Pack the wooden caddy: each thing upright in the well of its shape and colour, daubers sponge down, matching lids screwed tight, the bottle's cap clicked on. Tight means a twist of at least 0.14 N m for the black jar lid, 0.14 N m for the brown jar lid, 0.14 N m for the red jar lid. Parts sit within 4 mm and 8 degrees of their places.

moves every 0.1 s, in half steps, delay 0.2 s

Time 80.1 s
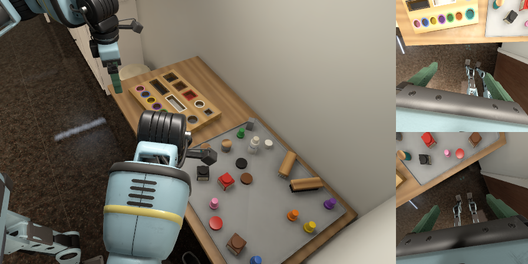C551 R488638314500600500529500404110e473596239 L445627397501600500530500404110e377588433

hold
R500508500 L500506500
R500522500498500502500e510536502 L500520500498500502500e509530505
R500538500499500504500e521566505 L502536502499500504500e518556510
R500550500499500504500e529582506 L502548502e520570515
R502544502e527578504 L502544502500500500500e516570514
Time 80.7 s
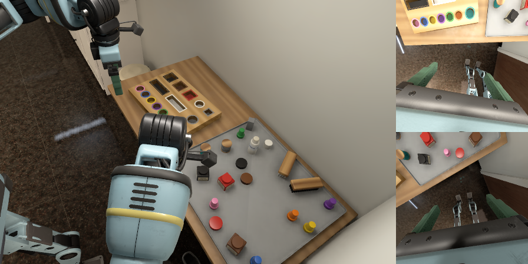C551 R487644314497600499529500404110e475604240 L445633397499600499529500404110e379594434

R498552500e523582505 L498552500e514574512
R498546500e519576505 L498548500e512568510
R504494499 L504500499e500496498
R500516498 Le510508497
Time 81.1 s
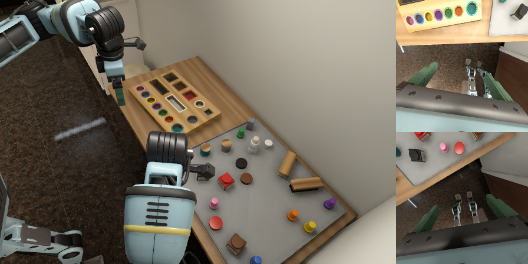C551 R488649315498600500529500404110e479615240 L444635397504600501529499404110e380604436

hold
hold
hold
L500504498
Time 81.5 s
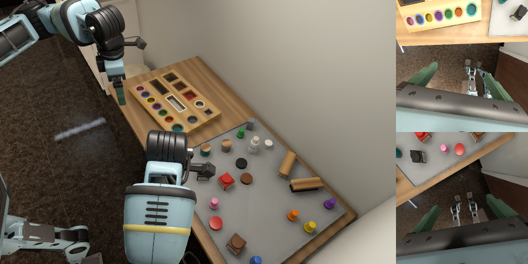C551 R488651314497600499529500404110e479615240 L445640397499600499529500404110e381605436

B501504503
B502512509
B503520515
B503526519
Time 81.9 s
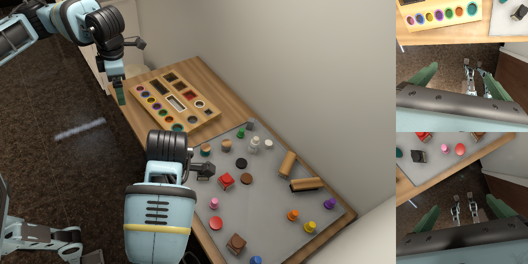C551 R487651317497600500530501405110e479616244 L444640399499600500531500405110e380605438

B504528520
B504526519
B503520515
B502512509
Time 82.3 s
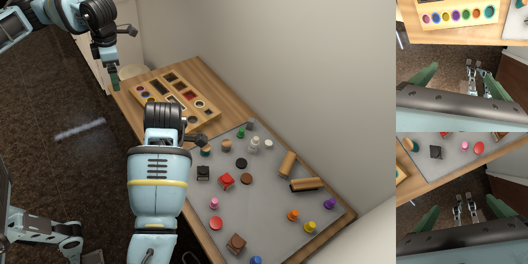C551 R483651337497600499536500407110e480616262 L435640416499600499536499407110e369605450

B501504505
B504500508
B511500519
B519501532
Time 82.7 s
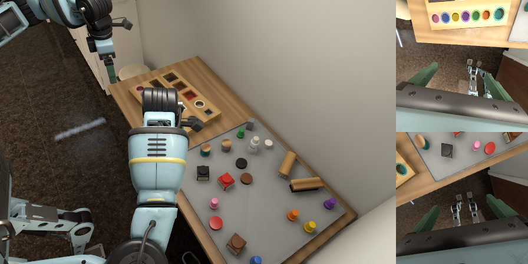C551 R482651343498600499539500408110e481616269 L431640421499600499539500408110e365605454

B526502543
B531504552
B536505560
B539505567
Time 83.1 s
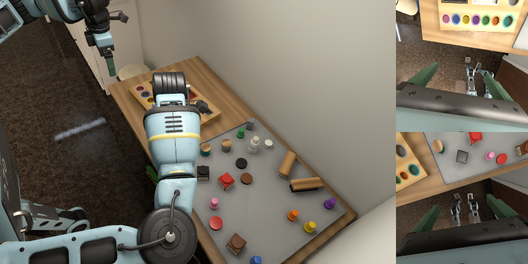C551 R487651363498600499550500413110e495616289 L427640433499600499550500413110e356605457

B541506571
B543506573
B543506574
B542506572
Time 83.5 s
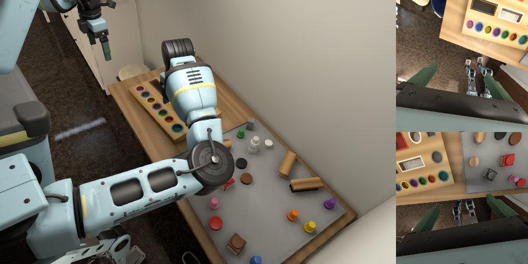C551 R488651398498600498568500426110e512616327 L414640453499600499568500426110e340605461

B540505568
B536504562
B532504555
B527503546
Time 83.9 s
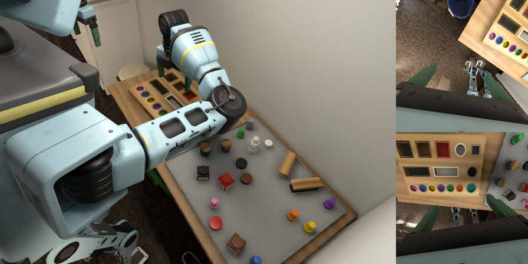C551 R482651431498600498582500443110e520616368 L398640470499600498582500443110e323605462

B520502535
B513501524
B507501512
hold
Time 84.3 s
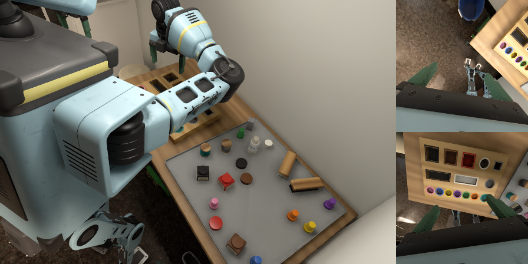C551 R476651449499600497588500453110e521616390 L388640478500600498588499453110e315605460

hold
hold
hold
hold
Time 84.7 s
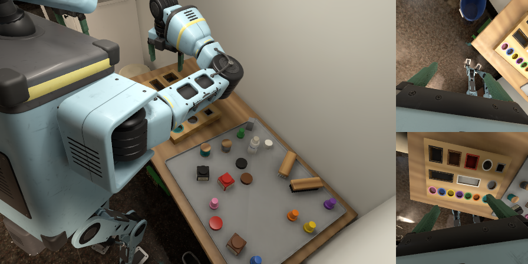C551 R475651449499600498588500453110e521616390 L387640477500600498588500453110e314605460

hold
R506502499
R520504497500502500500
R540510496500506500500e521496481
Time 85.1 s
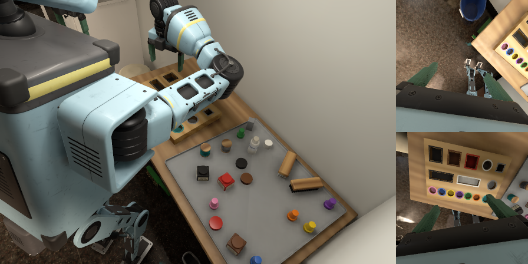C551 R476651449499600498588500453110e521616390 L387640477500600498588500453110e314605460

R557514491500508498500e532492471
R573518487500510498500e541494462
R588522481500512500500e547494450
R601522475500514500500e552492440
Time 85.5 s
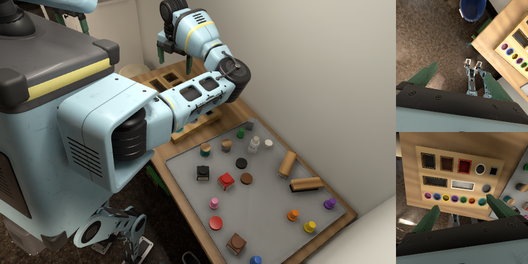C551 R488655447499600497585499448110e528615384 L387640478500600498588500453110e314605461

R610524465500516498500e550488432
R615528457500516498500e549490424
R618524448502516498500e548488416
R614524440502518500500e544488415
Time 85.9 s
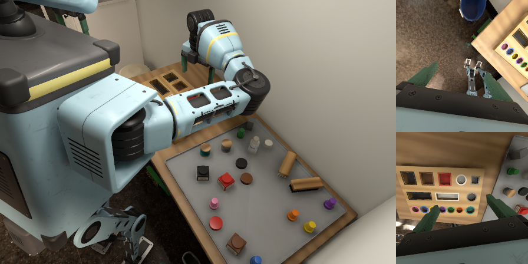C551 R511660440500600498579499438110e539613369 L387640478500600498588500453110e314605460

R610520435502518500500e538486413
R601520432500516500500e528488417
R591518434500516500500e521488422
R577516436500514498500e516490429
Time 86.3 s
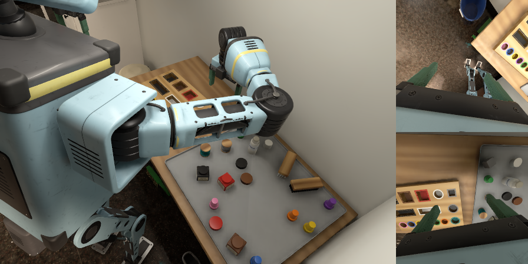C551 R535665426499600499570500429110e547610350 L387640477500600498588500453110e314605460

R564514442502512498500e513492437
R549510452502510500500e509494450
R535506464500508500500e505496463
R521502479e501496480
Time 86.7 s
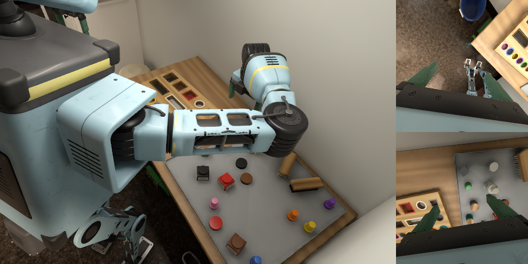C551 R550668413500600500563500422110e550608336 L387640477500600498588500453110e314606461

R509502491500502500500
hold
hold
hold
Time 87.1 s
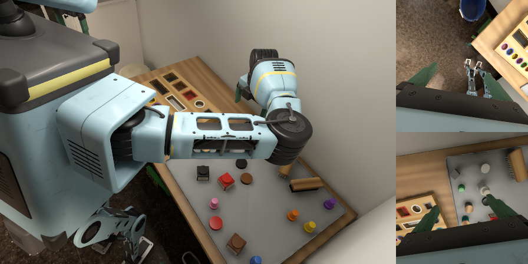C551 R553668410500600500561500421110e550608333 L387640477500600498588500453110e314605460

hold
R500496500 L500502500
Re502504500 L500510500e503518504
Re504510499 L500516500498500500500e505532507
R500500500e506516499 L500522500e505538509
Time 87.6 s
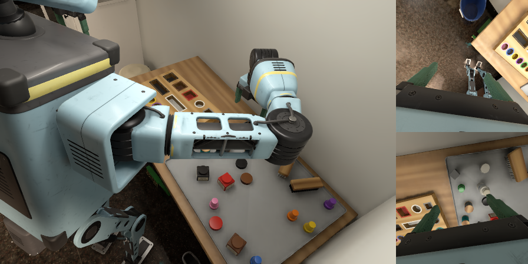C551 R553668410500600500561500421110e550608333 L387641478500600499588500453110e314607461

R500494502e508518499 L500522500e503538510
Re508524499 L498528500e503544510
Re508528499 L500530500e506548511
Re506530501 L500532500500500500500e506550511
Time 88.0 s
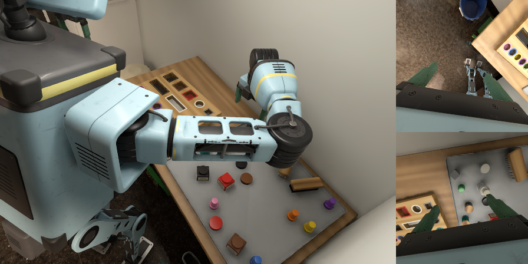C551 R553668410500600500561500421110e552612333 L387647478499600497588499453110e315616463

Re507534503 L500536500e506556511
Re507536503 L500538500e506556511
Re507536505 L500540500e505558509
Re505536505 L500538500e505556509
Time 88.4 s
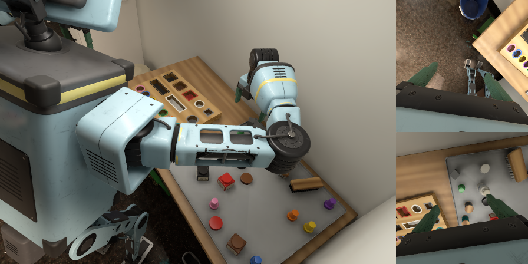C551 R553668410500600500561500421110e553620333 L387655477499600497588499453110e316628465

R500498502e505536507 L500538500e505554507
Re505534507 L500540500e505554507
Re503532508 L500538500e505552507
R500502500e503532508 L500536500e505546505
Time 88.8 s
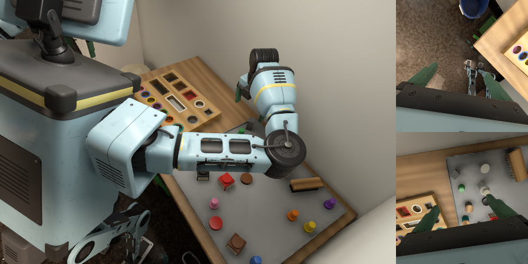C551 R553668410500600500561500421110e554628334 L387664478499600497588499453110e317640467

Re503528508 L500534500502500500500e503538504
Re503524508 L500532500e501532504
R500502500e503522506 L500528500e501528504
Re501518506 L500522500e500524502
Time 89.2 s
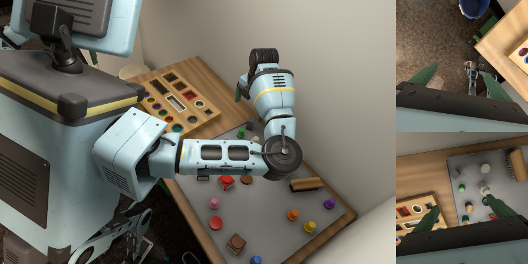C551 R553668410500600500561500421110e555634335 L387672477500600498588499453110e317649468

R500502500 L500518500e500518500
L500514500e500512500
L500510500e500508500
L500504500
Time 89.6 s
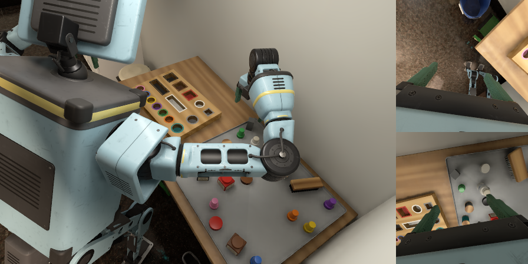C551 R553668410500600500561500421110e555637336 L387676477500600498588499453110e317654468

hold
hold
R500506500500500500460
R498522500500500500460
R498542498500500500460
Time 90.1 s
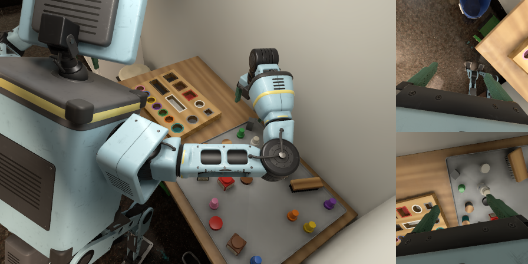C551 R553668410500600500561500421110e555637336 L387676477500600498588499453110e317654468

R498562498500502500460
R498574498500502500467
R498572500
R498562500
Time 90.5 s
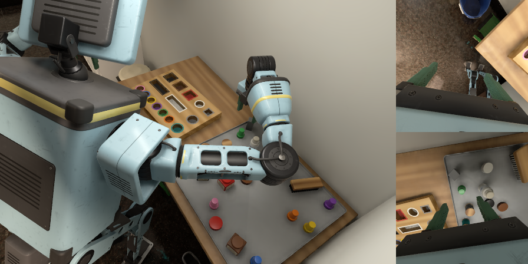C551 R552679410500600500561500420053e555641334 L387676477500600498588499453110e317654468

R498546500
R500532498
R500516498
hold
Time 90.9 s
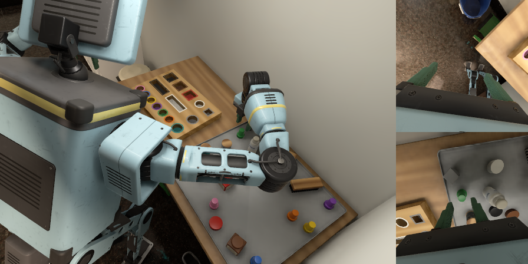C551 R552691410500600500560500420042e555644333 L387676477500600498588499453110e317654468

hold
R502508502
R503518504500500502500
R502530502
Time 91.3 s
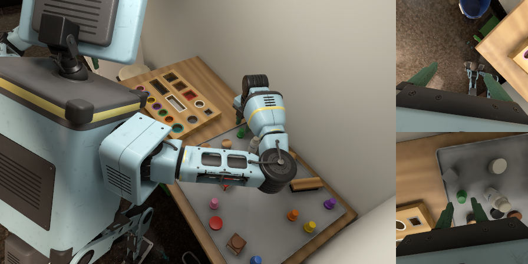C551 R552693410500600500560500420042e555644333 L387676477500600498588499453110e317654468

R500536500
R500528500
R500518500
R500508500
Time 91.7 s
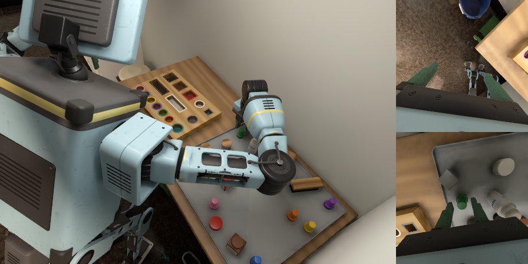C551 R552699410499600500560501420042e555646333 L387676477500600498588499453110e317654468

R500502500
hold
hold
R500500500500500500460
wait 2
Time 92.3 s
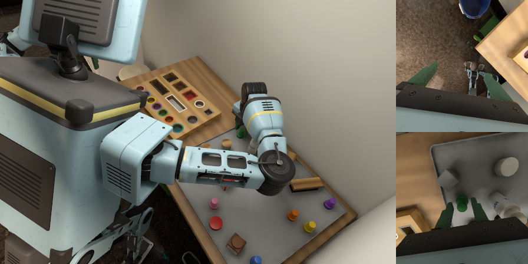C551 R552700410499600500560501420042e555647333 L387676477500600498588499453110e317654468

hold
hold
hold
R498488500
R498466500
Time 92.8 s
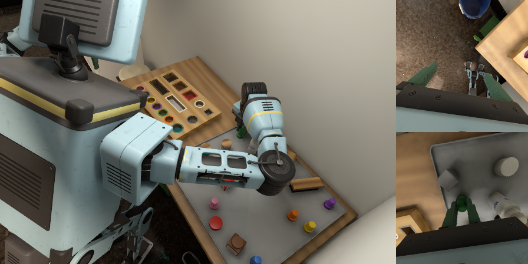C551 R552700410499600500560501420022e555647333 L387676477500600498588499453110e317654468

R484450504
R459444510
R430448521e502484530
R403462527e501486548
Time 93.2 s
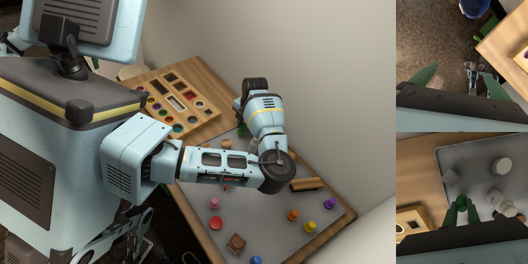C551 R549692411499600500560501420022e555645335 L387676477500600498588499453110e317654468

R387476531
R379486532
R374494533
R374498533e482502594
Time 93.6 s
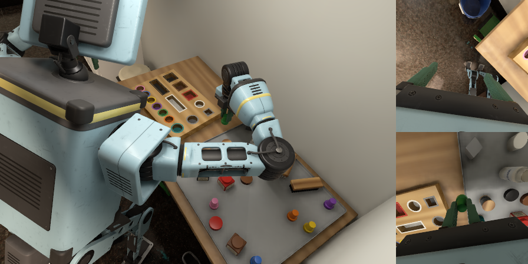C551 R528685417500600500560500420022e555643348 L387676477500600498588499453110e318654468

R375500531e474498597
R375500531e465500602
R379504532e457502602
R389508529e451504594
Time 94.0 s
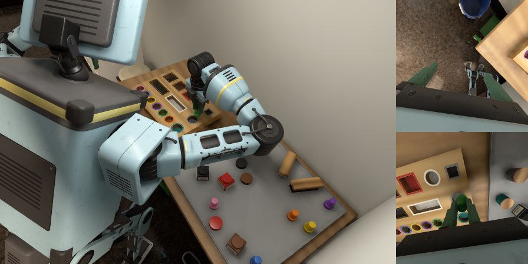C551 R500684424500600500561500420022e549643370 L387676478500600498588499453110e318654468

R405510524e453504578
R422514520
R444514515
R467518509
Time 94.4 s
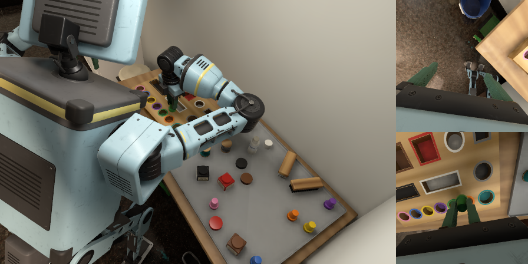C551 R477686430500600500561500420022e539644388 L387676478500600498588499453110e318654468

R484514504
R494506501
hold
R500500500
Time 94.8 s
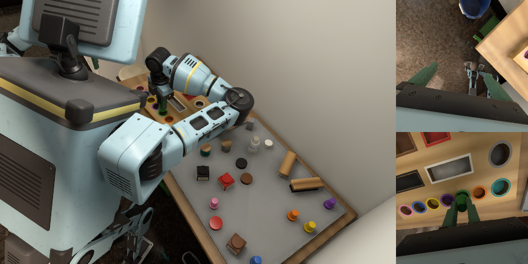C551 R471689432500600500560500420022e536646392 L387676477500600498588499453110e317654468

hold
R502502500
R504506497
R504510497
R504512497
R502510498
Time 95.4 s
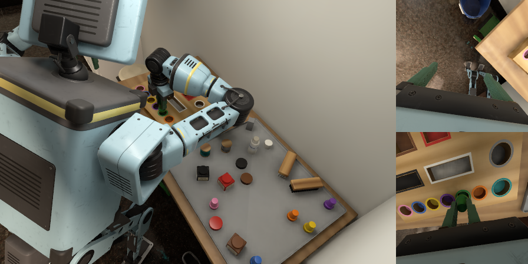C551 R471690432499600500561500420022e536647391 L387676477500600498588499453110e317654468

R502510498
R500512500
R500512500
R500512500
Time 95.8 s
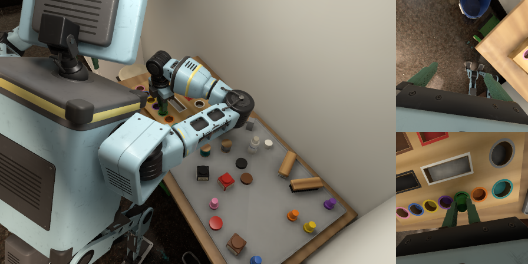C551 R471692431499600500560500420022e537648391 L387676477500600498588499453110e317654468

R500510500
R500510500
R500512500
R500512500
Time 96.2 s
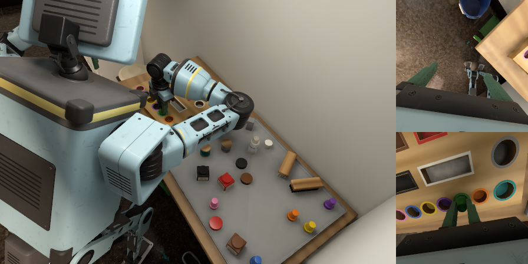C551 R471695431499600500560500420022e537649391 L387676477500600498588499453110e317654468

R500510500
R500510500
R500510500
hold
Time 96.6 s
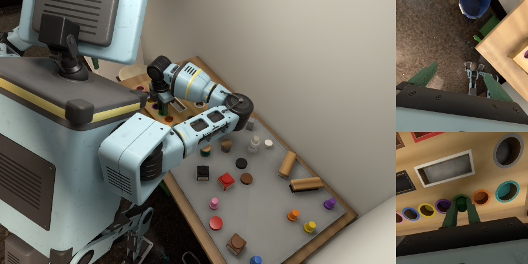C551 R471697431499600500560500420022e537651390 L387676477500600498588499453110e317654468

R500500500
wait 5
R500500500500500500519
hold
hold
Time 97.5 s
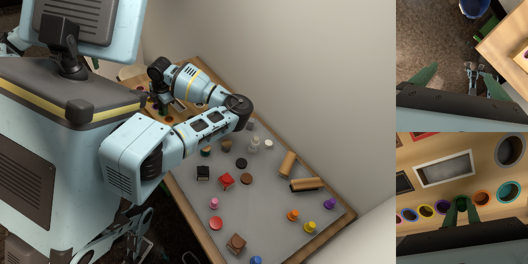C551 R471698431499600500560500420022e537651390 L387676477500600498588499453110e317654468

hold
R500494500
R502476498
R509458495
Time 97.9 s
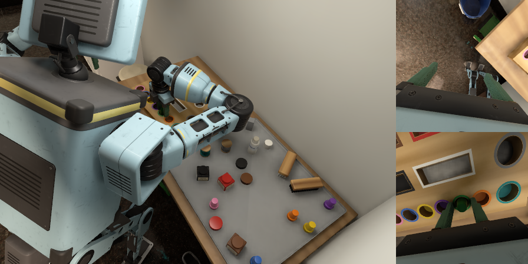C551 R471698431499600500560500420041e537651390 L387676477500600498588499453110e317654468

R535458479
R563472460
R589482446
R604490438
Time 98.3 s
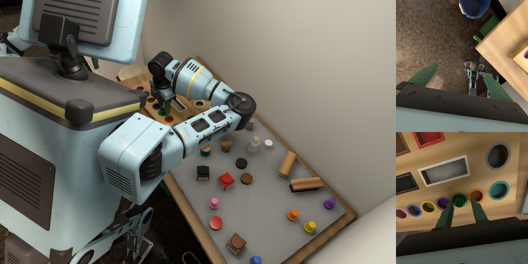C551 R476690428499600500561500420041e542647383 L387676478500600498588499453110e317654468

R609496433e555488368
R611498431
R613498429
R613500431
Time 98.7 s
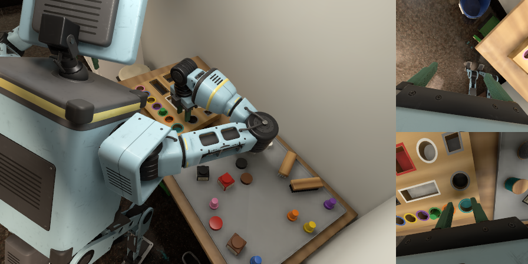C551 R499688414499600500561501420041e554645355 L387676477500600498588499453110e317654468

R615500430
R615500430
R613500431
R613500431
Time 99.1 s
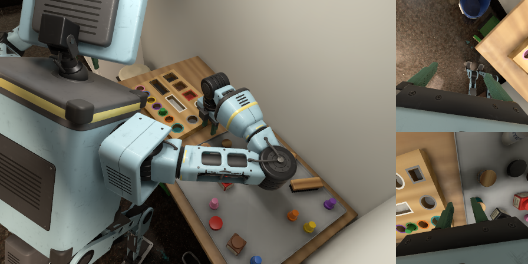C551 R524688398499600500561501420041e554643324 L387676477500600498588499453110e317654468

R613500429
R613500429
R613502431
R613502431
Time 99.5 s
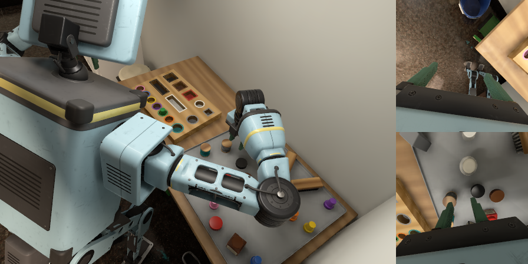C551 R549688382499600500560501420041e547638303 L387676477500600498588499453110e317654468

R613500431e483496466
R613500431e489502479
R611500431e494502489
R611500431
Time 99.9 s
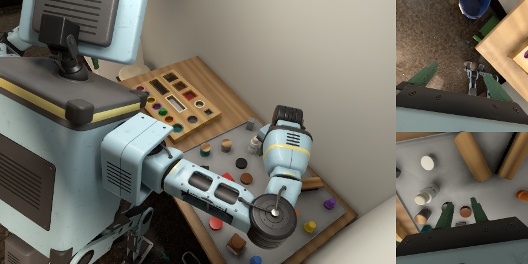C551 R574688367498600501560501420041e543637295 L387676477500600498588499453110e317654468

R613502433
R612504435
R604506438497500496500
R591510444
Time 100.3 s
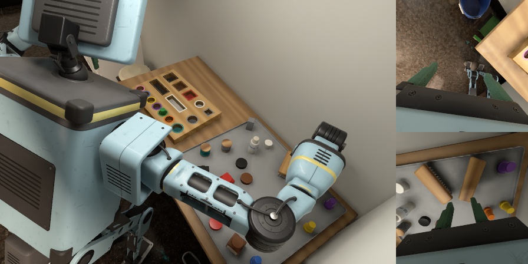C551 R598688351498600501560502420041e544637298 L387676477500600498588499453110e317654468

R574514455
R558516467
R540518482
R523518492
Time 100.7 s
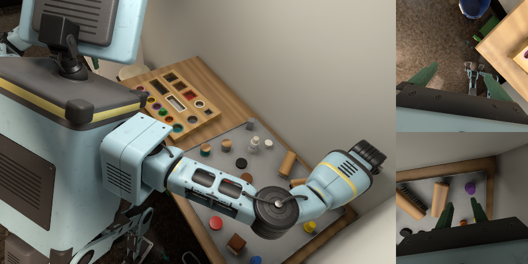C551 R617691339499600501560501420041e548639306 L387676477500600498588499453110e317654468

R510510499
hold
hold
hold
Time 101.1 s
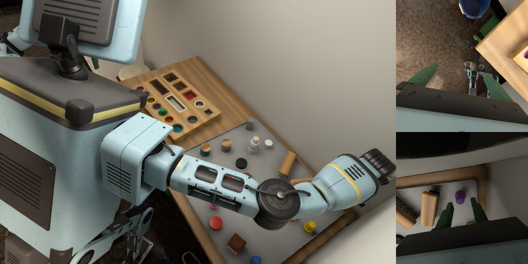C551 R621693337500600500560501420041e550640308 L387676477500600498588499453110e317654468

hold
R500502502
R499510506
R497518509
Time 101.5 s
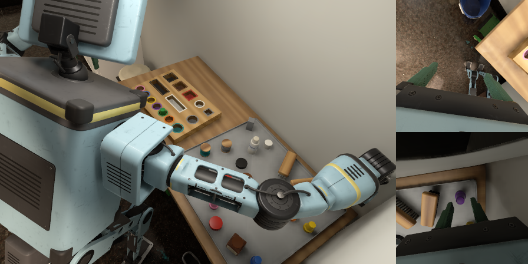C551 R621693337500600500560500420041e550640308 L387676477500600498588499453110e317654468

R499524506
R500528502
R500524500
R500516500
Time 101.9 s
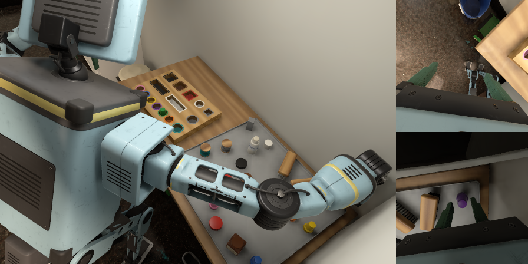C551 R621698338500600500560500420041e550641309 L387676477500600498588499453110e317654468

hold
hold
hold
R500500500500498500460
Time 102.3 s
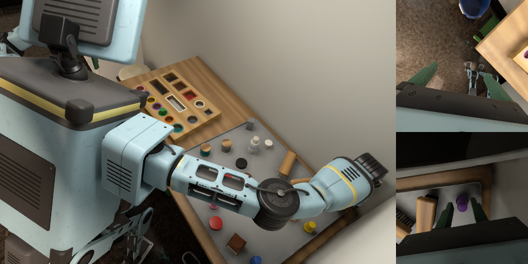C551 R621701338500600500560500420041e550641309 L387676477500600498588499453110e317654468

hold
hold
hold
R500488500
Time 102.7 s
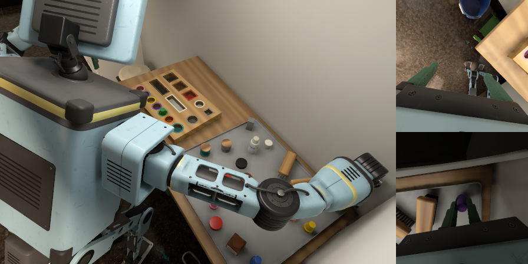C551 R621701338500600500561500421022e550641309 L387676477500600498588499453110e317654468

R500468502
R491448507500498500500
R474436516500492502500
R452436529500488502500
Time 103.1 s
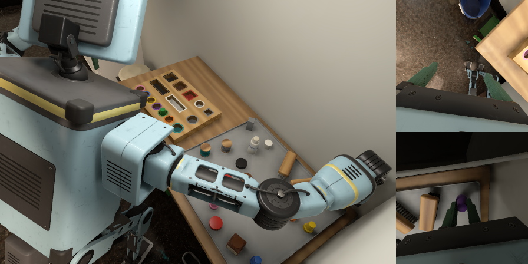C551 R620694339500600500562500421022e549640308 L387676477500600498588499453110e317654468

R428446547500486500500
R410462558500484500500
R397476566500484502500e487498468
R393488569501486504500
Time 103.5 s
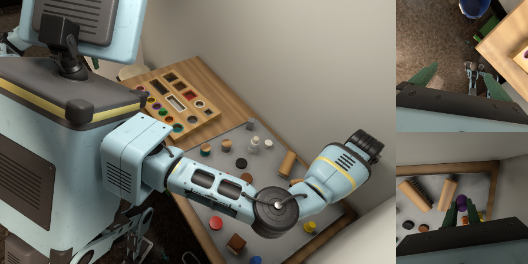C551 R606682348501600500570500428022e546637300 L387676477500600498588499453110e317654468

R393496571500486502500
R393500569500486502500
R391502569501486504500
R391502571501484504500
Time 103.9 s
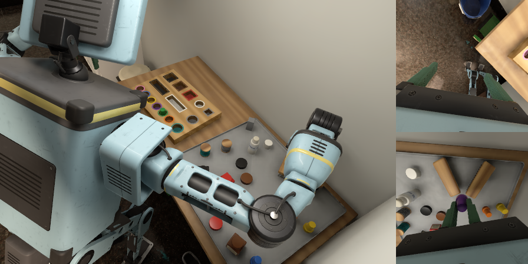C551 R583680363501600500577499436022e544637297 L387676477500600498588499453110e318654468

R392502573500484502500
R391502571500486502500
R389502571500486502500
R389502571500484502500
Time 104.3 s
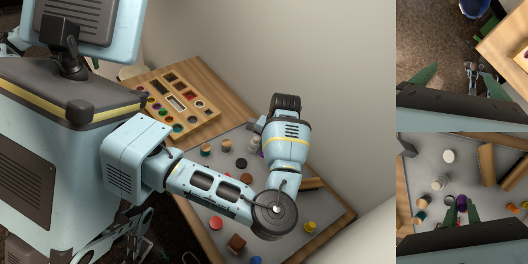C551 R559680378500600499584500445022e547638303 L387676477500600498588499453110e318654468

R391500569500484502500e525506575 Le502500500
R393500569500486502500
R393498569502486502500
R393502569500486502500
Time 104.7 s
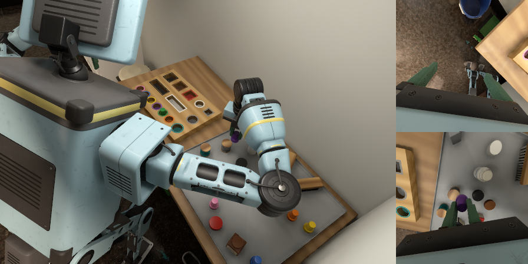C551 R536680394500600499589500455022e553640320 L387676477500600498588499453110e318654468

R393500569500486502500
R393500569500484502500e495502628
R393500569502484502500e483498630
R393500569502486500500e473500629
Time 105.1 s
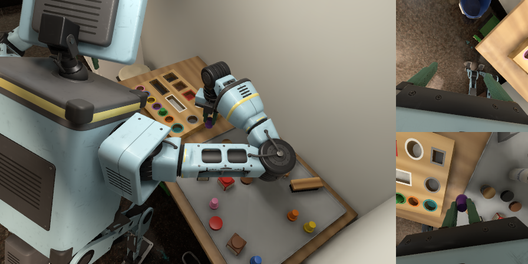C551 R512680409500600499594500466022e555642347 L387676477500600498588499453110e318654468

R395500566500486500500e459500630
R393500567500486502500e450498623
R393500567500486502500
R398502564502484500500
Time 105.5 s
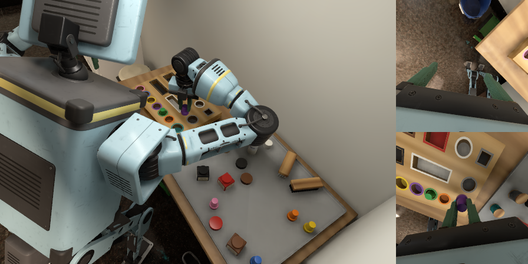C551 R489680424500600499597500476022e547642376 L387676478500600498588499453110e318654468

R408510558502484500500
R424522548502486502500
R446536534500486502500
R469540521500486502500
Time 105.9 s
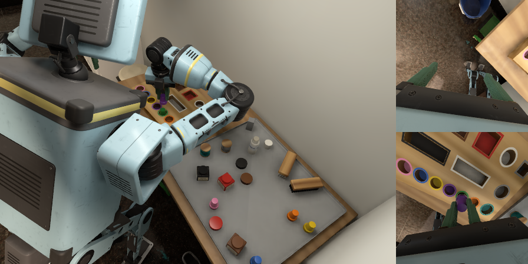C551 R468683437500600499599500488022e532643396 L387676478500600498588499453110e318654468

R485534510502490500500
R494524503502494500500
R500510500
R502502500
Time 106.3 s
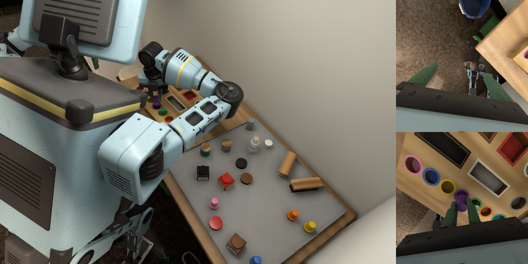C551 R464690440500600500600500495022e529647400 L387676477500600498588499453110e318654468

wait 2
R500502500
R500506502
R501510504
R500512502
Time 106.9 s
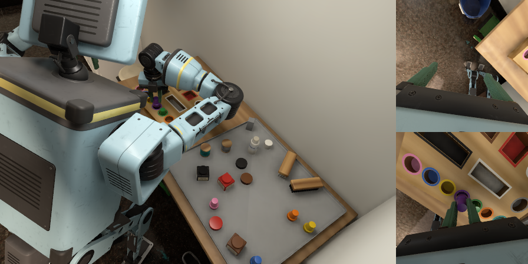C551 R464691440499600500600501495022e529647399 L387676477500600498588499453110e318654468

R500512500
R500512498
R500512500
R500510500
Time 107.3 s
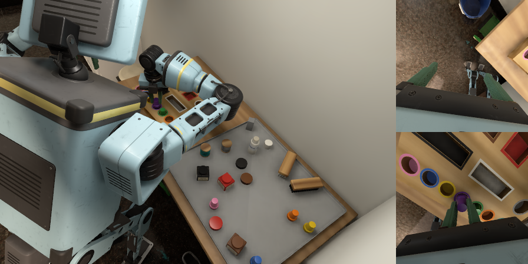C551 R464693440499600500600501495022e529649399 L387676477500600498588499453110e318654468

R500510500e500496500
R500512500
R502512500
R502512500
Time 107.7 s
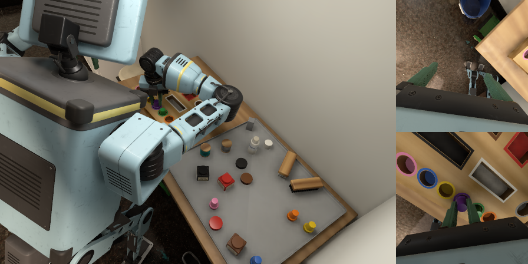C551 R464696440499600500600501495022e529649399 L387676477500600498588499453110e318654468

R500510500
R500508500
hold
R500500500
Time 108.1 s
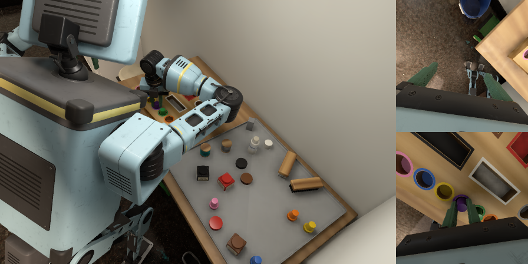C551 R464698440499600500600501495022e529650399 L387676477500600498588499453110e318654468

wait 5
R500500500500500500534
hold
hold
hold
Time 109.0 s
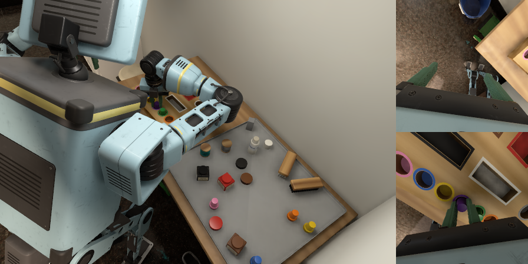C551 R464698440499600500600501495032e529650399 L387676477500600498588499453110e318654468

hold
hold
R500492500
R500472500
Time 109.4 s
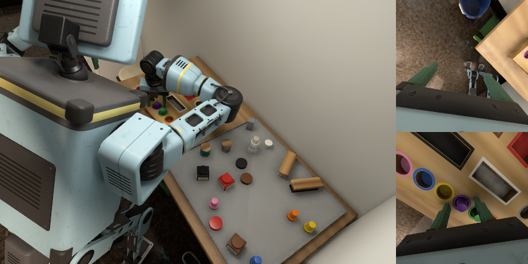C551 R464698440499600500600501495056e529650399 L387676477500600498588499453110e318654468

R506452497500502500500
R525442488500506500500
R549440476498508500500
R577454462498510500500
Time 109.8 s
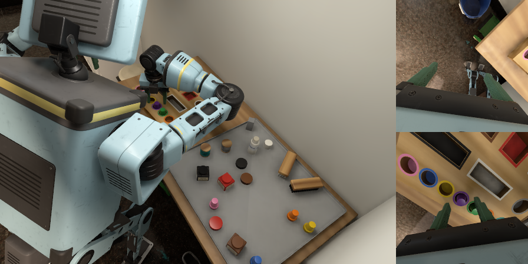C551 R466689439499600500600501493056e531646397 L387676478500600498588499453110e318654468

R596468451500510500500
R607482446500510500500e568488401
R611490443500510500500
R613496443498510500500
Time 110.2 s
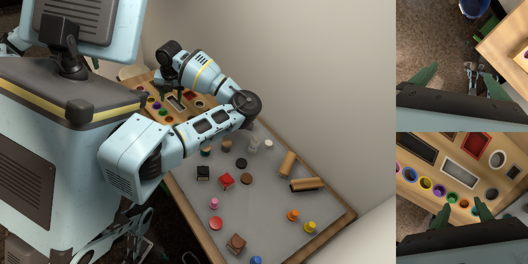C551 R486681429499600500599501486056e544642380 L387676477500600498588499453110e318654468

R611500443498510498500
R613502443500510498500
R611500445500510500500
R611500445500510500500
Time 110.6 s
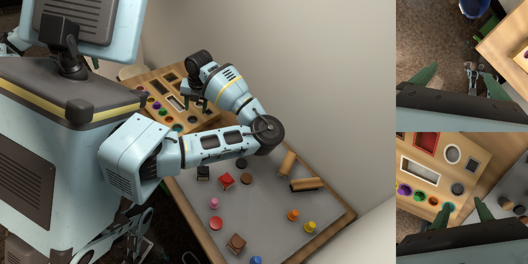C551 R511681416499600500598501478056e554643354 L387676478500600498588499453110e317654468

R613500443498512498500e505490396
R613500443498512498500e498486403
R611500445500510498500
R613500443500510498500
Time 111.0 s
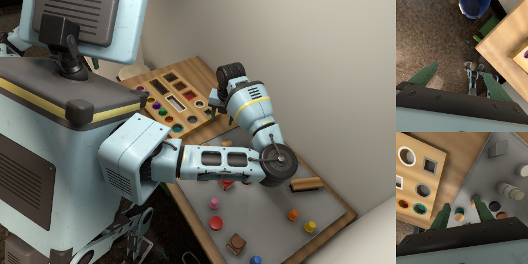C551 R535681403499600500595501470056e555641330 L387676477500600498588499453110e318655468

R611500443500510498500
R611500443500510500500
R611500443500510500500
R611502443500510498500
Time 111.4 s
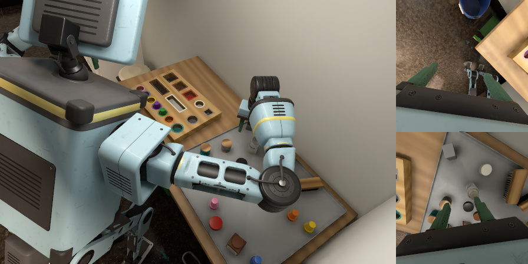C551 R560680391499600500593501463056e552640315 L387676477500600498588499453110e318654468

R607506446498510498500
R598518451498510498500
R579534460500510498500
R555548474500510498500
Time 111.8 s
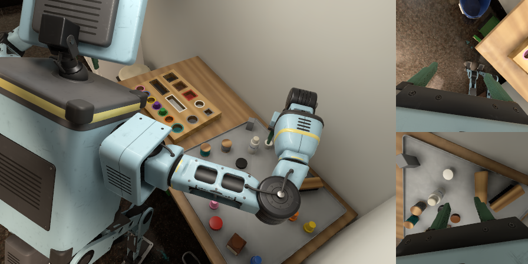C551 R583682378499600500590501456056e550640310 L387676477500600498588499453110e318654468

R530550485500510498500
R512542496500508498500
R504526499500506498500
R500512500
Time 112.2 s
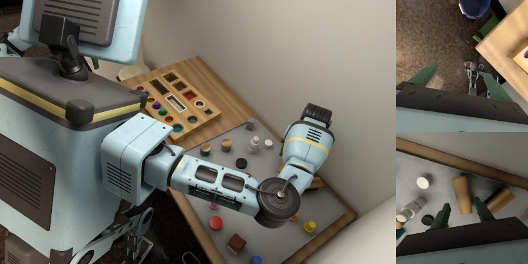C551 R591692374499600500586501450056e550641309 L387676477500600498588499453110e318654468

hold
hold
R500508502
R502518502500502502500
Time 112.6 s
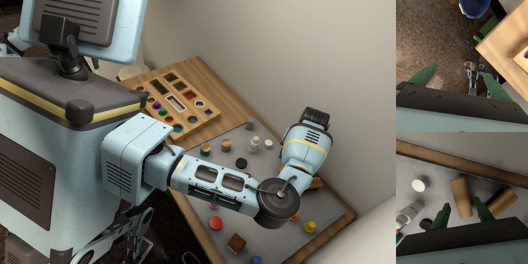C551 R591694374500600500586500449056e550641309 L387676477500600498588499453110e318654468

R502524500
R500524500
R500520500
R500514500
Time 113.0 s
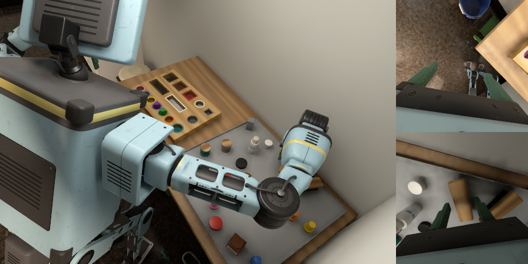C551 R591698374499600500585501448056e550641310 L387676477500600498588499453110e318654468

R500508500
hold
hold
hold
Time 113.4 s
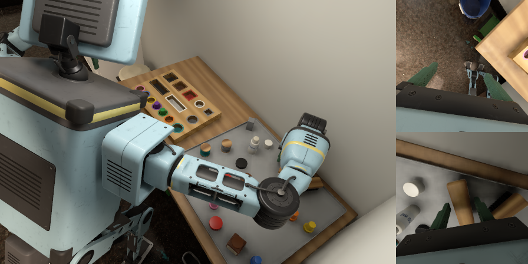C551 R591700374499600500585501448056e550642310 L387676477500600498588499453110e318654468

R500498500502500500460
R500498500502500500460
R500500500500500500460
R500502500500500500490
R500490500500500500490
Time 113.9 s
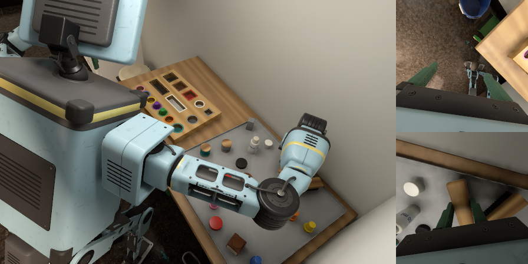C551 R591700374499600501585501448038e550641309 L387676477500600498588499453110e318654468

R500470500500500500490
R496446503500494500500
R489430508498484500500
R472420518498476500500
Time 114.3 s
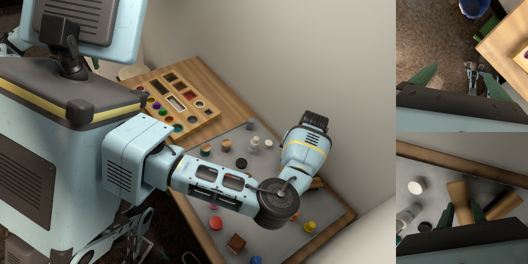C551 R591694375499600501586501450037e550641309 L387676477500600498588499453110e318654468

R452418531498474500500
R432428545498474500500e510492525
R416446557496474503500e511490535 Le496496499
R405466565496474503500
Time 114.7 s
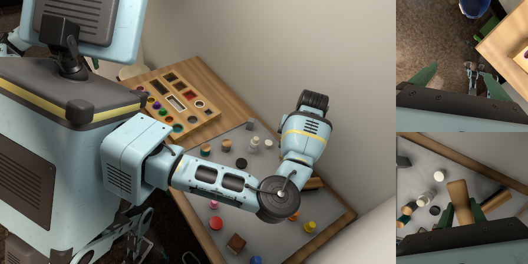C551 R581677381500600499594500467037e551639312 L387676477500600498588499453110e318654468

R401482565498476500500
R399492566498476502500
R399498566498474502500
R397500568498474502500
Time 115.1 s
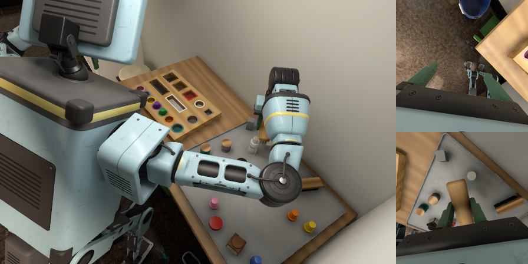C551 R560672395500600497599500486037e554639323 L387676477500600498588499453110e317654468

R397502568498476502500e506502580
R399502566500476500500e501496585
R399500566500474500500e495488590
R399498566498474500500e490480595
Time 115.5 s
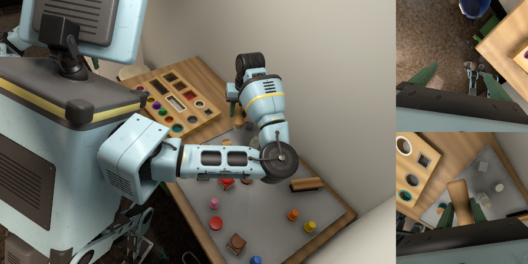C551 R537672410500600495600500505037e555639341 L387676478500600498588499453110e317654468

R399498566498474500500e484468593
R399500566498474500500e474472599
R399500568500474502500e465474602
R401508565500476502500e458474597
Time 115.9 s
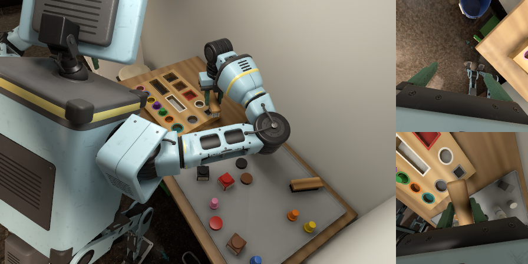C551 R515672425502600494597500525037e552634363 L387676477500600498588499453110e317654468

R401514565500476500500e452486596
R408526560500474500500e445500593
R419540553500474500500e451512576
R439548539500476500500
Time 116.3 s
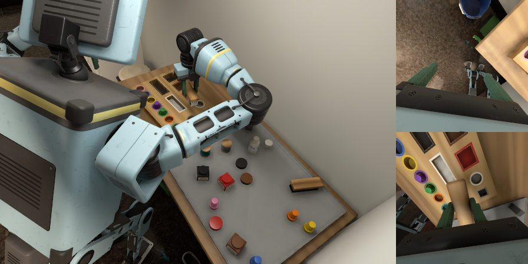C551 R493675439503600493590501543037e541631384 L387676477500600498588499453110e317654468

R461556524500476500500
R480550515500476498500
R493538505500482498500
R498522500500490500500
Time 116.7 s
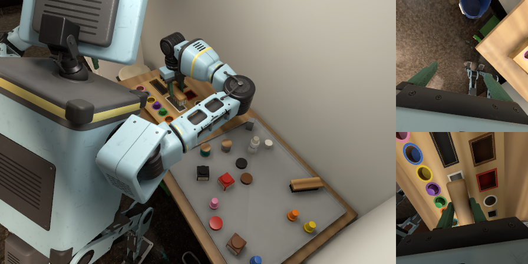C551 R484686445505600493581500559037e535636394 L387676477500600498588499453110e318654468

hold
hold
R500498500500500500500
hold
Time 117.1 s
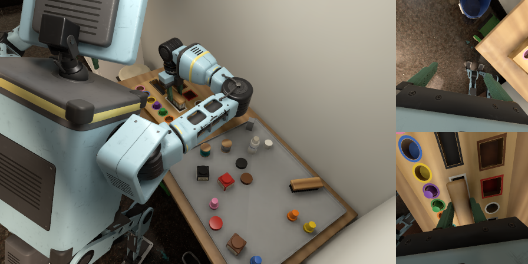C551 R483689445505600493578500563037e534637394 L387676477500600498588499453110e317654468

R500502502
R501506504
R501510504
R501510504
R500512502
R498510500
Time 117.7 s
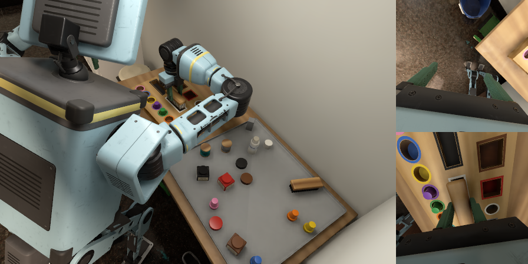C551 R484691446505600493578500563037e534638394 L387676477500600498588499453110e317654468

R500500500
hold
hold
hold
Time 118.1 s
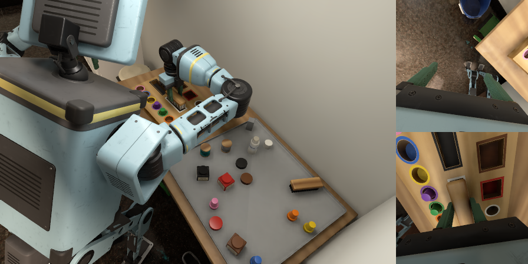C551 R484691446505600493578500563037e534639394 L387676477500600498588499453110e317654468

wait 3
R500498500
R500496500
R500496500
R500500498
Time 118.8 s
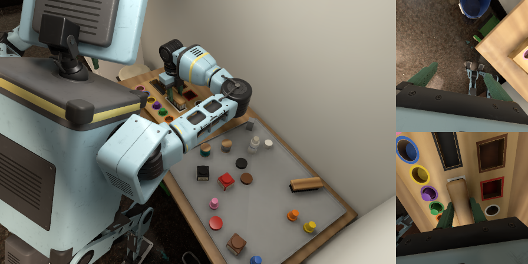C551 R484691446505600493578500563037e534639394 L387676477500600498588499453110e317654468

R500504498
R500510500
R498510502
R497506505
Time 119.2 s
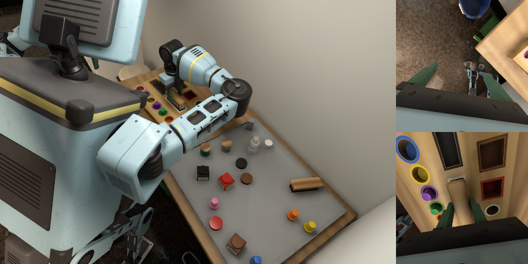C551 R484692446505600493578500563037e534639394 L387676477500600498588499453110e317654468

R497506505
R498508500
R500510500
R500512500502500502500
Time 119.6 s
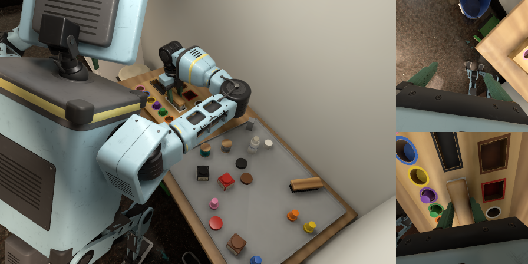C551 R483694447505600493578500563037e534640395 L387676477500600498588499453110e317654468

R500512500505500503500
R500510500507500505500
R500510500507500505500
R500510500505500505500
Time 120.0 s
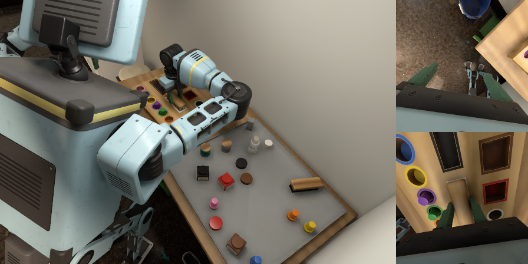C551 R483696446503600496578500563037e535642393 L387676477500600498588499453110e317654468

R500510500505500503500
R500508500
R500504500502500502500
hold
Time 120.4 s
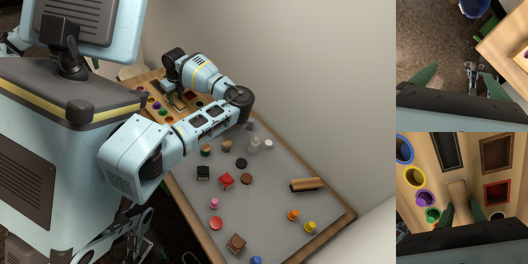C551 R483698446501600499578500563037e537643391 L387676477500600498588499453110e317654468

hold
R500500500
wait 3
R500500500500500500519
hold
hold
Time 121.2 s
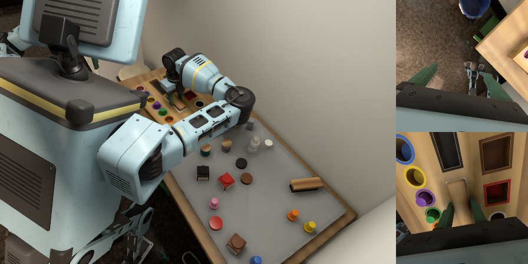C551 R483698446500600500578500563037e537643391 L387676477500600498588499453110e317654468

hold
R500498500
R500482500
R504462497500502500500
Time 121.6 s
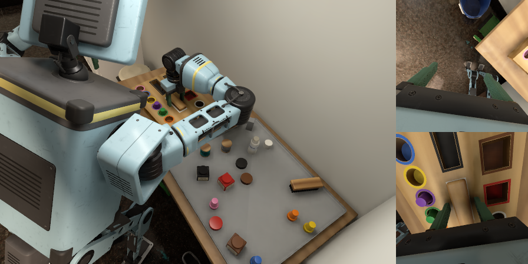C551 R483697446500600500578500563056e537643391 L387676477500600498588499453110e317654468

R515444490500518500500
R529436479500534500500
R554442457498540500500
R576454442498540500500e549472422
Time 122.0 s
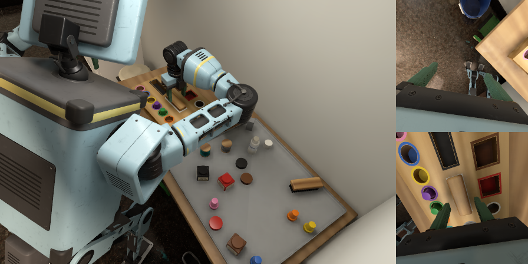C551 R487686444500600500586500552056e539638388 L387676478500600498588499453110e317654468

R591470432500540500500
R595482429500542500500
R596492427498542500500
R598496427498540500500
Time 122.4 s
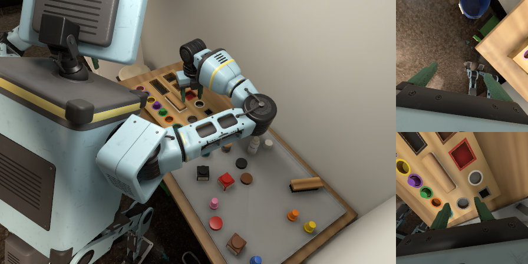C551 R505679430500600500597500523056e550635367 L387676477500600498588499453110e317654468

R598500427500540500500
R596500427500540500500e514500389
R598500425498542498500
R598500427498542498500
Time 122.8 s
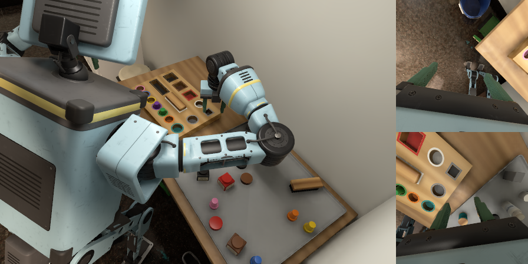C551 R527679413499600500600501491056e555636342 L387676477500600498588499453110e317654468

R598500427500540500500
R598498427500540500500
R596500425500540498500
R596500427500540498500
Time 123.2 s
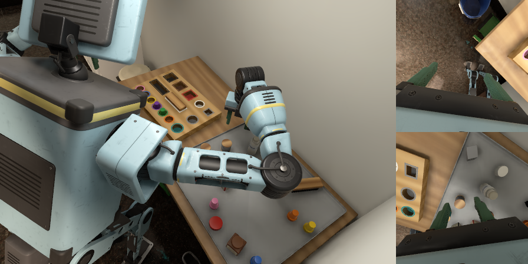C551 R548678397499600500592501461056e553638321 L387676477500600498588499453110e317654468

R598500427498542500500
R598500425498542500500
R598500425500540498500
R596502427500540498500
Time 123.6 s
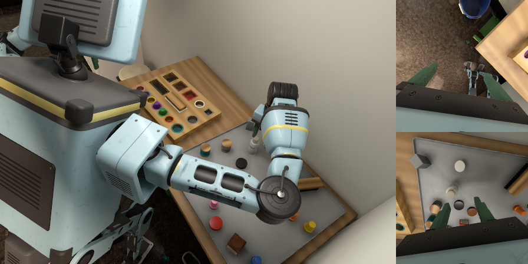C551 R570678380499600500575501434056e549638307 L387676477500600498588499453110e317654468

R596508427500542498500
R595514429500540498500
R585526435500540500500e497506492
R573538445500540500500e500510500 Le498496500
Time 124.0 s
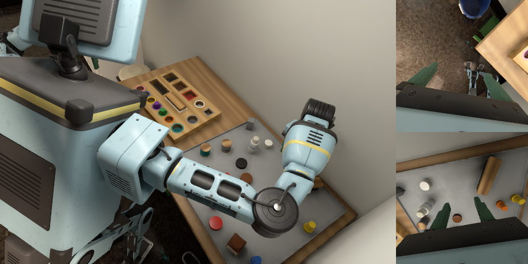C551 R591680364499600500551501414056e547638302 L387676477500600498588499453110e317654468

R553546462500540498500
R535548477500540498500
R516542487498532498500
R508530497500522498500
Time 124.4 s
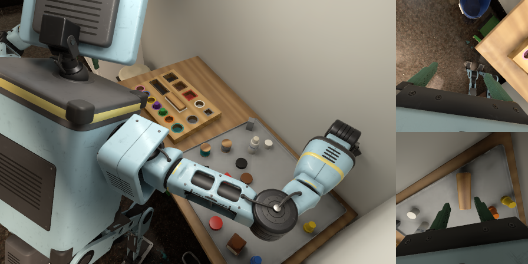C551 R603689354499600501522501402056e547640302 L387676477500600498588499453110e317653468

R502516502500512498500
hold
R498500502500500500500
R500500500
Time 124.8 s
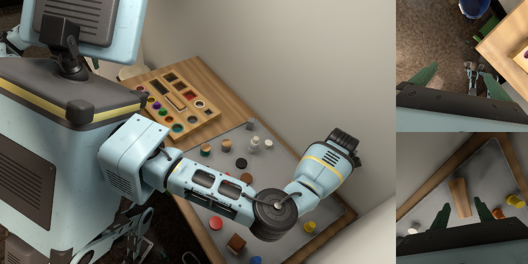C551 R604694354500600500511500401056e547640302 L387676477500600498588499453110e317653468

hold
R500508502500498500500
R498518502500496500500
R498524502500496502500
R500524500
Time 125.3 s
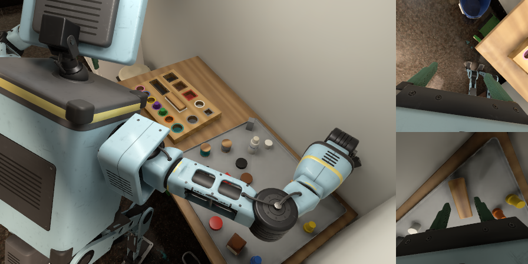C551 R604695354500600500512500401056e547640302 L387676477500600498588499453110e317653468

R500520500
R500514500
R500508500
hold
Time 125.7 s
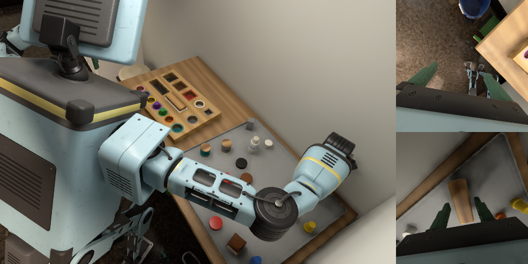C551 R604700354499600500514500401056e547640303 L387676477500600498588499453110e317653468

hold
hold
R500500500502500498460
R500500500502500498460
R500500498500500500460
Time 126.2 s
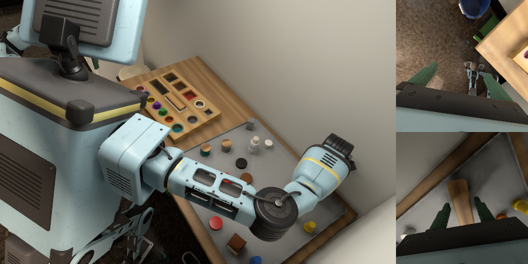C551 R604700354499600500513501401056e547640302 L387676477500600498588499453110e317653468

R500500500500500502460
R500500500500500500490
R500500500498500500490
R500488500498500500490
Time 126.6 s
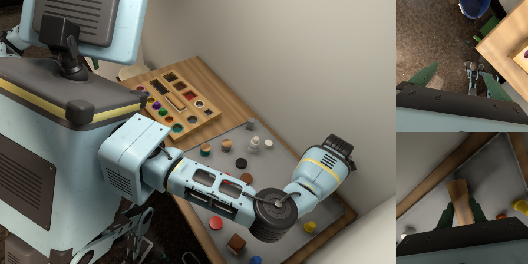C551 R604700354499600501513501401037e547640302 L387676477500600498588499453110e317653468

R498466500500500500500
R495444505500492500500
R487426510500478502500
R471418525500468502500
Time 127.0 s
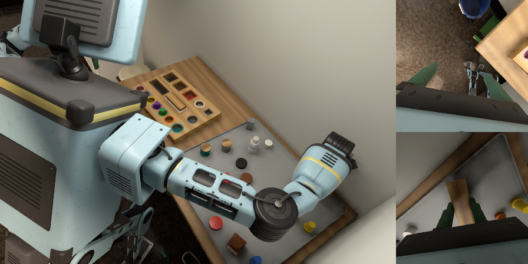C551 R603695354499600500514500401037e547640302 L387676477500600498588499453110e317653468

R450418542500464502500
R428430559498464502500
R412448572498464502500
R405470579498464502500
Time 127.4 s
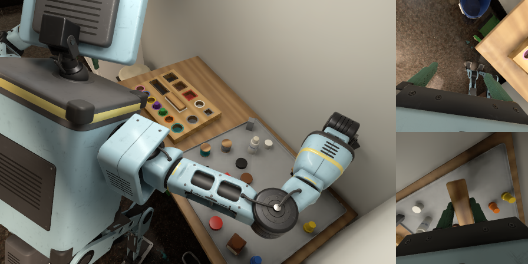C551 R595678361499600500538501407037e548639303 L387676477500600498588499453110e317653468

R401486584498464502500
R397496584500466502500e514496542
R397500584500466502500e515490548 Le496496499
R397502584501464504500
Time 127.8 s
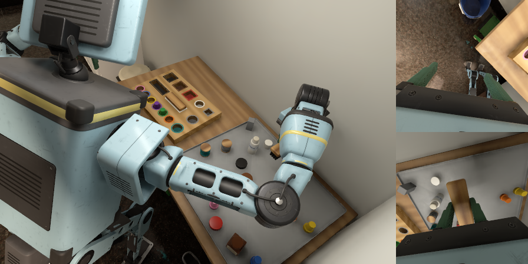C551 R574672378499600498561499421037e550638311 L387676477500600498588499453110e317653468

R399500584498464502500
R399502582498466502500
R397502584498464502500e511490589 Le500502500
R399500582500464502500e506486596
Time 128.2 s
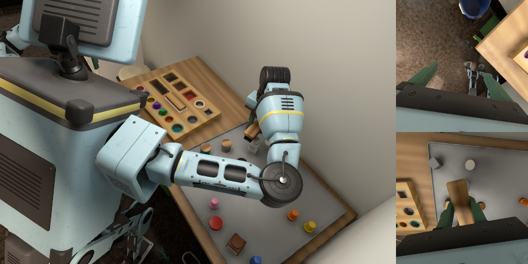C551 R552671397499600497580499440037e554636326 L387676477500600498588499453110e317653468

R399500582500466502500e499486603
R399500582498466502500
R401500582498464500500
R401500582500464500500
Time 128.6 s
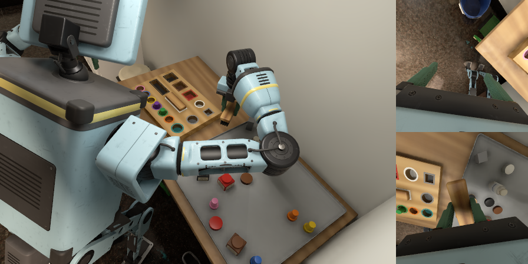C551 R530672415498600495593500464037e554634349 L387676477500600498588499453110e317653468

R399500582500466502500
R401500582500466502500e452488612
R401500582500464500500e442484610
R401500582500464500500
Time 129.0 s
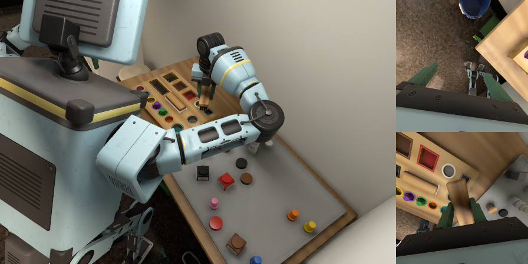C551 R508672433499600494600500490037e547632375 L387676477500600498588499453110e317653468

R401502582500466500500
R401506582500466500500
R401512582500464500500e408498587
R408524576500464500500e408504574
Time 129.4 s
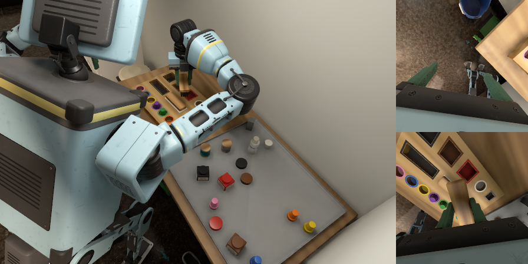C551 R486672451501600493598500518037e530631398 L387676477500600498588499453110e317653468

R421538566500466500500e416514559
R441550551500466500500e432518543
R463554534502464498500e455524525
R481552519502468500500e474526516
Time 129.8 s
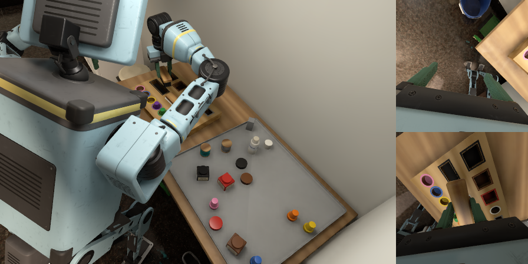C551 R467679467503600492590501543037e511633412 L387676478500600498588499453110e317653468

R493542509500476500500
R500524502500486500500
hold
hold
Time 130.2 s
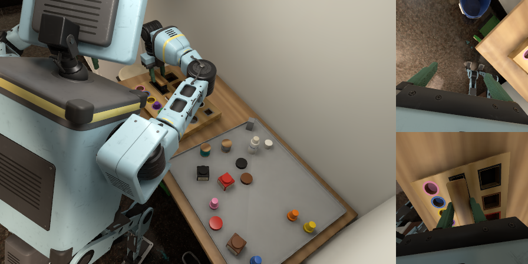C551 R463689471505600493579500562037e508638414 L387676477500600498588499453110e317653468

R502500500500500500500
hold
R500502502
R498506502
R498510502
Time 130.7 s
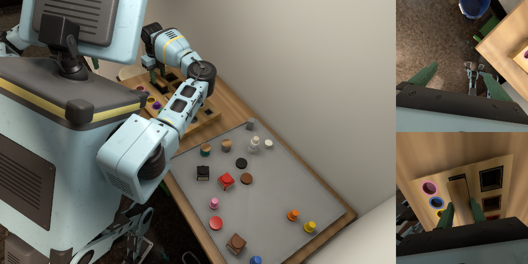C551 R463689471505600493578500563037e508638414 L387676477500600498588499453110e317653468

R500510502
R502510500
R500510502
R497506505
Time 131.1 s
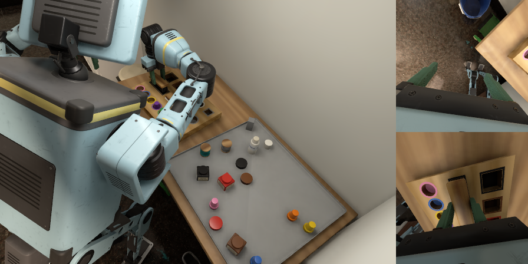C551 R463691471505600493578500563037e507639414 L387676477500600498588499453110e317653468

R497506505
R498508500
R500512500
R500512500502502502500
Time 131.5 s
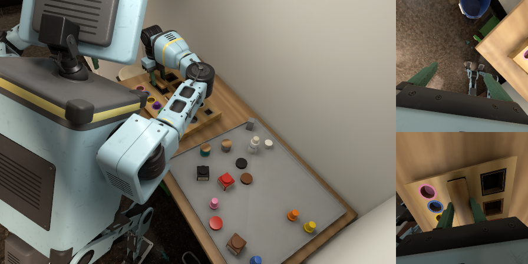C551 R463693472505600493578500563037e507640415 L387676477500600498588499453110e317653468

R500512500505502503500
R500510500507500505500
R500510500505500505500
R500510500505500505500
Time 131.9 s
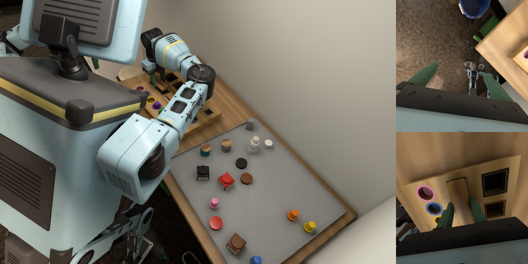C551 R463695472504600495578500562037e509642413 L387676477500600498588499453110e317653468

R500510500505500505500
R500510500505500503500
hold
hold
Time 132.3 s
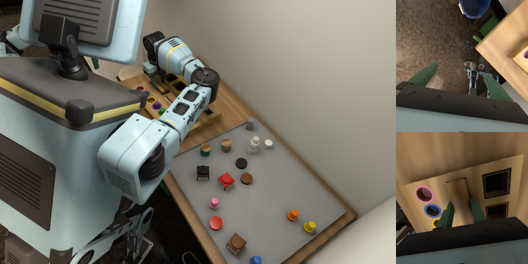C551 R463697472500600499578501562037e512644412 L387676477500600498588499453110e317653468

R500500500500500500500
hold
hold
hold
R500500500500500500521
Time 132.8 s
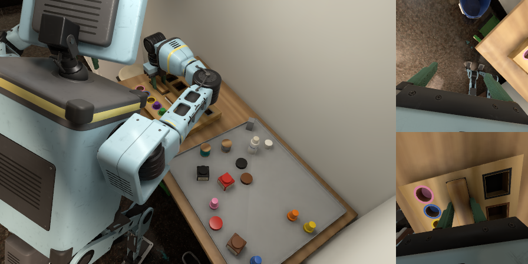C551 R463698471500600500578500562037e512644412 L387676477500600498588499453110e317653468

hold
hold
hold
hold
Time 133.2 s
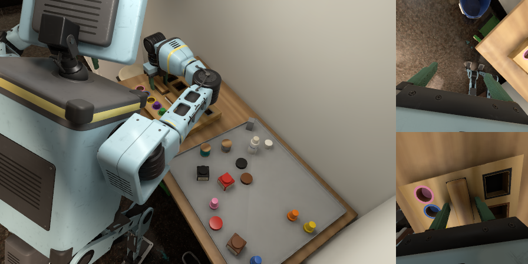C551 R463698471499600500578500562058e512644412 L387676477500600498588499453110e317653468

R500488500
R502470498
R516464483500506500500
R537468462500514500500
R558476441498518500500
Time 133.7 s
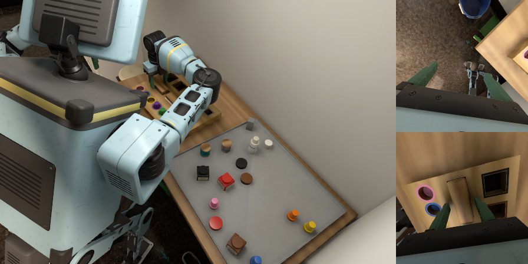C551 R463693471499600500579500562058e514642411 L387676478500600498588499453110e317653468

R572484427498520500500e582492439
R579492417500520500500e586494426
R580496413500520500500e583498417
R582498413498520500500e577500410
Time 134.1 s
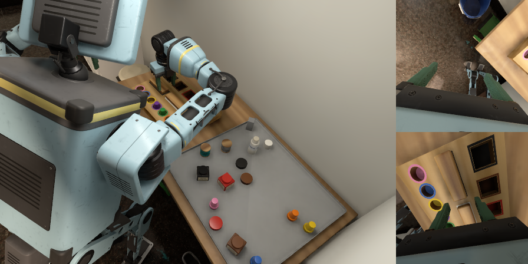C551 R477689457500600500587500550058e531640398 L387676477500600498588499453110e317653468

R584500413498520500500
R584500411498518500500
R584500411498518500500
R584500411498520500500
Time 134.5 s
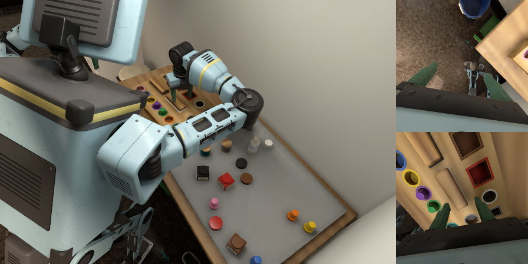C551 R495688438500600501593500537058e547641376 L387676477500600498588499453110e317653468

R584500413498520500500e535496384
R582500413498520500500e526492379
R584500413498520500500e516496376
R579504417500520498500e506498380
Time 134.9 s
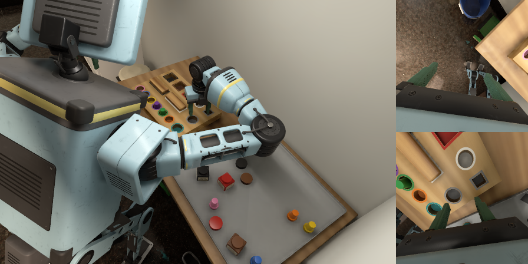C551 R513688418499600500597500522058e555640349 L387676477500600498588499453110e317653468

R573508422500520498500
R563510434498518500500
R551512448498518500500
R535514464500518500500
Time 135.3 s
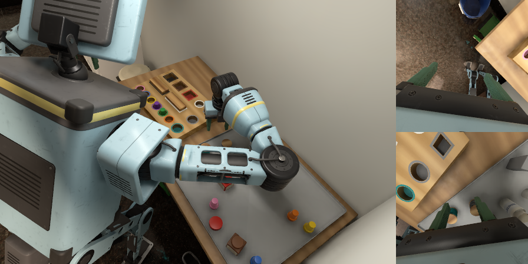C551 R529689400500600500600500507058e554640325 L387676477500600498588499453110e317653468

R521518479500514500500
R510514488
R503506495500502498500
hold
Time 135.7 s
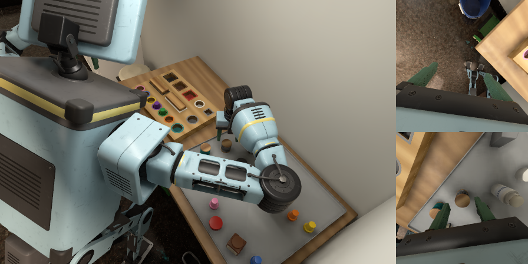C551 R536693393499600500600501496058e553641317 L387676477500600498588499453110e317653468

hold
hold
R498508502
R494518503498500502500
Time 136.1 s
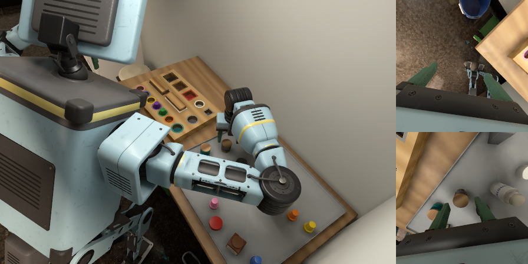C551 R536693393500600500600500496058e552641317 L387676477500600498588499453110e317653468

R496526501
R500528500
R500524500
R500516500
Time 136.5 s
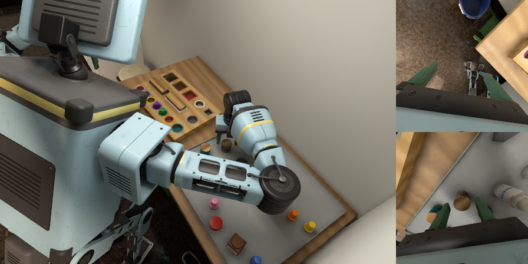C551 R536698393499600499600501495058e553642318 L387676477500600498588499453110e317653468

R500508500
hold
hold
R500500500500500500460
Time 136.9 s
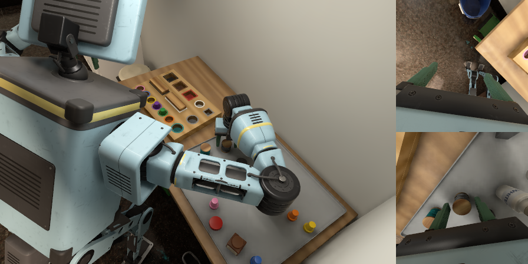C551 R536700393499600499600501496058e553642318 L387676477500600498588499453110e317653468

R500500500500500500460
R500500500500500500460
R500500500500500500460
R500496500
R500480500
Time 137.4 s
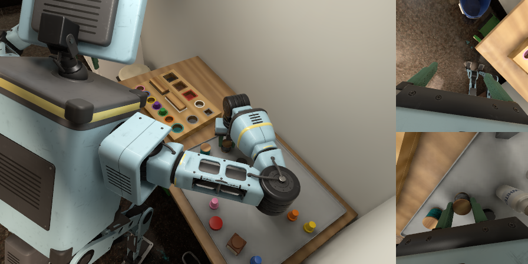C551 R536700393499600499600501496039e553642318 L387676477500600498588499453110e317653468

R496462503
R486450514
R470448527
R448456546
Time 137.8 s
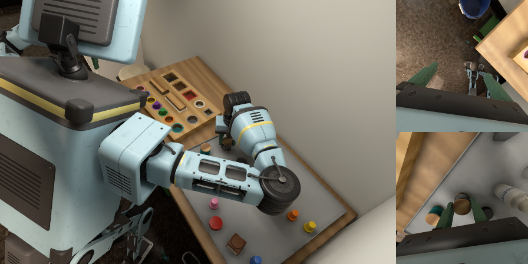C551 R535695394499600500600501495039e553641319 L387676477500600498588499453110e317653468

R432468561e512492591
R423484568e507492602
R422494570e498496609
R425502566e493498600
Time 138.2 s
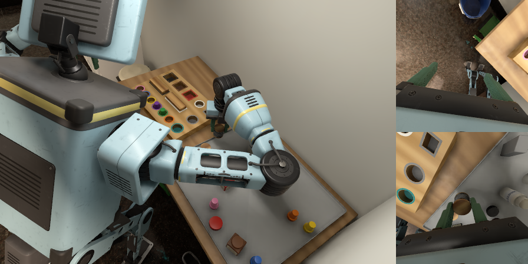C551 R523686404500600499600500496039e555640338 L387676477500600498588499453110e317653468

R430506561502500500500
R445510551
R457516537
R473518522
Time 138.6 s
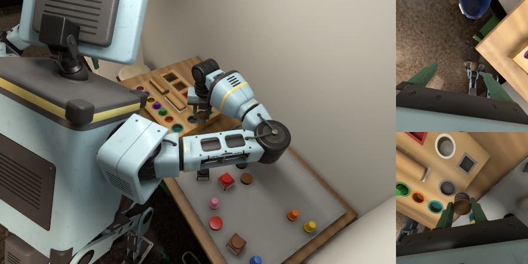C551 R507687419500600499600500496039e553640359 L387676478500600498588499453110e317653468

R484516513
R493510505
hold
hold
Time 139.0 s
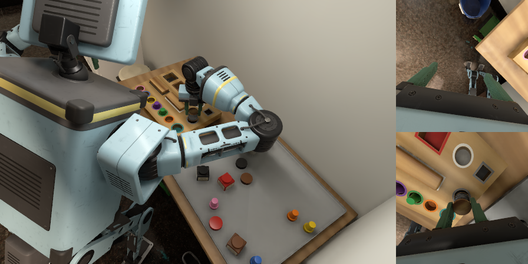C551 R502690423500600500600500496039e551642364 L387676477500600498588499453110e317653468

hold
R502502500
R502506500
R502510500
R502510500
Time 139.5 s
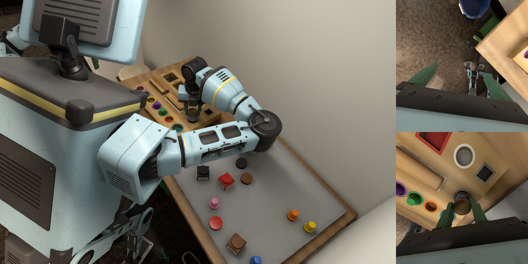C551 R502691423500600500600500496039e551642364 L387676477500600498588499453110e317653468

R500510500
R500510500
R500512500
R500512500
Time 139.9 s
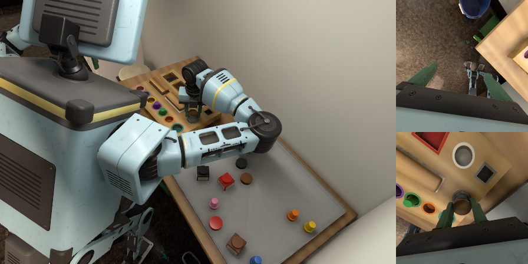C551 R502693423500600500600500495039e551643364 L387676477500600498588499453110e317653468

R500512500
R500510500
R500510500
R500512500
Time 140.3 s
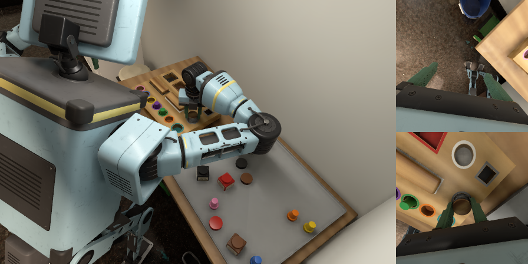C551 R502696423500600500600500496039e551644364 L387676477500600498588499453110e317653468

R500512500
R500508500
R500500500
hold
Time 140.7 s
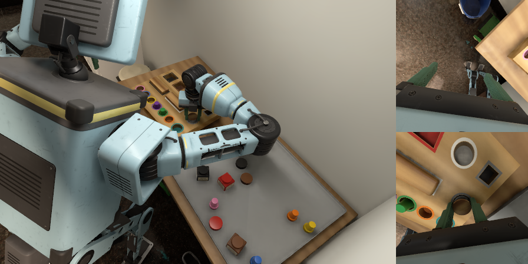C551 R502698423500600500600500496039e551645364 L387676477500600498588499453110e317653468

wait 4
R500500500500500500513
hold
hold
hold
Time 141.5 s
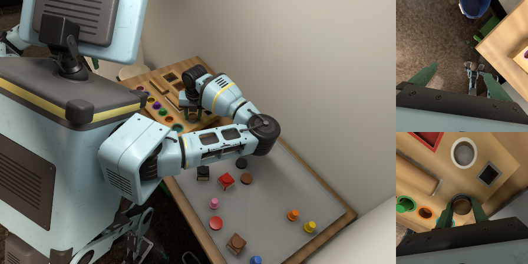C551 R502698423500600500600500496052e551645364 L387676477500600498588499453110e317653468

hold
R500488500
R500468500
R514456500500504500500
R536454499500508500500
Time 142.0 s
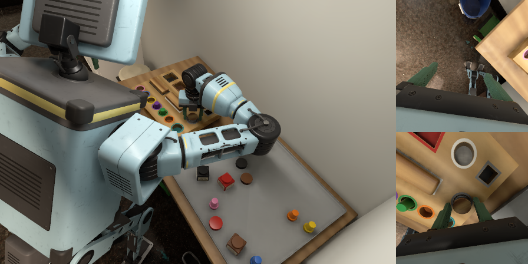C551 R502694423500600500600500496052e551644364 L387676477500600498588499453110e317653468

R563460499500510500500
R589472497500512500500
R605484496500512500500
R611494496500512500500
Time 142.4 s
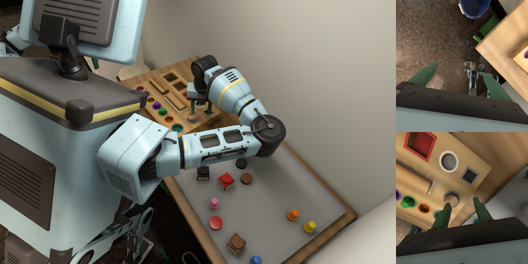C551 R515686423499600500599501488052e553641356 L387676477500600498588499453110e317653468

R611498496500510498500e506494461
R613500497500510498500e505492465
R607502498500512498500
R598508495500512500500
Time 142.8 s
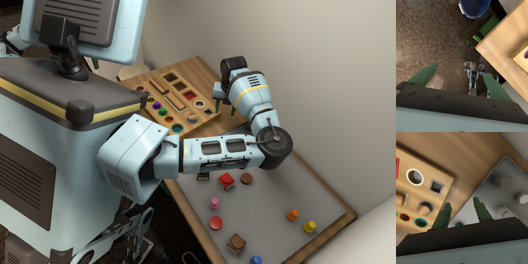C551 R540685422499600500598501480052e555640347 L387676477500600498588499453110e317653468

R584512495500512500500
R568514498500510498500
R546516499500508498500
R526518500500508498500
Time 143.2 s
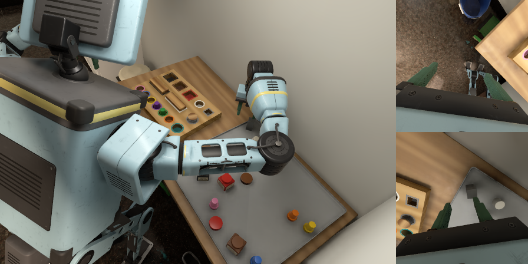C551 R559687421499600500596501472052e555641345 L387676477500600498588499453110e317653468

R512514500
hold
hold
R500500500502502500492
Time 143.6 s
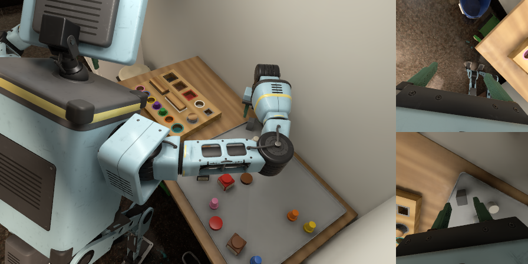C551 R562690421500600500595500468052e555642345 L387676477500600498588499453110e317653468

R500508502502510500500
R498518502500516500500
R498530502
R500536500
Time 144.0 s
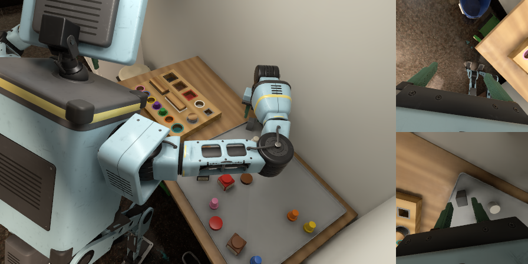C551 R562692421500600500592500462044e555643344 L387676477500600498588499453110e317653468

R500530500
R500518500
hold
hold
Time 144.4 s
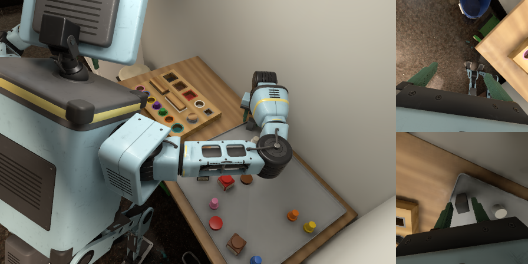C551 R562698421500600500592500461044e555645344 L387676477500600498588499453110e317653468

R500500500
Re500494500
hold
hold
R500500500500500500460
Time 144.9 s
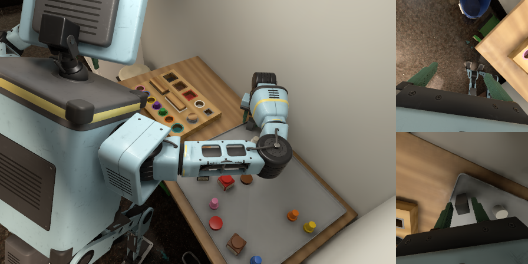C551 R562698422500600500592500461044e555644344 L387676477500600498588499453110e317653468

R500500500500500500460
R500500500500500500460
hold
hold
R500500500500500500463
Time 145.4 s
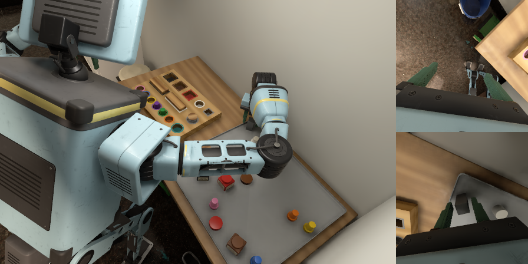C551 R562698421500600500592500461037e555644344 L387676477500600498588499453110e317653468

hold
hold
R500496500
R500480500
R496462501500502500500
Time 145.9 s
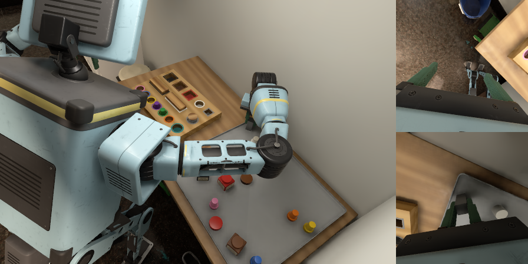C551 R562698421500600500592500461024e555644344 L387676477500600498588499453110e317653468

R481450505500510500500
R461446512500520500500
R435456522500524500500
R413470527500524502500e497486531
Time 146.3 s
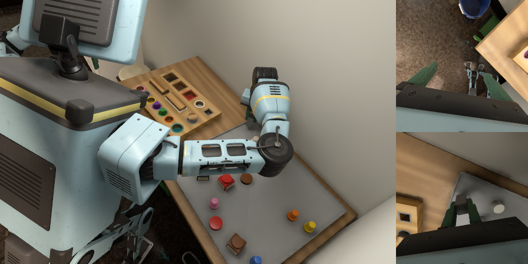C551 R559690422500600501590500456024e555641346 L387676477500600498588499453110e317653468

R403484531500522502500e494488541
R400494531500522500500e491496550
R403502529500524500500e490500552
R411506527500524502500e489502548
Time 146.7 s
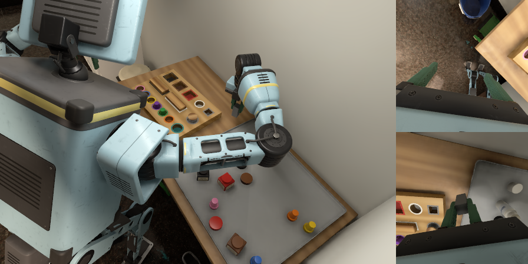C551 R540684428500600500581500441024e554640354 L387676477500600498588499453110e317653468

R429510523500522502500
R444512516500522502500
R465516509500518500500
R481518505500512500500
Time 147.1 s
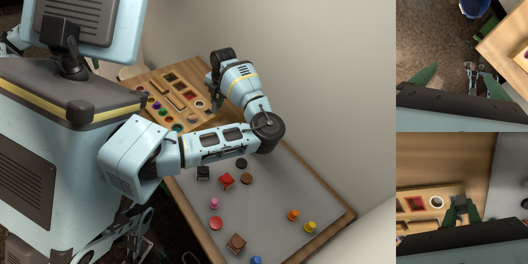C551 R523686434500600500569500427024e552640363 L387676478500600498588499453110e317653468

R492512503500508502500
hold
R500498500500500500500
hold
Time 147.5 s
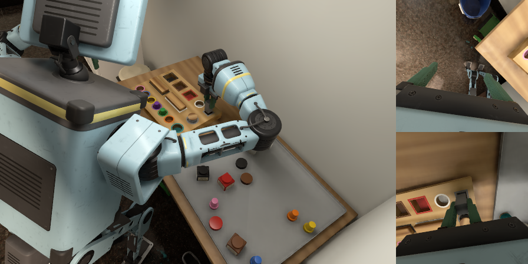C551 R519688435499600500562501422024e551642365 L387676477500600498588499453110e317653468

R500500500
R502504500500498500500
R502506498
R500508498
R500510498
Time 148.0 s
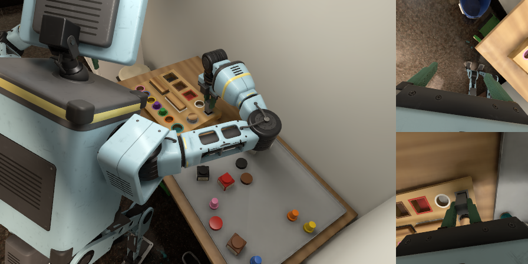C551 R519689435499600500563500422024e551642365 L387676477500600498588499453110e317653468

R500512500
R500512500
R500512500
R500510500
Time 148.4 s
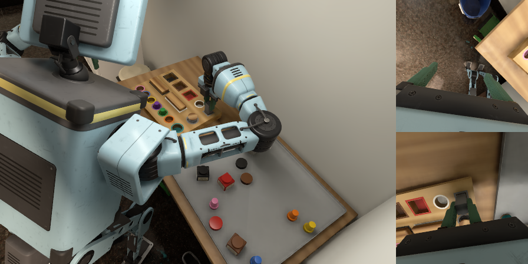C551 R519691435499600500563500422024e551643365 L387676477500600498588499453110e317653468

R502510500
R500510500
R500512500
R500512500
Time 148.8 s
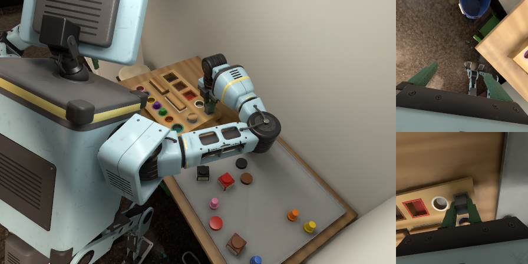C551 R519694435499600500563500422024e551644364 L387676477500600498588499453110e317653468

R500510500
R500506500
hold
hold
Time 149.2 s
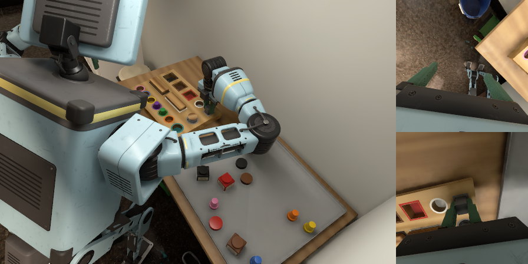C551 R519696435499600500563500422024e551645364 L387676477500600498588499453110e317653468

R500500500500500500528
hold
hold
hold
hold
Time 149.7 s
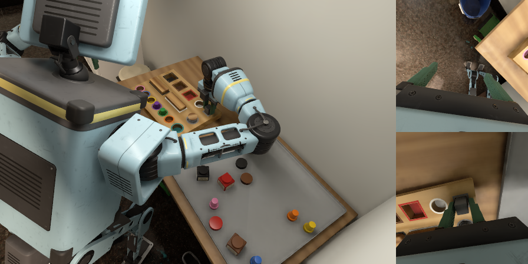C551 R519696435499600500563500422047e551645364 L387676477500600498588499453110e317653468

hold
R500490500
R500470500
R505450495500494500500e501472496
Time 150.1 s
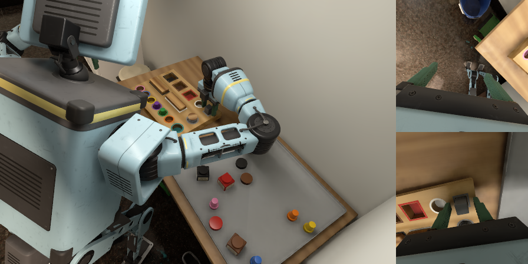C551 R519695435499600500563500422052e551645364 L387676477500600498588499453110e317653468

R514436486500486500500
R534436469500482500500
R555450445500482500500
R572466429500480500500
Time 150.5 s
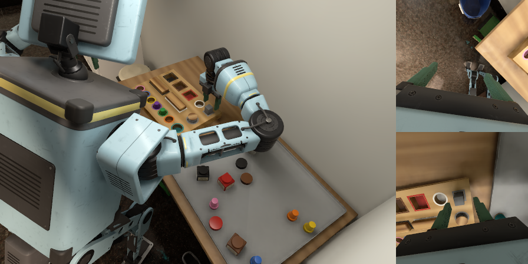C551 R523683431500600500569500428052e552639360 L387676478500600498588499453110e317653468

R581480419500480500500
R585490417498480500500
R585498417498480500500
R581504421500482500500
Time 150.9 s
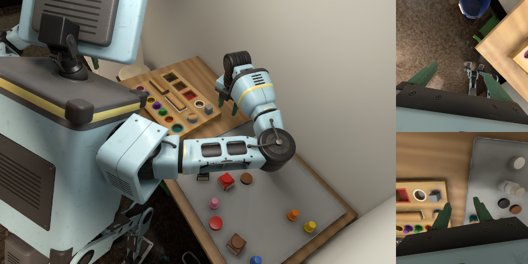C551 R540677414499600501579501439052e555638340 L387676477500600498588499453110e317653468

R576506426500482498500
R565508436500480498500
R551514448498480500500
R537516464498482500500
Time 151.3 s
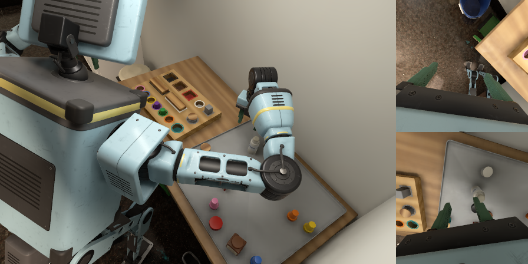C551 R556678398500600501588501452052e554639322 L387676477500600498588499453110e317653468

R523518478500486498500
R510514488500492498500
hold
R500502500
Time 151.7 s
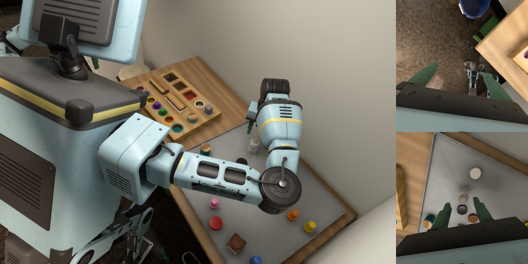C551 R562682392500600500592500461052e552639316 L387676477500600498588499453110e317653468

hold
hold
R500508500
R500522500
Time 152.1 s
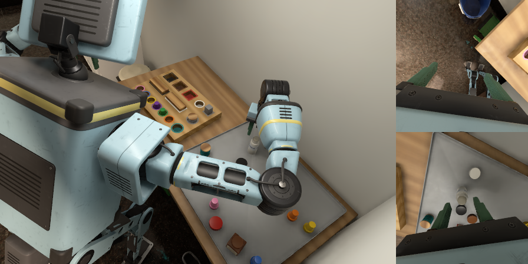C551 R562682392500600500592500461052e552639316 L387676477500600498588499453110e317653468

R500552498
R498576498
R500558500
R500528500
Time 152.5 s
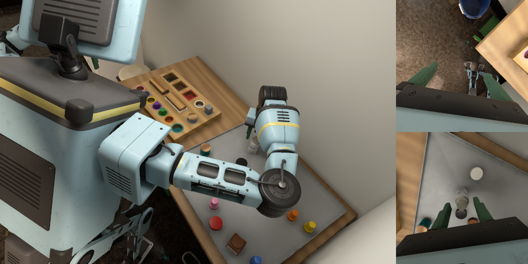C551 R561693392500600500592500461052e552641315 L387676477500600498588499453110e317653468

hold
hold
hold
R500500500500500500460
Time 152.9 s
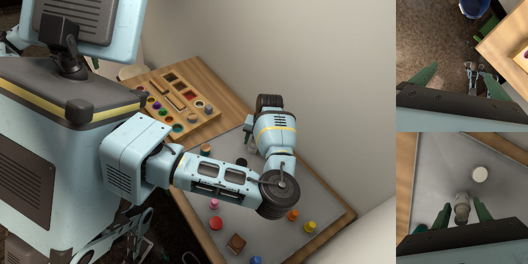C551 R561696392500600500592500461052e552642315 L387676477500600498588499453110e317653468

R500500500500500500460
R500500500500500500460
R500500500500500500467
hold
hold
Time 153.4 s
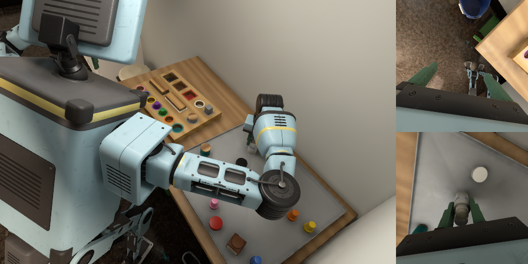C551 R561696392500600500592500461033e552642315 L387676477500600498588499453110e317653468

R500488500
R500470500
R495450507500498500500
R486436514500496502500
R470432531500496502500e509484533 Le498500500
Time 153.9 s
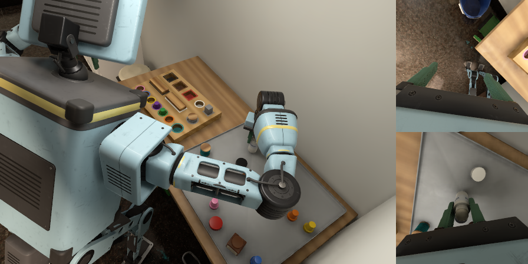C551 R561690392500600500592500462033e552641315 L387676477500600498588499453110e317653468

R453436550500494500500
R437448566500494498500
R425466578500494500500
R421480583
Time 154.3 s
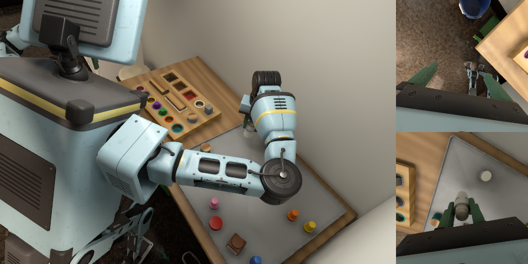C551 R551677402500600500594500465033e554638327 L387676477500600498588499453110e317653468

R419488583500496500500
R419496583500494500500e493488600
R419500583500494502500
R419500583502494502500
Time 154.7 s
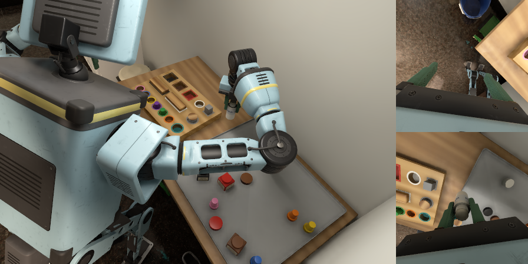C551 R534674420500600500595500469033e555636348 L387676477500600498588499453110e317653468

R419500583500494500500
R425506578500494500500
R433518569502494500500e467500578
R451534550502494500500e475508552
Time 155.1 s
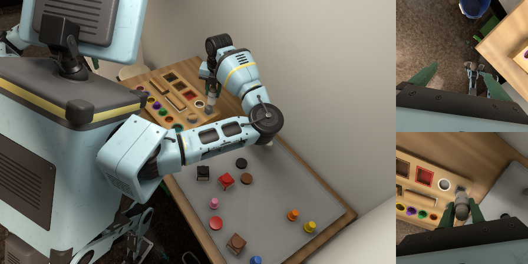C551 R517674439500600499596500473033e549636371 L387676478500600498588499453110e317653468

R472546528502496500500e486518528
R490550512500496500500e497522507
R498538502500496500500
R500520500
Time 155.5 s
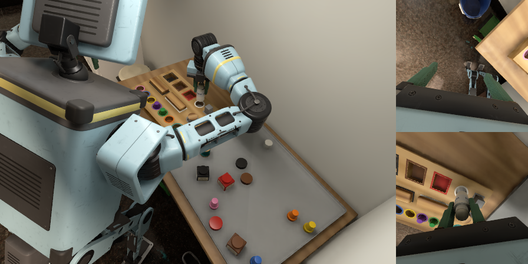C551 R509683446500600500597500477033e545639379 L387676477500600498588499453110e317653468

R500508500
hold
hold
hold
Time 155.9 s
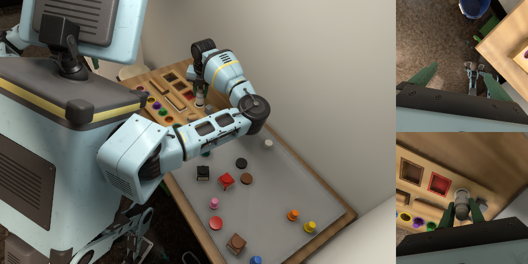C551 R509686446500600500598500478033e545640379 L387676477500600498588499453110e317653468

R500502498
R500506498
R502510500
R502510500
R500510500
R498510500
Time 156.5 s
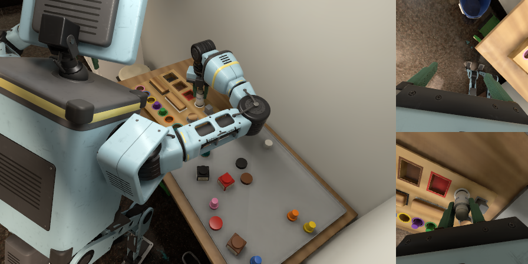C551 R509688446500600500598500478033e545641378 L387676477500600498588499453110e317653468

R500512500
R500512500
R500510500
R500510500
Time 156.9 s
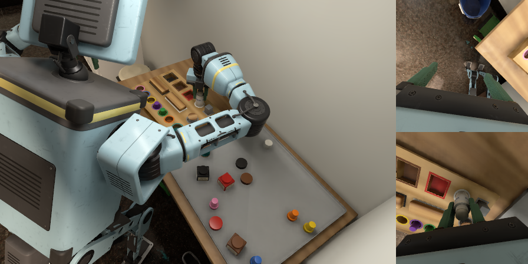C551 R509690446500600500598500478033e545643378 L387676477500600498588499453110e317653468

R500510500
R500510500
R500510500
R500508500
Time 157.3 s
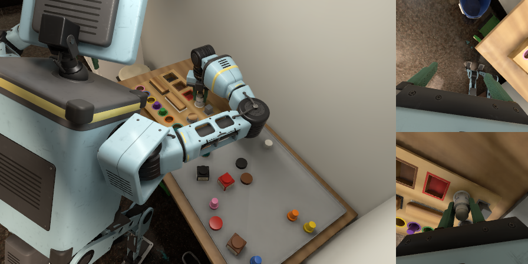C551 R509693446500600500598500478033e545644378 L387676477500600498588499453110e317653468

R500504500
hold
hold
R500502500500500500519
hold
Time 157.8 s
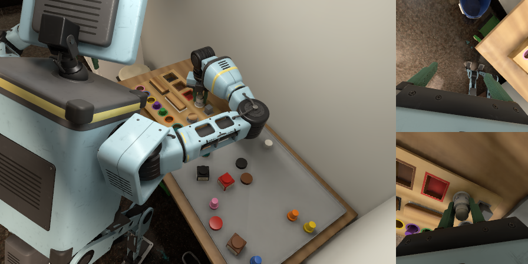C551 R509694446500600500598500478033e545644378 L387676477500600498588499453110e317653468

hold
hold
R500490500
R500472500
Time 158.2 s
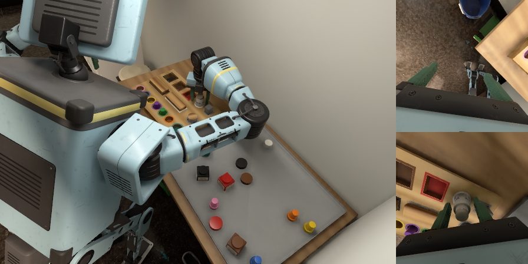C551 R509694446500600500598500478052e545644378 L387676477500600498588499453110e317653468

R500452500
R500436500
R500434500e498462502
R500444502
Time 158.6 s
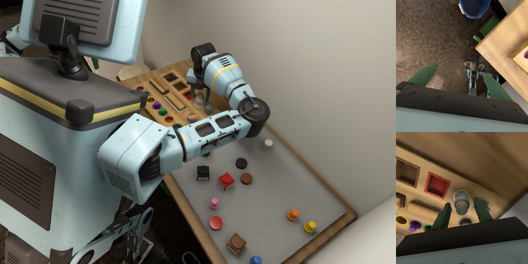C551 R509686446500600500598500478052e545640378 L387676477500600498588499453110e317653468

R500464500
hold
R500498500
hold
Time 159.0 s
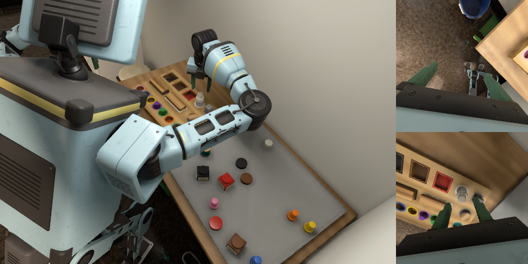C551 R509676446500600500598500478052e545635379 L387676477500600498588499453110e317652468

hold
B499502500
B496508500
B491515501
B487522501
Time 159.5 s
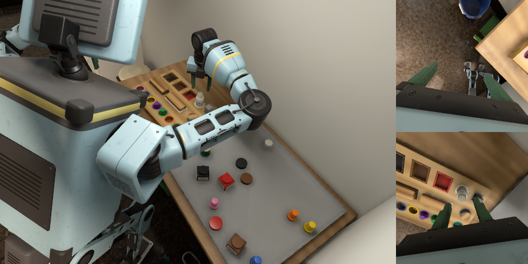C551 R509676446500600500598500478052e543635379 L387676477499600498588499453110e315652468

B485528501
B483531501
B483531501
B484528501
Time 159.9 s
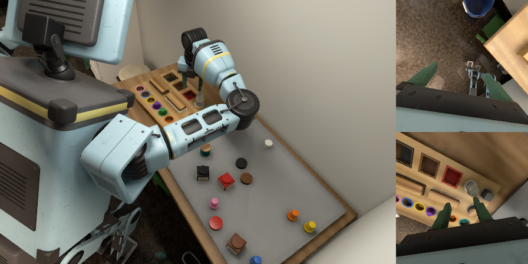C551 R497676446500600500598500478052e530635379 L374676477500600498588499453110e302652467

B487524501
B490518501
B494511500
hold
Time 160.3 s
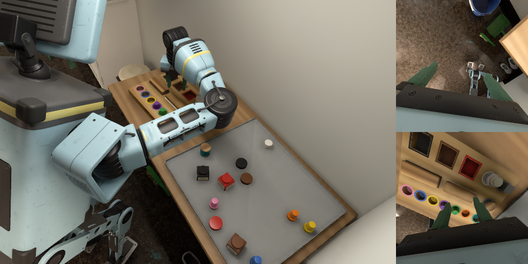C551 R482676446500600500598500479052e518635379 L360676477500600498589499454110e289652466

hold
hold
hold
hold
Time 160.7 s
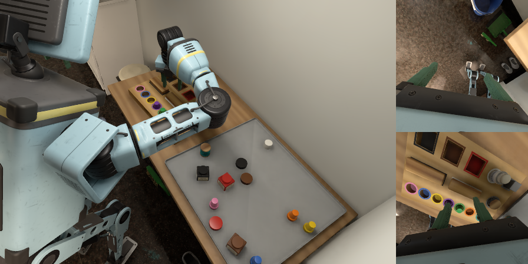C551 R481676446500600500598500478052e517635379 L358676477500600498589499453110e288652467

hold
hold
R509504480500500500489
R520508459
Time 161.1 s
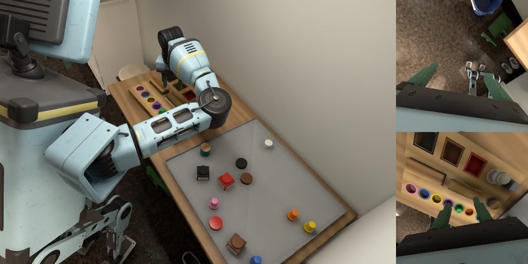C551 R481676446500600500598500478052e517635379 L358676477500600498589499453110e288652467

R529510439
R533512426
R539514411
R545516396
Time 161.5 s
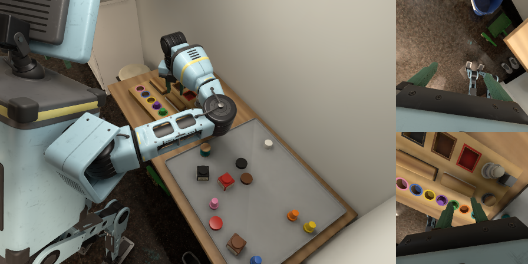C551 R485678436500600500598500478041e522638366 L358676477500600498589499453110e288652467

R550514387
R549512383
R547512382
R547512382
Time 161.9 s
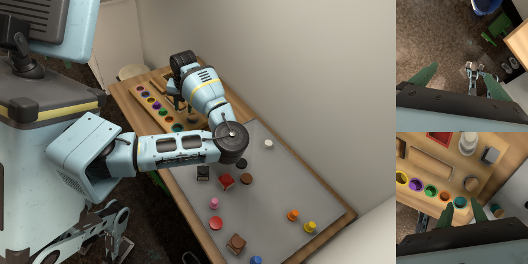C551 R495681413500600500598500478041e527640339 L358676477500600498589499453110e288652467

R547510382
R545508382
R543510380
R542510378e432492367
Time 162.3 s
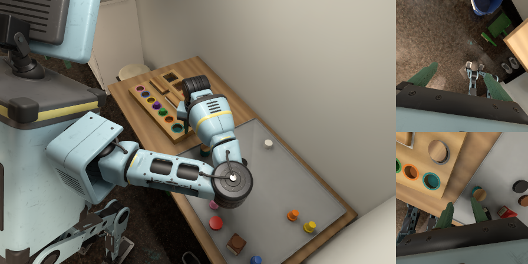C551 R505684386500600501598500478041e521639308 L358676477500600498589499453110e288652467

R541510381e421498378
R539512383e413498390
R536516387e411500406
R531516398498502500500e421500429
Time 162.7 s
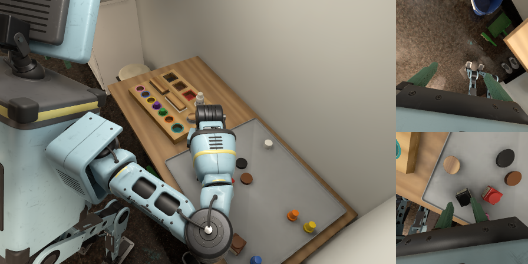C551 R514686360500600501598500479041e504638280 L358676477500600498589499453110e288652467

R526518417e436500449
R520522434
R514522457
R508518474
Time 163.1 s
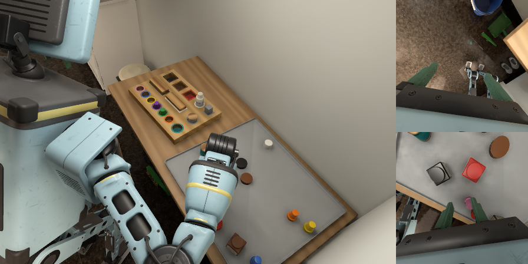C551 R520690340499600501597501478041e488638268 L358676477500600498589499453110e288652467

R502510488
hold
R500500500
hold
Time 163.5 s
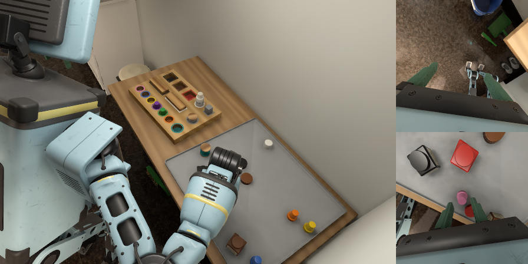C551 R522693334500600500597501478041e486637266 L358676477500600498589499453110e288652467

hold
hold
R501508504
R501518504
R502526502
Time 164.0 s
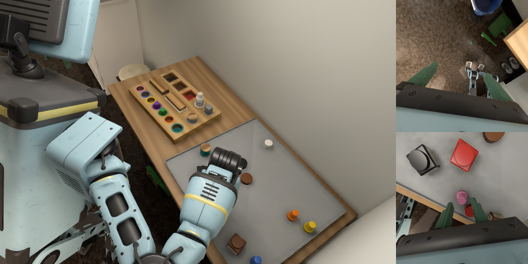C551 R522694335500600500597500478041e486637266 L358676477500600498589499453110e288652467

R500530500e502506502
R500524500e502508502
R500516500
hold
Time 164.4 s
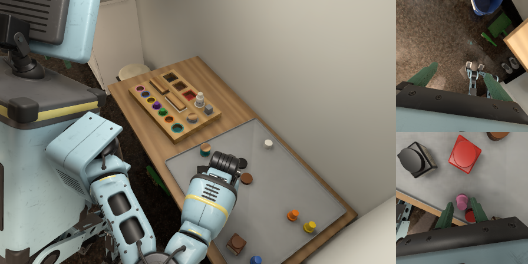C551 R522700335500600500597500478041e487638267 L358676477500600498589499453110e288652466

hold
hold
R500500500500500500460
hold
hold
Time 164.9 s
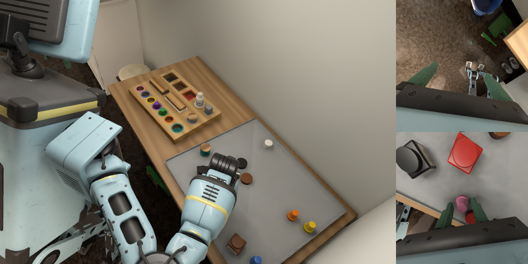C551 R522701335500600500597500478041e487638267 L358676477500600498589499453110e288652466

hold
hold
hold
R500488500
R500468502
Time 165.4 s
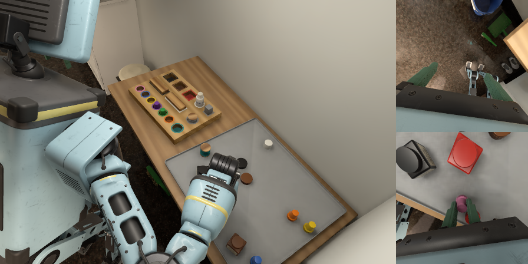C551 R522701335500600500597500478022e487638267 L358676477500600498589499453110e288652466

R498448510
R492436527e520500513
R486438555e545504530
R478448582e571504554
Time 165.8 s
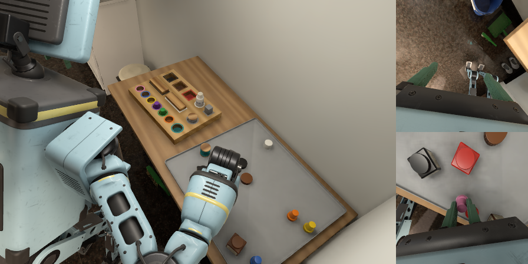C551 R521690338500600500597500478022e488637268 L358676477500600498589499453110e288652467

R469460604
R464476613
R459488615
R455496618
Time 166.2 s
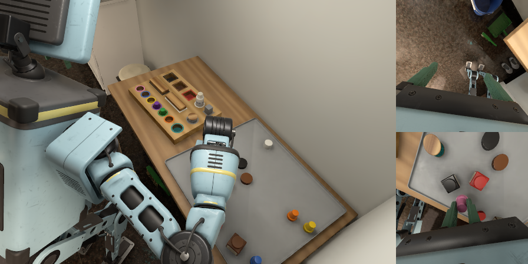C551 R515681359500600499597500478022e506637283 L358676477500600498589499453110e288653467

R452498614
R450500613
R446500611
R444500610e532504635
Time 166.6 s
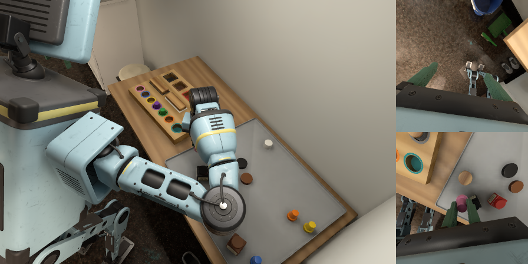C551 R505681384500600499597500478022e522639310 L358676477500600498589499453110e288653467

R439500608e518500637
R437498606e506502635
R433500605e494500632
R433500603
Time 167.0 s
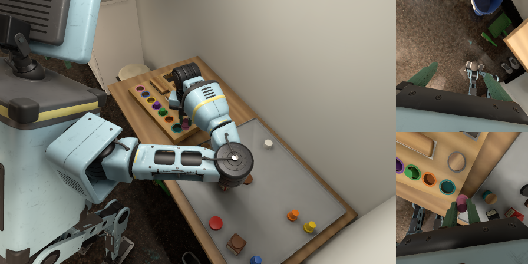C551 R492680408500600499597500478022e527640341 L358676477500600498589499453110e288653467

R430500599
R425502596
R423502596
R421500595e445492605
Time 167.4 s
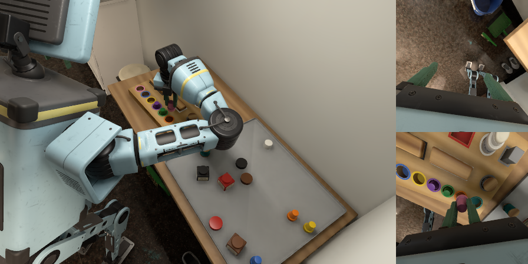C551 R476680431500600499597500478022e521640370 L358676477500600498589499453110e288652467

R419502591e438490598
R416504587502498500500e429494594
R418510585e426500584
R422516576e424504574
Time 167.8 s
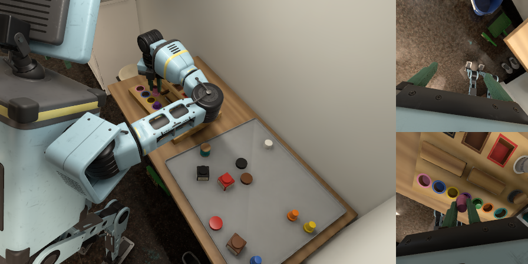C551 R458681451500600499598500478022e507639393 L358676477500600498589499453110e288653467

R435524562e437508554
R450530546
R470532531
R486530516
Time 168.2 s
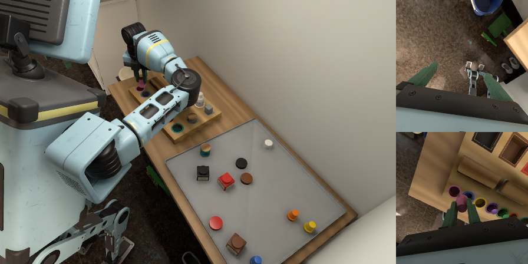C551 R444686465500600499598500478022e493640406 L358676477500600498589499453110e288653467

R495522505
hold
R500502500
hold
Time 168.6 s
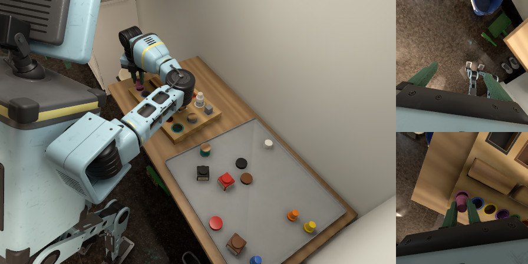C551 R441690467500600500598500478022e490642408 L358676477500600498589499453110e288653467

hold
R502502500
R504506501
R502510502
R500512502
R500512500
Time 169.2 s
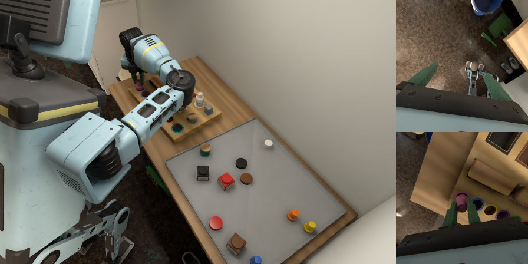C551 R442692467500600500598500478022e491643408 L358676477500600498589499453110e288653467

R500510500
R500510500
R500512500
R500512500
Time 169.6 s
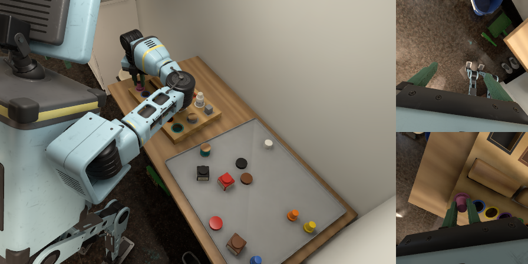C551 R442694467500600500598500478022e490645408 L358676477500600498589499453110e288653467

R500510500
R500510500
R500512500
R500512500
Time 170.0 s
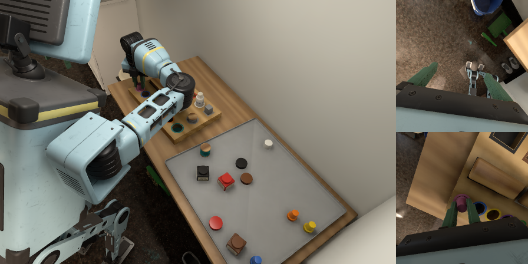C551 R442696467500600500598500478022e490646408 L358676477500600498589499453110e288653467

R500510500
hold
R500500500
hold
hold
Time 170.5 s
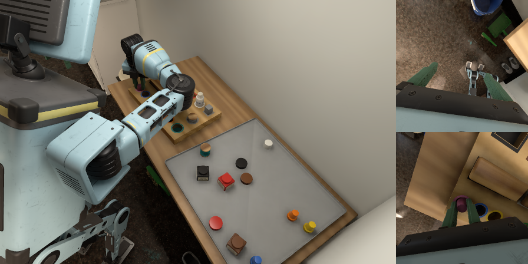C551 R442698467500600500598500478022e490647407 L358676477500600498589499453110e288653467

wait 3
R502500500500500500519
hold
R500500500
hold
R500490500
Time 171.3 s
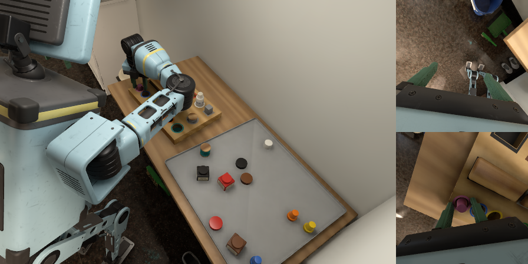C551 R442698467500600500598500478041e491647407 L358676477500600498589499453110e288653467

R502468498
R512456488
R535464466500496500500
R560474444500494500500
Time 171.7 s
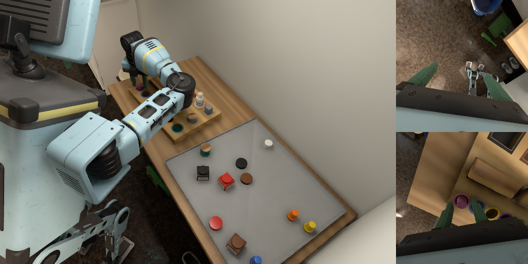C551 R443692466500600500598500478041e492644407 L358676477500600498589499453110e288653467

R578484428500494500500
R589492416498494500500e586496412
R592498411498494500500e581496403
R592498411498494500500e573500396
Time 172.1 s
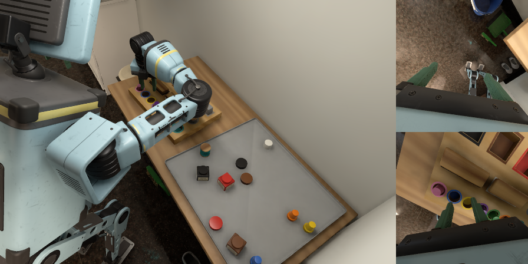C551 R459688451500600500599500483041e508643392 L358676477500600498588499453110e288653467

R594500409498494500500e564502389
R596502409498494500500e555500383
R596500411500494500500
R594500411500494500500
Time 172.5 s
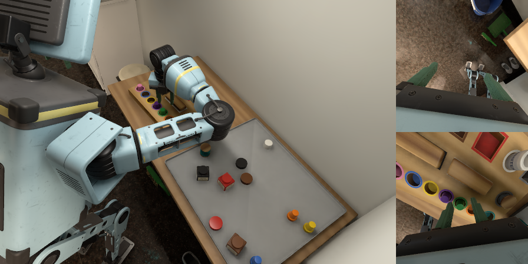C551 R480688431500600500599500487041e522643367 L358676477500600498589499453110e288653467

R594500409498494500500
R594500411498496500500
R596500411498496498500
R594500411498494498500
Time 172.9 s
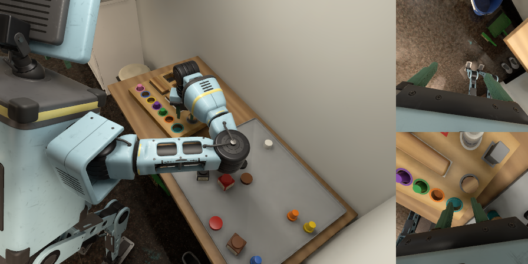C551 R500688411499600501600501492041e527643339 L358676477500600498589499453110e288653467

R592500411500494500500
R594500409500494500500
R594500411500494500500
R594500411500494498500
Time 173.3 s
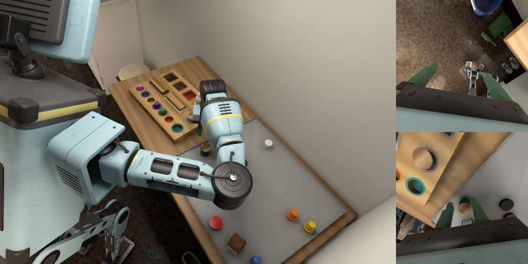C551 R521688391499600500600501496041e524641314 L358676477500600498589499453110e288653467

R596500411498494498500
R596500409498494500500e473494441
R594500411500494500500e474498449
R592500411500494498500e478498461
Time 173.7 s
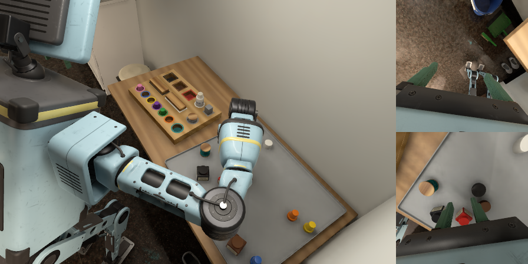C551 R541688371499600500600501501041e517638298 L358676477500600498589499454110e288653467

R594500409500494498500e484500472
R594502411498494498500e490496485
R594502411498494498500e497500494
R590504414
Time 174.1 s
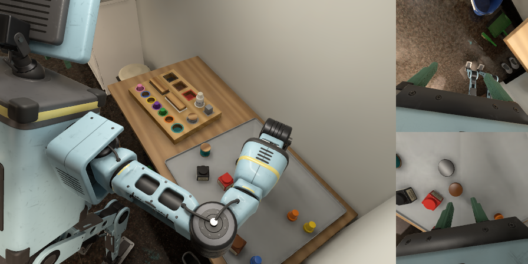C551 R562688351499600500600501505041e513638292 L358676477500600498589499453110e288653467

R583506421500494500500
R573508431
R558512445500494498500
R543516461498494498500
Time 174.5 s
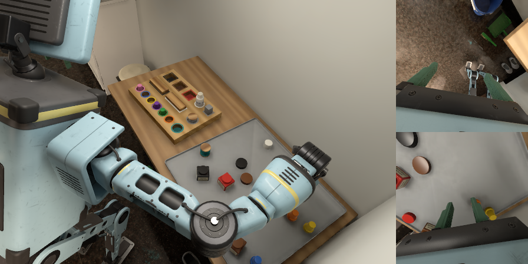C551 R580689333498600501600501509041e514638294 L358676477500600498589499453110e288653467

R527518478498496498500
R515516490500496498500
R506508497500498498500
R502502500
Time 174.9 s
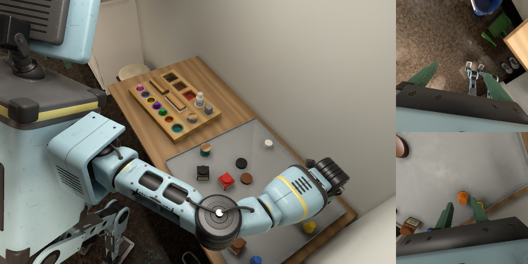C551 R587693327499600500599501513041e516638297 L358676477500600498589499453110e288653467

hold
hold
R498508502
R498518502
R498526500
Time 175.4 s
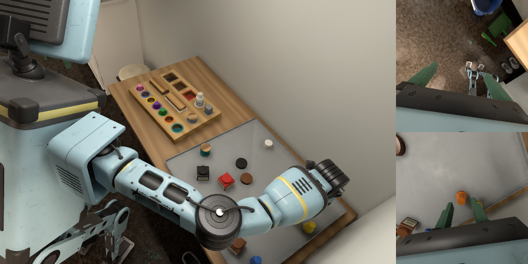C551 R587693327500600500599500513041e516638297 L358676477500600498589499453110e288653467

R500528500
R500524500
R500516500
hold
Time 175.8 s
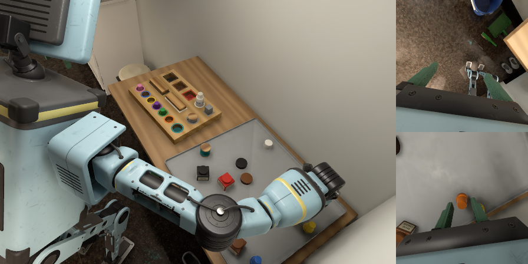C551 R587699327500600500599500513041e516639297 L358676477500600498589499453110e288653467

R500502500
hold
hold
R500500500500500500460
hold
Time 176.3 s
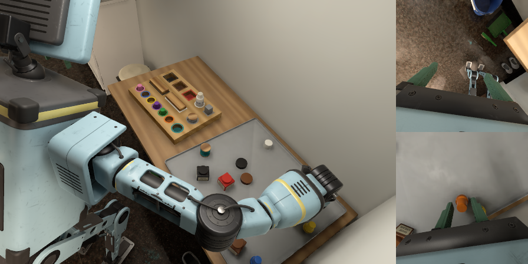C551 R587701327500600500599500513041e516639297 L358676477500600498589499453110e288653467

hold
hold
R500496500
R498478500
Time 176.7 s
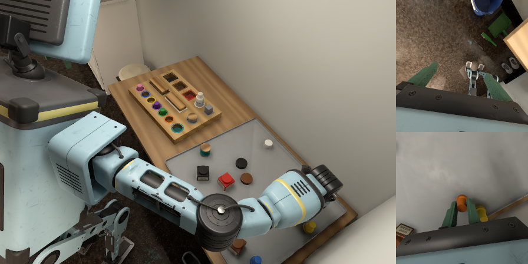C551 R587701327500600500599500513022e516639297 L358676477500600498589499453110e288653467

R495458505
R482446515500496500500
R466442529500490502500
R445450551500488502500
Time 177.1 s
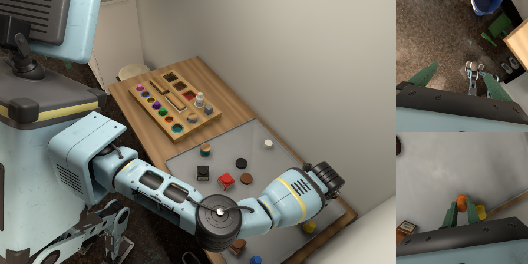C551 R586694328500600500599500513022e515638295 L358676477500600498589499453110e288653467

R427462566500490500500e487502478
R414476576500490500500
R409486580502490502500
R407496583501488504500
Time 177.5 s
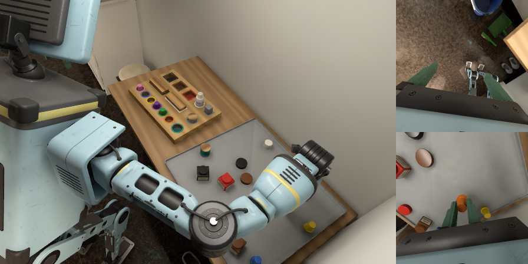C551 R572684340501600500598499521022e512637291 L358676477500600498589499453110e288653467

R407500583500488502500
R405500583502490502500
R405500583502490502500
R407502583500488502500
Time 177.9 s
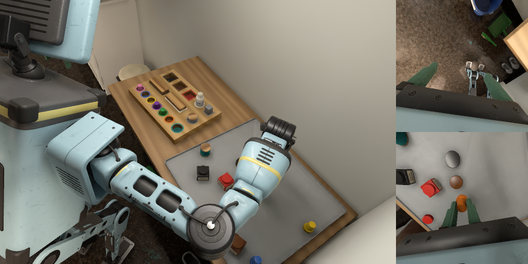C551 R552683358500600500596500529022e513637292 L358676477500600498589499453110e288653467

R405502583500488502500
R407500581500490502500
R407500581500490502500
R407502581500488502500
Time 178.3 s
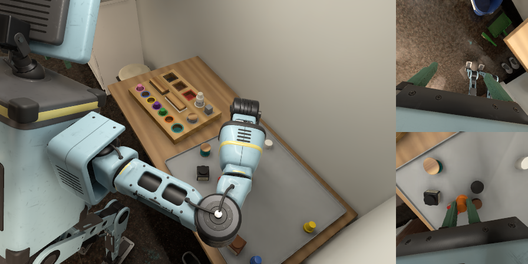C551 R532683375500600500593500537022e519638302 L358676477500600498589499453110e288653467

R407500581500488502500e531510588
R407500583500490502500e527502599
R409500580500490500500e520504606
R407502579500488500500e513510613
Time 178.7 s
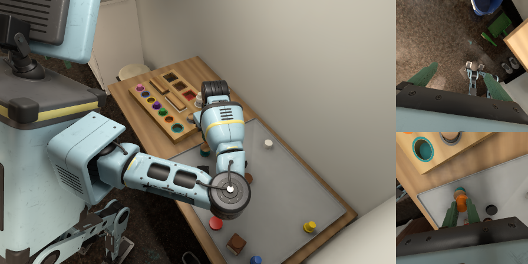C551 R511683393500600500589501545022e525640321 L358676477500600498589499453110e288653467

R407506579502488502500e503510617
R414508576502488502500e495506612
R423512568500490500500e490504598
R439518554500490500500
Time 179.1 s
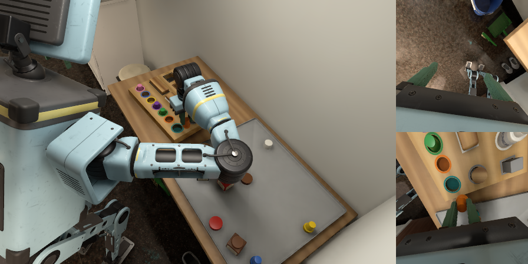C551 R491684411500600500585500552022e527642347 L358676477500600498589499453110e288653467

R453524539500490500500
R471526525502492502500
R486522512502494502500
R494512503500496500500
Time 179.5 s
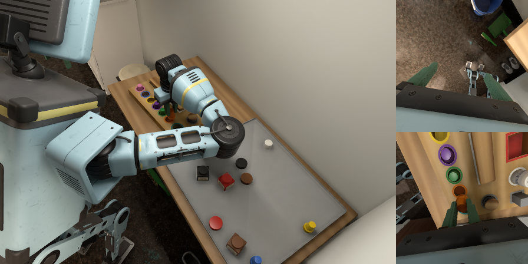C551 R479688422500600499581501559022e524644361 L358676477500600498589499453110e288652467

R498504500
hold
hold
hold
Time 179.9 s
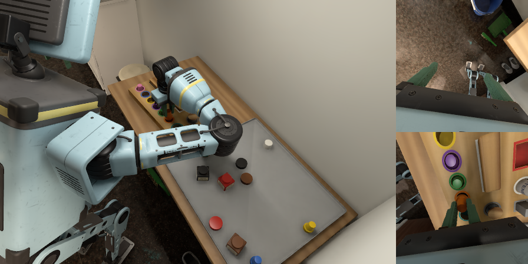C551 R478690423500600500580501561022e524645361 L358676477500600498589499453110e288652467

R502506498
R502510498
R502512500
R500510500
R500510500
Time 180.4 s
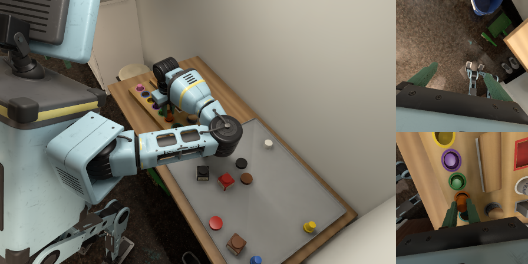C551 R478692422499600500580501561022e524646361 L358676477500600498589499453110e288652467

R500512500
R500512500
R500510500
R500510500
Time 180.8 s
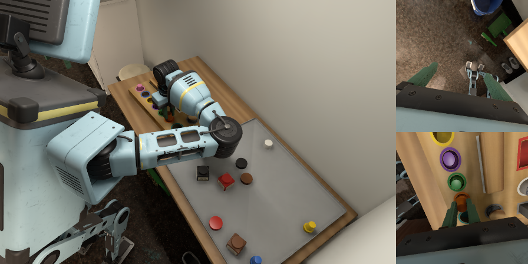C551 R478694422500600500580501561022e524647361 L358676477500600498589499453110e288652467

R500512500
R500512500
R500510500
R500510500
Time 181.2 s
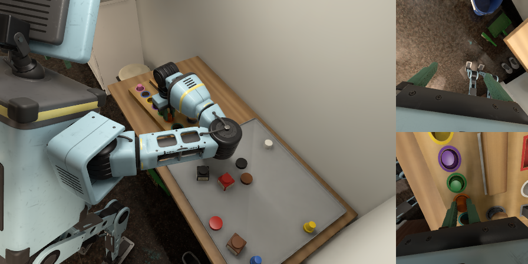C551 R478697422499600500580501560022e524648361 L358676477500600498589499453110e288652467

R500508500
R500500500
hold
hold
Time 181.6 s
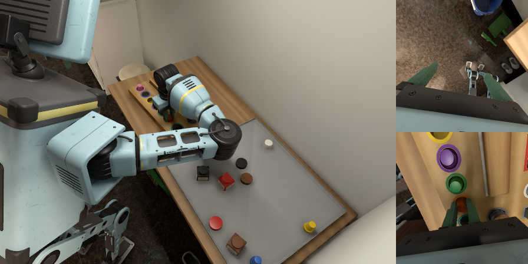C551 R478698422499600500580501560022e524648360 L358676477500600498589499453110e288652467

hold
hold
hold
R500500500500500500520
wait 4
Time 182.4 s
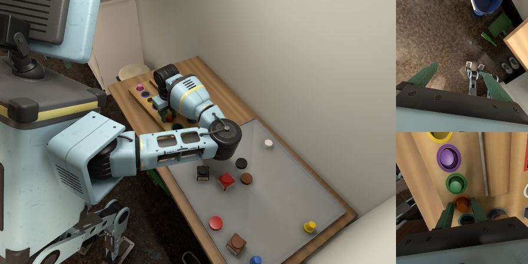C551 R478698422499600500580501560042e524648360 L358676477500600498589499453110e288652467

R500484500
R502464500
R513458482500516500500
R532466455500536500500
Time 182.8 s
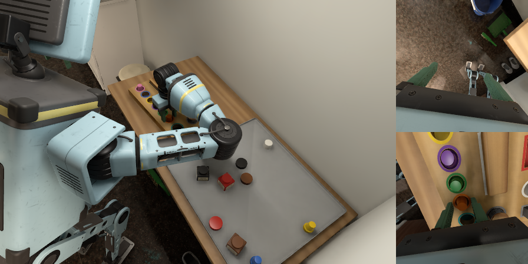C551 R478694422499600500580501561042e524647361 L358676477500600498589499453110e288652467

R550478428500548500500
R562486412500550500500
R566492403500550500500
R566496399500550500500
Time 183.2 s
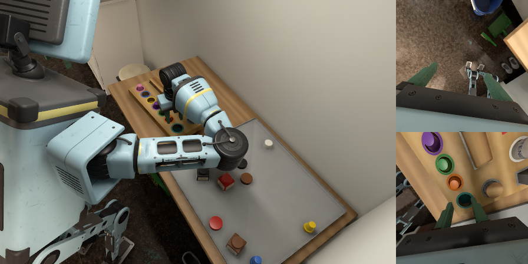C551 R488689408500600500595500532042e527644342 L358676477500600498589499453110e288652467

R566498397500552500500
R567500397498552500500
R566500397498550500500
R563500395500550500500
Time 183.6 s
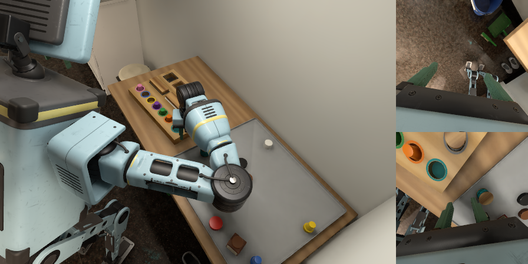C551 R502688385500600501600500493042e523640311 L358676477500600498589499453110e288652467

R563500395500550500500e434484386
R563500394498550500500
R563500394498550500500
R561502392498550500500
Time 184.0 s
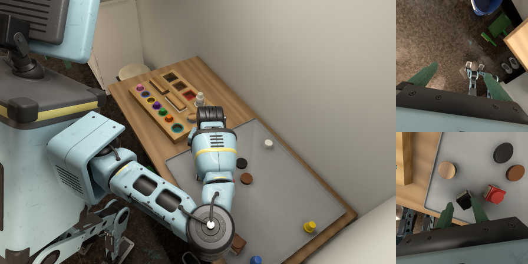C551 R516688362499600501589501455042e508636285 L358676477500600498589499453110e288652466

R559500392500550500500e427490434
R556500390500550498500e434494449
R557500392498550498500e441492458
R557500392498550500500e453494471
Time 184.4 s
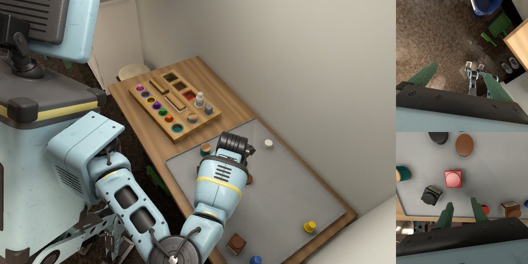C551 R529688338499600501566501425042e492633270 L358676477500600498589499453110e288652466

R556502390500550500500e458500474
R554504391500550500500e467500481
R549504394498552500500e476498487
R544506402498550498500
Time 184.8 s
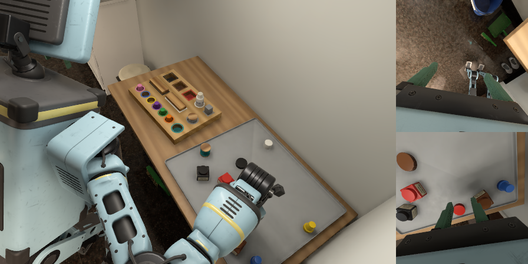C551 R541689314499600501532502405042e482632265 L358676477500600498589499453110e288652467

R539510419498550498500
R531516435498550500500
R521518454498542500500
R512518474500532498500
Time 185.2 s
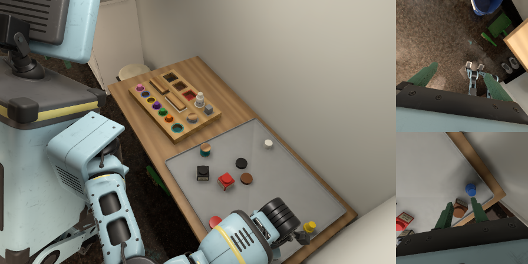C551 R550691296499600501494501400042e480632264 L358676477500600498589499453110e288652467

R504512489500518498500
R501504496
R500502500500502500500
hold
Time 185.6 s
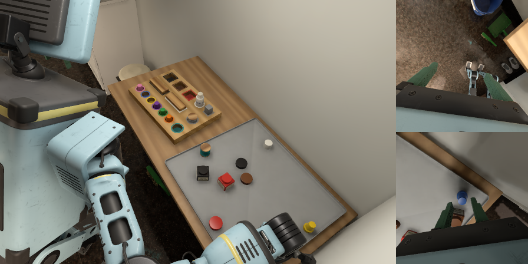C551 R551694292500600501478501402042e480632264 L358676477500600498589499453110e288652467

hold
R500506500
R500514500498500500500
R502520500e504510501
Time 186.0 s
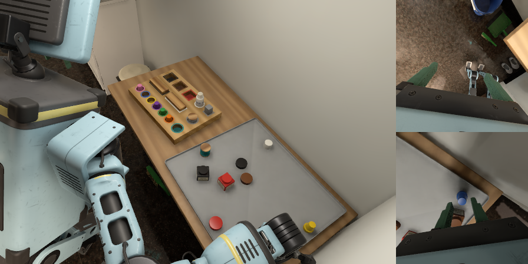C551 R551694292499600501478501402042e480632264 L358676477500600498589499453110e288652467

R500524500e502514500
R500524500
R500518500
R500510500
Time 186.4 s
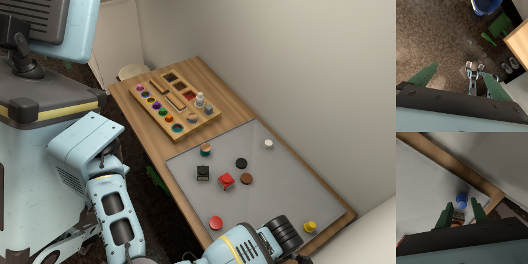C551 R551699292499600500478500403042e480634264 L358676477500600498589499453110e288652467

hold
hold
R500500500500500500460
hold
hold
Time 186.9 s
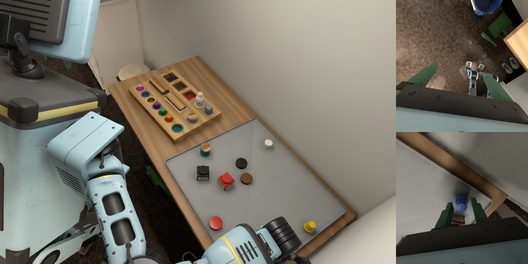C551 R551701292499600500478500403041e481634264 L358676477500600498589499453110e288653467

hold
R500492500
R500472502
R497452509500496500500
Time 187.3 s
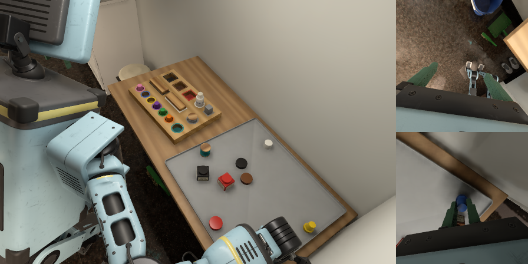C551 R551700292499600500478500403022e481634264 L358676477500600498589499453110e288653467

R489438524500484500500
R479434546500474500500
R467444576500472500500e502492502
R456458598500472500500e511496506
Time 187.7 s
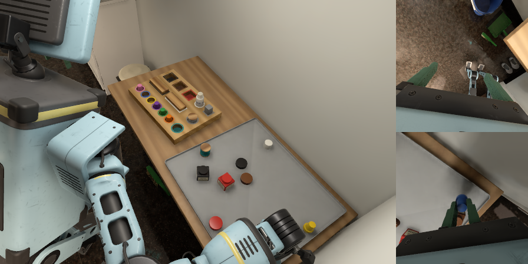C551 R550689296500600500486500401022e480630264 L358676477500600498589499453110e288653467

R450474613500470502500e524500513
R445486617500470502500
R443494620502470502500
R441500618502472502500e549506529
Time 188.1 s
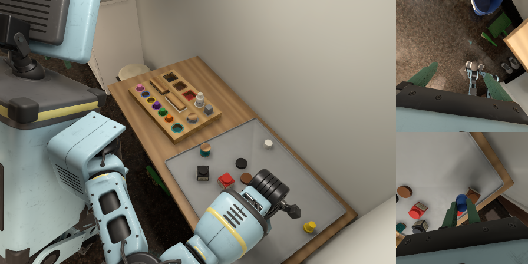C551 R540681318500600499508499400022e484629266 L358676477500600498589499453110e288652467

R439502616502472502500e559512540
R439502616502470500500e566510551
R439500616500470500500e577512565
R436500615500472502500e581518579
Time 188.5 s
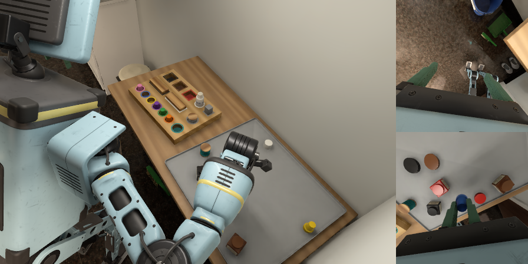C551 R527681343500600500530500405022e497631275 L358676477500600498589499453110e288653467

R434502613502472502500e579522593
R432500613502470502500e577526608
R432500611500470502500
R430500612500470500500
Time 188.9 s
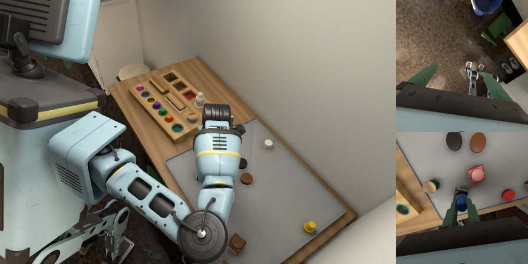C551 R513681368500600500551500414022e515636295 L358676477500600498589499453110e288652467

R429500610500472500500
R427500610502472502500
R425500608502470502500e515522652
R425500606500470500500e500516652
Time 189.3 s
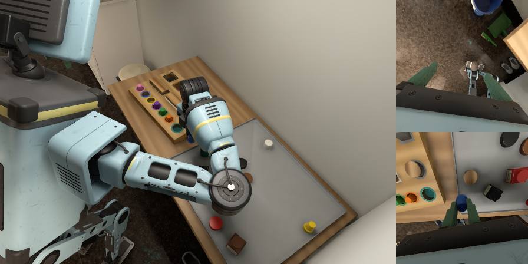C551 R497680393500600499569500427022e526643327 L358676477500600498589499453110e288652467

R425500606500472500500e486512648
R421502605502470500500e474494637
R421500605502470500500e463484629
R422500603502470500500e452488623
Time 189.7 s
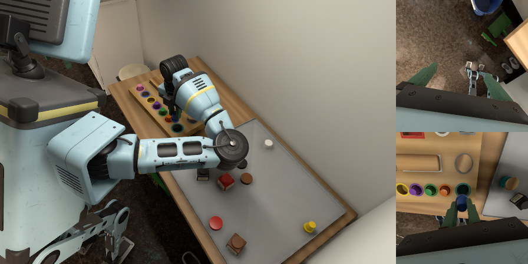C551 R481681417499600499583500444022e524644360 L358676477500600498589499453110e288653467

R420504603502470502500e444496614
R422508599502472502500
R426514590502472500500
R435520578502470500500
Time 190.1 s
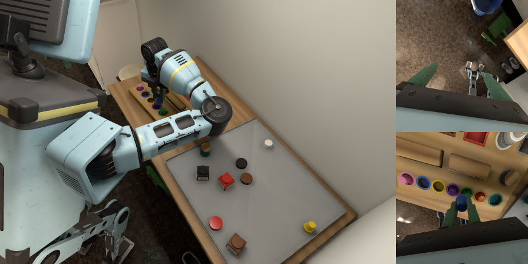C551 R464681440499600499594500465022e512643387 L358676477500600498589499453110e288653467

R449528562502470500500
R466534543502472500500
R483534525500478502500
R494526511500486502500
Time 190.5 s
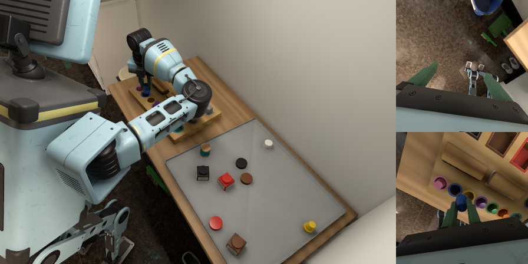C551 R450686455500600499599500486022e500645400 L358676477500600498589499453110e288653467

R498514502
R500504500502498500500
hold
hold
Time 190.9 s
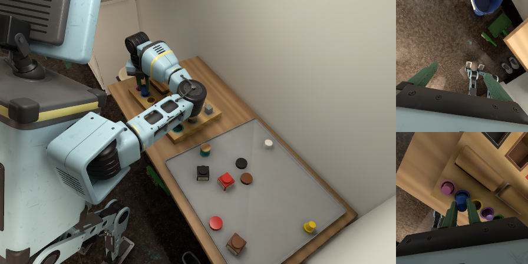C551 R449690458499600500600501495022e499647400 L358676477500600498589499453110e288653467

hold
R502504500
R502508502
R502510502
R500512500
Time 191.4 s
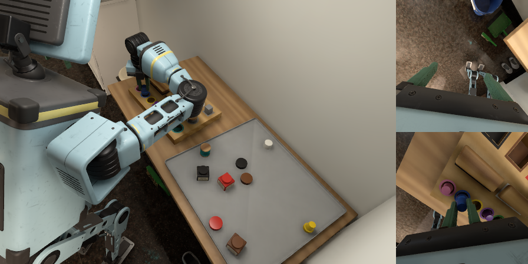C551 R449691458499600500600501496022e500648400 L358676477500600498589499453110e288653467

R500512500
R500510500
R500510500
R500512500
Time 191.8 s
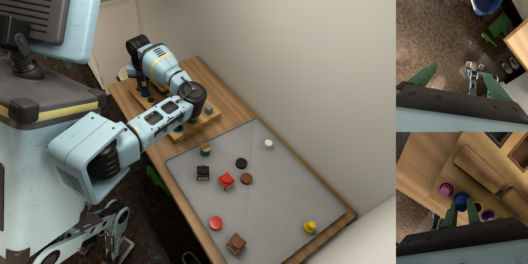C551 R449694458499600500600501496022e500649400 L358676477500600498589499453110e288653467

R500512500
R500510500
R500510500e500496500
R500512500
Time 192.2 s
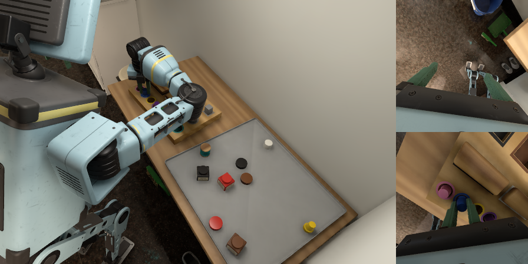C551 R449696458499600500600501495022e500650400 L358676477500600498589499453110e288653467

R500510500
hold
R500500500
hold
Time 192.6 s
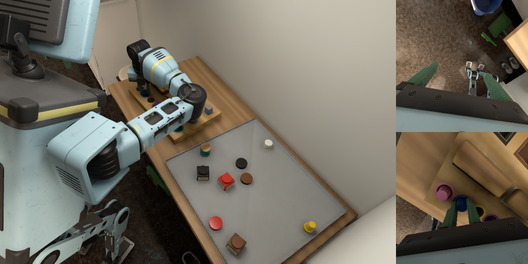C551 R449698458499600500600501495022e500650400 L358676477500600498589499453110e288653467

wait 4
R500500500500500500519
hold
hold
hold
R500496500
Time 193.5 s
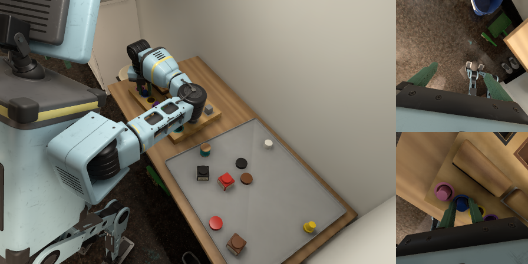C551 R449698458499600500600501495041e500650400 L358676477500600498589499453110e288653467

R502476500
R507458493500504500500
R530458473500520500500
R555470451500534500500
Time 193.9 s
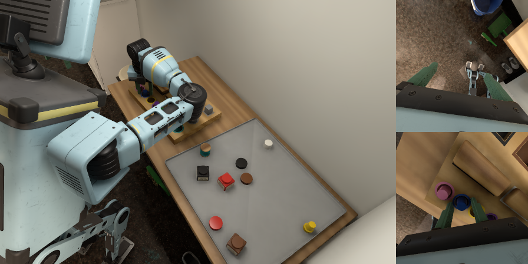C551 R449694458499600500600501495041e500648399 L358676477500600498589499453110e288653467

R577482432502540500500
R587490420502540500500e571494408
R592494413500540500500e567492397
R596498411498542500500e560496388
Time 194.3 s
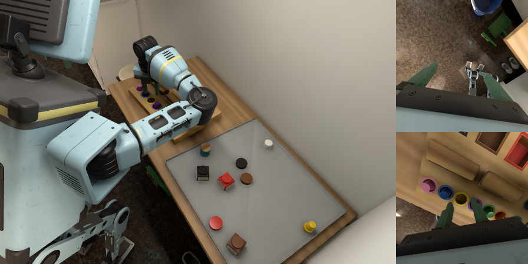C551 R463688446500600502595501470041e514646384 L358676477500600498589499453110e288653467

R598500411498542500500e551498381
R596500411500540500500e540496377
R596500411500540498500e531492372
R596500411498542500500
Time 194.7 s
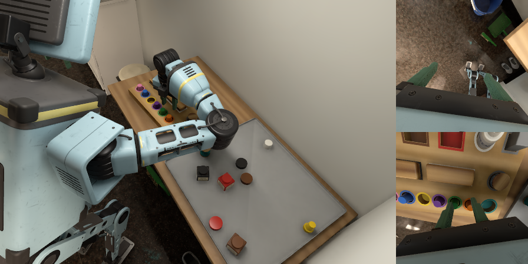C551 R483688426500600502581501442041e525646357 L358676477500600498589499453110e288653467

R598500411498542500500
R598500411498540500500
R596500411498540500500
R596498411498540500500
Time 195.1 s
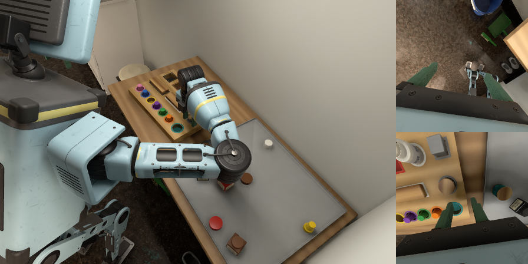C551 R505688406501600501559501419041e527643329 L358676477500600498589499453110e288653467

R596500411498540500500
R596500413498540500500
R596500411498542500500
R596500411500542500500
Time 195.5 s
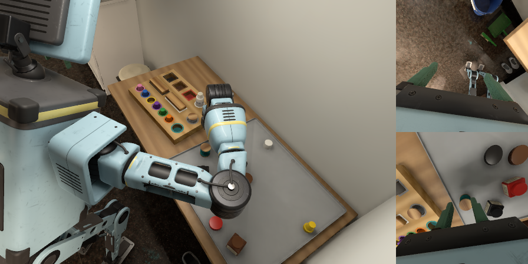C551 R526688386500600500532500405041e521640307 L358676477500600498589499453110e288653467

R596500411500540500500
R598500411500540498500e477494457
R596500411500540498500e481502466
R596498411499540496500e487496480
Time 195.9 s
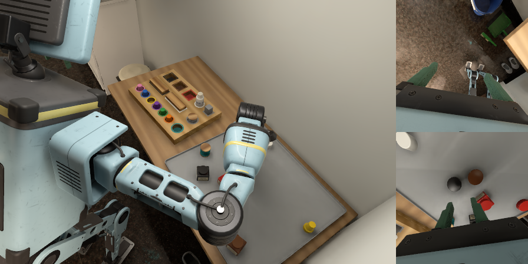C551 R547688366499600500501500400041e515637295 L358676477500600498589499453110e288653467

R598500411497542494500e495494491
R596500413497540494500e500498500
R596500413497540492500e505500507
R594502411495542493500e511502517
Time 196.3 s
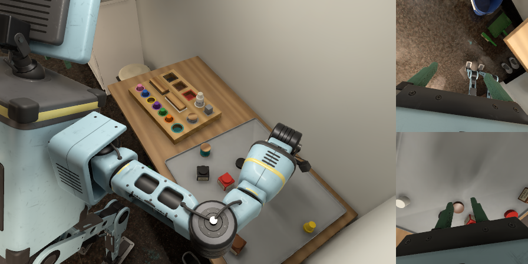C551 R568688347501600500469500405041e513636292 L358676477500600498589499453110e288653467

R589504418495540493500e516510524
R580508427495540491500
R568512441495540491500
R552514454493538493500
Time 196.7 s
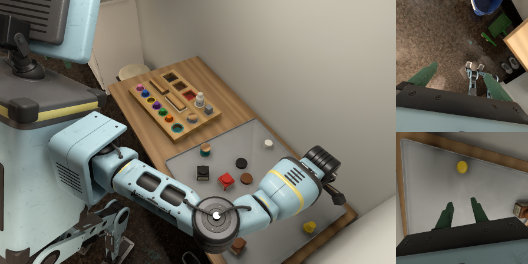C551 R588688327505600496441500419041e516637297 L358676477500600498589499453110e288653467

R534516471493530493500
R520516485495522495500
R510510497497512496500
R502504502
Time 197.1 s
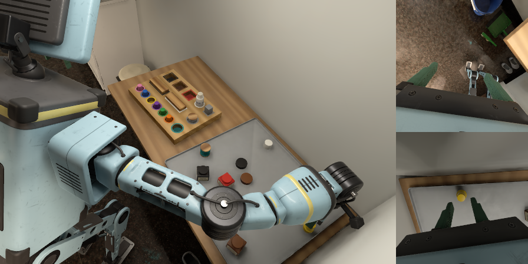C551 R598692318508599490422500437041e519639303 L358676477500600498589499453110e288653467

hold
hold
R500508500
R500518498
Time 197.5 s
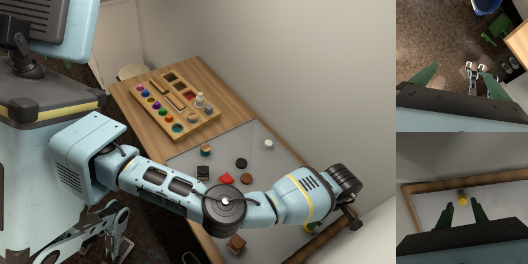C551 R598693318508599489420500440041e519639303 L358676477500600498589499453110e288653467

R500528498
R500532500
R498526500
R500516500
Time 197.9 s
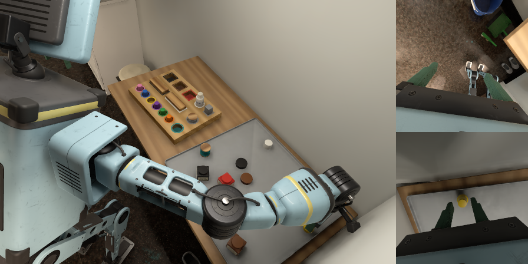C551 R598697317508599489420500440041e519639303 L358676477500600498589499453110e288653467

hold
hold
hold
R500500500500500500460
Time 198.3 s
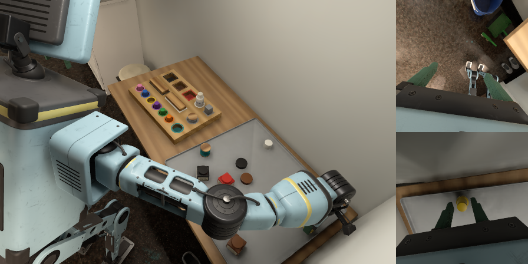C551 R598700317508599489420500440041e519640303 L358676477500600498589499453110e288653467

hold
hold
hold
R498488500
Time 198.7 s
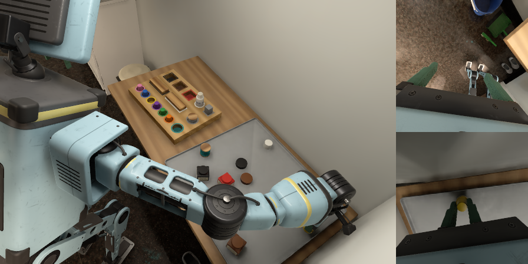C551 R598700318508599489420500440022e519640303 L358676477500600498589499453110e288653467

R498466500
R491448509500496502500
R477436524503490504500
R456438543505486505500
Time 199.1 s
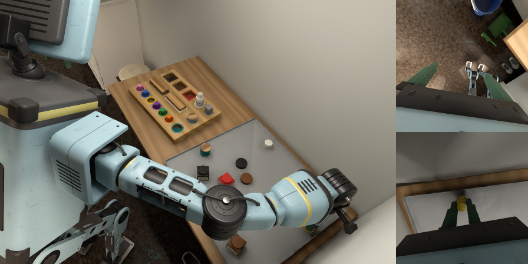C551 R598695318508599489421500439022e519639302 L358676477500600498589499453110e288653467

R433448563507486505500
R417462577507486505500
R408478587505486507500
R404492589505486507500e489504481
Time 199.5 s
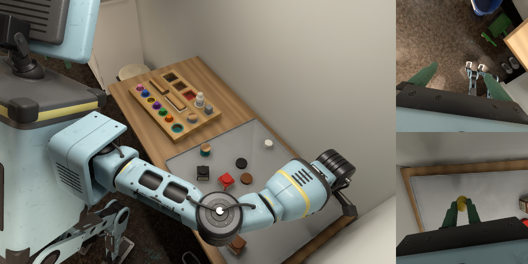C551 R586683329507600493427500431022e515636294 L358676477500600498589499453110e288653467

R402498589505486507500
R400500592505486507500
R400502592505486509500
R400502592505486507500
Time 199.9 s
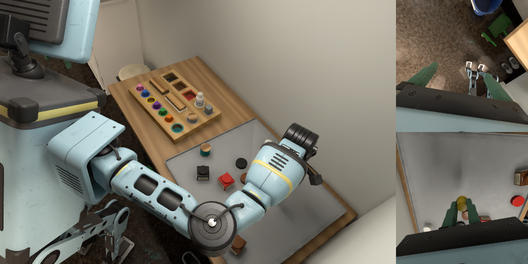C551 R565680348503600497435500424022e513636292 L358676477500600498589499453110e288652467

R402502589503484506500
R402502589503484504500
R402502591503486504500
R402502591500486502500
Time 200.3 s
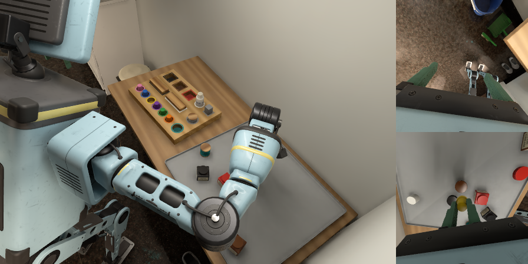C551 R544680367500600499445500417022e517637298 L358676477500600498589499453110e288652467

R404502587500486502500
R404500589500486500500
R404500587500484500500e529510597
R404500587500484498500e522508606
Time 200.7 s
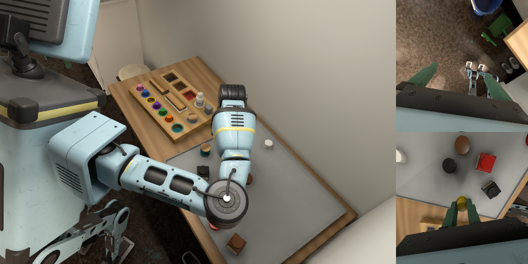C551 R523680387500600499454499411022e524640314 L358676477500600498589499453110e288652467

R404498589499486496500e516512619
R404502587499486496500e505514629
R404500587499486496500e495506628
R404500587499484496500e483496630
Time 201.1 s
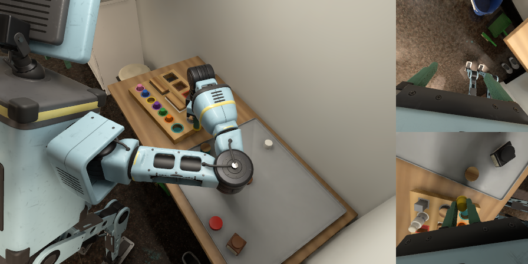C551 R502680406502600498464499407022e527642340 L358676477500600498589499453110e288653467

R406500587499484496500e469482632
R406500587499486496500e460476625
R406498585499486496500e449468619
R409504582501486496500e440474610
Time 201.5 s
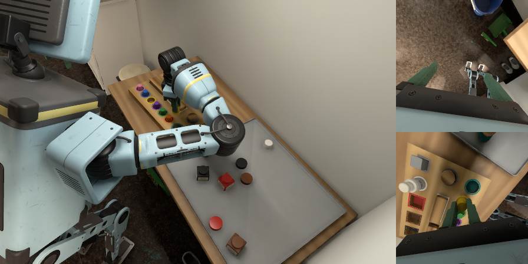C551 R481680426506600498475499403022e521639369 L358676477500600498589499453110e288653467

R417510577501484494500e436488599
R433522563501484496500e443502577
R452538546501486496500
R472540526501488496500
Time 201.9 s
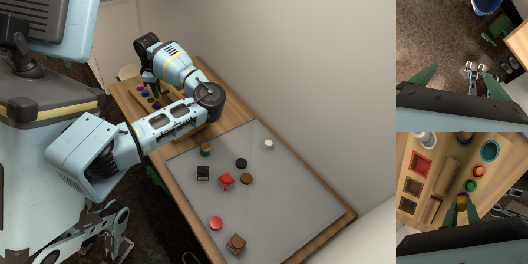C551 R462682444511599498487499401022e508636391 L358676477500600498589499453110e288652466

R488534512500490498500
R497524505500492500500
hold
hold
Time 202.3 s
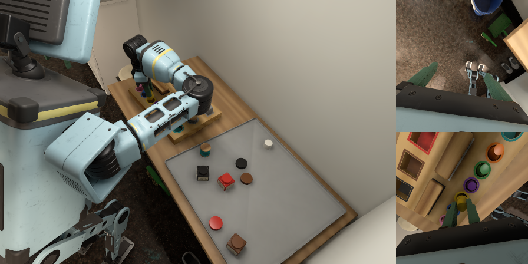C551 R456690449513599499495499400022e505640396 L358676477500600498589499453110e288652467

hold
R502502500
R504506499
R506508499
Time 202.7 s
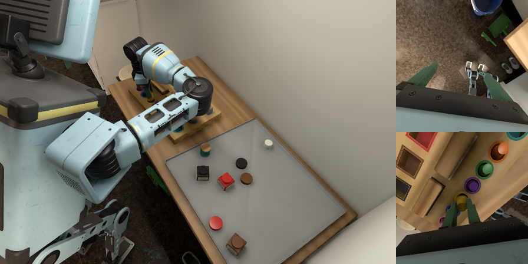C551 R456690449513599499496500400022e505640396 L358676477500600498589499453110e288652467

R504510499
R500512500
R498512500
R500510500
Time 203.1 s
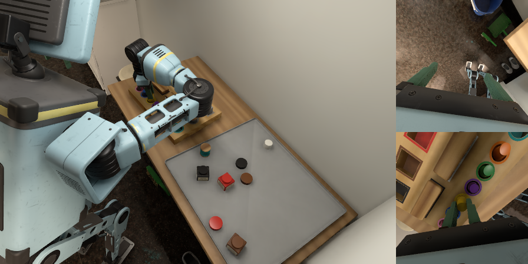C551 R457693449513599499496500400022e505641395 L358676477500600498589499453110e288652467

R500510500
R500512500
R500512500
R500512500
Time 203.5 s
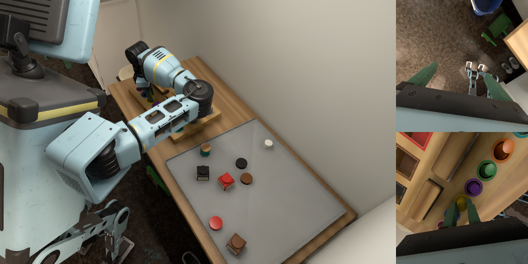C551 R457695449513599499496500400022e505642395 L358676477500600498589499453110e288652467

R500512500
R500512500
R500508500
R500500500
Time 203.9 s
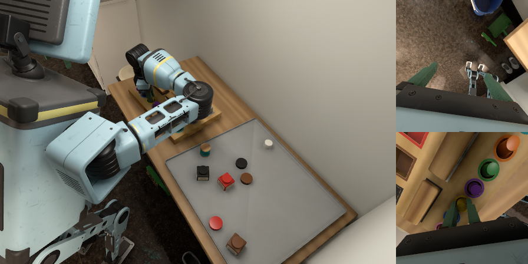C551 R457697449513599499496500400022e505644395 L358676477500600498589499453110e288652467

hold
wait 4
R500500500500500500540
hold
hold
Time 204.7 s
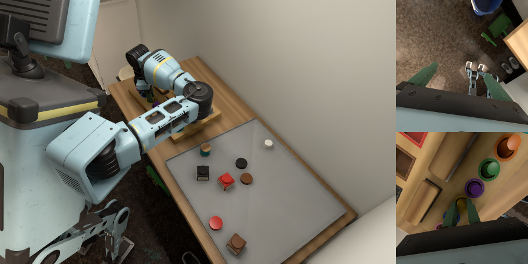C551 R457697449513599499496500400024e505644395 L358676477500600498589499453110e288652467

hold
hold
hold
R500498500
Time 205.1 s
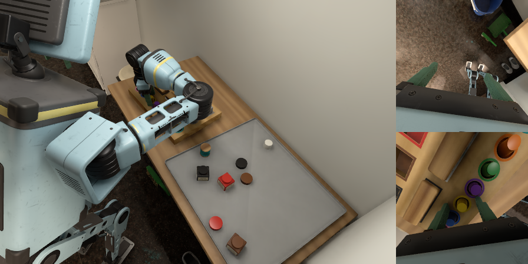C551 R457697449513599499496500400062e505644395 L358676477500600498589499453110e288652467

R502482498
R503460495
R519458477
R541468451500500502500
R562480428501500504500
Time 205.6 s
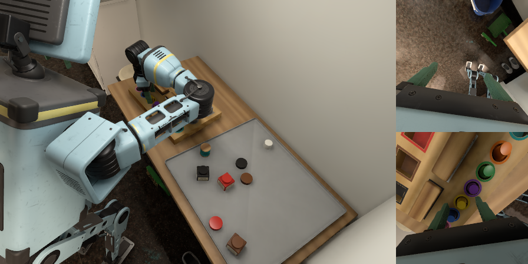C551 R459691447513599499496500400062e507641393 L358676477500600498589499453110e288652467

R574486412499498504500e564494401
R578494401499498504500e563496383
R580496397499498504500e557496368
R577500393499498504500
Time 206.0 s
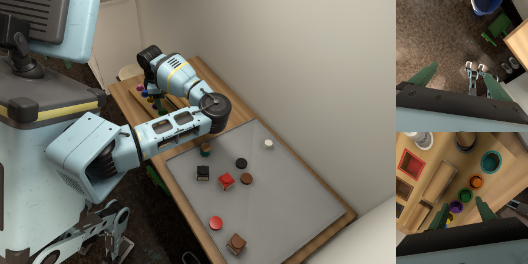C551 R474688428510599500497500400062e521640371 L358676477500600498589499453110e288653467

R575500392499500504500
R573502390499500504500
R571498390499498504500
R568500387499498504500
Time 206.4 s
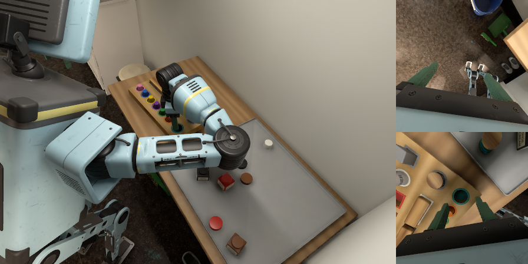C551 R490688404507600500498500400062e527640339 L358676477500600498589499453110e288652466

R566502387499500504500
R559504394499500504500
R554508399499498504500e447494373
R544510415e446498399
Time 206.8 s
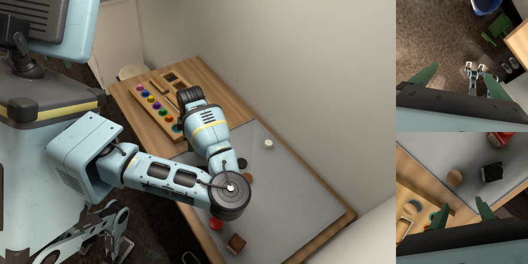C551 R504688380503600500499500400062e520639305 L358676477500600498589499453110e288652466

R534512432500500502500e452498424
R523516454499500504500e469500452
R512518472e480498473
R506514487e492500487
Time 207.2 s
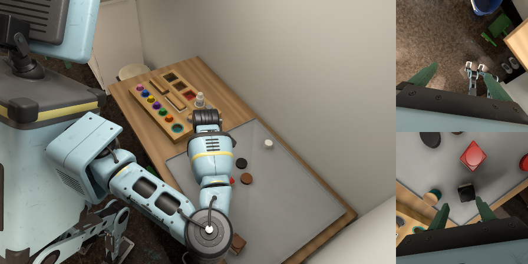C551 R512691364500600500500500400062e510638287 L358676477500600498589499453110e288652466

Re497500496
hold
hold
R502506500502498500500
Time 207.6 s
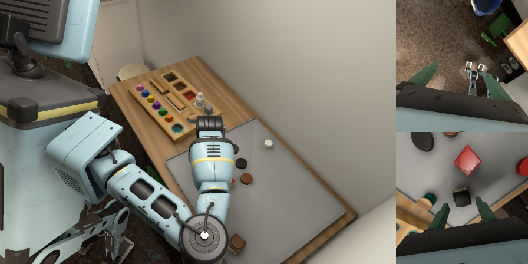C551 R512693363500600500500500400062e508638286 L358677477500600498589499453110e288653467

R500518500
R500528500500498500500
R500534500
R500528500
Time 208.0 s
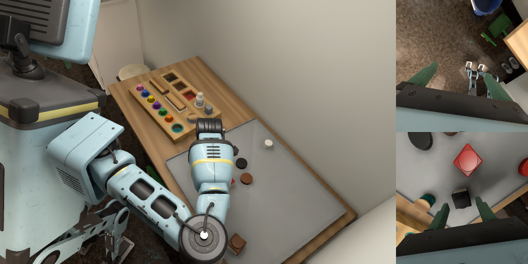C551 R513696363500600500501500400062e508638285 L358676477500600498589499453110e288653467

R500516500
R500508500
hold
hold
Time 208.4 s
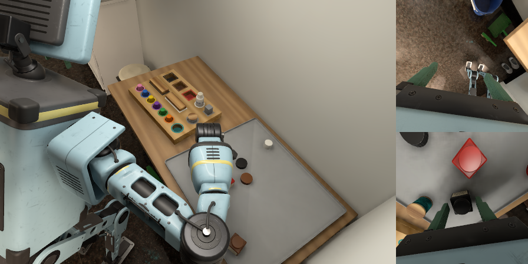C551 R513701363500600500501500400062e509637286 L358676477500600498589499453110e288653467

hold
R500498500500500500460
R500498500500500500460
R500500500500500500460
R500500500500500500490
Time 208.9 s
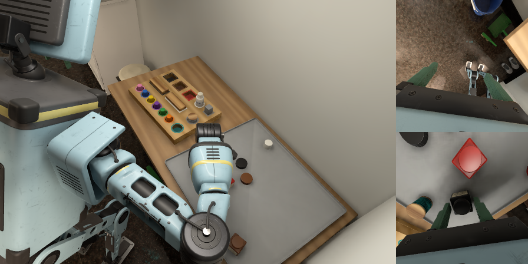C551 R513700363500600500501500400044e509637286 L358676477500600498589499453110e288653467

R500488500500500500490
R500468500500500500490
R496448511500498500500
R490436528500490500500
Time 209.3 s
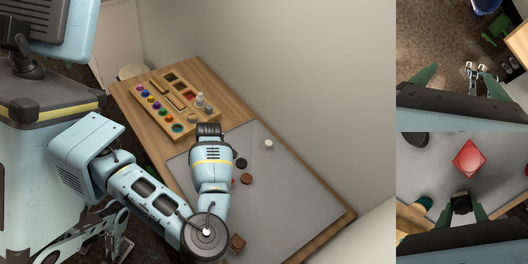C551 R513697363500600500501500400043e508637285 L358676477500600498589499453110e288653467

R484436555500486500500
R476446584500486500500
R467462606498484500500
R463478617500484500500e559504635
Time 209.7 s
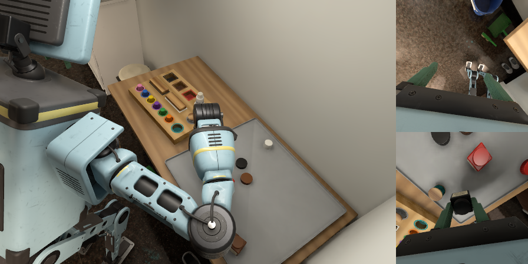C551 R509684374500600501510501401043e517638298 L358676477500600498589499453110e288653467

R461488619500486500500e543496639
R463496619500486500500
R463500619502484500500
R463500621502484500500
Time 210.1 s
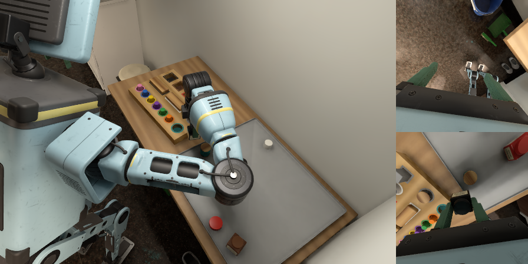C551 R501680400500600499521499402043e527638329 L358676477500600498588499453110e288653467

R463500621502486500500
R463500619502486500500e478496625
R463502619502484500500e471492616
R463500619502484500500
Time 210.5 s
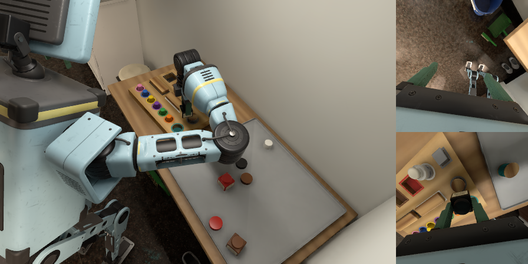C551 R493680427500600499533499405043e525639358 L358676477500600498589499453110e288653467

R463500619502486500500
R465500620502486500500
R465504620502484500500
R465506618502484500500
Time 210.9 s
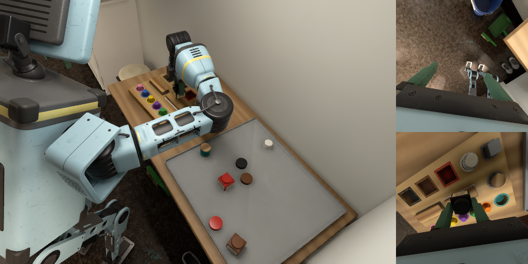C551 R485680453500600499543500410043e514638383 L358676477500600498589499453110e288653467

R469510614502484500500e415492592
R471516605502484500500e409494582
R477524588502486498500e411502568
R484532567502486498500
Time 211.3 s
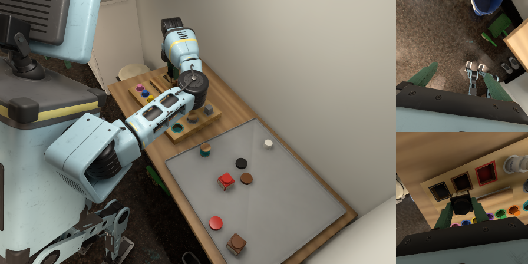C551 R477682478499600499554500416043e495636404 L358676477500600498589499453110e288653467

R492534544502486500500
R499532522502488500500
R503522510
R503510504
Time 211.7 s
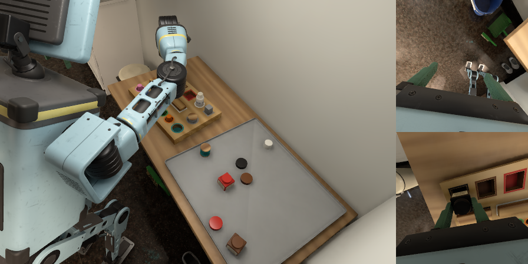C551 R474689489500600499562500422043e483639412 L358676477500600498589499453110e288653467

hold
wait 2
R500502500
R500504500
R500508500
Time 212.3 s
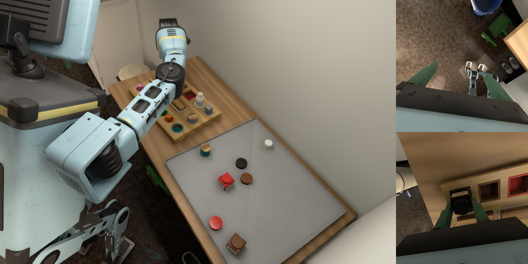C551 R475690489500600500562500422043e482640413 L358676477500600498589499453110e288653467

R500510500
R500510500
R500510500
R500512500
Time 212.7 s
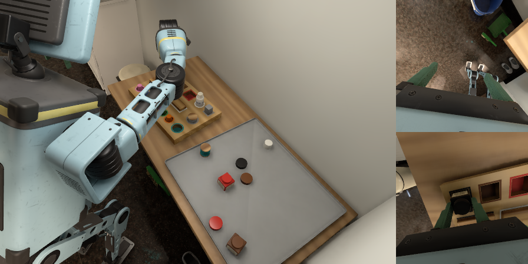C551 R475692489500600500562500422043e482641413 L358676477500600498589499453110e288653467

R500512500
R500510500
R500510500
R500510500
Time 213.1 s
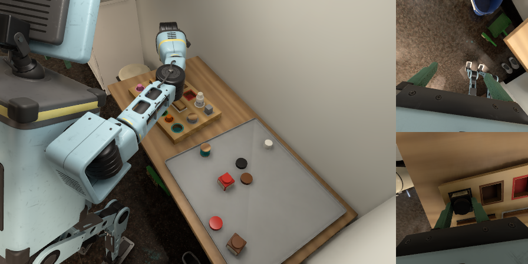C551 R475695489500600500562500422043e482642413 L358676477500600498589499453110e288653467

R500510500
R500512500
R500508498
hold
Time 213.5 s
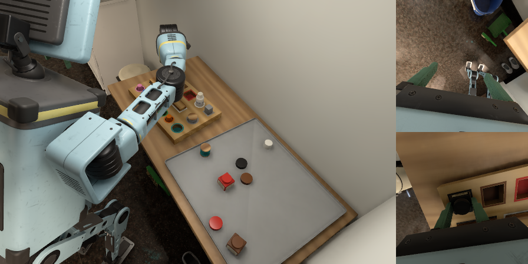C551 R475697489500600500562500422043e482644412 L358676477500600498589499453110e288653467

R500502500
hold
hold
R500502500500498500519
hold
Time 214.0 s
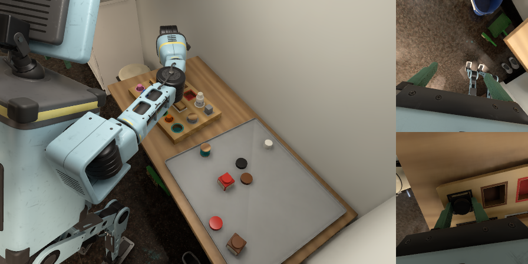C551 R475698489499600500562500422043e482644412 L358676477500600498589499453110e288653467

hold
hold
R500488500
R500466500
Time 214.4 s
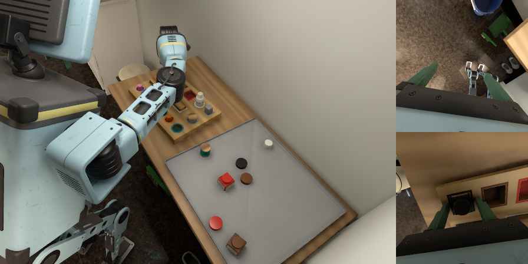C551 R475698489499600500563500422062e483644412 L358676477500600498589499453110e288653467

R503444493500494500500
R509432478500480500500e530462485
R520434457500472500500e559464463
R532448430500472500500
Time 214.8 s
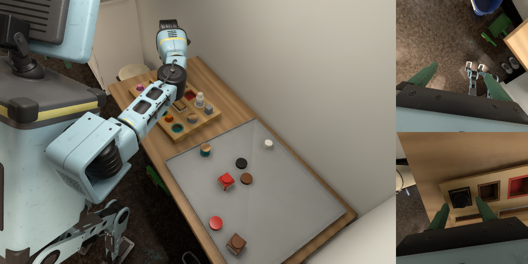C551 R475687487500600500568500427062e486638411 L358676477500600498589499453110e288653467

R541464411498472500500
R547476396498470500500
R552486385498470502500
R553494381498468502500e583502393
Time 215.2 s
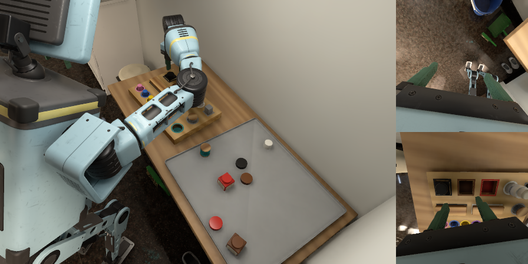C551 R484678469500600500583500444062e505635395 L358676477500600498589499453110e288653467

R553498381498468500500
R553500383498468500500
R553502381498468502500
R555502381498468500500
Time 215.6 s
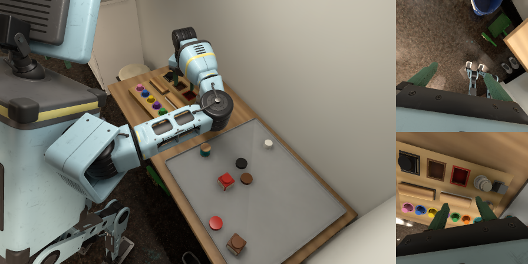C551 R495677443500600501594500466062e521637371 L358676477500600498589499453110e288653467

R555500383498468500500
R553500381498468500500e519498370
R553500381498468500500
R555500381500468500500
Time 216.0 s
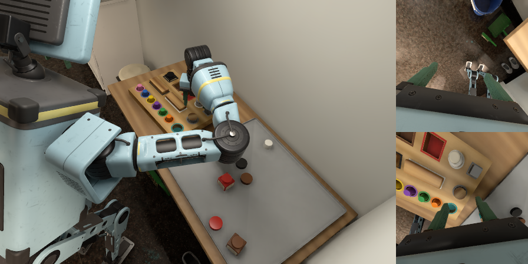C551 R506677416500600500599500489062e527638343 L358676477500600498589499453110e288652466

R555502381498468500500
R553500383498470500500
R551502383498470500500
R553508383498468500500
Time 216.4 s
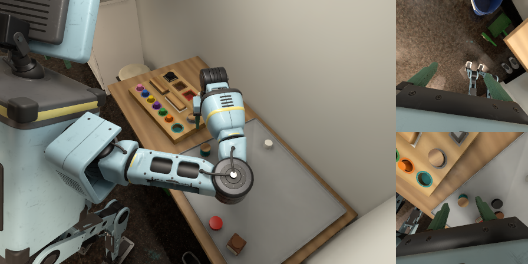C551 R518677390500600501599500514062e524638314 L358676477500600498589499453110e288652466

R552516385500468500500e450504394
R547528398500468500500
R540538415500468498500
R527548437498468498500
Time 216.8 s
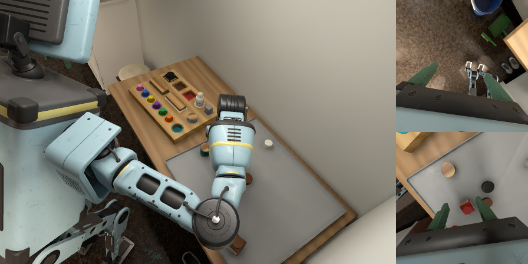C551 R529681366499600501593500537062e512639291 L358676477500600498589499453110e288653467

R516550461498470500500
R510540482500476500500
R503526493500484498500
R500512498
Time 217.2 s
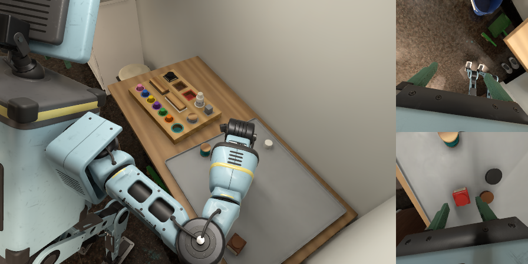C551 R533691356499600501583500556062e507638283 L358676477500600498589499453110e288652467

R500504500500498500500
hold
hold
R498508498500504500500
R498518498498506500500
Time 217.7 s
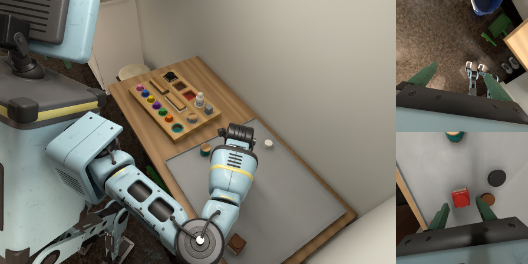C551 R533693356500600500580500559062e506638283 L358676477500600498589499453110e288652467

R498528498
R500532500
R500526500
R500516500
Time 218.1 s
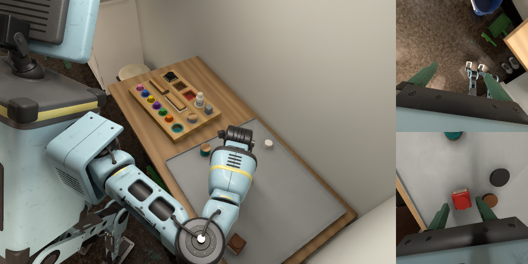C551 R533697356500600499582501557062e507637283 L358676477500600498589499453110e288653467

R500508500
hold
hold
R500500500500500500460
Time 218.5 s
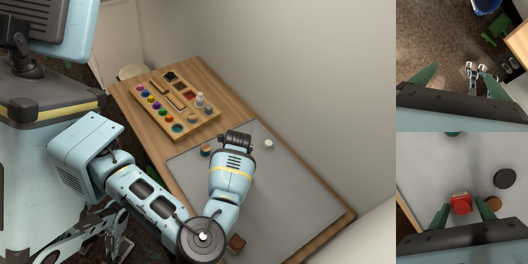C551 R533701356500600500582501557062e507637284 L358676477500600498589499453110e288653467

R500500500500500500460
R500500500500500500460
R500500500500500500460
R500496500500500500490
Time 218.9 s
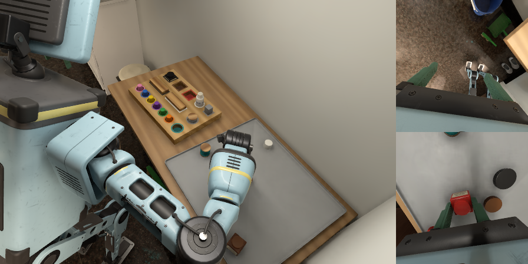C551 R533701356500600500582501557044e507637284 L358676477500600498589499453110e288653467

R500478500500500500490e497510494
R498456502500500500490e497506496
R497436509e505500505
R492424517500500502500e513504516
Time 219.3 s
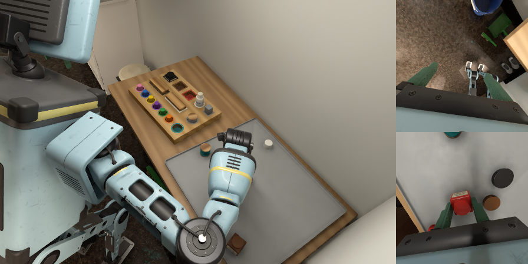C551 R533696356500600500582500557043e506638283 L358676477500600498589499453110e288653467

R488416540
R479418564500498500500
R471432589
R465452604500498500500
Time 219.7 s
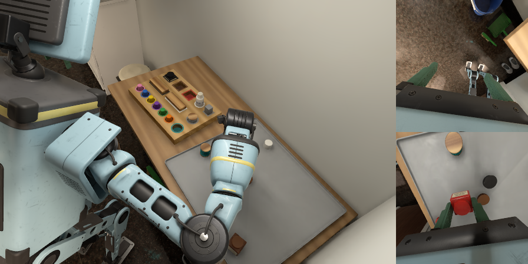C551 R530678364500600500582500558043e512638290 L358676477500600498589499453110e288653467

R462472613
R461486615500498500500
R459496617
R461500615502498500500e523492616
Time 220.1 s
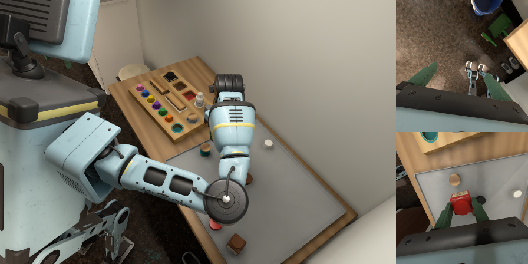C551 R522671388500600499581501559043e524638314 L358676477500600498589499453110e288653467

R461500615
R461498615502498500500
R459500617
R461500617500498500500
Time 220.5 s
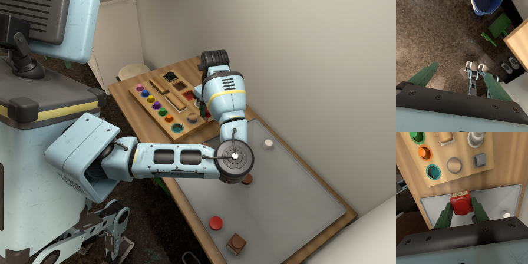C551 R513670414499600500580501560043e527636341 L358676477500600498589499453110e288652467

R461500615
R461502615502498500500e466488610
R463502615
R464506611
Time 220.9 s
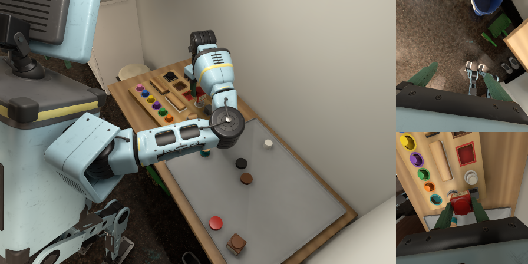C551 R505670440499600499579501561043e522635367 L358676477500600498589499453110e288652467

R472540583502498498500
R484570555
R496576527502498500500
R500568510
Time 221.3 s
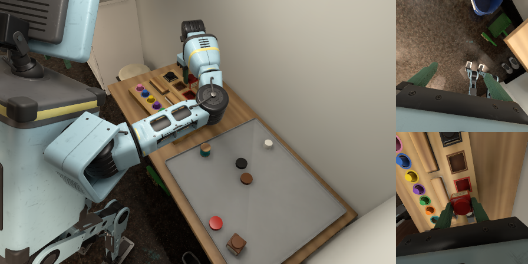C551 R498678459500600500579501562043e513638384 L358676477500600498589499453110e288652466

R502550502502498500500
R502532500
R502514500
hold
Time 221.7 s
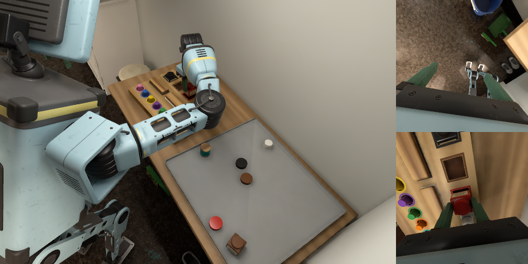C551 R498690460500600501578500563043e513643384 L358676477500600498589499453110e288652466

hold
R500500498
R500504498
R500508500
R500510500e501494504
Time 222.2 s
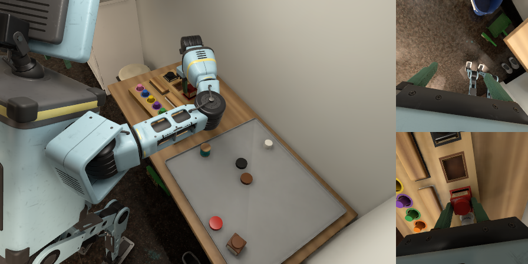C551 R498691460500600501578500563043e513644384 L358676477500600498589499453110e288652466

R498510500e500498502
R500510500e500504500
R500510500
R500512500
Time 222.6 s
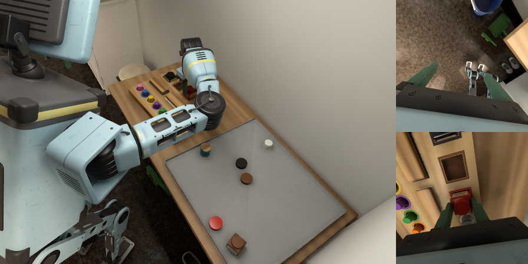C551 R498693460500600501578500563043e513644384 L358676477500600498589499453110e288652467

R500510500
R500510500
R500510500
R500512500
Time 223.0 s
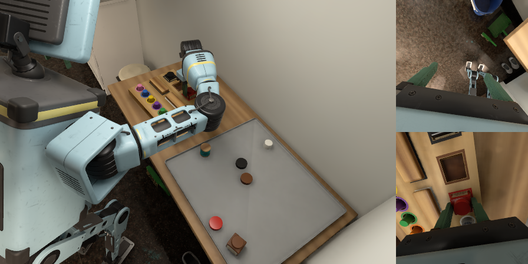C551 R498695460500600501578500562043e513645384 L358676477500600498589499453110e288652466

R500512500
R500510500
hold
R500500500
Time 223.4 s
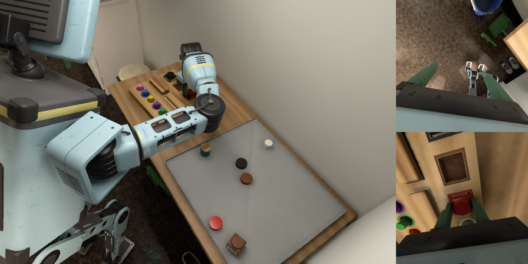C551 R498698460500600500578500562043e513646384 L358676477500600498589499453110e288652466

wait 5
R500500500500500500519
hold
hold
hold
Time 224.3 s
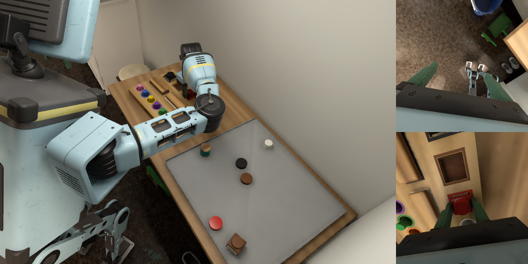C551 R498698460500600500578500562058e513646384 L358676477500600498589499453110e288652466

R500498500
R500482500
R500460500
R502440498500498500500
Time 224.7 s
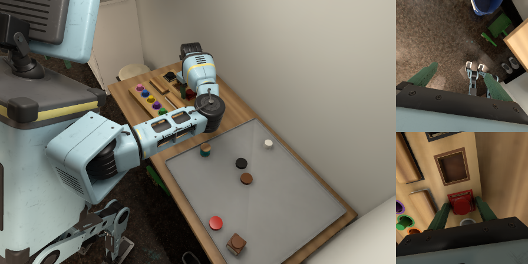C551 R498696460500600500578500563062e513646384 L358676477500600498589499453110e288652466

R503426491
R509428464498496500500
R518442431
R526466403500498500500e546486412
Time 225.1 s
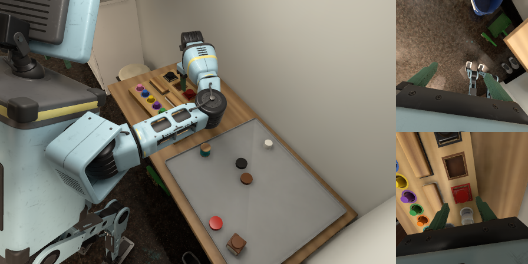C551 R499682457500600500577500564062e515640382 L358676477500600498589499453110e288652466

R530488388500496500500e547496394
R531500382e540502389
R531502380498496502500
R533500380
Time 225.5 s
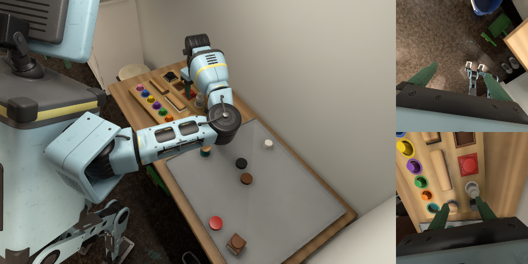C551 R505677433500600500575499566062e524638360 L358676477500600498588499453110e288652466

R533502380498498500500
R532502378498496500500
R530500378
R533500380498496500500
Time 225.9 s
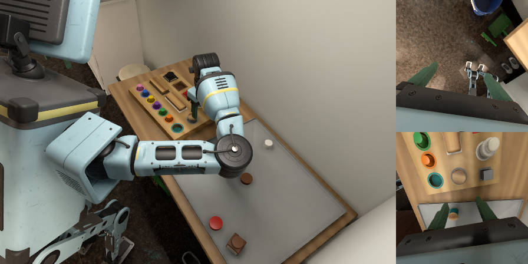C551 R512677407500600500574500568062e527639333 L358676477500600498589499453110e288652466

R531502380
R533500380500496500500
R533500380
R531500380498498502500e439498388
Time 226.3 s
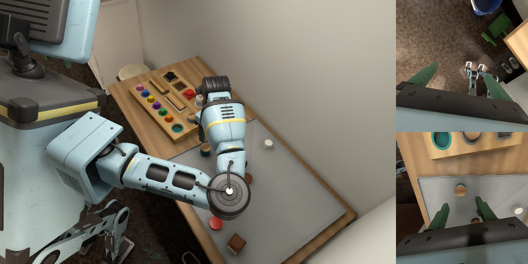C551 R519677380500600501572499570062e520638304 L358676477500600498589499453110e288652466

R531500382498496500500
R531500382
R531500380498498500500e423502418
R533500380500496500500e418492427
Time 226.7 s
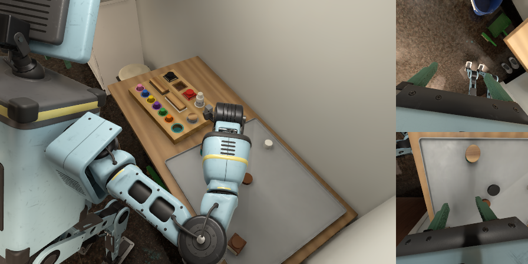C551 R525677354500600500570500571062e504637281 L358676477500600498589499453110e288653467

R533502380500496500500e418480437
R531506380e424488449
R531512384498496498500e431502458
R528524393e443504470
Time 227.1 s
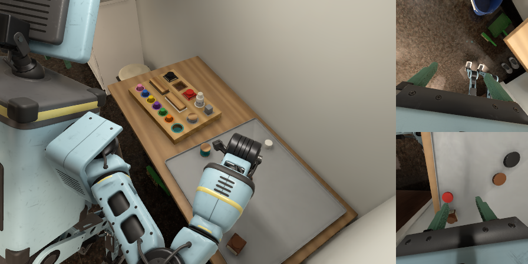C551 R532678327499600501568500573062e486635266 L358676477500600498589499453110e288652466

R524534405498496500500e454510477
R520544428
R513550454500498500500
R506544475500496500500
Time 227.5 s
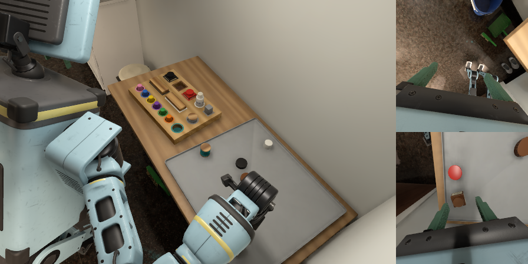C551 R537685307499600500566500575062e476637261 L358676477500600498589499453110e288652466

R502532490
R500518498
hold
R500500500
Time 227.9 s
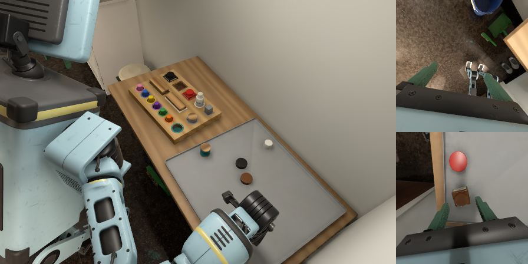C551 R538693303499600500565500576062e474638261 L358676477500600498589499453110e288652466

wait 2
R500506500
R498516502500502498500
R498526502
R498534500e496512499
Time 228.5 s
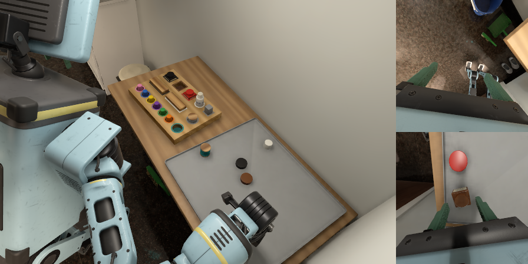C551 R538694304500600500566500575062e474639260 L358676477500600498589499453110e288652466

R500530500e502514502
R500518500
R500508500
hold
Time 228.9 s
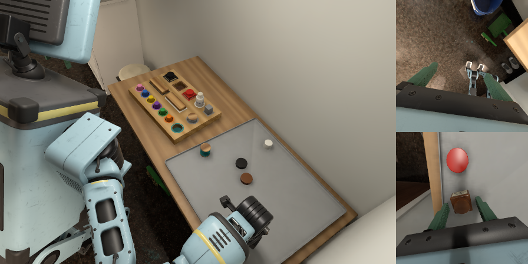C551 R538700304500600500566500575062e474641260 L358676477500600498589499453110e288652467

hold
R500500500500500500460
R500500500500500500460
R500500500500500500460
R500500500500500500490
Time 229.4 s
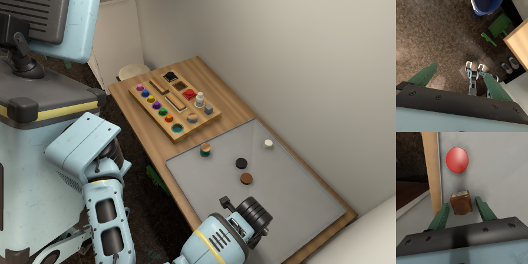C551 R538701304500600500566500575048e474641260 L358676477500600498589499453110e288652466

R500498500500500500490
R500482500500500500490
R500460502
R498438510e507488503
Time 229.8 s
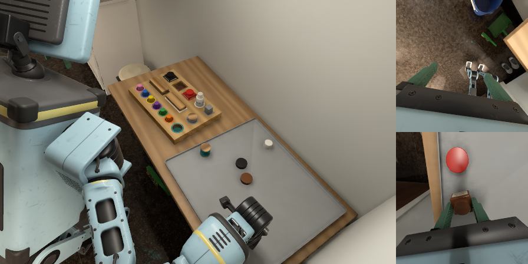C551 R538699304500600500566500575043e473640260 L358676477500600498589499453110e288652466

R493424519500502500500e507484503
R486420544500504500500e520482509
R478424570e535482517
R472438595500502502500e548478523
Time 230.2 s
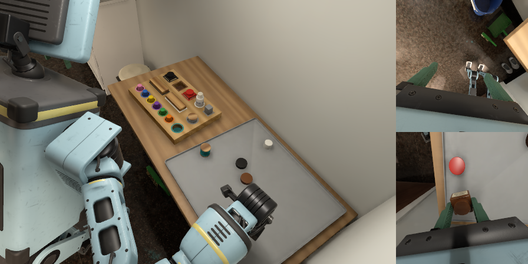C551 R536684309501600500567499574043e475637261 L358676477500600498589499453110e288652467

R468458610500504502500e555464530
R465478616e565470541
R463492621500502502500
R464498623502502502500
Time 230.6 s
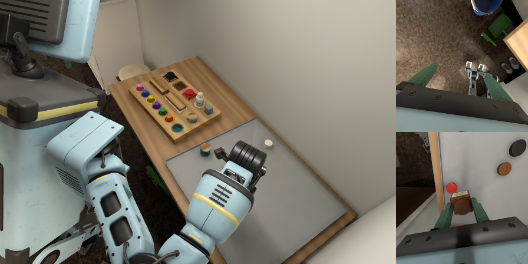C551 R529674331500600499568500573043e488631268 L358676477500600498589499453110e288652466

R463500621502504500500
R461500621
R462500623500502502500
R462500623500504502500
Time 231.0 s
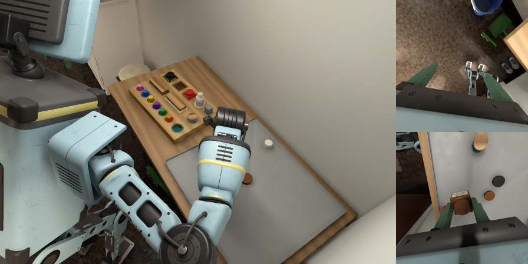C551 R521673358500600500570500571043e506631284 L358676477500600498589499453110e288652467

R463500621
R463500619502502500500
R461500621502504500500e545528637
R461500621e530520635
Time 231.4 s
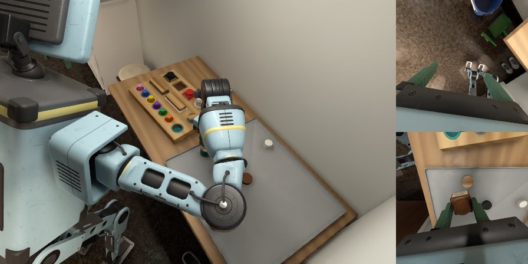C551 R513673385499600499571501570043e523639311 L358676477500600498589499453110e288652467

R463500621500502500500e516514637
R463502621500502500500e504510633
R461500619502502500500e492494625
R461500619502504500500e483482618
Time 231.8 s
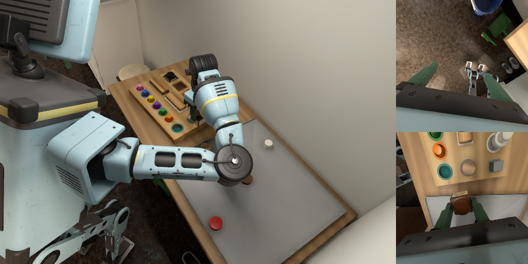C551 R505673412499600499573501568043e527642342 L358676477500600498589499453110e288652467

R463500619e473476617
R463500621502502500500e464472613
R465502620502502500500e457478606
R465510618502502500500e447490605
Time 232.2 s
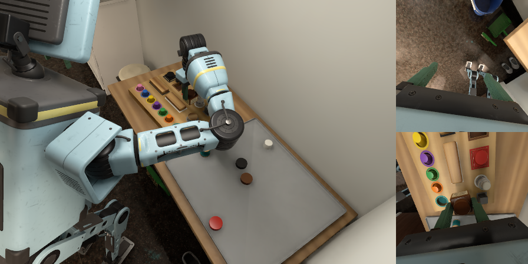C551 R497673438499600499575501566043e522637368 L358676477500600498589499453110e288652466

R465518618502502498500
R470530608502504498500
R473546591
R481554565502502500500
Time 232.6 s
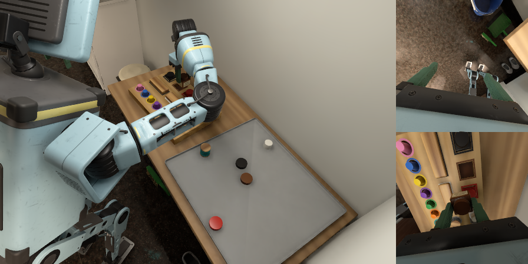C551 R489677464500600499576501565043e508637391 L358676477500600498589499453110e288652466

R490556542502502500500
R497548521502502502500
R501536508502502502500
R502520502
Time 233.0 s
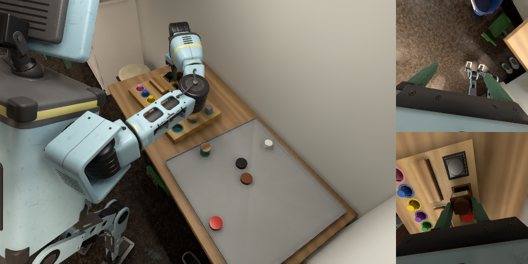C551 R486688474499600499577501563043e501642399 L358676477500600498589499453110e288652466

R502506500
hold
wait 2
R500504500
R500508500
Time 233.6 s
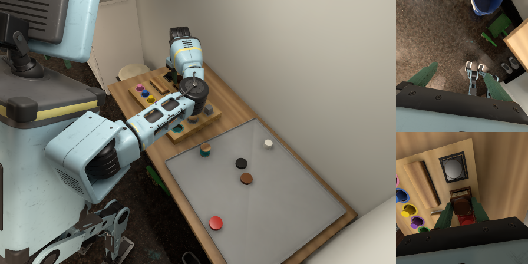C551 R486691475499600500578501563043e501643399 L358676477500600498589499453110e288652466

R502510500
R500510500
R500510498
R500512498
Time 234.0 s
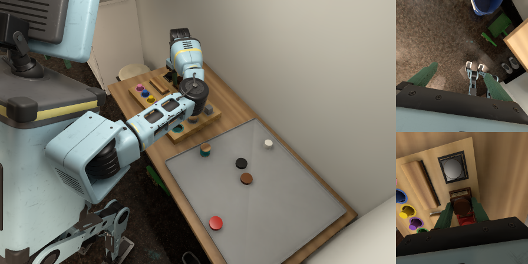C551 R486693475499600500578501563043e501644399 L358676477500600498589499453110e288652466

R500512500
R500510500
R500510500
R500510500e502498500
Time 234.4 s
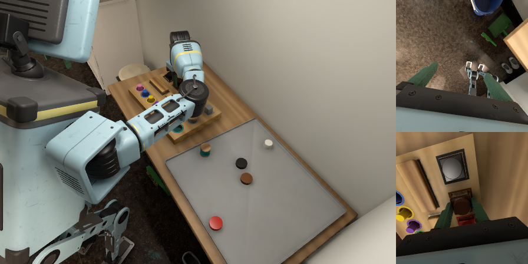C551 R486695475499600500578501563043e501645399 L358676477500600498589499453110e288652466

R500510500
R500510500
R500508500
hold
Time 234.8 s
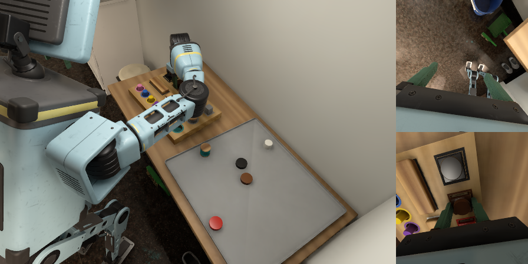C551 R486698475499600500578501563043e501646399 L358676477500600498589499453110e288652466

R500500500
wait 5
R500500500500500500515
hold
hold
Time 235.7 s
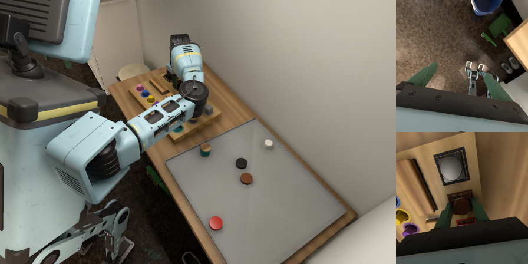C551 R486698475499600500578501563045e501646399 L358676477500600498589499453110e288652466

hold
R500494500
R500472500
R501450496
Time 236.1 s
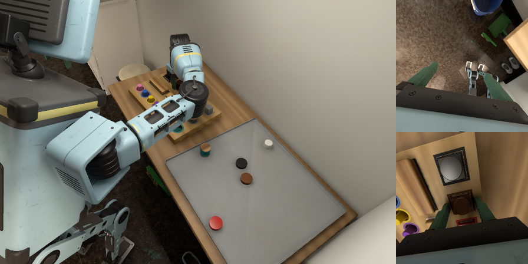C551 R486697475499600500578501563058e501646399 L358676477500600498589499453110e288652466

R505434481500496500500
R514430457500490500500
R527440425500490500500
R535458398500490500500e570484413
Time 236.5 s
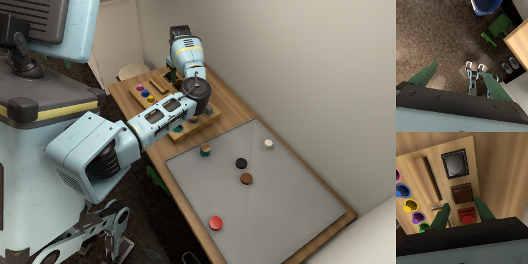C551 R488684470500600500575500566058e505640395 L358676477500600498589499453110e288652466

R539474383498490500500e569492397
R542486374498490500500e562500390
R542496374498490502500e555504381
R542502372498490502500
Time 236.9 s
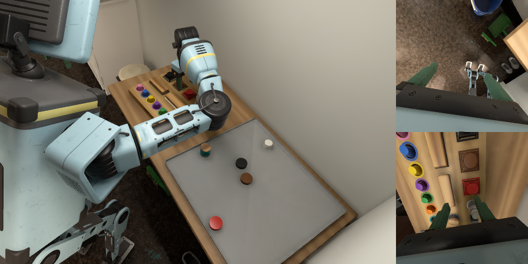C551 R496677445500600501570499571058e520638373 L358676477500600498589499453110e288652466

R544502372498490500500
R544502372498490500500
R542508374498490500500
R540518379498492500500
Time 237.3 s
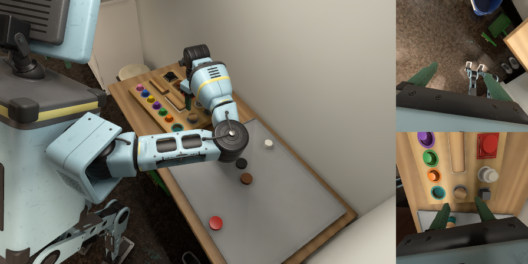C551 R505677417500600501565499576058e527640345 L358676477500600498589499453110e288653467

R538530389498492500500
R532540406498490500500
R524548432498490500500
R514550457498490500500
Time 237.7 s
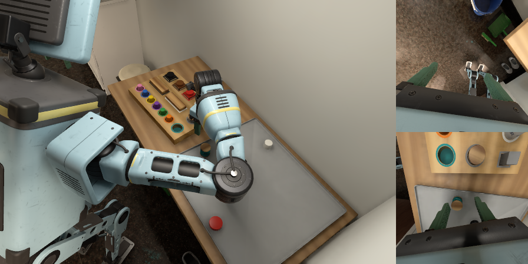C551 R513683393500600500559499581058e525640318 L358676477500600498589499453110e288653467

R507542481500492500500
R503530493500496500500
R502514498500498500500
hold
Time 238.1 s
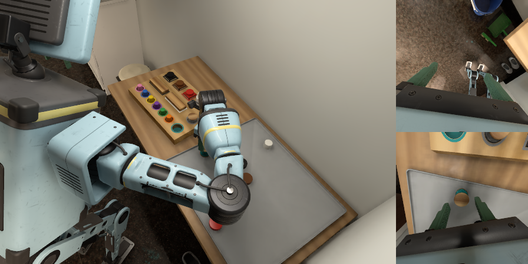C551 R515693387500600500554500584058e522641311 L358676477500600498589499453110e288653467

R500500500
hold
R500504500
R498510500
R498518500498500502500
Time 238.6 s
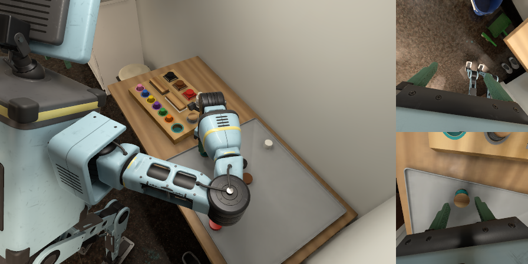C551 R515693387500600500554500584058e522641310 L358676477500600498589499453110e288653467

R500526500
R500528500500500500500
R500524500
R500514500
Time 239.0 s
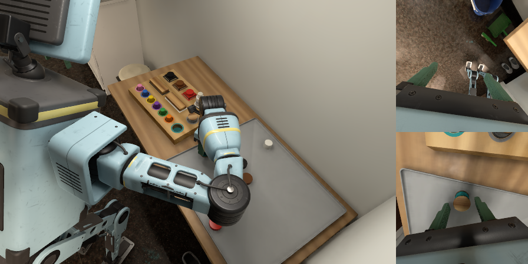C551 R515698387499600500554501584058e523641311 L358676477500600498589499453110e288653467

R500506500
hold
hold
R500500500500500500460
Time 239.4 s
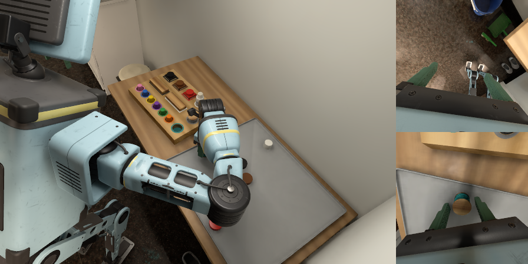C551 R515700387499600500554501584058e523642311 L358676477500600498589499453110e288653467

R500500500500500500460
R500500500500500500460
R500500500500500500490
R500498500500500500490
R500484500500500500490
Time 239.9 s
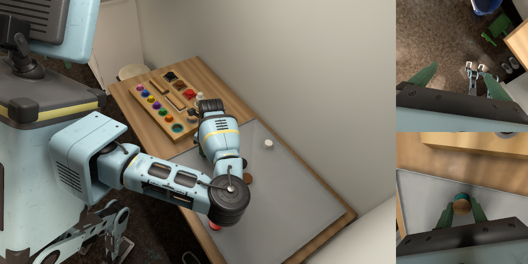C551 R515700387499600500554501584039e523642311 L358676477500600498589499453110e288653467

R498466500
R485452510500488500500
R471444525500472500500
R450454544500462500500e517496558
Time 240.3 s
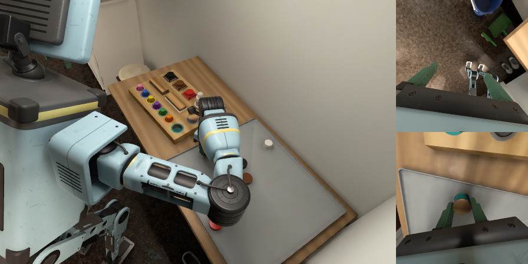C551 R514695388499600500553501585039e523641312 L358676477500600498589499453110e288653467

R428472561500460500500e519496586
R421488566500460500500
R423498564500460500500
R434504556500458500500
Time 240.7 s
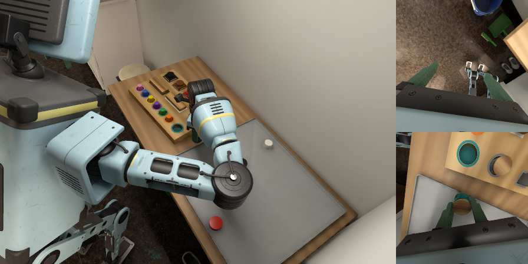C551 R502687398500600500527500596039e527641328 L358676477500600498589499453110e288653467

R446510544500460502500
R462514532502466502500
R478518517502474500500
R491512507500486500500
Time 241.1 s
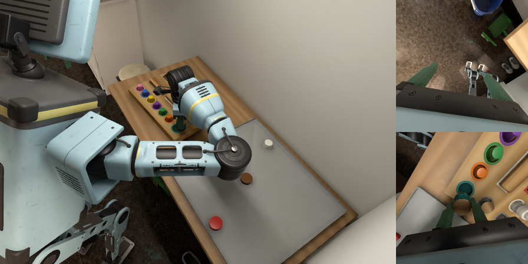C551 R489688410500600500497500600039e527643344 L358676477500600498589499453110e288652467

R498504502
hold
hold
R500502500
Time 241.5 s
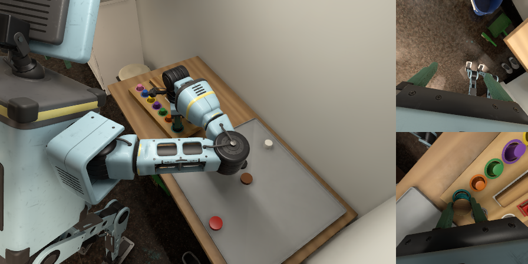C551 R487690411500600500488500599039e527644346 L358676477500600498589499453110e288652467

R500506500
R500508498
R500510498
R500510500
R500510500
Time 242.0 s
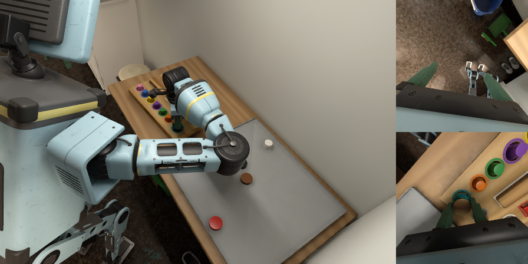C551 R487692411500600500488500599039e527645345 L358676477500600498589499453110e288652467

R500512500
R502512500
R502510500
R500510500
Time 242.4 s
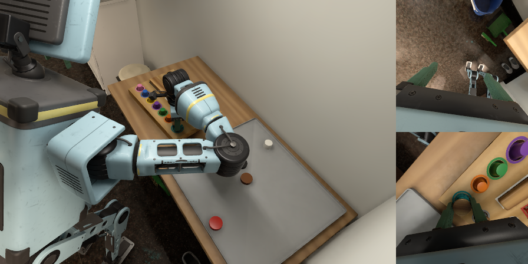C551 R487694411500600500488500599039e527646345 L358676477500600498589499453110e288652467

R500512500
R500512500
R500512500
R500510500
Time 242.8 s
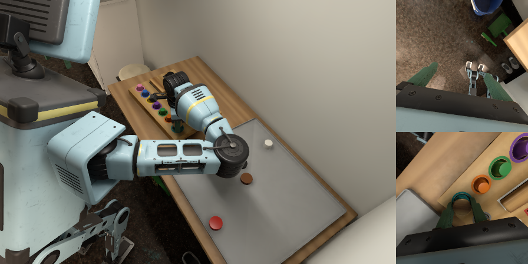C551 R487697411500600500488500599039e527647345 L358676477500600498589499453110e288652467

hold
R500500500
hold
hold
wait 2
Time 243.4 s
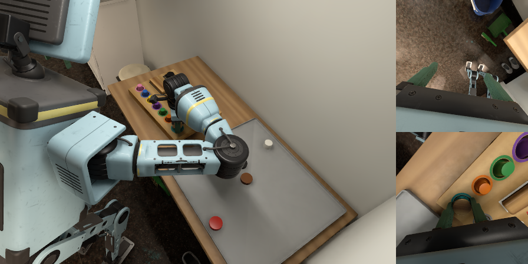C551 R487698411500600500488500599039e527647345 L358676477500600498589499453110e288653467

hold
R500500500500500500522
hold
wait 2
R500494500
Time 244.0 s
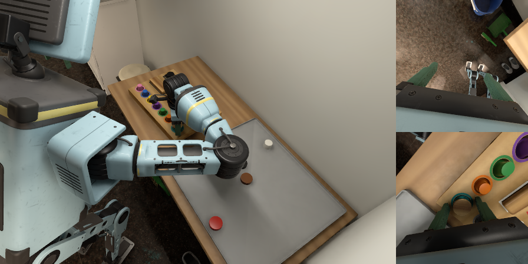C551 R487698411500600500488500599061e527647345 L358676477500600498589499453110e288652467

R500472500
R511456494500502500500
R539460480500514500500
R569474461500524500500
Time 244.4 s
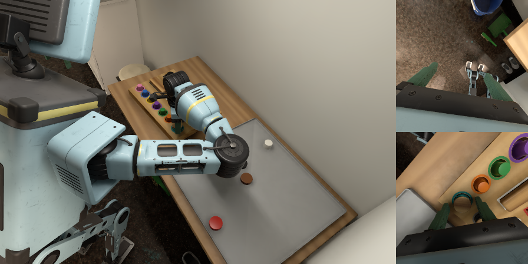C551 R488693411500600500488500599061e527645344 L358676477500600498589499453110e288652467

R592484450500528500500
R607490442500528500500
R612494439500528500500
R614500436500528500500
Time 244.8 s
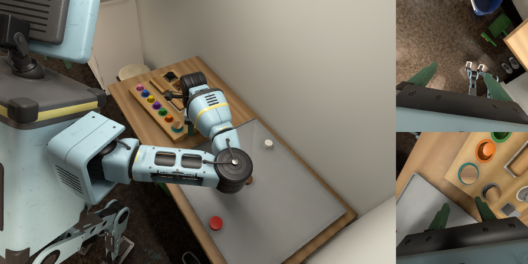C551 R507688400499600500508500600061e526642326 L358676477500600498589499453110e288652466

R616504436500528498500
R612508437500526498500
R603514442500526500500
R592522450500528500500
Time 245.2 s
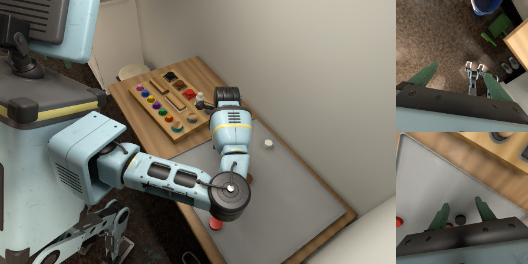C551 R532689386499600501529500596061e522640309 L358676477500600498589499453110e288652466

R571532461498528498500
R548536473498526498500
R526532486500520498500
R511526494500514498500
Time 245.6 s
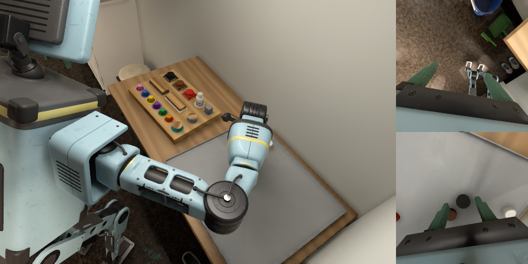C551 R548695377499600500548500588061e520639305 L358676477500600498589499453110e288652466

R504514499
R500504500500502500500
hold
hold
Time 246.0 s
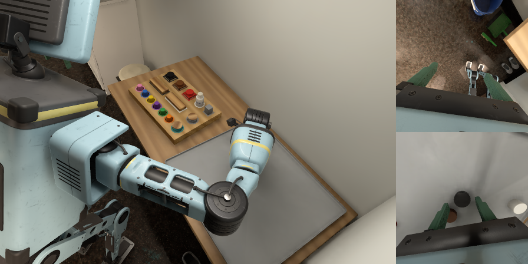C551 R549699376499600500554500584061e520640305 L358676477500600498589499453110e288652467

R500508502
R500518502
R500526500
R502528500
R500522500
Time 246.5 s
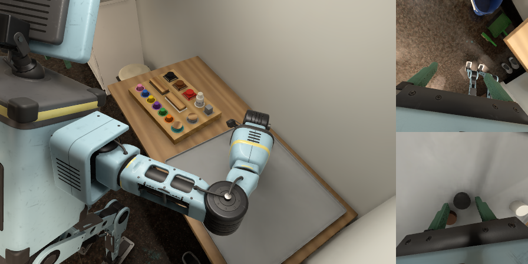C551 R549702377499600500554500584061e520640305 L358676477500600498589499453110e288652467

R500516500
R500508500
hold
hold
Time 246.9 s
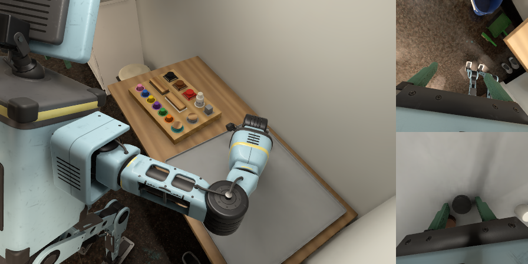C551 R549706377499600500554500584061e521640306 L358676477500600498589499453110e288652467

R500500500500500500460
R500500500500500500460
R500500500500500500460
R500500500500500500460
R500500500500500500490
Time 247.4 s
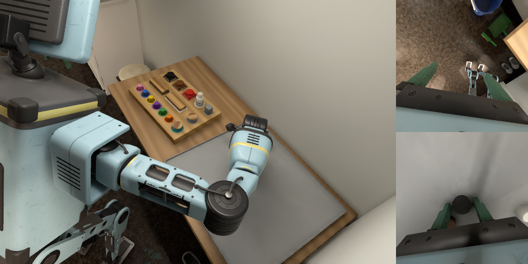C551 R549706377499600500554500584043e521640306 L358676477500600498589499453110e288652467

R500500500500500500490
R500488500500500500490
R498466500
R496444503500490500500
R493428509500474500500
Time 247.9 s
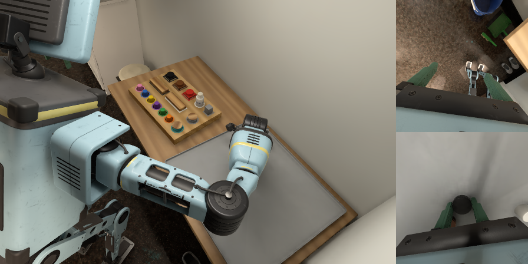C551 R549704377499600500554500584042e520640305 L358676477500600498589499453110e288652467

R483418525500464500500
R469412547500462500500
R456422569500460500500e521500558 Le500502500
R444442585500460500500e523498575
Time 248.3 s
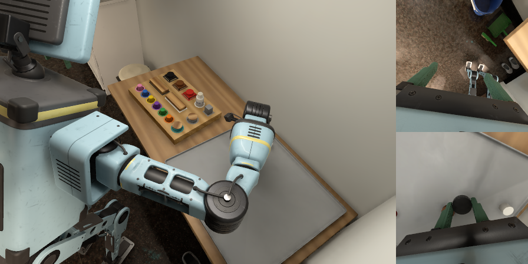C551 R546687380500600501536500593042e522640309 L358676477500600498589499453110e288652467

R436460597500460500500e522498590
R430480601498460500500e517504599
R429492606500460500500e511502603
R431500605500460502500e504502605
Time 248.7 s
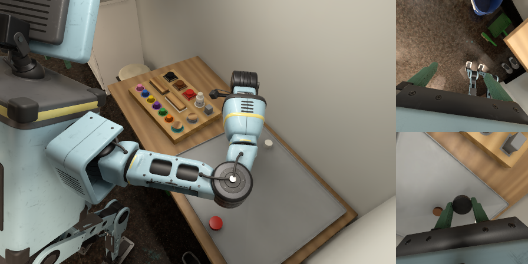C551 R534676400500600500505500600042e527640328 L358676477500600498589499453110e288652466

R431500603502460502500e497502602
R429500604502462500500
R431500603500462500500
R431498605500460500500
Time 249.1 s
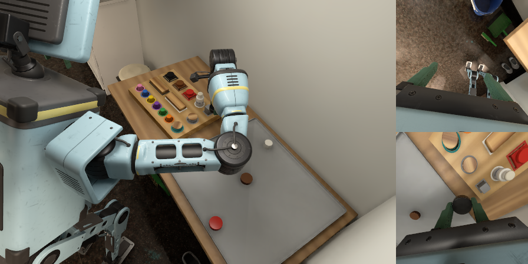C551 R518675423499600500475500597042e526640351 L358676477500600498588499453110e288653467

R429500604502460500500
R428500602502460500500e457488602
R431500603502460500500
R433500603502462500500
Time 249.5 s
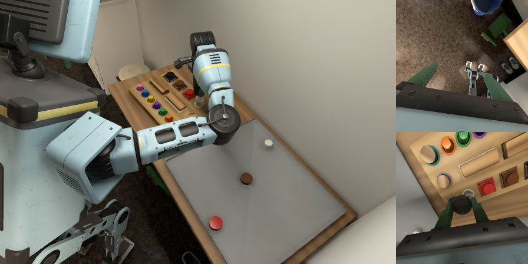C551 R503675446499600500447500585042e518639376 L358676477500600498589499453110e288653467

R432504601502462500500
R432510601502460500500
R436520597502460498500
R443530589502460498500
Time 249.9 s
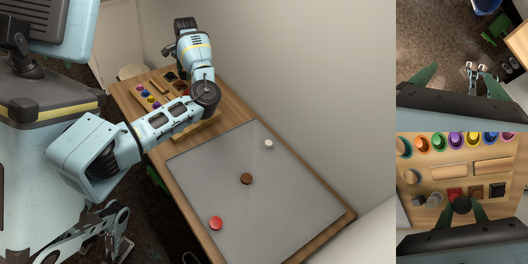C551 R488676469499600500424500565042e502638398 L358676477500600498589499453110e288653467

R454540570502460500500
R471550547502460500500
R486548528502466500500
R496536513502474500500
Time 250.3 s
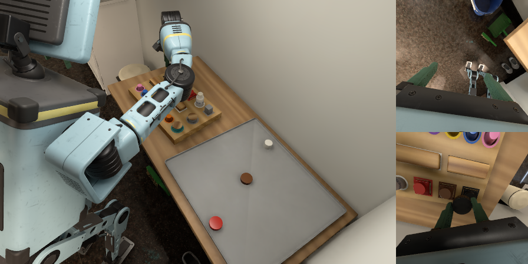C551 R476683486499600500408500538042e485639411 L358676477500600498589499453110e288653467

R499524504500484500500
R500510500500492500500
hold
hold
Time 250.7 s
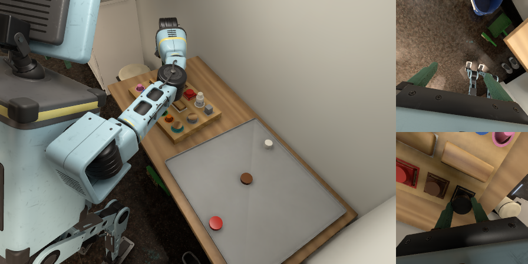C551 R474690489499600500402499522042e483642412 L358676477500600498588499453110e288653467

hold
R500502500
R500508500
R502512500
R502512500
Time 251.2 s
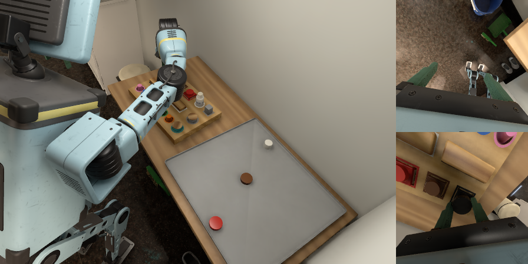C551 R475690489499600500402499521042e483642412 L358676477500600498589499453110e288653467

R500510500
R500510500
R500510500e502498498
R500508500
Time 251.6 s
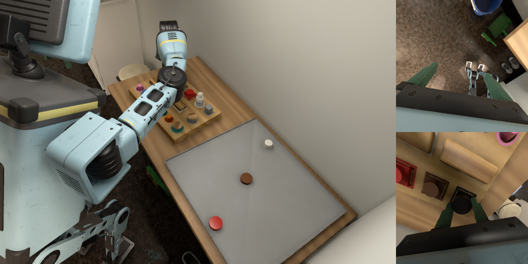C551 R475693489499600500402499522042e483644412 L358676477500600498589499453110e288653467

hold
hold
R500500500
hold
hold
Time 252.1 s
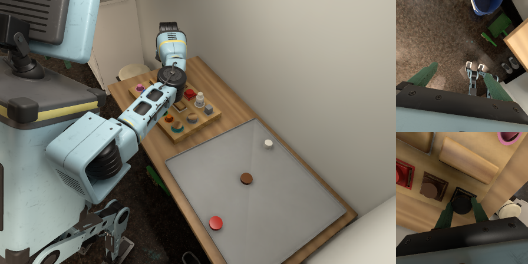C551 R475694489499600500402499521042e483643412 L358676477500600498589499453110e288653467

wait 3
R502500500500546500500
R500500500500590500500
R500500500500604500500
R500500500500606500500
R500502498500606500500e502498500
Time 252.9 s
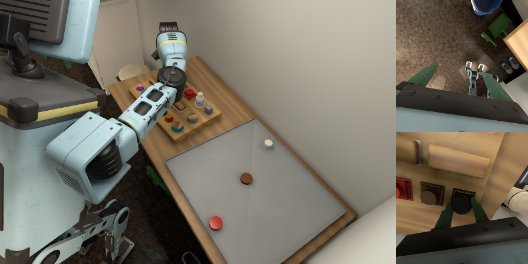C551 R474694489499600500421499561042e483644412 L358676477500600498589499453110e288653467

R500502498500606500500
R502502500500606500500
R502502500500606500500
R502502500500606500500
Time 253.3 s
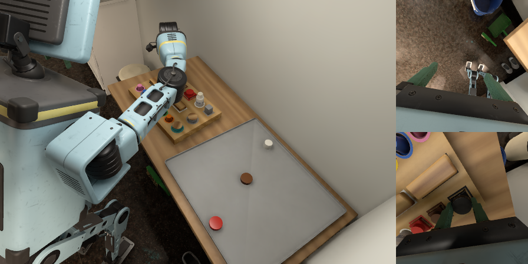C551 R474694489499600501489499599042e483644412 L358676477500600498589499453110e288653467

R502502500500606500500e500502500
R502502500500606500500
R502502500500604500500
R502502500500606500500
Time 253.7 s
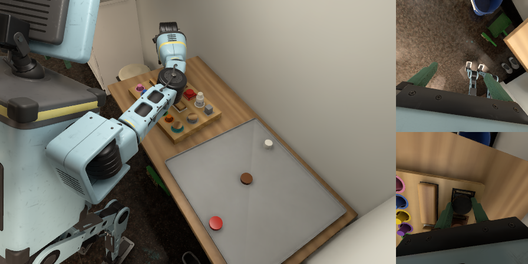C551 R474694489499600501564500576042e483645412 L358676477500600498589499453110e288653467

R502502498500606500500e500498502
R502502498500606500500
R502502500500606500500
R502502500498606500500
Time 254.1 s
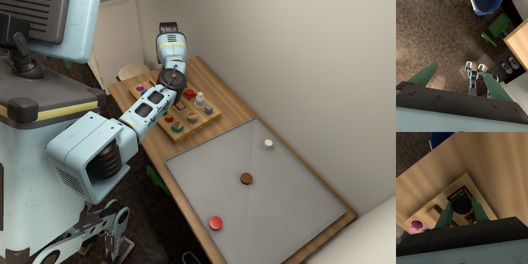C551 R474694489499600501600501506042e483646412 L358676477500600498589499453110e288652466

R502502498500606500500
R502502498500606500500e504502499
R502502498500606500500
R502502498500606500500
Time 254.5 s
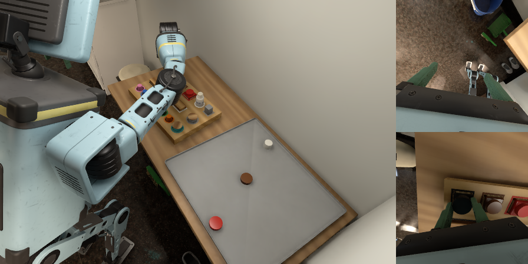C551 R475694489500600501574501432042e482647412 L358676477500600498588499453110e288653466

R502502498500606500500
R502502500500606500500
R500502500500606500500e498500502
R500502498500606500500
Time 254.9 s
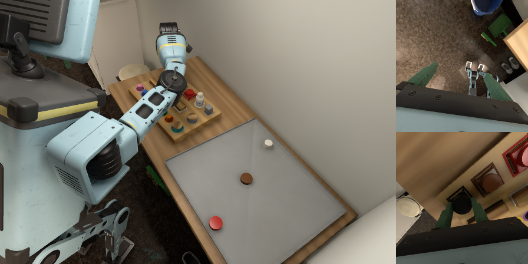C551 R475694489499600501502501400042e482648412 L358676477500600498589499453110e288653467

R500502498500606500500
R500502500500606500500
R500502500500598500500
R500502500500560500500
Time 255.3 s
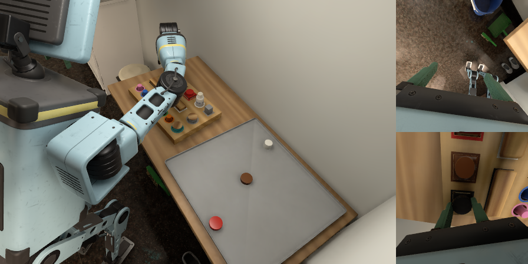C551 R475694489499600500429500430042e481649412 L358676477500600498589499453110e288653467

R502502500500522500500
hold
hold
R500502500500486500512e502492502
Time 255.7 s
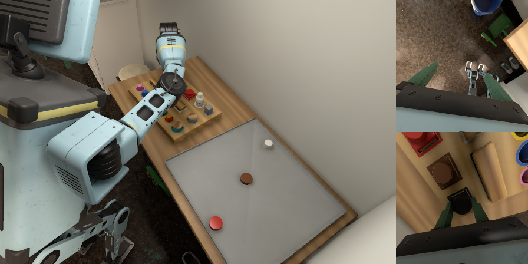C551 R475694489499600500408499461042e481650412 L358676477500600498589499453110e288653467

R500502500500470500500
R500500500500440500500
R500498500500408500500
R500498500500396498500
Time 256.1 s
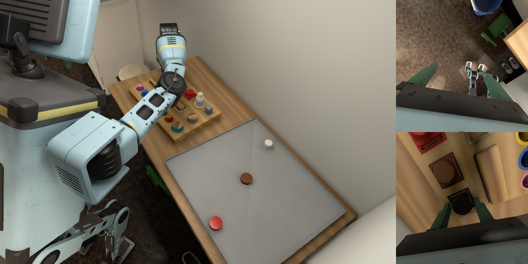C551 R475695489499600500416499446054e482649412 L358676477500600498588499453110e288653467

R500500500500394498500
R500500500500394500500e504492499
R500500500500392500500
R500500500500392500500
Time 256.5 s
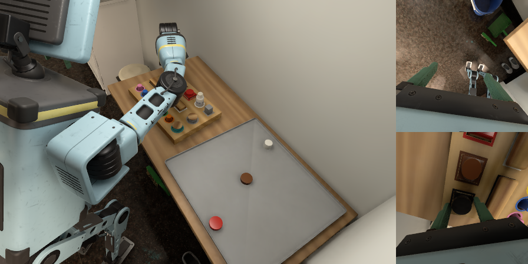C551 R475695489500600500479500402054e482648412 L358676477500600498589499453110e288653467

R498500502498394500500
R500498502498394500500
R500498500500394500500e504490499
R502500500500394500500
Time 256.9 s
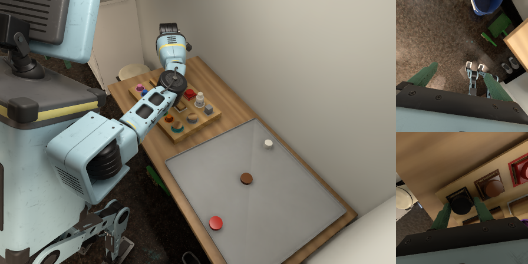C551 R475694489500600500557500418054e482647412 L358676477500600498589499453110e288653467

R500500500500392500500
R498502500500394500500
R500500500500394500500
R500500500500394500500
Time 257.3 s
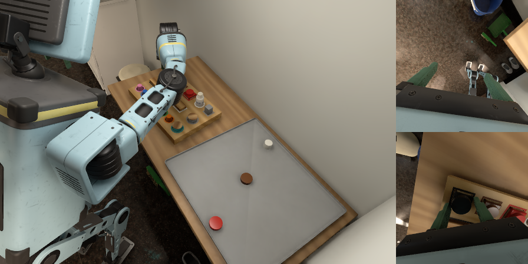C551 R475694489500600500599500485054e482646412 L358676477500600498589499453110e288653467

R500500500500394500500e502490502
R500500500500394500500
R500498500500394498500
R500500500500394498500
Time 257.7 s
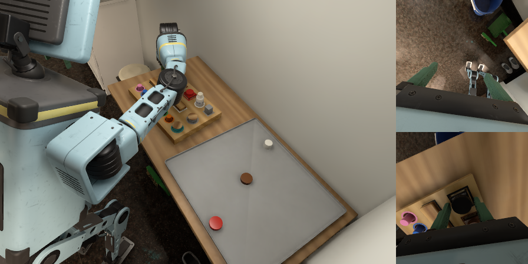C551 R475695489499600500579500561054e483645412 L358676477500600498589499453110e288653467

R500500500500400500500
R500500500500438500500
hold
hold
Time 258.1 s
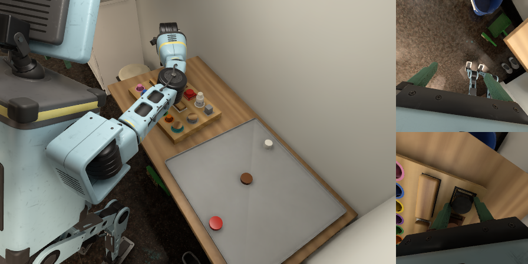C551 R475694489499600500516500599054e483645412 L358676477500600498589499453110e288653467

hold
R500500500500512500460
R500502500500528500460
R500502500500562500460e500496500
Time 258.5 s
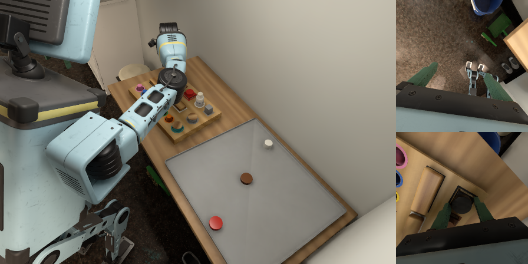C551 R475694489500600501514500599054e483645412 L358676477500600498589499453110e288653467

R500500500500592500460
R500500500500606500490
R500502500500610502490
R500502500500610502490
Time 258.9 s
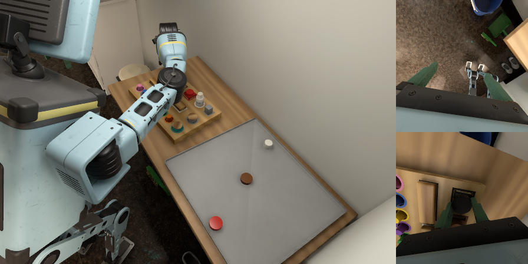C551 R475694489500600500562500578042e483645412 L358676477500600498589499453110e288653467

R500502500500610500500e500500500
R500502500500608500500
R500502500500608500500
R500502500500608500500
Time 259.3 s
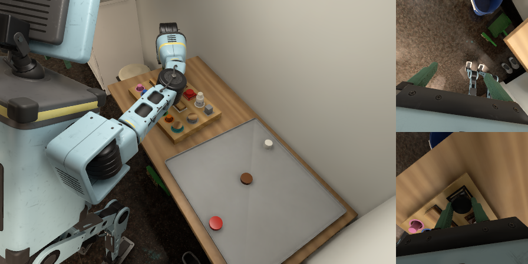C551 R474695489500600500600500506042e482646412 L358676477500600498589499453110e288653467

R502502500500610500500
R502502500502610500500e504502497
R502502500502608500500
R502502500500608500500
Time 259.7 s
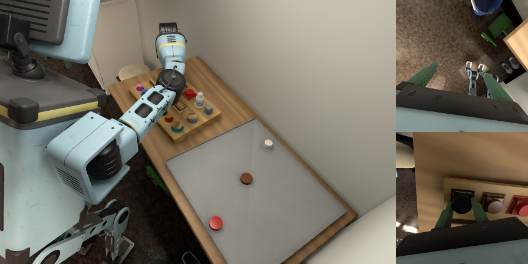C551 R474695489499600500572500431042e482647412 L358676477500600498589499453110e288653467

R502502500500608500500
R502502498500608500500e504502497
R502502498500606500500
R502502500500594500500
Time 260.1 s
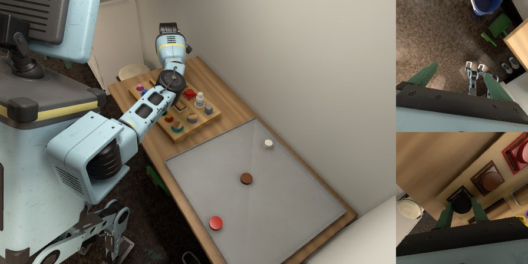C551 R474695489499600500498500400042e482648412 L358676477500600498589499453110e288653467

R502502500500578498500
R502502498500562498500
R502502498500546500500
R502502498500526500500
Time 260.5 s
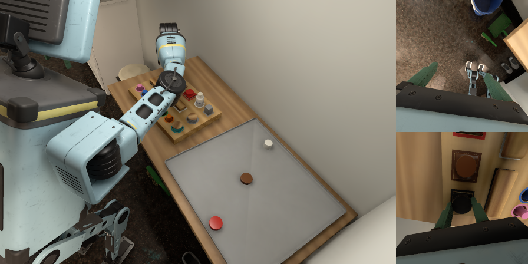C551 R474695489499600500437500423042e481649413 L358676477500600498589499453110e288653466

hold
hold
R500500500500500500500
hold
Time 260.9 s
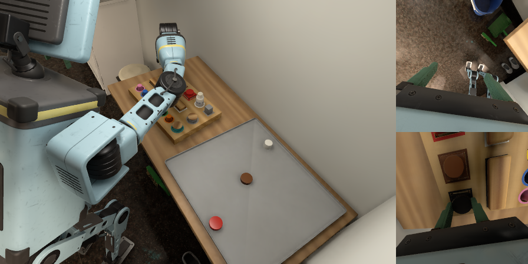C551 R474695489499600501425500434042e481649412 L358676477500600498589499453110e288653466

hold
hold
R500500500500500500519
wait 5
R500498500
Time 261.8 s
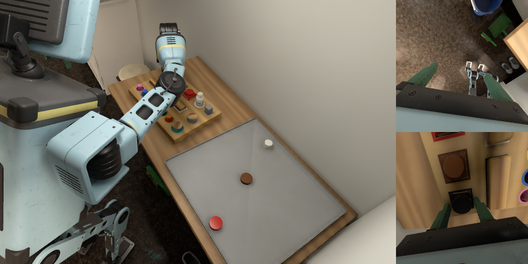C551 R474695489499600501425500434061e481649413 L358676477500600498589499453110e288653467

R502482498
R503462495
R510446484498486500500
R519440467498466500500
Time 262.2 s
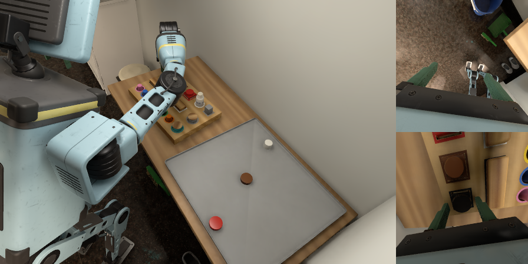C551 R475691489499600501425500434061e482647412 L358676477500600498589499453110e288653467

R536444444500456500500
R551456420500454500500e595488435
R560470404500454500500e608470413
R564482397498454500500e601462402
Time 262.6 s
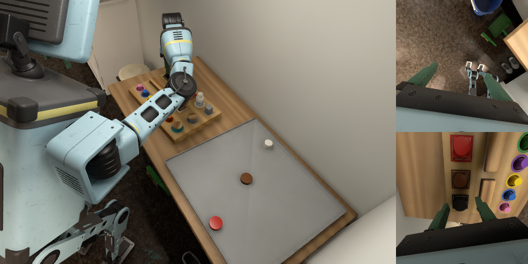C551 R482679477500600501448501414061e496644403 L358676477500600498589499453110e288653466

R563494394498454502500e586482400
R565500391498454502500
R565500393498456502500
R565500393496456501500
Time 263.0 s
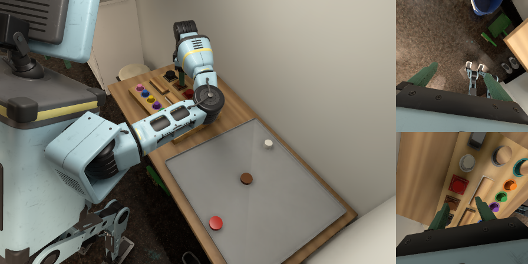C551 R496676454500600501481501402061e516640381 L358676477500600498589499453110e288653466

R565500393498454500500
R565502395498454500500
R567502393498454500500e527496385
R565500395498454500500e518492388
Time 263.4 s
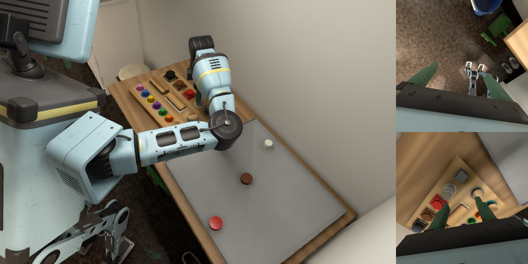C551 R510676430500600500516500401061e525642357 L358676477500600498589499453110e288653466

R565498393498454500500e509494385
R565500393500454500500
R565500393500454502500
R565498395498456500500
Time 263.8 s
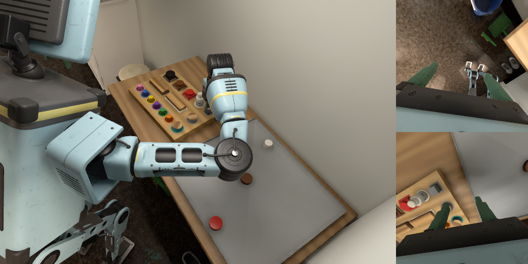C551 R524676407500600500549500413061e527641332 L358676477500600498589499453110e288653467

R565502395498456500500
R565506395498454500500
R566516397500454498500
R562530400500454498500
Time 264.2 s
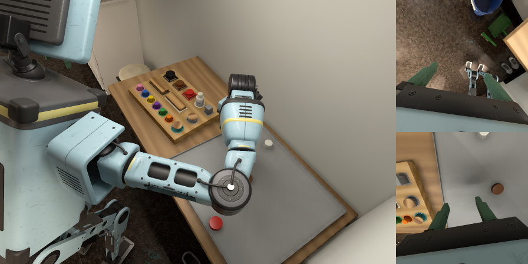C551 R538677383499600500576501435061e522639310 L358676477500600498589499453110e288653467

R553546411498454500500
R544560429500454500500
R529564453500454500500
R516562473500454498500
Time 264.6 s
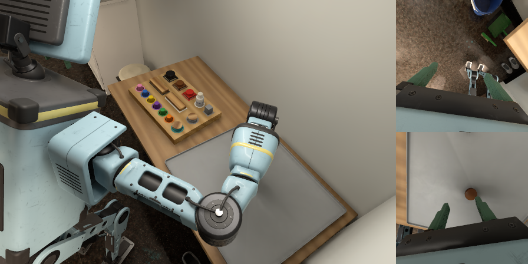C551 R550687364499600500594501465061e515636295 L358676477500600498589499453110e288653467

R508550487500462498500
R503534495500472500500
R500518500500484500500
hold
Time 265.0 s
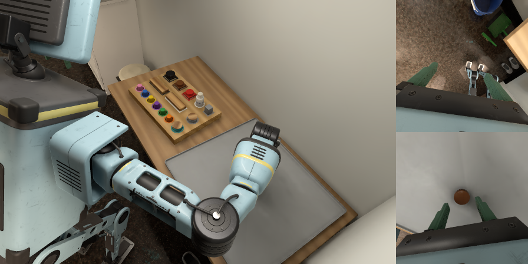C551 R552698360499600500600501493061e514636293 L358676477500600498589499453110e288653467

hold
R500508500
R500518502
R498528502
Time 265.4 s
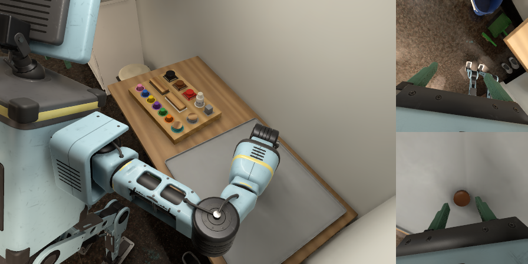C551 R552699360500600500600500495061e514636293 L358676477500600498589499453110e288653467

R498530500
R500524500
R500516500
R500508500
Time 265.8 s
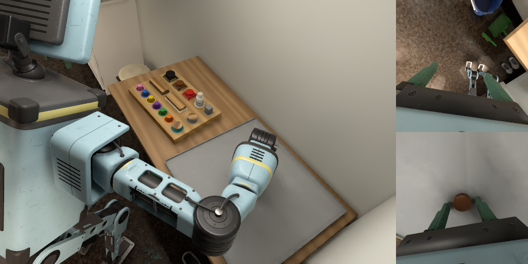C551 R552705360499600500600501495061e515636294 L358676477500600498589499453110e288653467

hold
hold
R500500500500500500460
R500500500500500500460
R500500500500500500460
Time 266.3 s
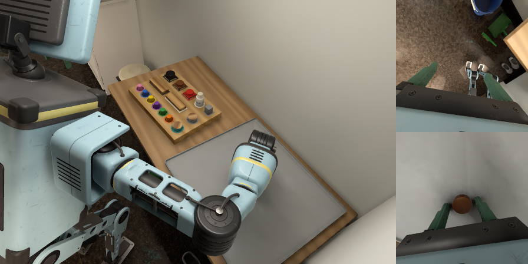C551 R552706360500600500600500495061e515636294 L358676477500600498589499453110e288653467

R500500500500500500460
R500500500500500500490
R500500500500500500490
R500496500500500500490
R500478500
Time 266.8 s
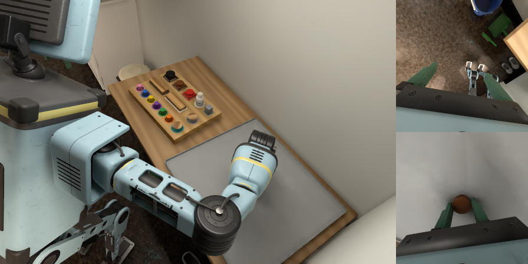C551 R552706360500600500600500495042e515636294 L358676477500600498589499453110e288653467

R500456502500496500500
R495438507500482500500
R490424516500464500500
R479416535500456500500
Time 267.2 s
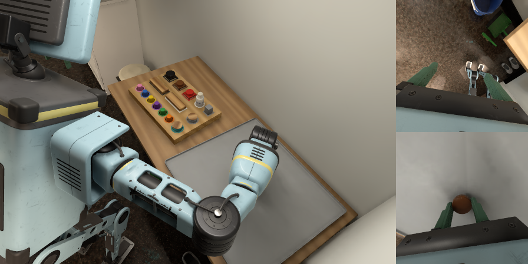C551 R552697361500600500600500501042e514636294 L358676477500600498589499453110e288653467

R466416558498456500500
R455432579498456500500
R447452593500456502500
R442472602500456502500e535514584
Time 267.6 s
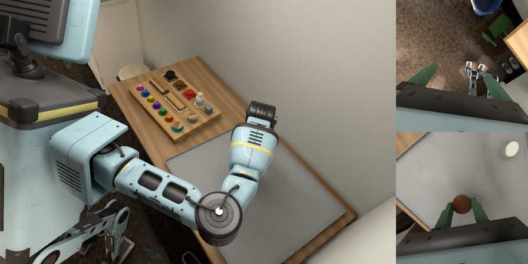C551 R545680373500600500594500535042e519637301 L358676477500600498589499453110e288653467

R439486606500456500500e532512592
R437496608500456500500e527508597
R437500606500456500500e519508598
R437498606502456500500e512510605
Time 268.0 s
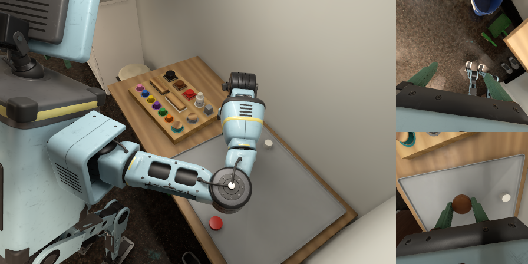C551 R532676395500600499577501564042e525640321 L358676477500600498588499453110e288653467

R437502605500456500500e504512609
R437502606500456500500e496508612
R439500606502456500500
R439500606502456502500
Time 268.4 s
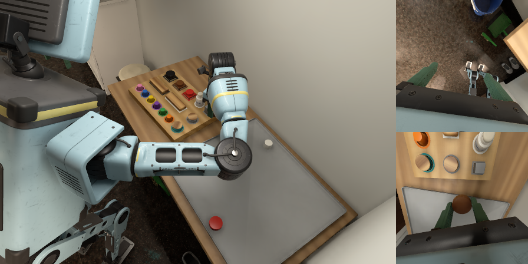C551 R518676419500600499551501586042e527642346 L358676477500600498589499453110e288653467

R437502605500456500500e473486603
R437502605500456500500e465478602
R439500606502456500500e457484602
R441508606502458500500e448494599
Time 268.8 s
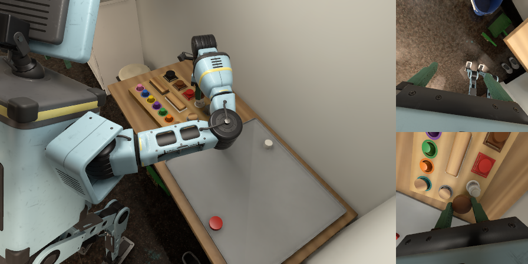C551 R505676443499600499519501598042e521640370 L358676477500600498589499453110e288653466

R441514604502456500500e440498596
R445526593502456500500e438502586
R453538580502456500500
R468546557502456500500
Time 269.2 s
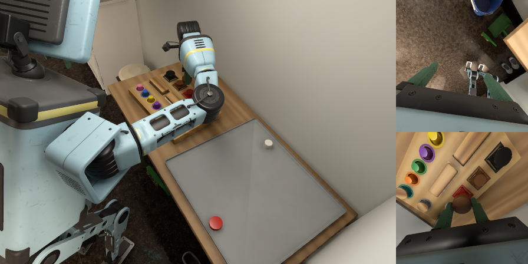C551 R492679465499600499485501599042e508639391 L358676477500600498589499453110e288653467

R481550537502458500500
R493542519502466500500
R497532507500476500500
R500516502500488500500
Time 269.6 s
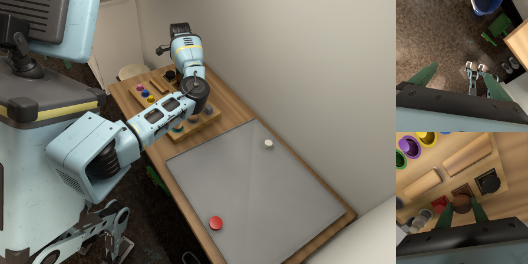C551 R487689474500600500456500590042e501643399 L358676477500600498588499453110e288653467

hold
hold
R500500498500500500500
hold
hold
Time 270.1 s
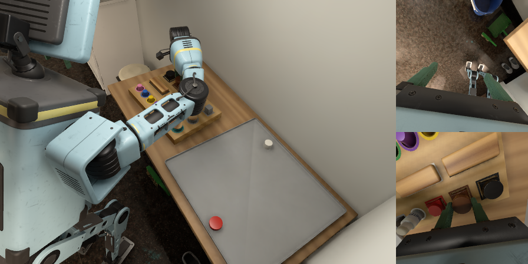C551 R486690475500600500451500587042e501644399 L358676477500600498589499453110e288653467

R500504500
R500506498
R500508498
R500510500
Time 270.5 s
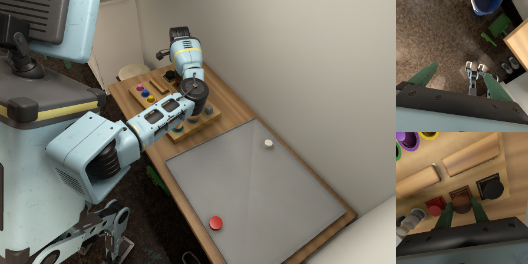C551 R486691475500600500451500587042e501644399 L358676477500600498589499453110e288653467

R500512500
R500510500
R500508500
hold
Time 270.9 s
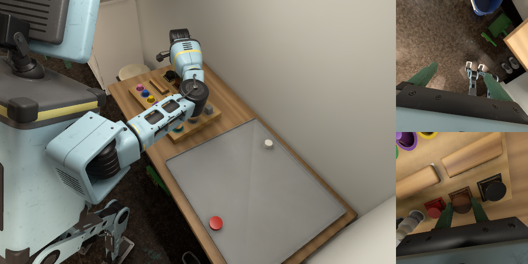C551 R486693474500600500451500587042e501646399 L358676477500600498589499453110e288653467

R500500500
hold
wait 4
R500500500500506500500
R500500500500544500500
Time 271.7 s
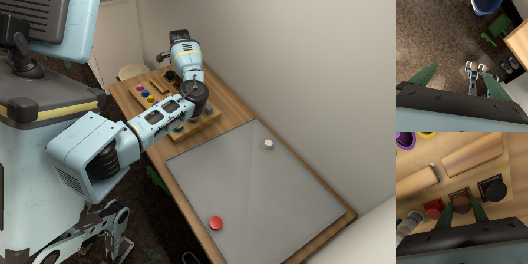C551 R486693474500600500451500587042e501646399 L358676477500600498589499453110e288653467

R500500500500582500500
R500500498500598500500
R500500498500604500500e500502500
R500502498498604500500
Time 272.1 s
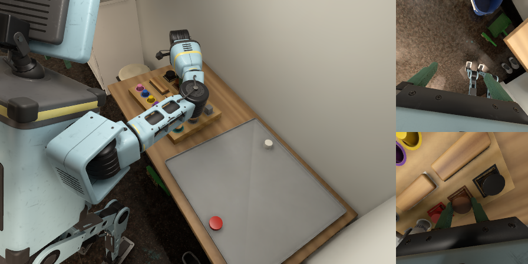C551 R486694475500600500491500600042e501647399 L358676477500600498589499453110e288653467

R500500498498602500500
R500500500500602500500
R500500500500604500500e500502500
R500500498500602500500
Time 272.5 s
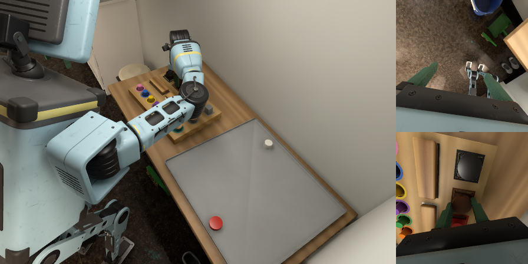C551 R486694474500600500564500577042e501648399 L358676477500600498589499453110e288653466

R500500498500602500500
R500502500500604500500
R500502500498604500500e496502503
R500500500500602500500
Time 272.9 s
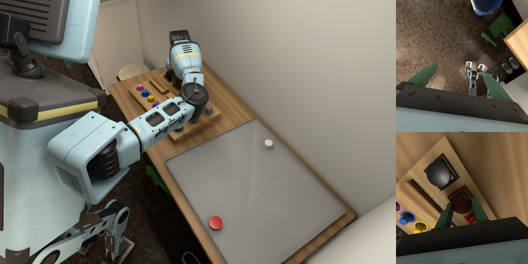C551 R486694474500600500600500509042e500650399 L358676477500600498589499453110e288653467

R498502500500602500500
R500502500500602500500
R500502500500602500500e498504500
R500502500500604500500
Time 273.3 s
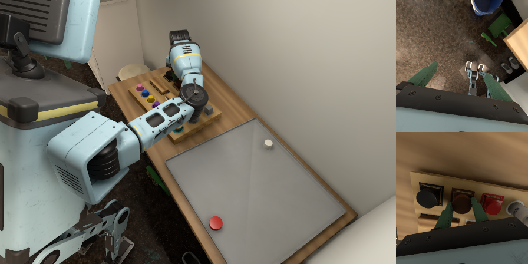C551 R486694474500600500577500436042e500651399 L358676477500600498589499453110e288653467

R500502500500604500500
R500502500500602500500
R500502500500602500500e498506500
R500502500500602498500
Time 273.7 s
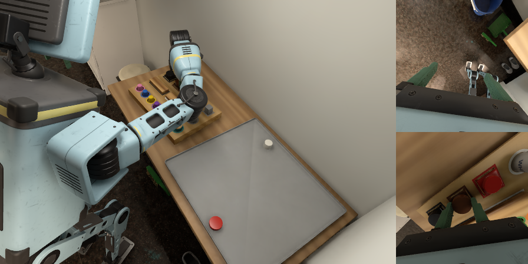C551 R486694475499600500509500400042e499653400 L358676477500600498588499453110e288653466

R500502498500602500500
R500502498500604500500
R500502498500596500500e500506500
R500502500500560500500
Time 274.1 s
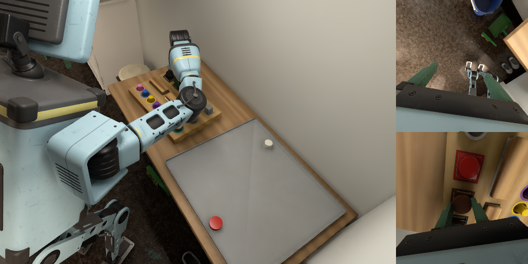C551 R486694475499600500436500423042e498655400 L358676477500600498589499453110e288653466

hold
hold
R500502500498500500500
hold
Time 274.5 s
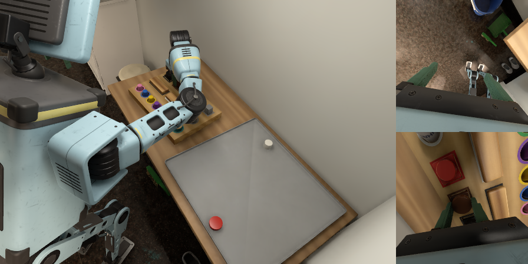C551 R486694475499600500413499451042e498655400 L358676477500600498589499453110e288653467

hold
R500502498500488500512
R500502498500472500500
R500500500500438500500
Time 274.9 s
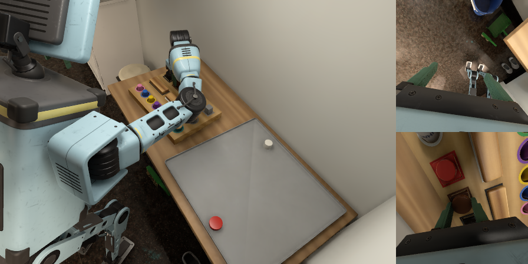C551 R486694475499600500413499450042e498655400 L358676477500600498589499453110e288653467

R500498502500406500500
R500498500500394500500
R500498500500392500500e506486497
R500500500500392500500
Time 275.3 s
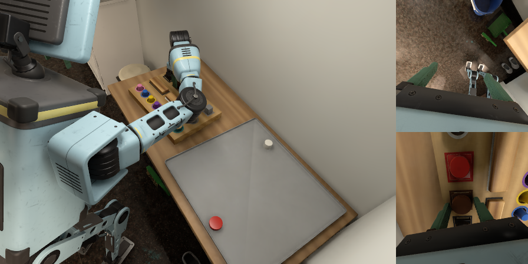C551 R486694475500600500452500412054e499654400 L358676477500600498589499453110e288653467

R500500500500390500500
R500500500500392500500
R500498502498392500500e500490500
R500500500498392500500
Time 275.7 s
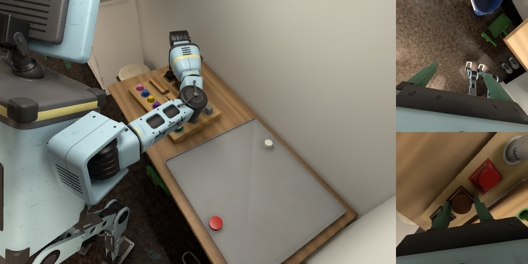C551 R486694474500600500532500405054e500652399 L358676477500600498588499453110e288653467

R500500500500390500500
R500500500500390502500e505490495
R500500500498390500500
R500500500500392500500
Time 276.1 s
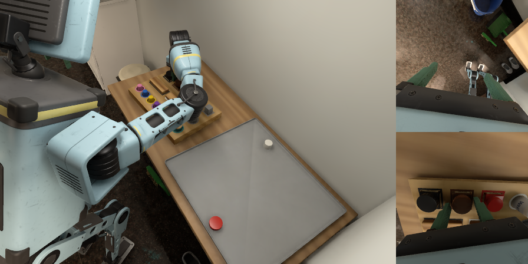C551 R486694474500600500592500460054e500650399 L358676477500600498589499453110e288653467

R500500500500392500500
R500500500500392500500e502490500
R500500500500390500500
R502500500500390500500
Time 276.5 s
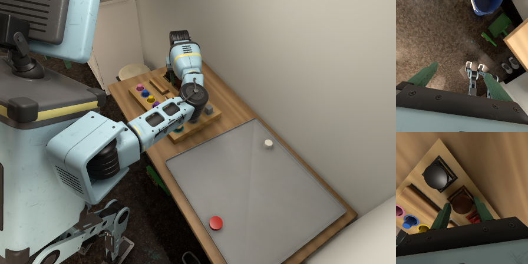C551 R486694475500600500592500540054e500648399 L358676477500600498589499453110e288653467

R500500500500392500500
R500500500500392500500
R500500500500392500500e502492500
R500500500500392500500
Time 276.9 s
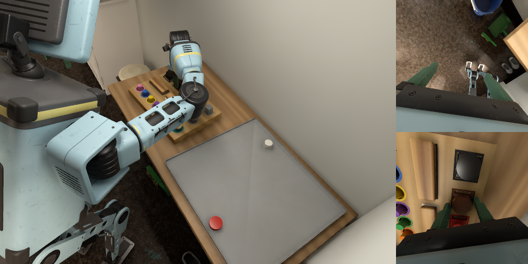C551 R486694475499600500532500595054e501648399 L358676477500600498589499453110e288653466

R500498500500390500500
R500500500500390500500
R500500500500398500500e502488500
R500500500500438500500
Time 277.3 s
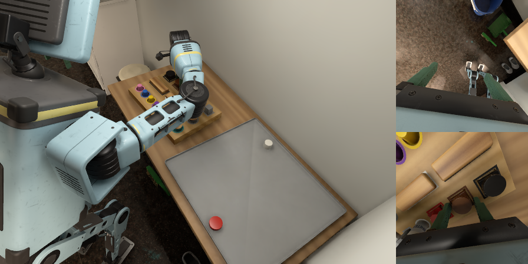C551 R486694474499600500451500587054e501647399 L358676477500600498589499453110e288653466

R500500500500478500500
R500500500
hold
R500500500500504500460
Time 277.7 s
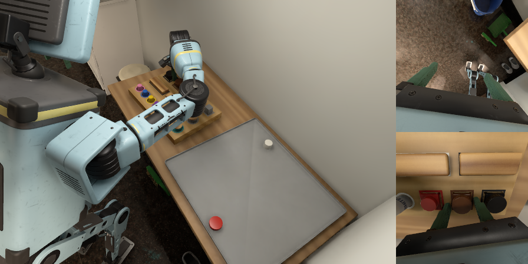C551 R486694474499600500422500562054e501645399 L358676477500600498589499453110e288653467

R500500500500512500460
R500500500500528500460
R500500500500558500460
R500500500500586500490
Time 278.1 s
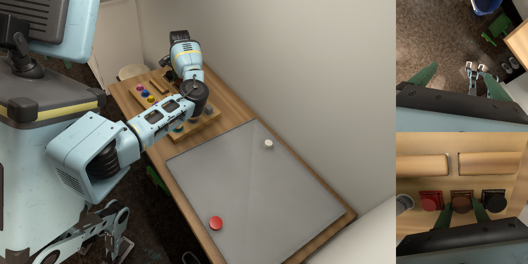C551 R486694475499600500426500567042e501645399 L358676477500600498589499453110e288653467

R500500500500598498490
R500500500500602498490
R500502500500604500500e500500500
R500502498500602500500
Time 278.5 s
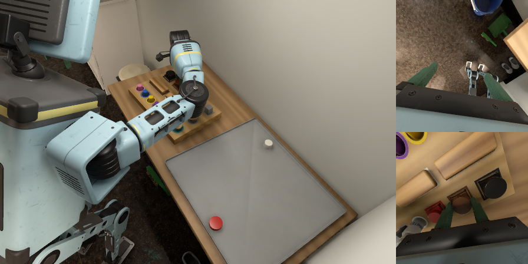C551 R486694475500600500482500598042e501647399 L358676477500600498589499453110e288653467

R500502498500602500500
R500502498500600500500
R500502498500600500500
R500502498498602500500e496504503
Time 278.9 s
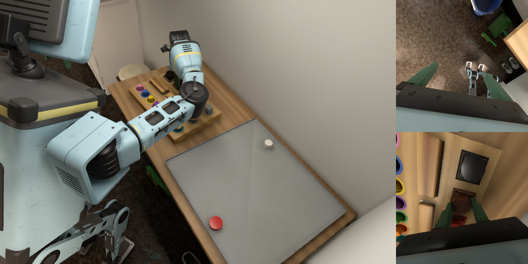C551 R486694475500600500556500583042e501648399 L358676477500600498589499453110e288653467

R500502498498604500500
R500502498500602500500
R500502500500602500500e500502500
R500502500500602500500
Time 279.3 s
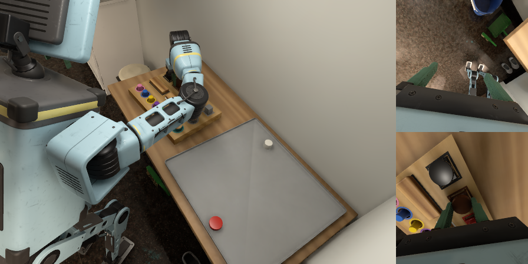C551 R486694475500600500598500519042e500650399 L358676477500600498589499453110e288653467

R500502500500602500500
R500502500500600500500
R500502500500600500500
R500502500500602500500e498504500
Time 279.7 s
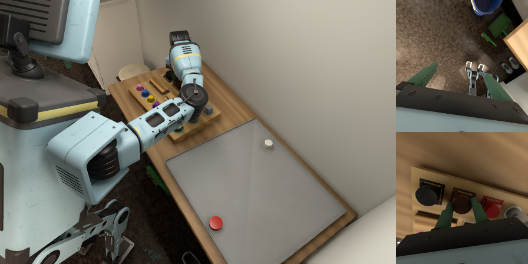C551 R486694475500600500583500445042e500651399 L358676477500600498589499453110e288653467

R500502500500602500500
R500502500500602500500
R500502498500602500500
R500502498500600500500e500504500
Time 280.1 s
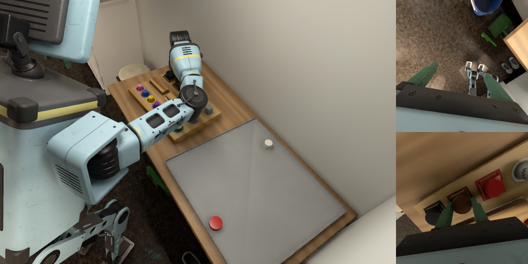C551 R486695475500600500521500402042e499652399 L358676477500600498588499453110e288653467

R500502500500590500500
R500502500500576500500
R500502498498560500500
R500502498500546500500
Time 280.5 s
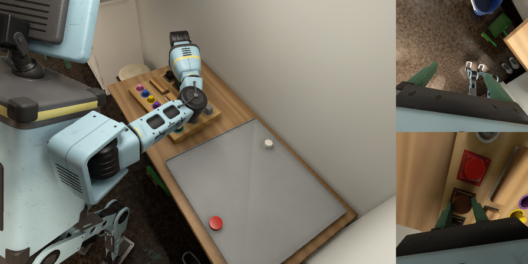C551 R486695475500600500452500412042e499654400 L358676477500600498589499453110e288653467

R500502498500526500500
hold
R500500500500500500500
hold
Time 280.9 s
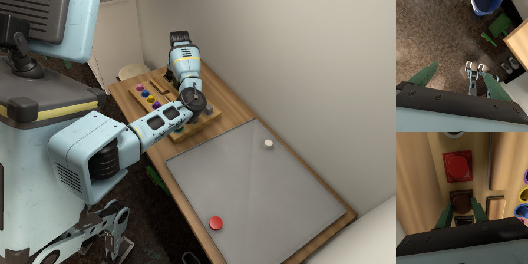C551 R486695475500600500431500428042e499655400 L358676477500600498589499453110e288653466

hold
hold
hold
R500500500500500500519
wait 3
R500498500
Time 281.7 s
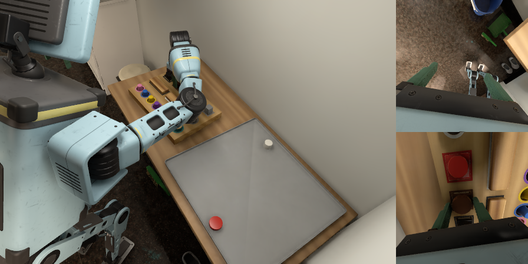C551 R486695475500600500431500428061e498655400 L358676477500600498589499453110e288653467

R500482498
R501460496
R507446479500490500500
R516444455500476500500e540474468
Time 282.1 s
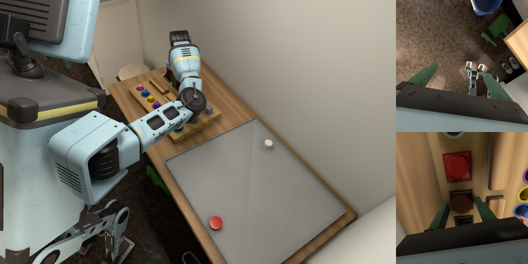C551 R486692474500600500431500428061e499653400 L358676477500600498589499453110e288653467

R525452425500470500500e565462438
R532464400500470500500e581450409
R535480385498470502500e577466395
R535490380498470502500e565490391
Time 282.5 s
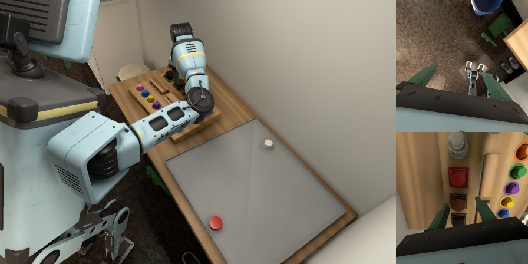C551 R490681462500600501445501417061e512645386 L358676477500600498589499453110e288653466

R534496376498468502500e554502387
R536500375498468500500e545502382
R536502375498468500500
R534502376498470500500
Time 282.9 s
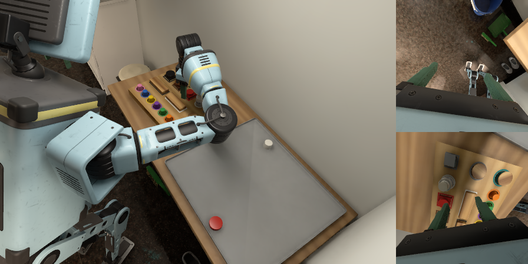C551 R498679435500600501466501406061e524644361 L358676477500600498589499453110e288653466

R534500374498470502500
R532500374498468502500
R532500376498468500500
R532502374498468500500
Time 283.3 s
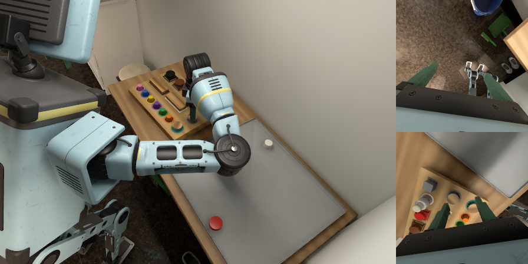C551 R505679408500600501488501401061e527643332 L358676477500600498589499453110e288653467

R532502374500470500500
R530500374500470500500
R528500375498470500500
R530500376498470500500
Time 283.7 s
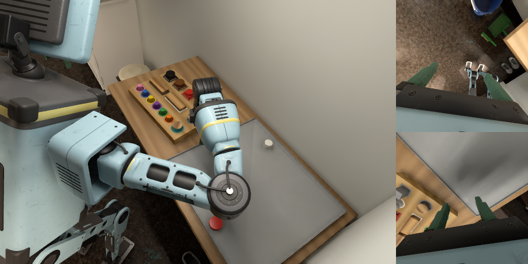C551 R512679380500600501512501401061e518637300 L358676477500600498589499453110e288653467

R530500376498468500500e408474386
R528504375498468500500e402484401
R526512375500470500500e396490412
R524522377500470498500e399496430
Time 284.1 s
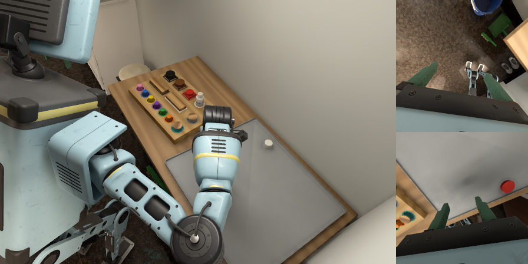C551 R518679353500600501535501406061e497630275 L358676477500600498589499453110e288653466

R522536392498468498500e413502446
R519552408498468500500e432508462
R513560435498468500500e459508480
R509560462498470498500e478508489
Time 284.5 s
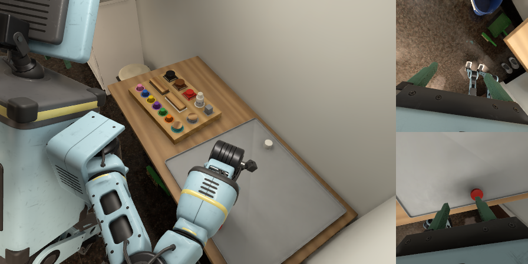C551 R522686328500600501556501417061e478631263 L358676477500600498589499453110e288653466

R503548481500474498500e491506497
R501534492500482500500e498506498
R500518498500490500500
hold
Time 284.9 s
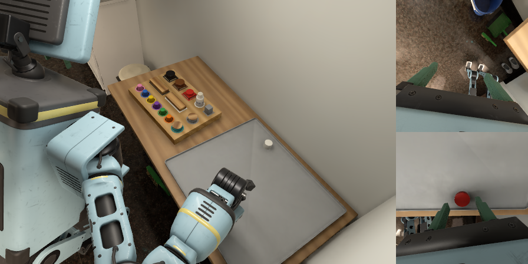C551 R524698320500600501572501431061e475633261 L358676477500600498589499453110e288653467

R500500502
R500500500
hold
R496508499498500500500
R492516499
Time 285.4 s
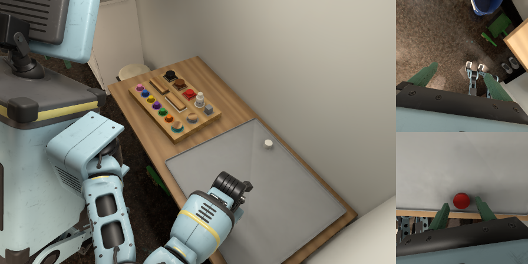C551 R524699320500600501574501433061e475633261 L358676477500600498589499453110e288653467

R494522499
R498526498
R500524500
R500516500
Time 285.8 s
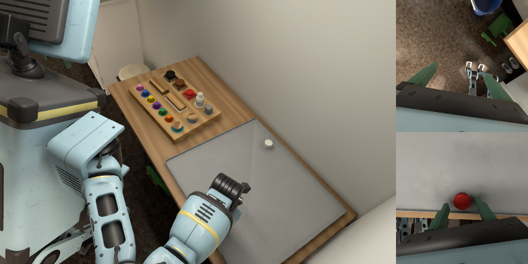C551 R523703320500600500574500433061e475633261 L358676477500600498589499453110e288653467

R500508500
hold
hold
R500500500500500500460
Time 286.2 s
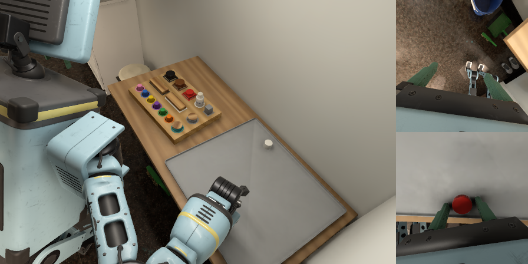C551 R523706320500600500574500433061e476633261 L358676477500600498589499453110e288653467

R500500500500500500460
R500500500500500500460
R500500500500500500460
R500500500500500500490
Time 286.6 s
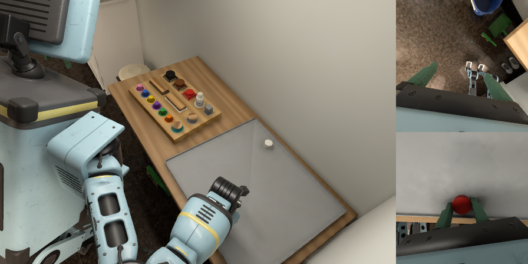C551 R523706320500600500574500433042e476633261 L358676477500600498589499453110e288653467

R500500500500500500490
R500492500500500500490
R500472500e493500497
R498450502500494500500e494498499
R498432510500476500500e496492499
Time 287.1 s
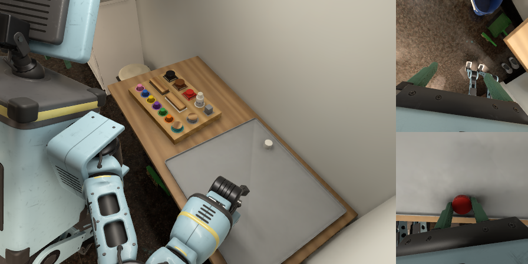C551 R523703320500600500574500433042e475633261 L358676477500600498589499453110e288653467

R496422525500462500500e509488505
R493416548498456500500e530492512
R488420571498456500500
R482436594500456502500
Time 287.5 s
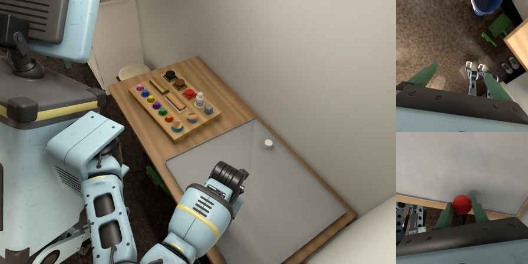C551 R522687325500600500588500453042e477631262 L358676477500600498589499453110e288653466

R478458610500456502500
R479476618500456500500e604510575
R478490623500456500500e606522589
R476496623502456502500
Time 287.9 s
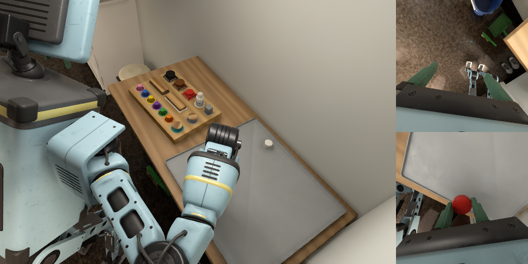C551 R518676348500600499599500485042e497631275 L358676477500600498589499453110e288653466

R476500621502456502500
R477502619500458500500
R478502621500458500500
R478500621502458500500
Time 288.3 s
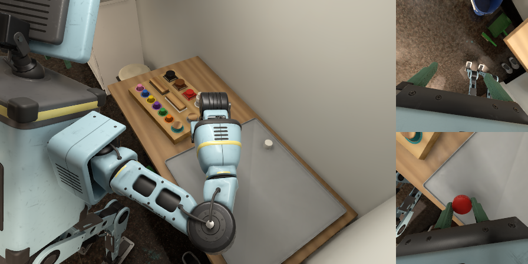C551 R513676375500600499598500519042e517636299 L358676477500600498589499453110e288653467

R478500621502456500500
R475500619500456500500e524518634
R476500621500456500500
R477500619502458500500
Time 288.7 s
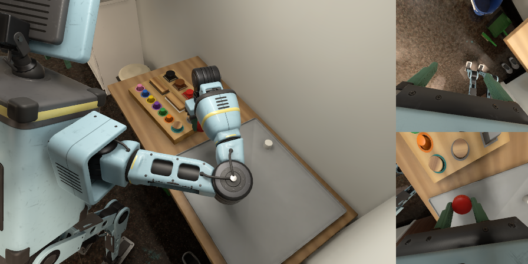C551 R508676401499600499587501550042e527642330 L358676477500600498589499453110e288653467

R477502619502458500500e489500619
R477502619502456500500e481486616
R477500619502456498500e474486609
R479502618502456498500e464492609
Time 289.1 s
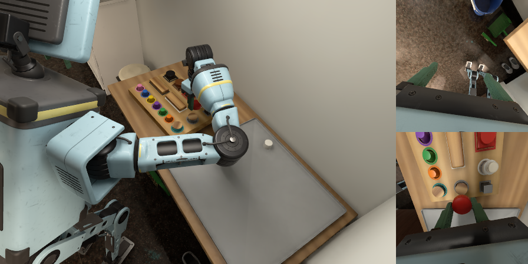C551 R503676428499600499565501576042e525642357 L358676477500600498589499453110e288653466

R481510614502458500500e458494599
R483528602502458500500e458506581
R488544579502456500500e463512564
R493554550502456500500e477522534
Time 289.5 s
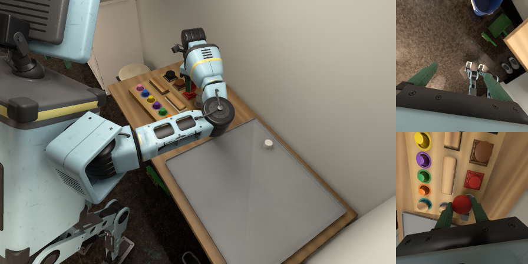C551 R498678452499600499537501593042e516641380 L358676477500600498589499453110e288653467

R500552524504460499500e490522516
R501542510502468500500
R502526502500480500500
R502512500
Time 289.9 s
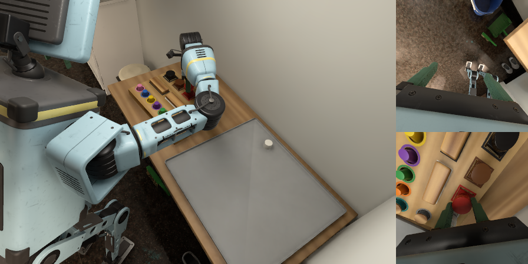C551 R497689460500600500508500600042e513645385 L358676477500600498588499453110e288653467

R502504500500498500500
hold
hold
R500502500
R504504499
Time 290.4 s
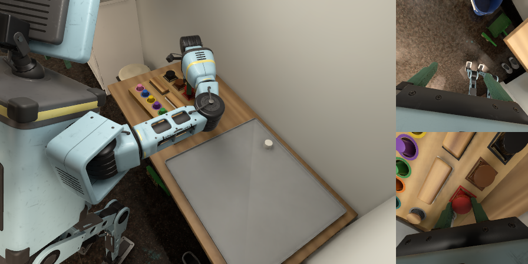C551 R497691460500600500504500600042e513646385 L358676477500600498589499453110e288653467

R504506499
R504510499
R502512500
R500510500
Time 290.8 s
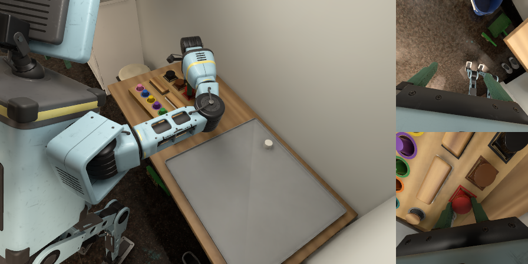C551 R498692460500600500504500600042e513647385 L358676477500600498589499453110e288653467

R498508500
R500508500
R500504500
R500500500
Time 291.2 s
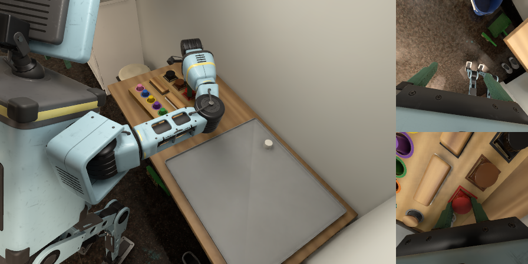C551 R498694460500600500504500600042e513648385 L358676477500600498589499453110e288653467

hold
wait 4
R500500500500542500500
R500500500500584500500
R498500500500600500500
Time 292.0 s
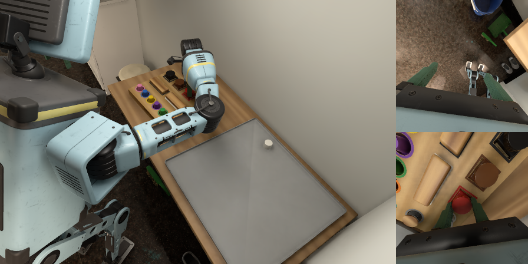C551 R498694460500600500517500599042e513648385 L358676477500600498589499453110e288653467

R498500498500600500500e500502500
R498500498500598500500
R500500498500600500500
R500500500500600500500
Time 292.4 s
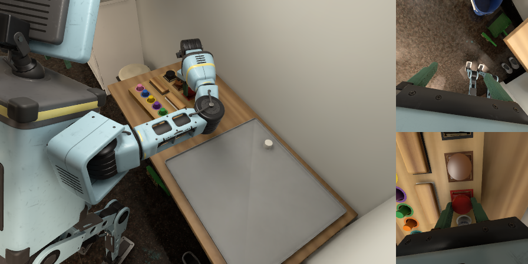C551 R498694460500600500580500560042e513649385 L358676477500600498589499453110e288653467

R500500500500600500500e498502502
R498500500500600502500
R498500500500600502500
R498502498500598500500
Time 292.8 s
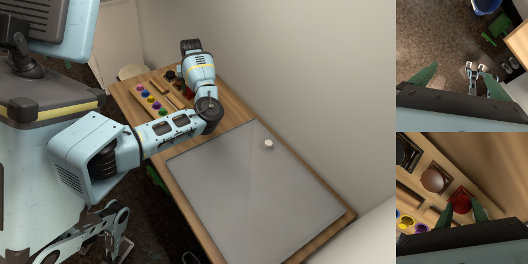C551 R498694460500600500599500488042e512651385 L358676477500600498589499453110e288653467

R500500498500598500500e500502500
R500500500500600500500
R498500500498600500500
R498500500500600502500
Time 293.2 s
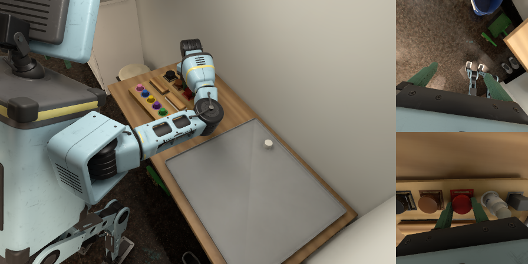C551 R498694460500600500564500423042e512652385 L358676477500600498589499453110e288653467

R500500500500600500500e500506498
R500500498500600500500
R498500498500598500500
R498500500500598500500
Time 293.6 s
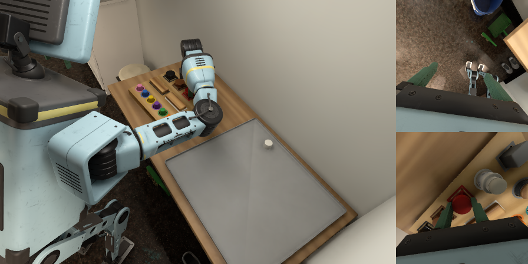C551 R498694460500600500493500400042e511654385 L358676477500600498589499453110e288653467

R500502500500600500500e498504500
R500502500500600500500
R500500500500594500500
R500500500500558500500
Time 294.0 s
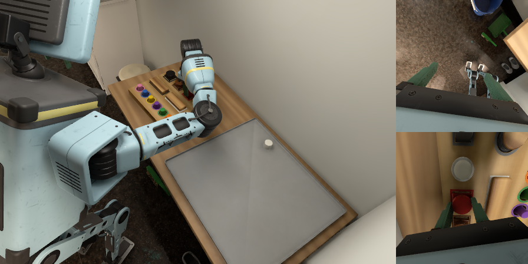C551 R498694460500600500426500433042e511656386 L358676477500600498589499453110e288653467

hold
hold
R500500500500500500500
R500500500500498500512
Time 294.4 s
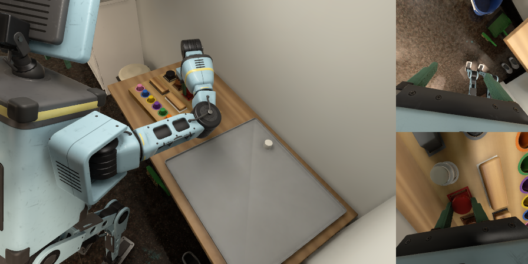C551 R498694460500600500411500453042e510657386 L358676477500600498589499453110e288653467

R500500500500488500500
R500500500500474500500
R500500500500442500500
R500500500500410500500e505488495
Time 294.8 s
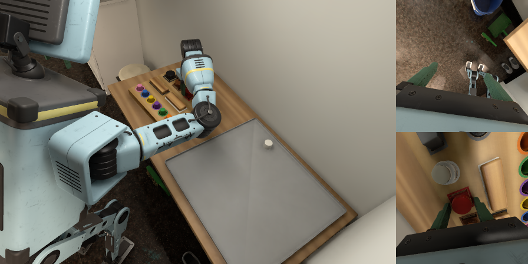C551 R498694460500600500417500445054e510656386 L358676477500600498589499453110e288653467

R500500500500398500500
R500500498500396500500
R500500500500396500500
R500500500500396500500e504488499
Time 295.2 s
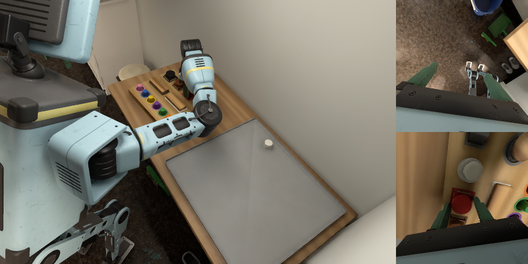C551 R498694460500600500475500403054e511655385 L358676477500600498589499453110e288653467

R500500500498394500500
R500500500498396500500
R500500502500396500500
R500500500500396500500e503490495
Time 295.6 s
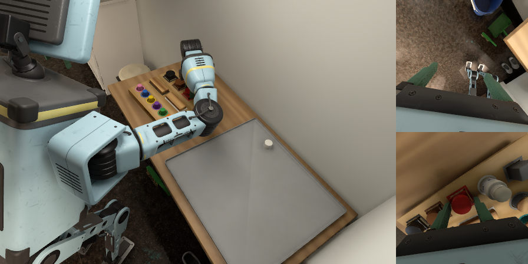C551 R498694460500600500551500414054e512653385 L358676477500600498589499453110e288653467

R500500500500394500500
R500500500500396500500
R500500500498396500500
R500498500498396500500
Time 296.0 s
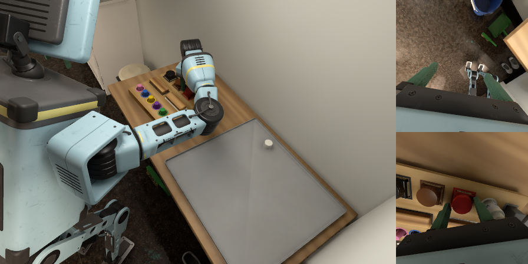C551 R498694460500600500597500477054e512651385 L358676477500600498588499453110e288653466

R500500500500396500500e504488497
R500500500500396500500
R500500500500394500500
R500500500500396500500
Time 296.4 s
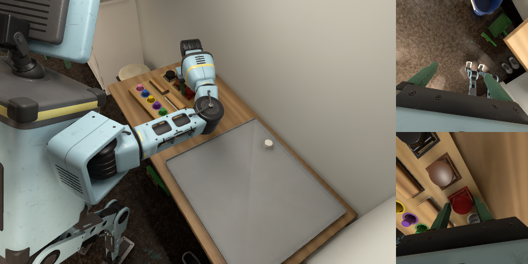C551 R498694460500600500584500554054e512649385 L358676477500600498589499453110e288653467

R502500500500396500500
R502500500500396500500e502490500
R500500500500396500500
R500500500500396500500
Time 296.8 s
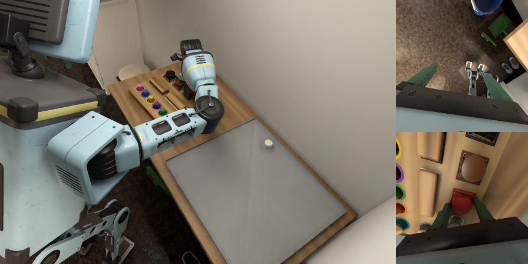C551 R498694460500600500520500598054e513648385 L358676477500600498589499453110e288653467

R500500500500396500500
R500500500500396500500
R500500500500396500500e502490500
R500500500500396500500
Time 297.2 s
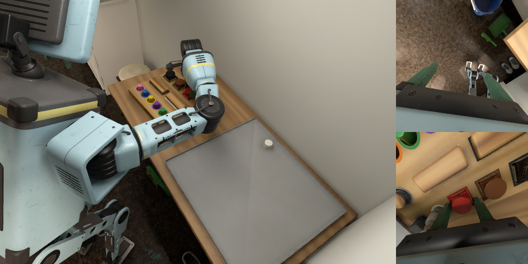C551 R498694460500600500444500583054e513648385 L358676477500600498589499453110e288653467

R500500500500394500500
R500500500500402500500
R500500500500440500500
R500500500500480500500
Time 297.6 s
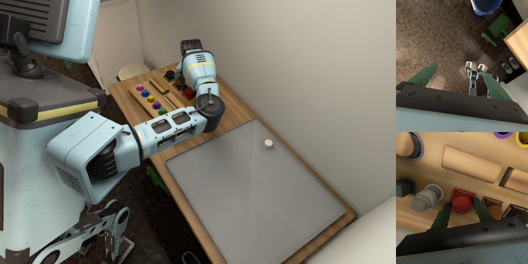C551 R498694460500600500402500520054e513647384 L358676477500600498589499453110e288653467

hold
hold
R500500500500512500460
R500500500500530500460
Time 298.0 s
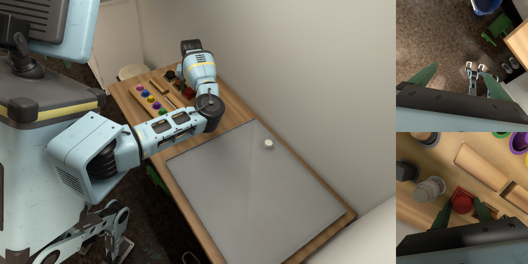C551 R498694460500600500401500511054e513647384 L358676477500600498589499453110e288653467

R498500500500560500460e500496500
R498500500500588500460
R500500500500602500490
R500500500500604500490
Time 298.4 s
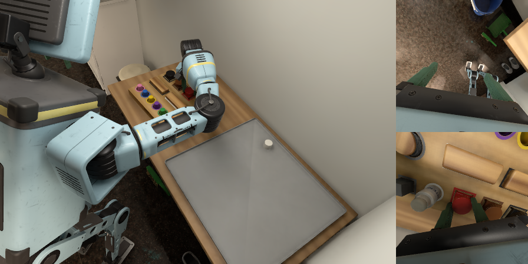C551 R498694460500600500414500552042e513647385 L358676477500600498588499453110e288653467

R500500500500606500490e500502500
R498500500500606500500
R500500500500606500500
R500500500500604500500
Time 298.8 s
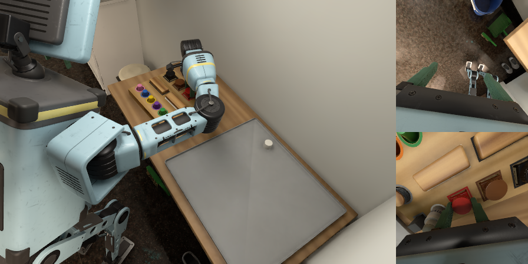C551 R498694460500600500478500597042e513648385 L358676477500600498589499453110e288653467

R500500500500604500500e500500498
R500500500500604500500
R500500500500606500500
R500502500500606500500
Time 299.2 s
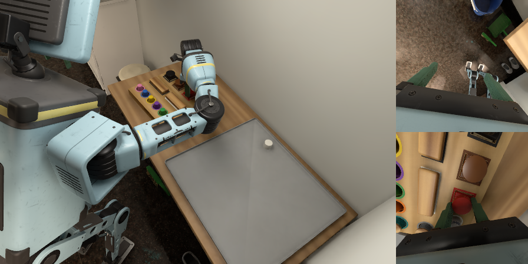C551 R498694460500600500554500584042e513649385 L358676477500600498589499453110e288653467

R500500498500604500500e500504500
R498500498500604500500
R498500498500606500500
R500500500500604500500e498504500
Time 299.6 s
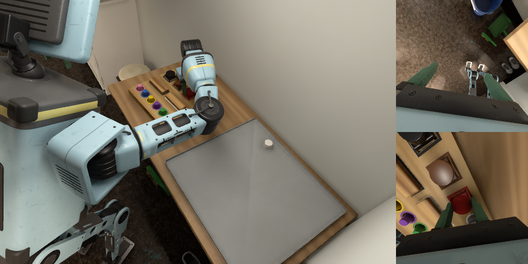C551 R498695460500600500598500519042e512650385 L358676477500600498589499453110e288653467

R500500500500604500500
R500500500500606500500
R498502498500606500500e500506500
R498500498500604500500
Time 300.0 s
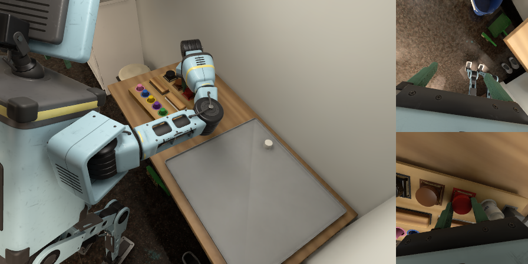C551 R498695460500600500582500443042e512652385 L358676477500600498589499453110e288653466

R498500498500604500500
R498502500500604502500
R498502500500604500500e498506498
R500500500500604500500
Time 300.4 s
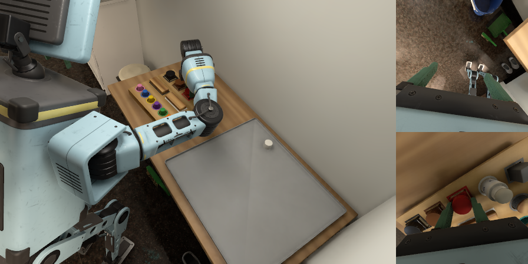C551 R498695460500600500517500401042e511654385 L358676477500600498589499453110e288653467

R500500500500592500500
R500500498500576500500
R498500498500560500500
R498500500500546500500
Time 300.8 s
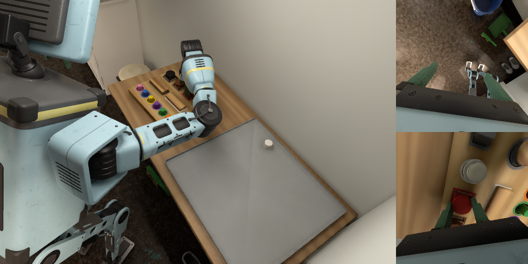C551 R498695460500600500450500413042e511655385 L358676477500600498588499453110e288653467

R498500500500526500500
hold
hold
R498500500500500502513
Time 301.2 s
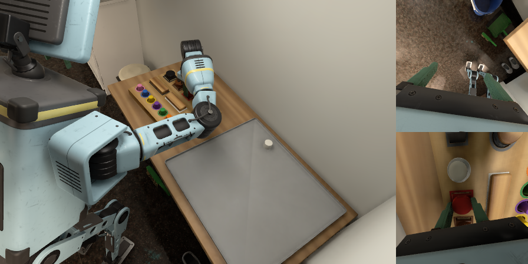C551 R498695460500600500433500426042e511656386 L358676477500600498589499453110e288653467

Re502494500
hold
hold
R500498500
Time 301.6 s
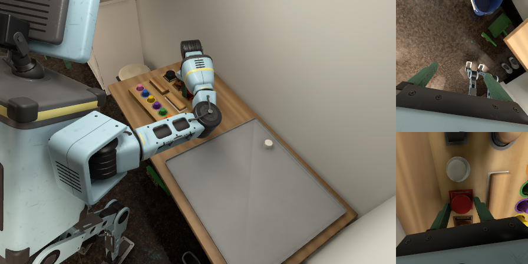C551 R498695460500600500433500426055e511656386 L358676477500600498589499453110e288653466

R500478500
R502454498
R513434490500492500500e512456496
R529428479500484500500e523434480
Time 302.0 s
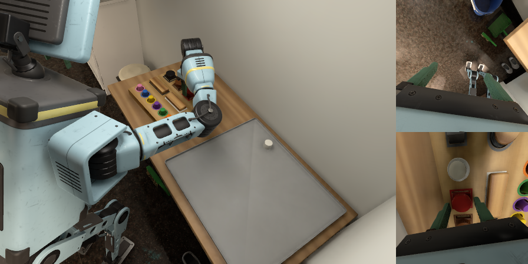C551 R498690460499600500433500426055e511654386 L358676477500600498589499453110e288653467

R557440459500482500500e534438458
R582460439500482500500e541466433
R596480427500480500500
R602494422500480500500
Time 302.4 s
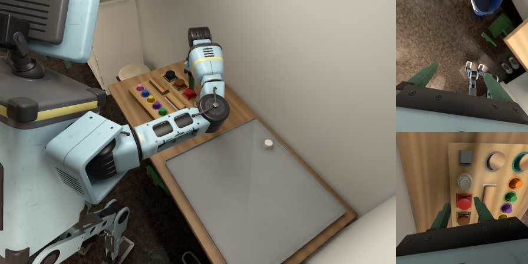C551 R510677451500600500443500418055e518642377 L358676477500600498589499453110e288653467

R603502420498482500500
R604500422498482500500
R604500422500482500500e520490430
R604500422500482500500
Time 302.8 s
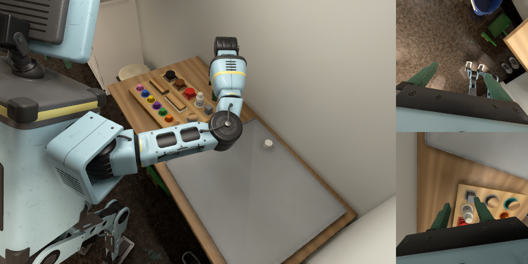C551 R532676434499600500456500410055e524642360 L358676477500600498589499453110e288653466

R602500422500480500500
R602504422500480500500
R602516422500482498500
R598526425500482498500
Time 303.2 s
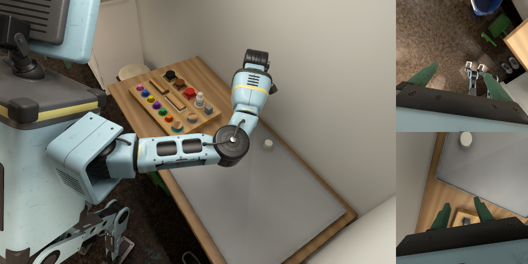C551 R555677416499600501469500405055e527641347 L358676477500600498589499453110e288653467

R587542432498480500500
R571556445498480500500e500504486
R547564465500480498500e500510490
R528562482500482498500
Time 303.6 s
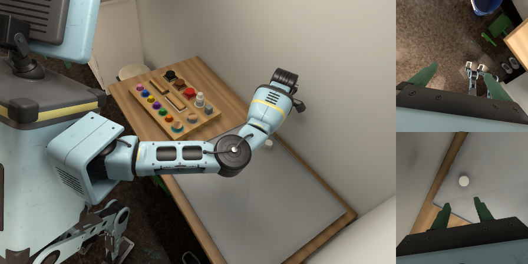C551 R574686401498600500483500401055e527643342 L358676477500600498589499453110e288653467

R511550492500486498500
R504532497500490498500
R500516498500494500500
hold
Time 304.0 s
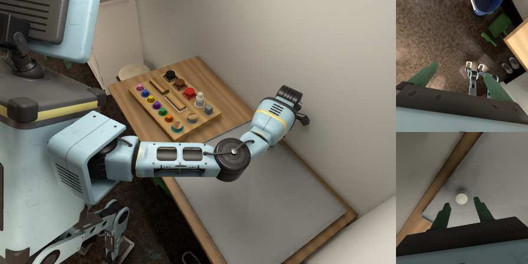C551 R578697399499600500494500400055e527646341 L358676477500600498589499453110e288653466

hold
hold
R504508501500500498495
R507518503
R503528504
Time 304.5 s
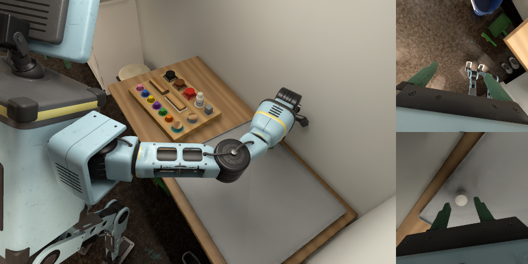C551 R578698399500600500495500400054e527646341 L358676477500600498589499453110e288653466

R500534502
R500528500
R500516500
R500506500
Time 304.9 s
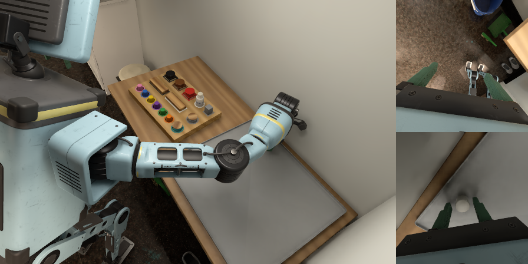C551 R578704399500600500495500400050e527649342 L358676477500600498589499453110e288653466

R500502500
hold
hold
R500500500500500500460
R500500500500500500460
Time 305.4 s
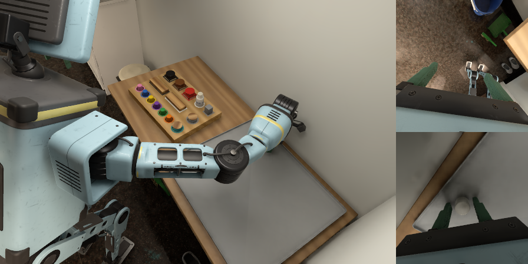C551 R578705399500600500495500400050e527649342 L358676477500600498589499453110e288653466

R500500500500500500460
hold
R500488500
R498468500
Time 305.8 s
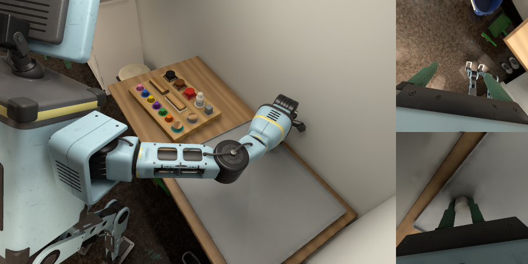C551 R578705399500600500495500400031e527649342 L358676477500600498589499453110e288653466

R496446503500504500500
R491428505500510500500
R476418516500514500500
R456412531500516502500e501466504
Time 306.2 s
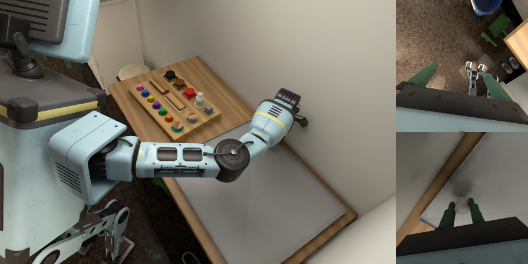C551 R577694400500600500492500400031e527646341 L358676477500600498589499453110e288653466

R436420544500516502500e499474508
R419438557500516500500e498488514
R407462565500516500500e500494526
R399478570500516502500e497500531
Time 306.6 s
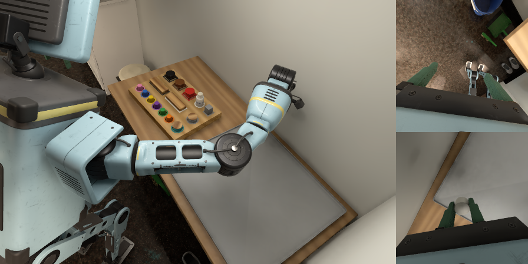C551 R564677409500600501480501402031e527641343 L358676477500600498589499453110e288653467

R397490570500516502500e496500539
R399498570500516502500
R399502570500516502500
R397502570500516502500
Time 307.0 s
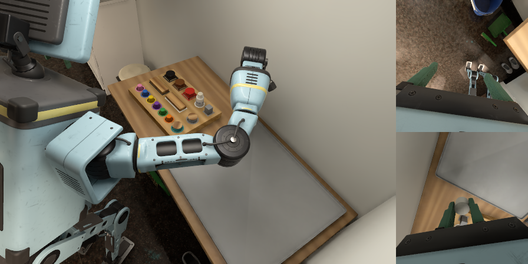C551 R542674424500600500468500405031e526641351 L358676477500600498589499453110e288653467

R401504567500516500500
R408506562500516500500e482498557
R421510552500516502500e482500553
R437512542500516502500e484504541
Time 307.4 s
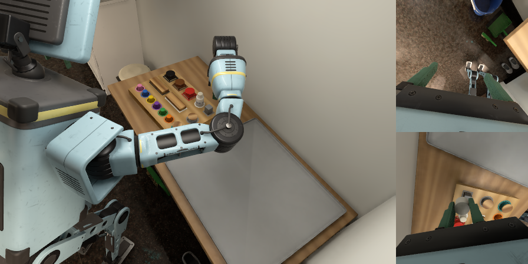C551 R520675439500600500456500410031e523642365 L358676477500600498589499453110e288653467

R456518531500514500500e487506532
R472518518502510500500e492510517
R485514508502506500500
hold
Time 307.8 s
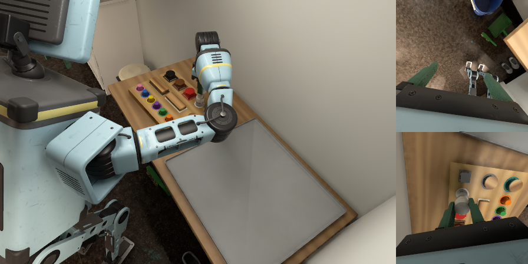C551 R510678446500600500447500415031e520643372 L358676477500600498589499453110e288653467

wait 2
R502502500
R502506500
R502510500
R502512500
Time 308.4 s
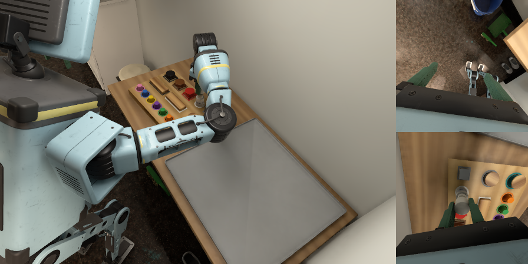C551 R509679446500600501446500416031e520644372 L358676477500600498589499453110e288653467

R500512500
R500512500
R500510500
R500510500
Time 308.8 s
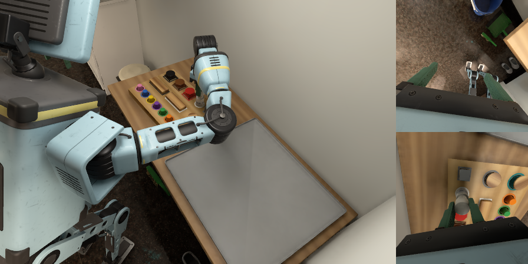C551 R510682446499600500446500416031e520645372 L358676477500600498589499453110e288653467

R500512500
R500512500
R500510500
R500510500
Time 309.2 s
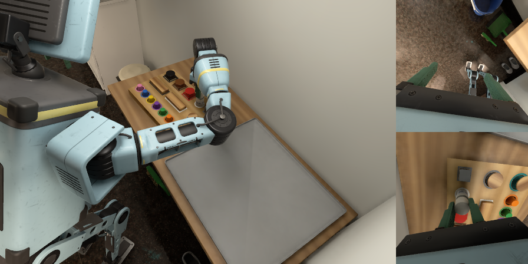C551 R510684446500600500446500416031e520646371 L358676477500600498589499453110e288653467

R500512500
R500512500
R500516500
R500520500
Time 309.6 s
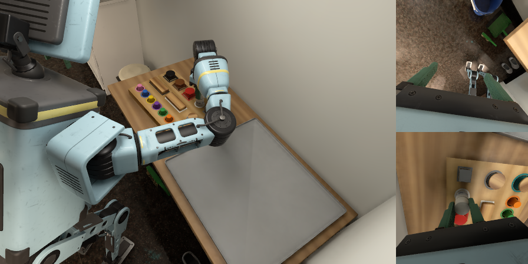C551 R510686446500600501446500416031e520647371 L358676477500600498589499453110e288653467

R500524500
hold
R502500502
R502500500
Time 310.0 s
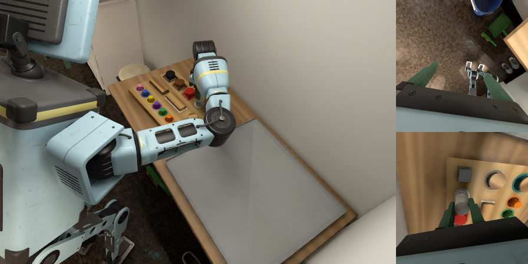C551 R509686446500600501446501416032e520647371 L358676476500600498589499453110e288653466

hold
hold
hold
hold
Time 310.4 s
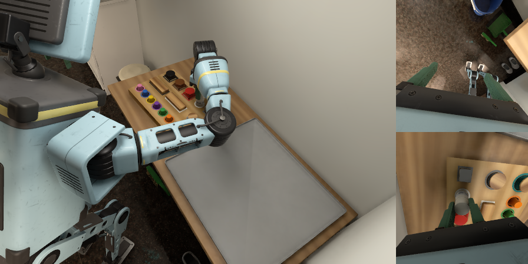C551 R510686446499600501446500416031e520647371 L358676477500600498589499453110e288653467

R500500500498500500540
R500500500498502500540
R500500500500500500540
R500500500500500500532
hold
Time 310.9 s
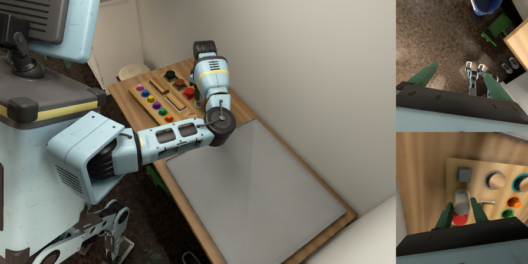C551 R510686446499600500446500416055e520647371 L358676477500600498589499453110e288653467

hold
R500492500
R500474500
R500454500
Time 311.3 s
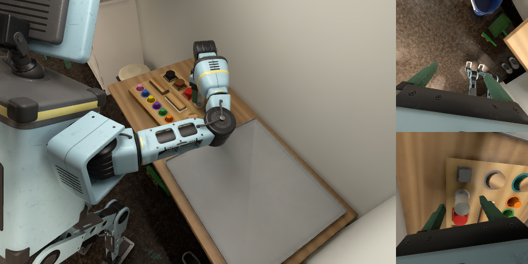C551 R510686446499600500446499416080e520647371 L358676477500600498589499453110e288653467

R498436498e500464502
R491424495e502440498
R480412485e502422490
R462418473e504424483
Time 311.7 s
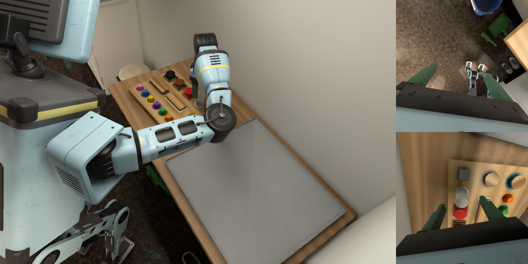C551 R509675446499600500446500416080e520639372 L358676477500600498589499453110e288653466

R443446460e504440471
R434476453e506472475
R439496459e507494479
R453506469e505490481
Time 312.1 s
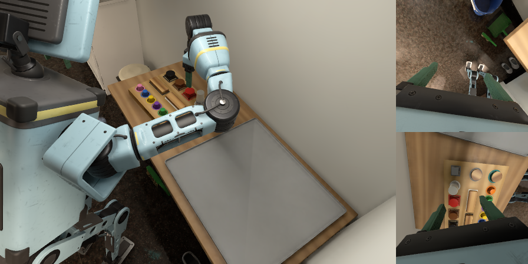C551 R499661439500600500446500416080e521626367 L358676477500600498589499453110e288653466

R471512480e502488488
R484512488e502492490
hold
R498502498
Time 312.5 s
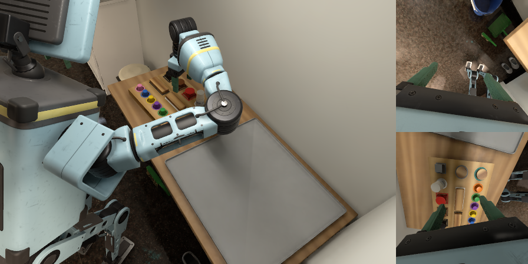C551 R491662433500600500446500416080e522624364 L358676477500600498589499453110e288653466

hold
hold
hold
hold
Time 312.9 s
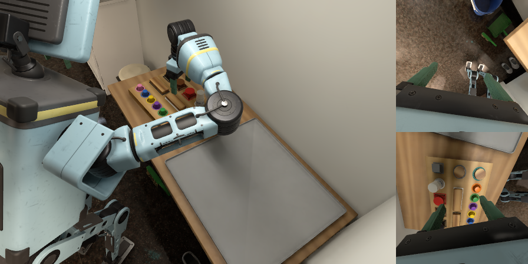C551 R490663432500600500446499416080e522624364 L358676477500600498589499453110e288653466

hold
hold
hold
hold
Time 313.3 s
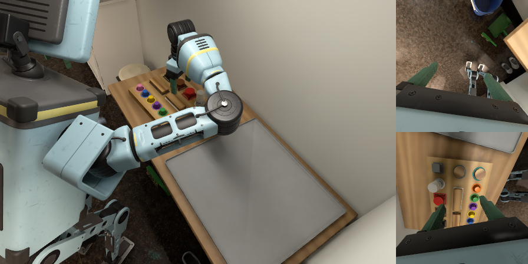C551 R490663432500600500446499416080e522624364 L358676477500600498589499453110e288653466

hold
hold
hold
hold
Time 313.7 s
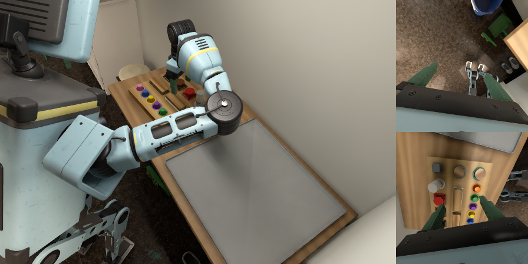C551 R490663432500600500446499416080e522624364 L358676477500600498589499453110e288653466

done
